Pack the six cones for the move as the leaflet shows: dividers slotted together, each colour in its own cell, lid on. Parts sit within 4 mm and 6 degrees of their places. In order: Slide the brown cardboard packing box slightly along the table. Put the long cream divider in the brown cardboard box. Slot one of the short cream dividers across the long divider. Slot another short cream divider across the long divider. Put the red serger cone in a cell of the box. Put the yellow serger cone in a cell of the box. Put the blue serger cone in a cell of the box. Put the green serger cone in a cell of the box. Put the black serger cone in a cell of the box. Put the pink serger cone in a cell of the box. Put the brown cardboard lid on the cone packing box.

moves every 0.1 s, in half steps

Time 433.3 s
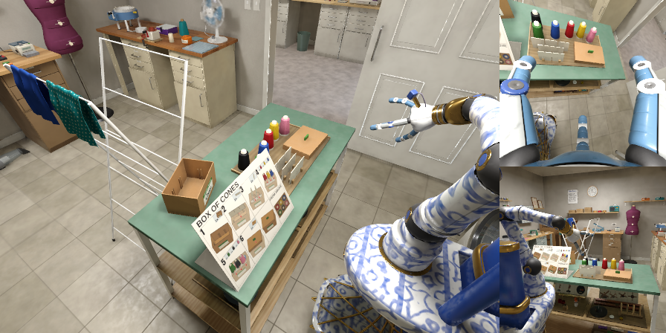C542 R620620441454559566586510551142t500418647i571541647m429541647e609570330

hold
R500494500
R500482500e500482500
R500466500e500464500
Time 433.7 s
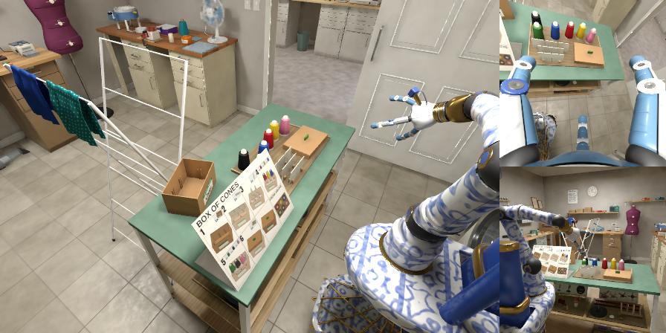C542 R620617441454559566586510551142t500418647i571541647m429541647e609569330

R500452500e500456500
R500446500e498458499
R500452500e500458500
R500458500e500458500
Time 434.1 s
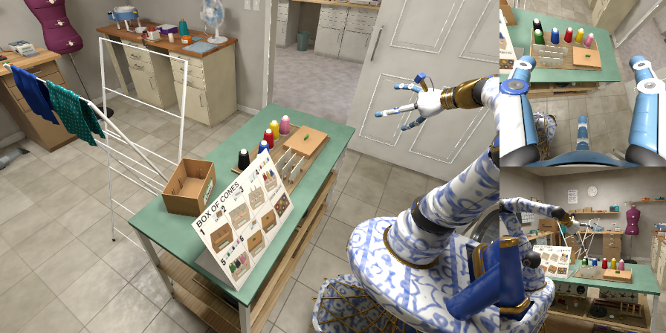C542 R620606441454559566586510551142t500418647i571541647m429541647e609560330

R500462500e502458501
R500470500e502458501
Re502474501
hold
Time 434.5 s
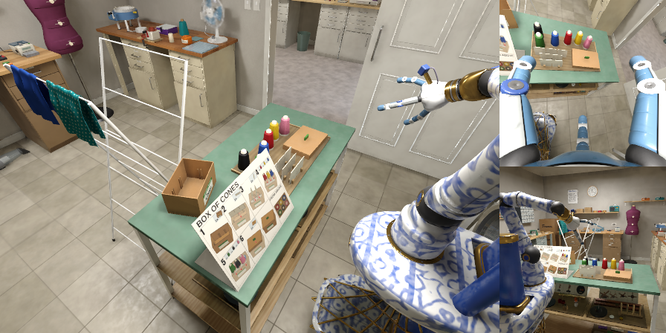C542 R620601441454559566586510551142t500418647i571541647m429541647e609552330

hold
hold
hold
E502500
E514501
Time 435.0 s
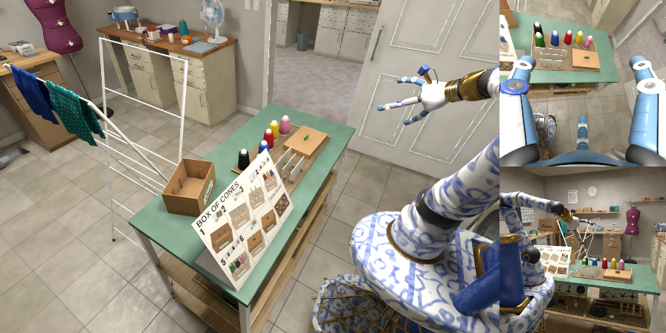C542 R620601441454559566586510551142t500418647i571541647m429541647e609552330

E538503
E570505
E601508
E627510
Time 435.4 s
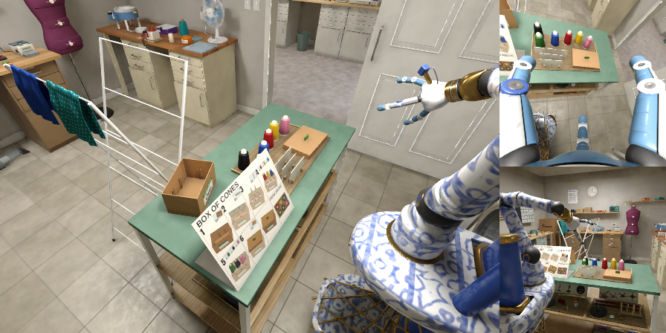C542 R620601441454559566586510551142t500418647i571541647m429541647e609552330

E646511
E656512
E656512
E647511
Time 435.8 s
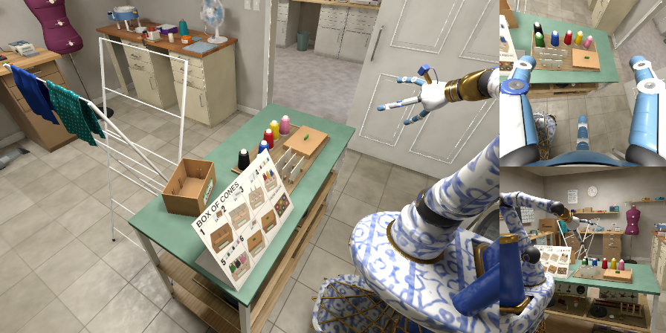C542 R620601441454559566586510551142t500418647i571541647m429541647e609552330

E628510
E601508
E569505
hold
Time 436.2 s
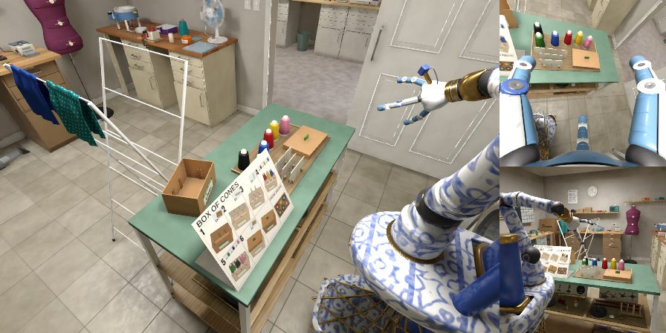C542 R620601441454559566586510551142t500418647i571541647m429541647e609552330

hold
hold
hold
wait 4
B500501499
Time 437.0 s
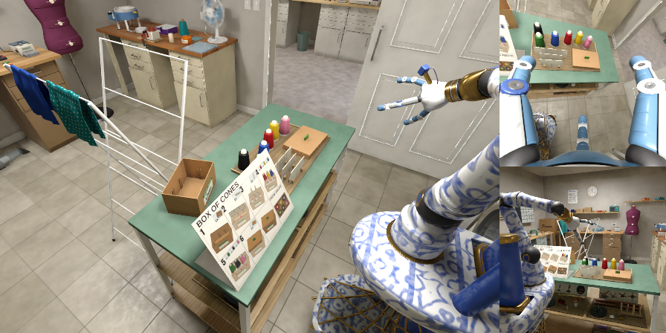C542 R620601441454559566586510551142t500418647i571541647m429541647e609552330

B500503497
B500506496
B500507495
B500509494
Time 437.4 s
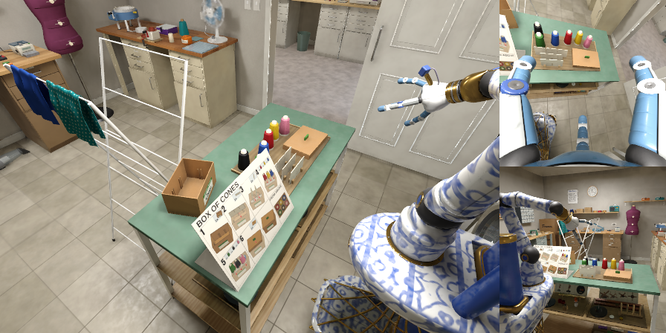C542 R620601440454559567586510550142t500418647i571541647m429541647e608552328

B500511492
B500513490
B500514489
B500516488
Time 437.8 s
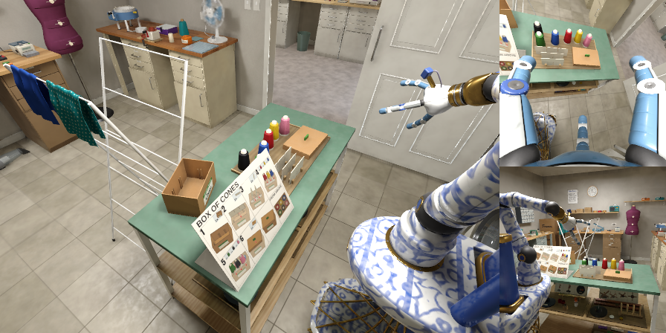C542 R620601435456559568587510547142t500418647i571541647m429541647e605552324

B500518487
B500520486
B500521484
B500523483
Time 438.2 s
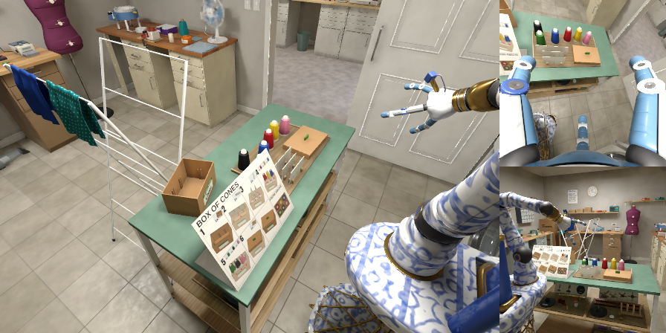C542 R620601429459559570589510543142t500418647i571541647m429541647e599552318

B501525482
B501526481
B500528479
B500530478
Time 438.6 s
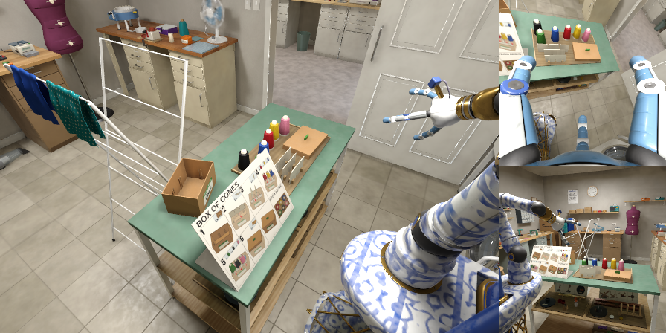C542 R619601420463559572592510538142t500418647i571541647m429541647e592552311

B500531477
B501533476
B501535475
B501536474
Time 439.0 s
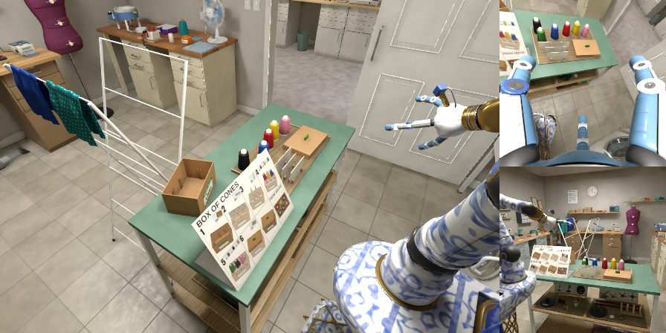C542 R616601408469559574594510531142t500418647i571541647m429541647e582552302

B500537472
B501538471
B501540470
B501541470
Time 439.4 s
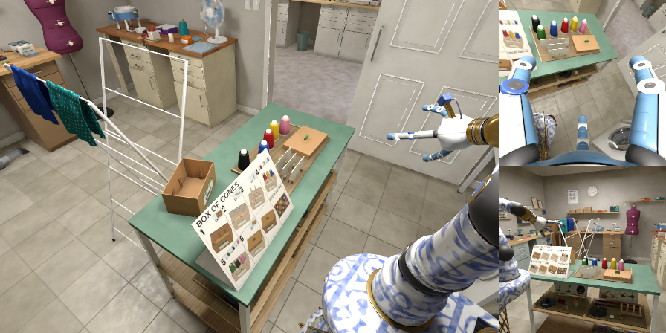C542 R613601395475559577597510523142t500418647i571541647m429541647e569552292

B501542469
B501544468
B501545467
B501545467
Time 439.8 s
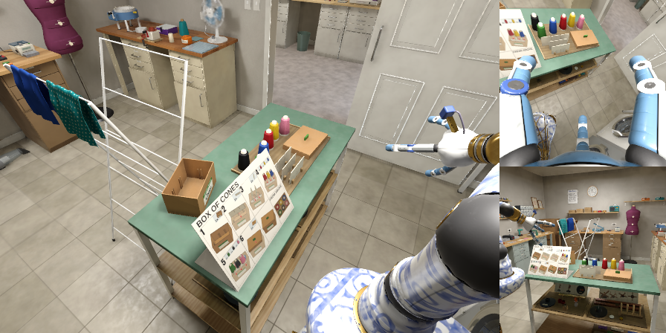C542 R608601381483559579599510513142t500418647i571541647m429541647e554552283

B501546466
B501548464
B501549464
B501550464
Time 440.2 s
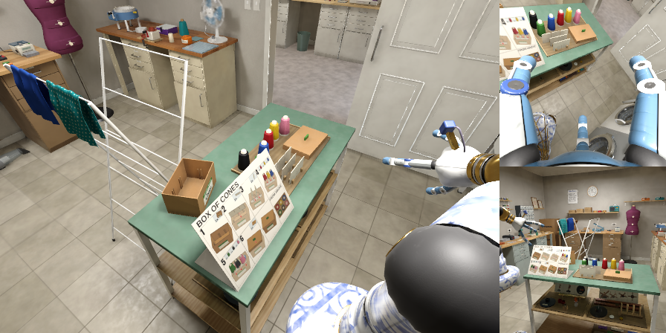C542 R600601366491559580599510503142t500418647i571541647m429541647e537552274

B502551462
B502551462
B501552462
B501553461
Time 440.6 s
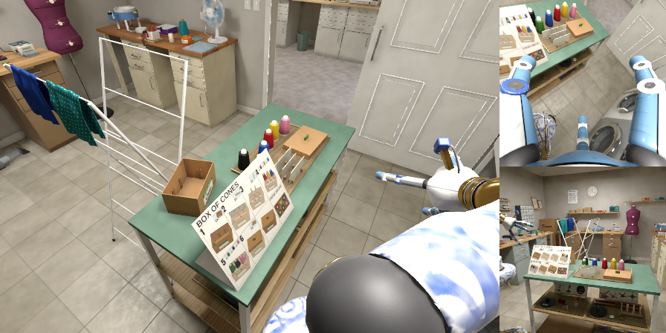C542 R591601351501559581599510491142t500418647i571541647m429541647e517552267

B502553461
B502554460
B502554460
B502554460
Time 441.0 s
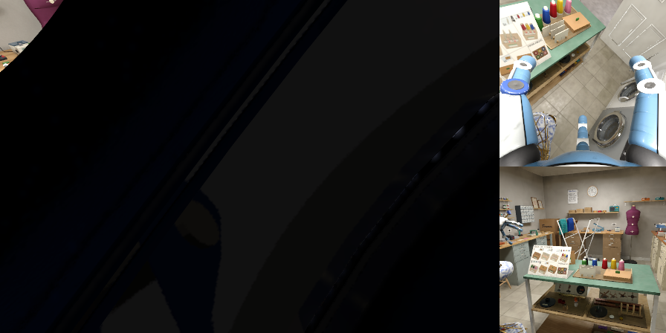C542 R579601337510559580597510480142t500418647i571541647m429541647e496552262

B501555459
B501556459
B502556459
B502556458
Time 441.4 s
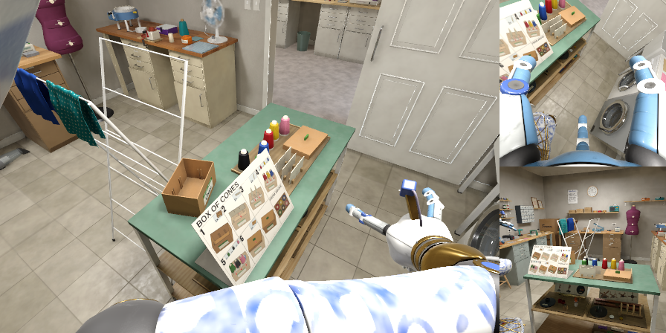C542 R565601323520559578594510468142t500418647i571541647m429541647e473552260

B502556459
B502556459
B502556458
B502555459
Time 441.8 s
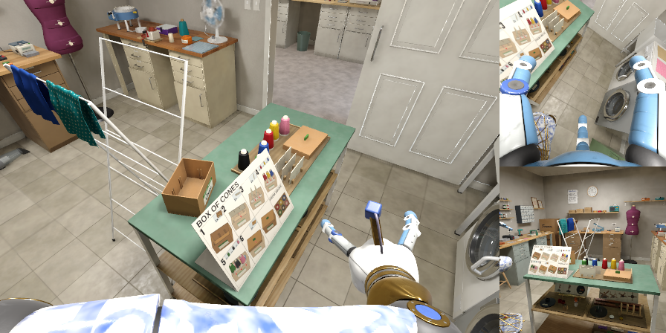C542 R549601312530559575589510456142t500418647i571541647m429541647e450552260

B502556459
B501556459
B501555459
B502555459
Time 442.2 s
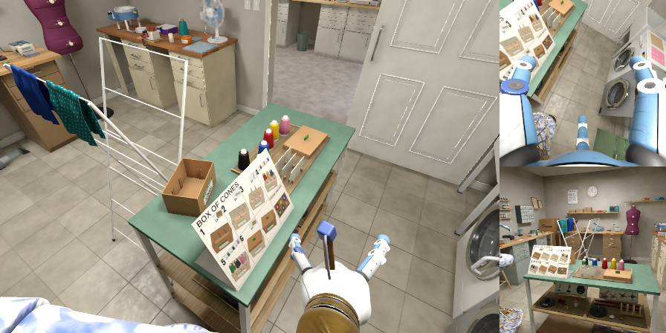C542 R533601302539559571583510445142t500418647i571541647m429541647e428552263

B502555459
B502554460
B502554461
B501554461
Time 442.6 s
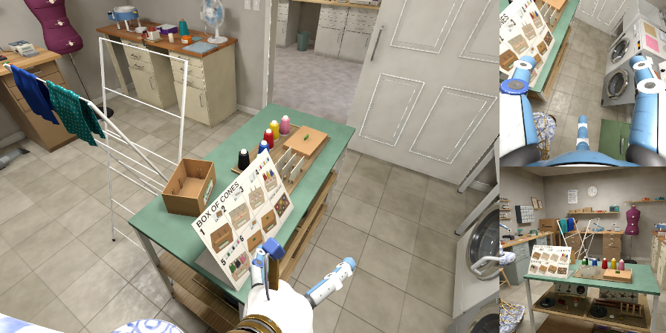C542 R515601295547559565576510435142t500418647i571541647m429541647e406552270

B501552461
B502552461
B502551462
B501550464
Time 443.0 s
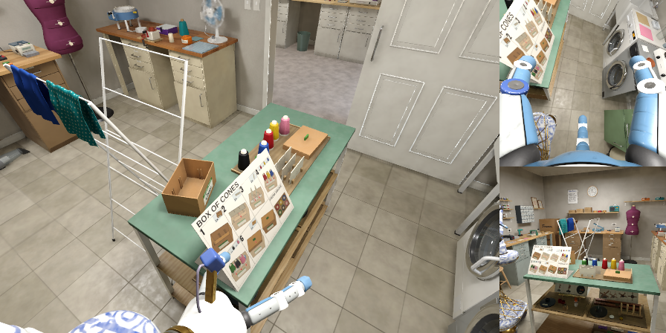C542 R497601291555559559568510427142t500418647i571541647m429541647e386552278

B501549464
B501548464
B501548465
B501547466
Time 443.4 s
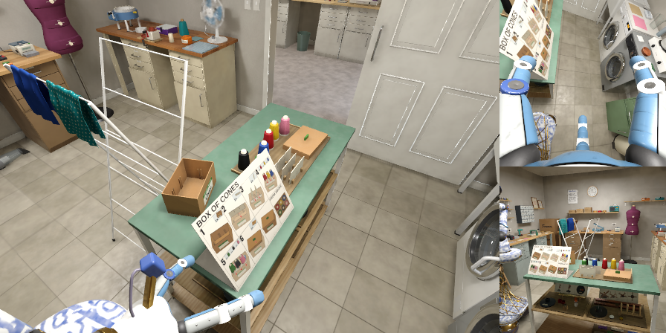C542 R481601288561559553559510420142t500418647i571541647m429541647e369552287

B501545466
B501544467
B501543468
B501542469
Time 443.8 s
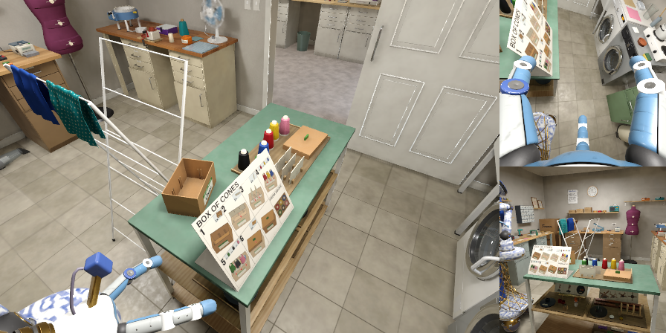C542 R465601287566559546551510415142t500418647i571541647m429541647e354552298

B501541470
B501539472
B501538472
B501537473
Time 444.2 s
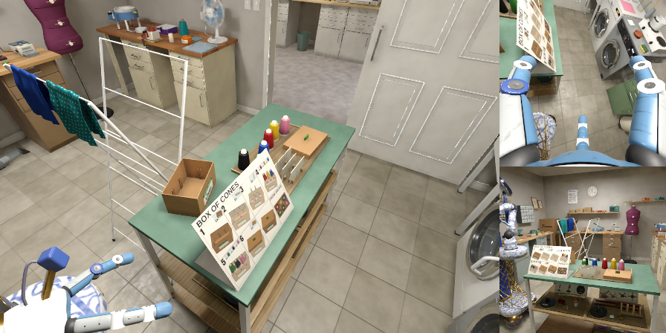C542 R452601288570559540543510410142t500418647i571541647m429541647e342552308

B500535474
B500533475
B501532476
B501531478
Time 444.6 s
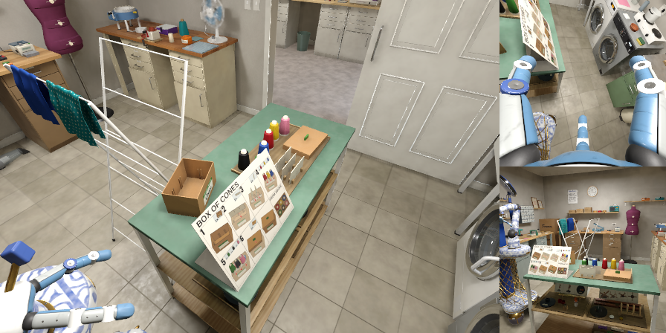C542 R440601289573559535536510407142t500418647i571541647m429541647e332552318

B500530479
B500528479
B500526480
B501524482
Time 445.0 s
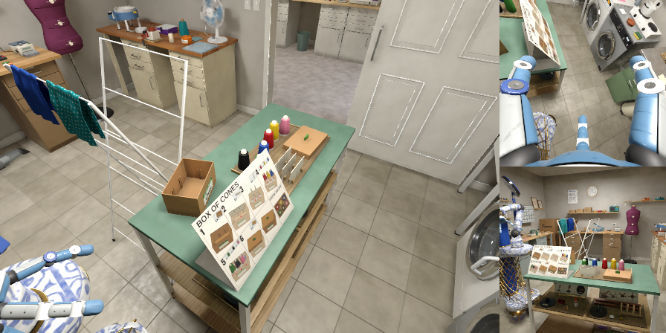C542 R430601291575559530530510405142t500418647i571541647m429541647e324552327

B501522484
B500520485
B500519486
B500517487
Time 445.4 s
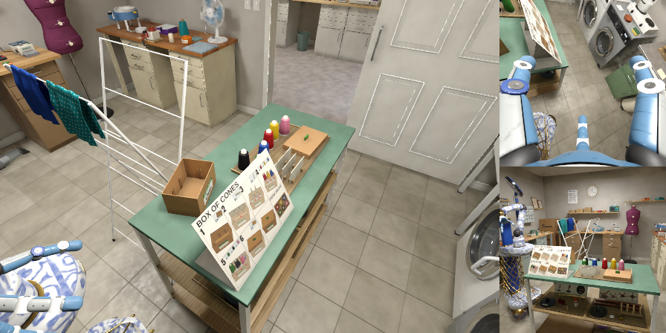C542 R423601293576559527526510404142t500418647i571541647m429541647e319552334

B500516488
B500514490
B500512492
B500510493
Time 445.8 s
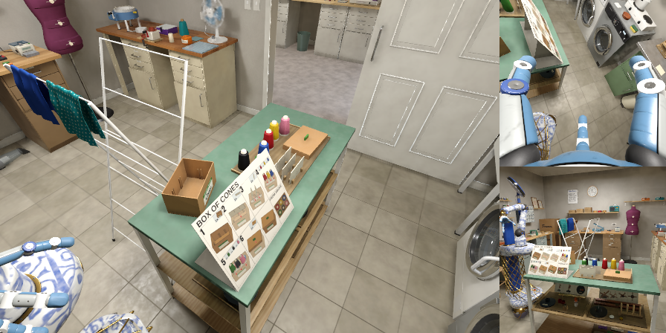C542 R418601295577559524523510403142t500418647i571541647m429541647e315552338

B500508494
B500506495
B500505496
hold
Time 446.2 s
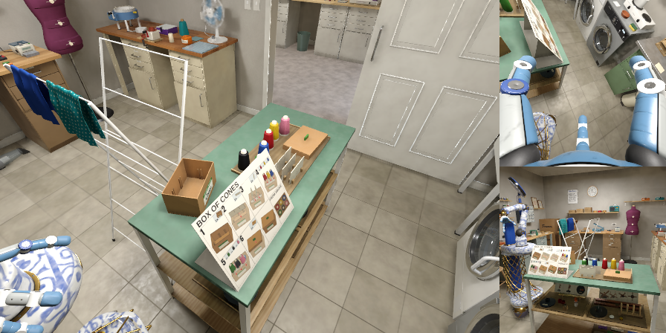C542 R416601295577559523521510403142t500418647i571541647m429541647e314552341

hold
hold
hold
hold
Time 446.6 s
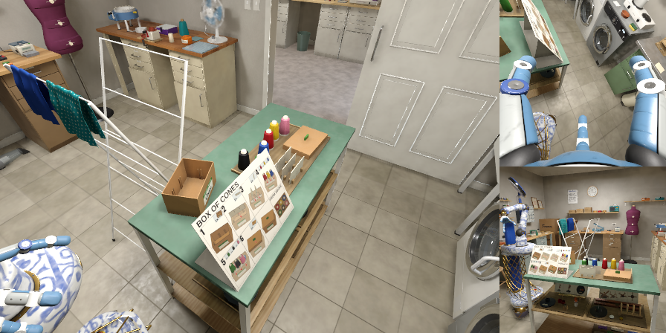C542 R416601295577559523521510403142t500418647i571541647m429541647e314552341

R509498505499496504500t500504500i497498500m503498500
R521496511499492508500t500509500i492495500m508495500
R539494522498488514500t500512500i490494500m510494500
R555492536497482518500t500510500i491495500m509495500
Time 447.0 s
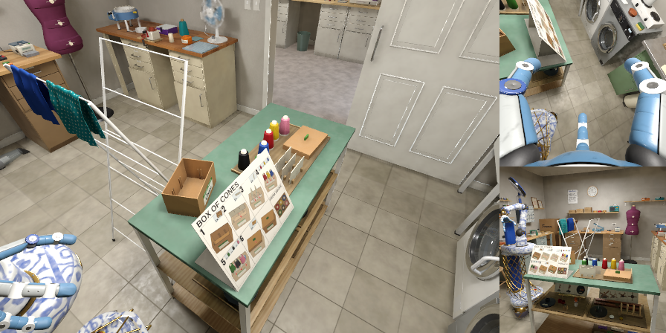C542 R421601298572564527526511404130t500427647i563536647m437536647e317550337

R569496553495476519500t500507500i491495500m509495500
R575498566493474521500t500506500i491495500m509495500
R574502576491474519500t500505500i491495500m509495500
R569508583490474515500t500506500i491495500m509495500
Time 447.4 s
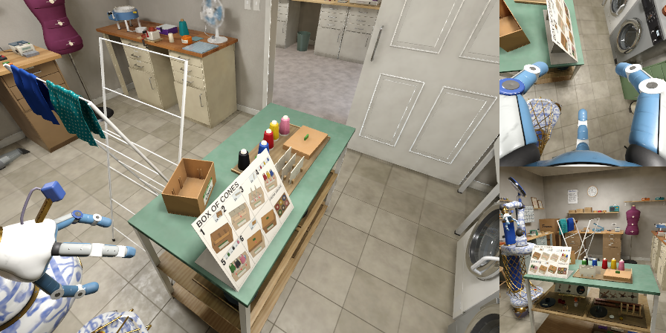C542 R436601311555576535541511410108t500436647i553530647m447530647e329546327

R562514588490476511500t500507500i491495500m509495500
R556518589491476509500t500508500i490495500m510495500
R547524592493478507500t500508500i490494500m510494500
R541528595493478505500t500508500i490494500m510494500
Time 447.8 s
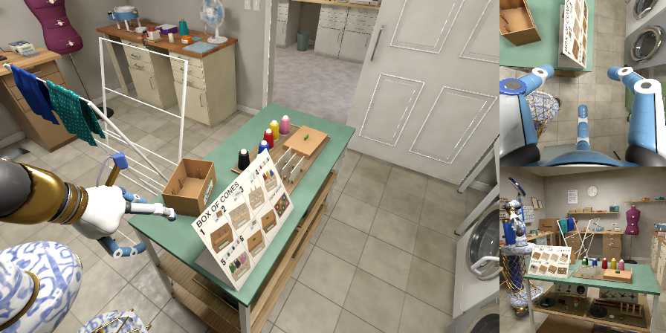C542 R448605331542583538556509418085t500445647i542524647m458524647e341546319

R534532596493480503500t500508500i490494500m510494500
R530534597492480501500t500508500i489494500m511494500
R522538596494480501500t500510500i489494500m511494500
R516540597494482501500t500512499i489493499m511493499
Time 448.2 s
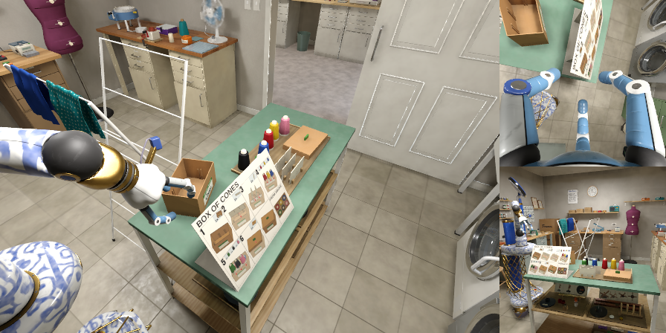C542 R454613352533586539568507427060t500455647i530517647m470517647e354547315

R512542599494482499500t500512500i490494500m507496500e555514494
R508544598496482499500t500513500i495497500m505497500
R502546595496484499500t500512500i496498500m504498500
R496550596496484499500t500503499i495497498m505497498
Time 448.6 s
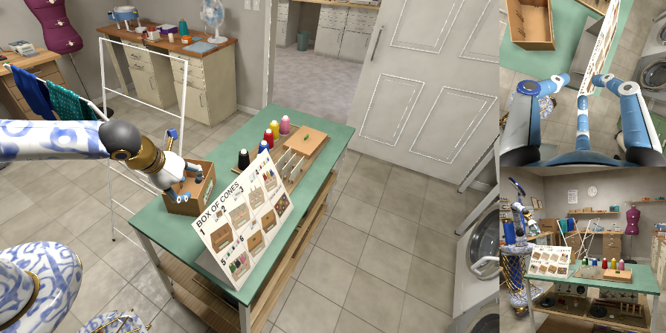C542 R456622373527588539577504436037t500471647i521512647m478513647e366551315

R490550594498484498500t500512495i483490491m518490491
R487550591498484498500t500504500i500501500m501500500
R483552590498484498500t500507498i494497497m506496497
R479554590498484498500t500496502i509505504m492505504
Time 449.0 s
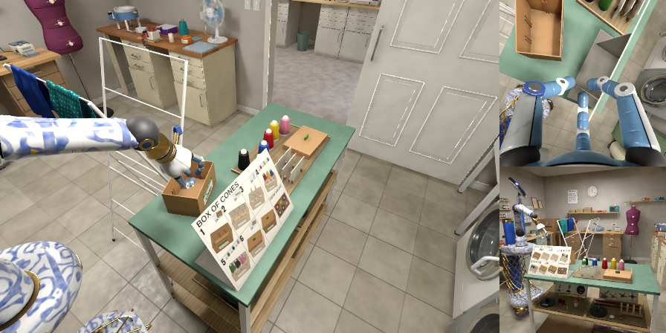C542 R453633394523589540584503446021t500478645i514509644m486508644e376555321

R475554589498484498500t500499502
R471554587498486500500
R467554584498486500500
R463556584500486498500
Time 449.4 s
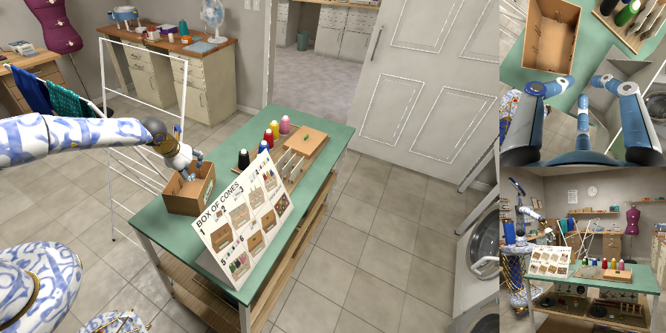C542 R447645413519589541590501456030t500477647i520511646m481512646e383561331

R460556581500486498500
R458556581500486498500
R454556580502486498500e519530547
R450556576502486498500e515532547
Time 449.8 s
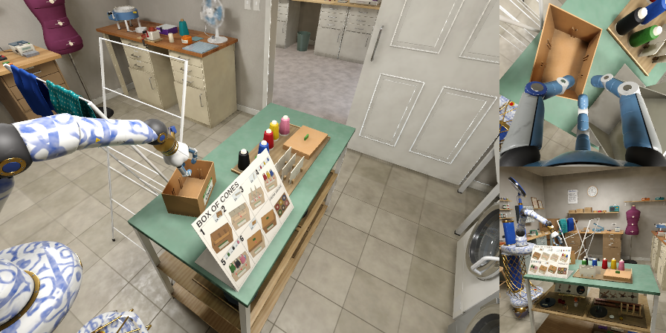C542 R438658431515589543594501466030t500477647i520511646m481512646e388567342

R449554571502486498500e509532550
R447554571502488498500e504532553
R443554569502488498500
R447550559502488498500
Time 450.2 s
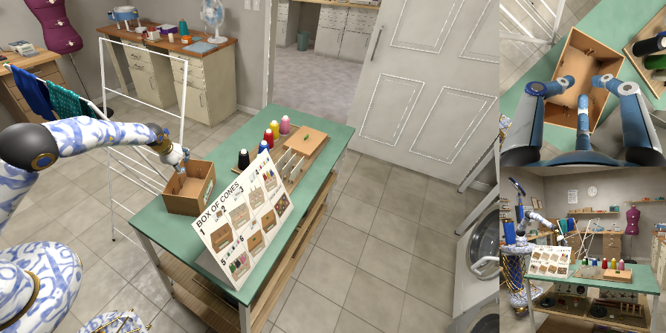C542 R426670446511589545597500475030t500477647i520511646m481512646e389574354

R457538544502490500500
R469526530500494500500
R484514516
R493506507
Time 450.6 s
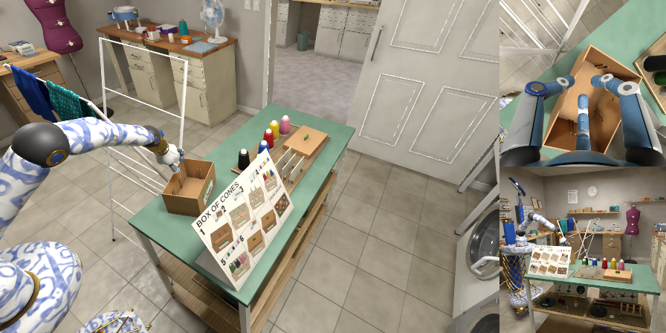C542 R419676454509589545598500480030t500477647i520511646m481512646e388578360

hold
hold
hold
hold
R496512497502498500500
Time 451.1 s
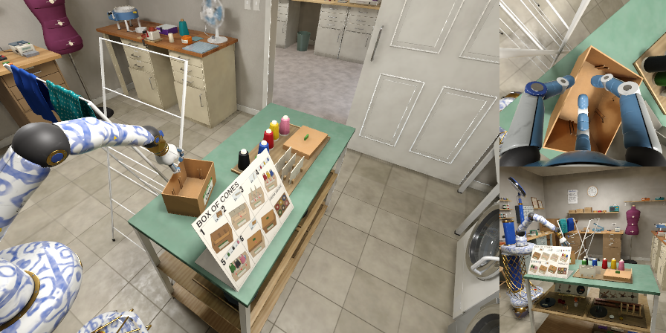C542 R419677454509588546598500480030t500477647i520511646m481512646e388578360

R493528495
R495540495502498500500
R496546497t500504499i498499500m501499500
R500542500t500506499i496498500m503497500
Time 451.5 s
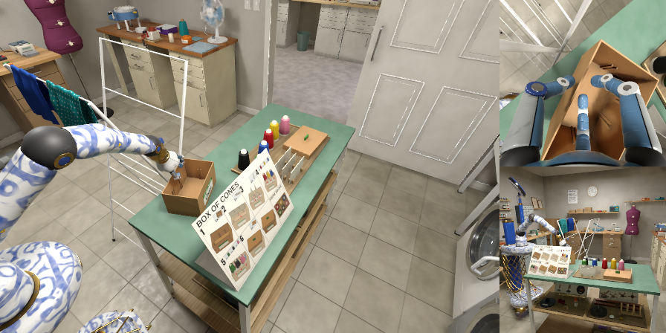C542 R418686453508588547598500482028t500479647i519511646m481511646e390581362

R498530500
R498518500t500505500i496498500m504498500
R498508500t500504500i496498500m504498500
R498502500t500504500i496498500m504498500
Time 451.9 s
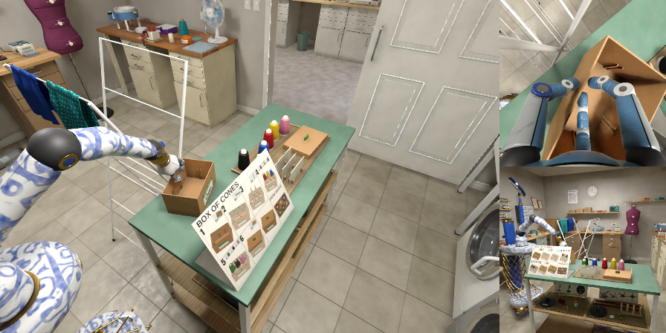C542 R418689453508588547598500482017t500485646i515509646m485509646e390584363

Rt500504500i496498500m504498500
R498498500t500504500i496498500m504498500
Rt500499500i496497500m504498500
Rt500498500i496497500m504498500
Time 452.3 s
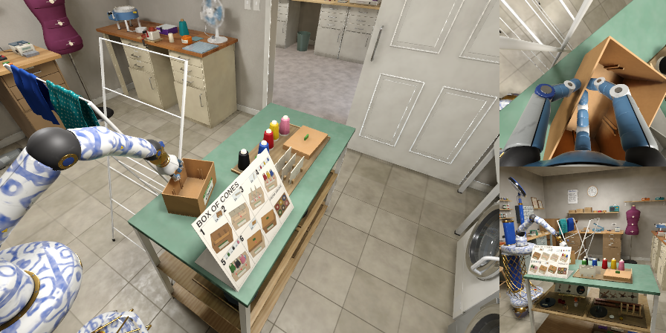C542 R417689453509588547598500482009t500487646i510506647m489506647e390584363

Ri496497500m504497500
Ri496497500m504497500
Ri495497500m504497500
Rt500501500i499499499m501499499
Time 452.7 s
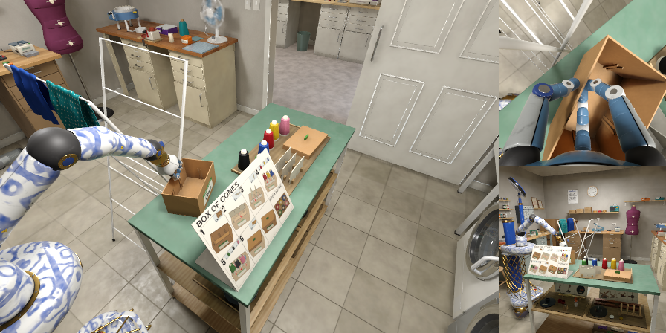C542 R417689453509588547598500482004t500486647i507504647m493504647e390584363

Rt500510496i488493492m512493492
R500500500t500519490i478488483m522488483
R502500498t500523486i473485477m527485477
R506500499500504500500t500521487
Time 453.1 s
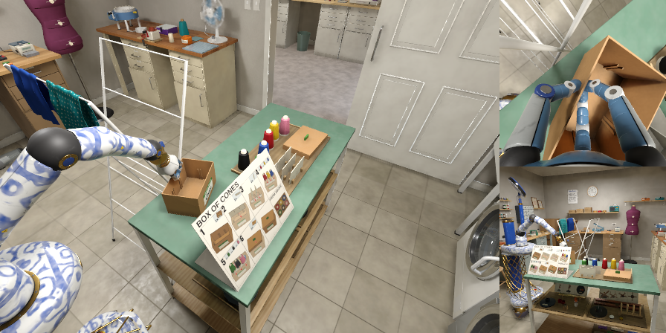C542 R418689453509588547598500481000t500489645i505503645m495503645e390584363

R508500499500506500500
R510498499500506500500
R510498499500504500500
R510498499500504500500
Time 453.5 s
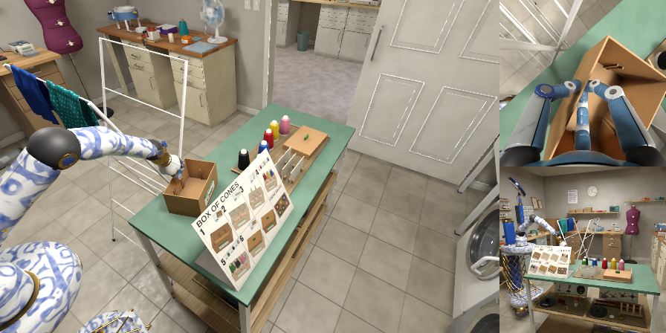C542 R420689453510588546597500477000t500489645i505503645m495503645e390584364

R510500499500506500500
R508500499500506500500
R508500497500506498500
R510498497500506498500
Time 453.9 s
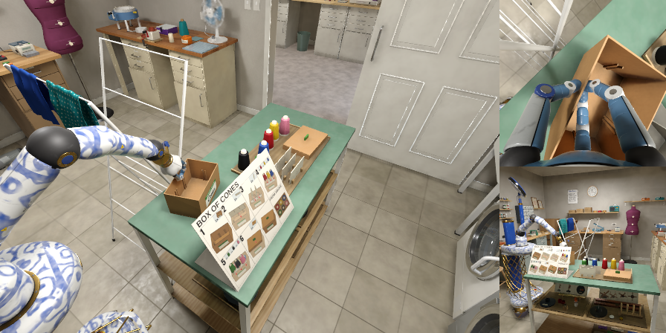C542 R422689453513588546596500473000t500489645i505502645m495503645e389584365

R510498499500504500500
R510498499500504500500
R510500499500506500500
R508500499500506500500
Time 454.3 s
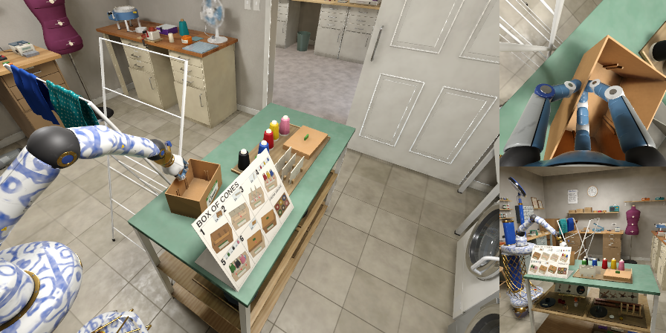C542 R424689453515588545595500469000t500489645i505503645m495503645e389584365

R508500499500506500500
R510498499500506500500
R510498497500506500500
R510500497
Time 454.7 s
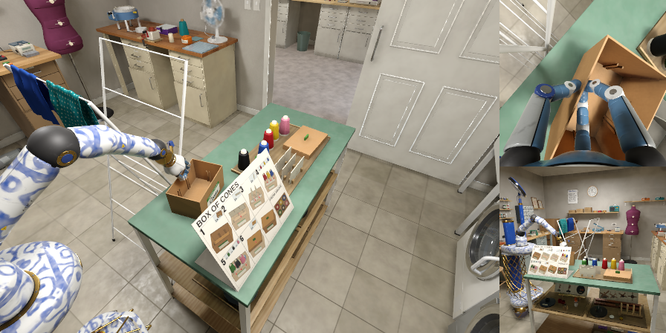C542 R426689453516588545594500466000t500489645i505503645m495503645e388584366

R510500499500504500500
R510500499500506500500
R508498497500506500500
R508498497500506500500
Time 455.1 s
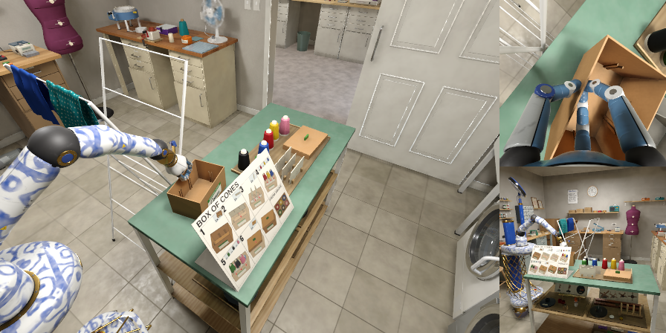C542 R429689452518588544592500462000t500489645i505502645m495503645e388584366

R510498499500506500500
hold
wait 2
Rt500511494i486492490m514492490
Rt500499500i499500500m501500500
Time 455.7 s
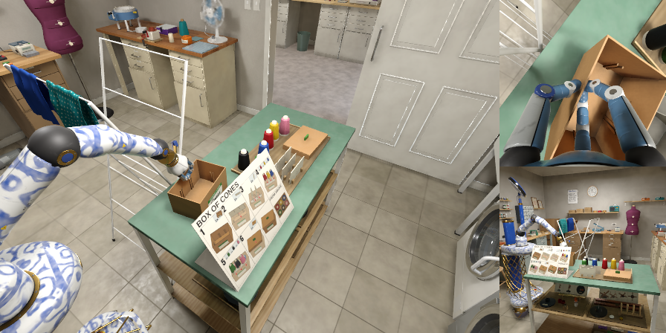C542 R430689452519588544592500460000t500489645i505503645m495503645e388585367

R500500498i501500500m499500500
Rt500499500i501501500m499501500
Rt500499499i501501499m499501499
Rt500498499i502501499m498501499
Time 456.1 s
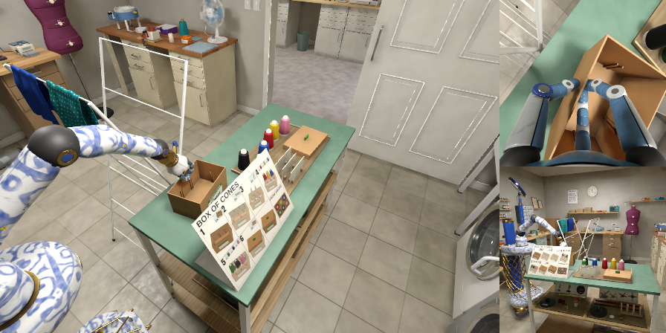C542 R430689452519588544592500460005t500486646i507504646m492504646e388585367

Rt500491500i510506500m491505500
Rt500490501m490506501
Rt500494501i509505501
Rt500500501
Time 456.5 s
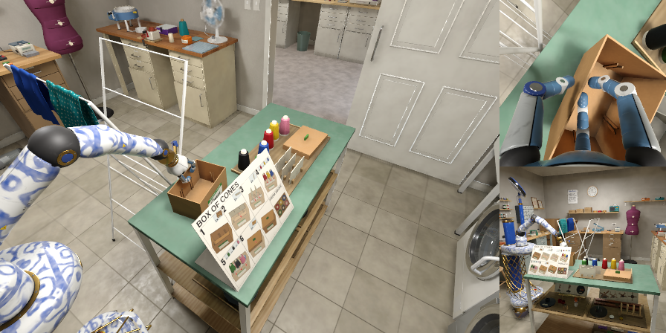C542 R430689452519588544592500460025t500477646i517510646m483510646e388585367

Rt500502500
R500498500
R500492500
R498480498
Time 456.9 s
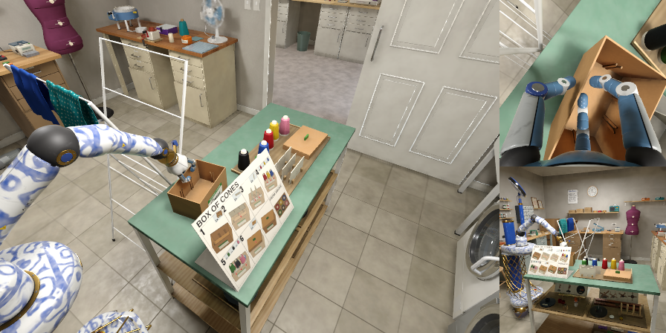C542 R430688452519588544592500460026t500479646i518510646m482510646e388584367

R497462493
R496440489
R502426476497496495500t500501499i498499499m502499499e489456464
R510418459493490491500t500506498i492496497m508495497
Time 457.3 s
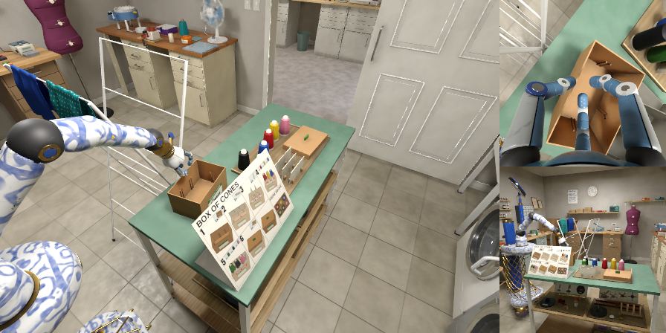C542 R430675448520588543592497462024t500480646i517510646m483510646e385577361

R520418446488482486500t500501500i498499499m502499499
R527424437484478484500t500506498i492495496m508495496
R532432434483476481500t500498502i503502502m497502502
R534434432483476479500t500502499i497499499m503498499
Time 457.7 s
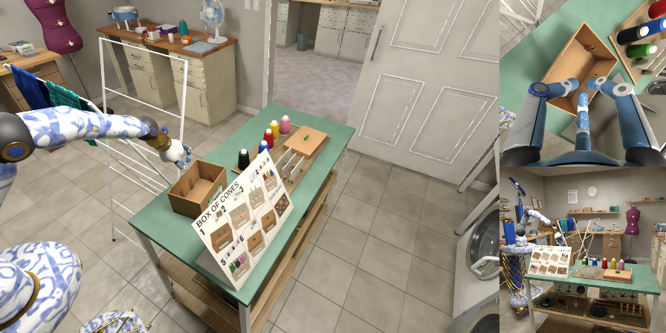C542 R436658435525589537596482479015t500483646i513507645m487507645e382567350

R536436431483476479500t500497502i505503503m495503503
R535438430483474481500
R535444430481474481500
R535448430481476479500
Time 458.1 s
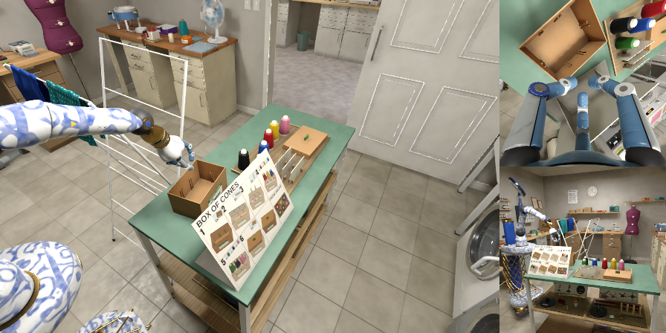C542 R443645419532589532594466500022t500481647i516509646m484509647e378560340

R535452428483476479500
R533456428483476479500
R535462430483476479500
R533468430481476479500
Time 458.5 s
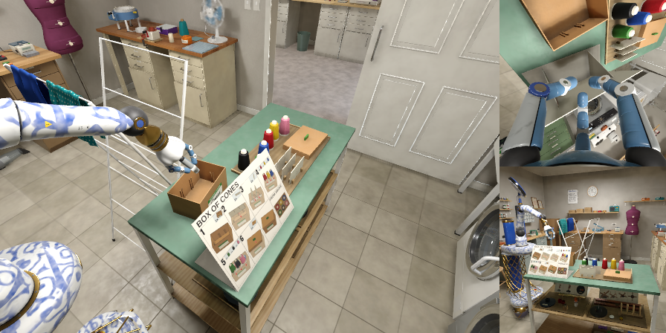C542 R451637404541587527585453522022t500481647i517510647m484509647e372555332

R533472428481476479500
R533476428483476479500
R533482428483476481500e485490465
R533488426483476481500
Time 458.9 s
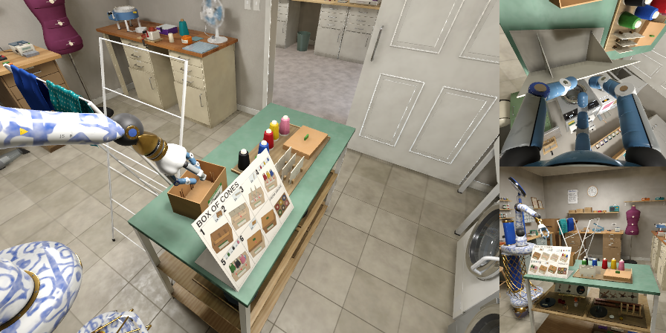C542 R458632388549584525571445544022t500481647i517510647m484509647e368552325

R533492430485476480500
R530496434485478482500
R522498447488484486500
R515500464492488489500
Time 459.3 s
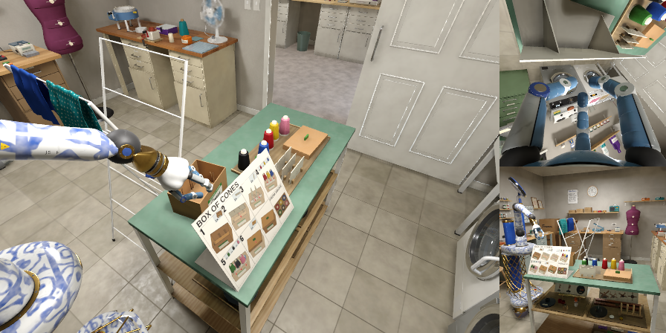C542 R464631375555579525556442559022t500481647i517510647m484509647e365551320

R509500481495494493500
R503500492
hold
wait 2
E494500
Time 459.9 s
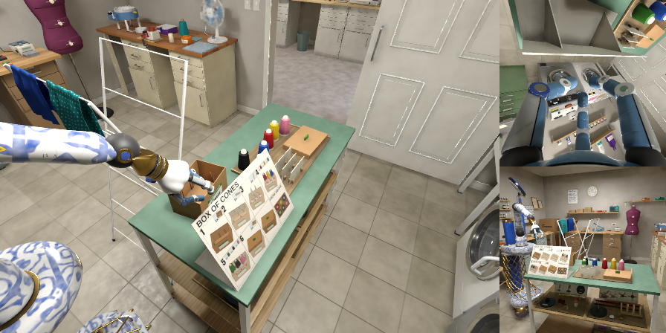C542 R465631373557579524554442561022t500481647i517510647m484509647e364550319

E475500
E446498
E413497
E384496
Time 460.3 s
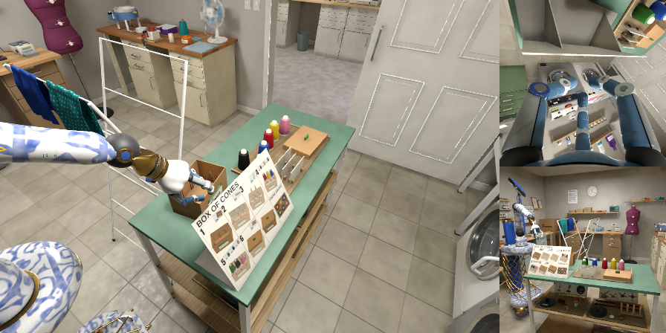C542 R465631373557579524554442561022t500481647i517510647m484509647e364550319

E362495
E348495
E344494
E350495
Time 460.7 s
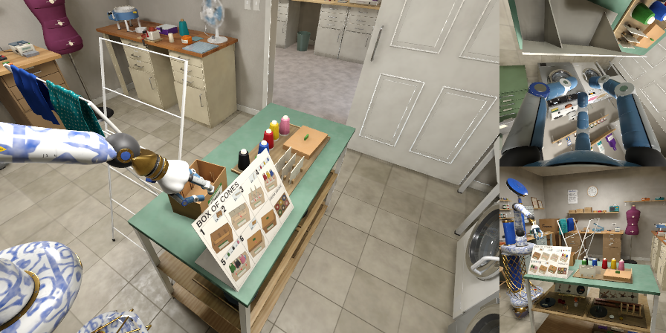C542 R465631373557579524554442561022t500481647i517510647m484509647e364550319

E365495
E389496
E421497
E454498
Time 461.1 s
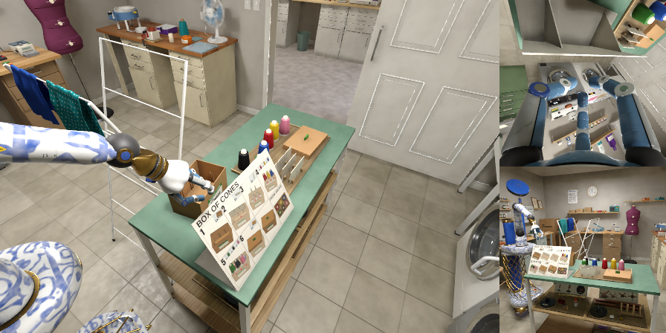C542 R465631373557579524554442561022t500481647i517510647m484509647e364550319

hold
hold
hold
hold
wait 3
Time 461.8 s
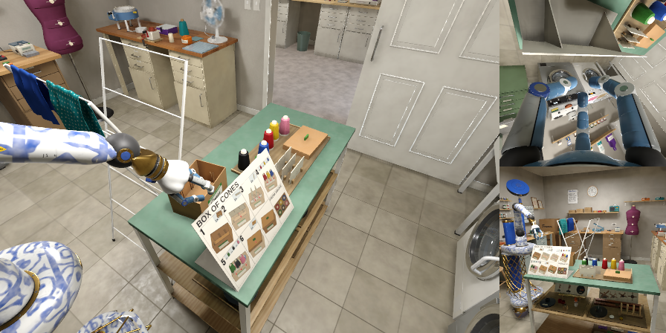C542 R465631373557579524554442561022t500481647i517510647m484509647e364550319

B500499501
B500496504
B499493506
B499491508
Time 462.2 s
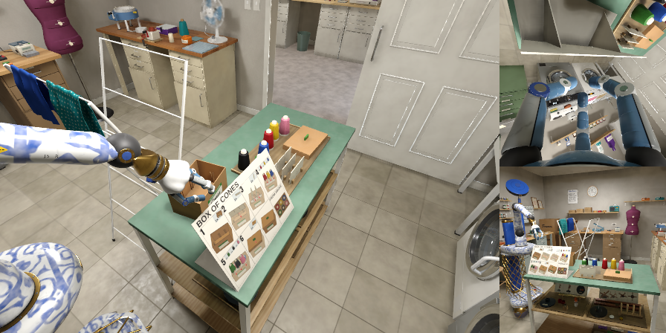C542 R465631373556579525554442561022t500481647i517510647m484509647e365550318

B498488511
B498486513
B498483515
B498480518
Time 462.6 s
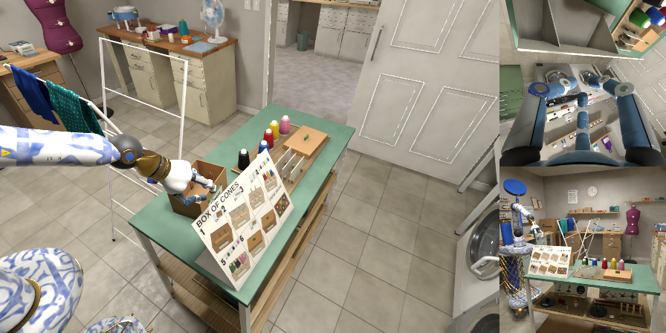C542 R466631374555579528551442564022t500481647i517510647m484509647e369550315

B498478520
B498476522
B497473525
B497471527
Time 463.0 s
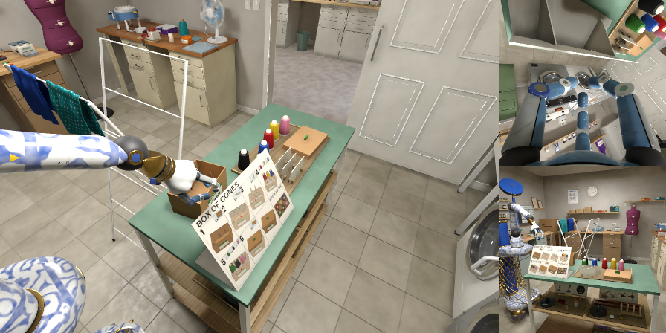C542 R468631375553579531546442567022t500481647i517510647m484509647e374550310

B497469529
B497467531
B496464532
B496462534
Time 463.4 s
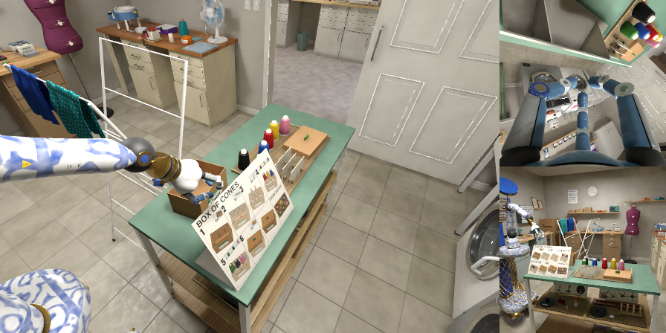C542 R470631377550579536540442571022t500481647i517510647m484509647e383550303

B496460537
B497459538
B496456540
B496455541
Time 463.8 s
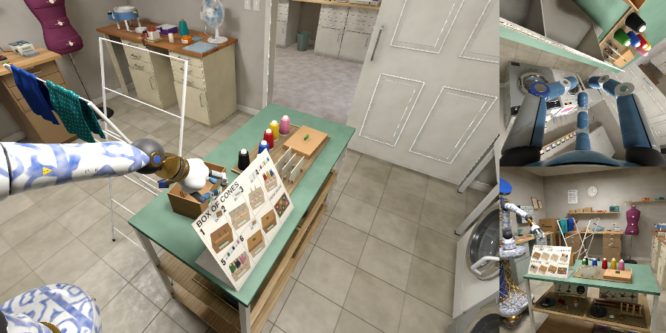C542 R473631379545579542531442575022t500481647i517510647m484509647e395550295

B496453543
B496451545
B496450546
B496449547
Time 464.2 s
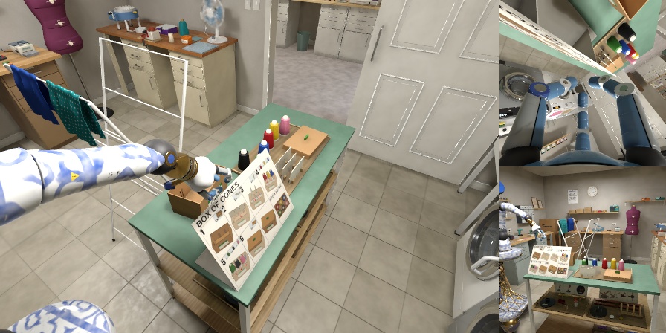C542 R476631382539579548521442579022t500481647i517510647m484509647e409550289

B496448548
B495446549
B495446549
B496444551
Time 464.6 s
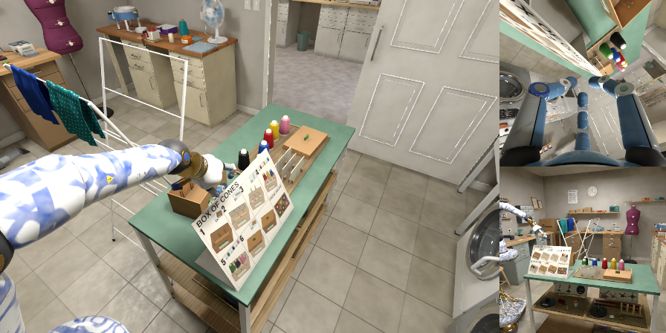C542 R478631386532579553508442581022t500481647i517510647m484509647e426550284

B496443552
B495443552
B495443552
B496442553
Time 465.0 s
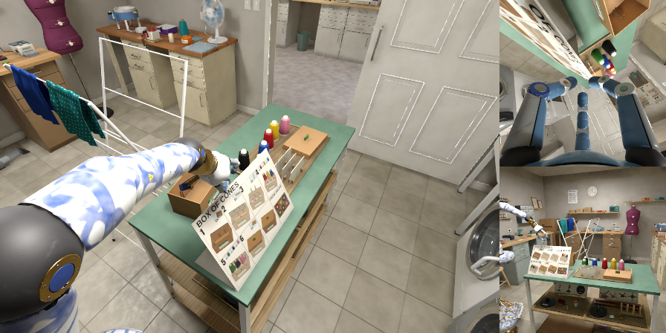C542 R480631390523579557496442581022t500481647i517510647m484509647e445550281

B496442553
B495442553
B495442553
B496441554
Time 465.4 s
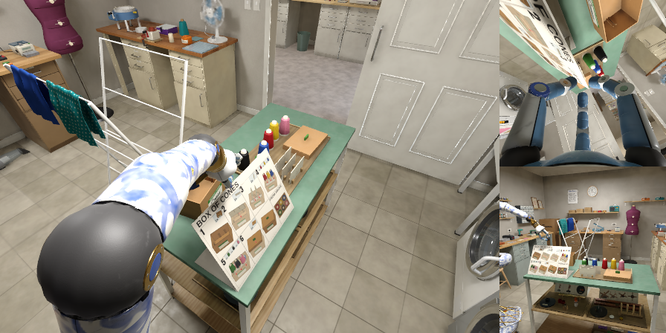C542 R481631395513579560482442580022t500481647i517510647m484509647e465550281

B496442553
B495442553
B495443552
B496444552
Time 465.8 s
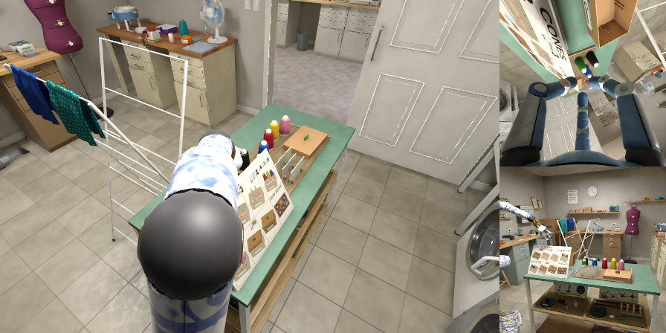C542 R482631399503579562470442576022t500481647i517510647m484509647e483550285

B496444552
B495444551
B495445550
B496446548
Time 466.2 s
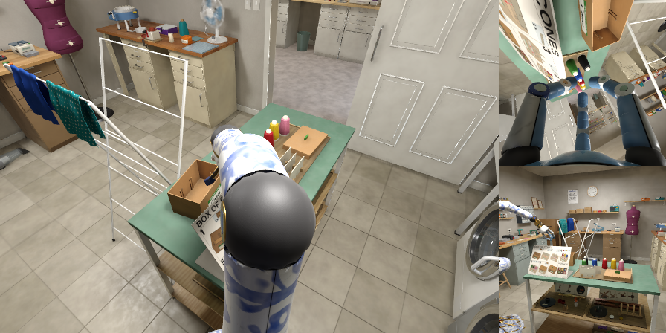C542 R482631404494579561459442570022t500481647i517510647m484509647e501550291

B496447548
B496449547
B496450546
B496452544
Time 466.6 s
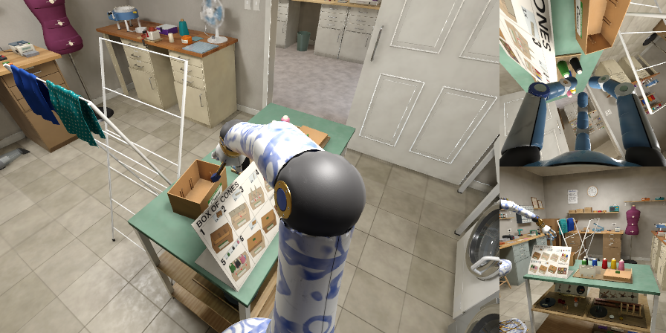C542 R481631408485579560449442564022t500481647i517510647m484509647e516550299

B496454543
B496455541
B496456539
B496459538
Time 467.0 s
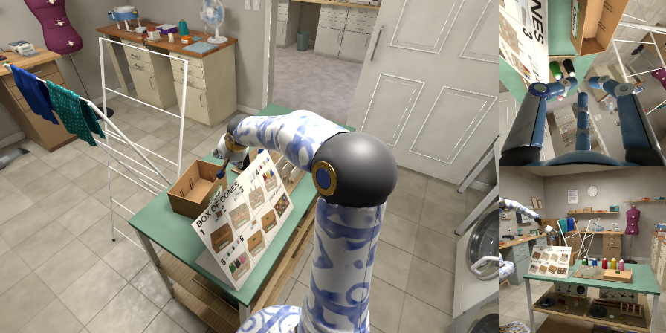C542 R480631412478579558442442557022t500481647i517510647m484509647e528550308

B496461536
B496462534
B497465532
B497467531
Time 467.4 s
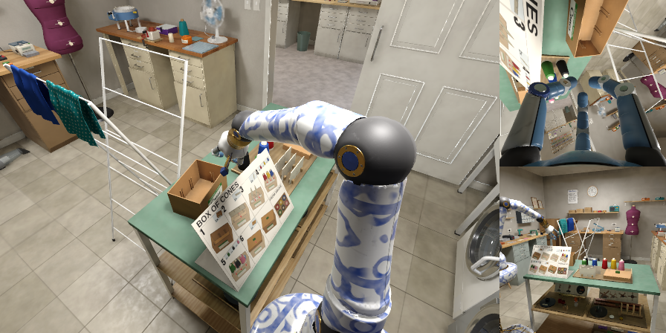C542 R479631415472579555436442551022t500481647i517510647m484509647e537550317

B497469529
B497471527
B497473524
B498476522
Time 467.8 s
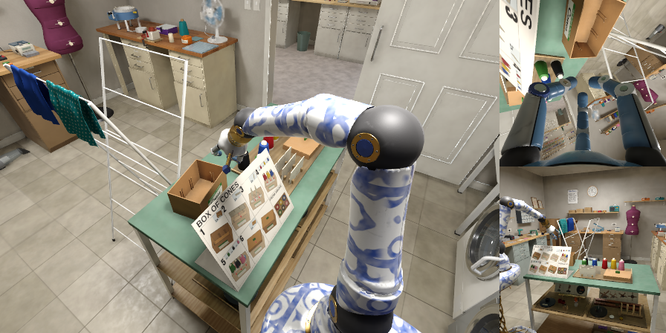C542 R477631416468579553432442546022t500481647i517510647m484509647e544550324

B498478520
B498481517
B498484515
B498486513
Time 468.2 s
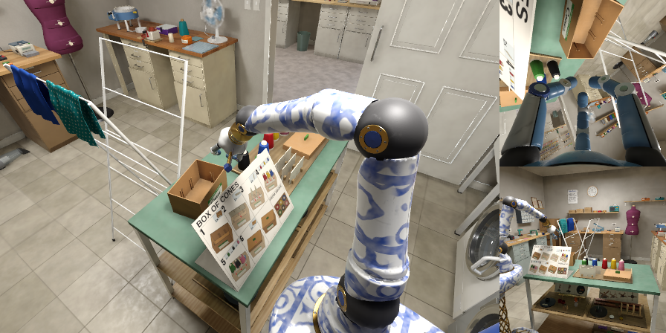C542 R476631418465579551430442542022t500481647i517510647m484509647e548550329

B499488510
B499491508
B499494506
hold
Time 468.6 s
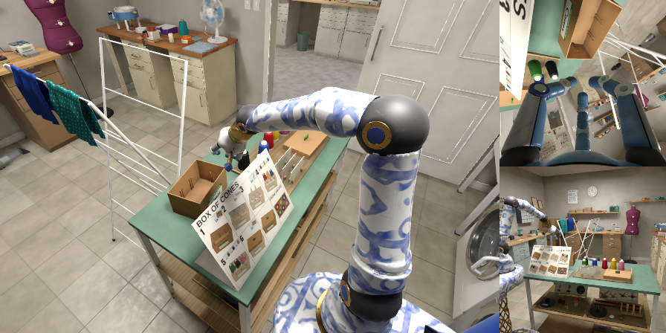C542 R476631418464579550429442540022t500481647i517510647m484509647e550550332

hold
hold
hold
hold
B500499500
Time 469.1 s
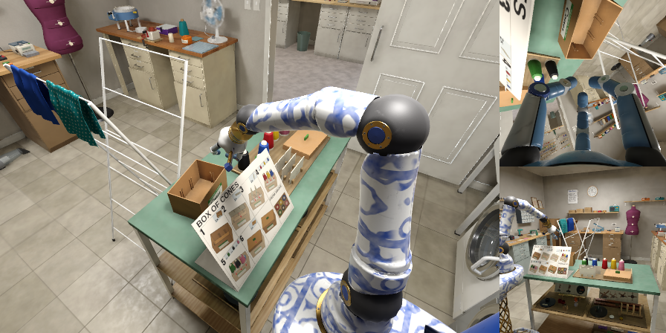C542 R476631418464579550429442540022t500481647i517510647m484509647e550550332

B501493500
B503484501
B505474501
B506466501
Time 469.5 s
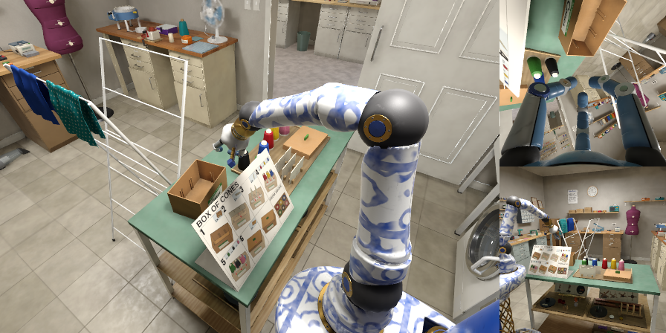C542 R478631424464579550429442540022t500481647i517510647m484509647e553550338

B507459501
B508452502
B509447502
B510442502
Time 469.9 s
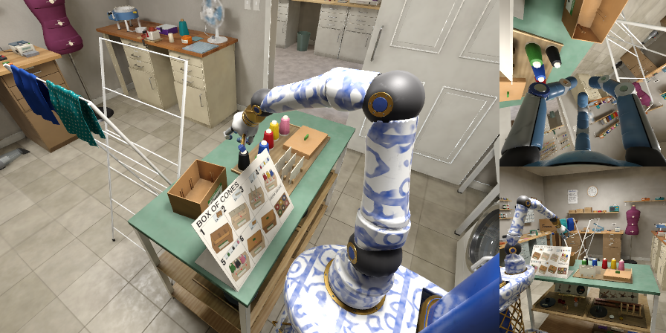C542 R486631442464579550429442540022t500481647i517510647m484509647e561550356

B510439502
B510439502
B510440502
B510442502
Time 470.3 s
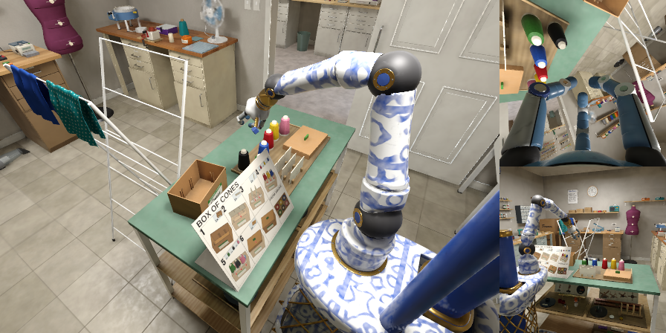C542 R497631466464579550429442540022t500481647i517510647m484509647e572550380

B510446502
B508452501
B507458501
B506466501
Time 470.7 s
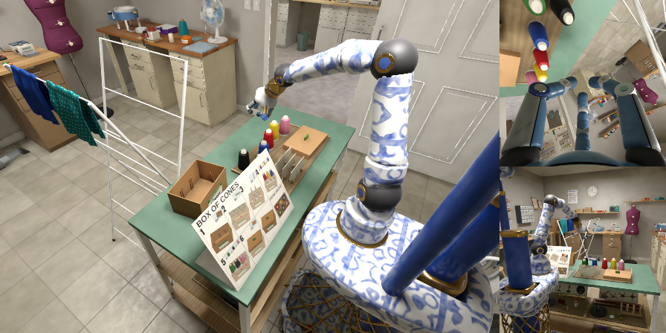C542 R505631486463579549429442539022t500481647i517510647m484509647e580550400

B504475501
B503484501
hold
hold
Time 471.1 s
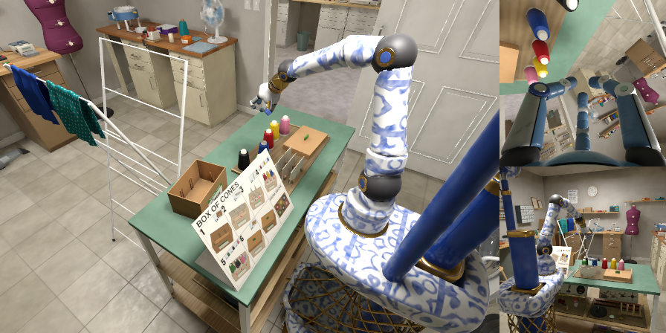C542 R508631493463579549429442539022t500481647i517510647m484509647e583550407

hold
hold
hold
hold
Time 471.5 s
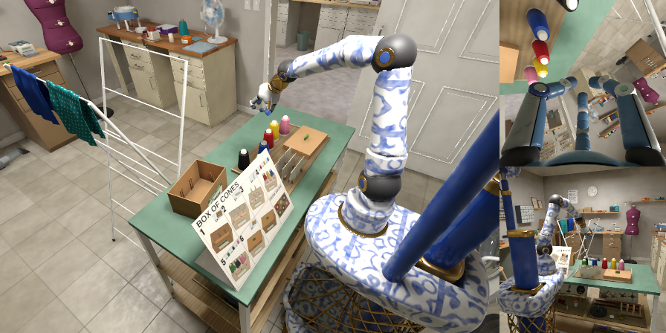C542 R507631492463579549428442539022t500481647i517510647m484509647e583550407

hold
hold
R505508499497500498500
R511520497493500496500
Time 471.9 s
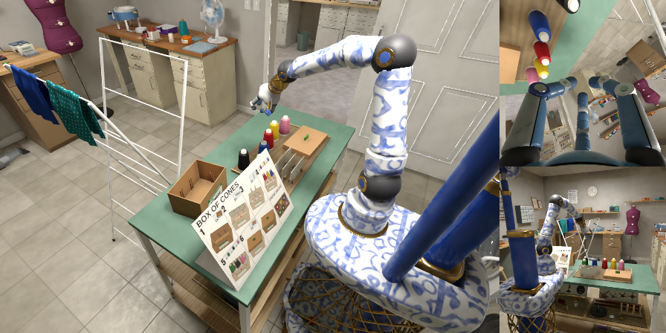C542 R508632492464580548428443540022t500481647i517510647m484509647e583550407

R519538495489500491500
R530554492484500488500
R538572490477500484500
R544582489475500480500
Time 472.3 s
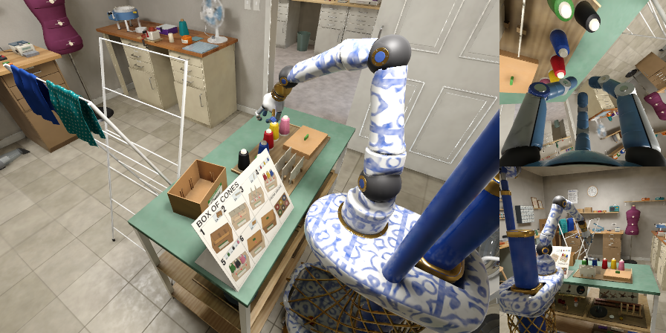C542 R515646490472589537423457547022t500481647i517510647m484509647e583552413

R547588488473500479500
R547588488473500479500
R547588488473502479500
R545588487473500479500
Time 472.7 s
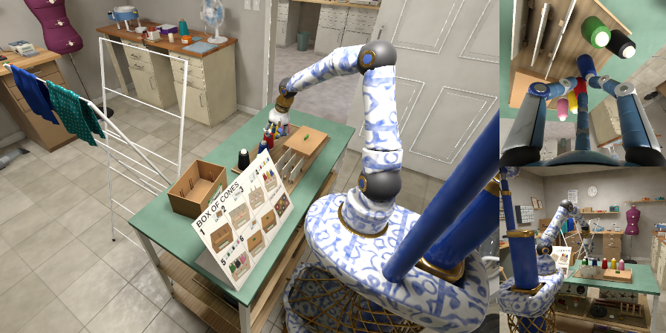C542 R526665486487598517418479554022t500481647i517510647m484509647e582559424

R543582486473500479500
R539572489476500481500e496542554
R531558491483500485500
R521540496489502491500
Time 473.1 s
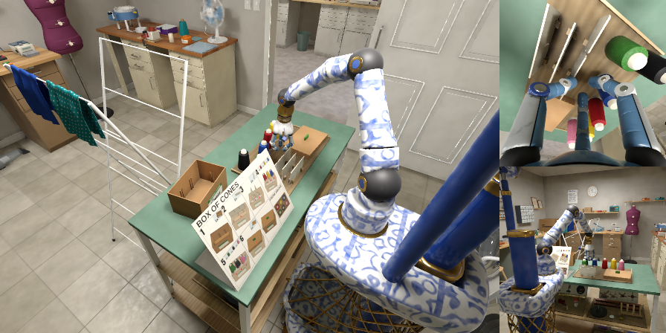C542 R534680483499600502417498555022t500481647i517510647m484509647e581567435

R511520497494500494500
R504508498497500498500
hold
hold
hold
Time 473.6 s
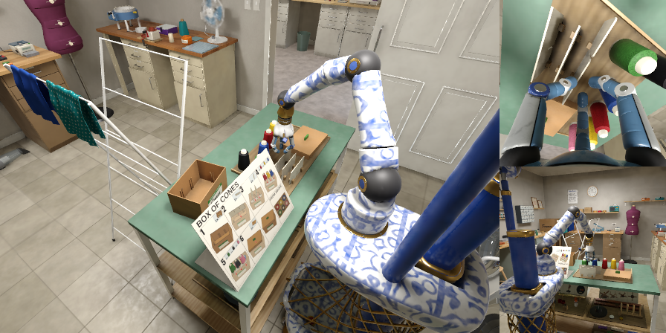C542 R535682483500600500417500556022t500481647i517510647m484509647e581569438

R497506501
R496514502
R496528502500498500500
R500542500
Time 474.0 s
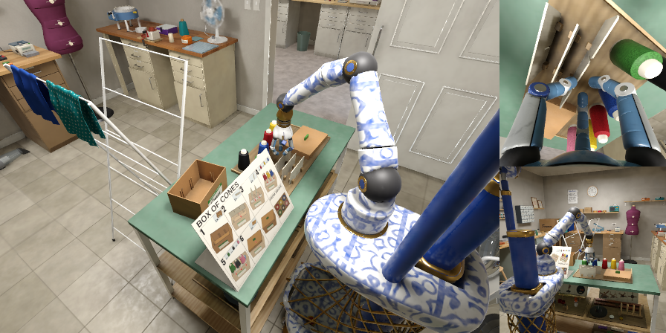C542 R534686483500600500416500555022t500481647i517510647m484509647e579571439

R500546500
R500544500t500503500i498499500m503499500
R500532500t500506500i496497500m504497500
R503520499m505497500
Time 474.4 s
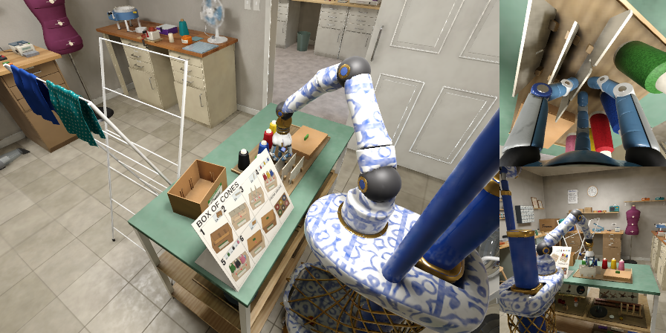C542 R534695483500600499416500555016t500485647i514508647m486508647e577575443

R503510499t500506500i495497500m505497500
R501504498t500506500i495498500m505497500
R501502498t500506500i495498500m505497500
Rt500500499i495497500m501499500
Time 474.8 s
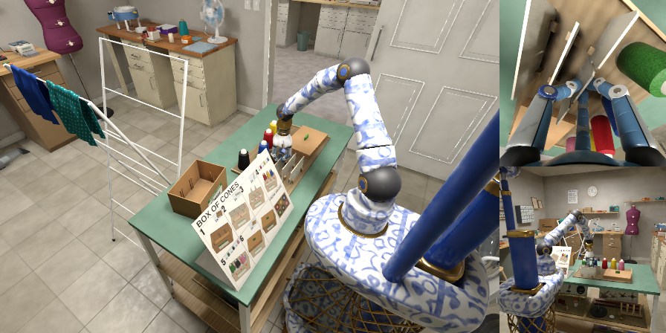C542 R535696483500600500416500555006t500490648i510507647m491506648e577576443

Ri495496499
Ri494496499
Rt500507498i494496496m508495496
Rt500516492i484490488m518489488
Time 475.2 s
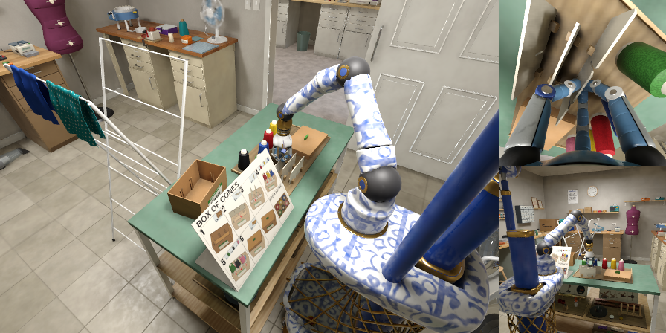C542 R535696483500600500416500555002t500489647i506504647m492505647e577576443

Rt500524487i476485479m527485479
Rt500524485i474484477m527484477
R500496500i475484478
R500486500
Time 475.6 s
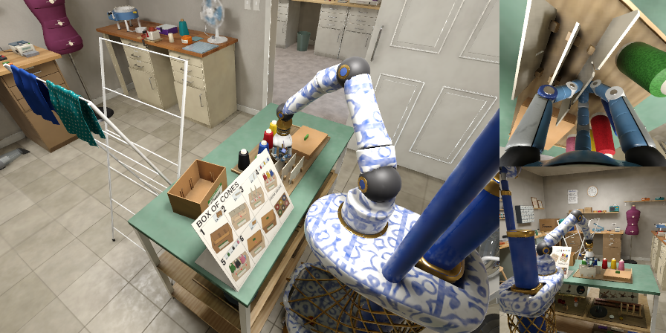C542 R535695483500600500416500555000t500492646i505505646m494505646e577576443

R500470500
R498444499
R493420496
R479406488
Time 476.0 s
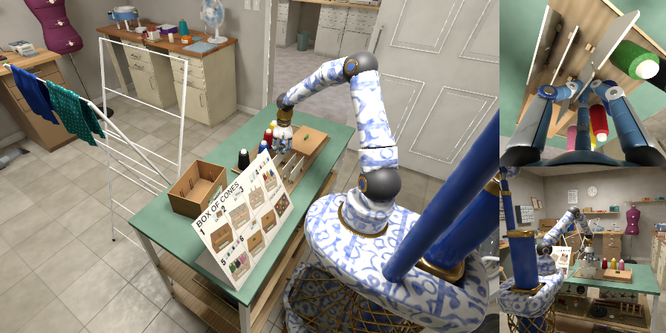C542 R534682482500600500416500555000t500492646i505505646m494505646e579570438

R463404480
R443416471
R426430463500498500500e479484476
R413448458
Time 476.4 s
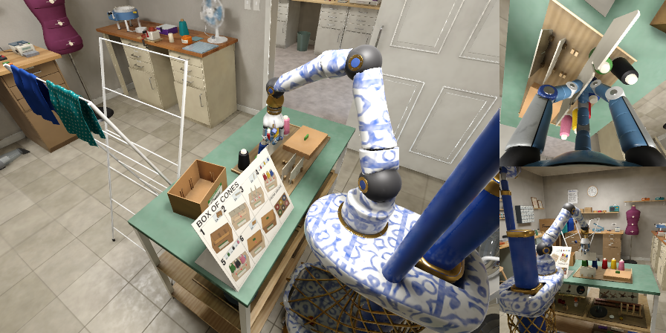C542 R520664476500600501416499554000t500492646i505505646m494505646e577563430

R408464455498498499500
R403476452
R403486452500498500500
R403494452
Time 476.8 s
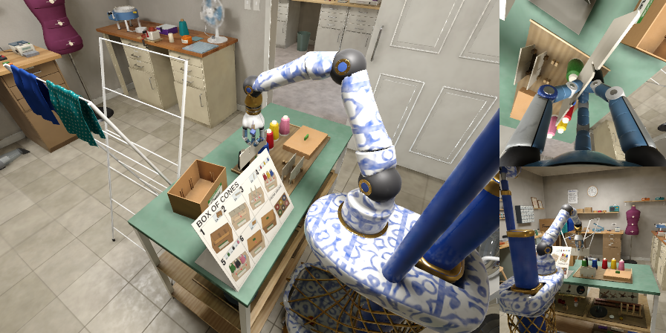C542 R499660466501600500415501553000t500492646i505505646m494504646e566565428

R401498451499496502500
R401500451
R401500451
R402500449501498503500
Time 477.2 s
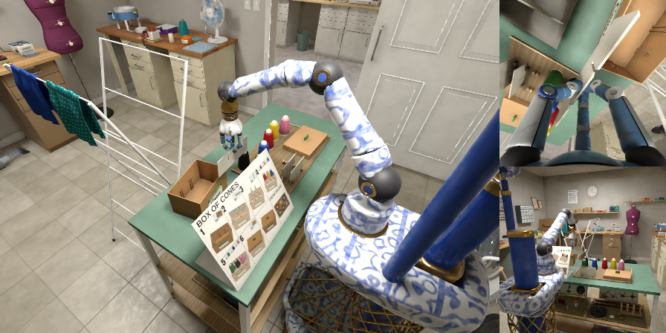C542 R478660455501600500414501552000t500492646i505505646m494504646e552572427

R402500449
R401500451502498501500e429554486
R403502452502498501500
R403504452499498502500
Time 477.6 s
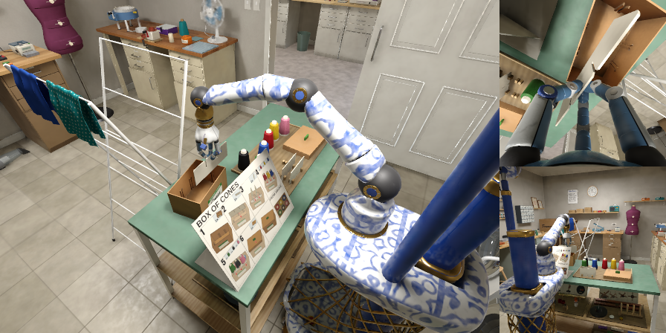C542 R456660444501600500414501550000t500492646i505505646m494504646e536584424

R410506456499498502500
R432514466
R453518477502498501500
R477512488
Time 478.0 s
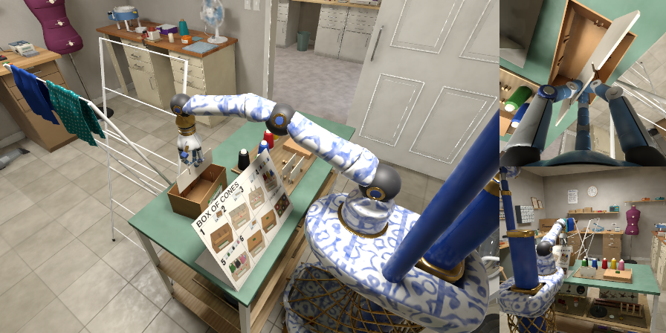C542 R443663437501600500413501549000t500492646i505505646m494504646e521599417

R492506498
R499502502501500503500
hold
R500498500
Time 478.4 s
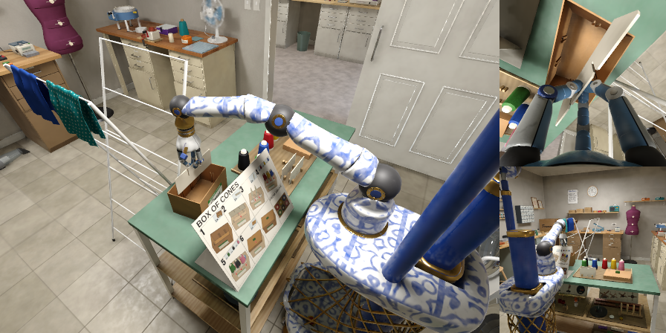C542 R442663437500600500413500549000t500492646i505505646m494504646e521600416

hold
hold
hold
R503510507499500497500
R506520513499502495500
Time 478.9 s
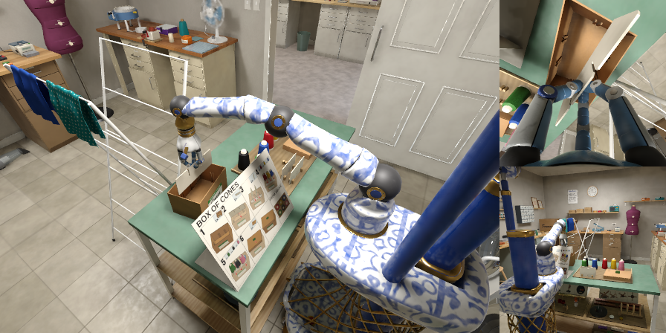C542 R443665438501600500413501549000t500492646i505505646m494504646e521601416

R504522509
R502520504
R502522501500496500500
R500526500500492500500
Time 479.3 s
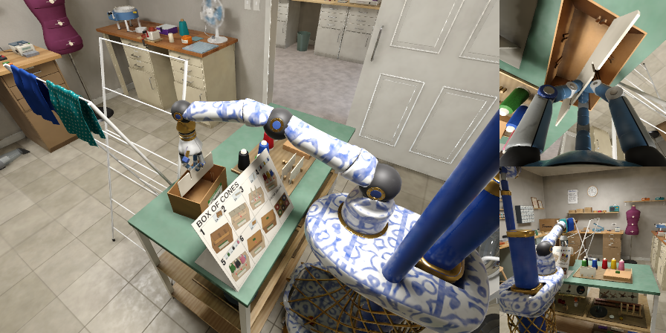C542 R443670439502600499412503548000t500492646i505505646m494504646e520603417

R500534500500488500500
R500538500500484500500
R500542500500486500500
R500544500500490500500
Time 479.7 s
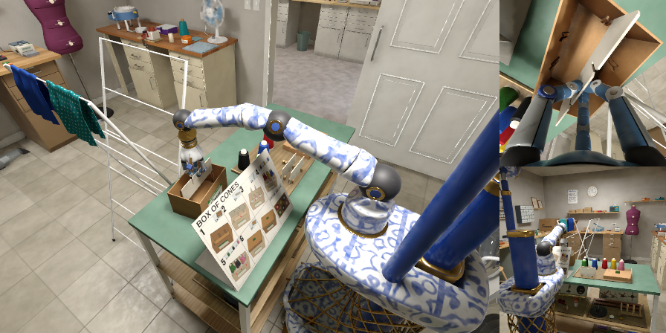C542 R443679439503600499408503539000t500492646i505505646m494504646e520606418

R500546500500494500500
R500548500
R500550500
R500548500
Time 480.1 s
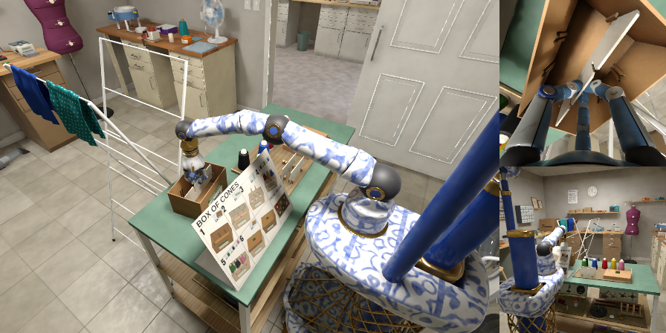C542 R443689439503600499407503537000t500492646i505505646m494505646e519610419

R500542500
R500536500
R500526500
R500518500t500517490i481487485m520487485
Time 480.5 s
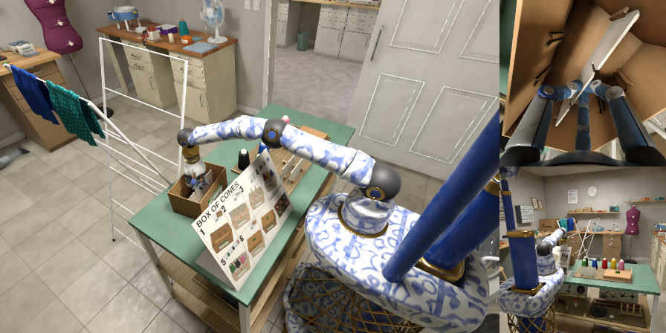C542 R443697439503600499407503537000t500492646i505505646m494505646e518614419

R500510500t500506497i493495496m507495496
R500504500t500499500i501500500m499500500
Rt500499500i501501500m499501500
Rt500499499i501501499m499501499
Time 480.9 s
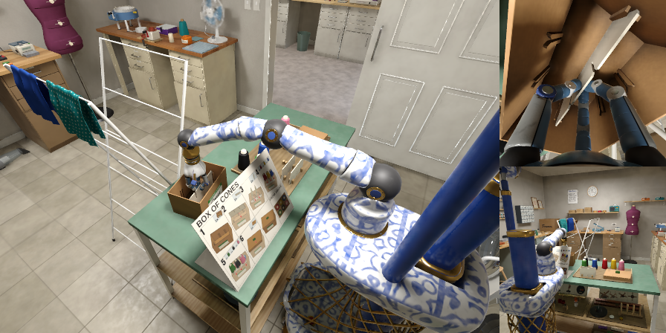C542 R443697439503600500407503537004t500489647i506506646m492506646e518614419

Rt500498499i502501499m498501499
Rt500495500i505502500m496501500
R500500500t500495500i506502500
R500498500t500497501i505501501m496501501
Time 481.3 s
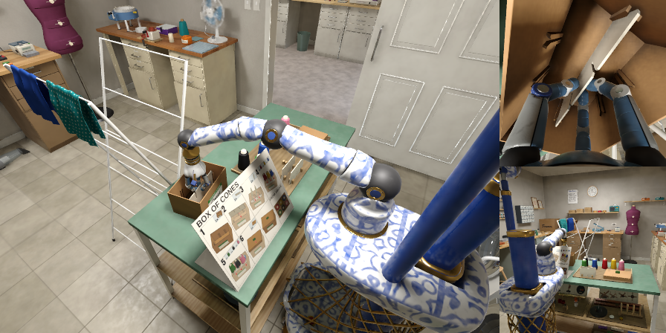C542 R443698439503600499407503537012t500484646i511508646m489507646e518615419

R500488500
R500472500
R502446501
R503424502t500498500i503501500m497501500
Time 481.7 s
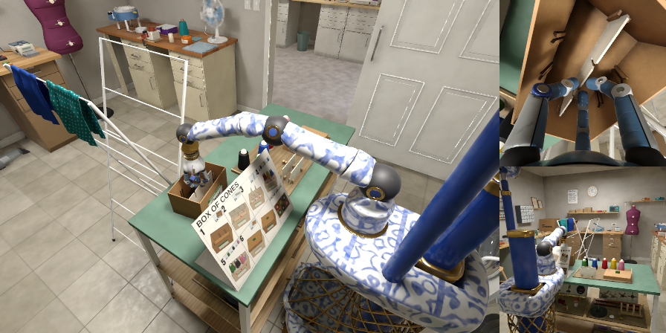C542 R443689439503600500407503537015t500484647i513508646m487508647e519611419

R508410514501500503500t500497500i504502500m496502500
R514408532502500508500e533440522
R527418553502502513500
R537432571503504514500
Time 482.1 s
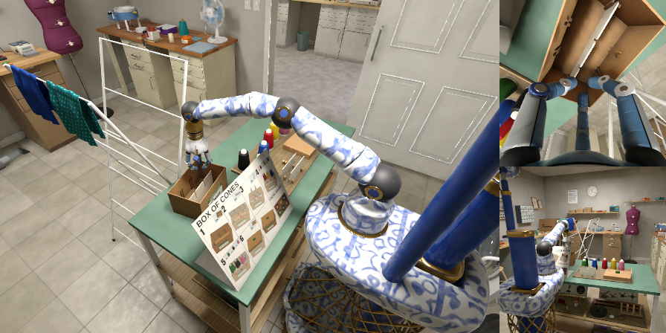C542 R447671448495600501408495539022t500481647i516510646m484509646e526598423

R545448580505504515500
R551464582506504513500
R559476584509504512500
R566484581510504511500
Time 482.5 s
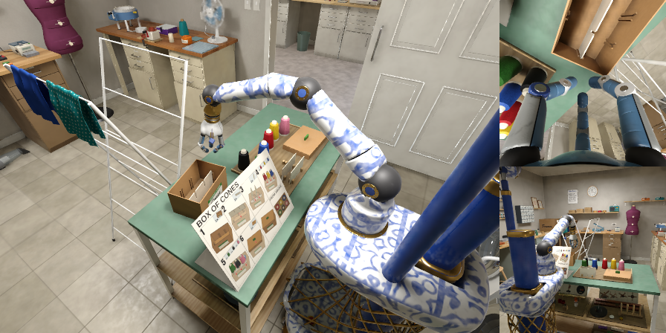C542 R459664466485599508410483541022t500481647i517510646m483510647e540586431

R573492576510506506500
R580496569510508503500
R586500558506506501500e564466515
R594500549504506500500e565466513
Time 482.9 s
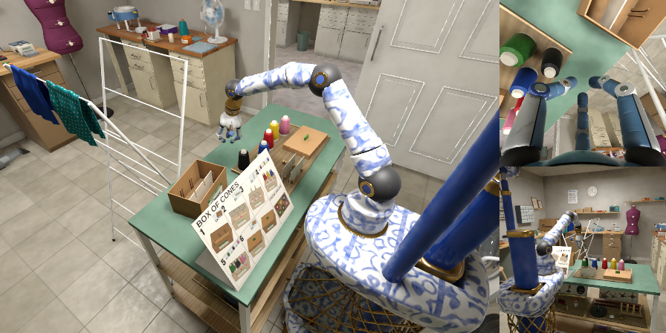C542 R477663480483597514413478544022t500481647i517510646m483510647e554577434

R600500536504506498500e563464503
R602498521499506497500
R604498509495506497500
R605500500489506496500
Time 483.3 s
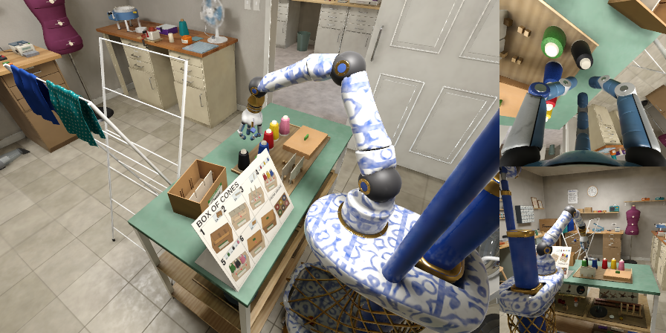C542 R499663484485598514415480548022t500481647i517510646m483510647e568568433

R603500487483506497500
R602500477478504498500
R600502469470502499500
R598510465465502500500
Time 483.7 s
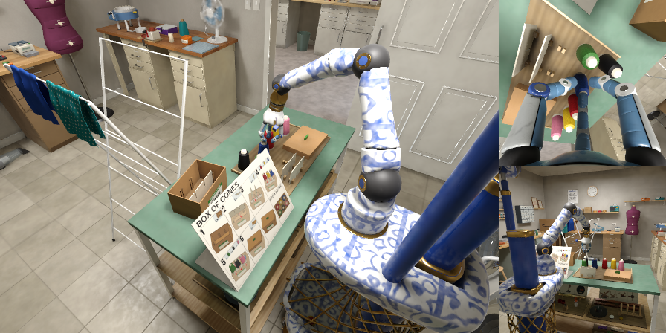C542 R522663478485599497416489553022t500481647i517510646m483510647e582563431

R590528463464502502500
R578546463465500505500e555522533
R558568469470500503500e543536544
R540580480478500501500
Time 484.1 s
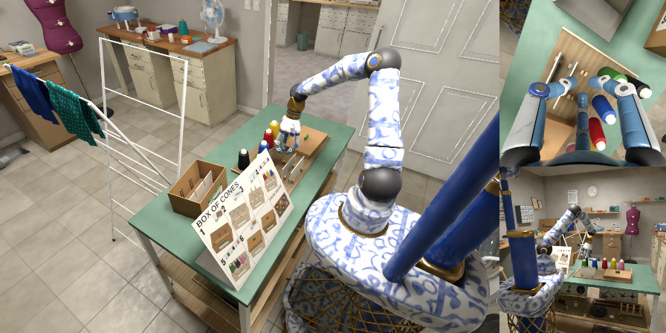C542 R537675470482595476417499555022t500481647i517510646m483510647e594567436

R519570488487500502500
R508548495
R504526498
R500512500
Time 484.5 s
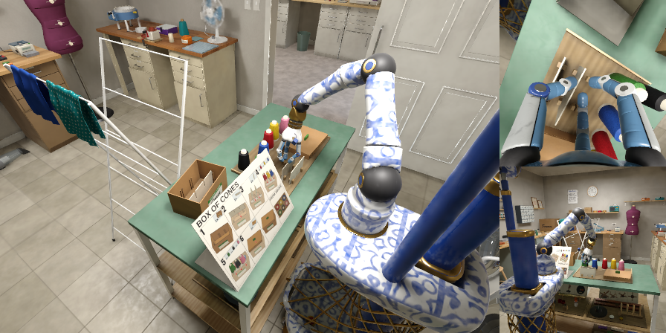C542 R538684469481594472417500555022t500481647i517510646m483510647e595573442

hold
hold
hold
R499512502
R499526502
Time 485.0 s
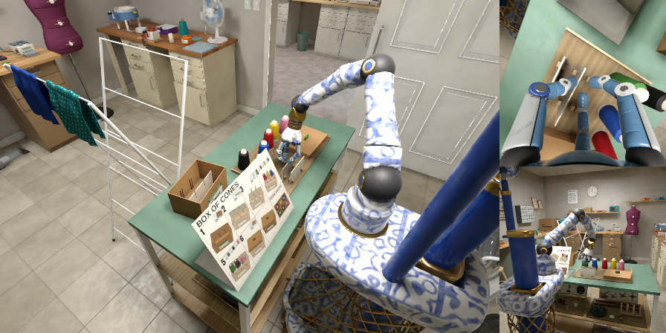C542 R538686469482594472417500555022t500481647i517510646m483510647e595574443

R498536503
R499538502t500504500i498499500m502499500
R500530500t500506500i496498500m504498500
R500522500t500506500
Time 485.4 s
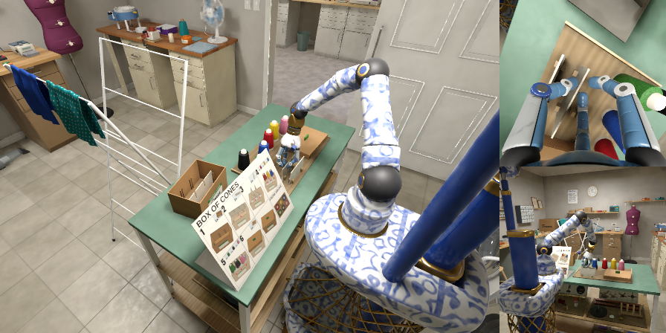C542 R538693470482594472417500555018t500484647i515509647m485509647e594578447

R501512498t500506500i496497500m504497500
R504506498t500506500i496497500m504497500
Rt500506500i496497500m504497500
R500500500t500501499i495497500m502499500
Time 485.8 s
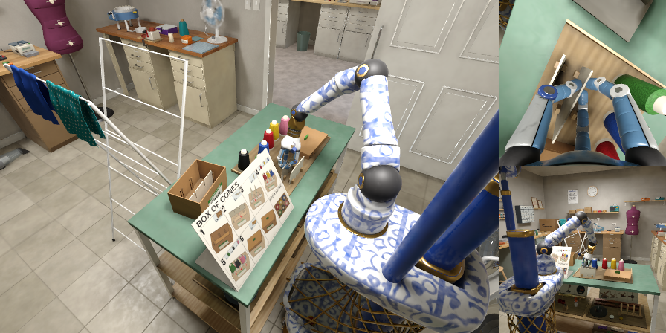C542 R539695469482594472417500555008t500490648i511507647m489507647e594579447

Ri495497500m500500499
Ri494496499
Rt500502499i496497499m501499499
Rt500511495i489493492m512493494
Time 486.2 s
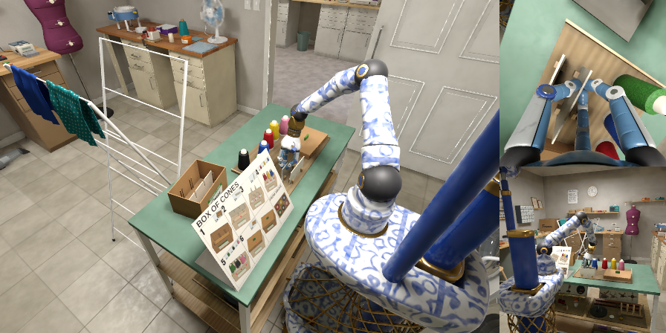C542 R538695469482594472417500555006t500489647i507505648m489506646e594579448

Rt500519490i480487484m522487486
Rt500524484i474483476m526484479
R500498500i476483478m523485481
R500486500t500523485i476483479m524485480
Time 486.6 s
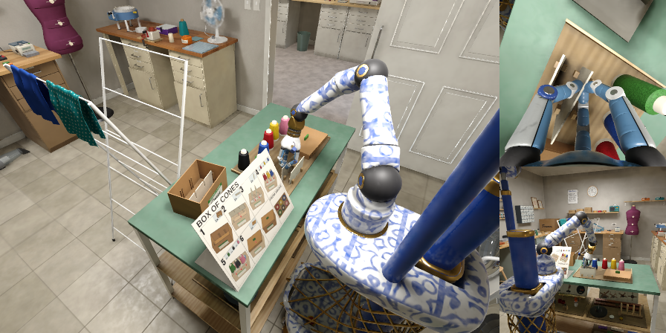C542 R538695469482594472417500555000t500492646i504505645m494505644e594579447

R500470500t500522486i477483479
R496444500
R488422500500502500500
R468410502500510500500
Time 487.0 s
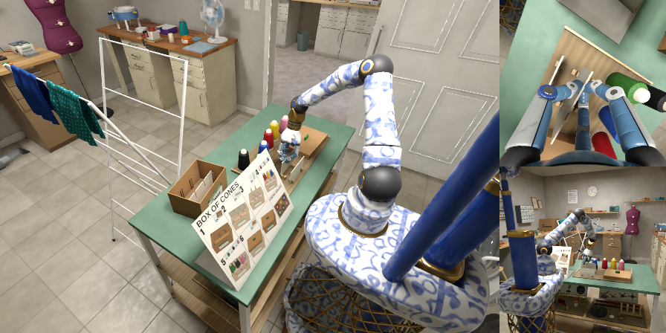C542 R537684470481594473417500556000t500492646i505505645m494505644e594572442

R446412505500518500500e485470470
R425426504497524501500
R410440502497530501500
R401454499499534502500
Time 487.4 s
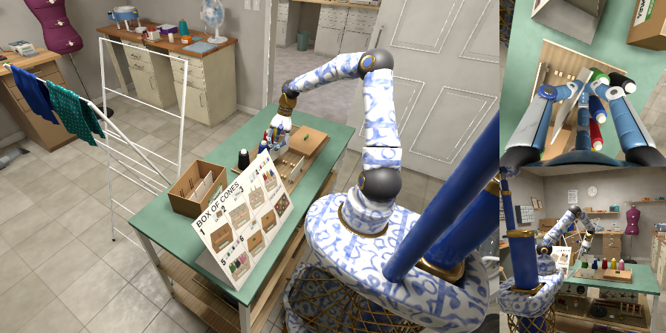C542 R522667471477594476428500570000t500492646i505505645m494505644e588567437

R396464494500534500500
R394472490500536500500
R393478485501538503500i478482480
R393484480501538503500
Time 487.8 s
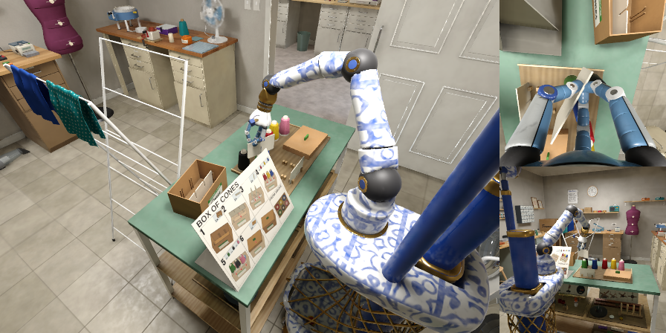C542 R499661469472594483449501586000t500492646i505505645m494505644e575567434

R396488475501538503500
R395492470501538503500
R396494464502540501500
R399498458502540501500
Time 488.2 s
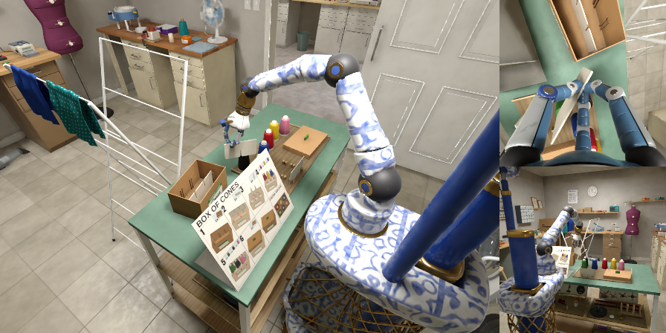C542 R476659463468594491476501597000t500492646i505505646m494505644e561569430

R401498455502538501500
R404500450502538501500
R403500444501538503500
R406500439501538503500t499523485
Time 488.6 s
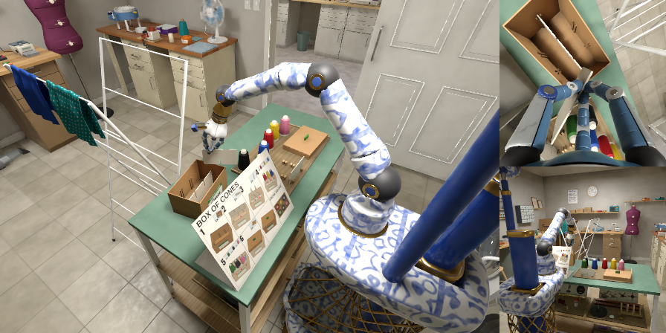C542 R455659453467594501504501600000t500492646i505505646m494505644e546572421

R411502435500538500500t500522486i475484478e434526451
R418504435502536501500e436530450
R425510439502532501500
R445514451502524501500
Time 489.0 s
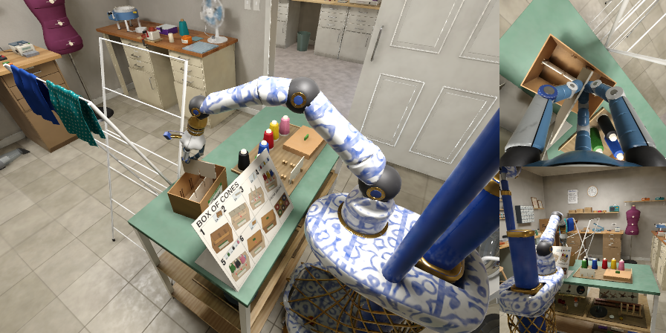C542 R436660439468594509531501595000t500492646i504505645m494505644e531579410

R464516467502516501500
R484512484
R496506495
hold
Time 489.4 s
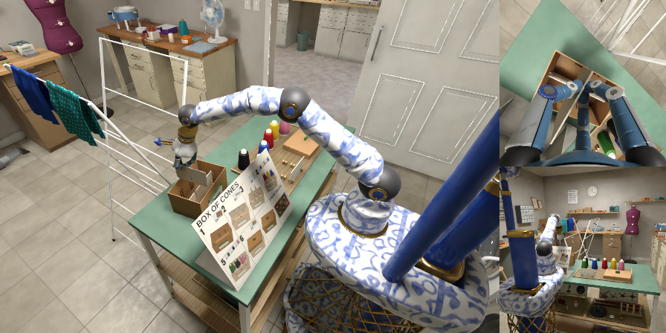C542 R432662435469594512537500593000t500492646i504505645m494505644e527582407

hold
hold
R499512502498500499500
R498526503495498497500
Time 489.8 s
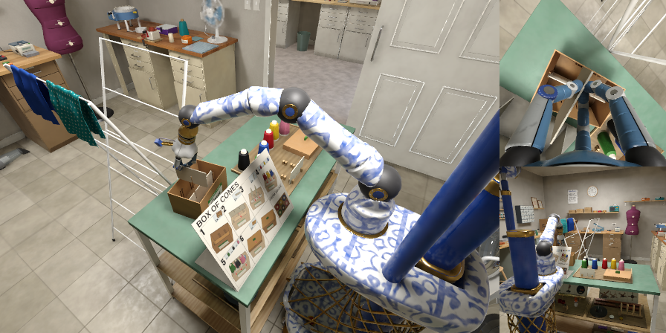C542 R431664435469595511537501593000t500492646i504505645m494505644e527582407

R498528503
R501522503
R503522499
R500528500
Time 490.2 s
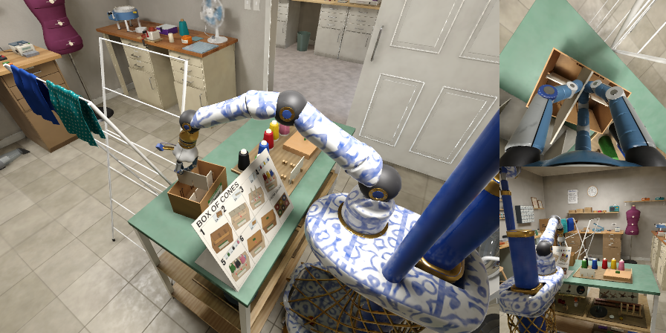C542 R431670435470595510536502593000t500492646i504505645m494505644e525585408

R500534500
R500538500
R500540500
R500544500
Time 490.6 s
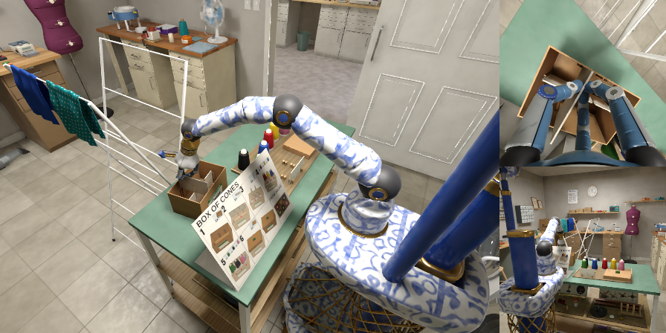C542 R431678435470595510536502593000t500492646i504505645m494505644e524588409

R500548500
R500550500
R500550500
R502548501
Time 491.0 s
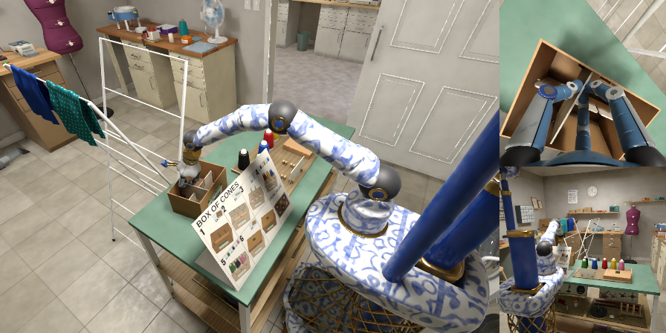C542 R431689435470595510536502593000t500492646i504505645m494505644e521593410

R502542501
R500536500
R500526500
R500518500t500517490i481487485m518488487
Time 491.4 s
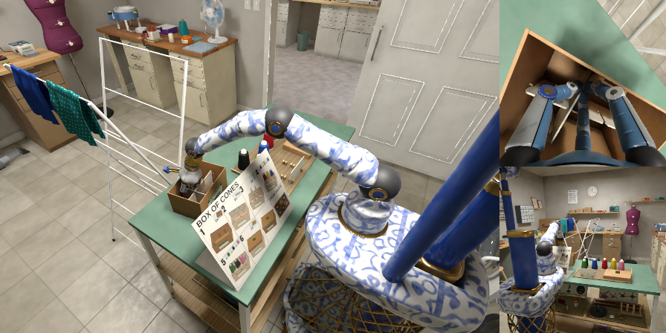C542 R432697435470595510536502593000t500492646i504505645m494505644e519597410

R500510500t500506497i493495496m507496496
R500506500t500499500i501500500m499500500
R500506500501500498500t500499500i501501500m499501500
Rt500499500i501501500m498501500
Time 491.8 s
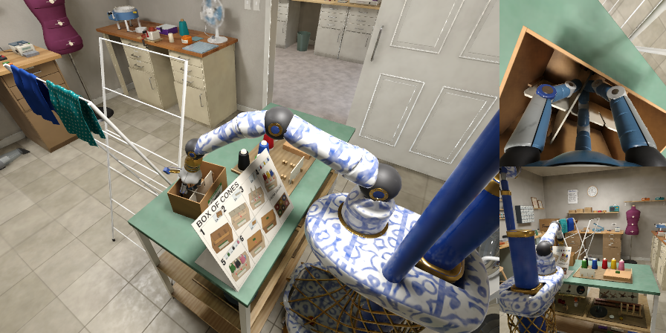C542 R431697435471595510536501593003t500489647i507506646m493506645e519598410

Rt500498499i501501499m498501500
Ri501501499m497501500
Rt500498499
Rt500499500m496501501
R502500501i502500500m495501501
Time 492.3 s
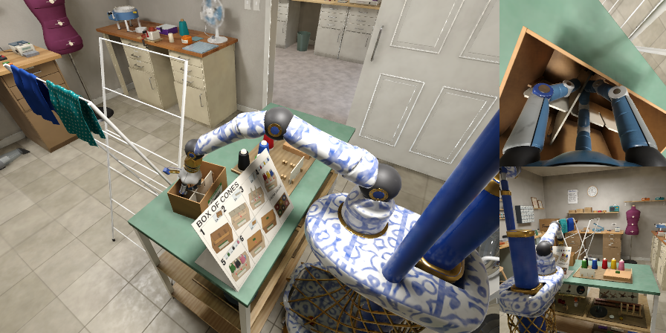C542 R431697435471595510536501593005t500487646i507507645m494506644e519598410

R502490501m494501501
R502474501t500501500
R502446501
R502420504t500497500i505502500m497501501
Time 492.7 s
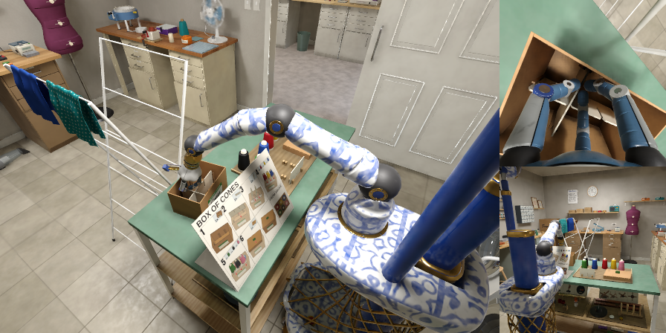C542 R432691436471595510536501593009t500487646i509507645m488507645e520595409

R511408521498494499500t500494501i507503501m496502502e530458516
R522408541499490497500i507503501e535462530
R536420565500484496500
R545436578502480492500m498501500
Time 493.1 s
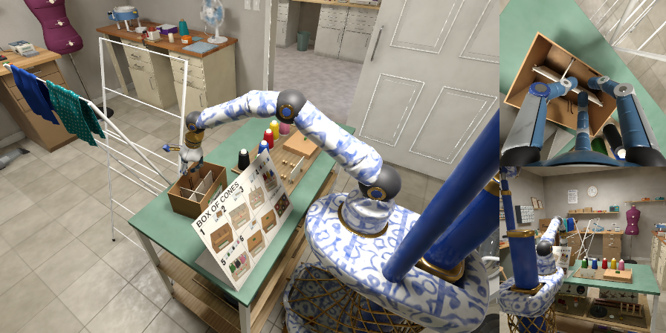C542 R436672444471595508530501596020t500482647i515509646m485509646e528586414

R553454587505478491500t500499500
R559468589506476490500m499500500
R567478587509474489500
R571486584512472488500
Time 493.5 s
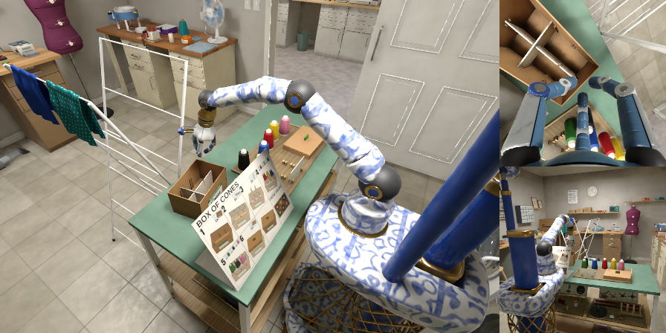C542 R449665463476597508511494599022t500481647i516510646m484509646e535583423

R578492577513472489500
R585496572513470489500
R590498563513468489500
R597500556513468489500
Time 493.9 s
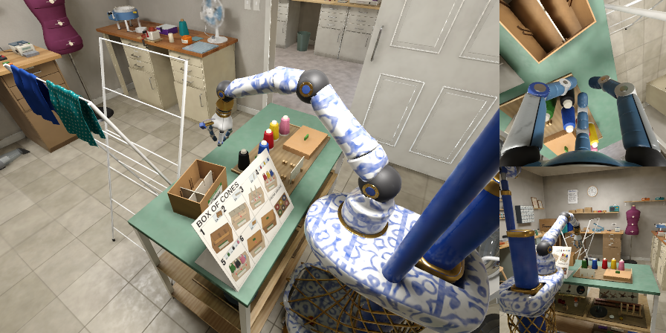C542 R467664478481597513488484598022t500481647i516510646m483509646e545578428

R603500543512466488500
R605498530509466489500e568462510
R609498516508466491500
R611500505504464493500
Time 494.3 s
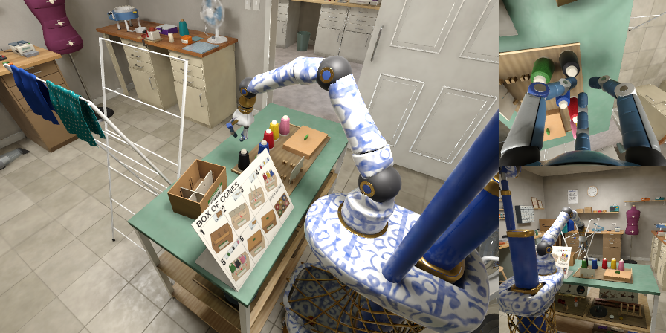C542 R491663485484597516462479590022t500481647i516510646m483509646e560569429

R609500493499466495500
R610500484494468494500
R609498474489468496500
R607500466482468499500
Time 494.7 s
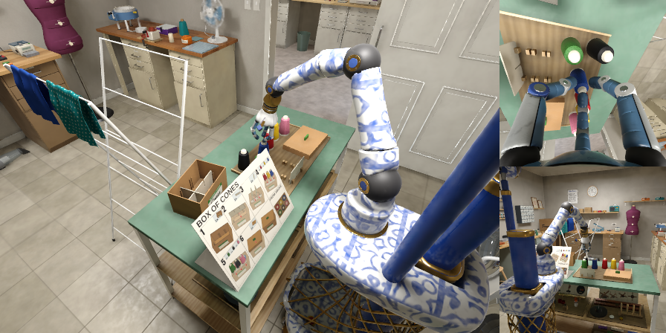C542 R515663481483598509440482578022t500481647i516510646m484509646e576561427

R601504460478468501500
R597508455474470501500e569494501
R591522452471472501500
R584538452470474503500
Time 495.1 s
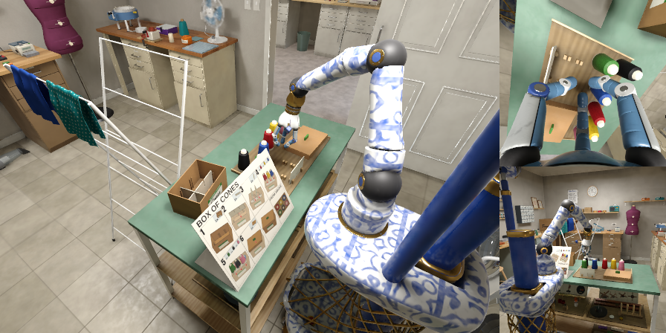C542 R536666471482598489424493564022t500481647i516510646m484509646e591559426

R568560459475480504500
R549576469480486502500
R528574480486492501500
R511554493
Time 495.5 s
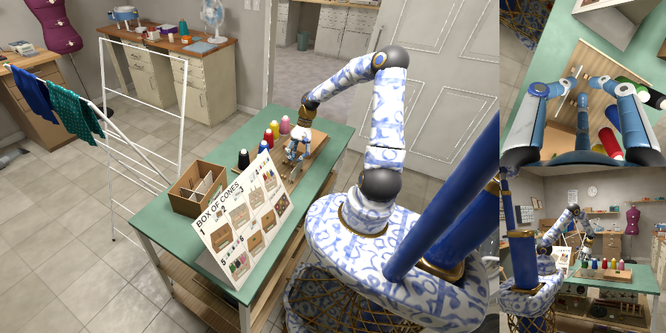C542 R547680463481594473417500555022t500481647i516510646m484509646e597565434

R504532498
R501514498
hold
hold
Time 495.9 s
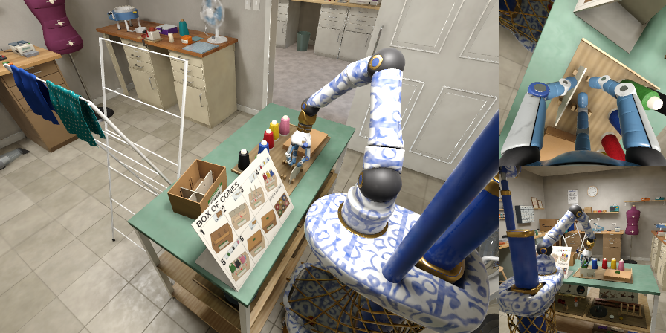C542 R548685463482594472417500555022t500481647i516510646m484509646e597568437

hold
R499512502
R496526502
R496536502
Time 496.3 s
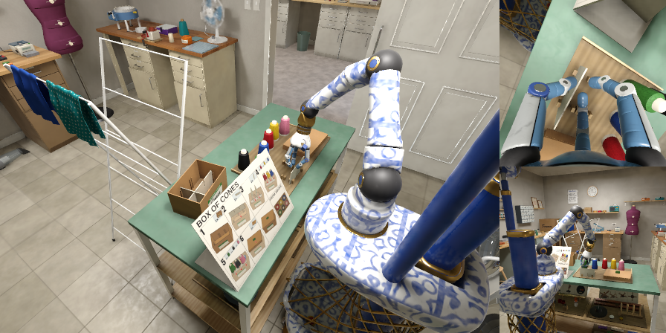C542 R547688463482594472417500555022t500481647i516510646m484509646e597569439

R497538501t500503500i498498500m502499500
R500532500t500505500i496497500m504498500
R502522501t500505500
R503512499t500505500i496498500m504498500
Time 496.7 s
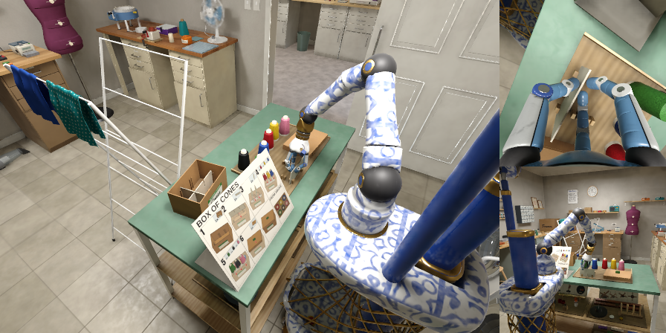C542 R547695463482594472417500555014t500486647i513507647m487508647e596573443

Rt500505500i496498500m504498500
R501502498t500505500i496498500m504498500
Rt500505500i496497500m504497500
R500500500t500500499i495497500m505497500
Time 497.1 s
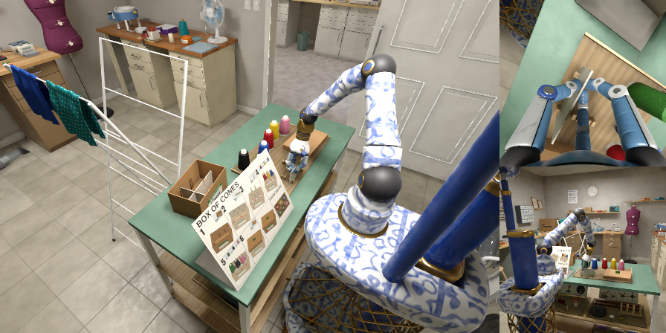C542 R547695463482594472417500555006t500490648i510506647m490506647e596574443

Rt500500499m500500499
Ri494496499m499500499
Rt500512495i490493493m510493493
Rt500520489i481488484m522487485
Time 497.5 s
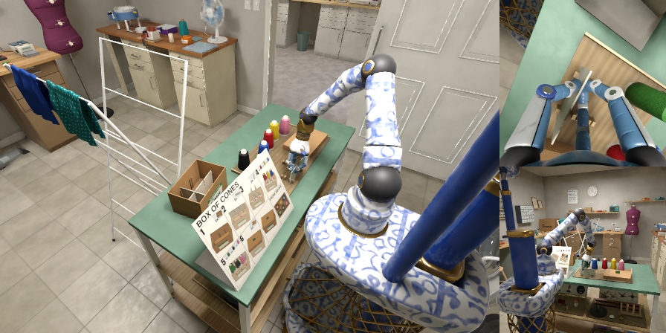C542 R547695463482594472417500555001t500490647i505505647m493505646e596574443

Rt500526484i475484477m528483478
R500498500t500524485m525484480
R500486500m525484479
R500470500i476483478
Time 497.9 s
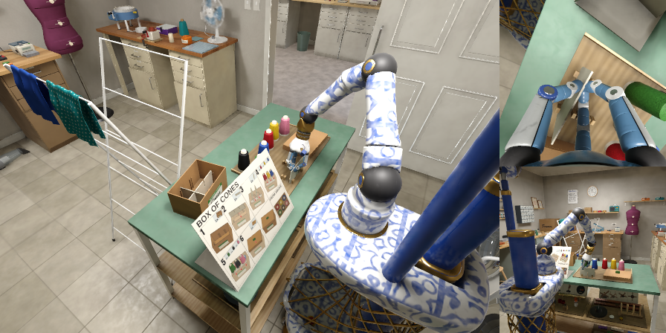C542 R547693463482594472417500555000t500492646i505505646m495505645e596573442

R496444500
R489424503500504500500
R472414509500510500500i475484478e499466462
R450414514499516502500
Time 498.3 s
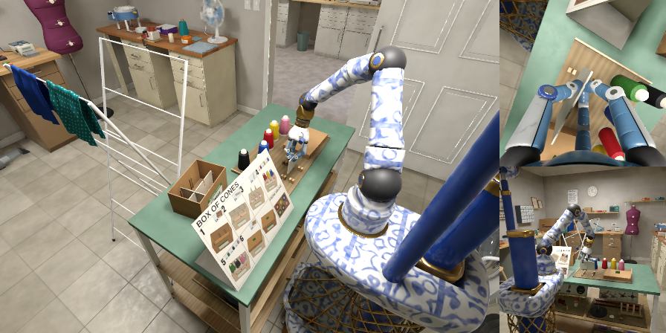C542 R543677465480595474420500560000t500492646i505505646m495505645e596565435

R428424520497524501500
R412438522500530500500t500522486
R402454521500534500500
R400464515499536502500
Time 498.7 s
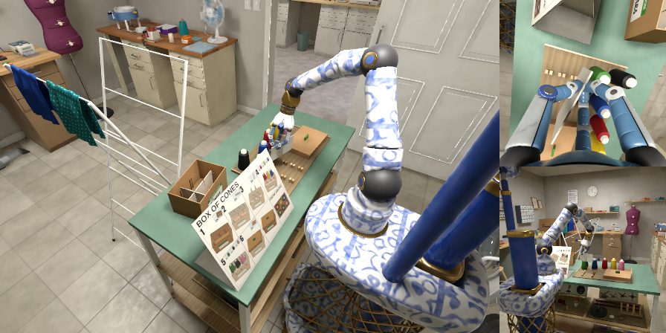C542 R524665469476595478435501576000t500492646i505505646m495505645e588563432

R397472513499538502500
R395478508501538503500
R396484503502538501500
R396488499502538501500
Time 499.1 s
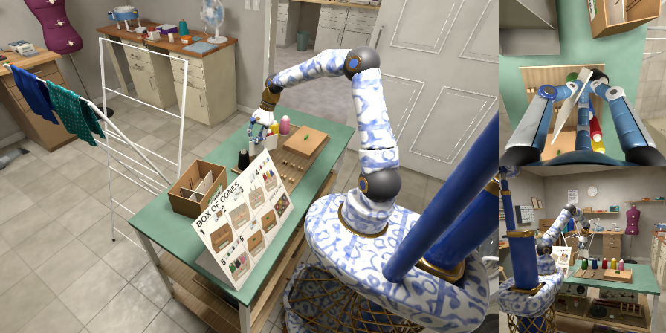C542 R501660471471595486459501591000t500492646i505505646m495505645e576565432

R395492493501538503500
R396496487501538503500
R397498481502538501500
R396500475502538501500
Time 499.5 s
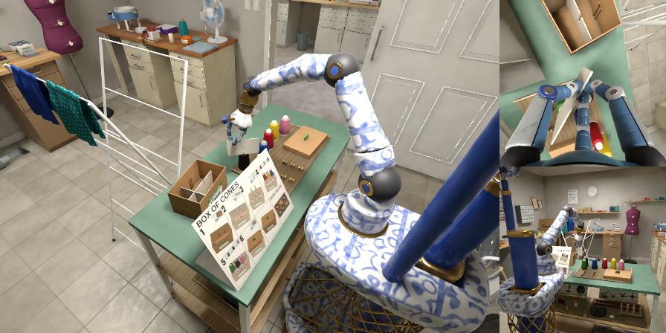C542 R478659468468595495487501599000t500492646i505505646m495505645e562568429

R396500471502540501500
R400500468502538501500
R400500461502538501500
R400502457502538501500
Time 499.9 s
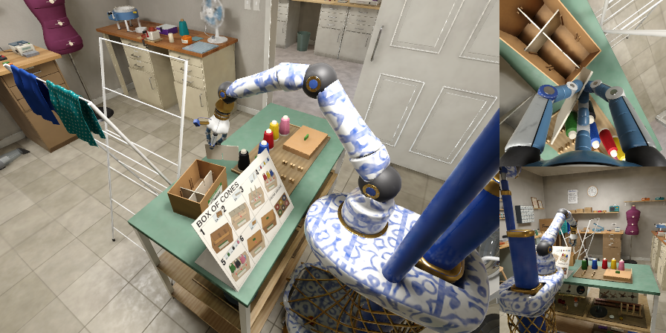C542 R456659461468595504515501599000t500492646i505505646m495505645e546572423

R405506453502536501500
R417510455502532501500
R437514465503526502500
R459516475503516502500
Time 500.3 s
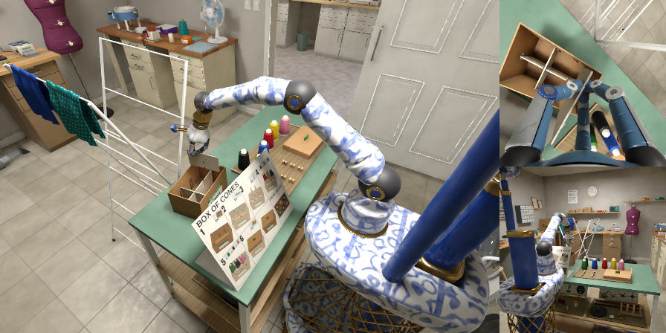C542 R440662453469595512536500593000t500492646i505505646m495505645e532580414

R479512488502508501500
hold
R500502500
hold
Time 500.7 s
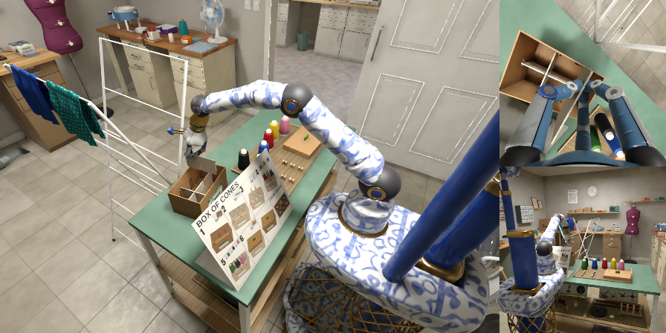C542 R439663452470594513538500592000t500492646i505505646m495505645e530582413

hold
hold
R502508501497500501500
R502518501495498501500
R502522501496498500500
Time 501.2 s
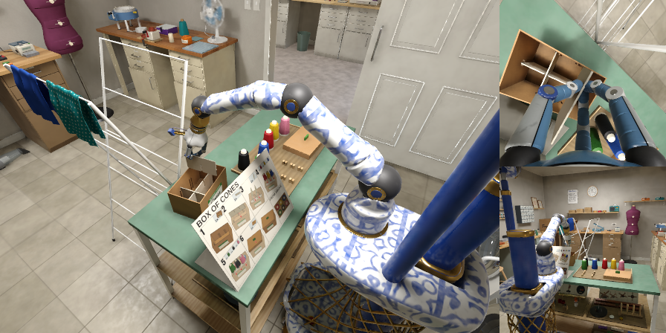C542 R439665452469594511538502593000t500492646i505505646m495505645e530583414

R500522500e497512512
R500524500
R500528500
R500534500
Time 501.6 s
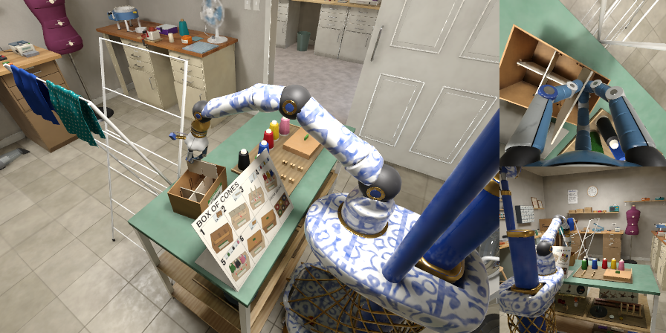C542 R439670452469595510537502593000t500492646i505505646m495505645e529585416

R500538500
R502542501
R502544501
R500546500
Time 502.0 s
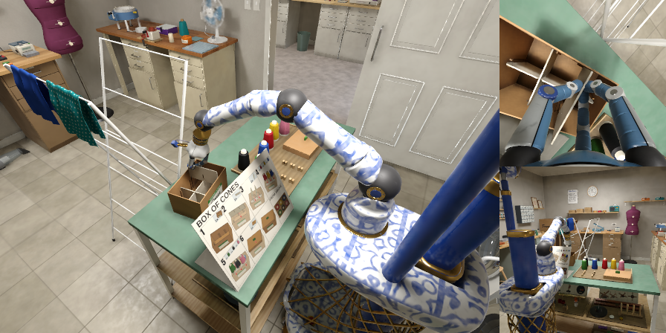C542 R439680452470595510537502593000t500492646i505505646m495505645e527588417

R500548500
R500550500t500523485
R500548500
R500544500
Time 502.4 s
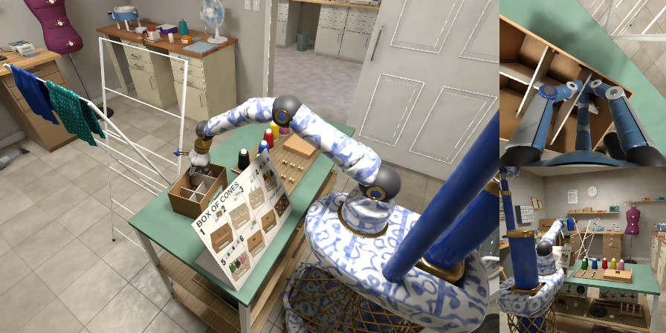C542 R439690452470595510537502593000t500492646i505505646m495505645e525594418

R500536500
R500528500
R500518500t500518489i480487484m519488485
R500510500t500506497i493495496m507495496
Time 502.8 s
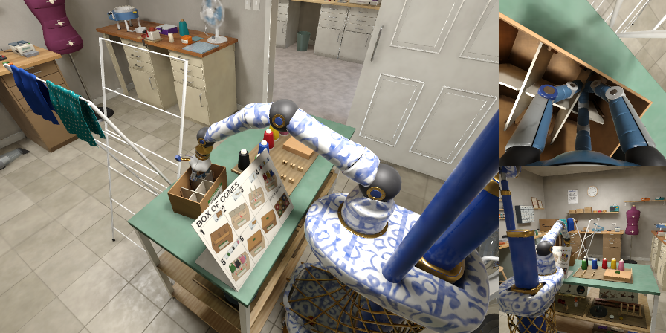C542 R439697452470595510537502593000t500492646i505505646m495505645e523597418

Rt500499500i501500500m499500500
R501504498t500499500i501501500m499501500
R500504500t500499500i501501500m499501500
Rt500498499i501501499m498501499
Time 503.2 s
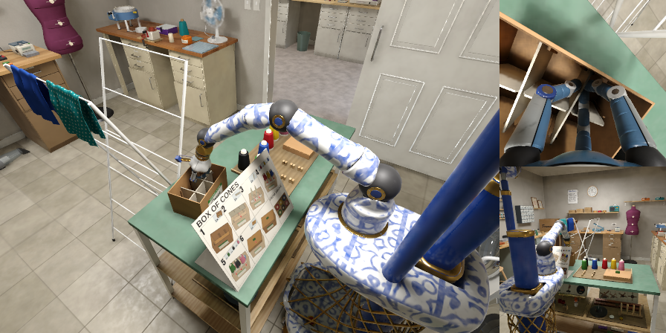C542 R439697452469595510537502593004t500489647i507506647m494506645e523597418

Rt500497499i502501499m497501500
Rm496501500
Rt500499500m495501501
R502498501
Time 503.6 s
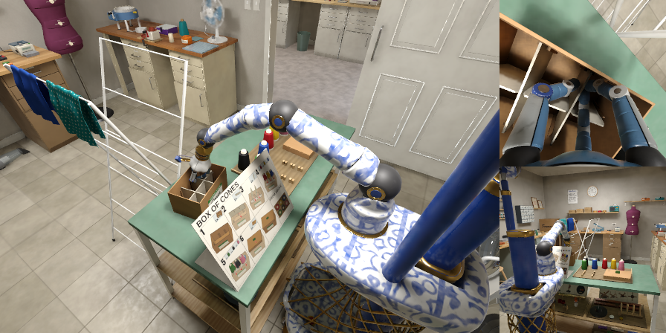C542 R439697452470595510537502593006t500486646i508507646m494506644e523597418

R503486499t500501500m494502502
R503470499m494502502
R502444501i502501500m497501501
R505424508t500495501i506502501m496502501
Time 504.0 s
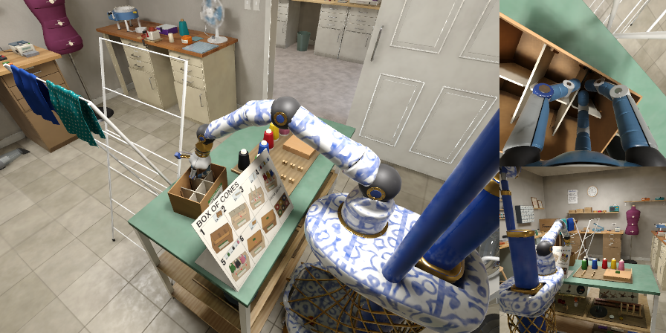C542 R439691452469595510537502593010t500487646i509507646m488508645e525593418

R519420523504498505500t500489501i511505501m492504501
R535428539509498508500t500488501i512505501m490505501
R551444558515496509500
R562462572520496510500t500496500
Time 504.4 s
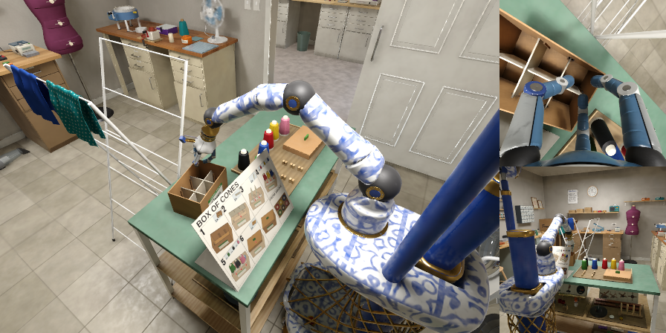C542 R446675461464592516535497593032t500475647i521512647m480512646e534581418

R567478575522496511500
R569486576524496507500
R573494576524496503500
R574498575521496501500
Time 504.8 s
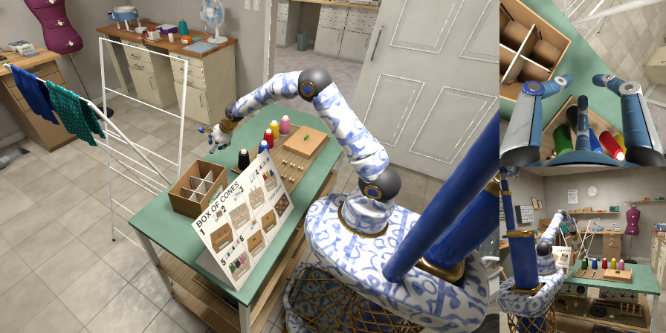C542 R461672477458586530533483593036t500474647i522513647m478513647e544573420

R574500575518496497500
R576500576517496494500e536492526
R574500572514498492500
R576498571509498489500
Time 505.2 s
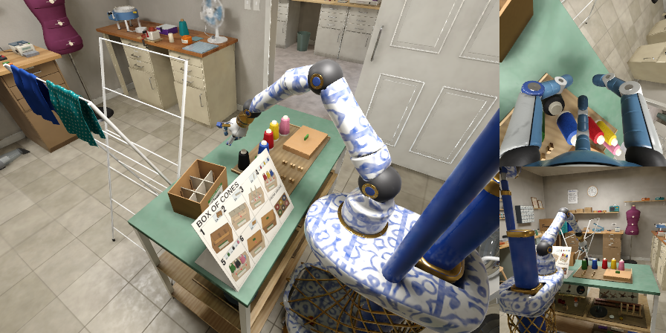C542 R478672494460583539529471591036t500474647i522513647m478513647e552571426

R577498569506496485500
R579500570503496483500
R580500569497496482500
R579502566490496478500
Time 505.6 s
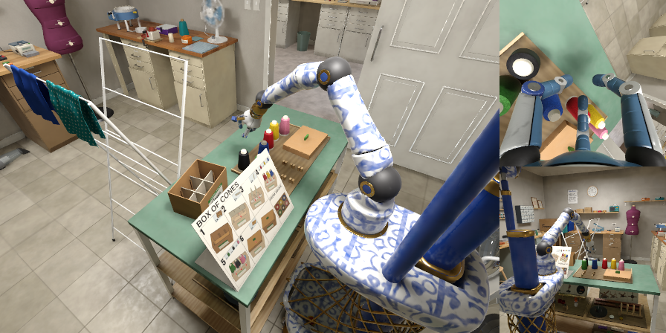C542 R495672509469586540522466591036t500474647i522513647m478513647e560572433

R579502563482494475500
R570502558478494475500
R563504551475496476500
R554506546472496476500
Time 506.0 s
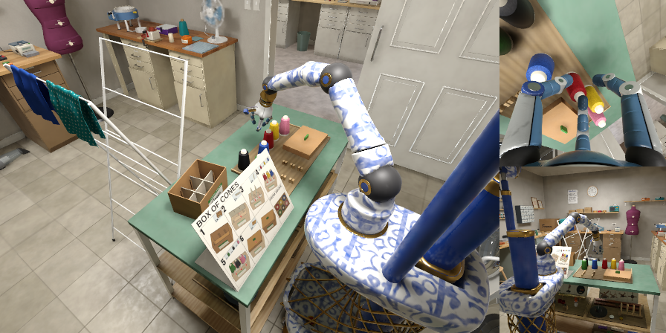C542 R511673521484596524513478597036t500474647i523513647m478513647e565582444

R550508541471496478500
R546512537472496481500
R536516526477498484500
R523518516484498488500
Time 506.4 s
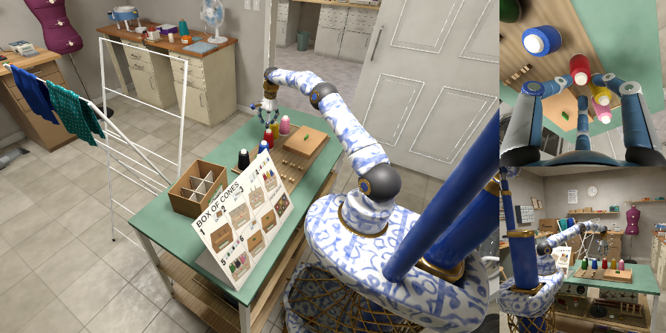C542 R521675528497600503508497600036t500474647i523513647m478513647e561603455

R510512506
R502508501
hold
hold
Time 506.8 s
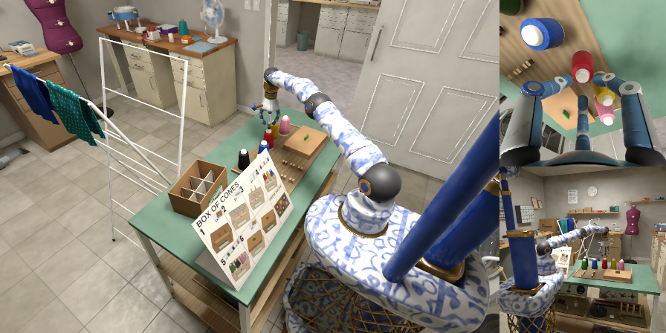C542 R523677529500600500508500600036t500474647i523513647m478513647e560611456

hold
hold
R500510500
R500522500
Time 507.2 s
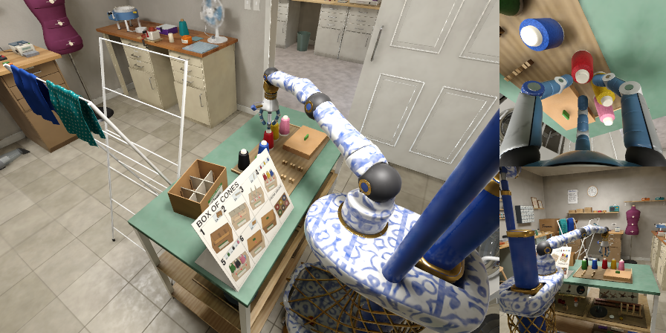C542 R523678529500600500508500600036t500474647i523513647m478513647e559611456

R502530501
R502532501t500503500i497498500m502498500
R500526500t500506500i495497500m504497500
R500518500
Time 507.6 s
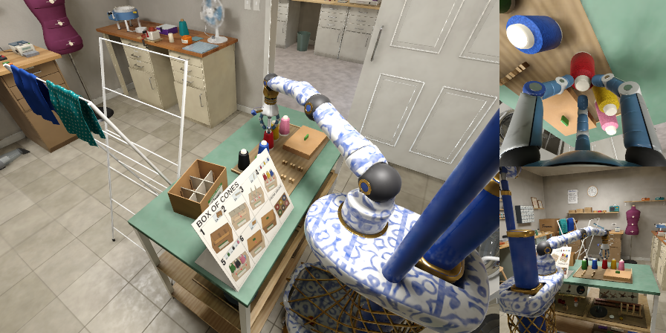C542 R523684529500600500508500600031t500477647i520512647m479512647e560613457

R500510500500500500500t500506500i495497500m505498500
Rt500506500i495497500m505498500
Rt500506500i495497500m505498500
R500500500t500502499i498499499m501499499
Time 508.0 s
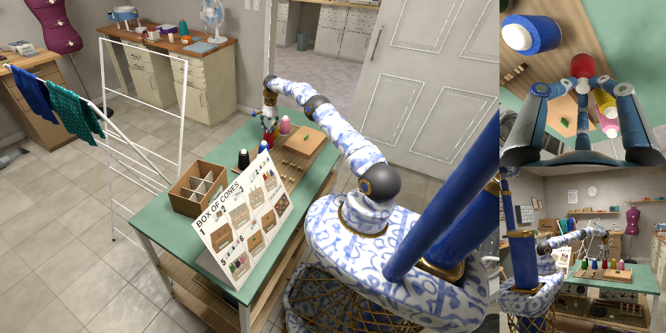C542 R523685529500600500508500600022t500482648i516509648m483510647e560613457

Rt500508496i489494494m510494495
Rt500515492i481489488m519489489
Rt500520489i476486483m524486484
Ri476486484
R500498500
R500486500
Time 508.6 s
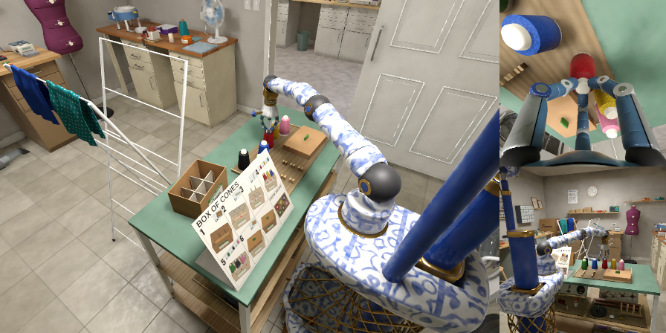C542 R523685529500600500508500600018t500484646i515509646m485509646e560613457

R500470500i477486485
R498442496
R493418491500498500500
R486404480500496500500
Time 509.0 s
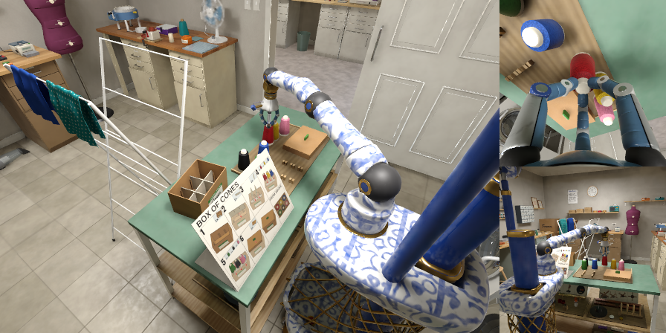C542 R522674528500600500507500600018t500484646i515509646m485509646e559609456

R476400470500492500500
R464408455499488502500
R450424443499484502500
R441444430500482500500
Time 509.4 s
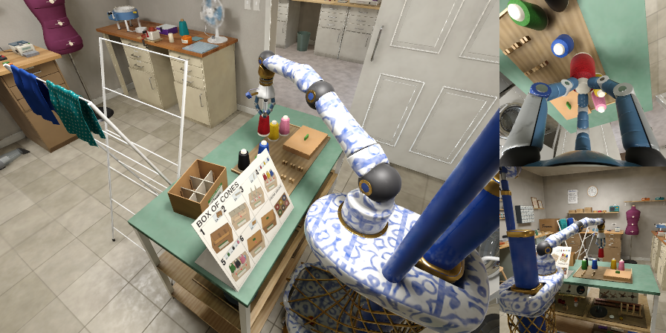C542 R514655520499600501499499600018t500484646i515509646m485509646e557596450

R433464421500480500500e492440463
R430480419499478502500
R428492418499476502500
R428498418501476503500
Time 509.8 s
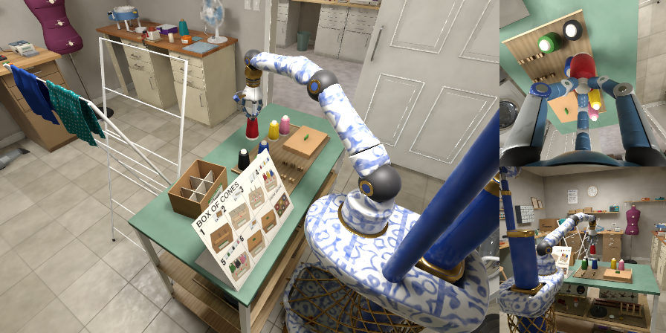C542 R499650502499600501482499598018t500484646i515509646m485509646e555584441

R428498418501478503500
R429498416501478503500
R428498418499476502500
R426498417499476502500
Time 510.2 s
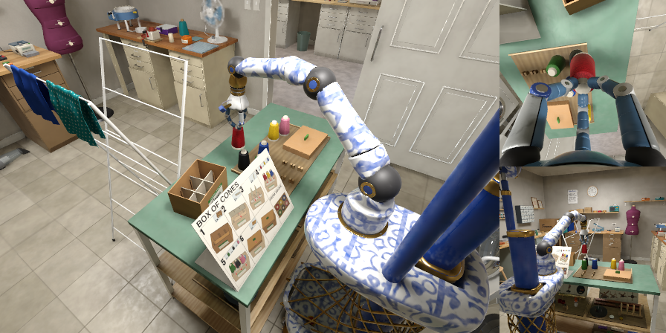C542 R483650484497600501465498594018t500484646i515509646m485509646e549580434

R428500418501478503500
R429498416501478503500
R429498416501478503500
R426500417501476503500
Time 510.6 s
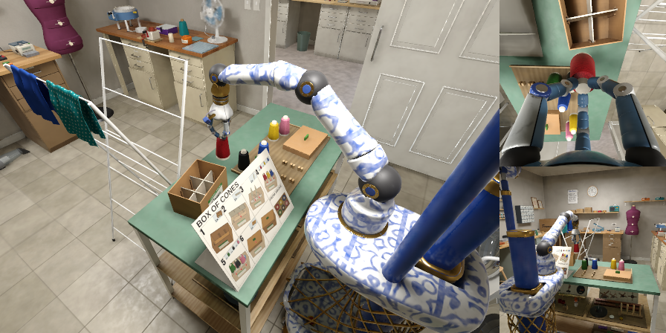C542 R467650466495600501450496586018t500484646i515509646m485509646e542580427

R426500417502476501500
R428498418502478501500e458524473
R429498416501478503500
R428498418502476504500
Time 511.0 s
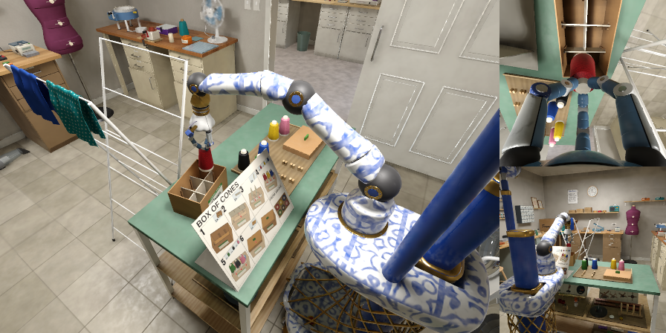C542 R451650448494600502436495576018t500484646i515509646m485509646e532585420

R426500417503476502500
R430504419502478501500
R436508427501480503500
R451514445501484503500
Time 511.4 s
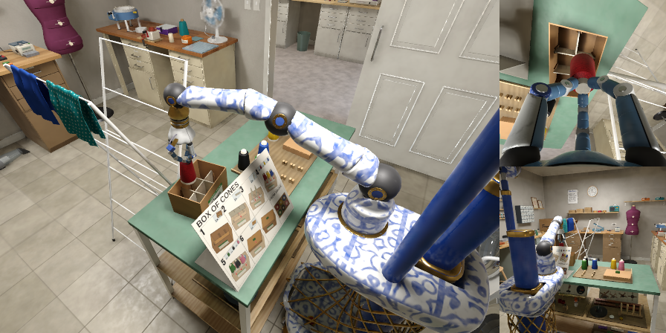C542 R436651431493600502424493564018t500484646i515509646m485509646e519597409

R467516462502490501500
R483512481502496501500
hold
Rm522486485
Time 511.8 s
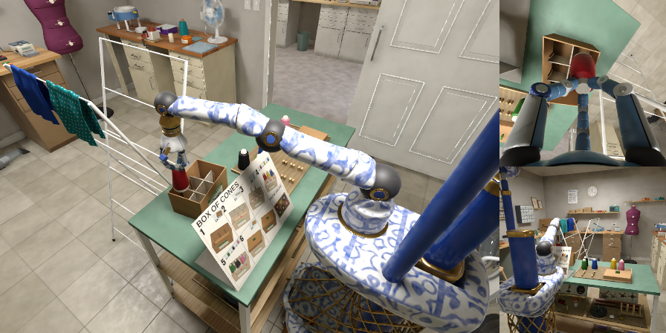C542 R432653425492600503421492561018t500484646i515508646m485509646e514605404

hold
hold
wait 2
R500500500
R499506502
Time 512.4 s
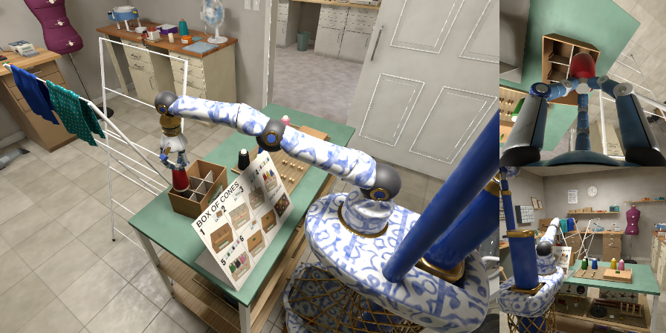C542 R431653425492600503421492561018t500484646i515508646m485509646e514605404

R497514501499500502500
R495524501
R496532500498500499500
R496540500499500497500
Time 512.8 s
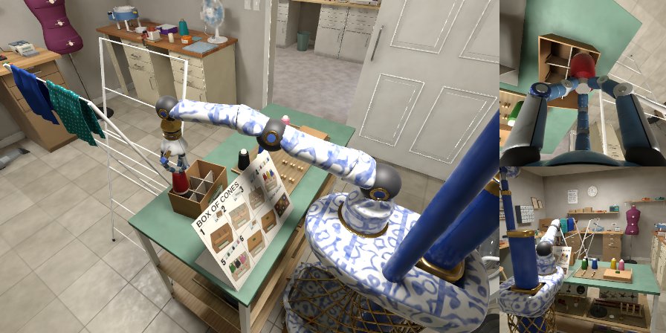C542 R431658426492600502421493561018t500484646i515508646m485509646e514607405

R497546501499500497500
R497548501499500497500
R497552501
R496558500499500497500
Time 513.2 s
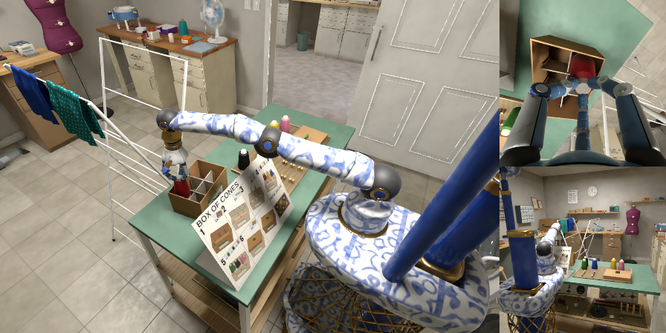C542 R430670425494600501421495561018t500484646i515508646m485509646e513612406

R498556503
R497558501
R499550502500500500500
R499540502
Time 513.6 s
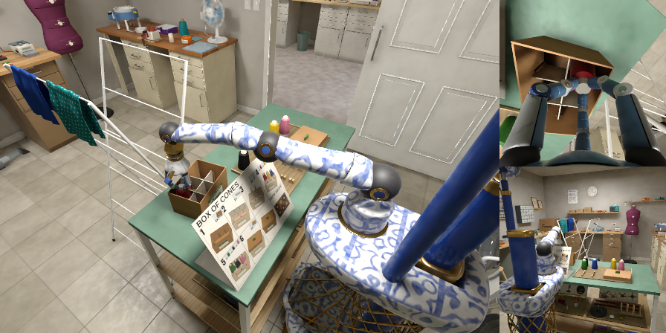C542 R430682426496600501421496561018t500484646i515508646m485509646e512618406

R498530499500500500500
R500520500t500510496i488493494m512492494
R500508500500500500500t500499500i499500500m501500500
R500504500i501500500m499500500
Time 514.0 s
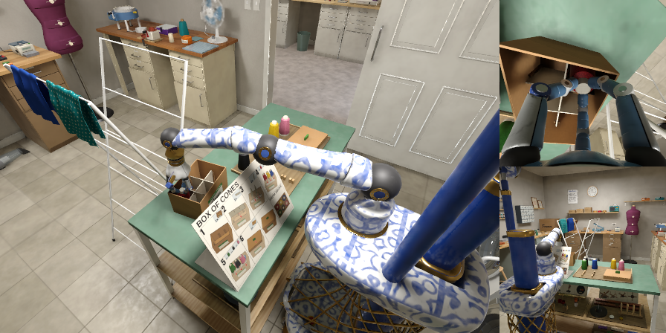C542 R430686426496600501421496561020t500483647i516509647m484510646e511620406

Rt500498500i501500500m499501500
Ri501500499m498500499
R500502500t500497500i502501500m498501500
Rt500497500m497501500
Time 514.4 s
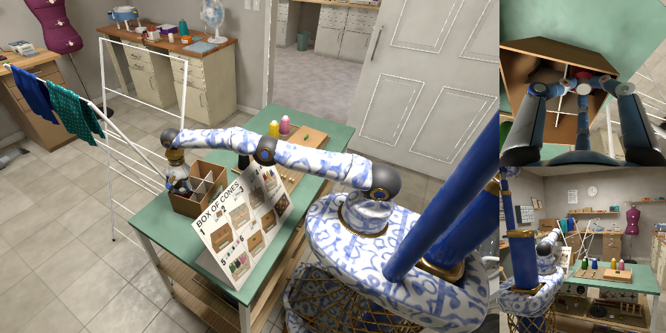C542 R429687426496600501421496561024t500481647i518510646m482511646e511621406

Ri502501500m498501500
Rt500499500m499500500
R502492501m501500500
R502480501
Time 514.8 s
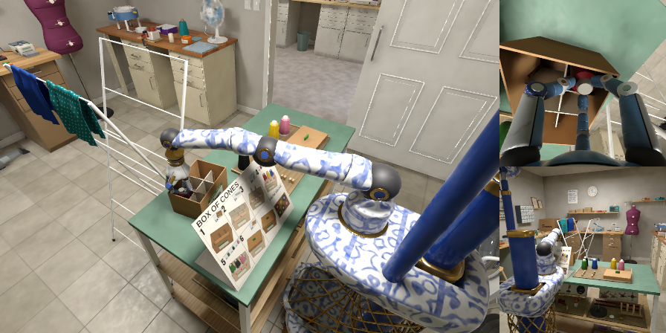C542 R429686426496600501421496561029t500478647i520511647m481511646e511621406

R504468509501500505500t500496500i503501500m497501500
R512458519504500512500
R523452528505500515500
R531458542507502523500i501501500m498501500e567386547
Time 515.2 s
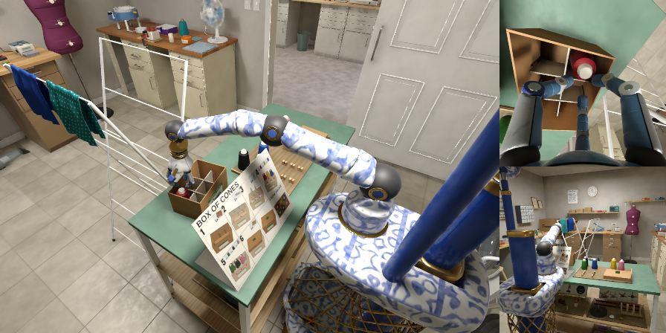C542 R432678430489599504421489561034t500475647i522512647m479512646e518602412

R541466557512502530500e584384547
R556472570516502533500
R563480577518502532500
R566490581519502527500
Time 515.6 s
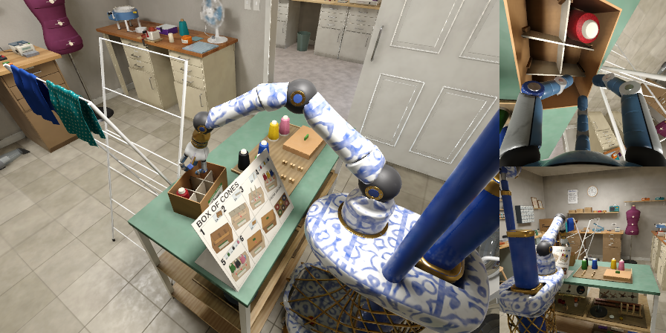C542 R442672445466593515428464559036t500474647i522513647m478513646e536580419

R569498583517504522500
R571500584517504515500
R571500584514504508500
R571500584512504503500
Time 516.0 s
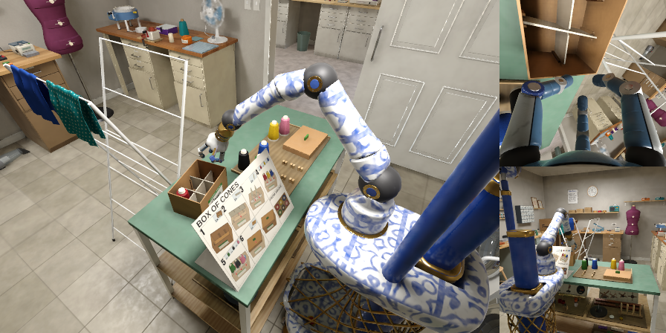C542 R457671463455585527435448556036t500474647i522513647m478513646e547571421

R571500584511506497500
R573500581507506492500
R575500582504506489500
R576500583499504486500
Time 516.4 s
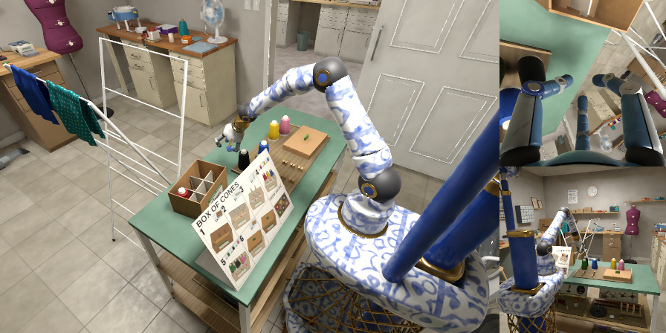C542 R473671481460585534435448555036t500474647i522513647m478513646e554569426

R574500579495504481500e545516553
R576500576488504477500
R574500575481504473500
R567502568477504472500
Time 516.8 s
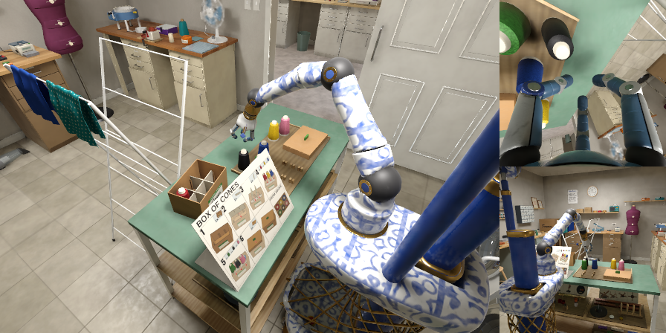C542 R490672498476593527429464560036t500474647i522513647m478513646e563575438

R562504560474502473500
R556506554471502474500
R550508549472502476500
R537510536478502482500
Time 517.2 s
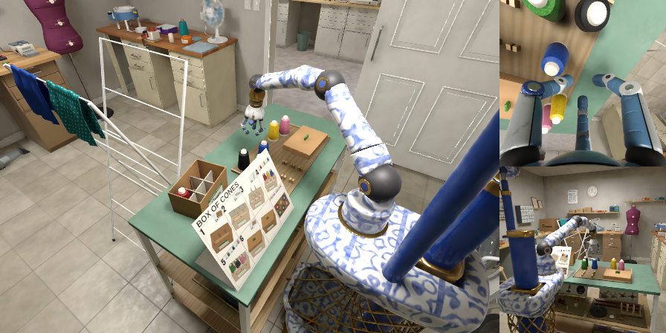C542 R503673509494600507426491566036t500474647i522513647m478513646e562589448

R524510522487502487500
R511508509492500493500
R503504502
hold
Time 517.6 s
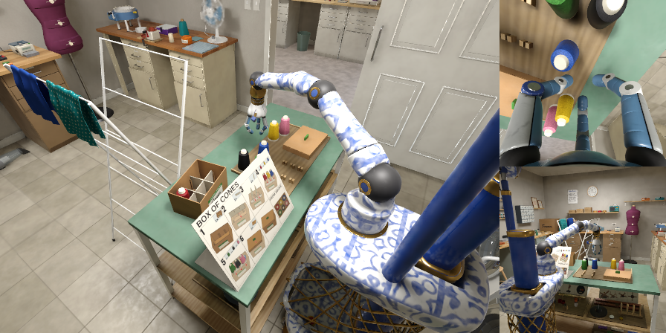C542 R507675512500600500425500567036t500474647i522513647m478513646e559597451

hold
hold
B500496500
B500487500
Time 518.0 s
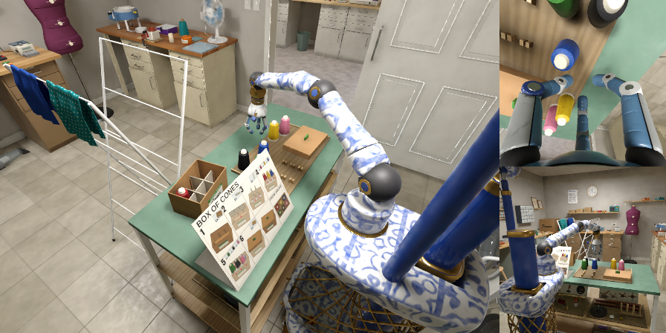C542 R507674513500600500425500567036t500474647i522513647m478513646e560597452

B500476500
B500466500
B500459500
B499454500
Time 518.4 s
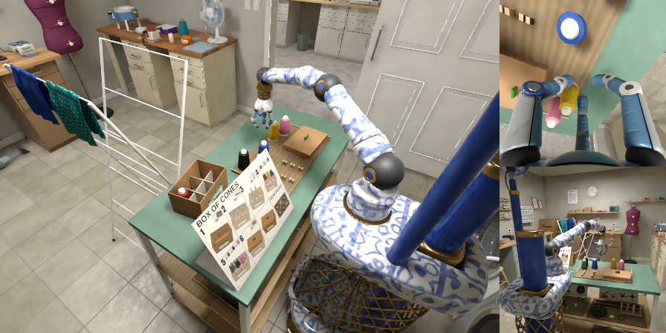C542 R516675526500600500426500567036t500474647i522513647m478513646e567597463

B499451500
B500451499
B500455499
B500460500
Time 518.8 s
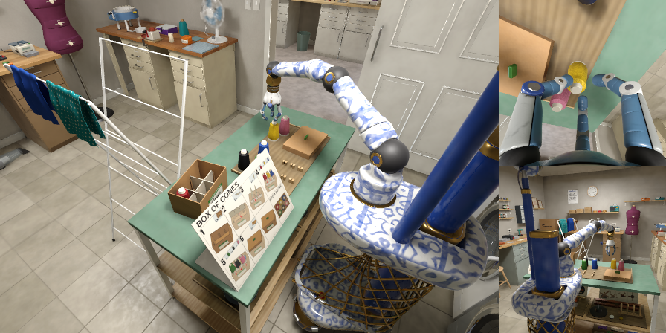C542 R528675543500600500426500567036t500474647i522513647m478513646e579597480

B500469500
B500478500
hold
hold
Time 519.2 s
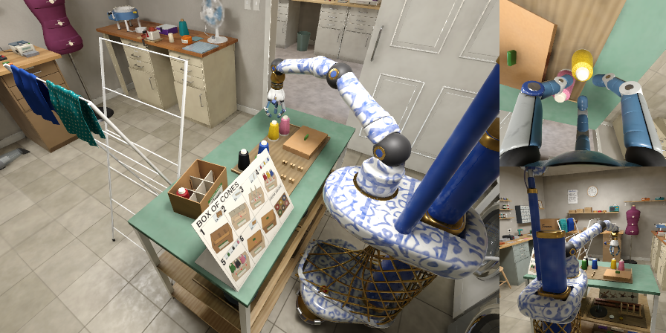C542 R532675550500600500426500567036t500474647i522513647m478513646e584597488

hold
hold
hold
hold
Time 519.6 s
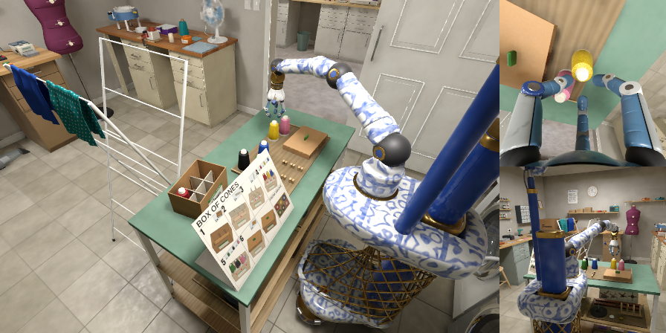C542 R532675549500600500426500567036t500474647i522513647m478513646e584597488

R497506498
R494512499
R497510498
R498504499
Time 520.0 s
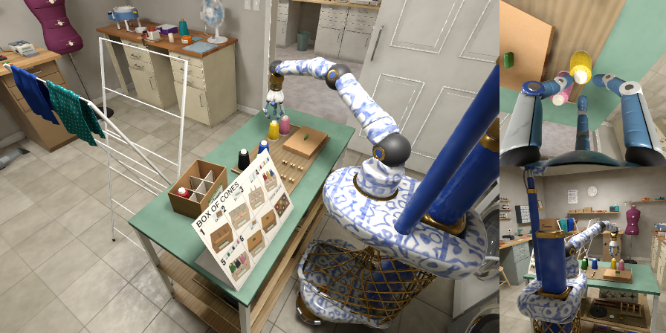C542 R531676549500600500426500567036t500474647i522513647m478513646e583598488

hold
hold
R504512500
R506524501
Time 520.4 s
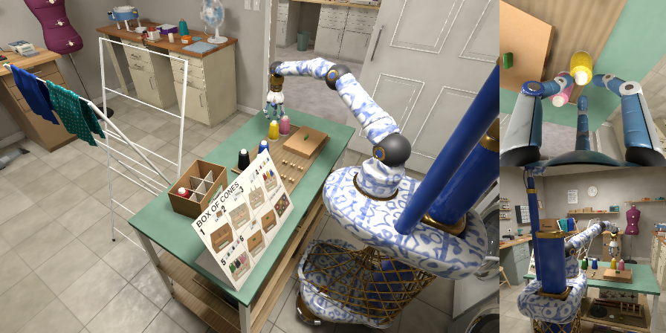C542 R531678549500600500426500567036t500474647i522513647m478513646e583598489

R505530503
R502532504t500503500i498499500m502499500
R502526501t500505500i496498500m504498500
R500518500t500505500
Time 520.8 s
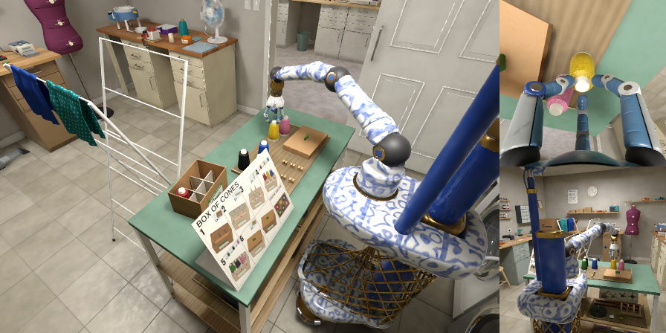C542 R532684549500600500426500567030t500478647i520512647m480512646e583601490

R500510500t500505500i496498500m504498500
R500506500t500505500i496497500m504498500
Rt500505500i496497500m504498500
Rt500499500i496497500m501499500
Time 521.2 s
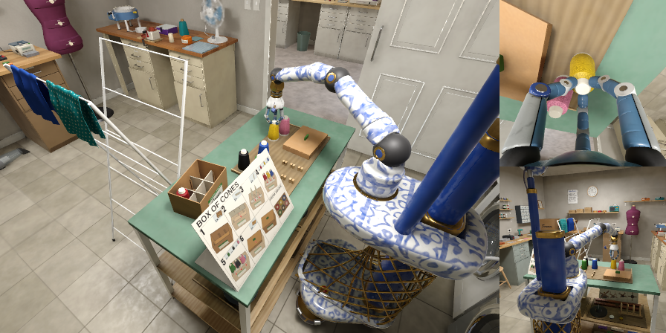C542 R532685549500600500426500567022t500482647i516509647m483510647e583601490

Rt500501500i499500500
Rt500509496i491495495m509494495
Rt500517492i482490489m518490490
Rm518490490
R500498500t500514493i484491491m517490491
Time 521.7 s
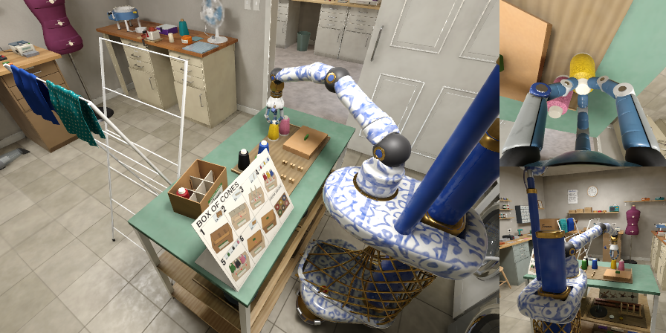C542 R532686549500600500426500567019t500483646i515509646m484510646e583601490

R500488500
R498472499
R496448495500498500500i484490491
R491426488
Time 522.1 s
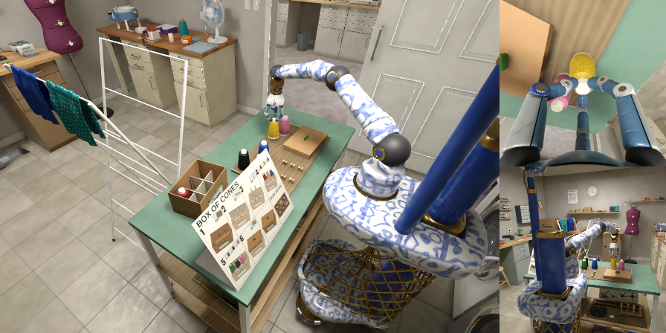C542 R531680549500600500425500566019t500483646i515509646m484510646e583599489

R478414478500496500500t500515492i482489489m518488489
R466412468500494500500t500517491i480488487m520487487
R452420455500492500500t500519490i477487485m522486486
R443434443500492500500
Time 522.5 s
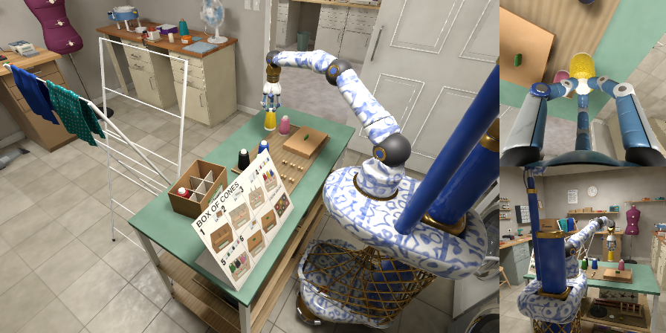C542 R524661543499600501423499563019t500484646i515508646m484510646e581591483

R435448438501490503500
R430460433501488503500i478487485
R425472430499488502500
R424480429499488502500
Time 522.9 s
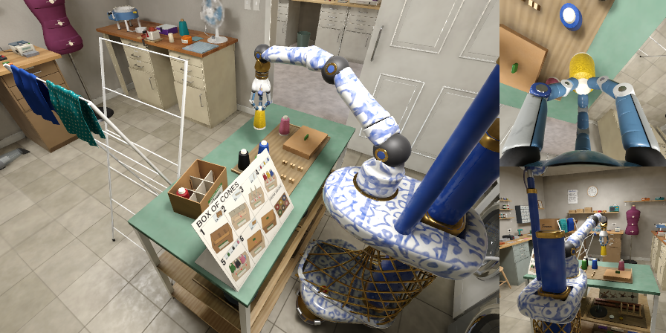C542 R509652528498600501418498557019t500484646i514508646m484510646e574587476

R424488429501488503500e466504475
R425492427501488503500
R426496428501488503500
R425500427501488503500
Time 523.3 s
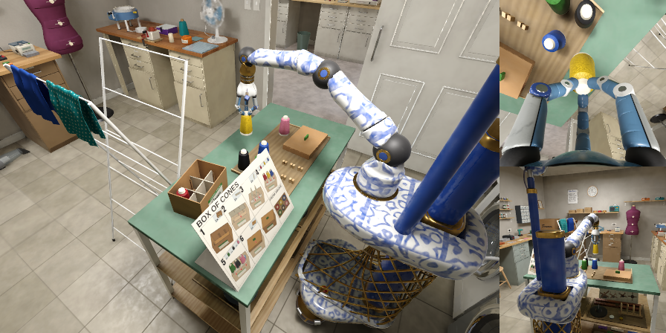C542 R492651513496600501413496549019t500484646i514508646m484510646e565589470

R424500429501488503500
R425500430502488504500
R430500433503490502500
R439500443502492501500
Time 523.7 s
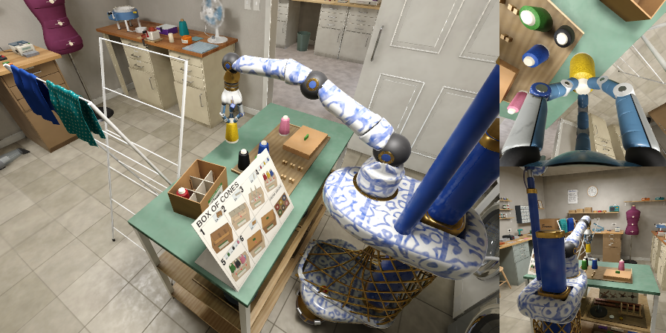C542 R476651498495600503409494541019t500484646i514508646m484510646e553595462

R456502460499494502500
R474504477499496502500
R491500492
R498500496502498501500
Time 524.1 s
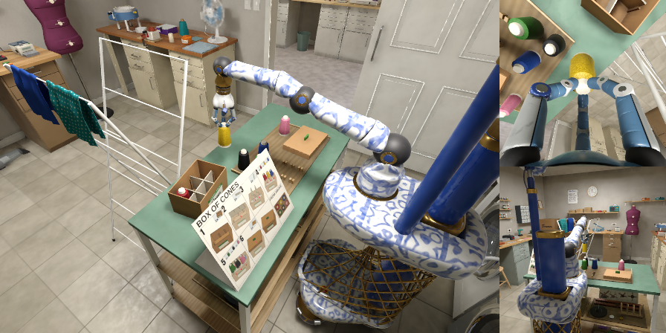C542 R469651492494600502408494538019t500484646i514508646m484510646e545605456

hold
R502496501500500500500
hold
hold
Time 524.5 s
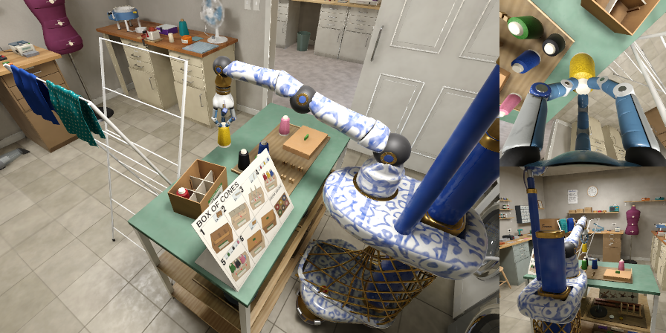C542 R469651492494600503408494538019t500484646i514508646m484510646e545604456

hold
B500504500
B500512500
B500522500
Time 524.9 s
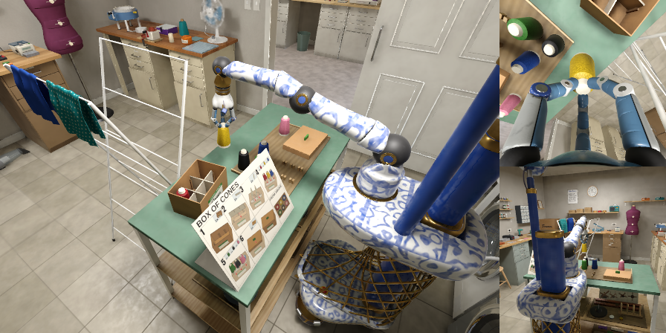C542 R468651490494600502408494538019t500484646i514508646m484510646e544604454

B500531500
B500538500
B500543500
B500547500
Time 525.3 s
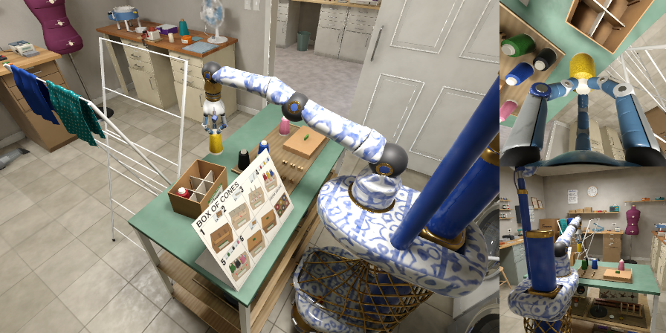C542 R459651476494600502408494538019t500484646i514508646m484510646e536604441

B500551500
Rm522485485 B500552500
B500552500
B500549500
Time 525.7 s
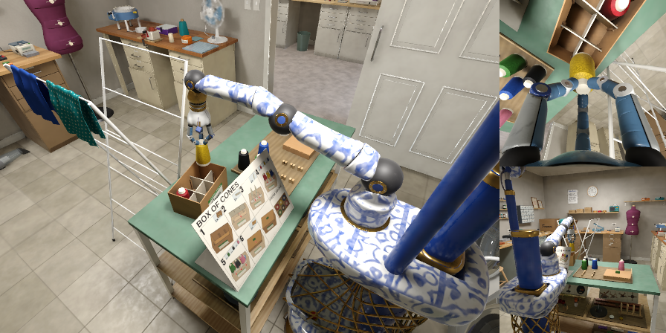C542 R447651458494600503408494538018t500484646i514508646m484509646e523604422

B500544500
B500539500
B500532500
B500524500
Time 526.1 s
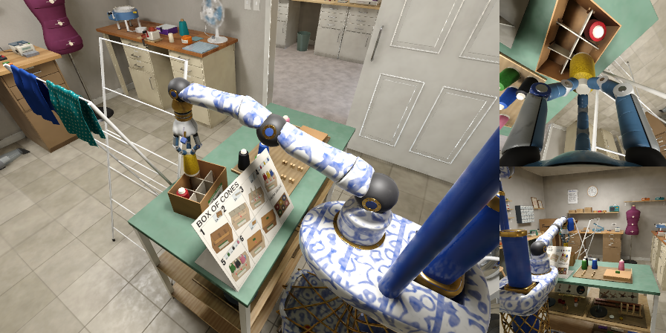C542 R438651443494600503408494538018t500484646i514508646m484509646e514604408

B500515500
hold
hold
hold
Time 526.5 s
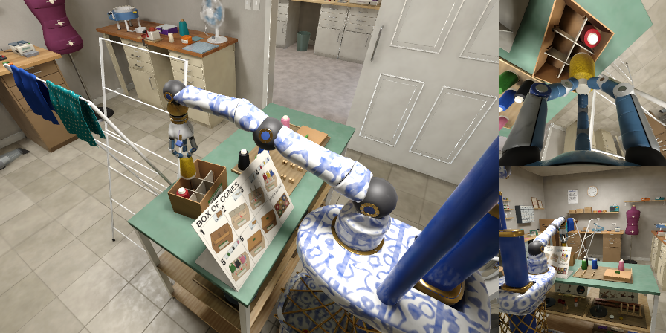C542 R436651441494600503408494538018t500484646i514508646m484509646e512604405

R501506505
R506512510
R506510510
hold
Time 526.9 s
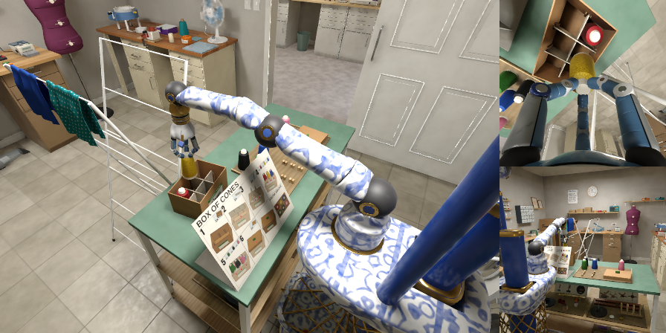C542 R436653442494600503408494538018t500484646i514508646m484509646e513603407

R500500500
hold
hold
hold
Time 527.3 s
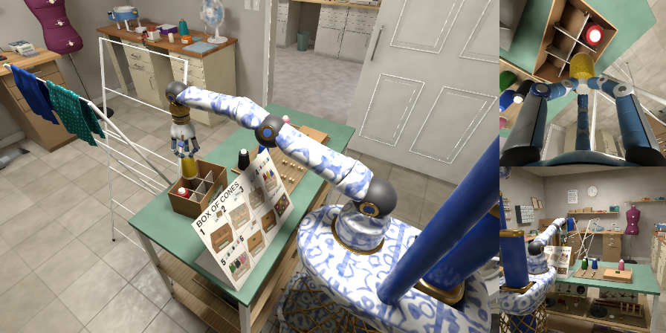C542 R436653442494600503408494538018t500484646i514508646m484509646e513603407

hold
hold
R500508500499500497500
R499520497
R497532498499500497500
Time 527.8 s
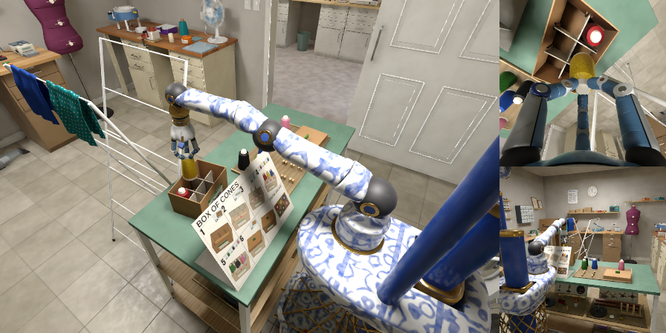C542 R436656442495600502408495538018t500484646i514508646m484509646e512606406

R499536502499500497500
R496544502499500497500
R497548501499502497500
R499550502498502499500
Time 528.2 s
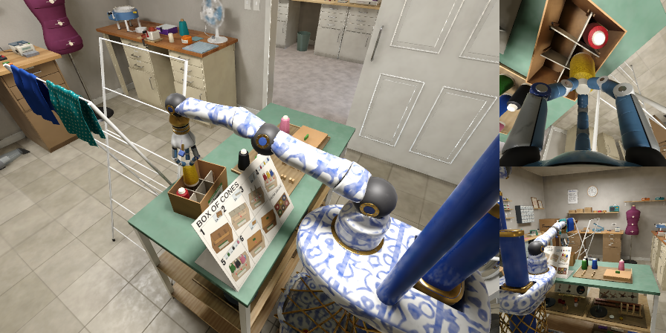C542 R436665442498600502408497538018t500484646i514508646m484509646e511610407

R499556502498500499500
R497558501
R497556501
R500552500i479486485
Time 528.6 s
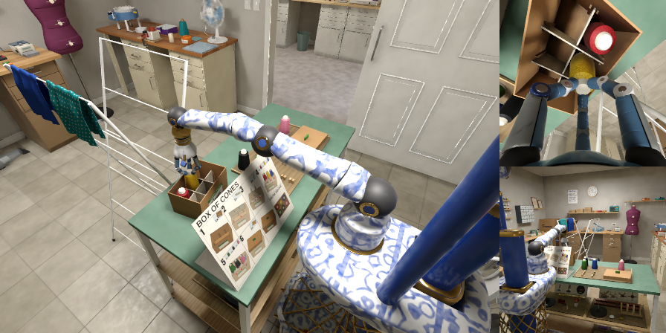C542 R436678442498600501408498538018t500484646i514508646m484509646e511614408

R500548500500500500500
R499534502
R499524502t499514493i483489490m517488490
R500514500t500505498i494496497m506496497
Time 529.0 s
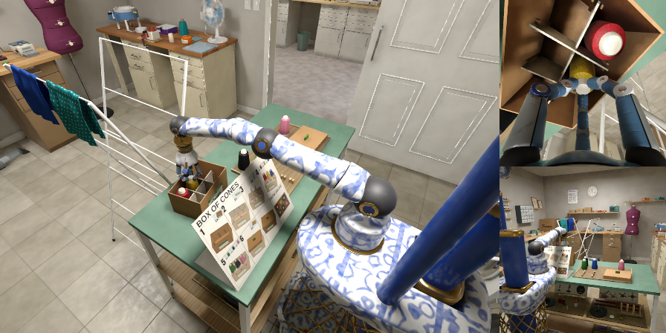C542 R436686443498600501408498538019t500484646i514508646m484509646e511616409

R500506500t500499500i501500500m499500500
Rt500499500i501501500m499501500
Rt500498500i501501500m499501500
Rt500498500i501501500m498501500
Rt500498500i502501500
R500498500
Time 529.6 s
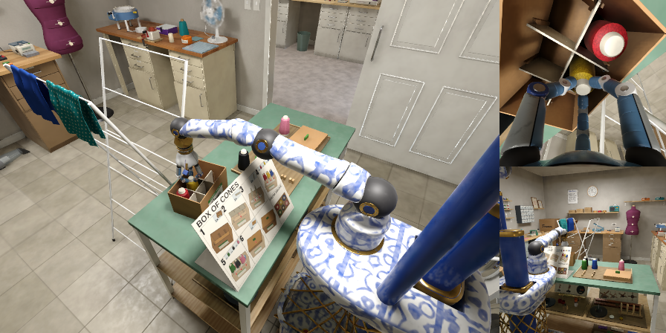C542 R435687443498600501408498538025t500480646i517510646m481511646e511617409

R502486501
R503472502501500503500t500497500i502501500m499500500
R513456513506500510500t500495500i504502500m497501500
R526444527512500519500t500495500i504502500
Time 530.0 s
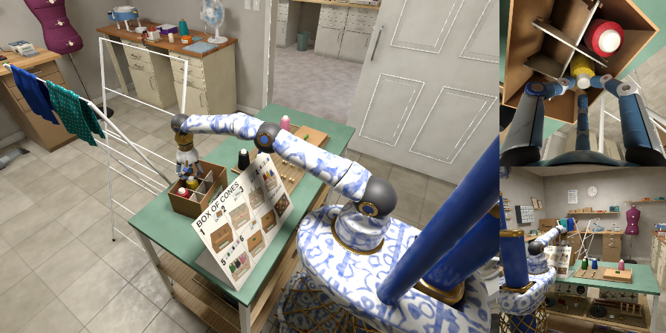C542 R436682444495600503408495538030t500477646i519511646m480512646e514608411

R540446538515500525500
R549460543519500530500e592386525
R556476550521502531500
R563484554522502529500
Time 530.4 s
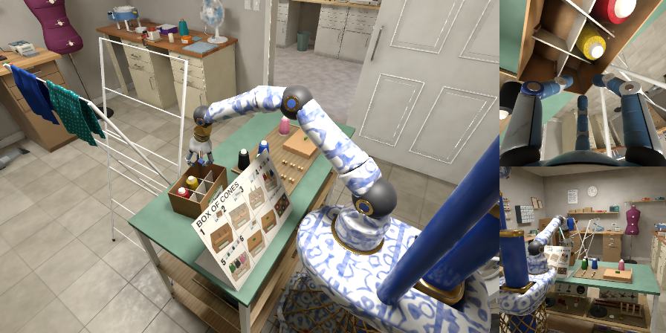C542 R446673454474595517412470536035t500474646i522513646m478512646e533583416

R572492559522502525500
R581496567524502519500
R585498572521502512500
R585500572516504505500
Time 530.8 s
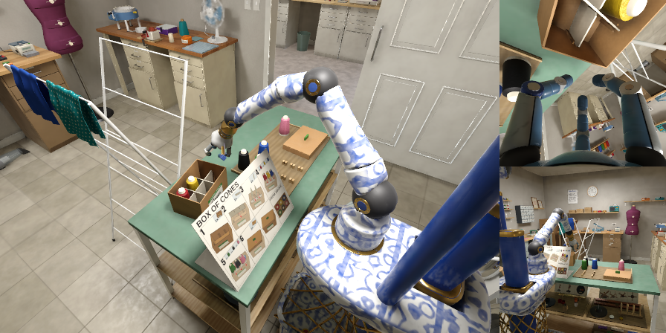C542 R463671468461586533418451531036t500474646i522513646m478512646e546571414

R586502570511504497500
R586502567507504492500
R588500566503504488500
R589500565497504482500
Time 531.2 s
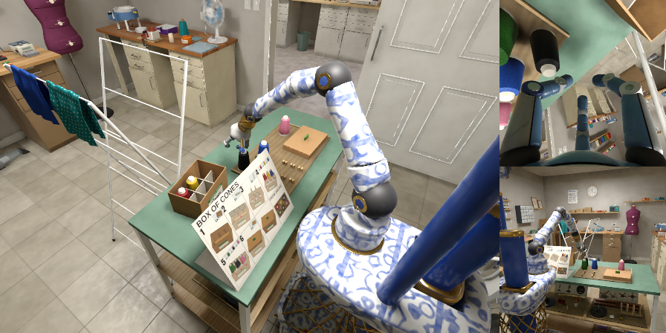C542 R482671483466585539417453530036t500474646i522513646m478512646e555569418

R586500563488504477500
R584502562480504474500e546534555
R577504555473502475500
R567506547470502475500
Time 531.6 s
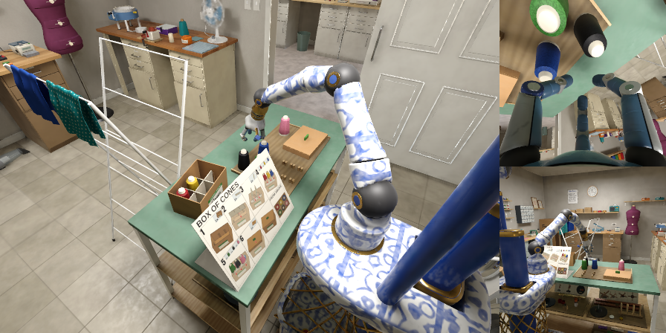C542 R501672496482595527411473537036t500474646i522513646m478512646e564576428

R558510539469502477500
R553512536468500479500
R544516528472500484500
R531520518479500488500
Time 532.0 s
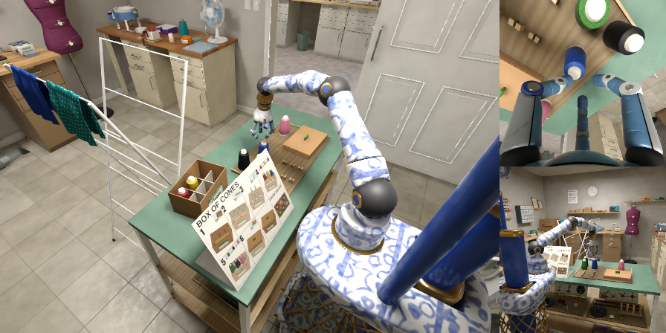C542 R513674503496600505409495541036t500474646i522513646m478512646e564589438

R515516509488502493500
R505508503
R500502500501500498500
hold
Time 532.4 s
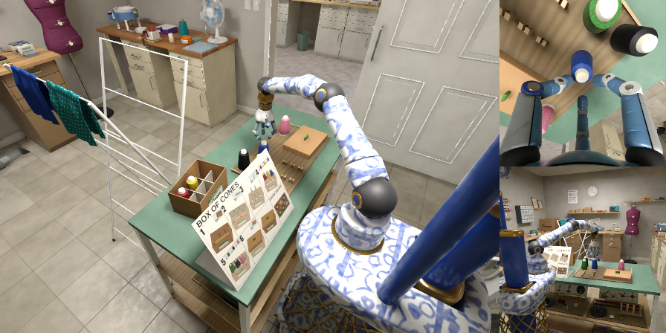C542 R515677504500600500409500541036t500474646i522513646m478512646e562594440

hold
hold
hold
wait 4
R501510498
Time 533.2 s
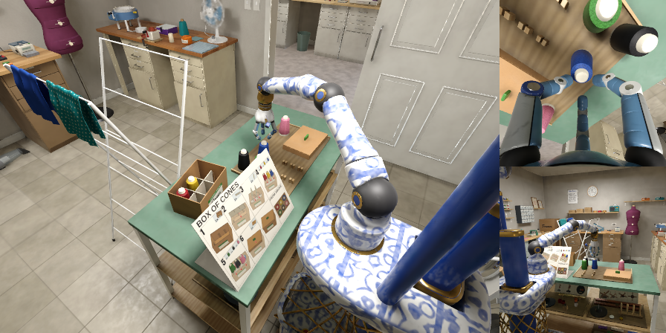C542 R515677504500600500409500541036t500474646i522513646m478512646e562594440

R501520498
R503528499
R502532501t500503500i498499500m502499500
R500526500t500505500i496498500m504498500
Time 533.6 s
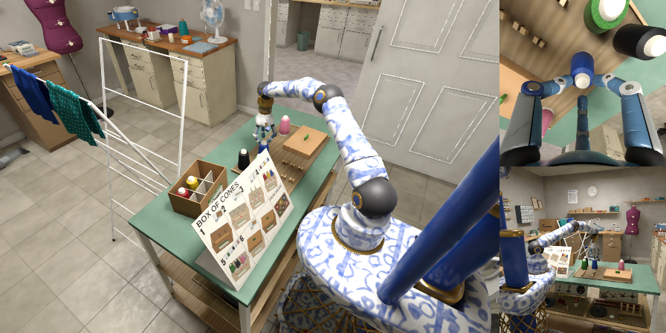C542 R515682504500600500409500541035t500475646i522513646m478512646e562596441

R500516500
R500510500t500505500i496498500m504498500
R500506500t500505500i496498500m504498500
Rt500505500i496498500m504498500
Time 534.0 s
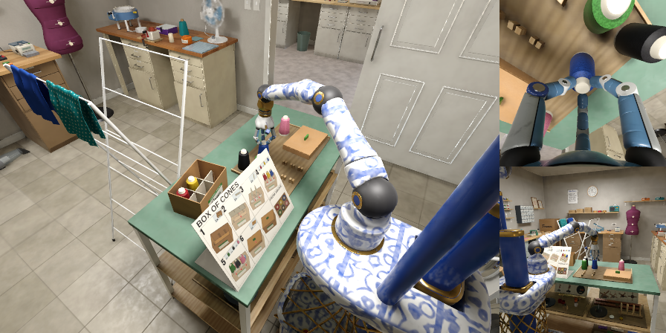C542 R515685504500600500409500541024t500481647i518510646m482510646e562598441

Rt500499500i496498500m504498500
Rt500503498i496497498m504497498
Rt500511495i487492493m513492493
Rt500519491i480489487m520489487
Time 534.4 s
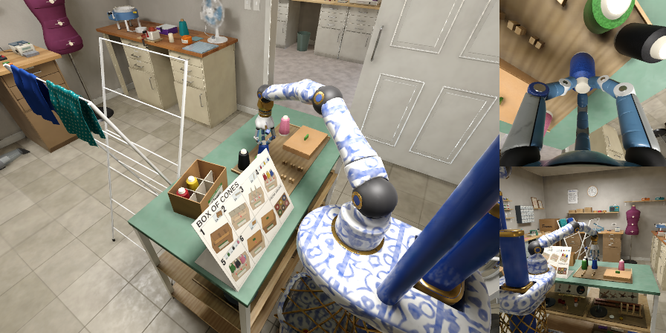C542 R515685504500600500409500541021t500482646i516509646m484509646e562597441

Rt500515494i484491491m516491491
R500498500t500513494
R500488500
R500472500
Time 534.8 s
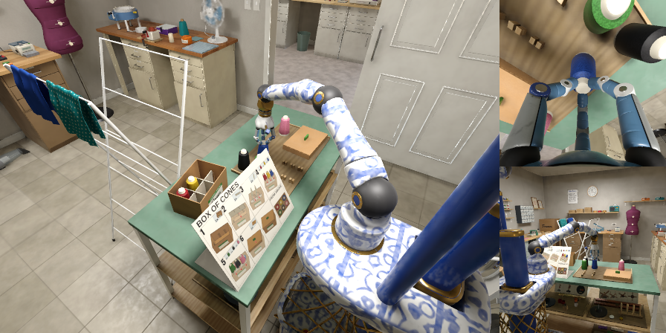C542 R515684504500600500409500541019t500483646i515509646m484509646e562597441

R499446497
R494424494
R484410488500498500500t500515492i483489489m518490489
R474404482500496500500t500516492i481487488m520489488
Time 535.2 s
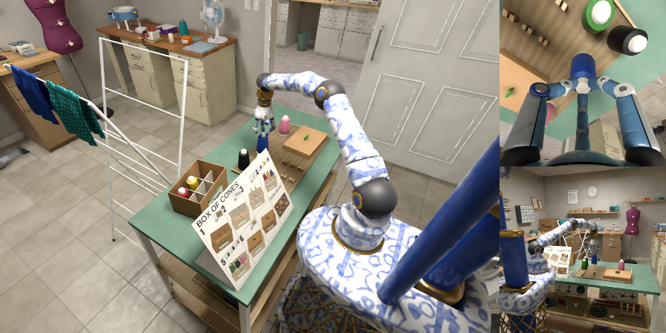C542 R513670503500600500409500541019t500483646i515509646m485509646e561591438

R458410473499494502500t500518490i479486486m522488485
R444420462499492502500
R432442455502492501500
R421458449502492501500m522488486
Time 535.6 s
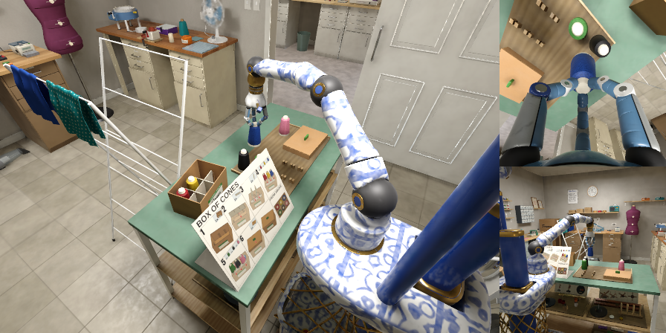C542 R502653495499600501407498536018t500483646i515509646m485509645e556585433

R417476444501490503500e464498483
R413490443501488503500
R413496443501490503500
R411498442501490503500
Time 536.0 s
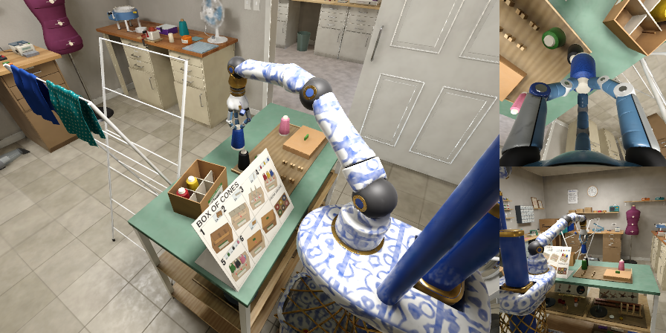C542 R483649483497600502404497529018t500484646i515509646m485509645e546586428

R414500442501488503500
R414500442502490504500
R413500443502490504500
R411500442502488504500
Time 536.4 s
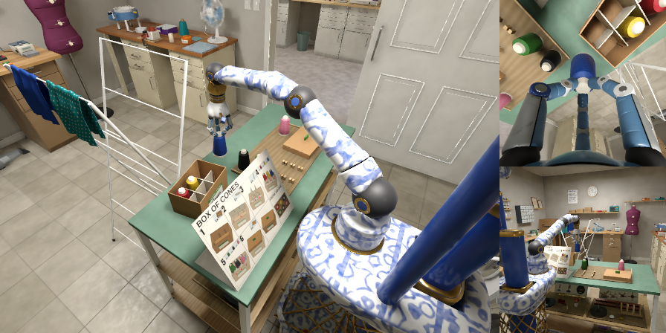C542 R463649471495600503402495521018t500484646i515509646m485509645e534591423

R416504446503490502500
R423508450503492502500
R439512462501492503500
R460516474
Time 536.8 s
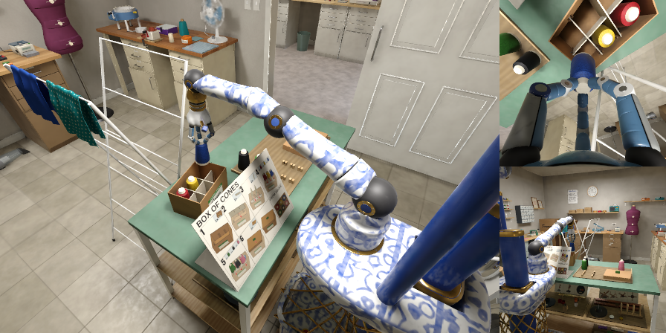C542 R447651460494600504401493514018t500484646i515509646m485509645e519603415

R481512489
R495504497
R500500500e504496500
hold
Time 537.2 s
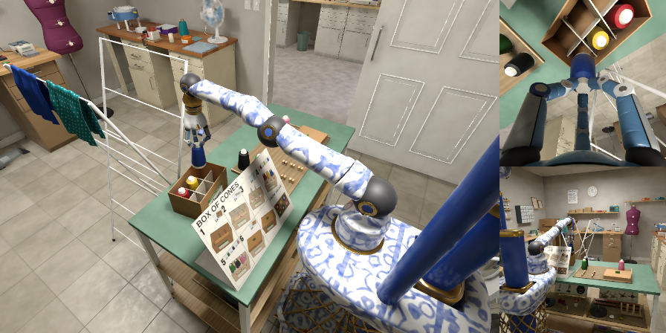C542 R444653458493600504401493513018t500484646i515509646m485509645e516607413

hold
hold
R498510499501498498500i479486486m521487487
R498520499502498497500
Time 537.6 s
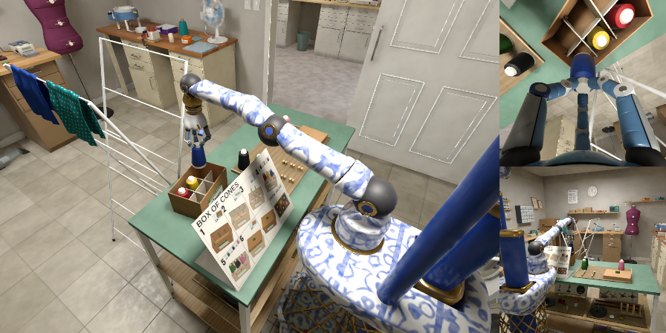C542 R444654458494600504401493513018t500484646i515509646m485509645e516607413

R498530499
R497538501499500497500
R499542502
R495550501499500497500
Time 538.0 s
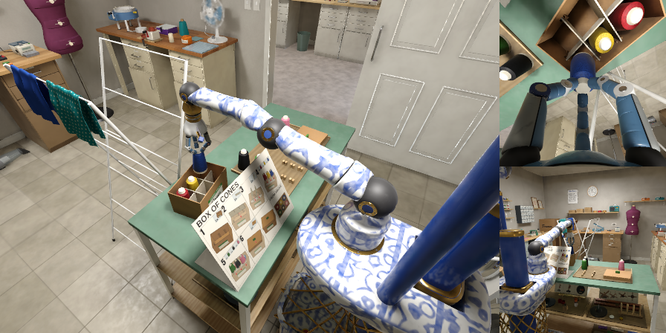C542 R444662458496600504401495512018t500484646i515509646m485509646e516609414

R498550503499500497500
R497556501498500499500
R497558501498500499500
R499556502498500499500
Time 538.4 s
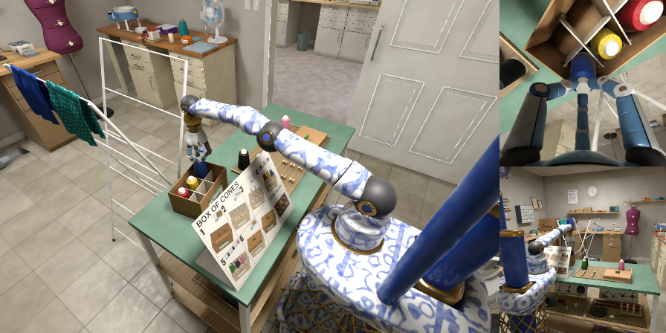C542 R444674459498600503401497513018t500484646i515509646m485509646e515615415

R497554501
R497546501
R499534502500500500500
R499526502t500513493i484489490m517490490
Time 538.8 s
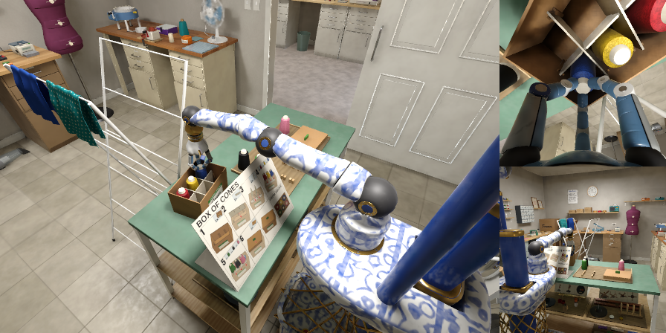C542 R443685459498600502401498513018t500484646i515509646m485509646e514621415

R499514502t500505498i494496497m506496497
R502506501t500499500i501500500m499500500
Rt500499500i501501500m499501500
Rt500498500i502500500m499501500
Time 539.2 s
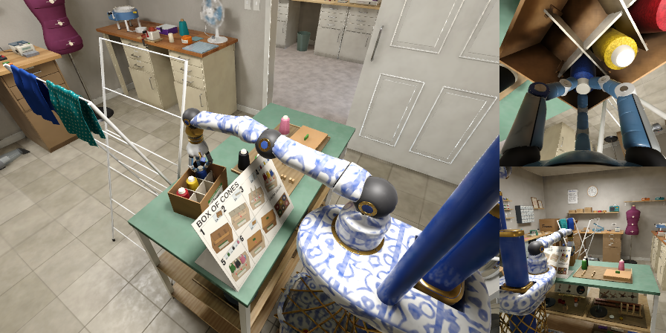C542 R443686459498600502401498513022t500482646i516510646m483510646e514621415

Rt500498500i502501500m499501500
Rt500498500m499500500
R500498500
R500488500
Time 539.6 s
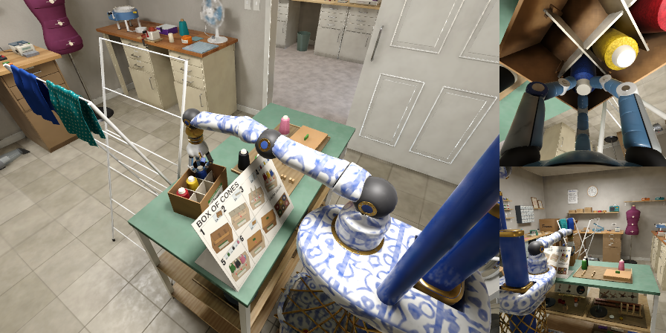C542 R443687459498600502401498513026t500480646i518511646m482511646e514621415

R501476503502500501500t500498500i502501500m498501500
R506458513505500508500t500495500i504502500m496502500
R514448527510498515500e559396542
R525450540516496521500
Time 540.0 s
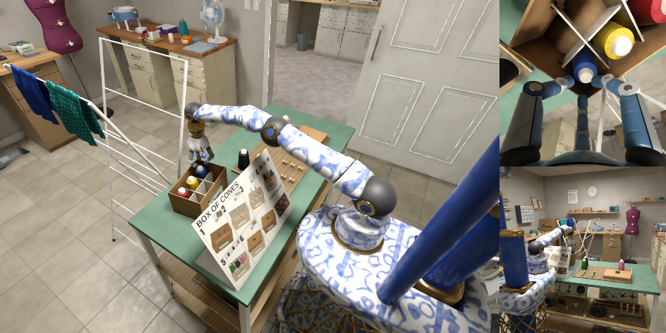C542 R444679462493600506401492512033t500476646i521512646m479512646e520609420

R529460545520496526500
R534472548521496527500
R538480550524494526500
R546488553526494523500
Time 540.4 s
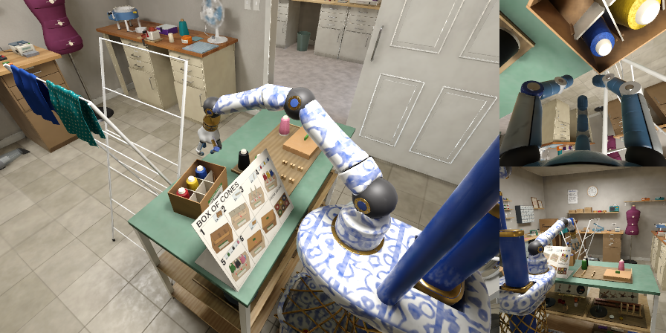C542 R451672473474594522404472505035t500475646i522513646m478512646e537589425

R552494554527494521500
R567496556526494515500
R579500554524494507500
R589500541520494498500
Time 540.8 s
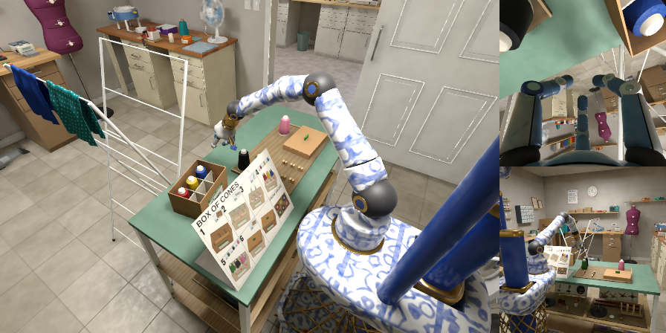C542 R465671485462584538408461494035t500475646i522513646m478512646e549578424

R595500528511492490500
R598500512500492481500
R594500498491494476500
R583502486483494474500
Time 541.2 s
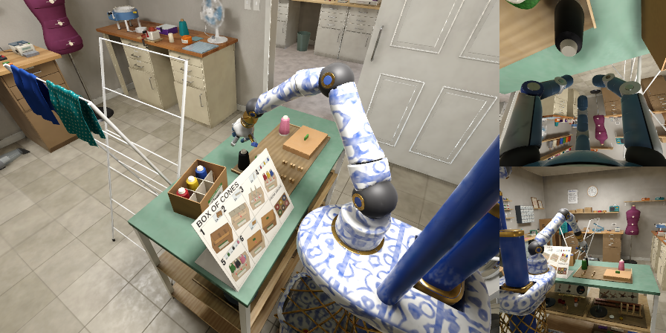C542 R486672488470587538405472488035t500475646i522513646m478512646e559572423

R570502481476494474500e545506522
R560504477471496474500e534516525
R551504477470496475500
R548508475470496475500
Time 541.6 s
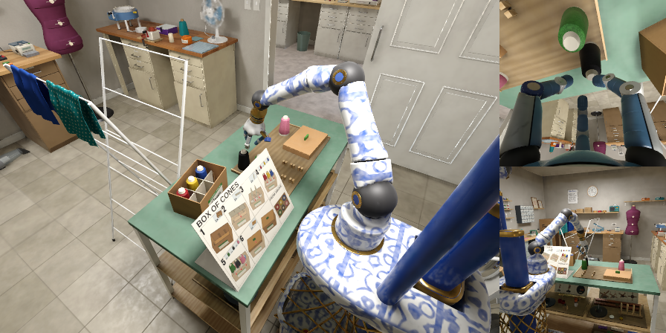C542 R500672483486597520401488488035t500475646i522513646m478513646e567574427

R545510475469496477500
R536514479474496482500
R525516482480496486500
R513512487489498491500
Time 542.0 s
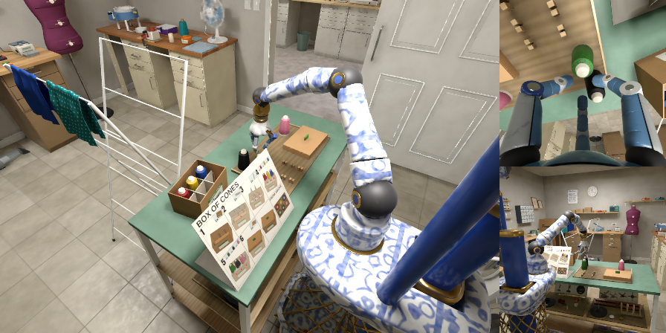C542 R509675478498600502401499486035t500475646i522513646m478513646e568578431

R503504495495500497500
hold
R500500500
hold
hold
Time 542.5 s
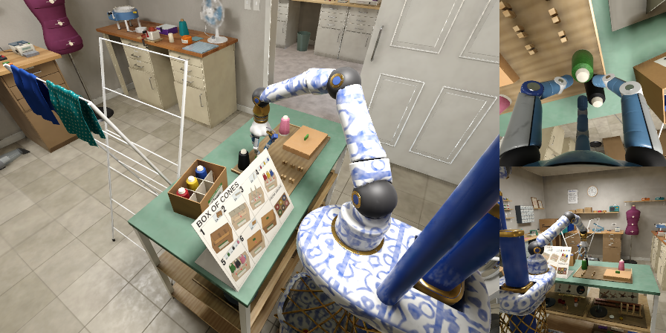C542 R509676478500600500401500486035t500475646i522513646m478513646e567579431

R500512500
R500524500
R500532500
R500532500t500502500i499499500m502499500
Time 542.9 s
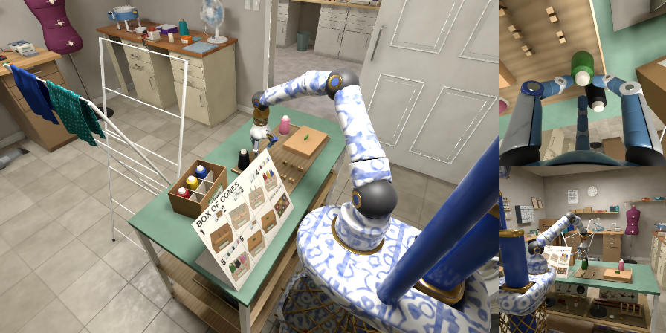C542 R509681478500600500401500486035t500475646i522513646m478513646e567581433

R500526500t500504500i497498500m504498500
R500518500
R500510500t500504500i497498500m504498500
R500504500t500504500i497498500m504498500
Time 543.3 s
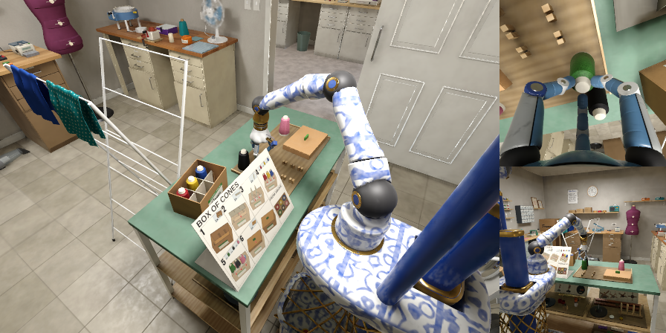C542 R509685478500600500401500486028t500479646i519511646m481511646e566582434

R500502500i497498500m504498500
Rt500499500i497498500m504498500
Ri496498500m500501500
Rt500504499i496498498m505497498
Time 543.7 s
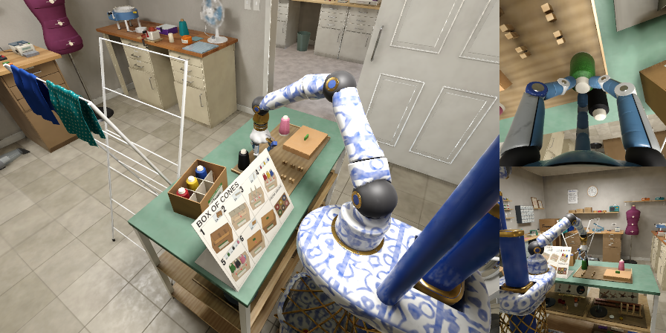C542 R509685478500600500401500486022t500480646i516509646m484509646e566583434

Rt500512496i487493493m514492493
Rt500515494i484491490m517490490
R500498500t500513494
R500488500
R498472499
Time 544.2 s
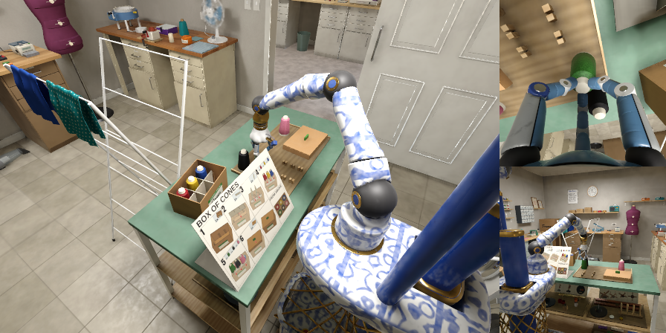C542 R509684478500600500401500486019t500482646i515509645m485508646e566582434

R496448495500498500500i485491492
R490426489500496500500
R480414479500492500500t500514493i483490490m518490489
R467412469498488499500t500516491i481489488m520489487
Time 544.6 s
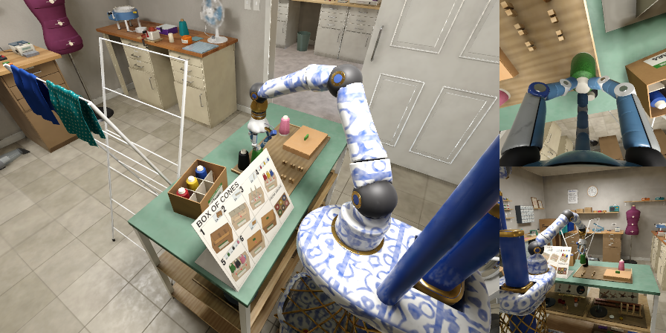C542 R506668474500600500402500482019t500482646i515509645m485508646e567576429

R451420457498484499500t500518491i479487487m523488486e487478476
R441432446498480499500e480482479
R435448441500478500500t500517491e473488479
R429460435500476500500e465494481
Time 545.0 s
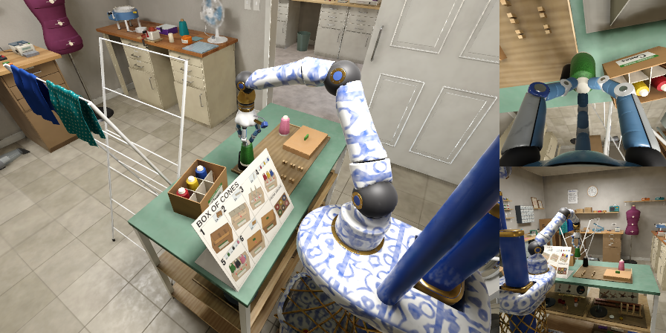C542 R493654463500600500406500467019t500483646i515509645m486509646e562571424

R427470431500474500500e459500483
R425478430500474500500e455504485
R424486429498472499500e452510488
R424490429500472500500e449514488
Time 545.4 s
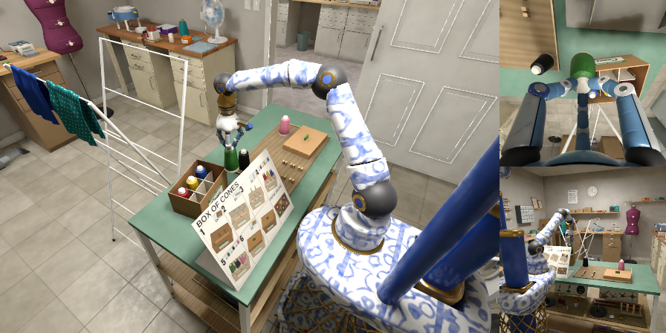C542 R476650448501600500414501448019t500483646i515509645m486509646e553572420

R424496429500474500500
R424498429500474500500
R421500430500472500500
R424500429499472502500
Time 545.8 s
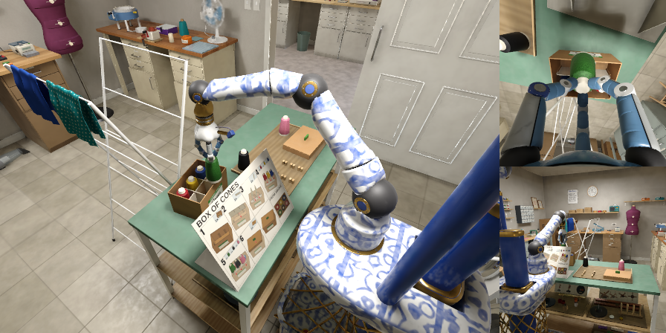C542 R459650432501600500427501432019t500483646i515509645m486509646e540577416

R429504432499474502500
R435508438500478500500
R449512453500484500500
R466516471502488501500
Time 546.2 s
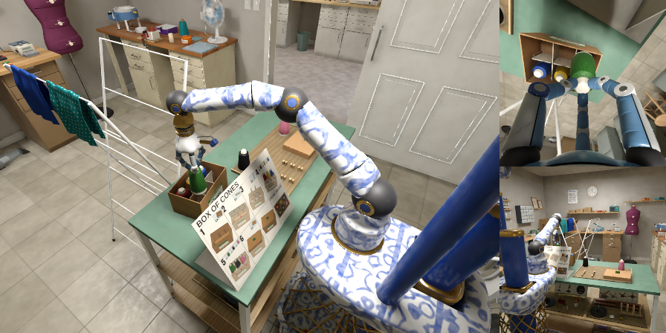C542 R446652420502600500438501422019t500483646i515509645m486509646e527584411

R485510486501494503500m523489486
R496504495
hold
hold
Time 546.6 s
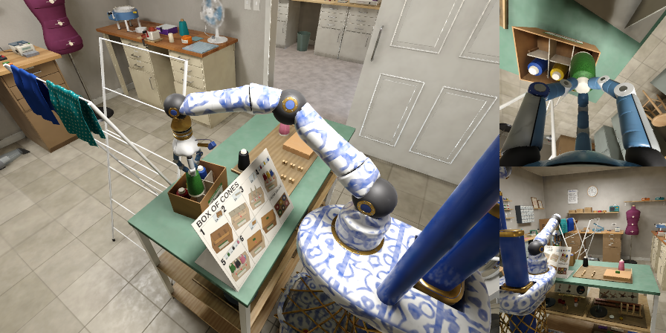C542 R445653419501600500439501421019t500483645i515509646m486509646e525585410

R498512496501498503500
R495528492
R496536495501498503500
R498538499
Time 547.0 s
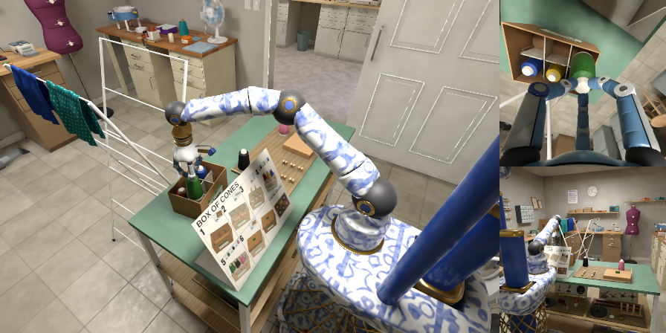C542 R444659418499600501441500420019t500483645i515509646m486509646e525586410

R500542500e497516512
R500548500e496520514
R499554502
R500556500
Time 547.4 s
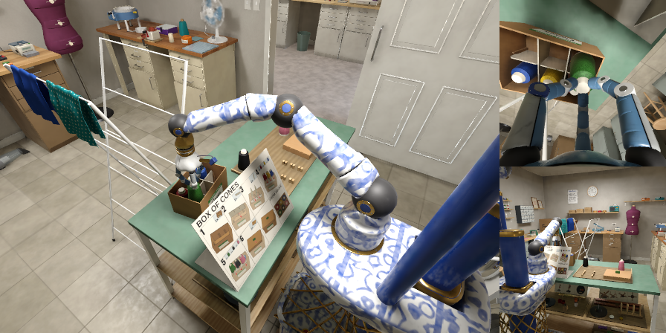C542 R444671418499600501441500420019t500483645i515509646m486509646e524590413

R500558500
R500556500
R500552500
R500546500
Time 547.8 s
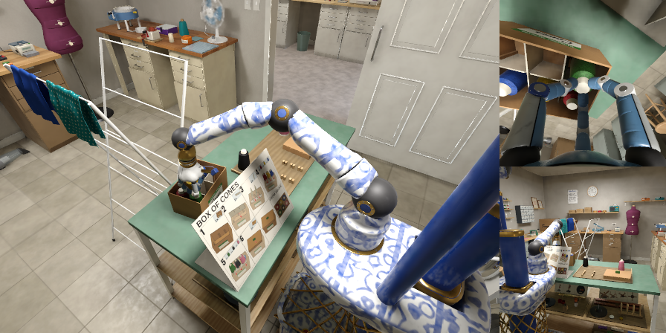C542 R444683418499600501441500420019t500483645i515509646m486509646e523595414

R500536500
R500524500t500513494i484491491m518491490
R503514499t500505498i494497497m506497497
R501510498t500499500i501500500m499500500
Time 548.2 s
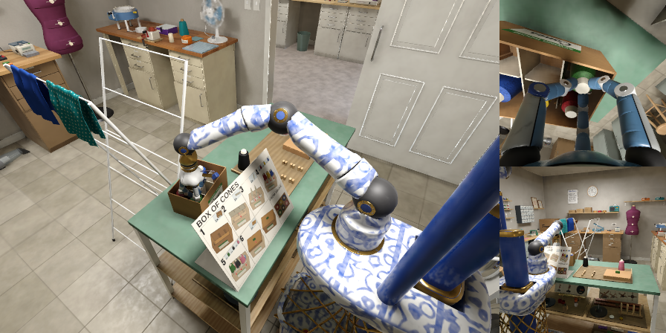C542 R444687418499600501441500420021t500482646i515509645m485509646e522597415

Rt500499500i501500500m499501500
R500510500t500498500i502501500m499501500
Rm499501500
Ri502502501
R500506500t500501500i500500501m503498499
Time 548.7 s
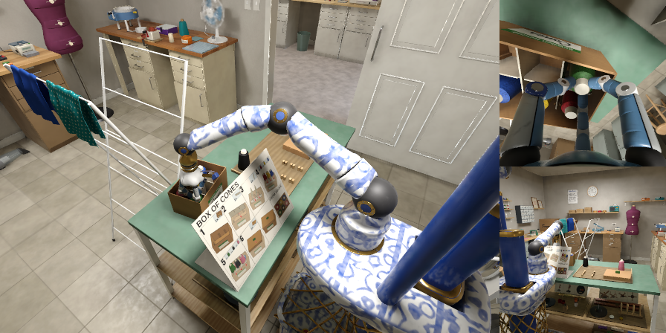C542 R444687418499600500441500420023t500479646i516509645m483510646e522597415

R500500500501502498500t500505498i496499499m506496497
R500496500499502497500
R500496500i495498498
R500496500t500505498i494497498m506496497
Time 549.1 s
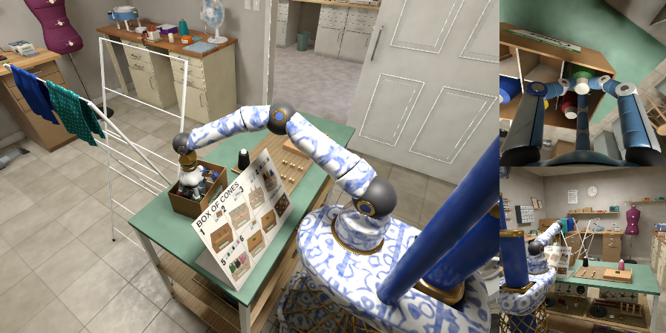C542 R444687418500600500440500420022t500480646i516509645m484509646e521597415

Rt500506498i493496497m508496497
Rt500507497m509495496
Ri492495496m510495495
Rt500508497i491494495m511494495
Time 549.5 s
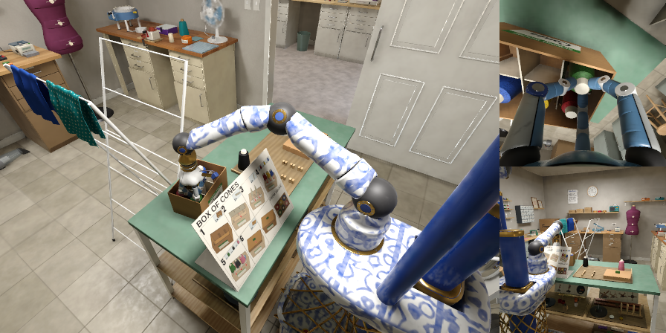C542 R444686418500600500440500420021t500481645i515509645m484509646e521597415

Rt500509496i490493494m512494494
Rt500510496i489493494m513493494
Ri488492493m514493492
R502496501t500511495i487492493m515492492
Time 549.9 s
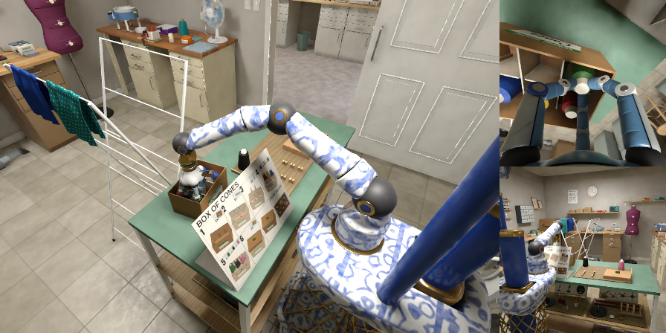C542 R444686418500600500440500420020t500481646i515508645m485509646e521597415

R502492501
R504494500
R506498501
R504502500
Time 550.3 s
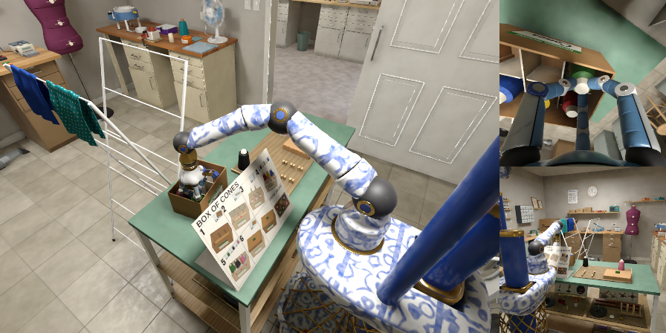C542 R445686418500600500440500420020t500481646i515508645m485509646e522596415

R502504501
Rt500512495i486491492
R500502500t500514493i483490490m518491490
Rt500516492i481489488m520489488
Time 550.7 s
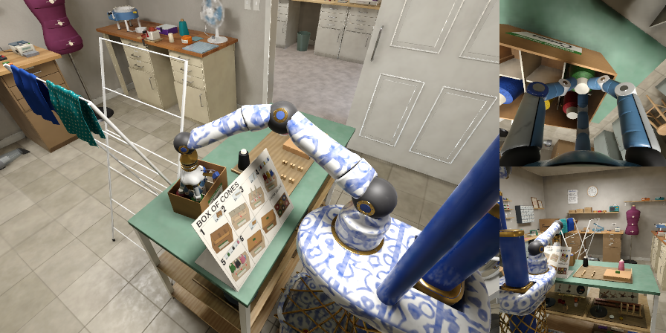C542 R445686419500600500440500420019t500481645i515508644m485509646e522597415

Ri480488488m521489487
Rt500516492
hold
Rt500512494i485491491m516491491
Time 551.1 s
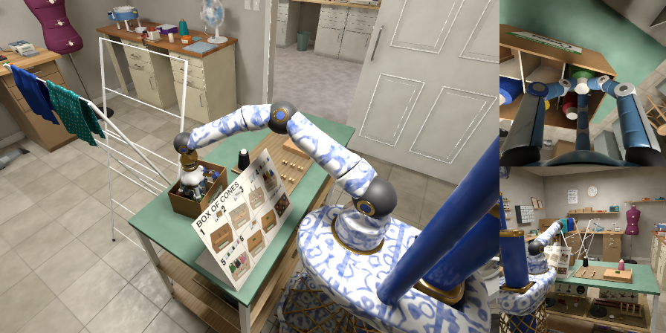C542 R445686419500600500440500420019t500482645i515508645m485509645e522597415

R503500499t500504498i495497497m506497497
Rt500499500i501500500m499500500
Rt500499500i501501500m499501500
Rt500499500i501501500m499501500
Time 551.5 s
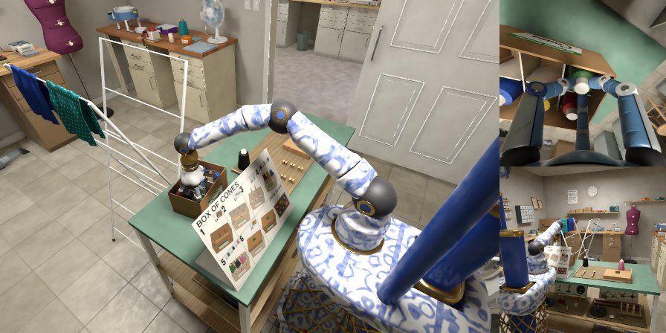C542 R445687418500600500440500420023t500479646i516509645m484510646e522596415

R500490500
R501476503501500503500t500498500i501501500m499501500
R505458515504500509500t500497500i502501500m498502500
R510446527508502518500i503502500m496502500e546450516
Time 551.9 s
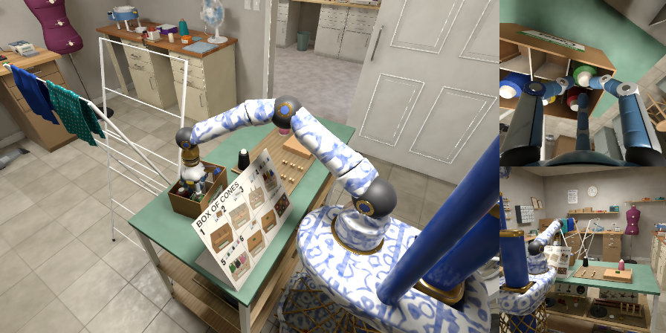C542 R446680421495600502440499420027t500477646i518510645m482511646e525592415

R513450538512502526500t500498500i504502501m496502500
R515464549515502530500t500498500i504502501m496502500
R518476552516504533500t500498501m497501501
R522482557517504531500i502501501
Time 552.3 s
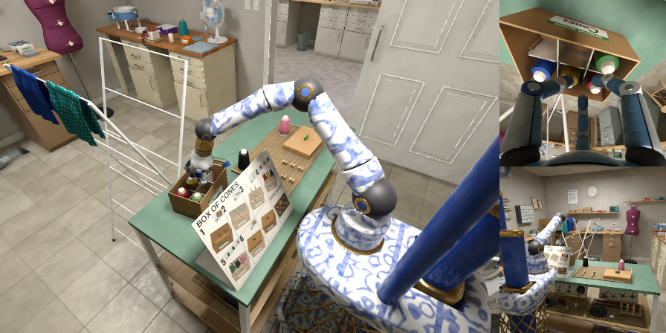C542 R448673431473595514439494421035t500474646i521512646m478513646e538580418

R528488566518504529500i501501501
R534494576519506527500
R541496585518508520500
R547498589514508511500
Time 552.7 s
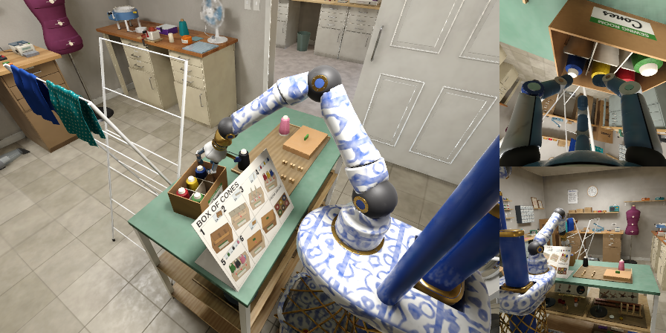C542 R456671449458587527436493423036t500474647i522513647m477513647e547572416

R552500589510508503500
R557500588507508497500
R559500584502508489500e539514537
R563500582494510483500
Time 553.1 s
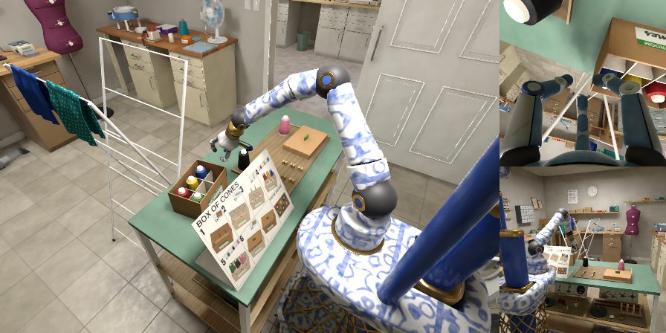C542 R469671468464588532432498427036t500474647i522513647m477513647e555572421

R561502573487510478500
R555504560480506474500
R549504550477504472500
R544506543476504474500
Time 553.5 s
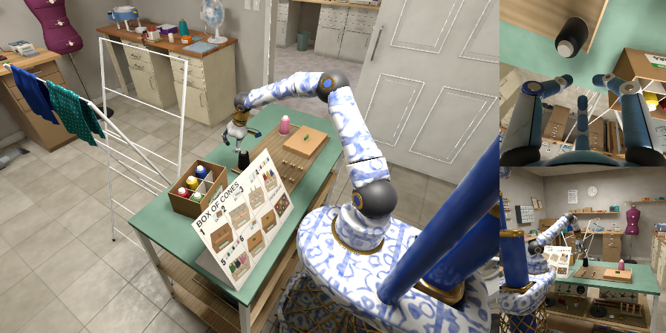C542 R481672480482596520428501430036t500474647i522513647m477513647e559581431

R542508539475504476500
R538512534474504477500
R530518525477502480500
R520520517483502485500
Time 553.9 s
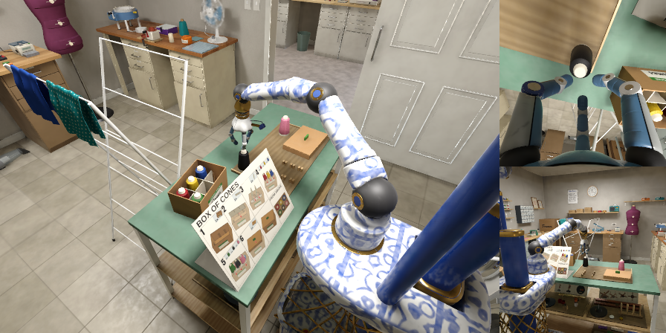C542 R489676486498600502427499432036t500474647i522513647m477513647e555593437

R511514509
R505506503499500497500
R500500500501500498500
hold
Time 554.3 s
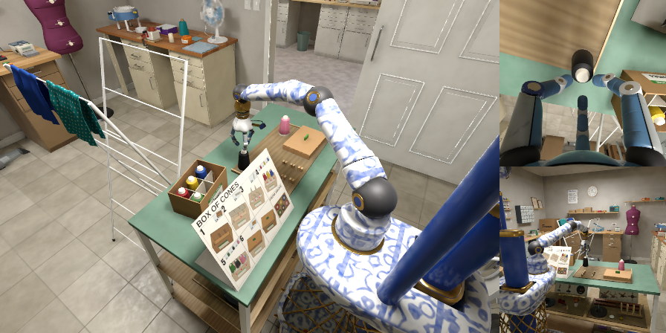C542 R490677487500600500427500432036t500474647i522513647m477513647e553596438

R500500500
hold
R502502501
R500510500
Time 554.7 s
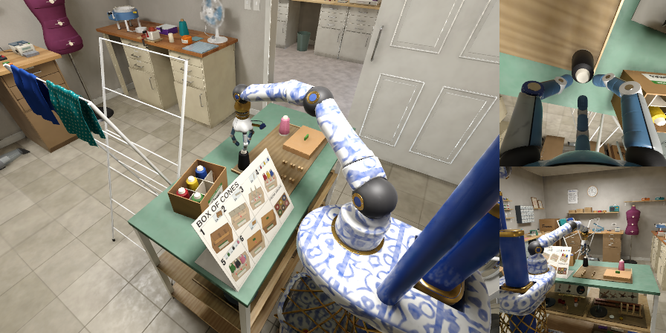C542 R490677487500600500427500432036t500474647i522513647m477513647e553596438

R500520500
R500526500
R500530500t500503500i498499500m503499500
R500524500t500506500i496497500m505497500
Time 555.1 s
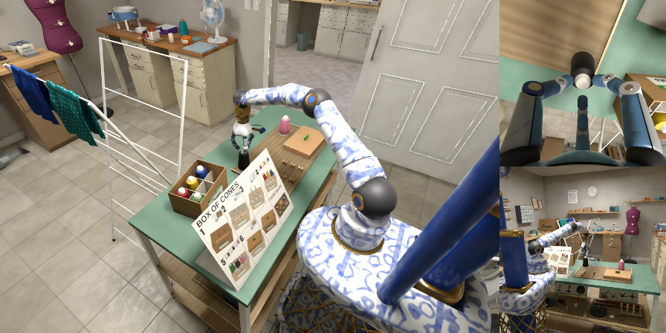C542 R490683487500600500427500432034t500476647i522512647m479512647e553599439

R500516500i496497500
R500510500t500506500i495497500m505497500
Rt500506500i495498500m505497500
Rt500503500i495498500m505497500
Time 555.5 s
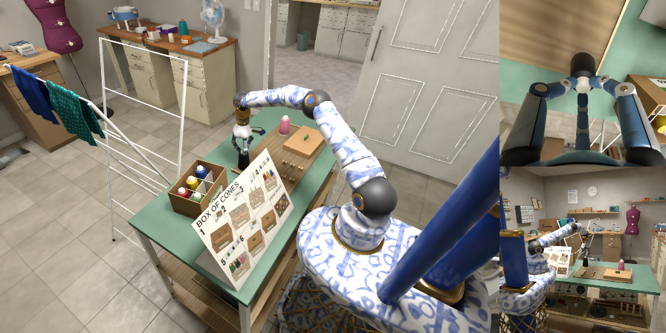C542 R490685487500600500427500432022t500482647i517510647m484509647e553600439

Rt500499500i499500500m505497500
Rt500508496i491494495m509495495
Rt500516492i482489489m517490489
Rt500517492i481489489m517490489
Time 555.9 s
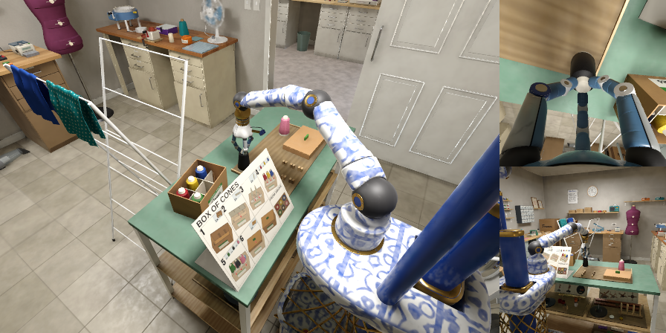C542 R490685487500600500427500432019t500483646i516509646m486508647e553600439

R501500498t500515493i482490490m516491490
Ri483490490
R500500500
R500498500i483489490
R500488500
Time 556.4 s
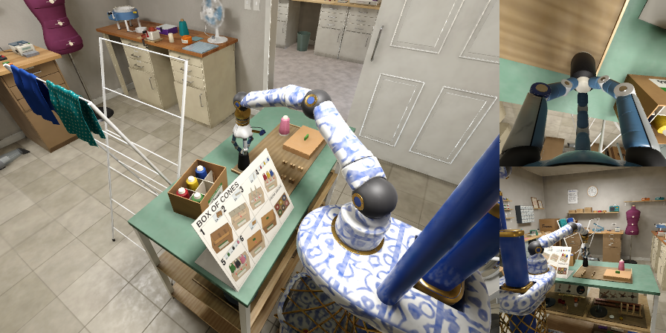C542 R490685487500600500427500432019t500483646i516509646m486508646e553600439

R498472499
R496446495
R494424490e504472489
R487410478t500516492i481488488m519489488
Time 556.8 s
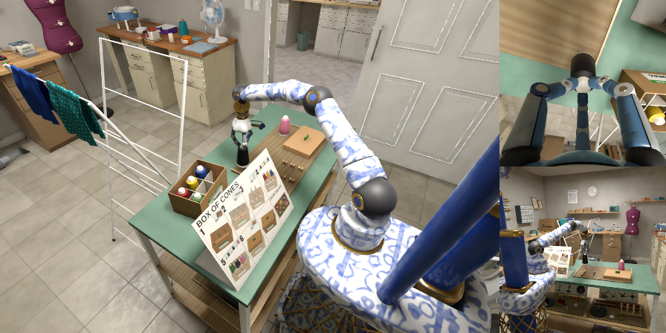C542 R489674486500600500427500432019t500483646i516509646m486508646e553595437

R479406469500502500500t500517491i479486486m521488486
R465414454t500519490i477485485m523487485
R457426439498504499500
R448444427498504499500
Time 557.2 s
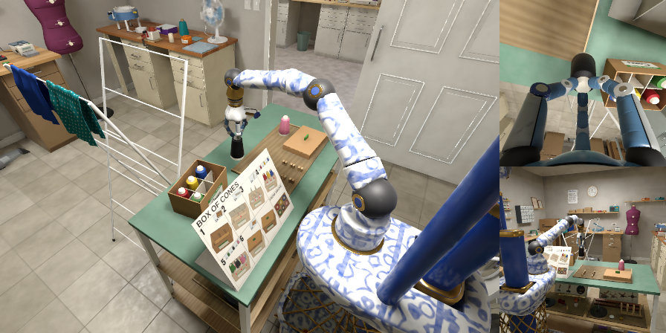C542 R482656477500600500425500434018t500483646i516509646m486508646e550587431

R442460421498504499500
R440474418
R439484415500504500500
R437492414499504502500e466496475
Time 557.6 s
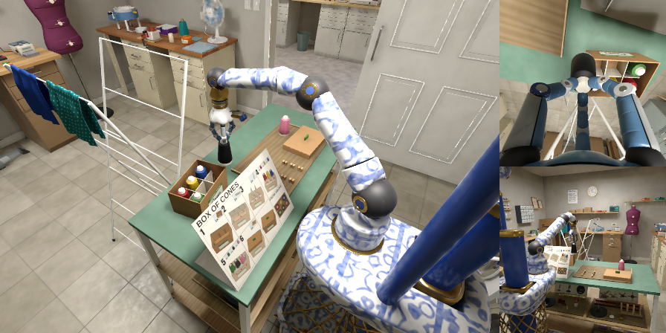C542 R469650459500600500423500436018t500483646i516509646m486508646e543582424

R437498414499504502500e463502476
R440504418500504500500e460506474
R445508423500504500500e461508472
R458512442
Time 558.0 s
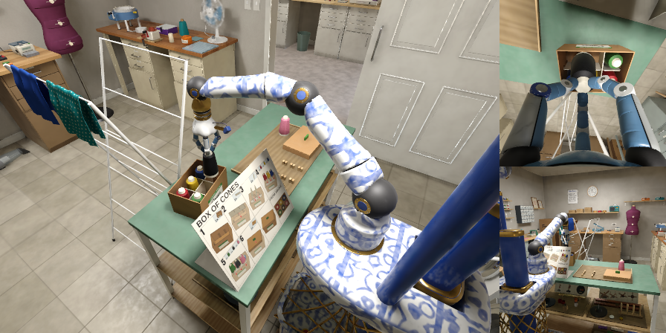C542 R456650441500600500421501438018t500483646i516509646m486508646e534584418

R471514462499502502500
R486512480
hold
R500500500
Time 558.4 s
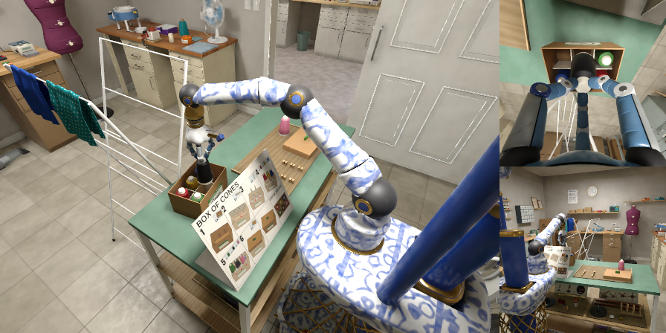C542 R452653435500600500421500439018t500483646i516509646m486508646e532585416

hold
hold
R497510501499500497500
R497522501500502496500
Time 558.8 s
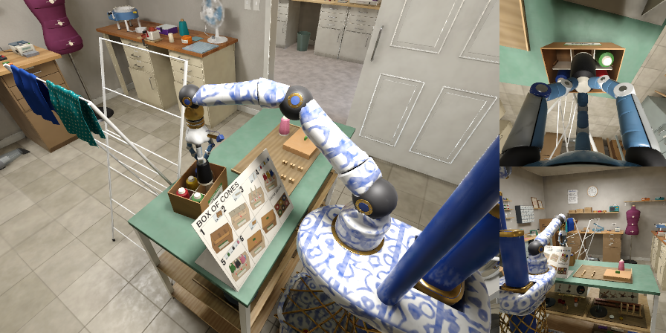C542 R452655436501600500421501439018t500483646i516509646m486508646e531586416

R497532501
R500536500
R502544501
R500548500
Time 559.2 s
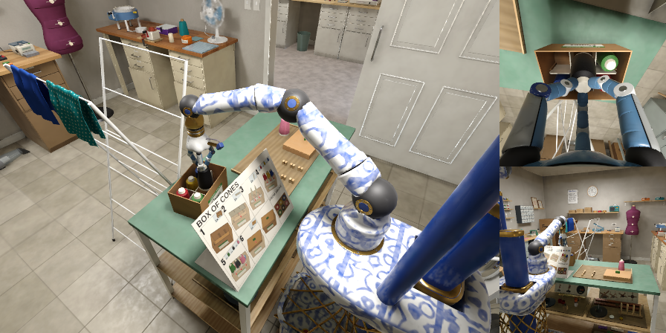C542 R452664436502600500420502440018t500483646i516509646m486508646e529588417

R500552500
R500556500
R500558500
R500556500
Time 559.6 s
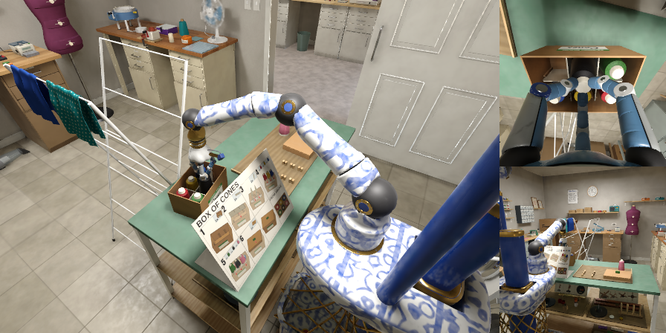C542 R452676436502600500420501440018t500483646i516509646m486508646e528592419

R500552500
R500546500
R500536500
R500524500t500515493i483488490m517490490
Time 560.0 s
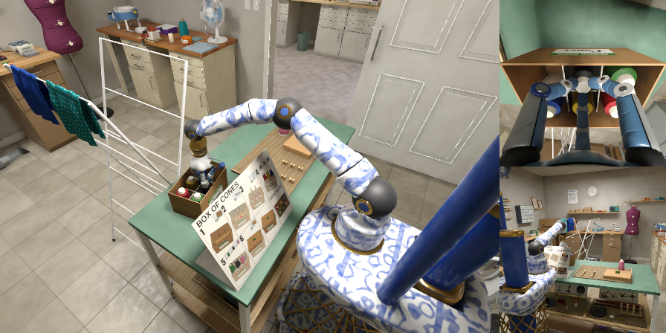C542 R452686436502600500420501440018t500483646i516509646m486508646e527596420

R500514500t500505498i494496497m506496497
R500506500t500499500i501500500m499500500e500508507
Rt500499500i501501500m499501500
R502506501t500498500i501501500m499501500
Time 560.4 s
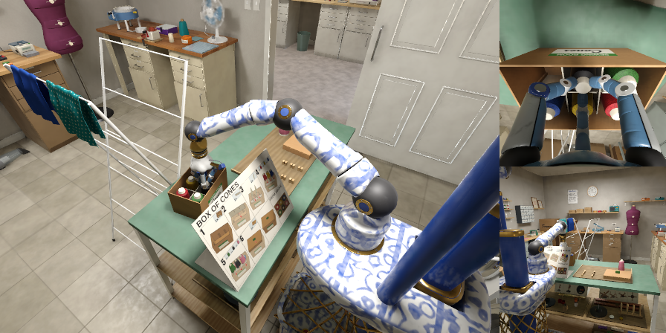C542 R452686436501600500420501439022t500481647i517510647m484509646e527598421

R502504501501500498500t500498500i502501500m498501500
R500502500t500497500i502501500m497501500
R500502500i503501500m497501500
R502498501i502501500
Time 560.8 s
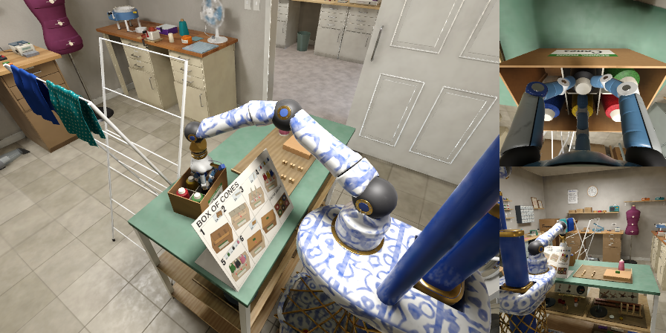C542 R452687436502600500420502439028t500478647i520511646m482510646e526598421

R502486501m499501500
R502472504501500503500t500498500i502501500m498502500
R507456516505502512500t500496500i502501500m497502500
R513446529509502520500m497502500
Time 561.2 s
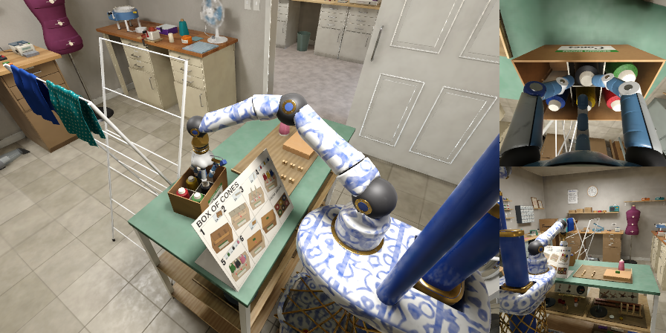C542 R453680438496600503420499440033t500476647i522512647m479512646e530593421

R520450544515504525500i501501500
R524464554519504530500
R530476560521504531500
R537482564521506531500
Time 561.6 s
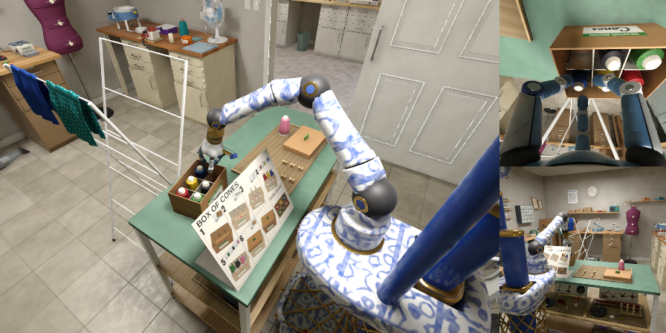C542 R458673450475595518419490442036t500474647i522513647m478513646e543580422

R545490573520508528500
R551494582521510524500e547468495
R557498588519510516500
R562500588514510508500
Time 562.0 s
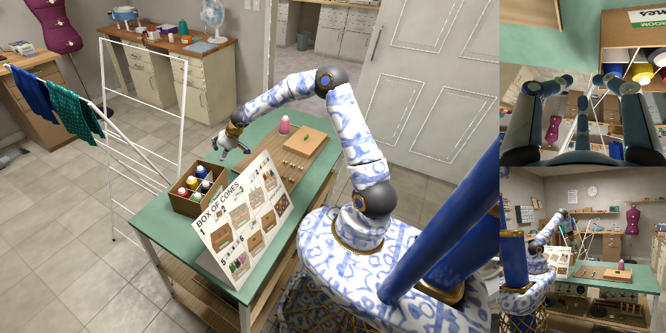C542 R469672469463587533417485446036t500474647i522513647m478513646e554572421

R566500585509510501500
R572498582505512496500
R577498578497512489500
R578500576490512485500
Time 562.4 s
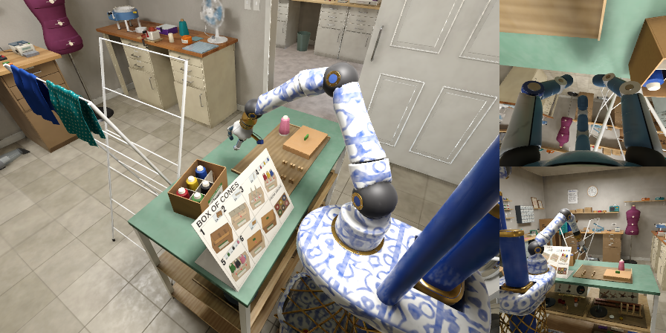C542 R485671486470588536412490453036t500474647i522513647m478513646e562573425

R576502568483510481500
R572502559477508477500
R564502549472508476500e512556547
R556504543469508477500
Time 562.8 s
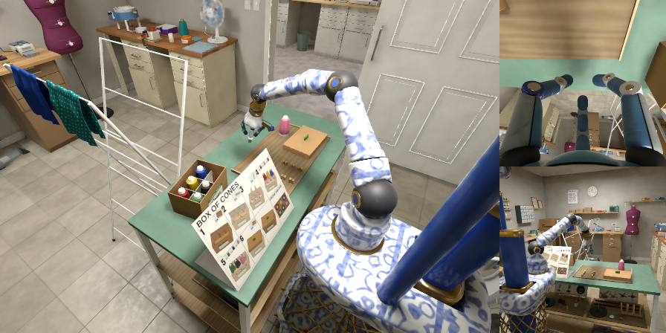C542 R500672498487597521409496460036t500474647i522513647m478513646e567582434

R553506536468506479500
R547510530471504483500
R533512522478504487500
R521512512486502492500
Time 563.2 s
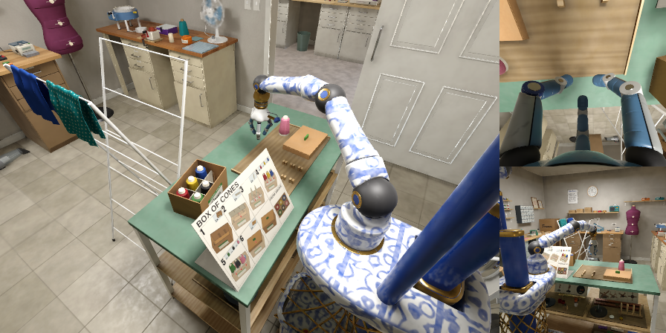C542 R510674504498600501407499463036t500474647i522513647m478513646e564596441

R509506505494500494500
R502502501
hold
hold
hold
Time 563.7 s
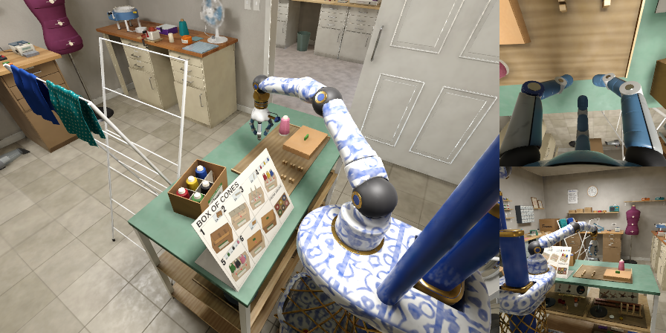C542 R510675504500600500407500463036t500474647i522513647m478513646e562599442

B500496500
B500488500
B500479500
B500471500
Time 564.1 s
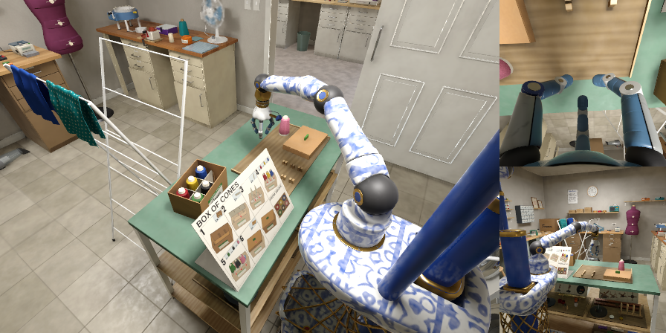C542 R513675508500600500407500463036t500474647i522513647m478513646e564599446

B500464499
B501458499
R502500501 B501453500
B500449500
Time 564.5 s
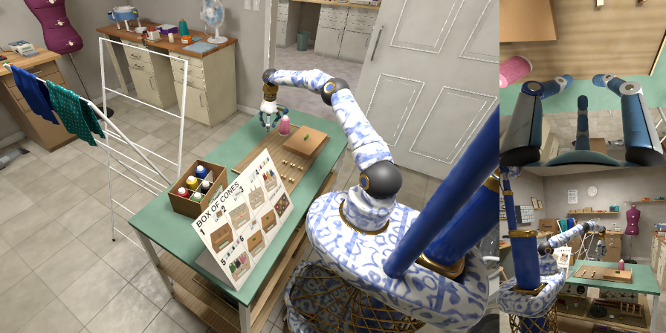C542 R523675523500600500407500463036t500474647i522513647m478513646e574599461

B500447499
B501446499
B501447500
B500449500
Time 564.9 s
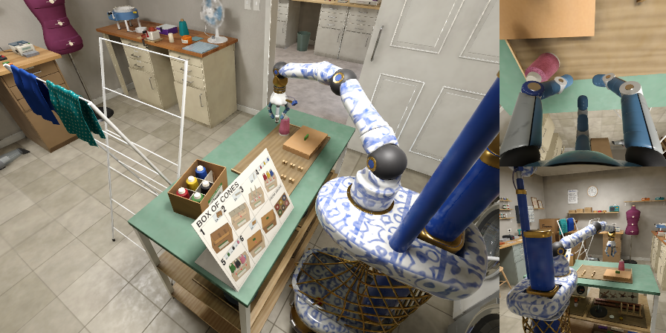C542 R535675543500600500407500463036t500474647i522513647m478513646e587599481

B500453499
B500459499
B500466500
B500473500
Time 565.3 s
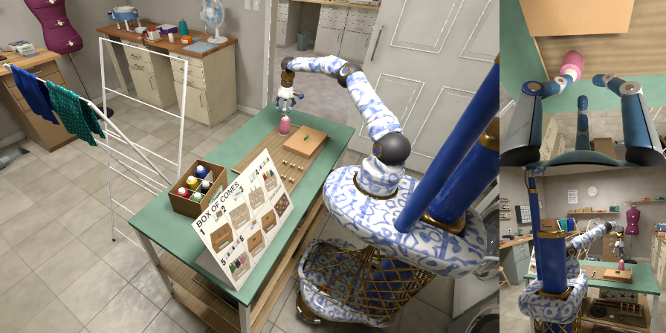C542 R546675558500600500407500463036t500474647i522513647m478513646e597599496

B501482500
B500491500
hold
hold
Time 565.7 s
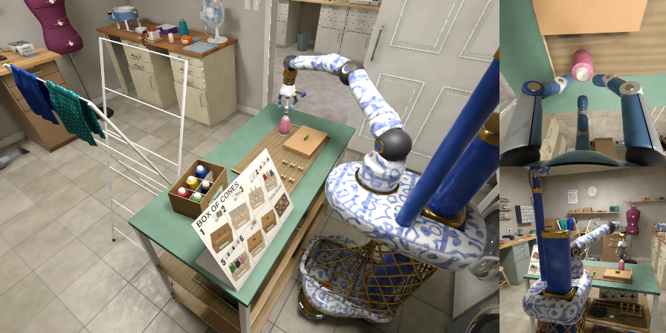C542 R549675562500600500407500463036t500474647i522513647m478513646e600599500

hold
hold
R494506499
R489512498
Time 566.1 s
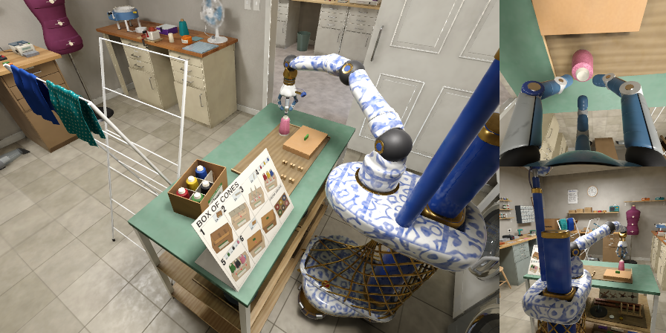C542 R548675562500600500407500463036t500474647i522513647m478513646e599599500

R492510498
R497504498
hold
hold
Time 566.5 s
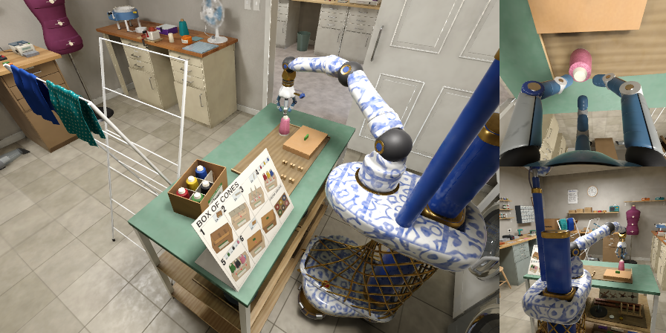C542 R547677562500600500407500463036t500474647i522513647m478513646e599600500

R502510501
R506522501
R506532501
R503532502t500503500i498499500m502499500
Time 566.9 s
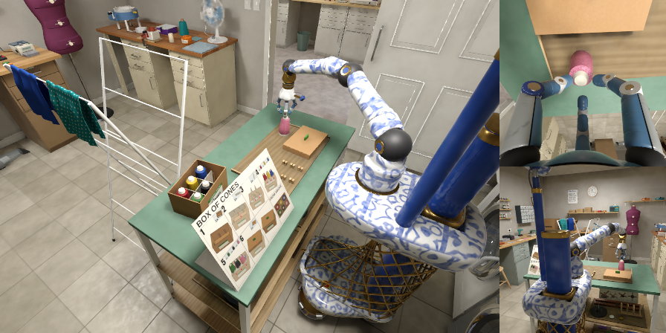C542 R548681562500600500407500463036t500474647i522513647m478513646e599601501

R502526501t500505500i496498500m504498500
R500518500t500505500
R500512500t500505500i496497500m504498500
Rt500501500i496497500m504498500
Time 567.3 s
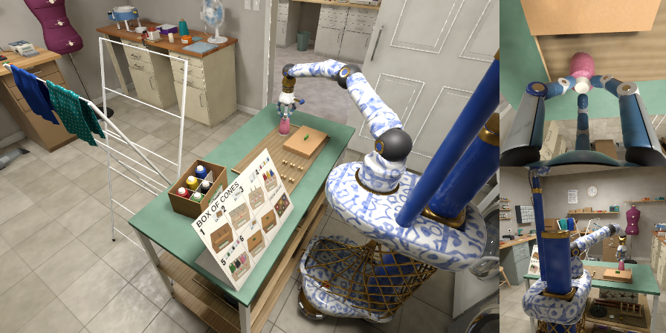C542 R548686562500600500407500463027t500479647i519511647m481511646e599603501

Ri496497500m504498500
Ri498499500m504497500
Rt500502499m501499499
Rt500508497i492497496m507496496
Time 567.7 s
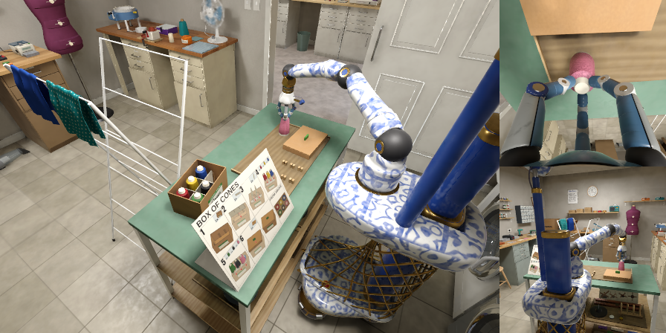C542 R548686562500600500407500463024t500479647i517509647m484509647e599603501

Ri492496496
hold
Rt500506498
hold
R502502501
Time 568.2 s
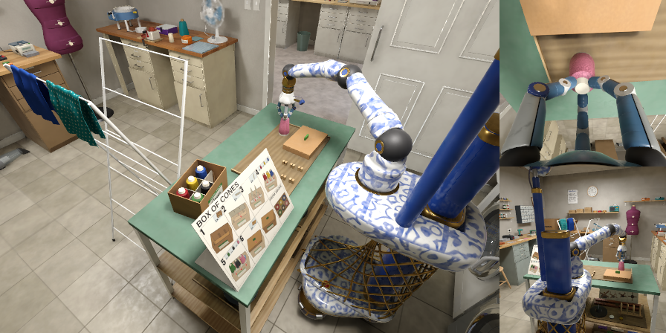C542 R548686562500600500407500463021t500481647i516509646m484509646e599603501

hold
hold
hold
R500490500
R500474500
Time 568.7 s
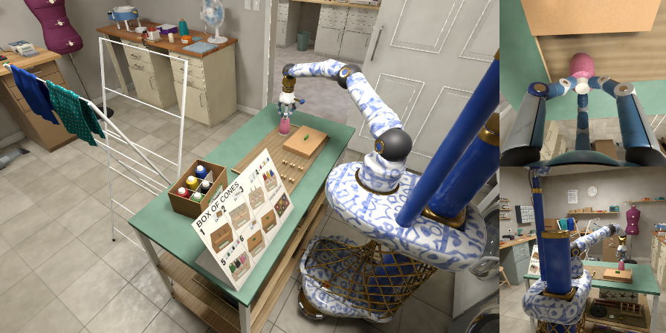C542 R548684562500600500407500463021t500481647i516509646m484509646e599603501

R496448495
R490428489t500507497i492494496m508496496
R481414477t500508497i491494496m509495496
R471412467t500509496i490493495m510494495
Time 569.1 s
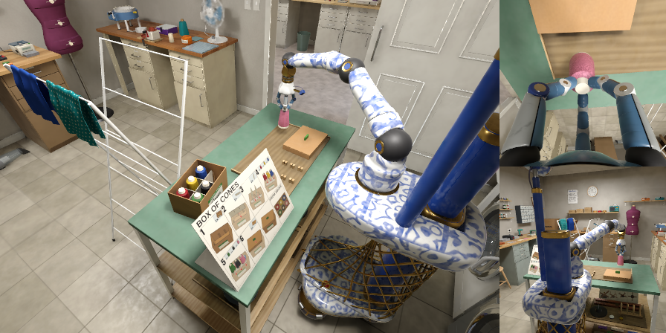C542 R545669559500600500407500463021t500481647i516509646m485509646e599596498

R457420454500498500500i489493494m511493494
R447432444t500510495i488492493m512493493
R441446435t500511495i487491493m513492493e479472476
R437458430t500512495i486491492m514492493e476478477
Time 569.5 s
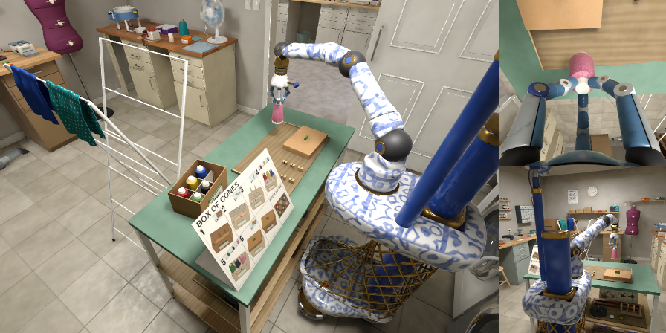C542 R533655546500600501407500462020t500482646i516508646m485509646e595587492

R433470428t500512494i485490491m515491492e470480476
R430480426t500513494i483490491m516490491
R431488425t500514493i482489490m516490490
R431492425t500515493i481489489m517489490
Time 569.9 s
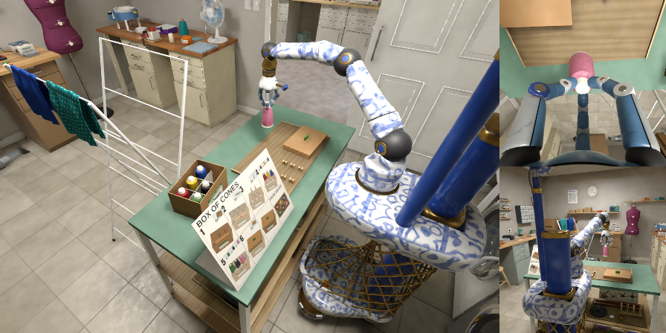C542 R518651530500600501407500463019t500482646i515508646m485509646e588583487

R431494425i481489488m518489489
R429498423t500516492i480488487m519488488
R429500423499498502500t500517491i479487486m520488487
R432500426t500518491i478487486m521487486
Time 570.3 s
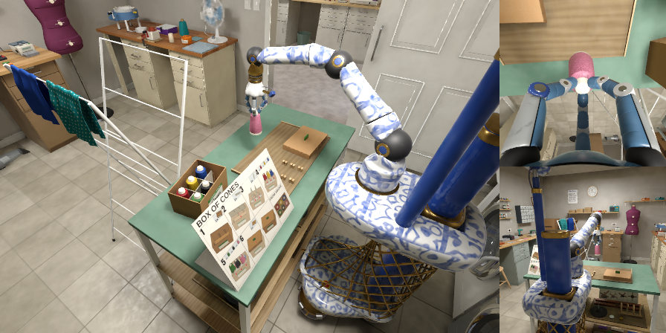C542 R503651513500600500408500462019t500482646i515508646m485509646e578583480

R437500433
R444500442
R461502456
R478502473
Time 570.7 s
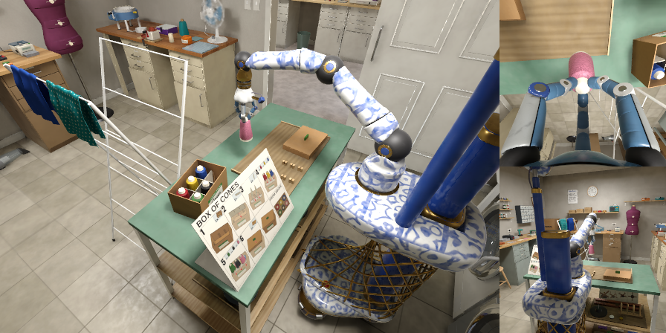C542 R492651502500600500408500462019t500482646i515508646m485509646e569585475

R490500489
hold
R500498500i477486485m522486485
hold
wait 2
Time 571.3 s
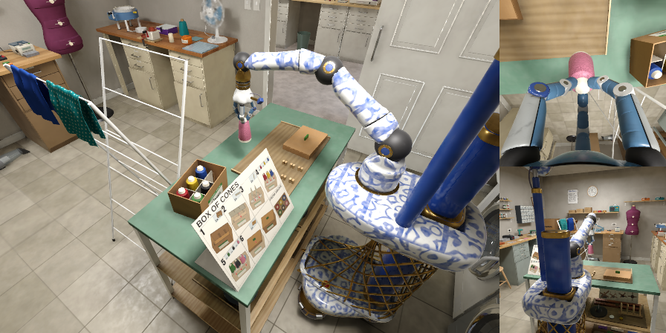C542 R491651501500600500408500462019t500482646i515508646m485509646e568586474

B500502500
B500508500
B500517500
B500527500
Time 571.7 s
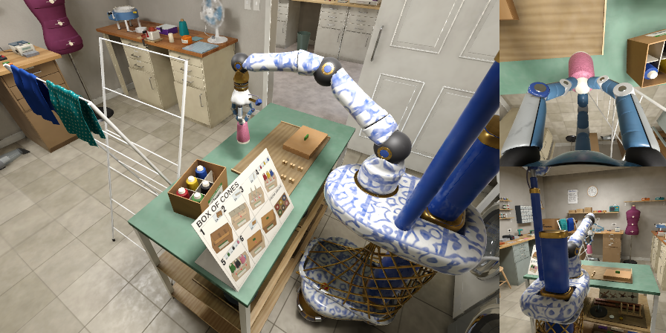C542 R488651497499600500408500462019t500482646i515508646m485509646e567586471

B500535501
B499541501
B499546500
B500550500
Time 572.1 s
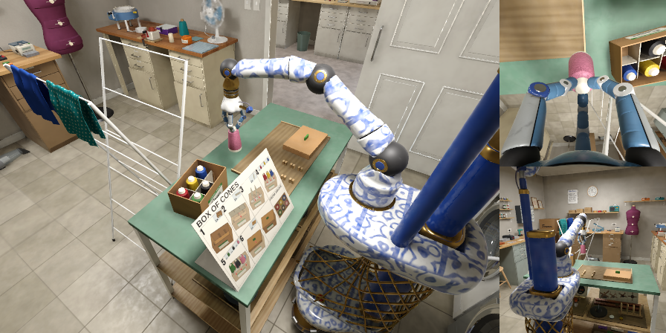C542 R478651481500600500408500462019t500482646i515508646m485509646e557586457

B500552501
B500553501
B500551500
B499546500
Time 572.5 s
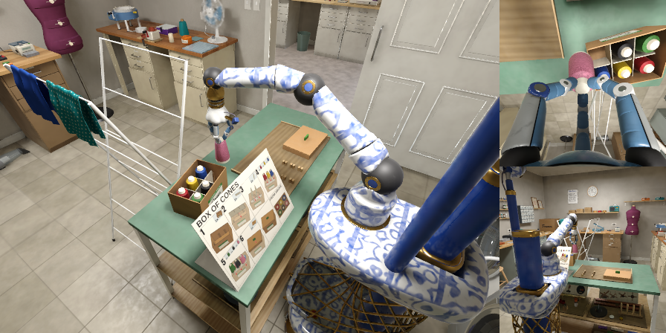C542 R466651462500600500408500461019t500482646i515508646m485509646e545586438

B499541501
B500535501
B500527500
B500517500
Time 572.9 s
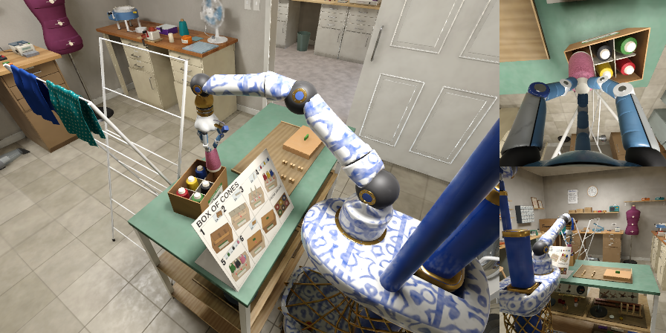C542 R458651450500600500408500461019t500482646i515508646m485509646e536586425

B500508500
hold
hold
hold
R501504505
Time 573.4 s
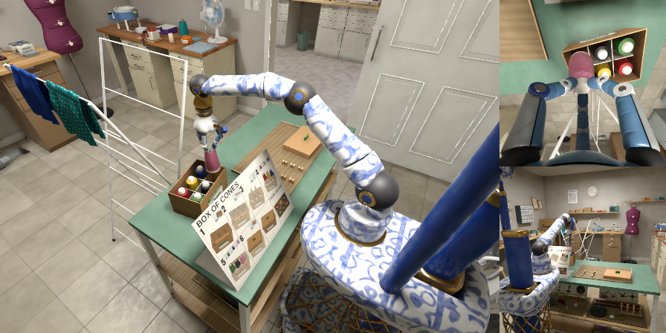C542 R458651450500600500408500461019t500482646i515508646m485509646e535586423

R501510510
R502508508
R501504503
hold
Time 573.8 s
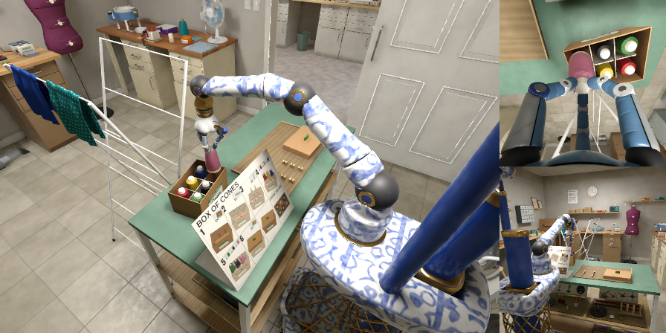C542 R458653451500600500408500461019t500482646i515508646m485509646e535587424

hold
hold
R505510503496500502500
R509522508494500506500
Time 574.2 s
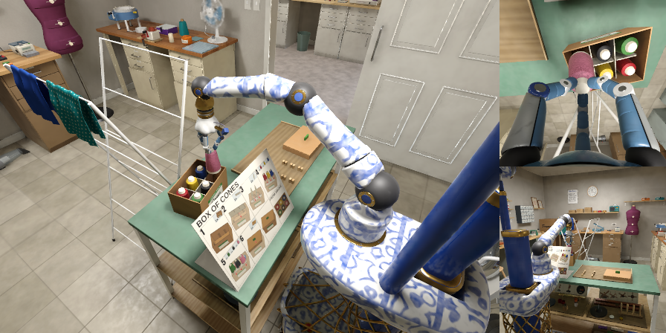C542 R458655452498600498408498461019t500482646i515508646m485509646e536587425

R508530507
R503536502
R500544500
R500548500
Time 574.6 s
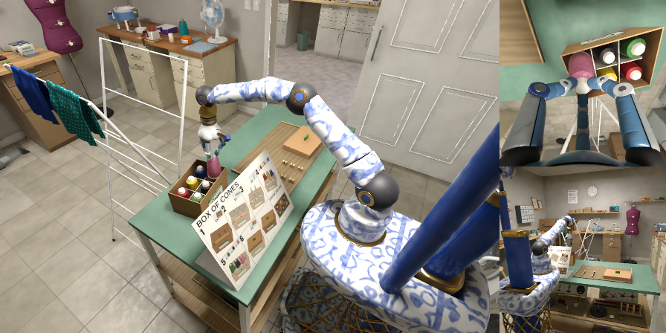C542 R459664452497600497408496461019t500482646i515508646m485509646e537588427

R502552501
R500554500
R500558500
R500558500
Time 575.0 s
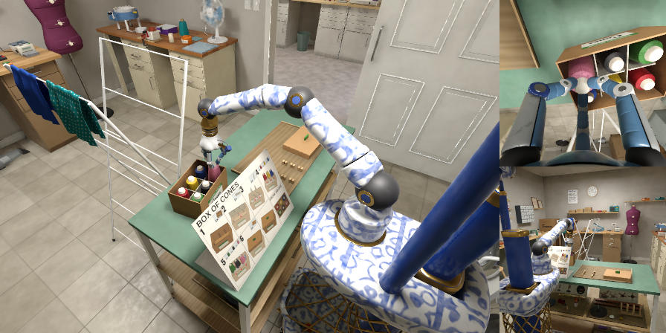C542 R459676452497600497408496461019t500482646i515508646m485509646e536592429

R500554500
R500544500
R500534500
R500526500t500514494i483489490m517489490
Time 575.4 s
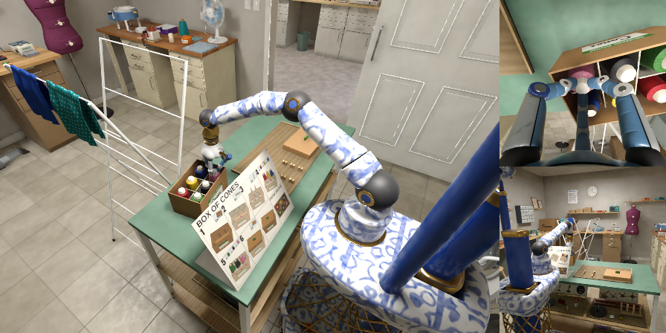C542 R459686452497600497408496461019t500482646i515508646m485509646e535596430

R500514500t500505498i494496497m506496497
R500506500t500499500i501500500m499500500
Rt500499500i501501500m499501500
Rt500498500i501501500m498501500
Rt500498500i501501500m498501500
Ri501501500
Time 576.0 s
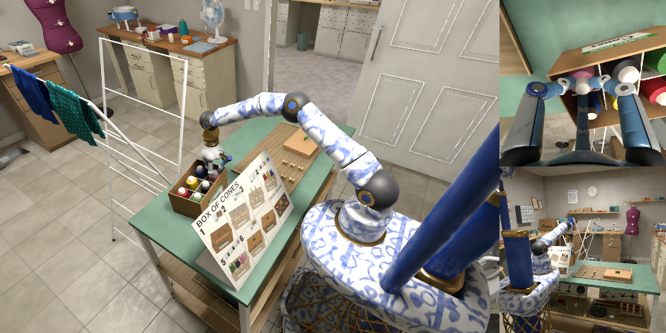C542 R459687452497600498408496461025t500479646i518510646m483510646e534597430

Ri501501500
hold
R502494501
R502482501500502500500
R508466510504504505500t500502500m501500500e522476506
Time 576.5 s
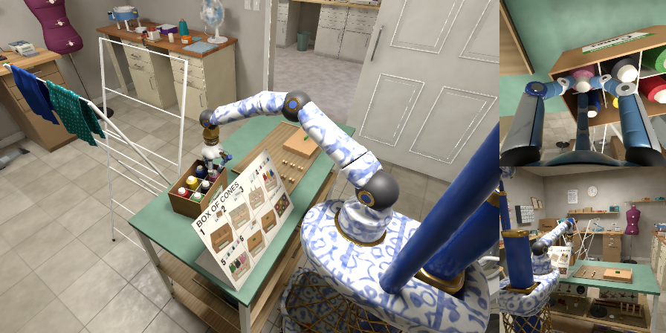C542 R459685452497600498408496462026t500478646i518510647m482511646e535596430

R519450527509506512500t500501500m500499500e544454508
R533448545513510517500m500500501
R544458559517514522500m499500500
R549470566521518524500
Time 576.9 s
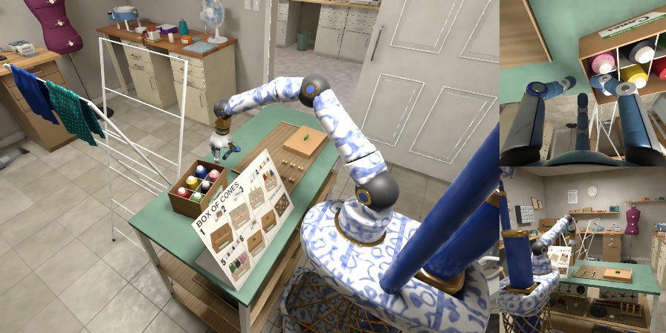C542 R466675464483598510406487469026t500480646i518510647m482510647e546584431

R556478570521518524500
R561484573522518522500
R565490575520520521500
R571492577519522518500
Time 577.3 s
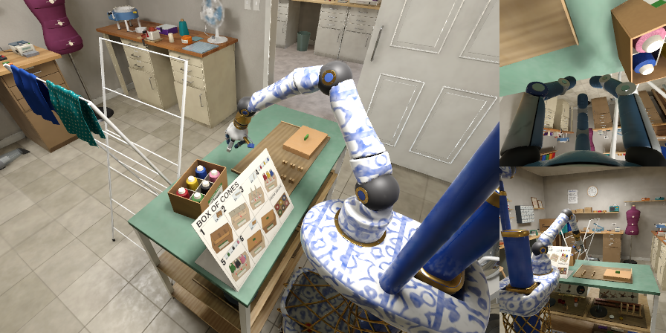C542 R480672480470591529405475481026t500479646i518510647m482510646e559573429

R573496576517522515500
R574498574514522511500
R577500574511522509500
R579500570506522506500
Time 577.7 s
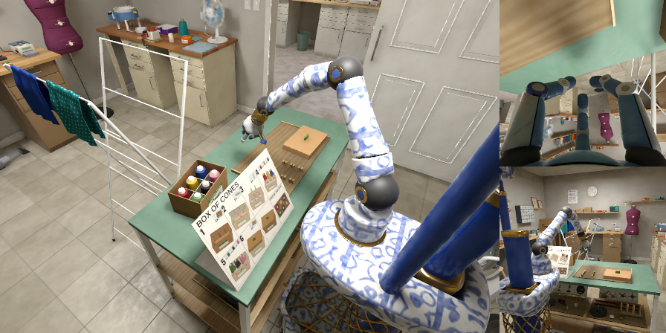C542 R496672497469585542405468494026t500479646i518510647m482510646e565569427

R580498569503522502500e530500513
R582500565502522501500e532504517
R585500564500522500500
R587500561498522499500
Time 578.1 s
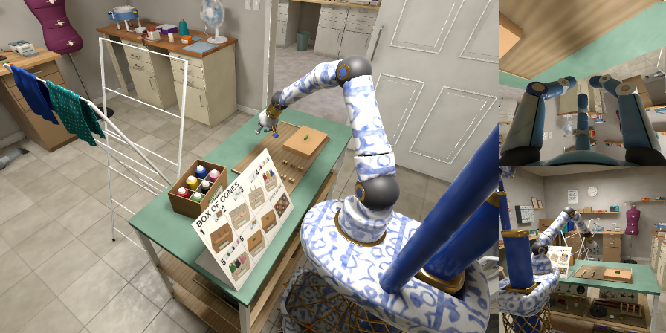C542 R515671511475585547406467509026t500479646i518510647m482510646e572570430

R589500558497522498500
R591500554492522498500
R592502552486522496500
R593506551482520494500
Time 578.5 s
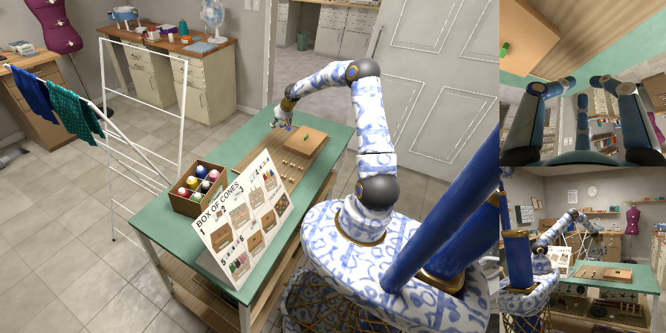C542 R535672523485589543408471527026t500479646i518510647m482510646e581573435

R594508549478520494500
R593512543474520494500
R592516541471520494500
R586522535469520493500
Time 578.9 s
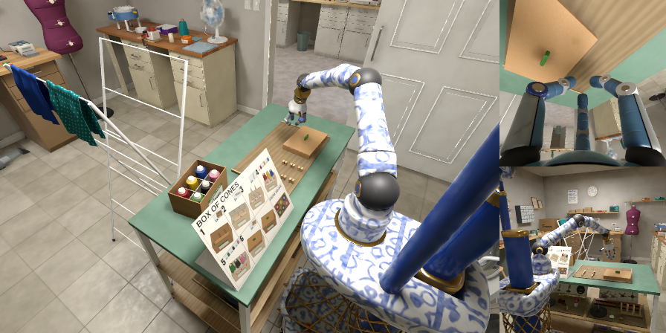C542 R556675532494596526413482545026t500479646i518510647m482510646e589584444

R583528533469518493500
R576538529469516493500
R568550526471514494500
R550556518479510497500
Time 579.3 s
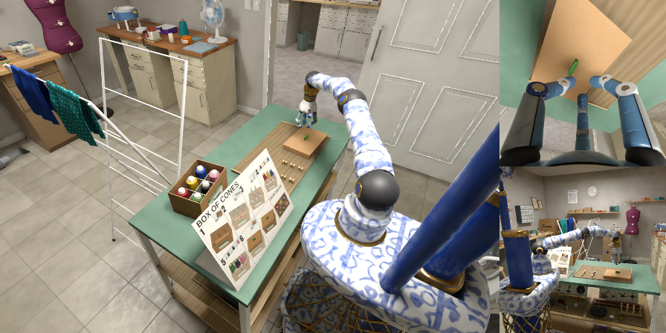C542 R572684537499600503418497557026t500479646i518510647m482510646e588607454

R528552507488506497500
R512536503
R503518502
R501506503
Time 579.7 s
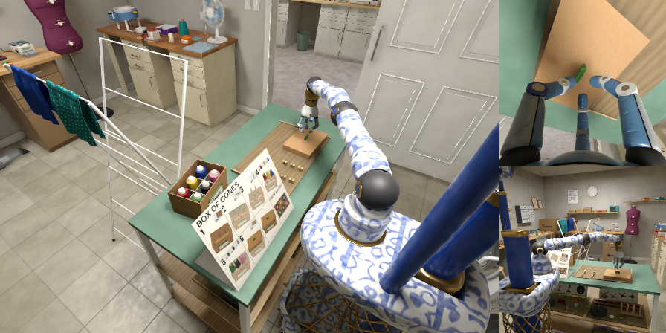C542 R574691537500600500419500558026t500479646i518510647m482510646e585620457

hold
hold
hold
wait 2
R498498499
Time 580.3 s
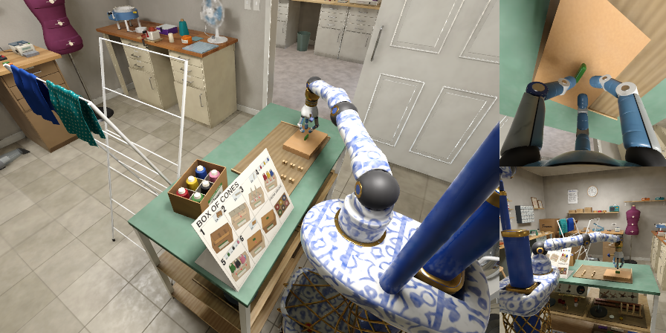C542 R574691537500600500419500558026t500479646i518510647m482510646e585620457

hold
hold
hold
R501512498500502500500
R501526498
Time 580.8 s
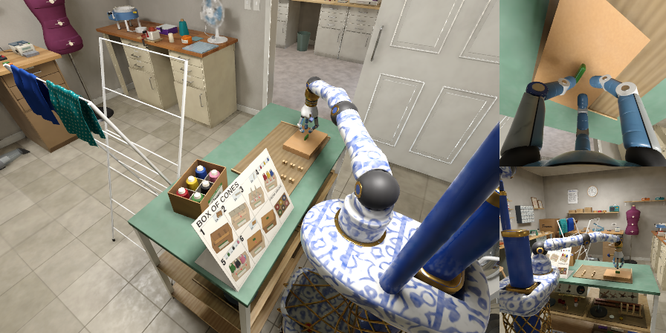C542 R574692537500600500419500559026t500479646i518510647m482510646e585620457

R501534498
R500538500t500502500i498499500m502499500
R500532500t500505500i496498500m504498500
R500522500
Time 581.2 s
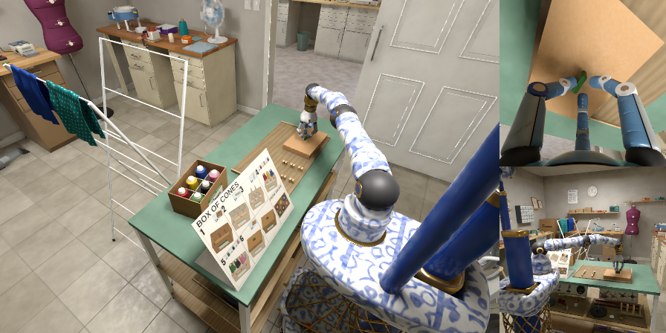C542 R574699537500600500419500559023t500481647i517510647m483510646e585623457

R501512498t500505500i496497500m504498500
Rt500505500i496497500m504498500
R500502500t500500499i496497500m504498500
Rt500499500i495497500m499500500
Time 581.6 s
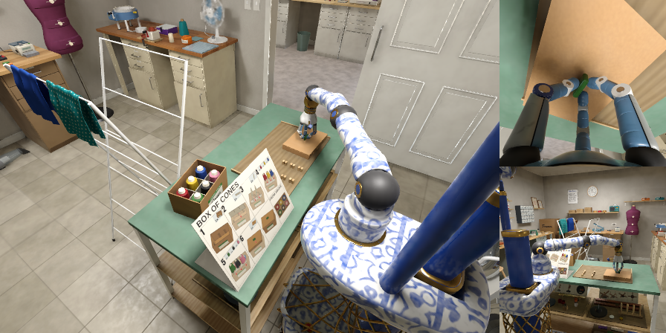C542 R574701537500600500419500559015t500485647i513508647m487508647e585624457

Ri494496500
Ri494496499
Ri494495499
Rt500505498i494495496m504497498
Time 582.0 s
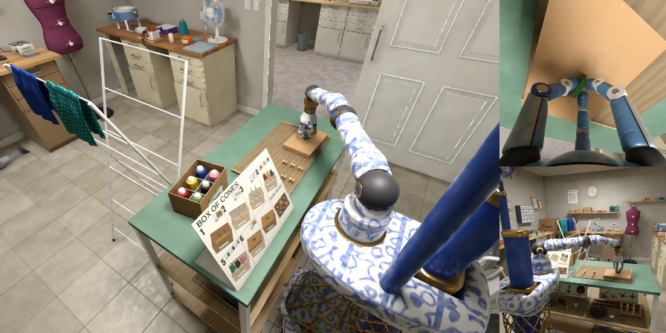C542 R574701537500600500419500559014t500483647i509506648m485509647e585624457

Rt500513494i485490489m515491492
Rt500520489i477485481m523487485
R500496500t500522487i477484480m522487484
R500486500i479484482m518488487
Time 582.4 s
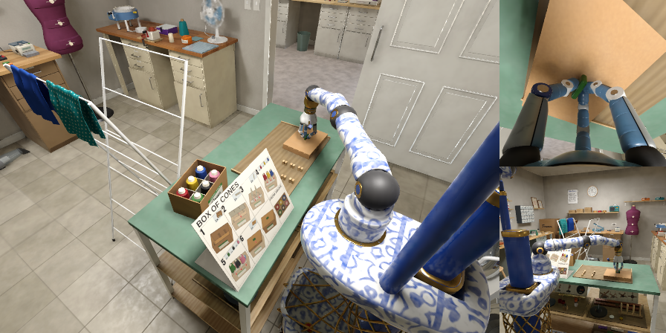C542 R574701537500600500419500559005t500485646i504505645m493505643e585624457

R498472499m519488486
R491448492
R481428484i480483483
R462420473e509420485
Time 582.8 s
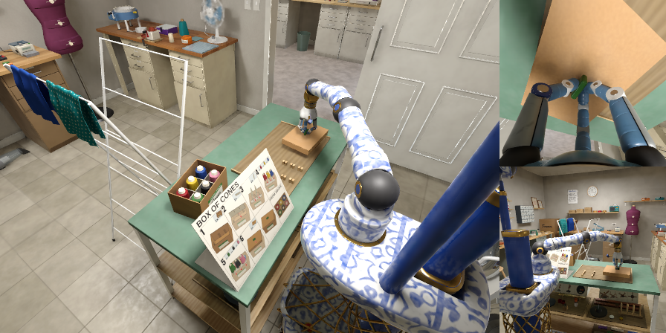C542 R572691535500600501419500559004t500485646i503505645m493505643e586614456

R445422463499498502500e506418478
R433430453499496502500
R427444447499496502500
R420454443499496502500
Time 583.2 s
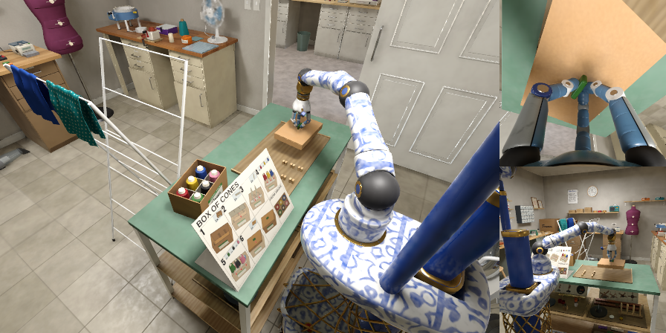C542 R558676526499600501418499557004t500485646i503505645m493505643e586596450

R416462441499496502500
R415468440499496502500
R416474438499496502500t500521488i481482483
R415478440499496502500
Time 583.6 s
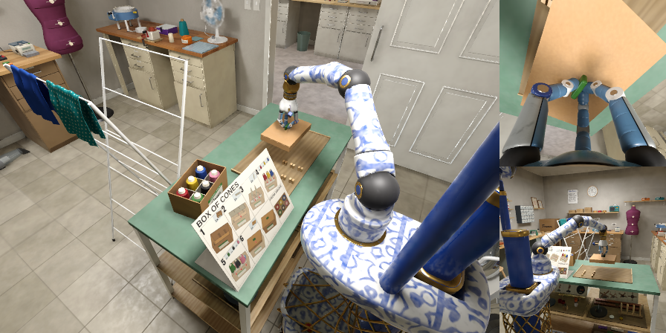C542 R540669513499600501417498555004t500485646i503505645m493505643e580585444

R413480439499494502500
R413484439
R413488439501496503500
R413490439501496503500e471488483
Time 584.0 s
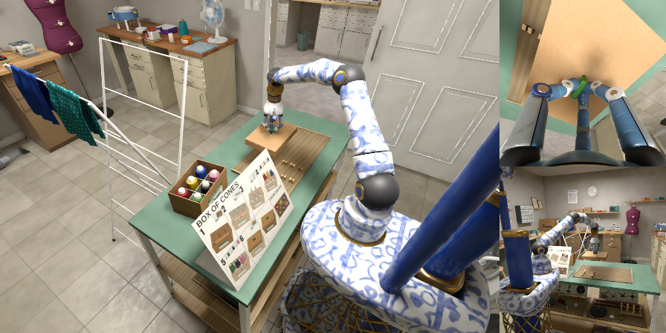C542 R521666500498600502415497552004t500485646i503505645m493505643e572579439

R412490436499496502500
R413492439499496502500
R413494439501496503500i482482483
R414496437501496503500
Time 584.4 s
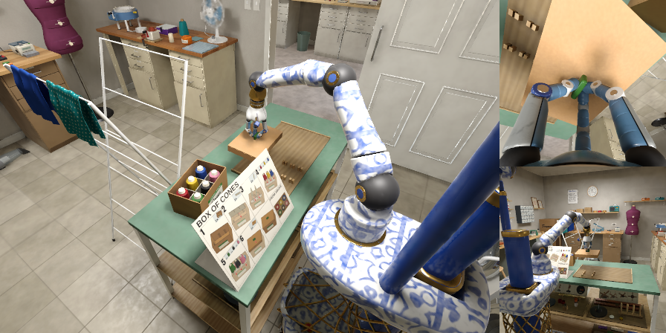C542 R502664486496600502413496550004t500485646i504505645m493505643e564577435

R412498436499494502500
R411498438499494502500
R413498439501496503500
R414498437501496503500
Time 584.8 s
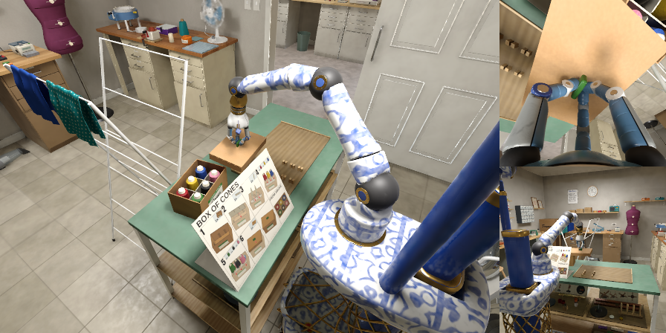C542 R483664473495600502412495546004t500485646i504505645m493505643e553579431

R414500437501496503500i483481484
R413502439501496503500e447524483
R413500439501496503500e444528481
R414498437501496503500e440530476
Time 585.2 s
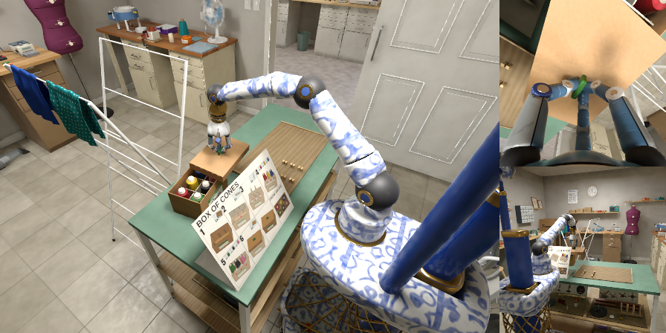C542 R464664460494600502410494544004t500485646i504505645m493505643e540584426

R412498436502496501500e437536469
R412500436501496503500e434544466
R413502439501496503500
R416504441501496503500
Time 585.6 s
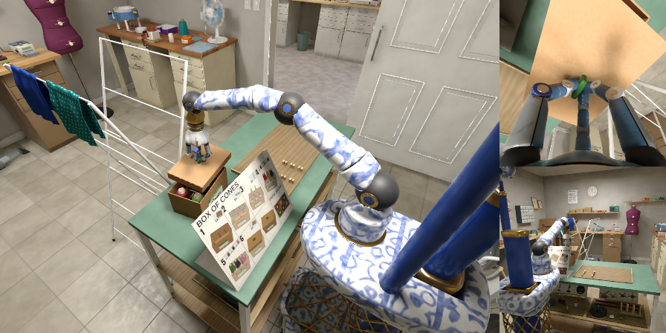C542 R444664446493600502409493541004t500485646i504505645m493505643e526594419

R422506444501496503500
R438508459
R459510471502498501500
R479508485t499522487i484480484
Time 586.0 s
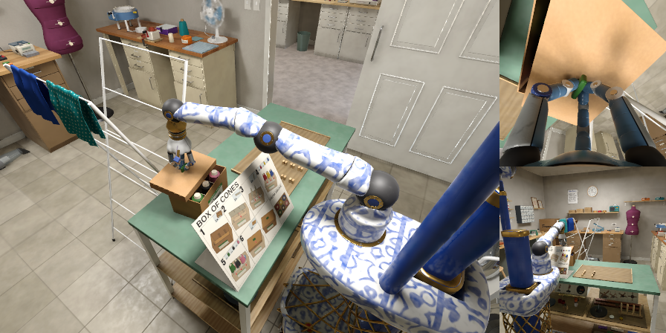C542 R431666436493600502408492539004t500485646i504505645m493505643e512612407

R493506496e498510492
R499502502502500501500e504492505
Re502496504
hold
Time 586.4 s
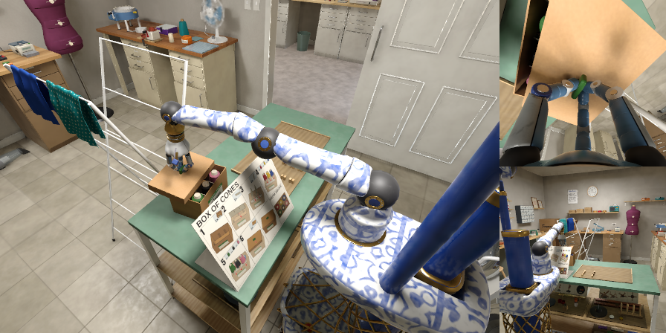C542 R430667436492600503408491539004t500485646i504505645m493505643e511613406

hold
R513504505499500495500e497514493
R528510507498500487500e493522496
R537512508499500483500e504504505
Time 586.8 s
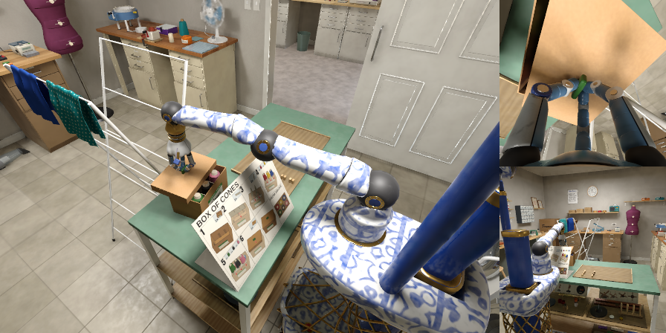C542 R432668437496600503408495539004t500485646i504505645m493505643e510616405

R541512510499500483500
R533510508498500487500
R523512504497500489500
R513512501
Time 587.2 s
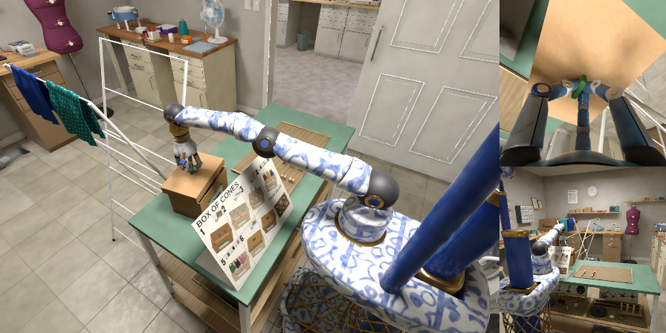C542 R440670438506600501408505539004t500485646i504505645m493505643e511615407

R507514500
R509506505498500499500
R509502508
R506508506498500503500t499522487i485479485
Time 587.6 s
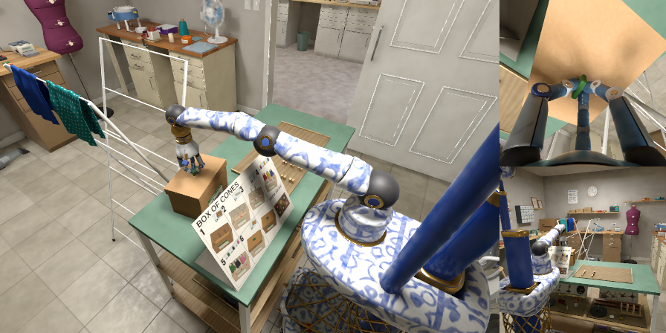C542 R441672439508600500408507539004t500485646i504505645m493505643e512613410

R508512502498500511500
R506518501498500511500
R503524499499500506500t500521488i478485481
R498526499
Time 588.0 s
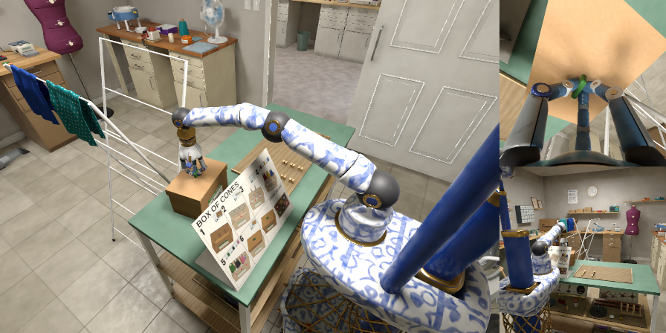C542 R442677439502600499408502539004t500485646i504505645m494505643e518605415

R500520500499500502500t500516492i483488486m514491490
R500514500t500505498i494495496m505497497
R500508500t500499500i501500500m499500500
R500504500t500499500i502500500
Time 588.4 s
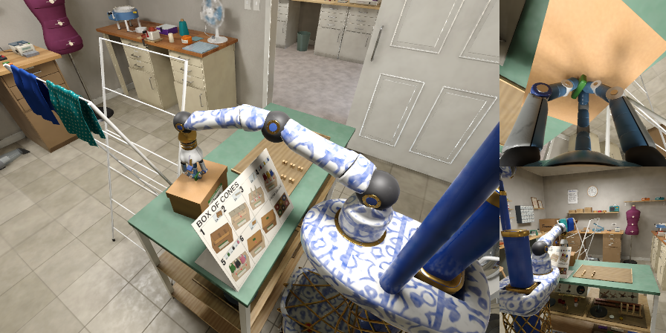C542 R442680439501600499408502539006t500484647i504506646m492506644e518605416

Rt500498500i502500500m499501500
Rt500498500i502500500m499501500
Rt500495499i507503500m495503500
R500500500t500495499i513505500m493503501
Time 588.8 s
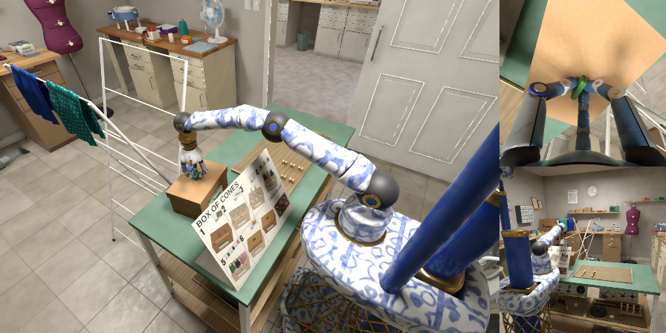C542 R442680439501600499408502539012t500481646i507507646m490507644e518605416

Rt500497500m493503502
R500498500t500498501i508503501m494502502
R500488500t500494501i508504501m491504502
R500474500t500488500i511506501m487507501
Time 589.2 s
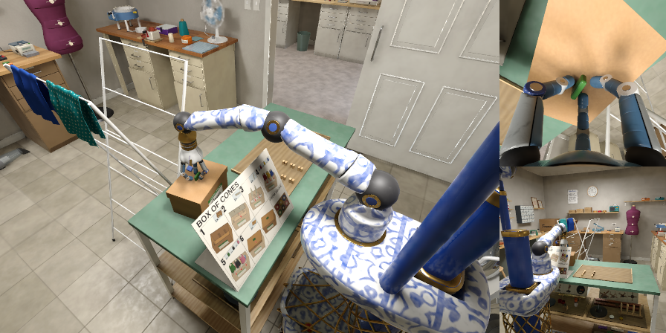C542 R442679439501600499408502539029t500476647i519512646m482511646e518605416

R504456498502500504500t500484500i514508501m484509501
R507442497506500510500t500489500i511506500
R512442495509500520500
R517450494513500529500
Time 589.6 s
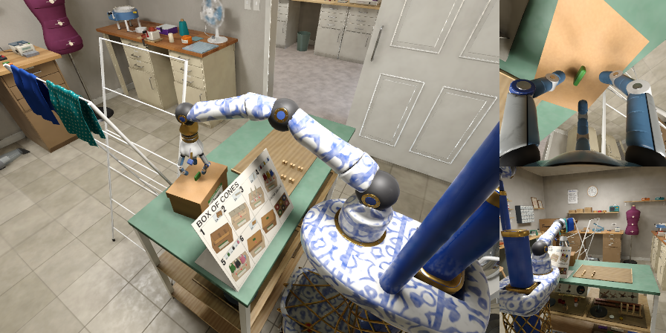C542 R443669439493600503408493539060t500461647i532519647m467519647e525592416

R521458492514500531500
R522462490514500531500
R521466489514500531500
R521468489514500531500
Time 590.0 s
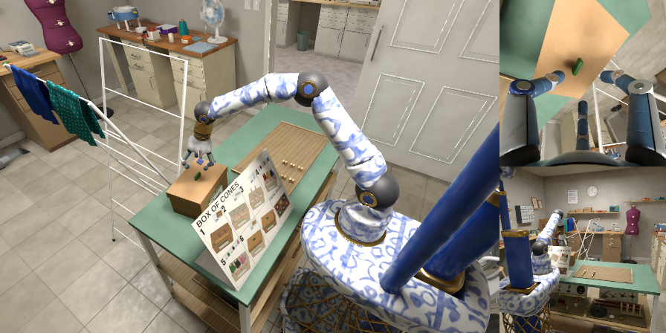C542 R447660437470594514413467536062t500461647i533519647m466520647e540572413

R520468491516498533500
R520468491514498531500
R517472491511500528500
R513478494510500522500
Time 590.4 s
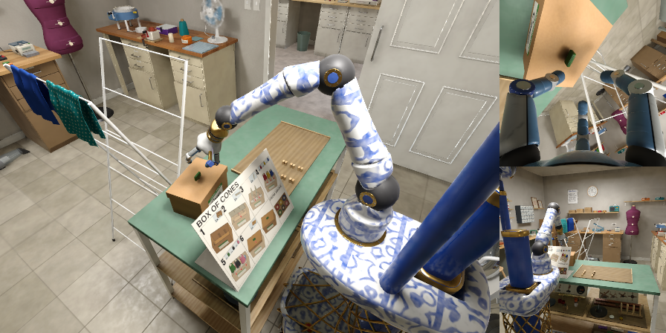C542 R450653435449583524423444531062t500461647i533519647m466520647e551560404

R507486497506500513500
R503494499
hold
R500500500500500500500
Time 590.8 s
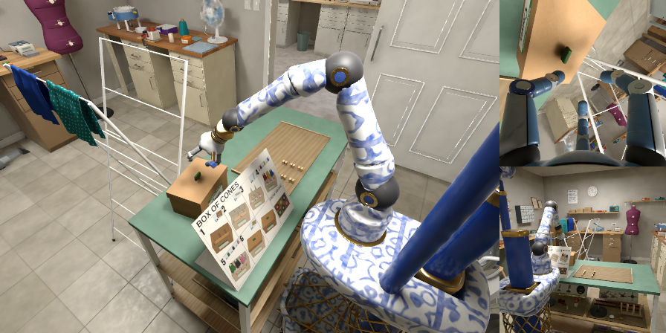C542 R451651435444579526427439530062t500461647i533519647m466520647e552558401

hold
hold
hold
hold
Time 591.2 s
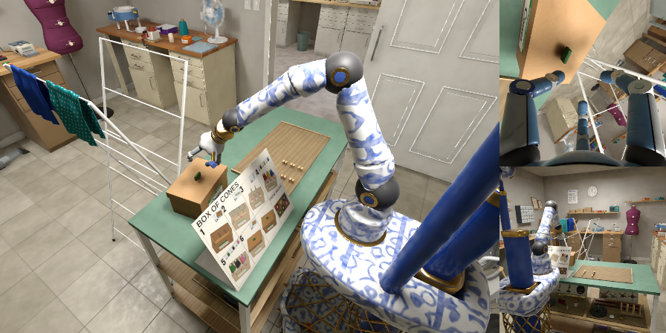C542 R451651435444579526427439530062t500461647i533519647m466520647e552558401

hold
hold
hold
hold
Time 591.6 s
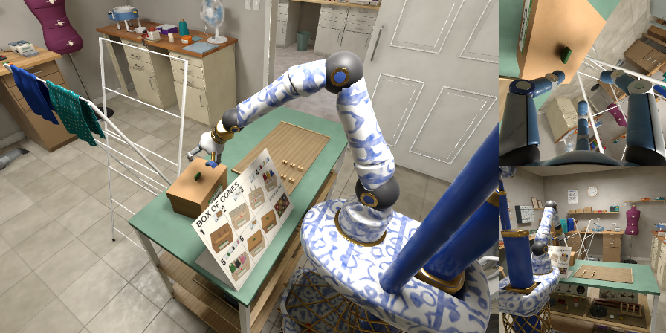C542 R451651435444579526427439530062t500461647i533519647m466520647e552558401

done
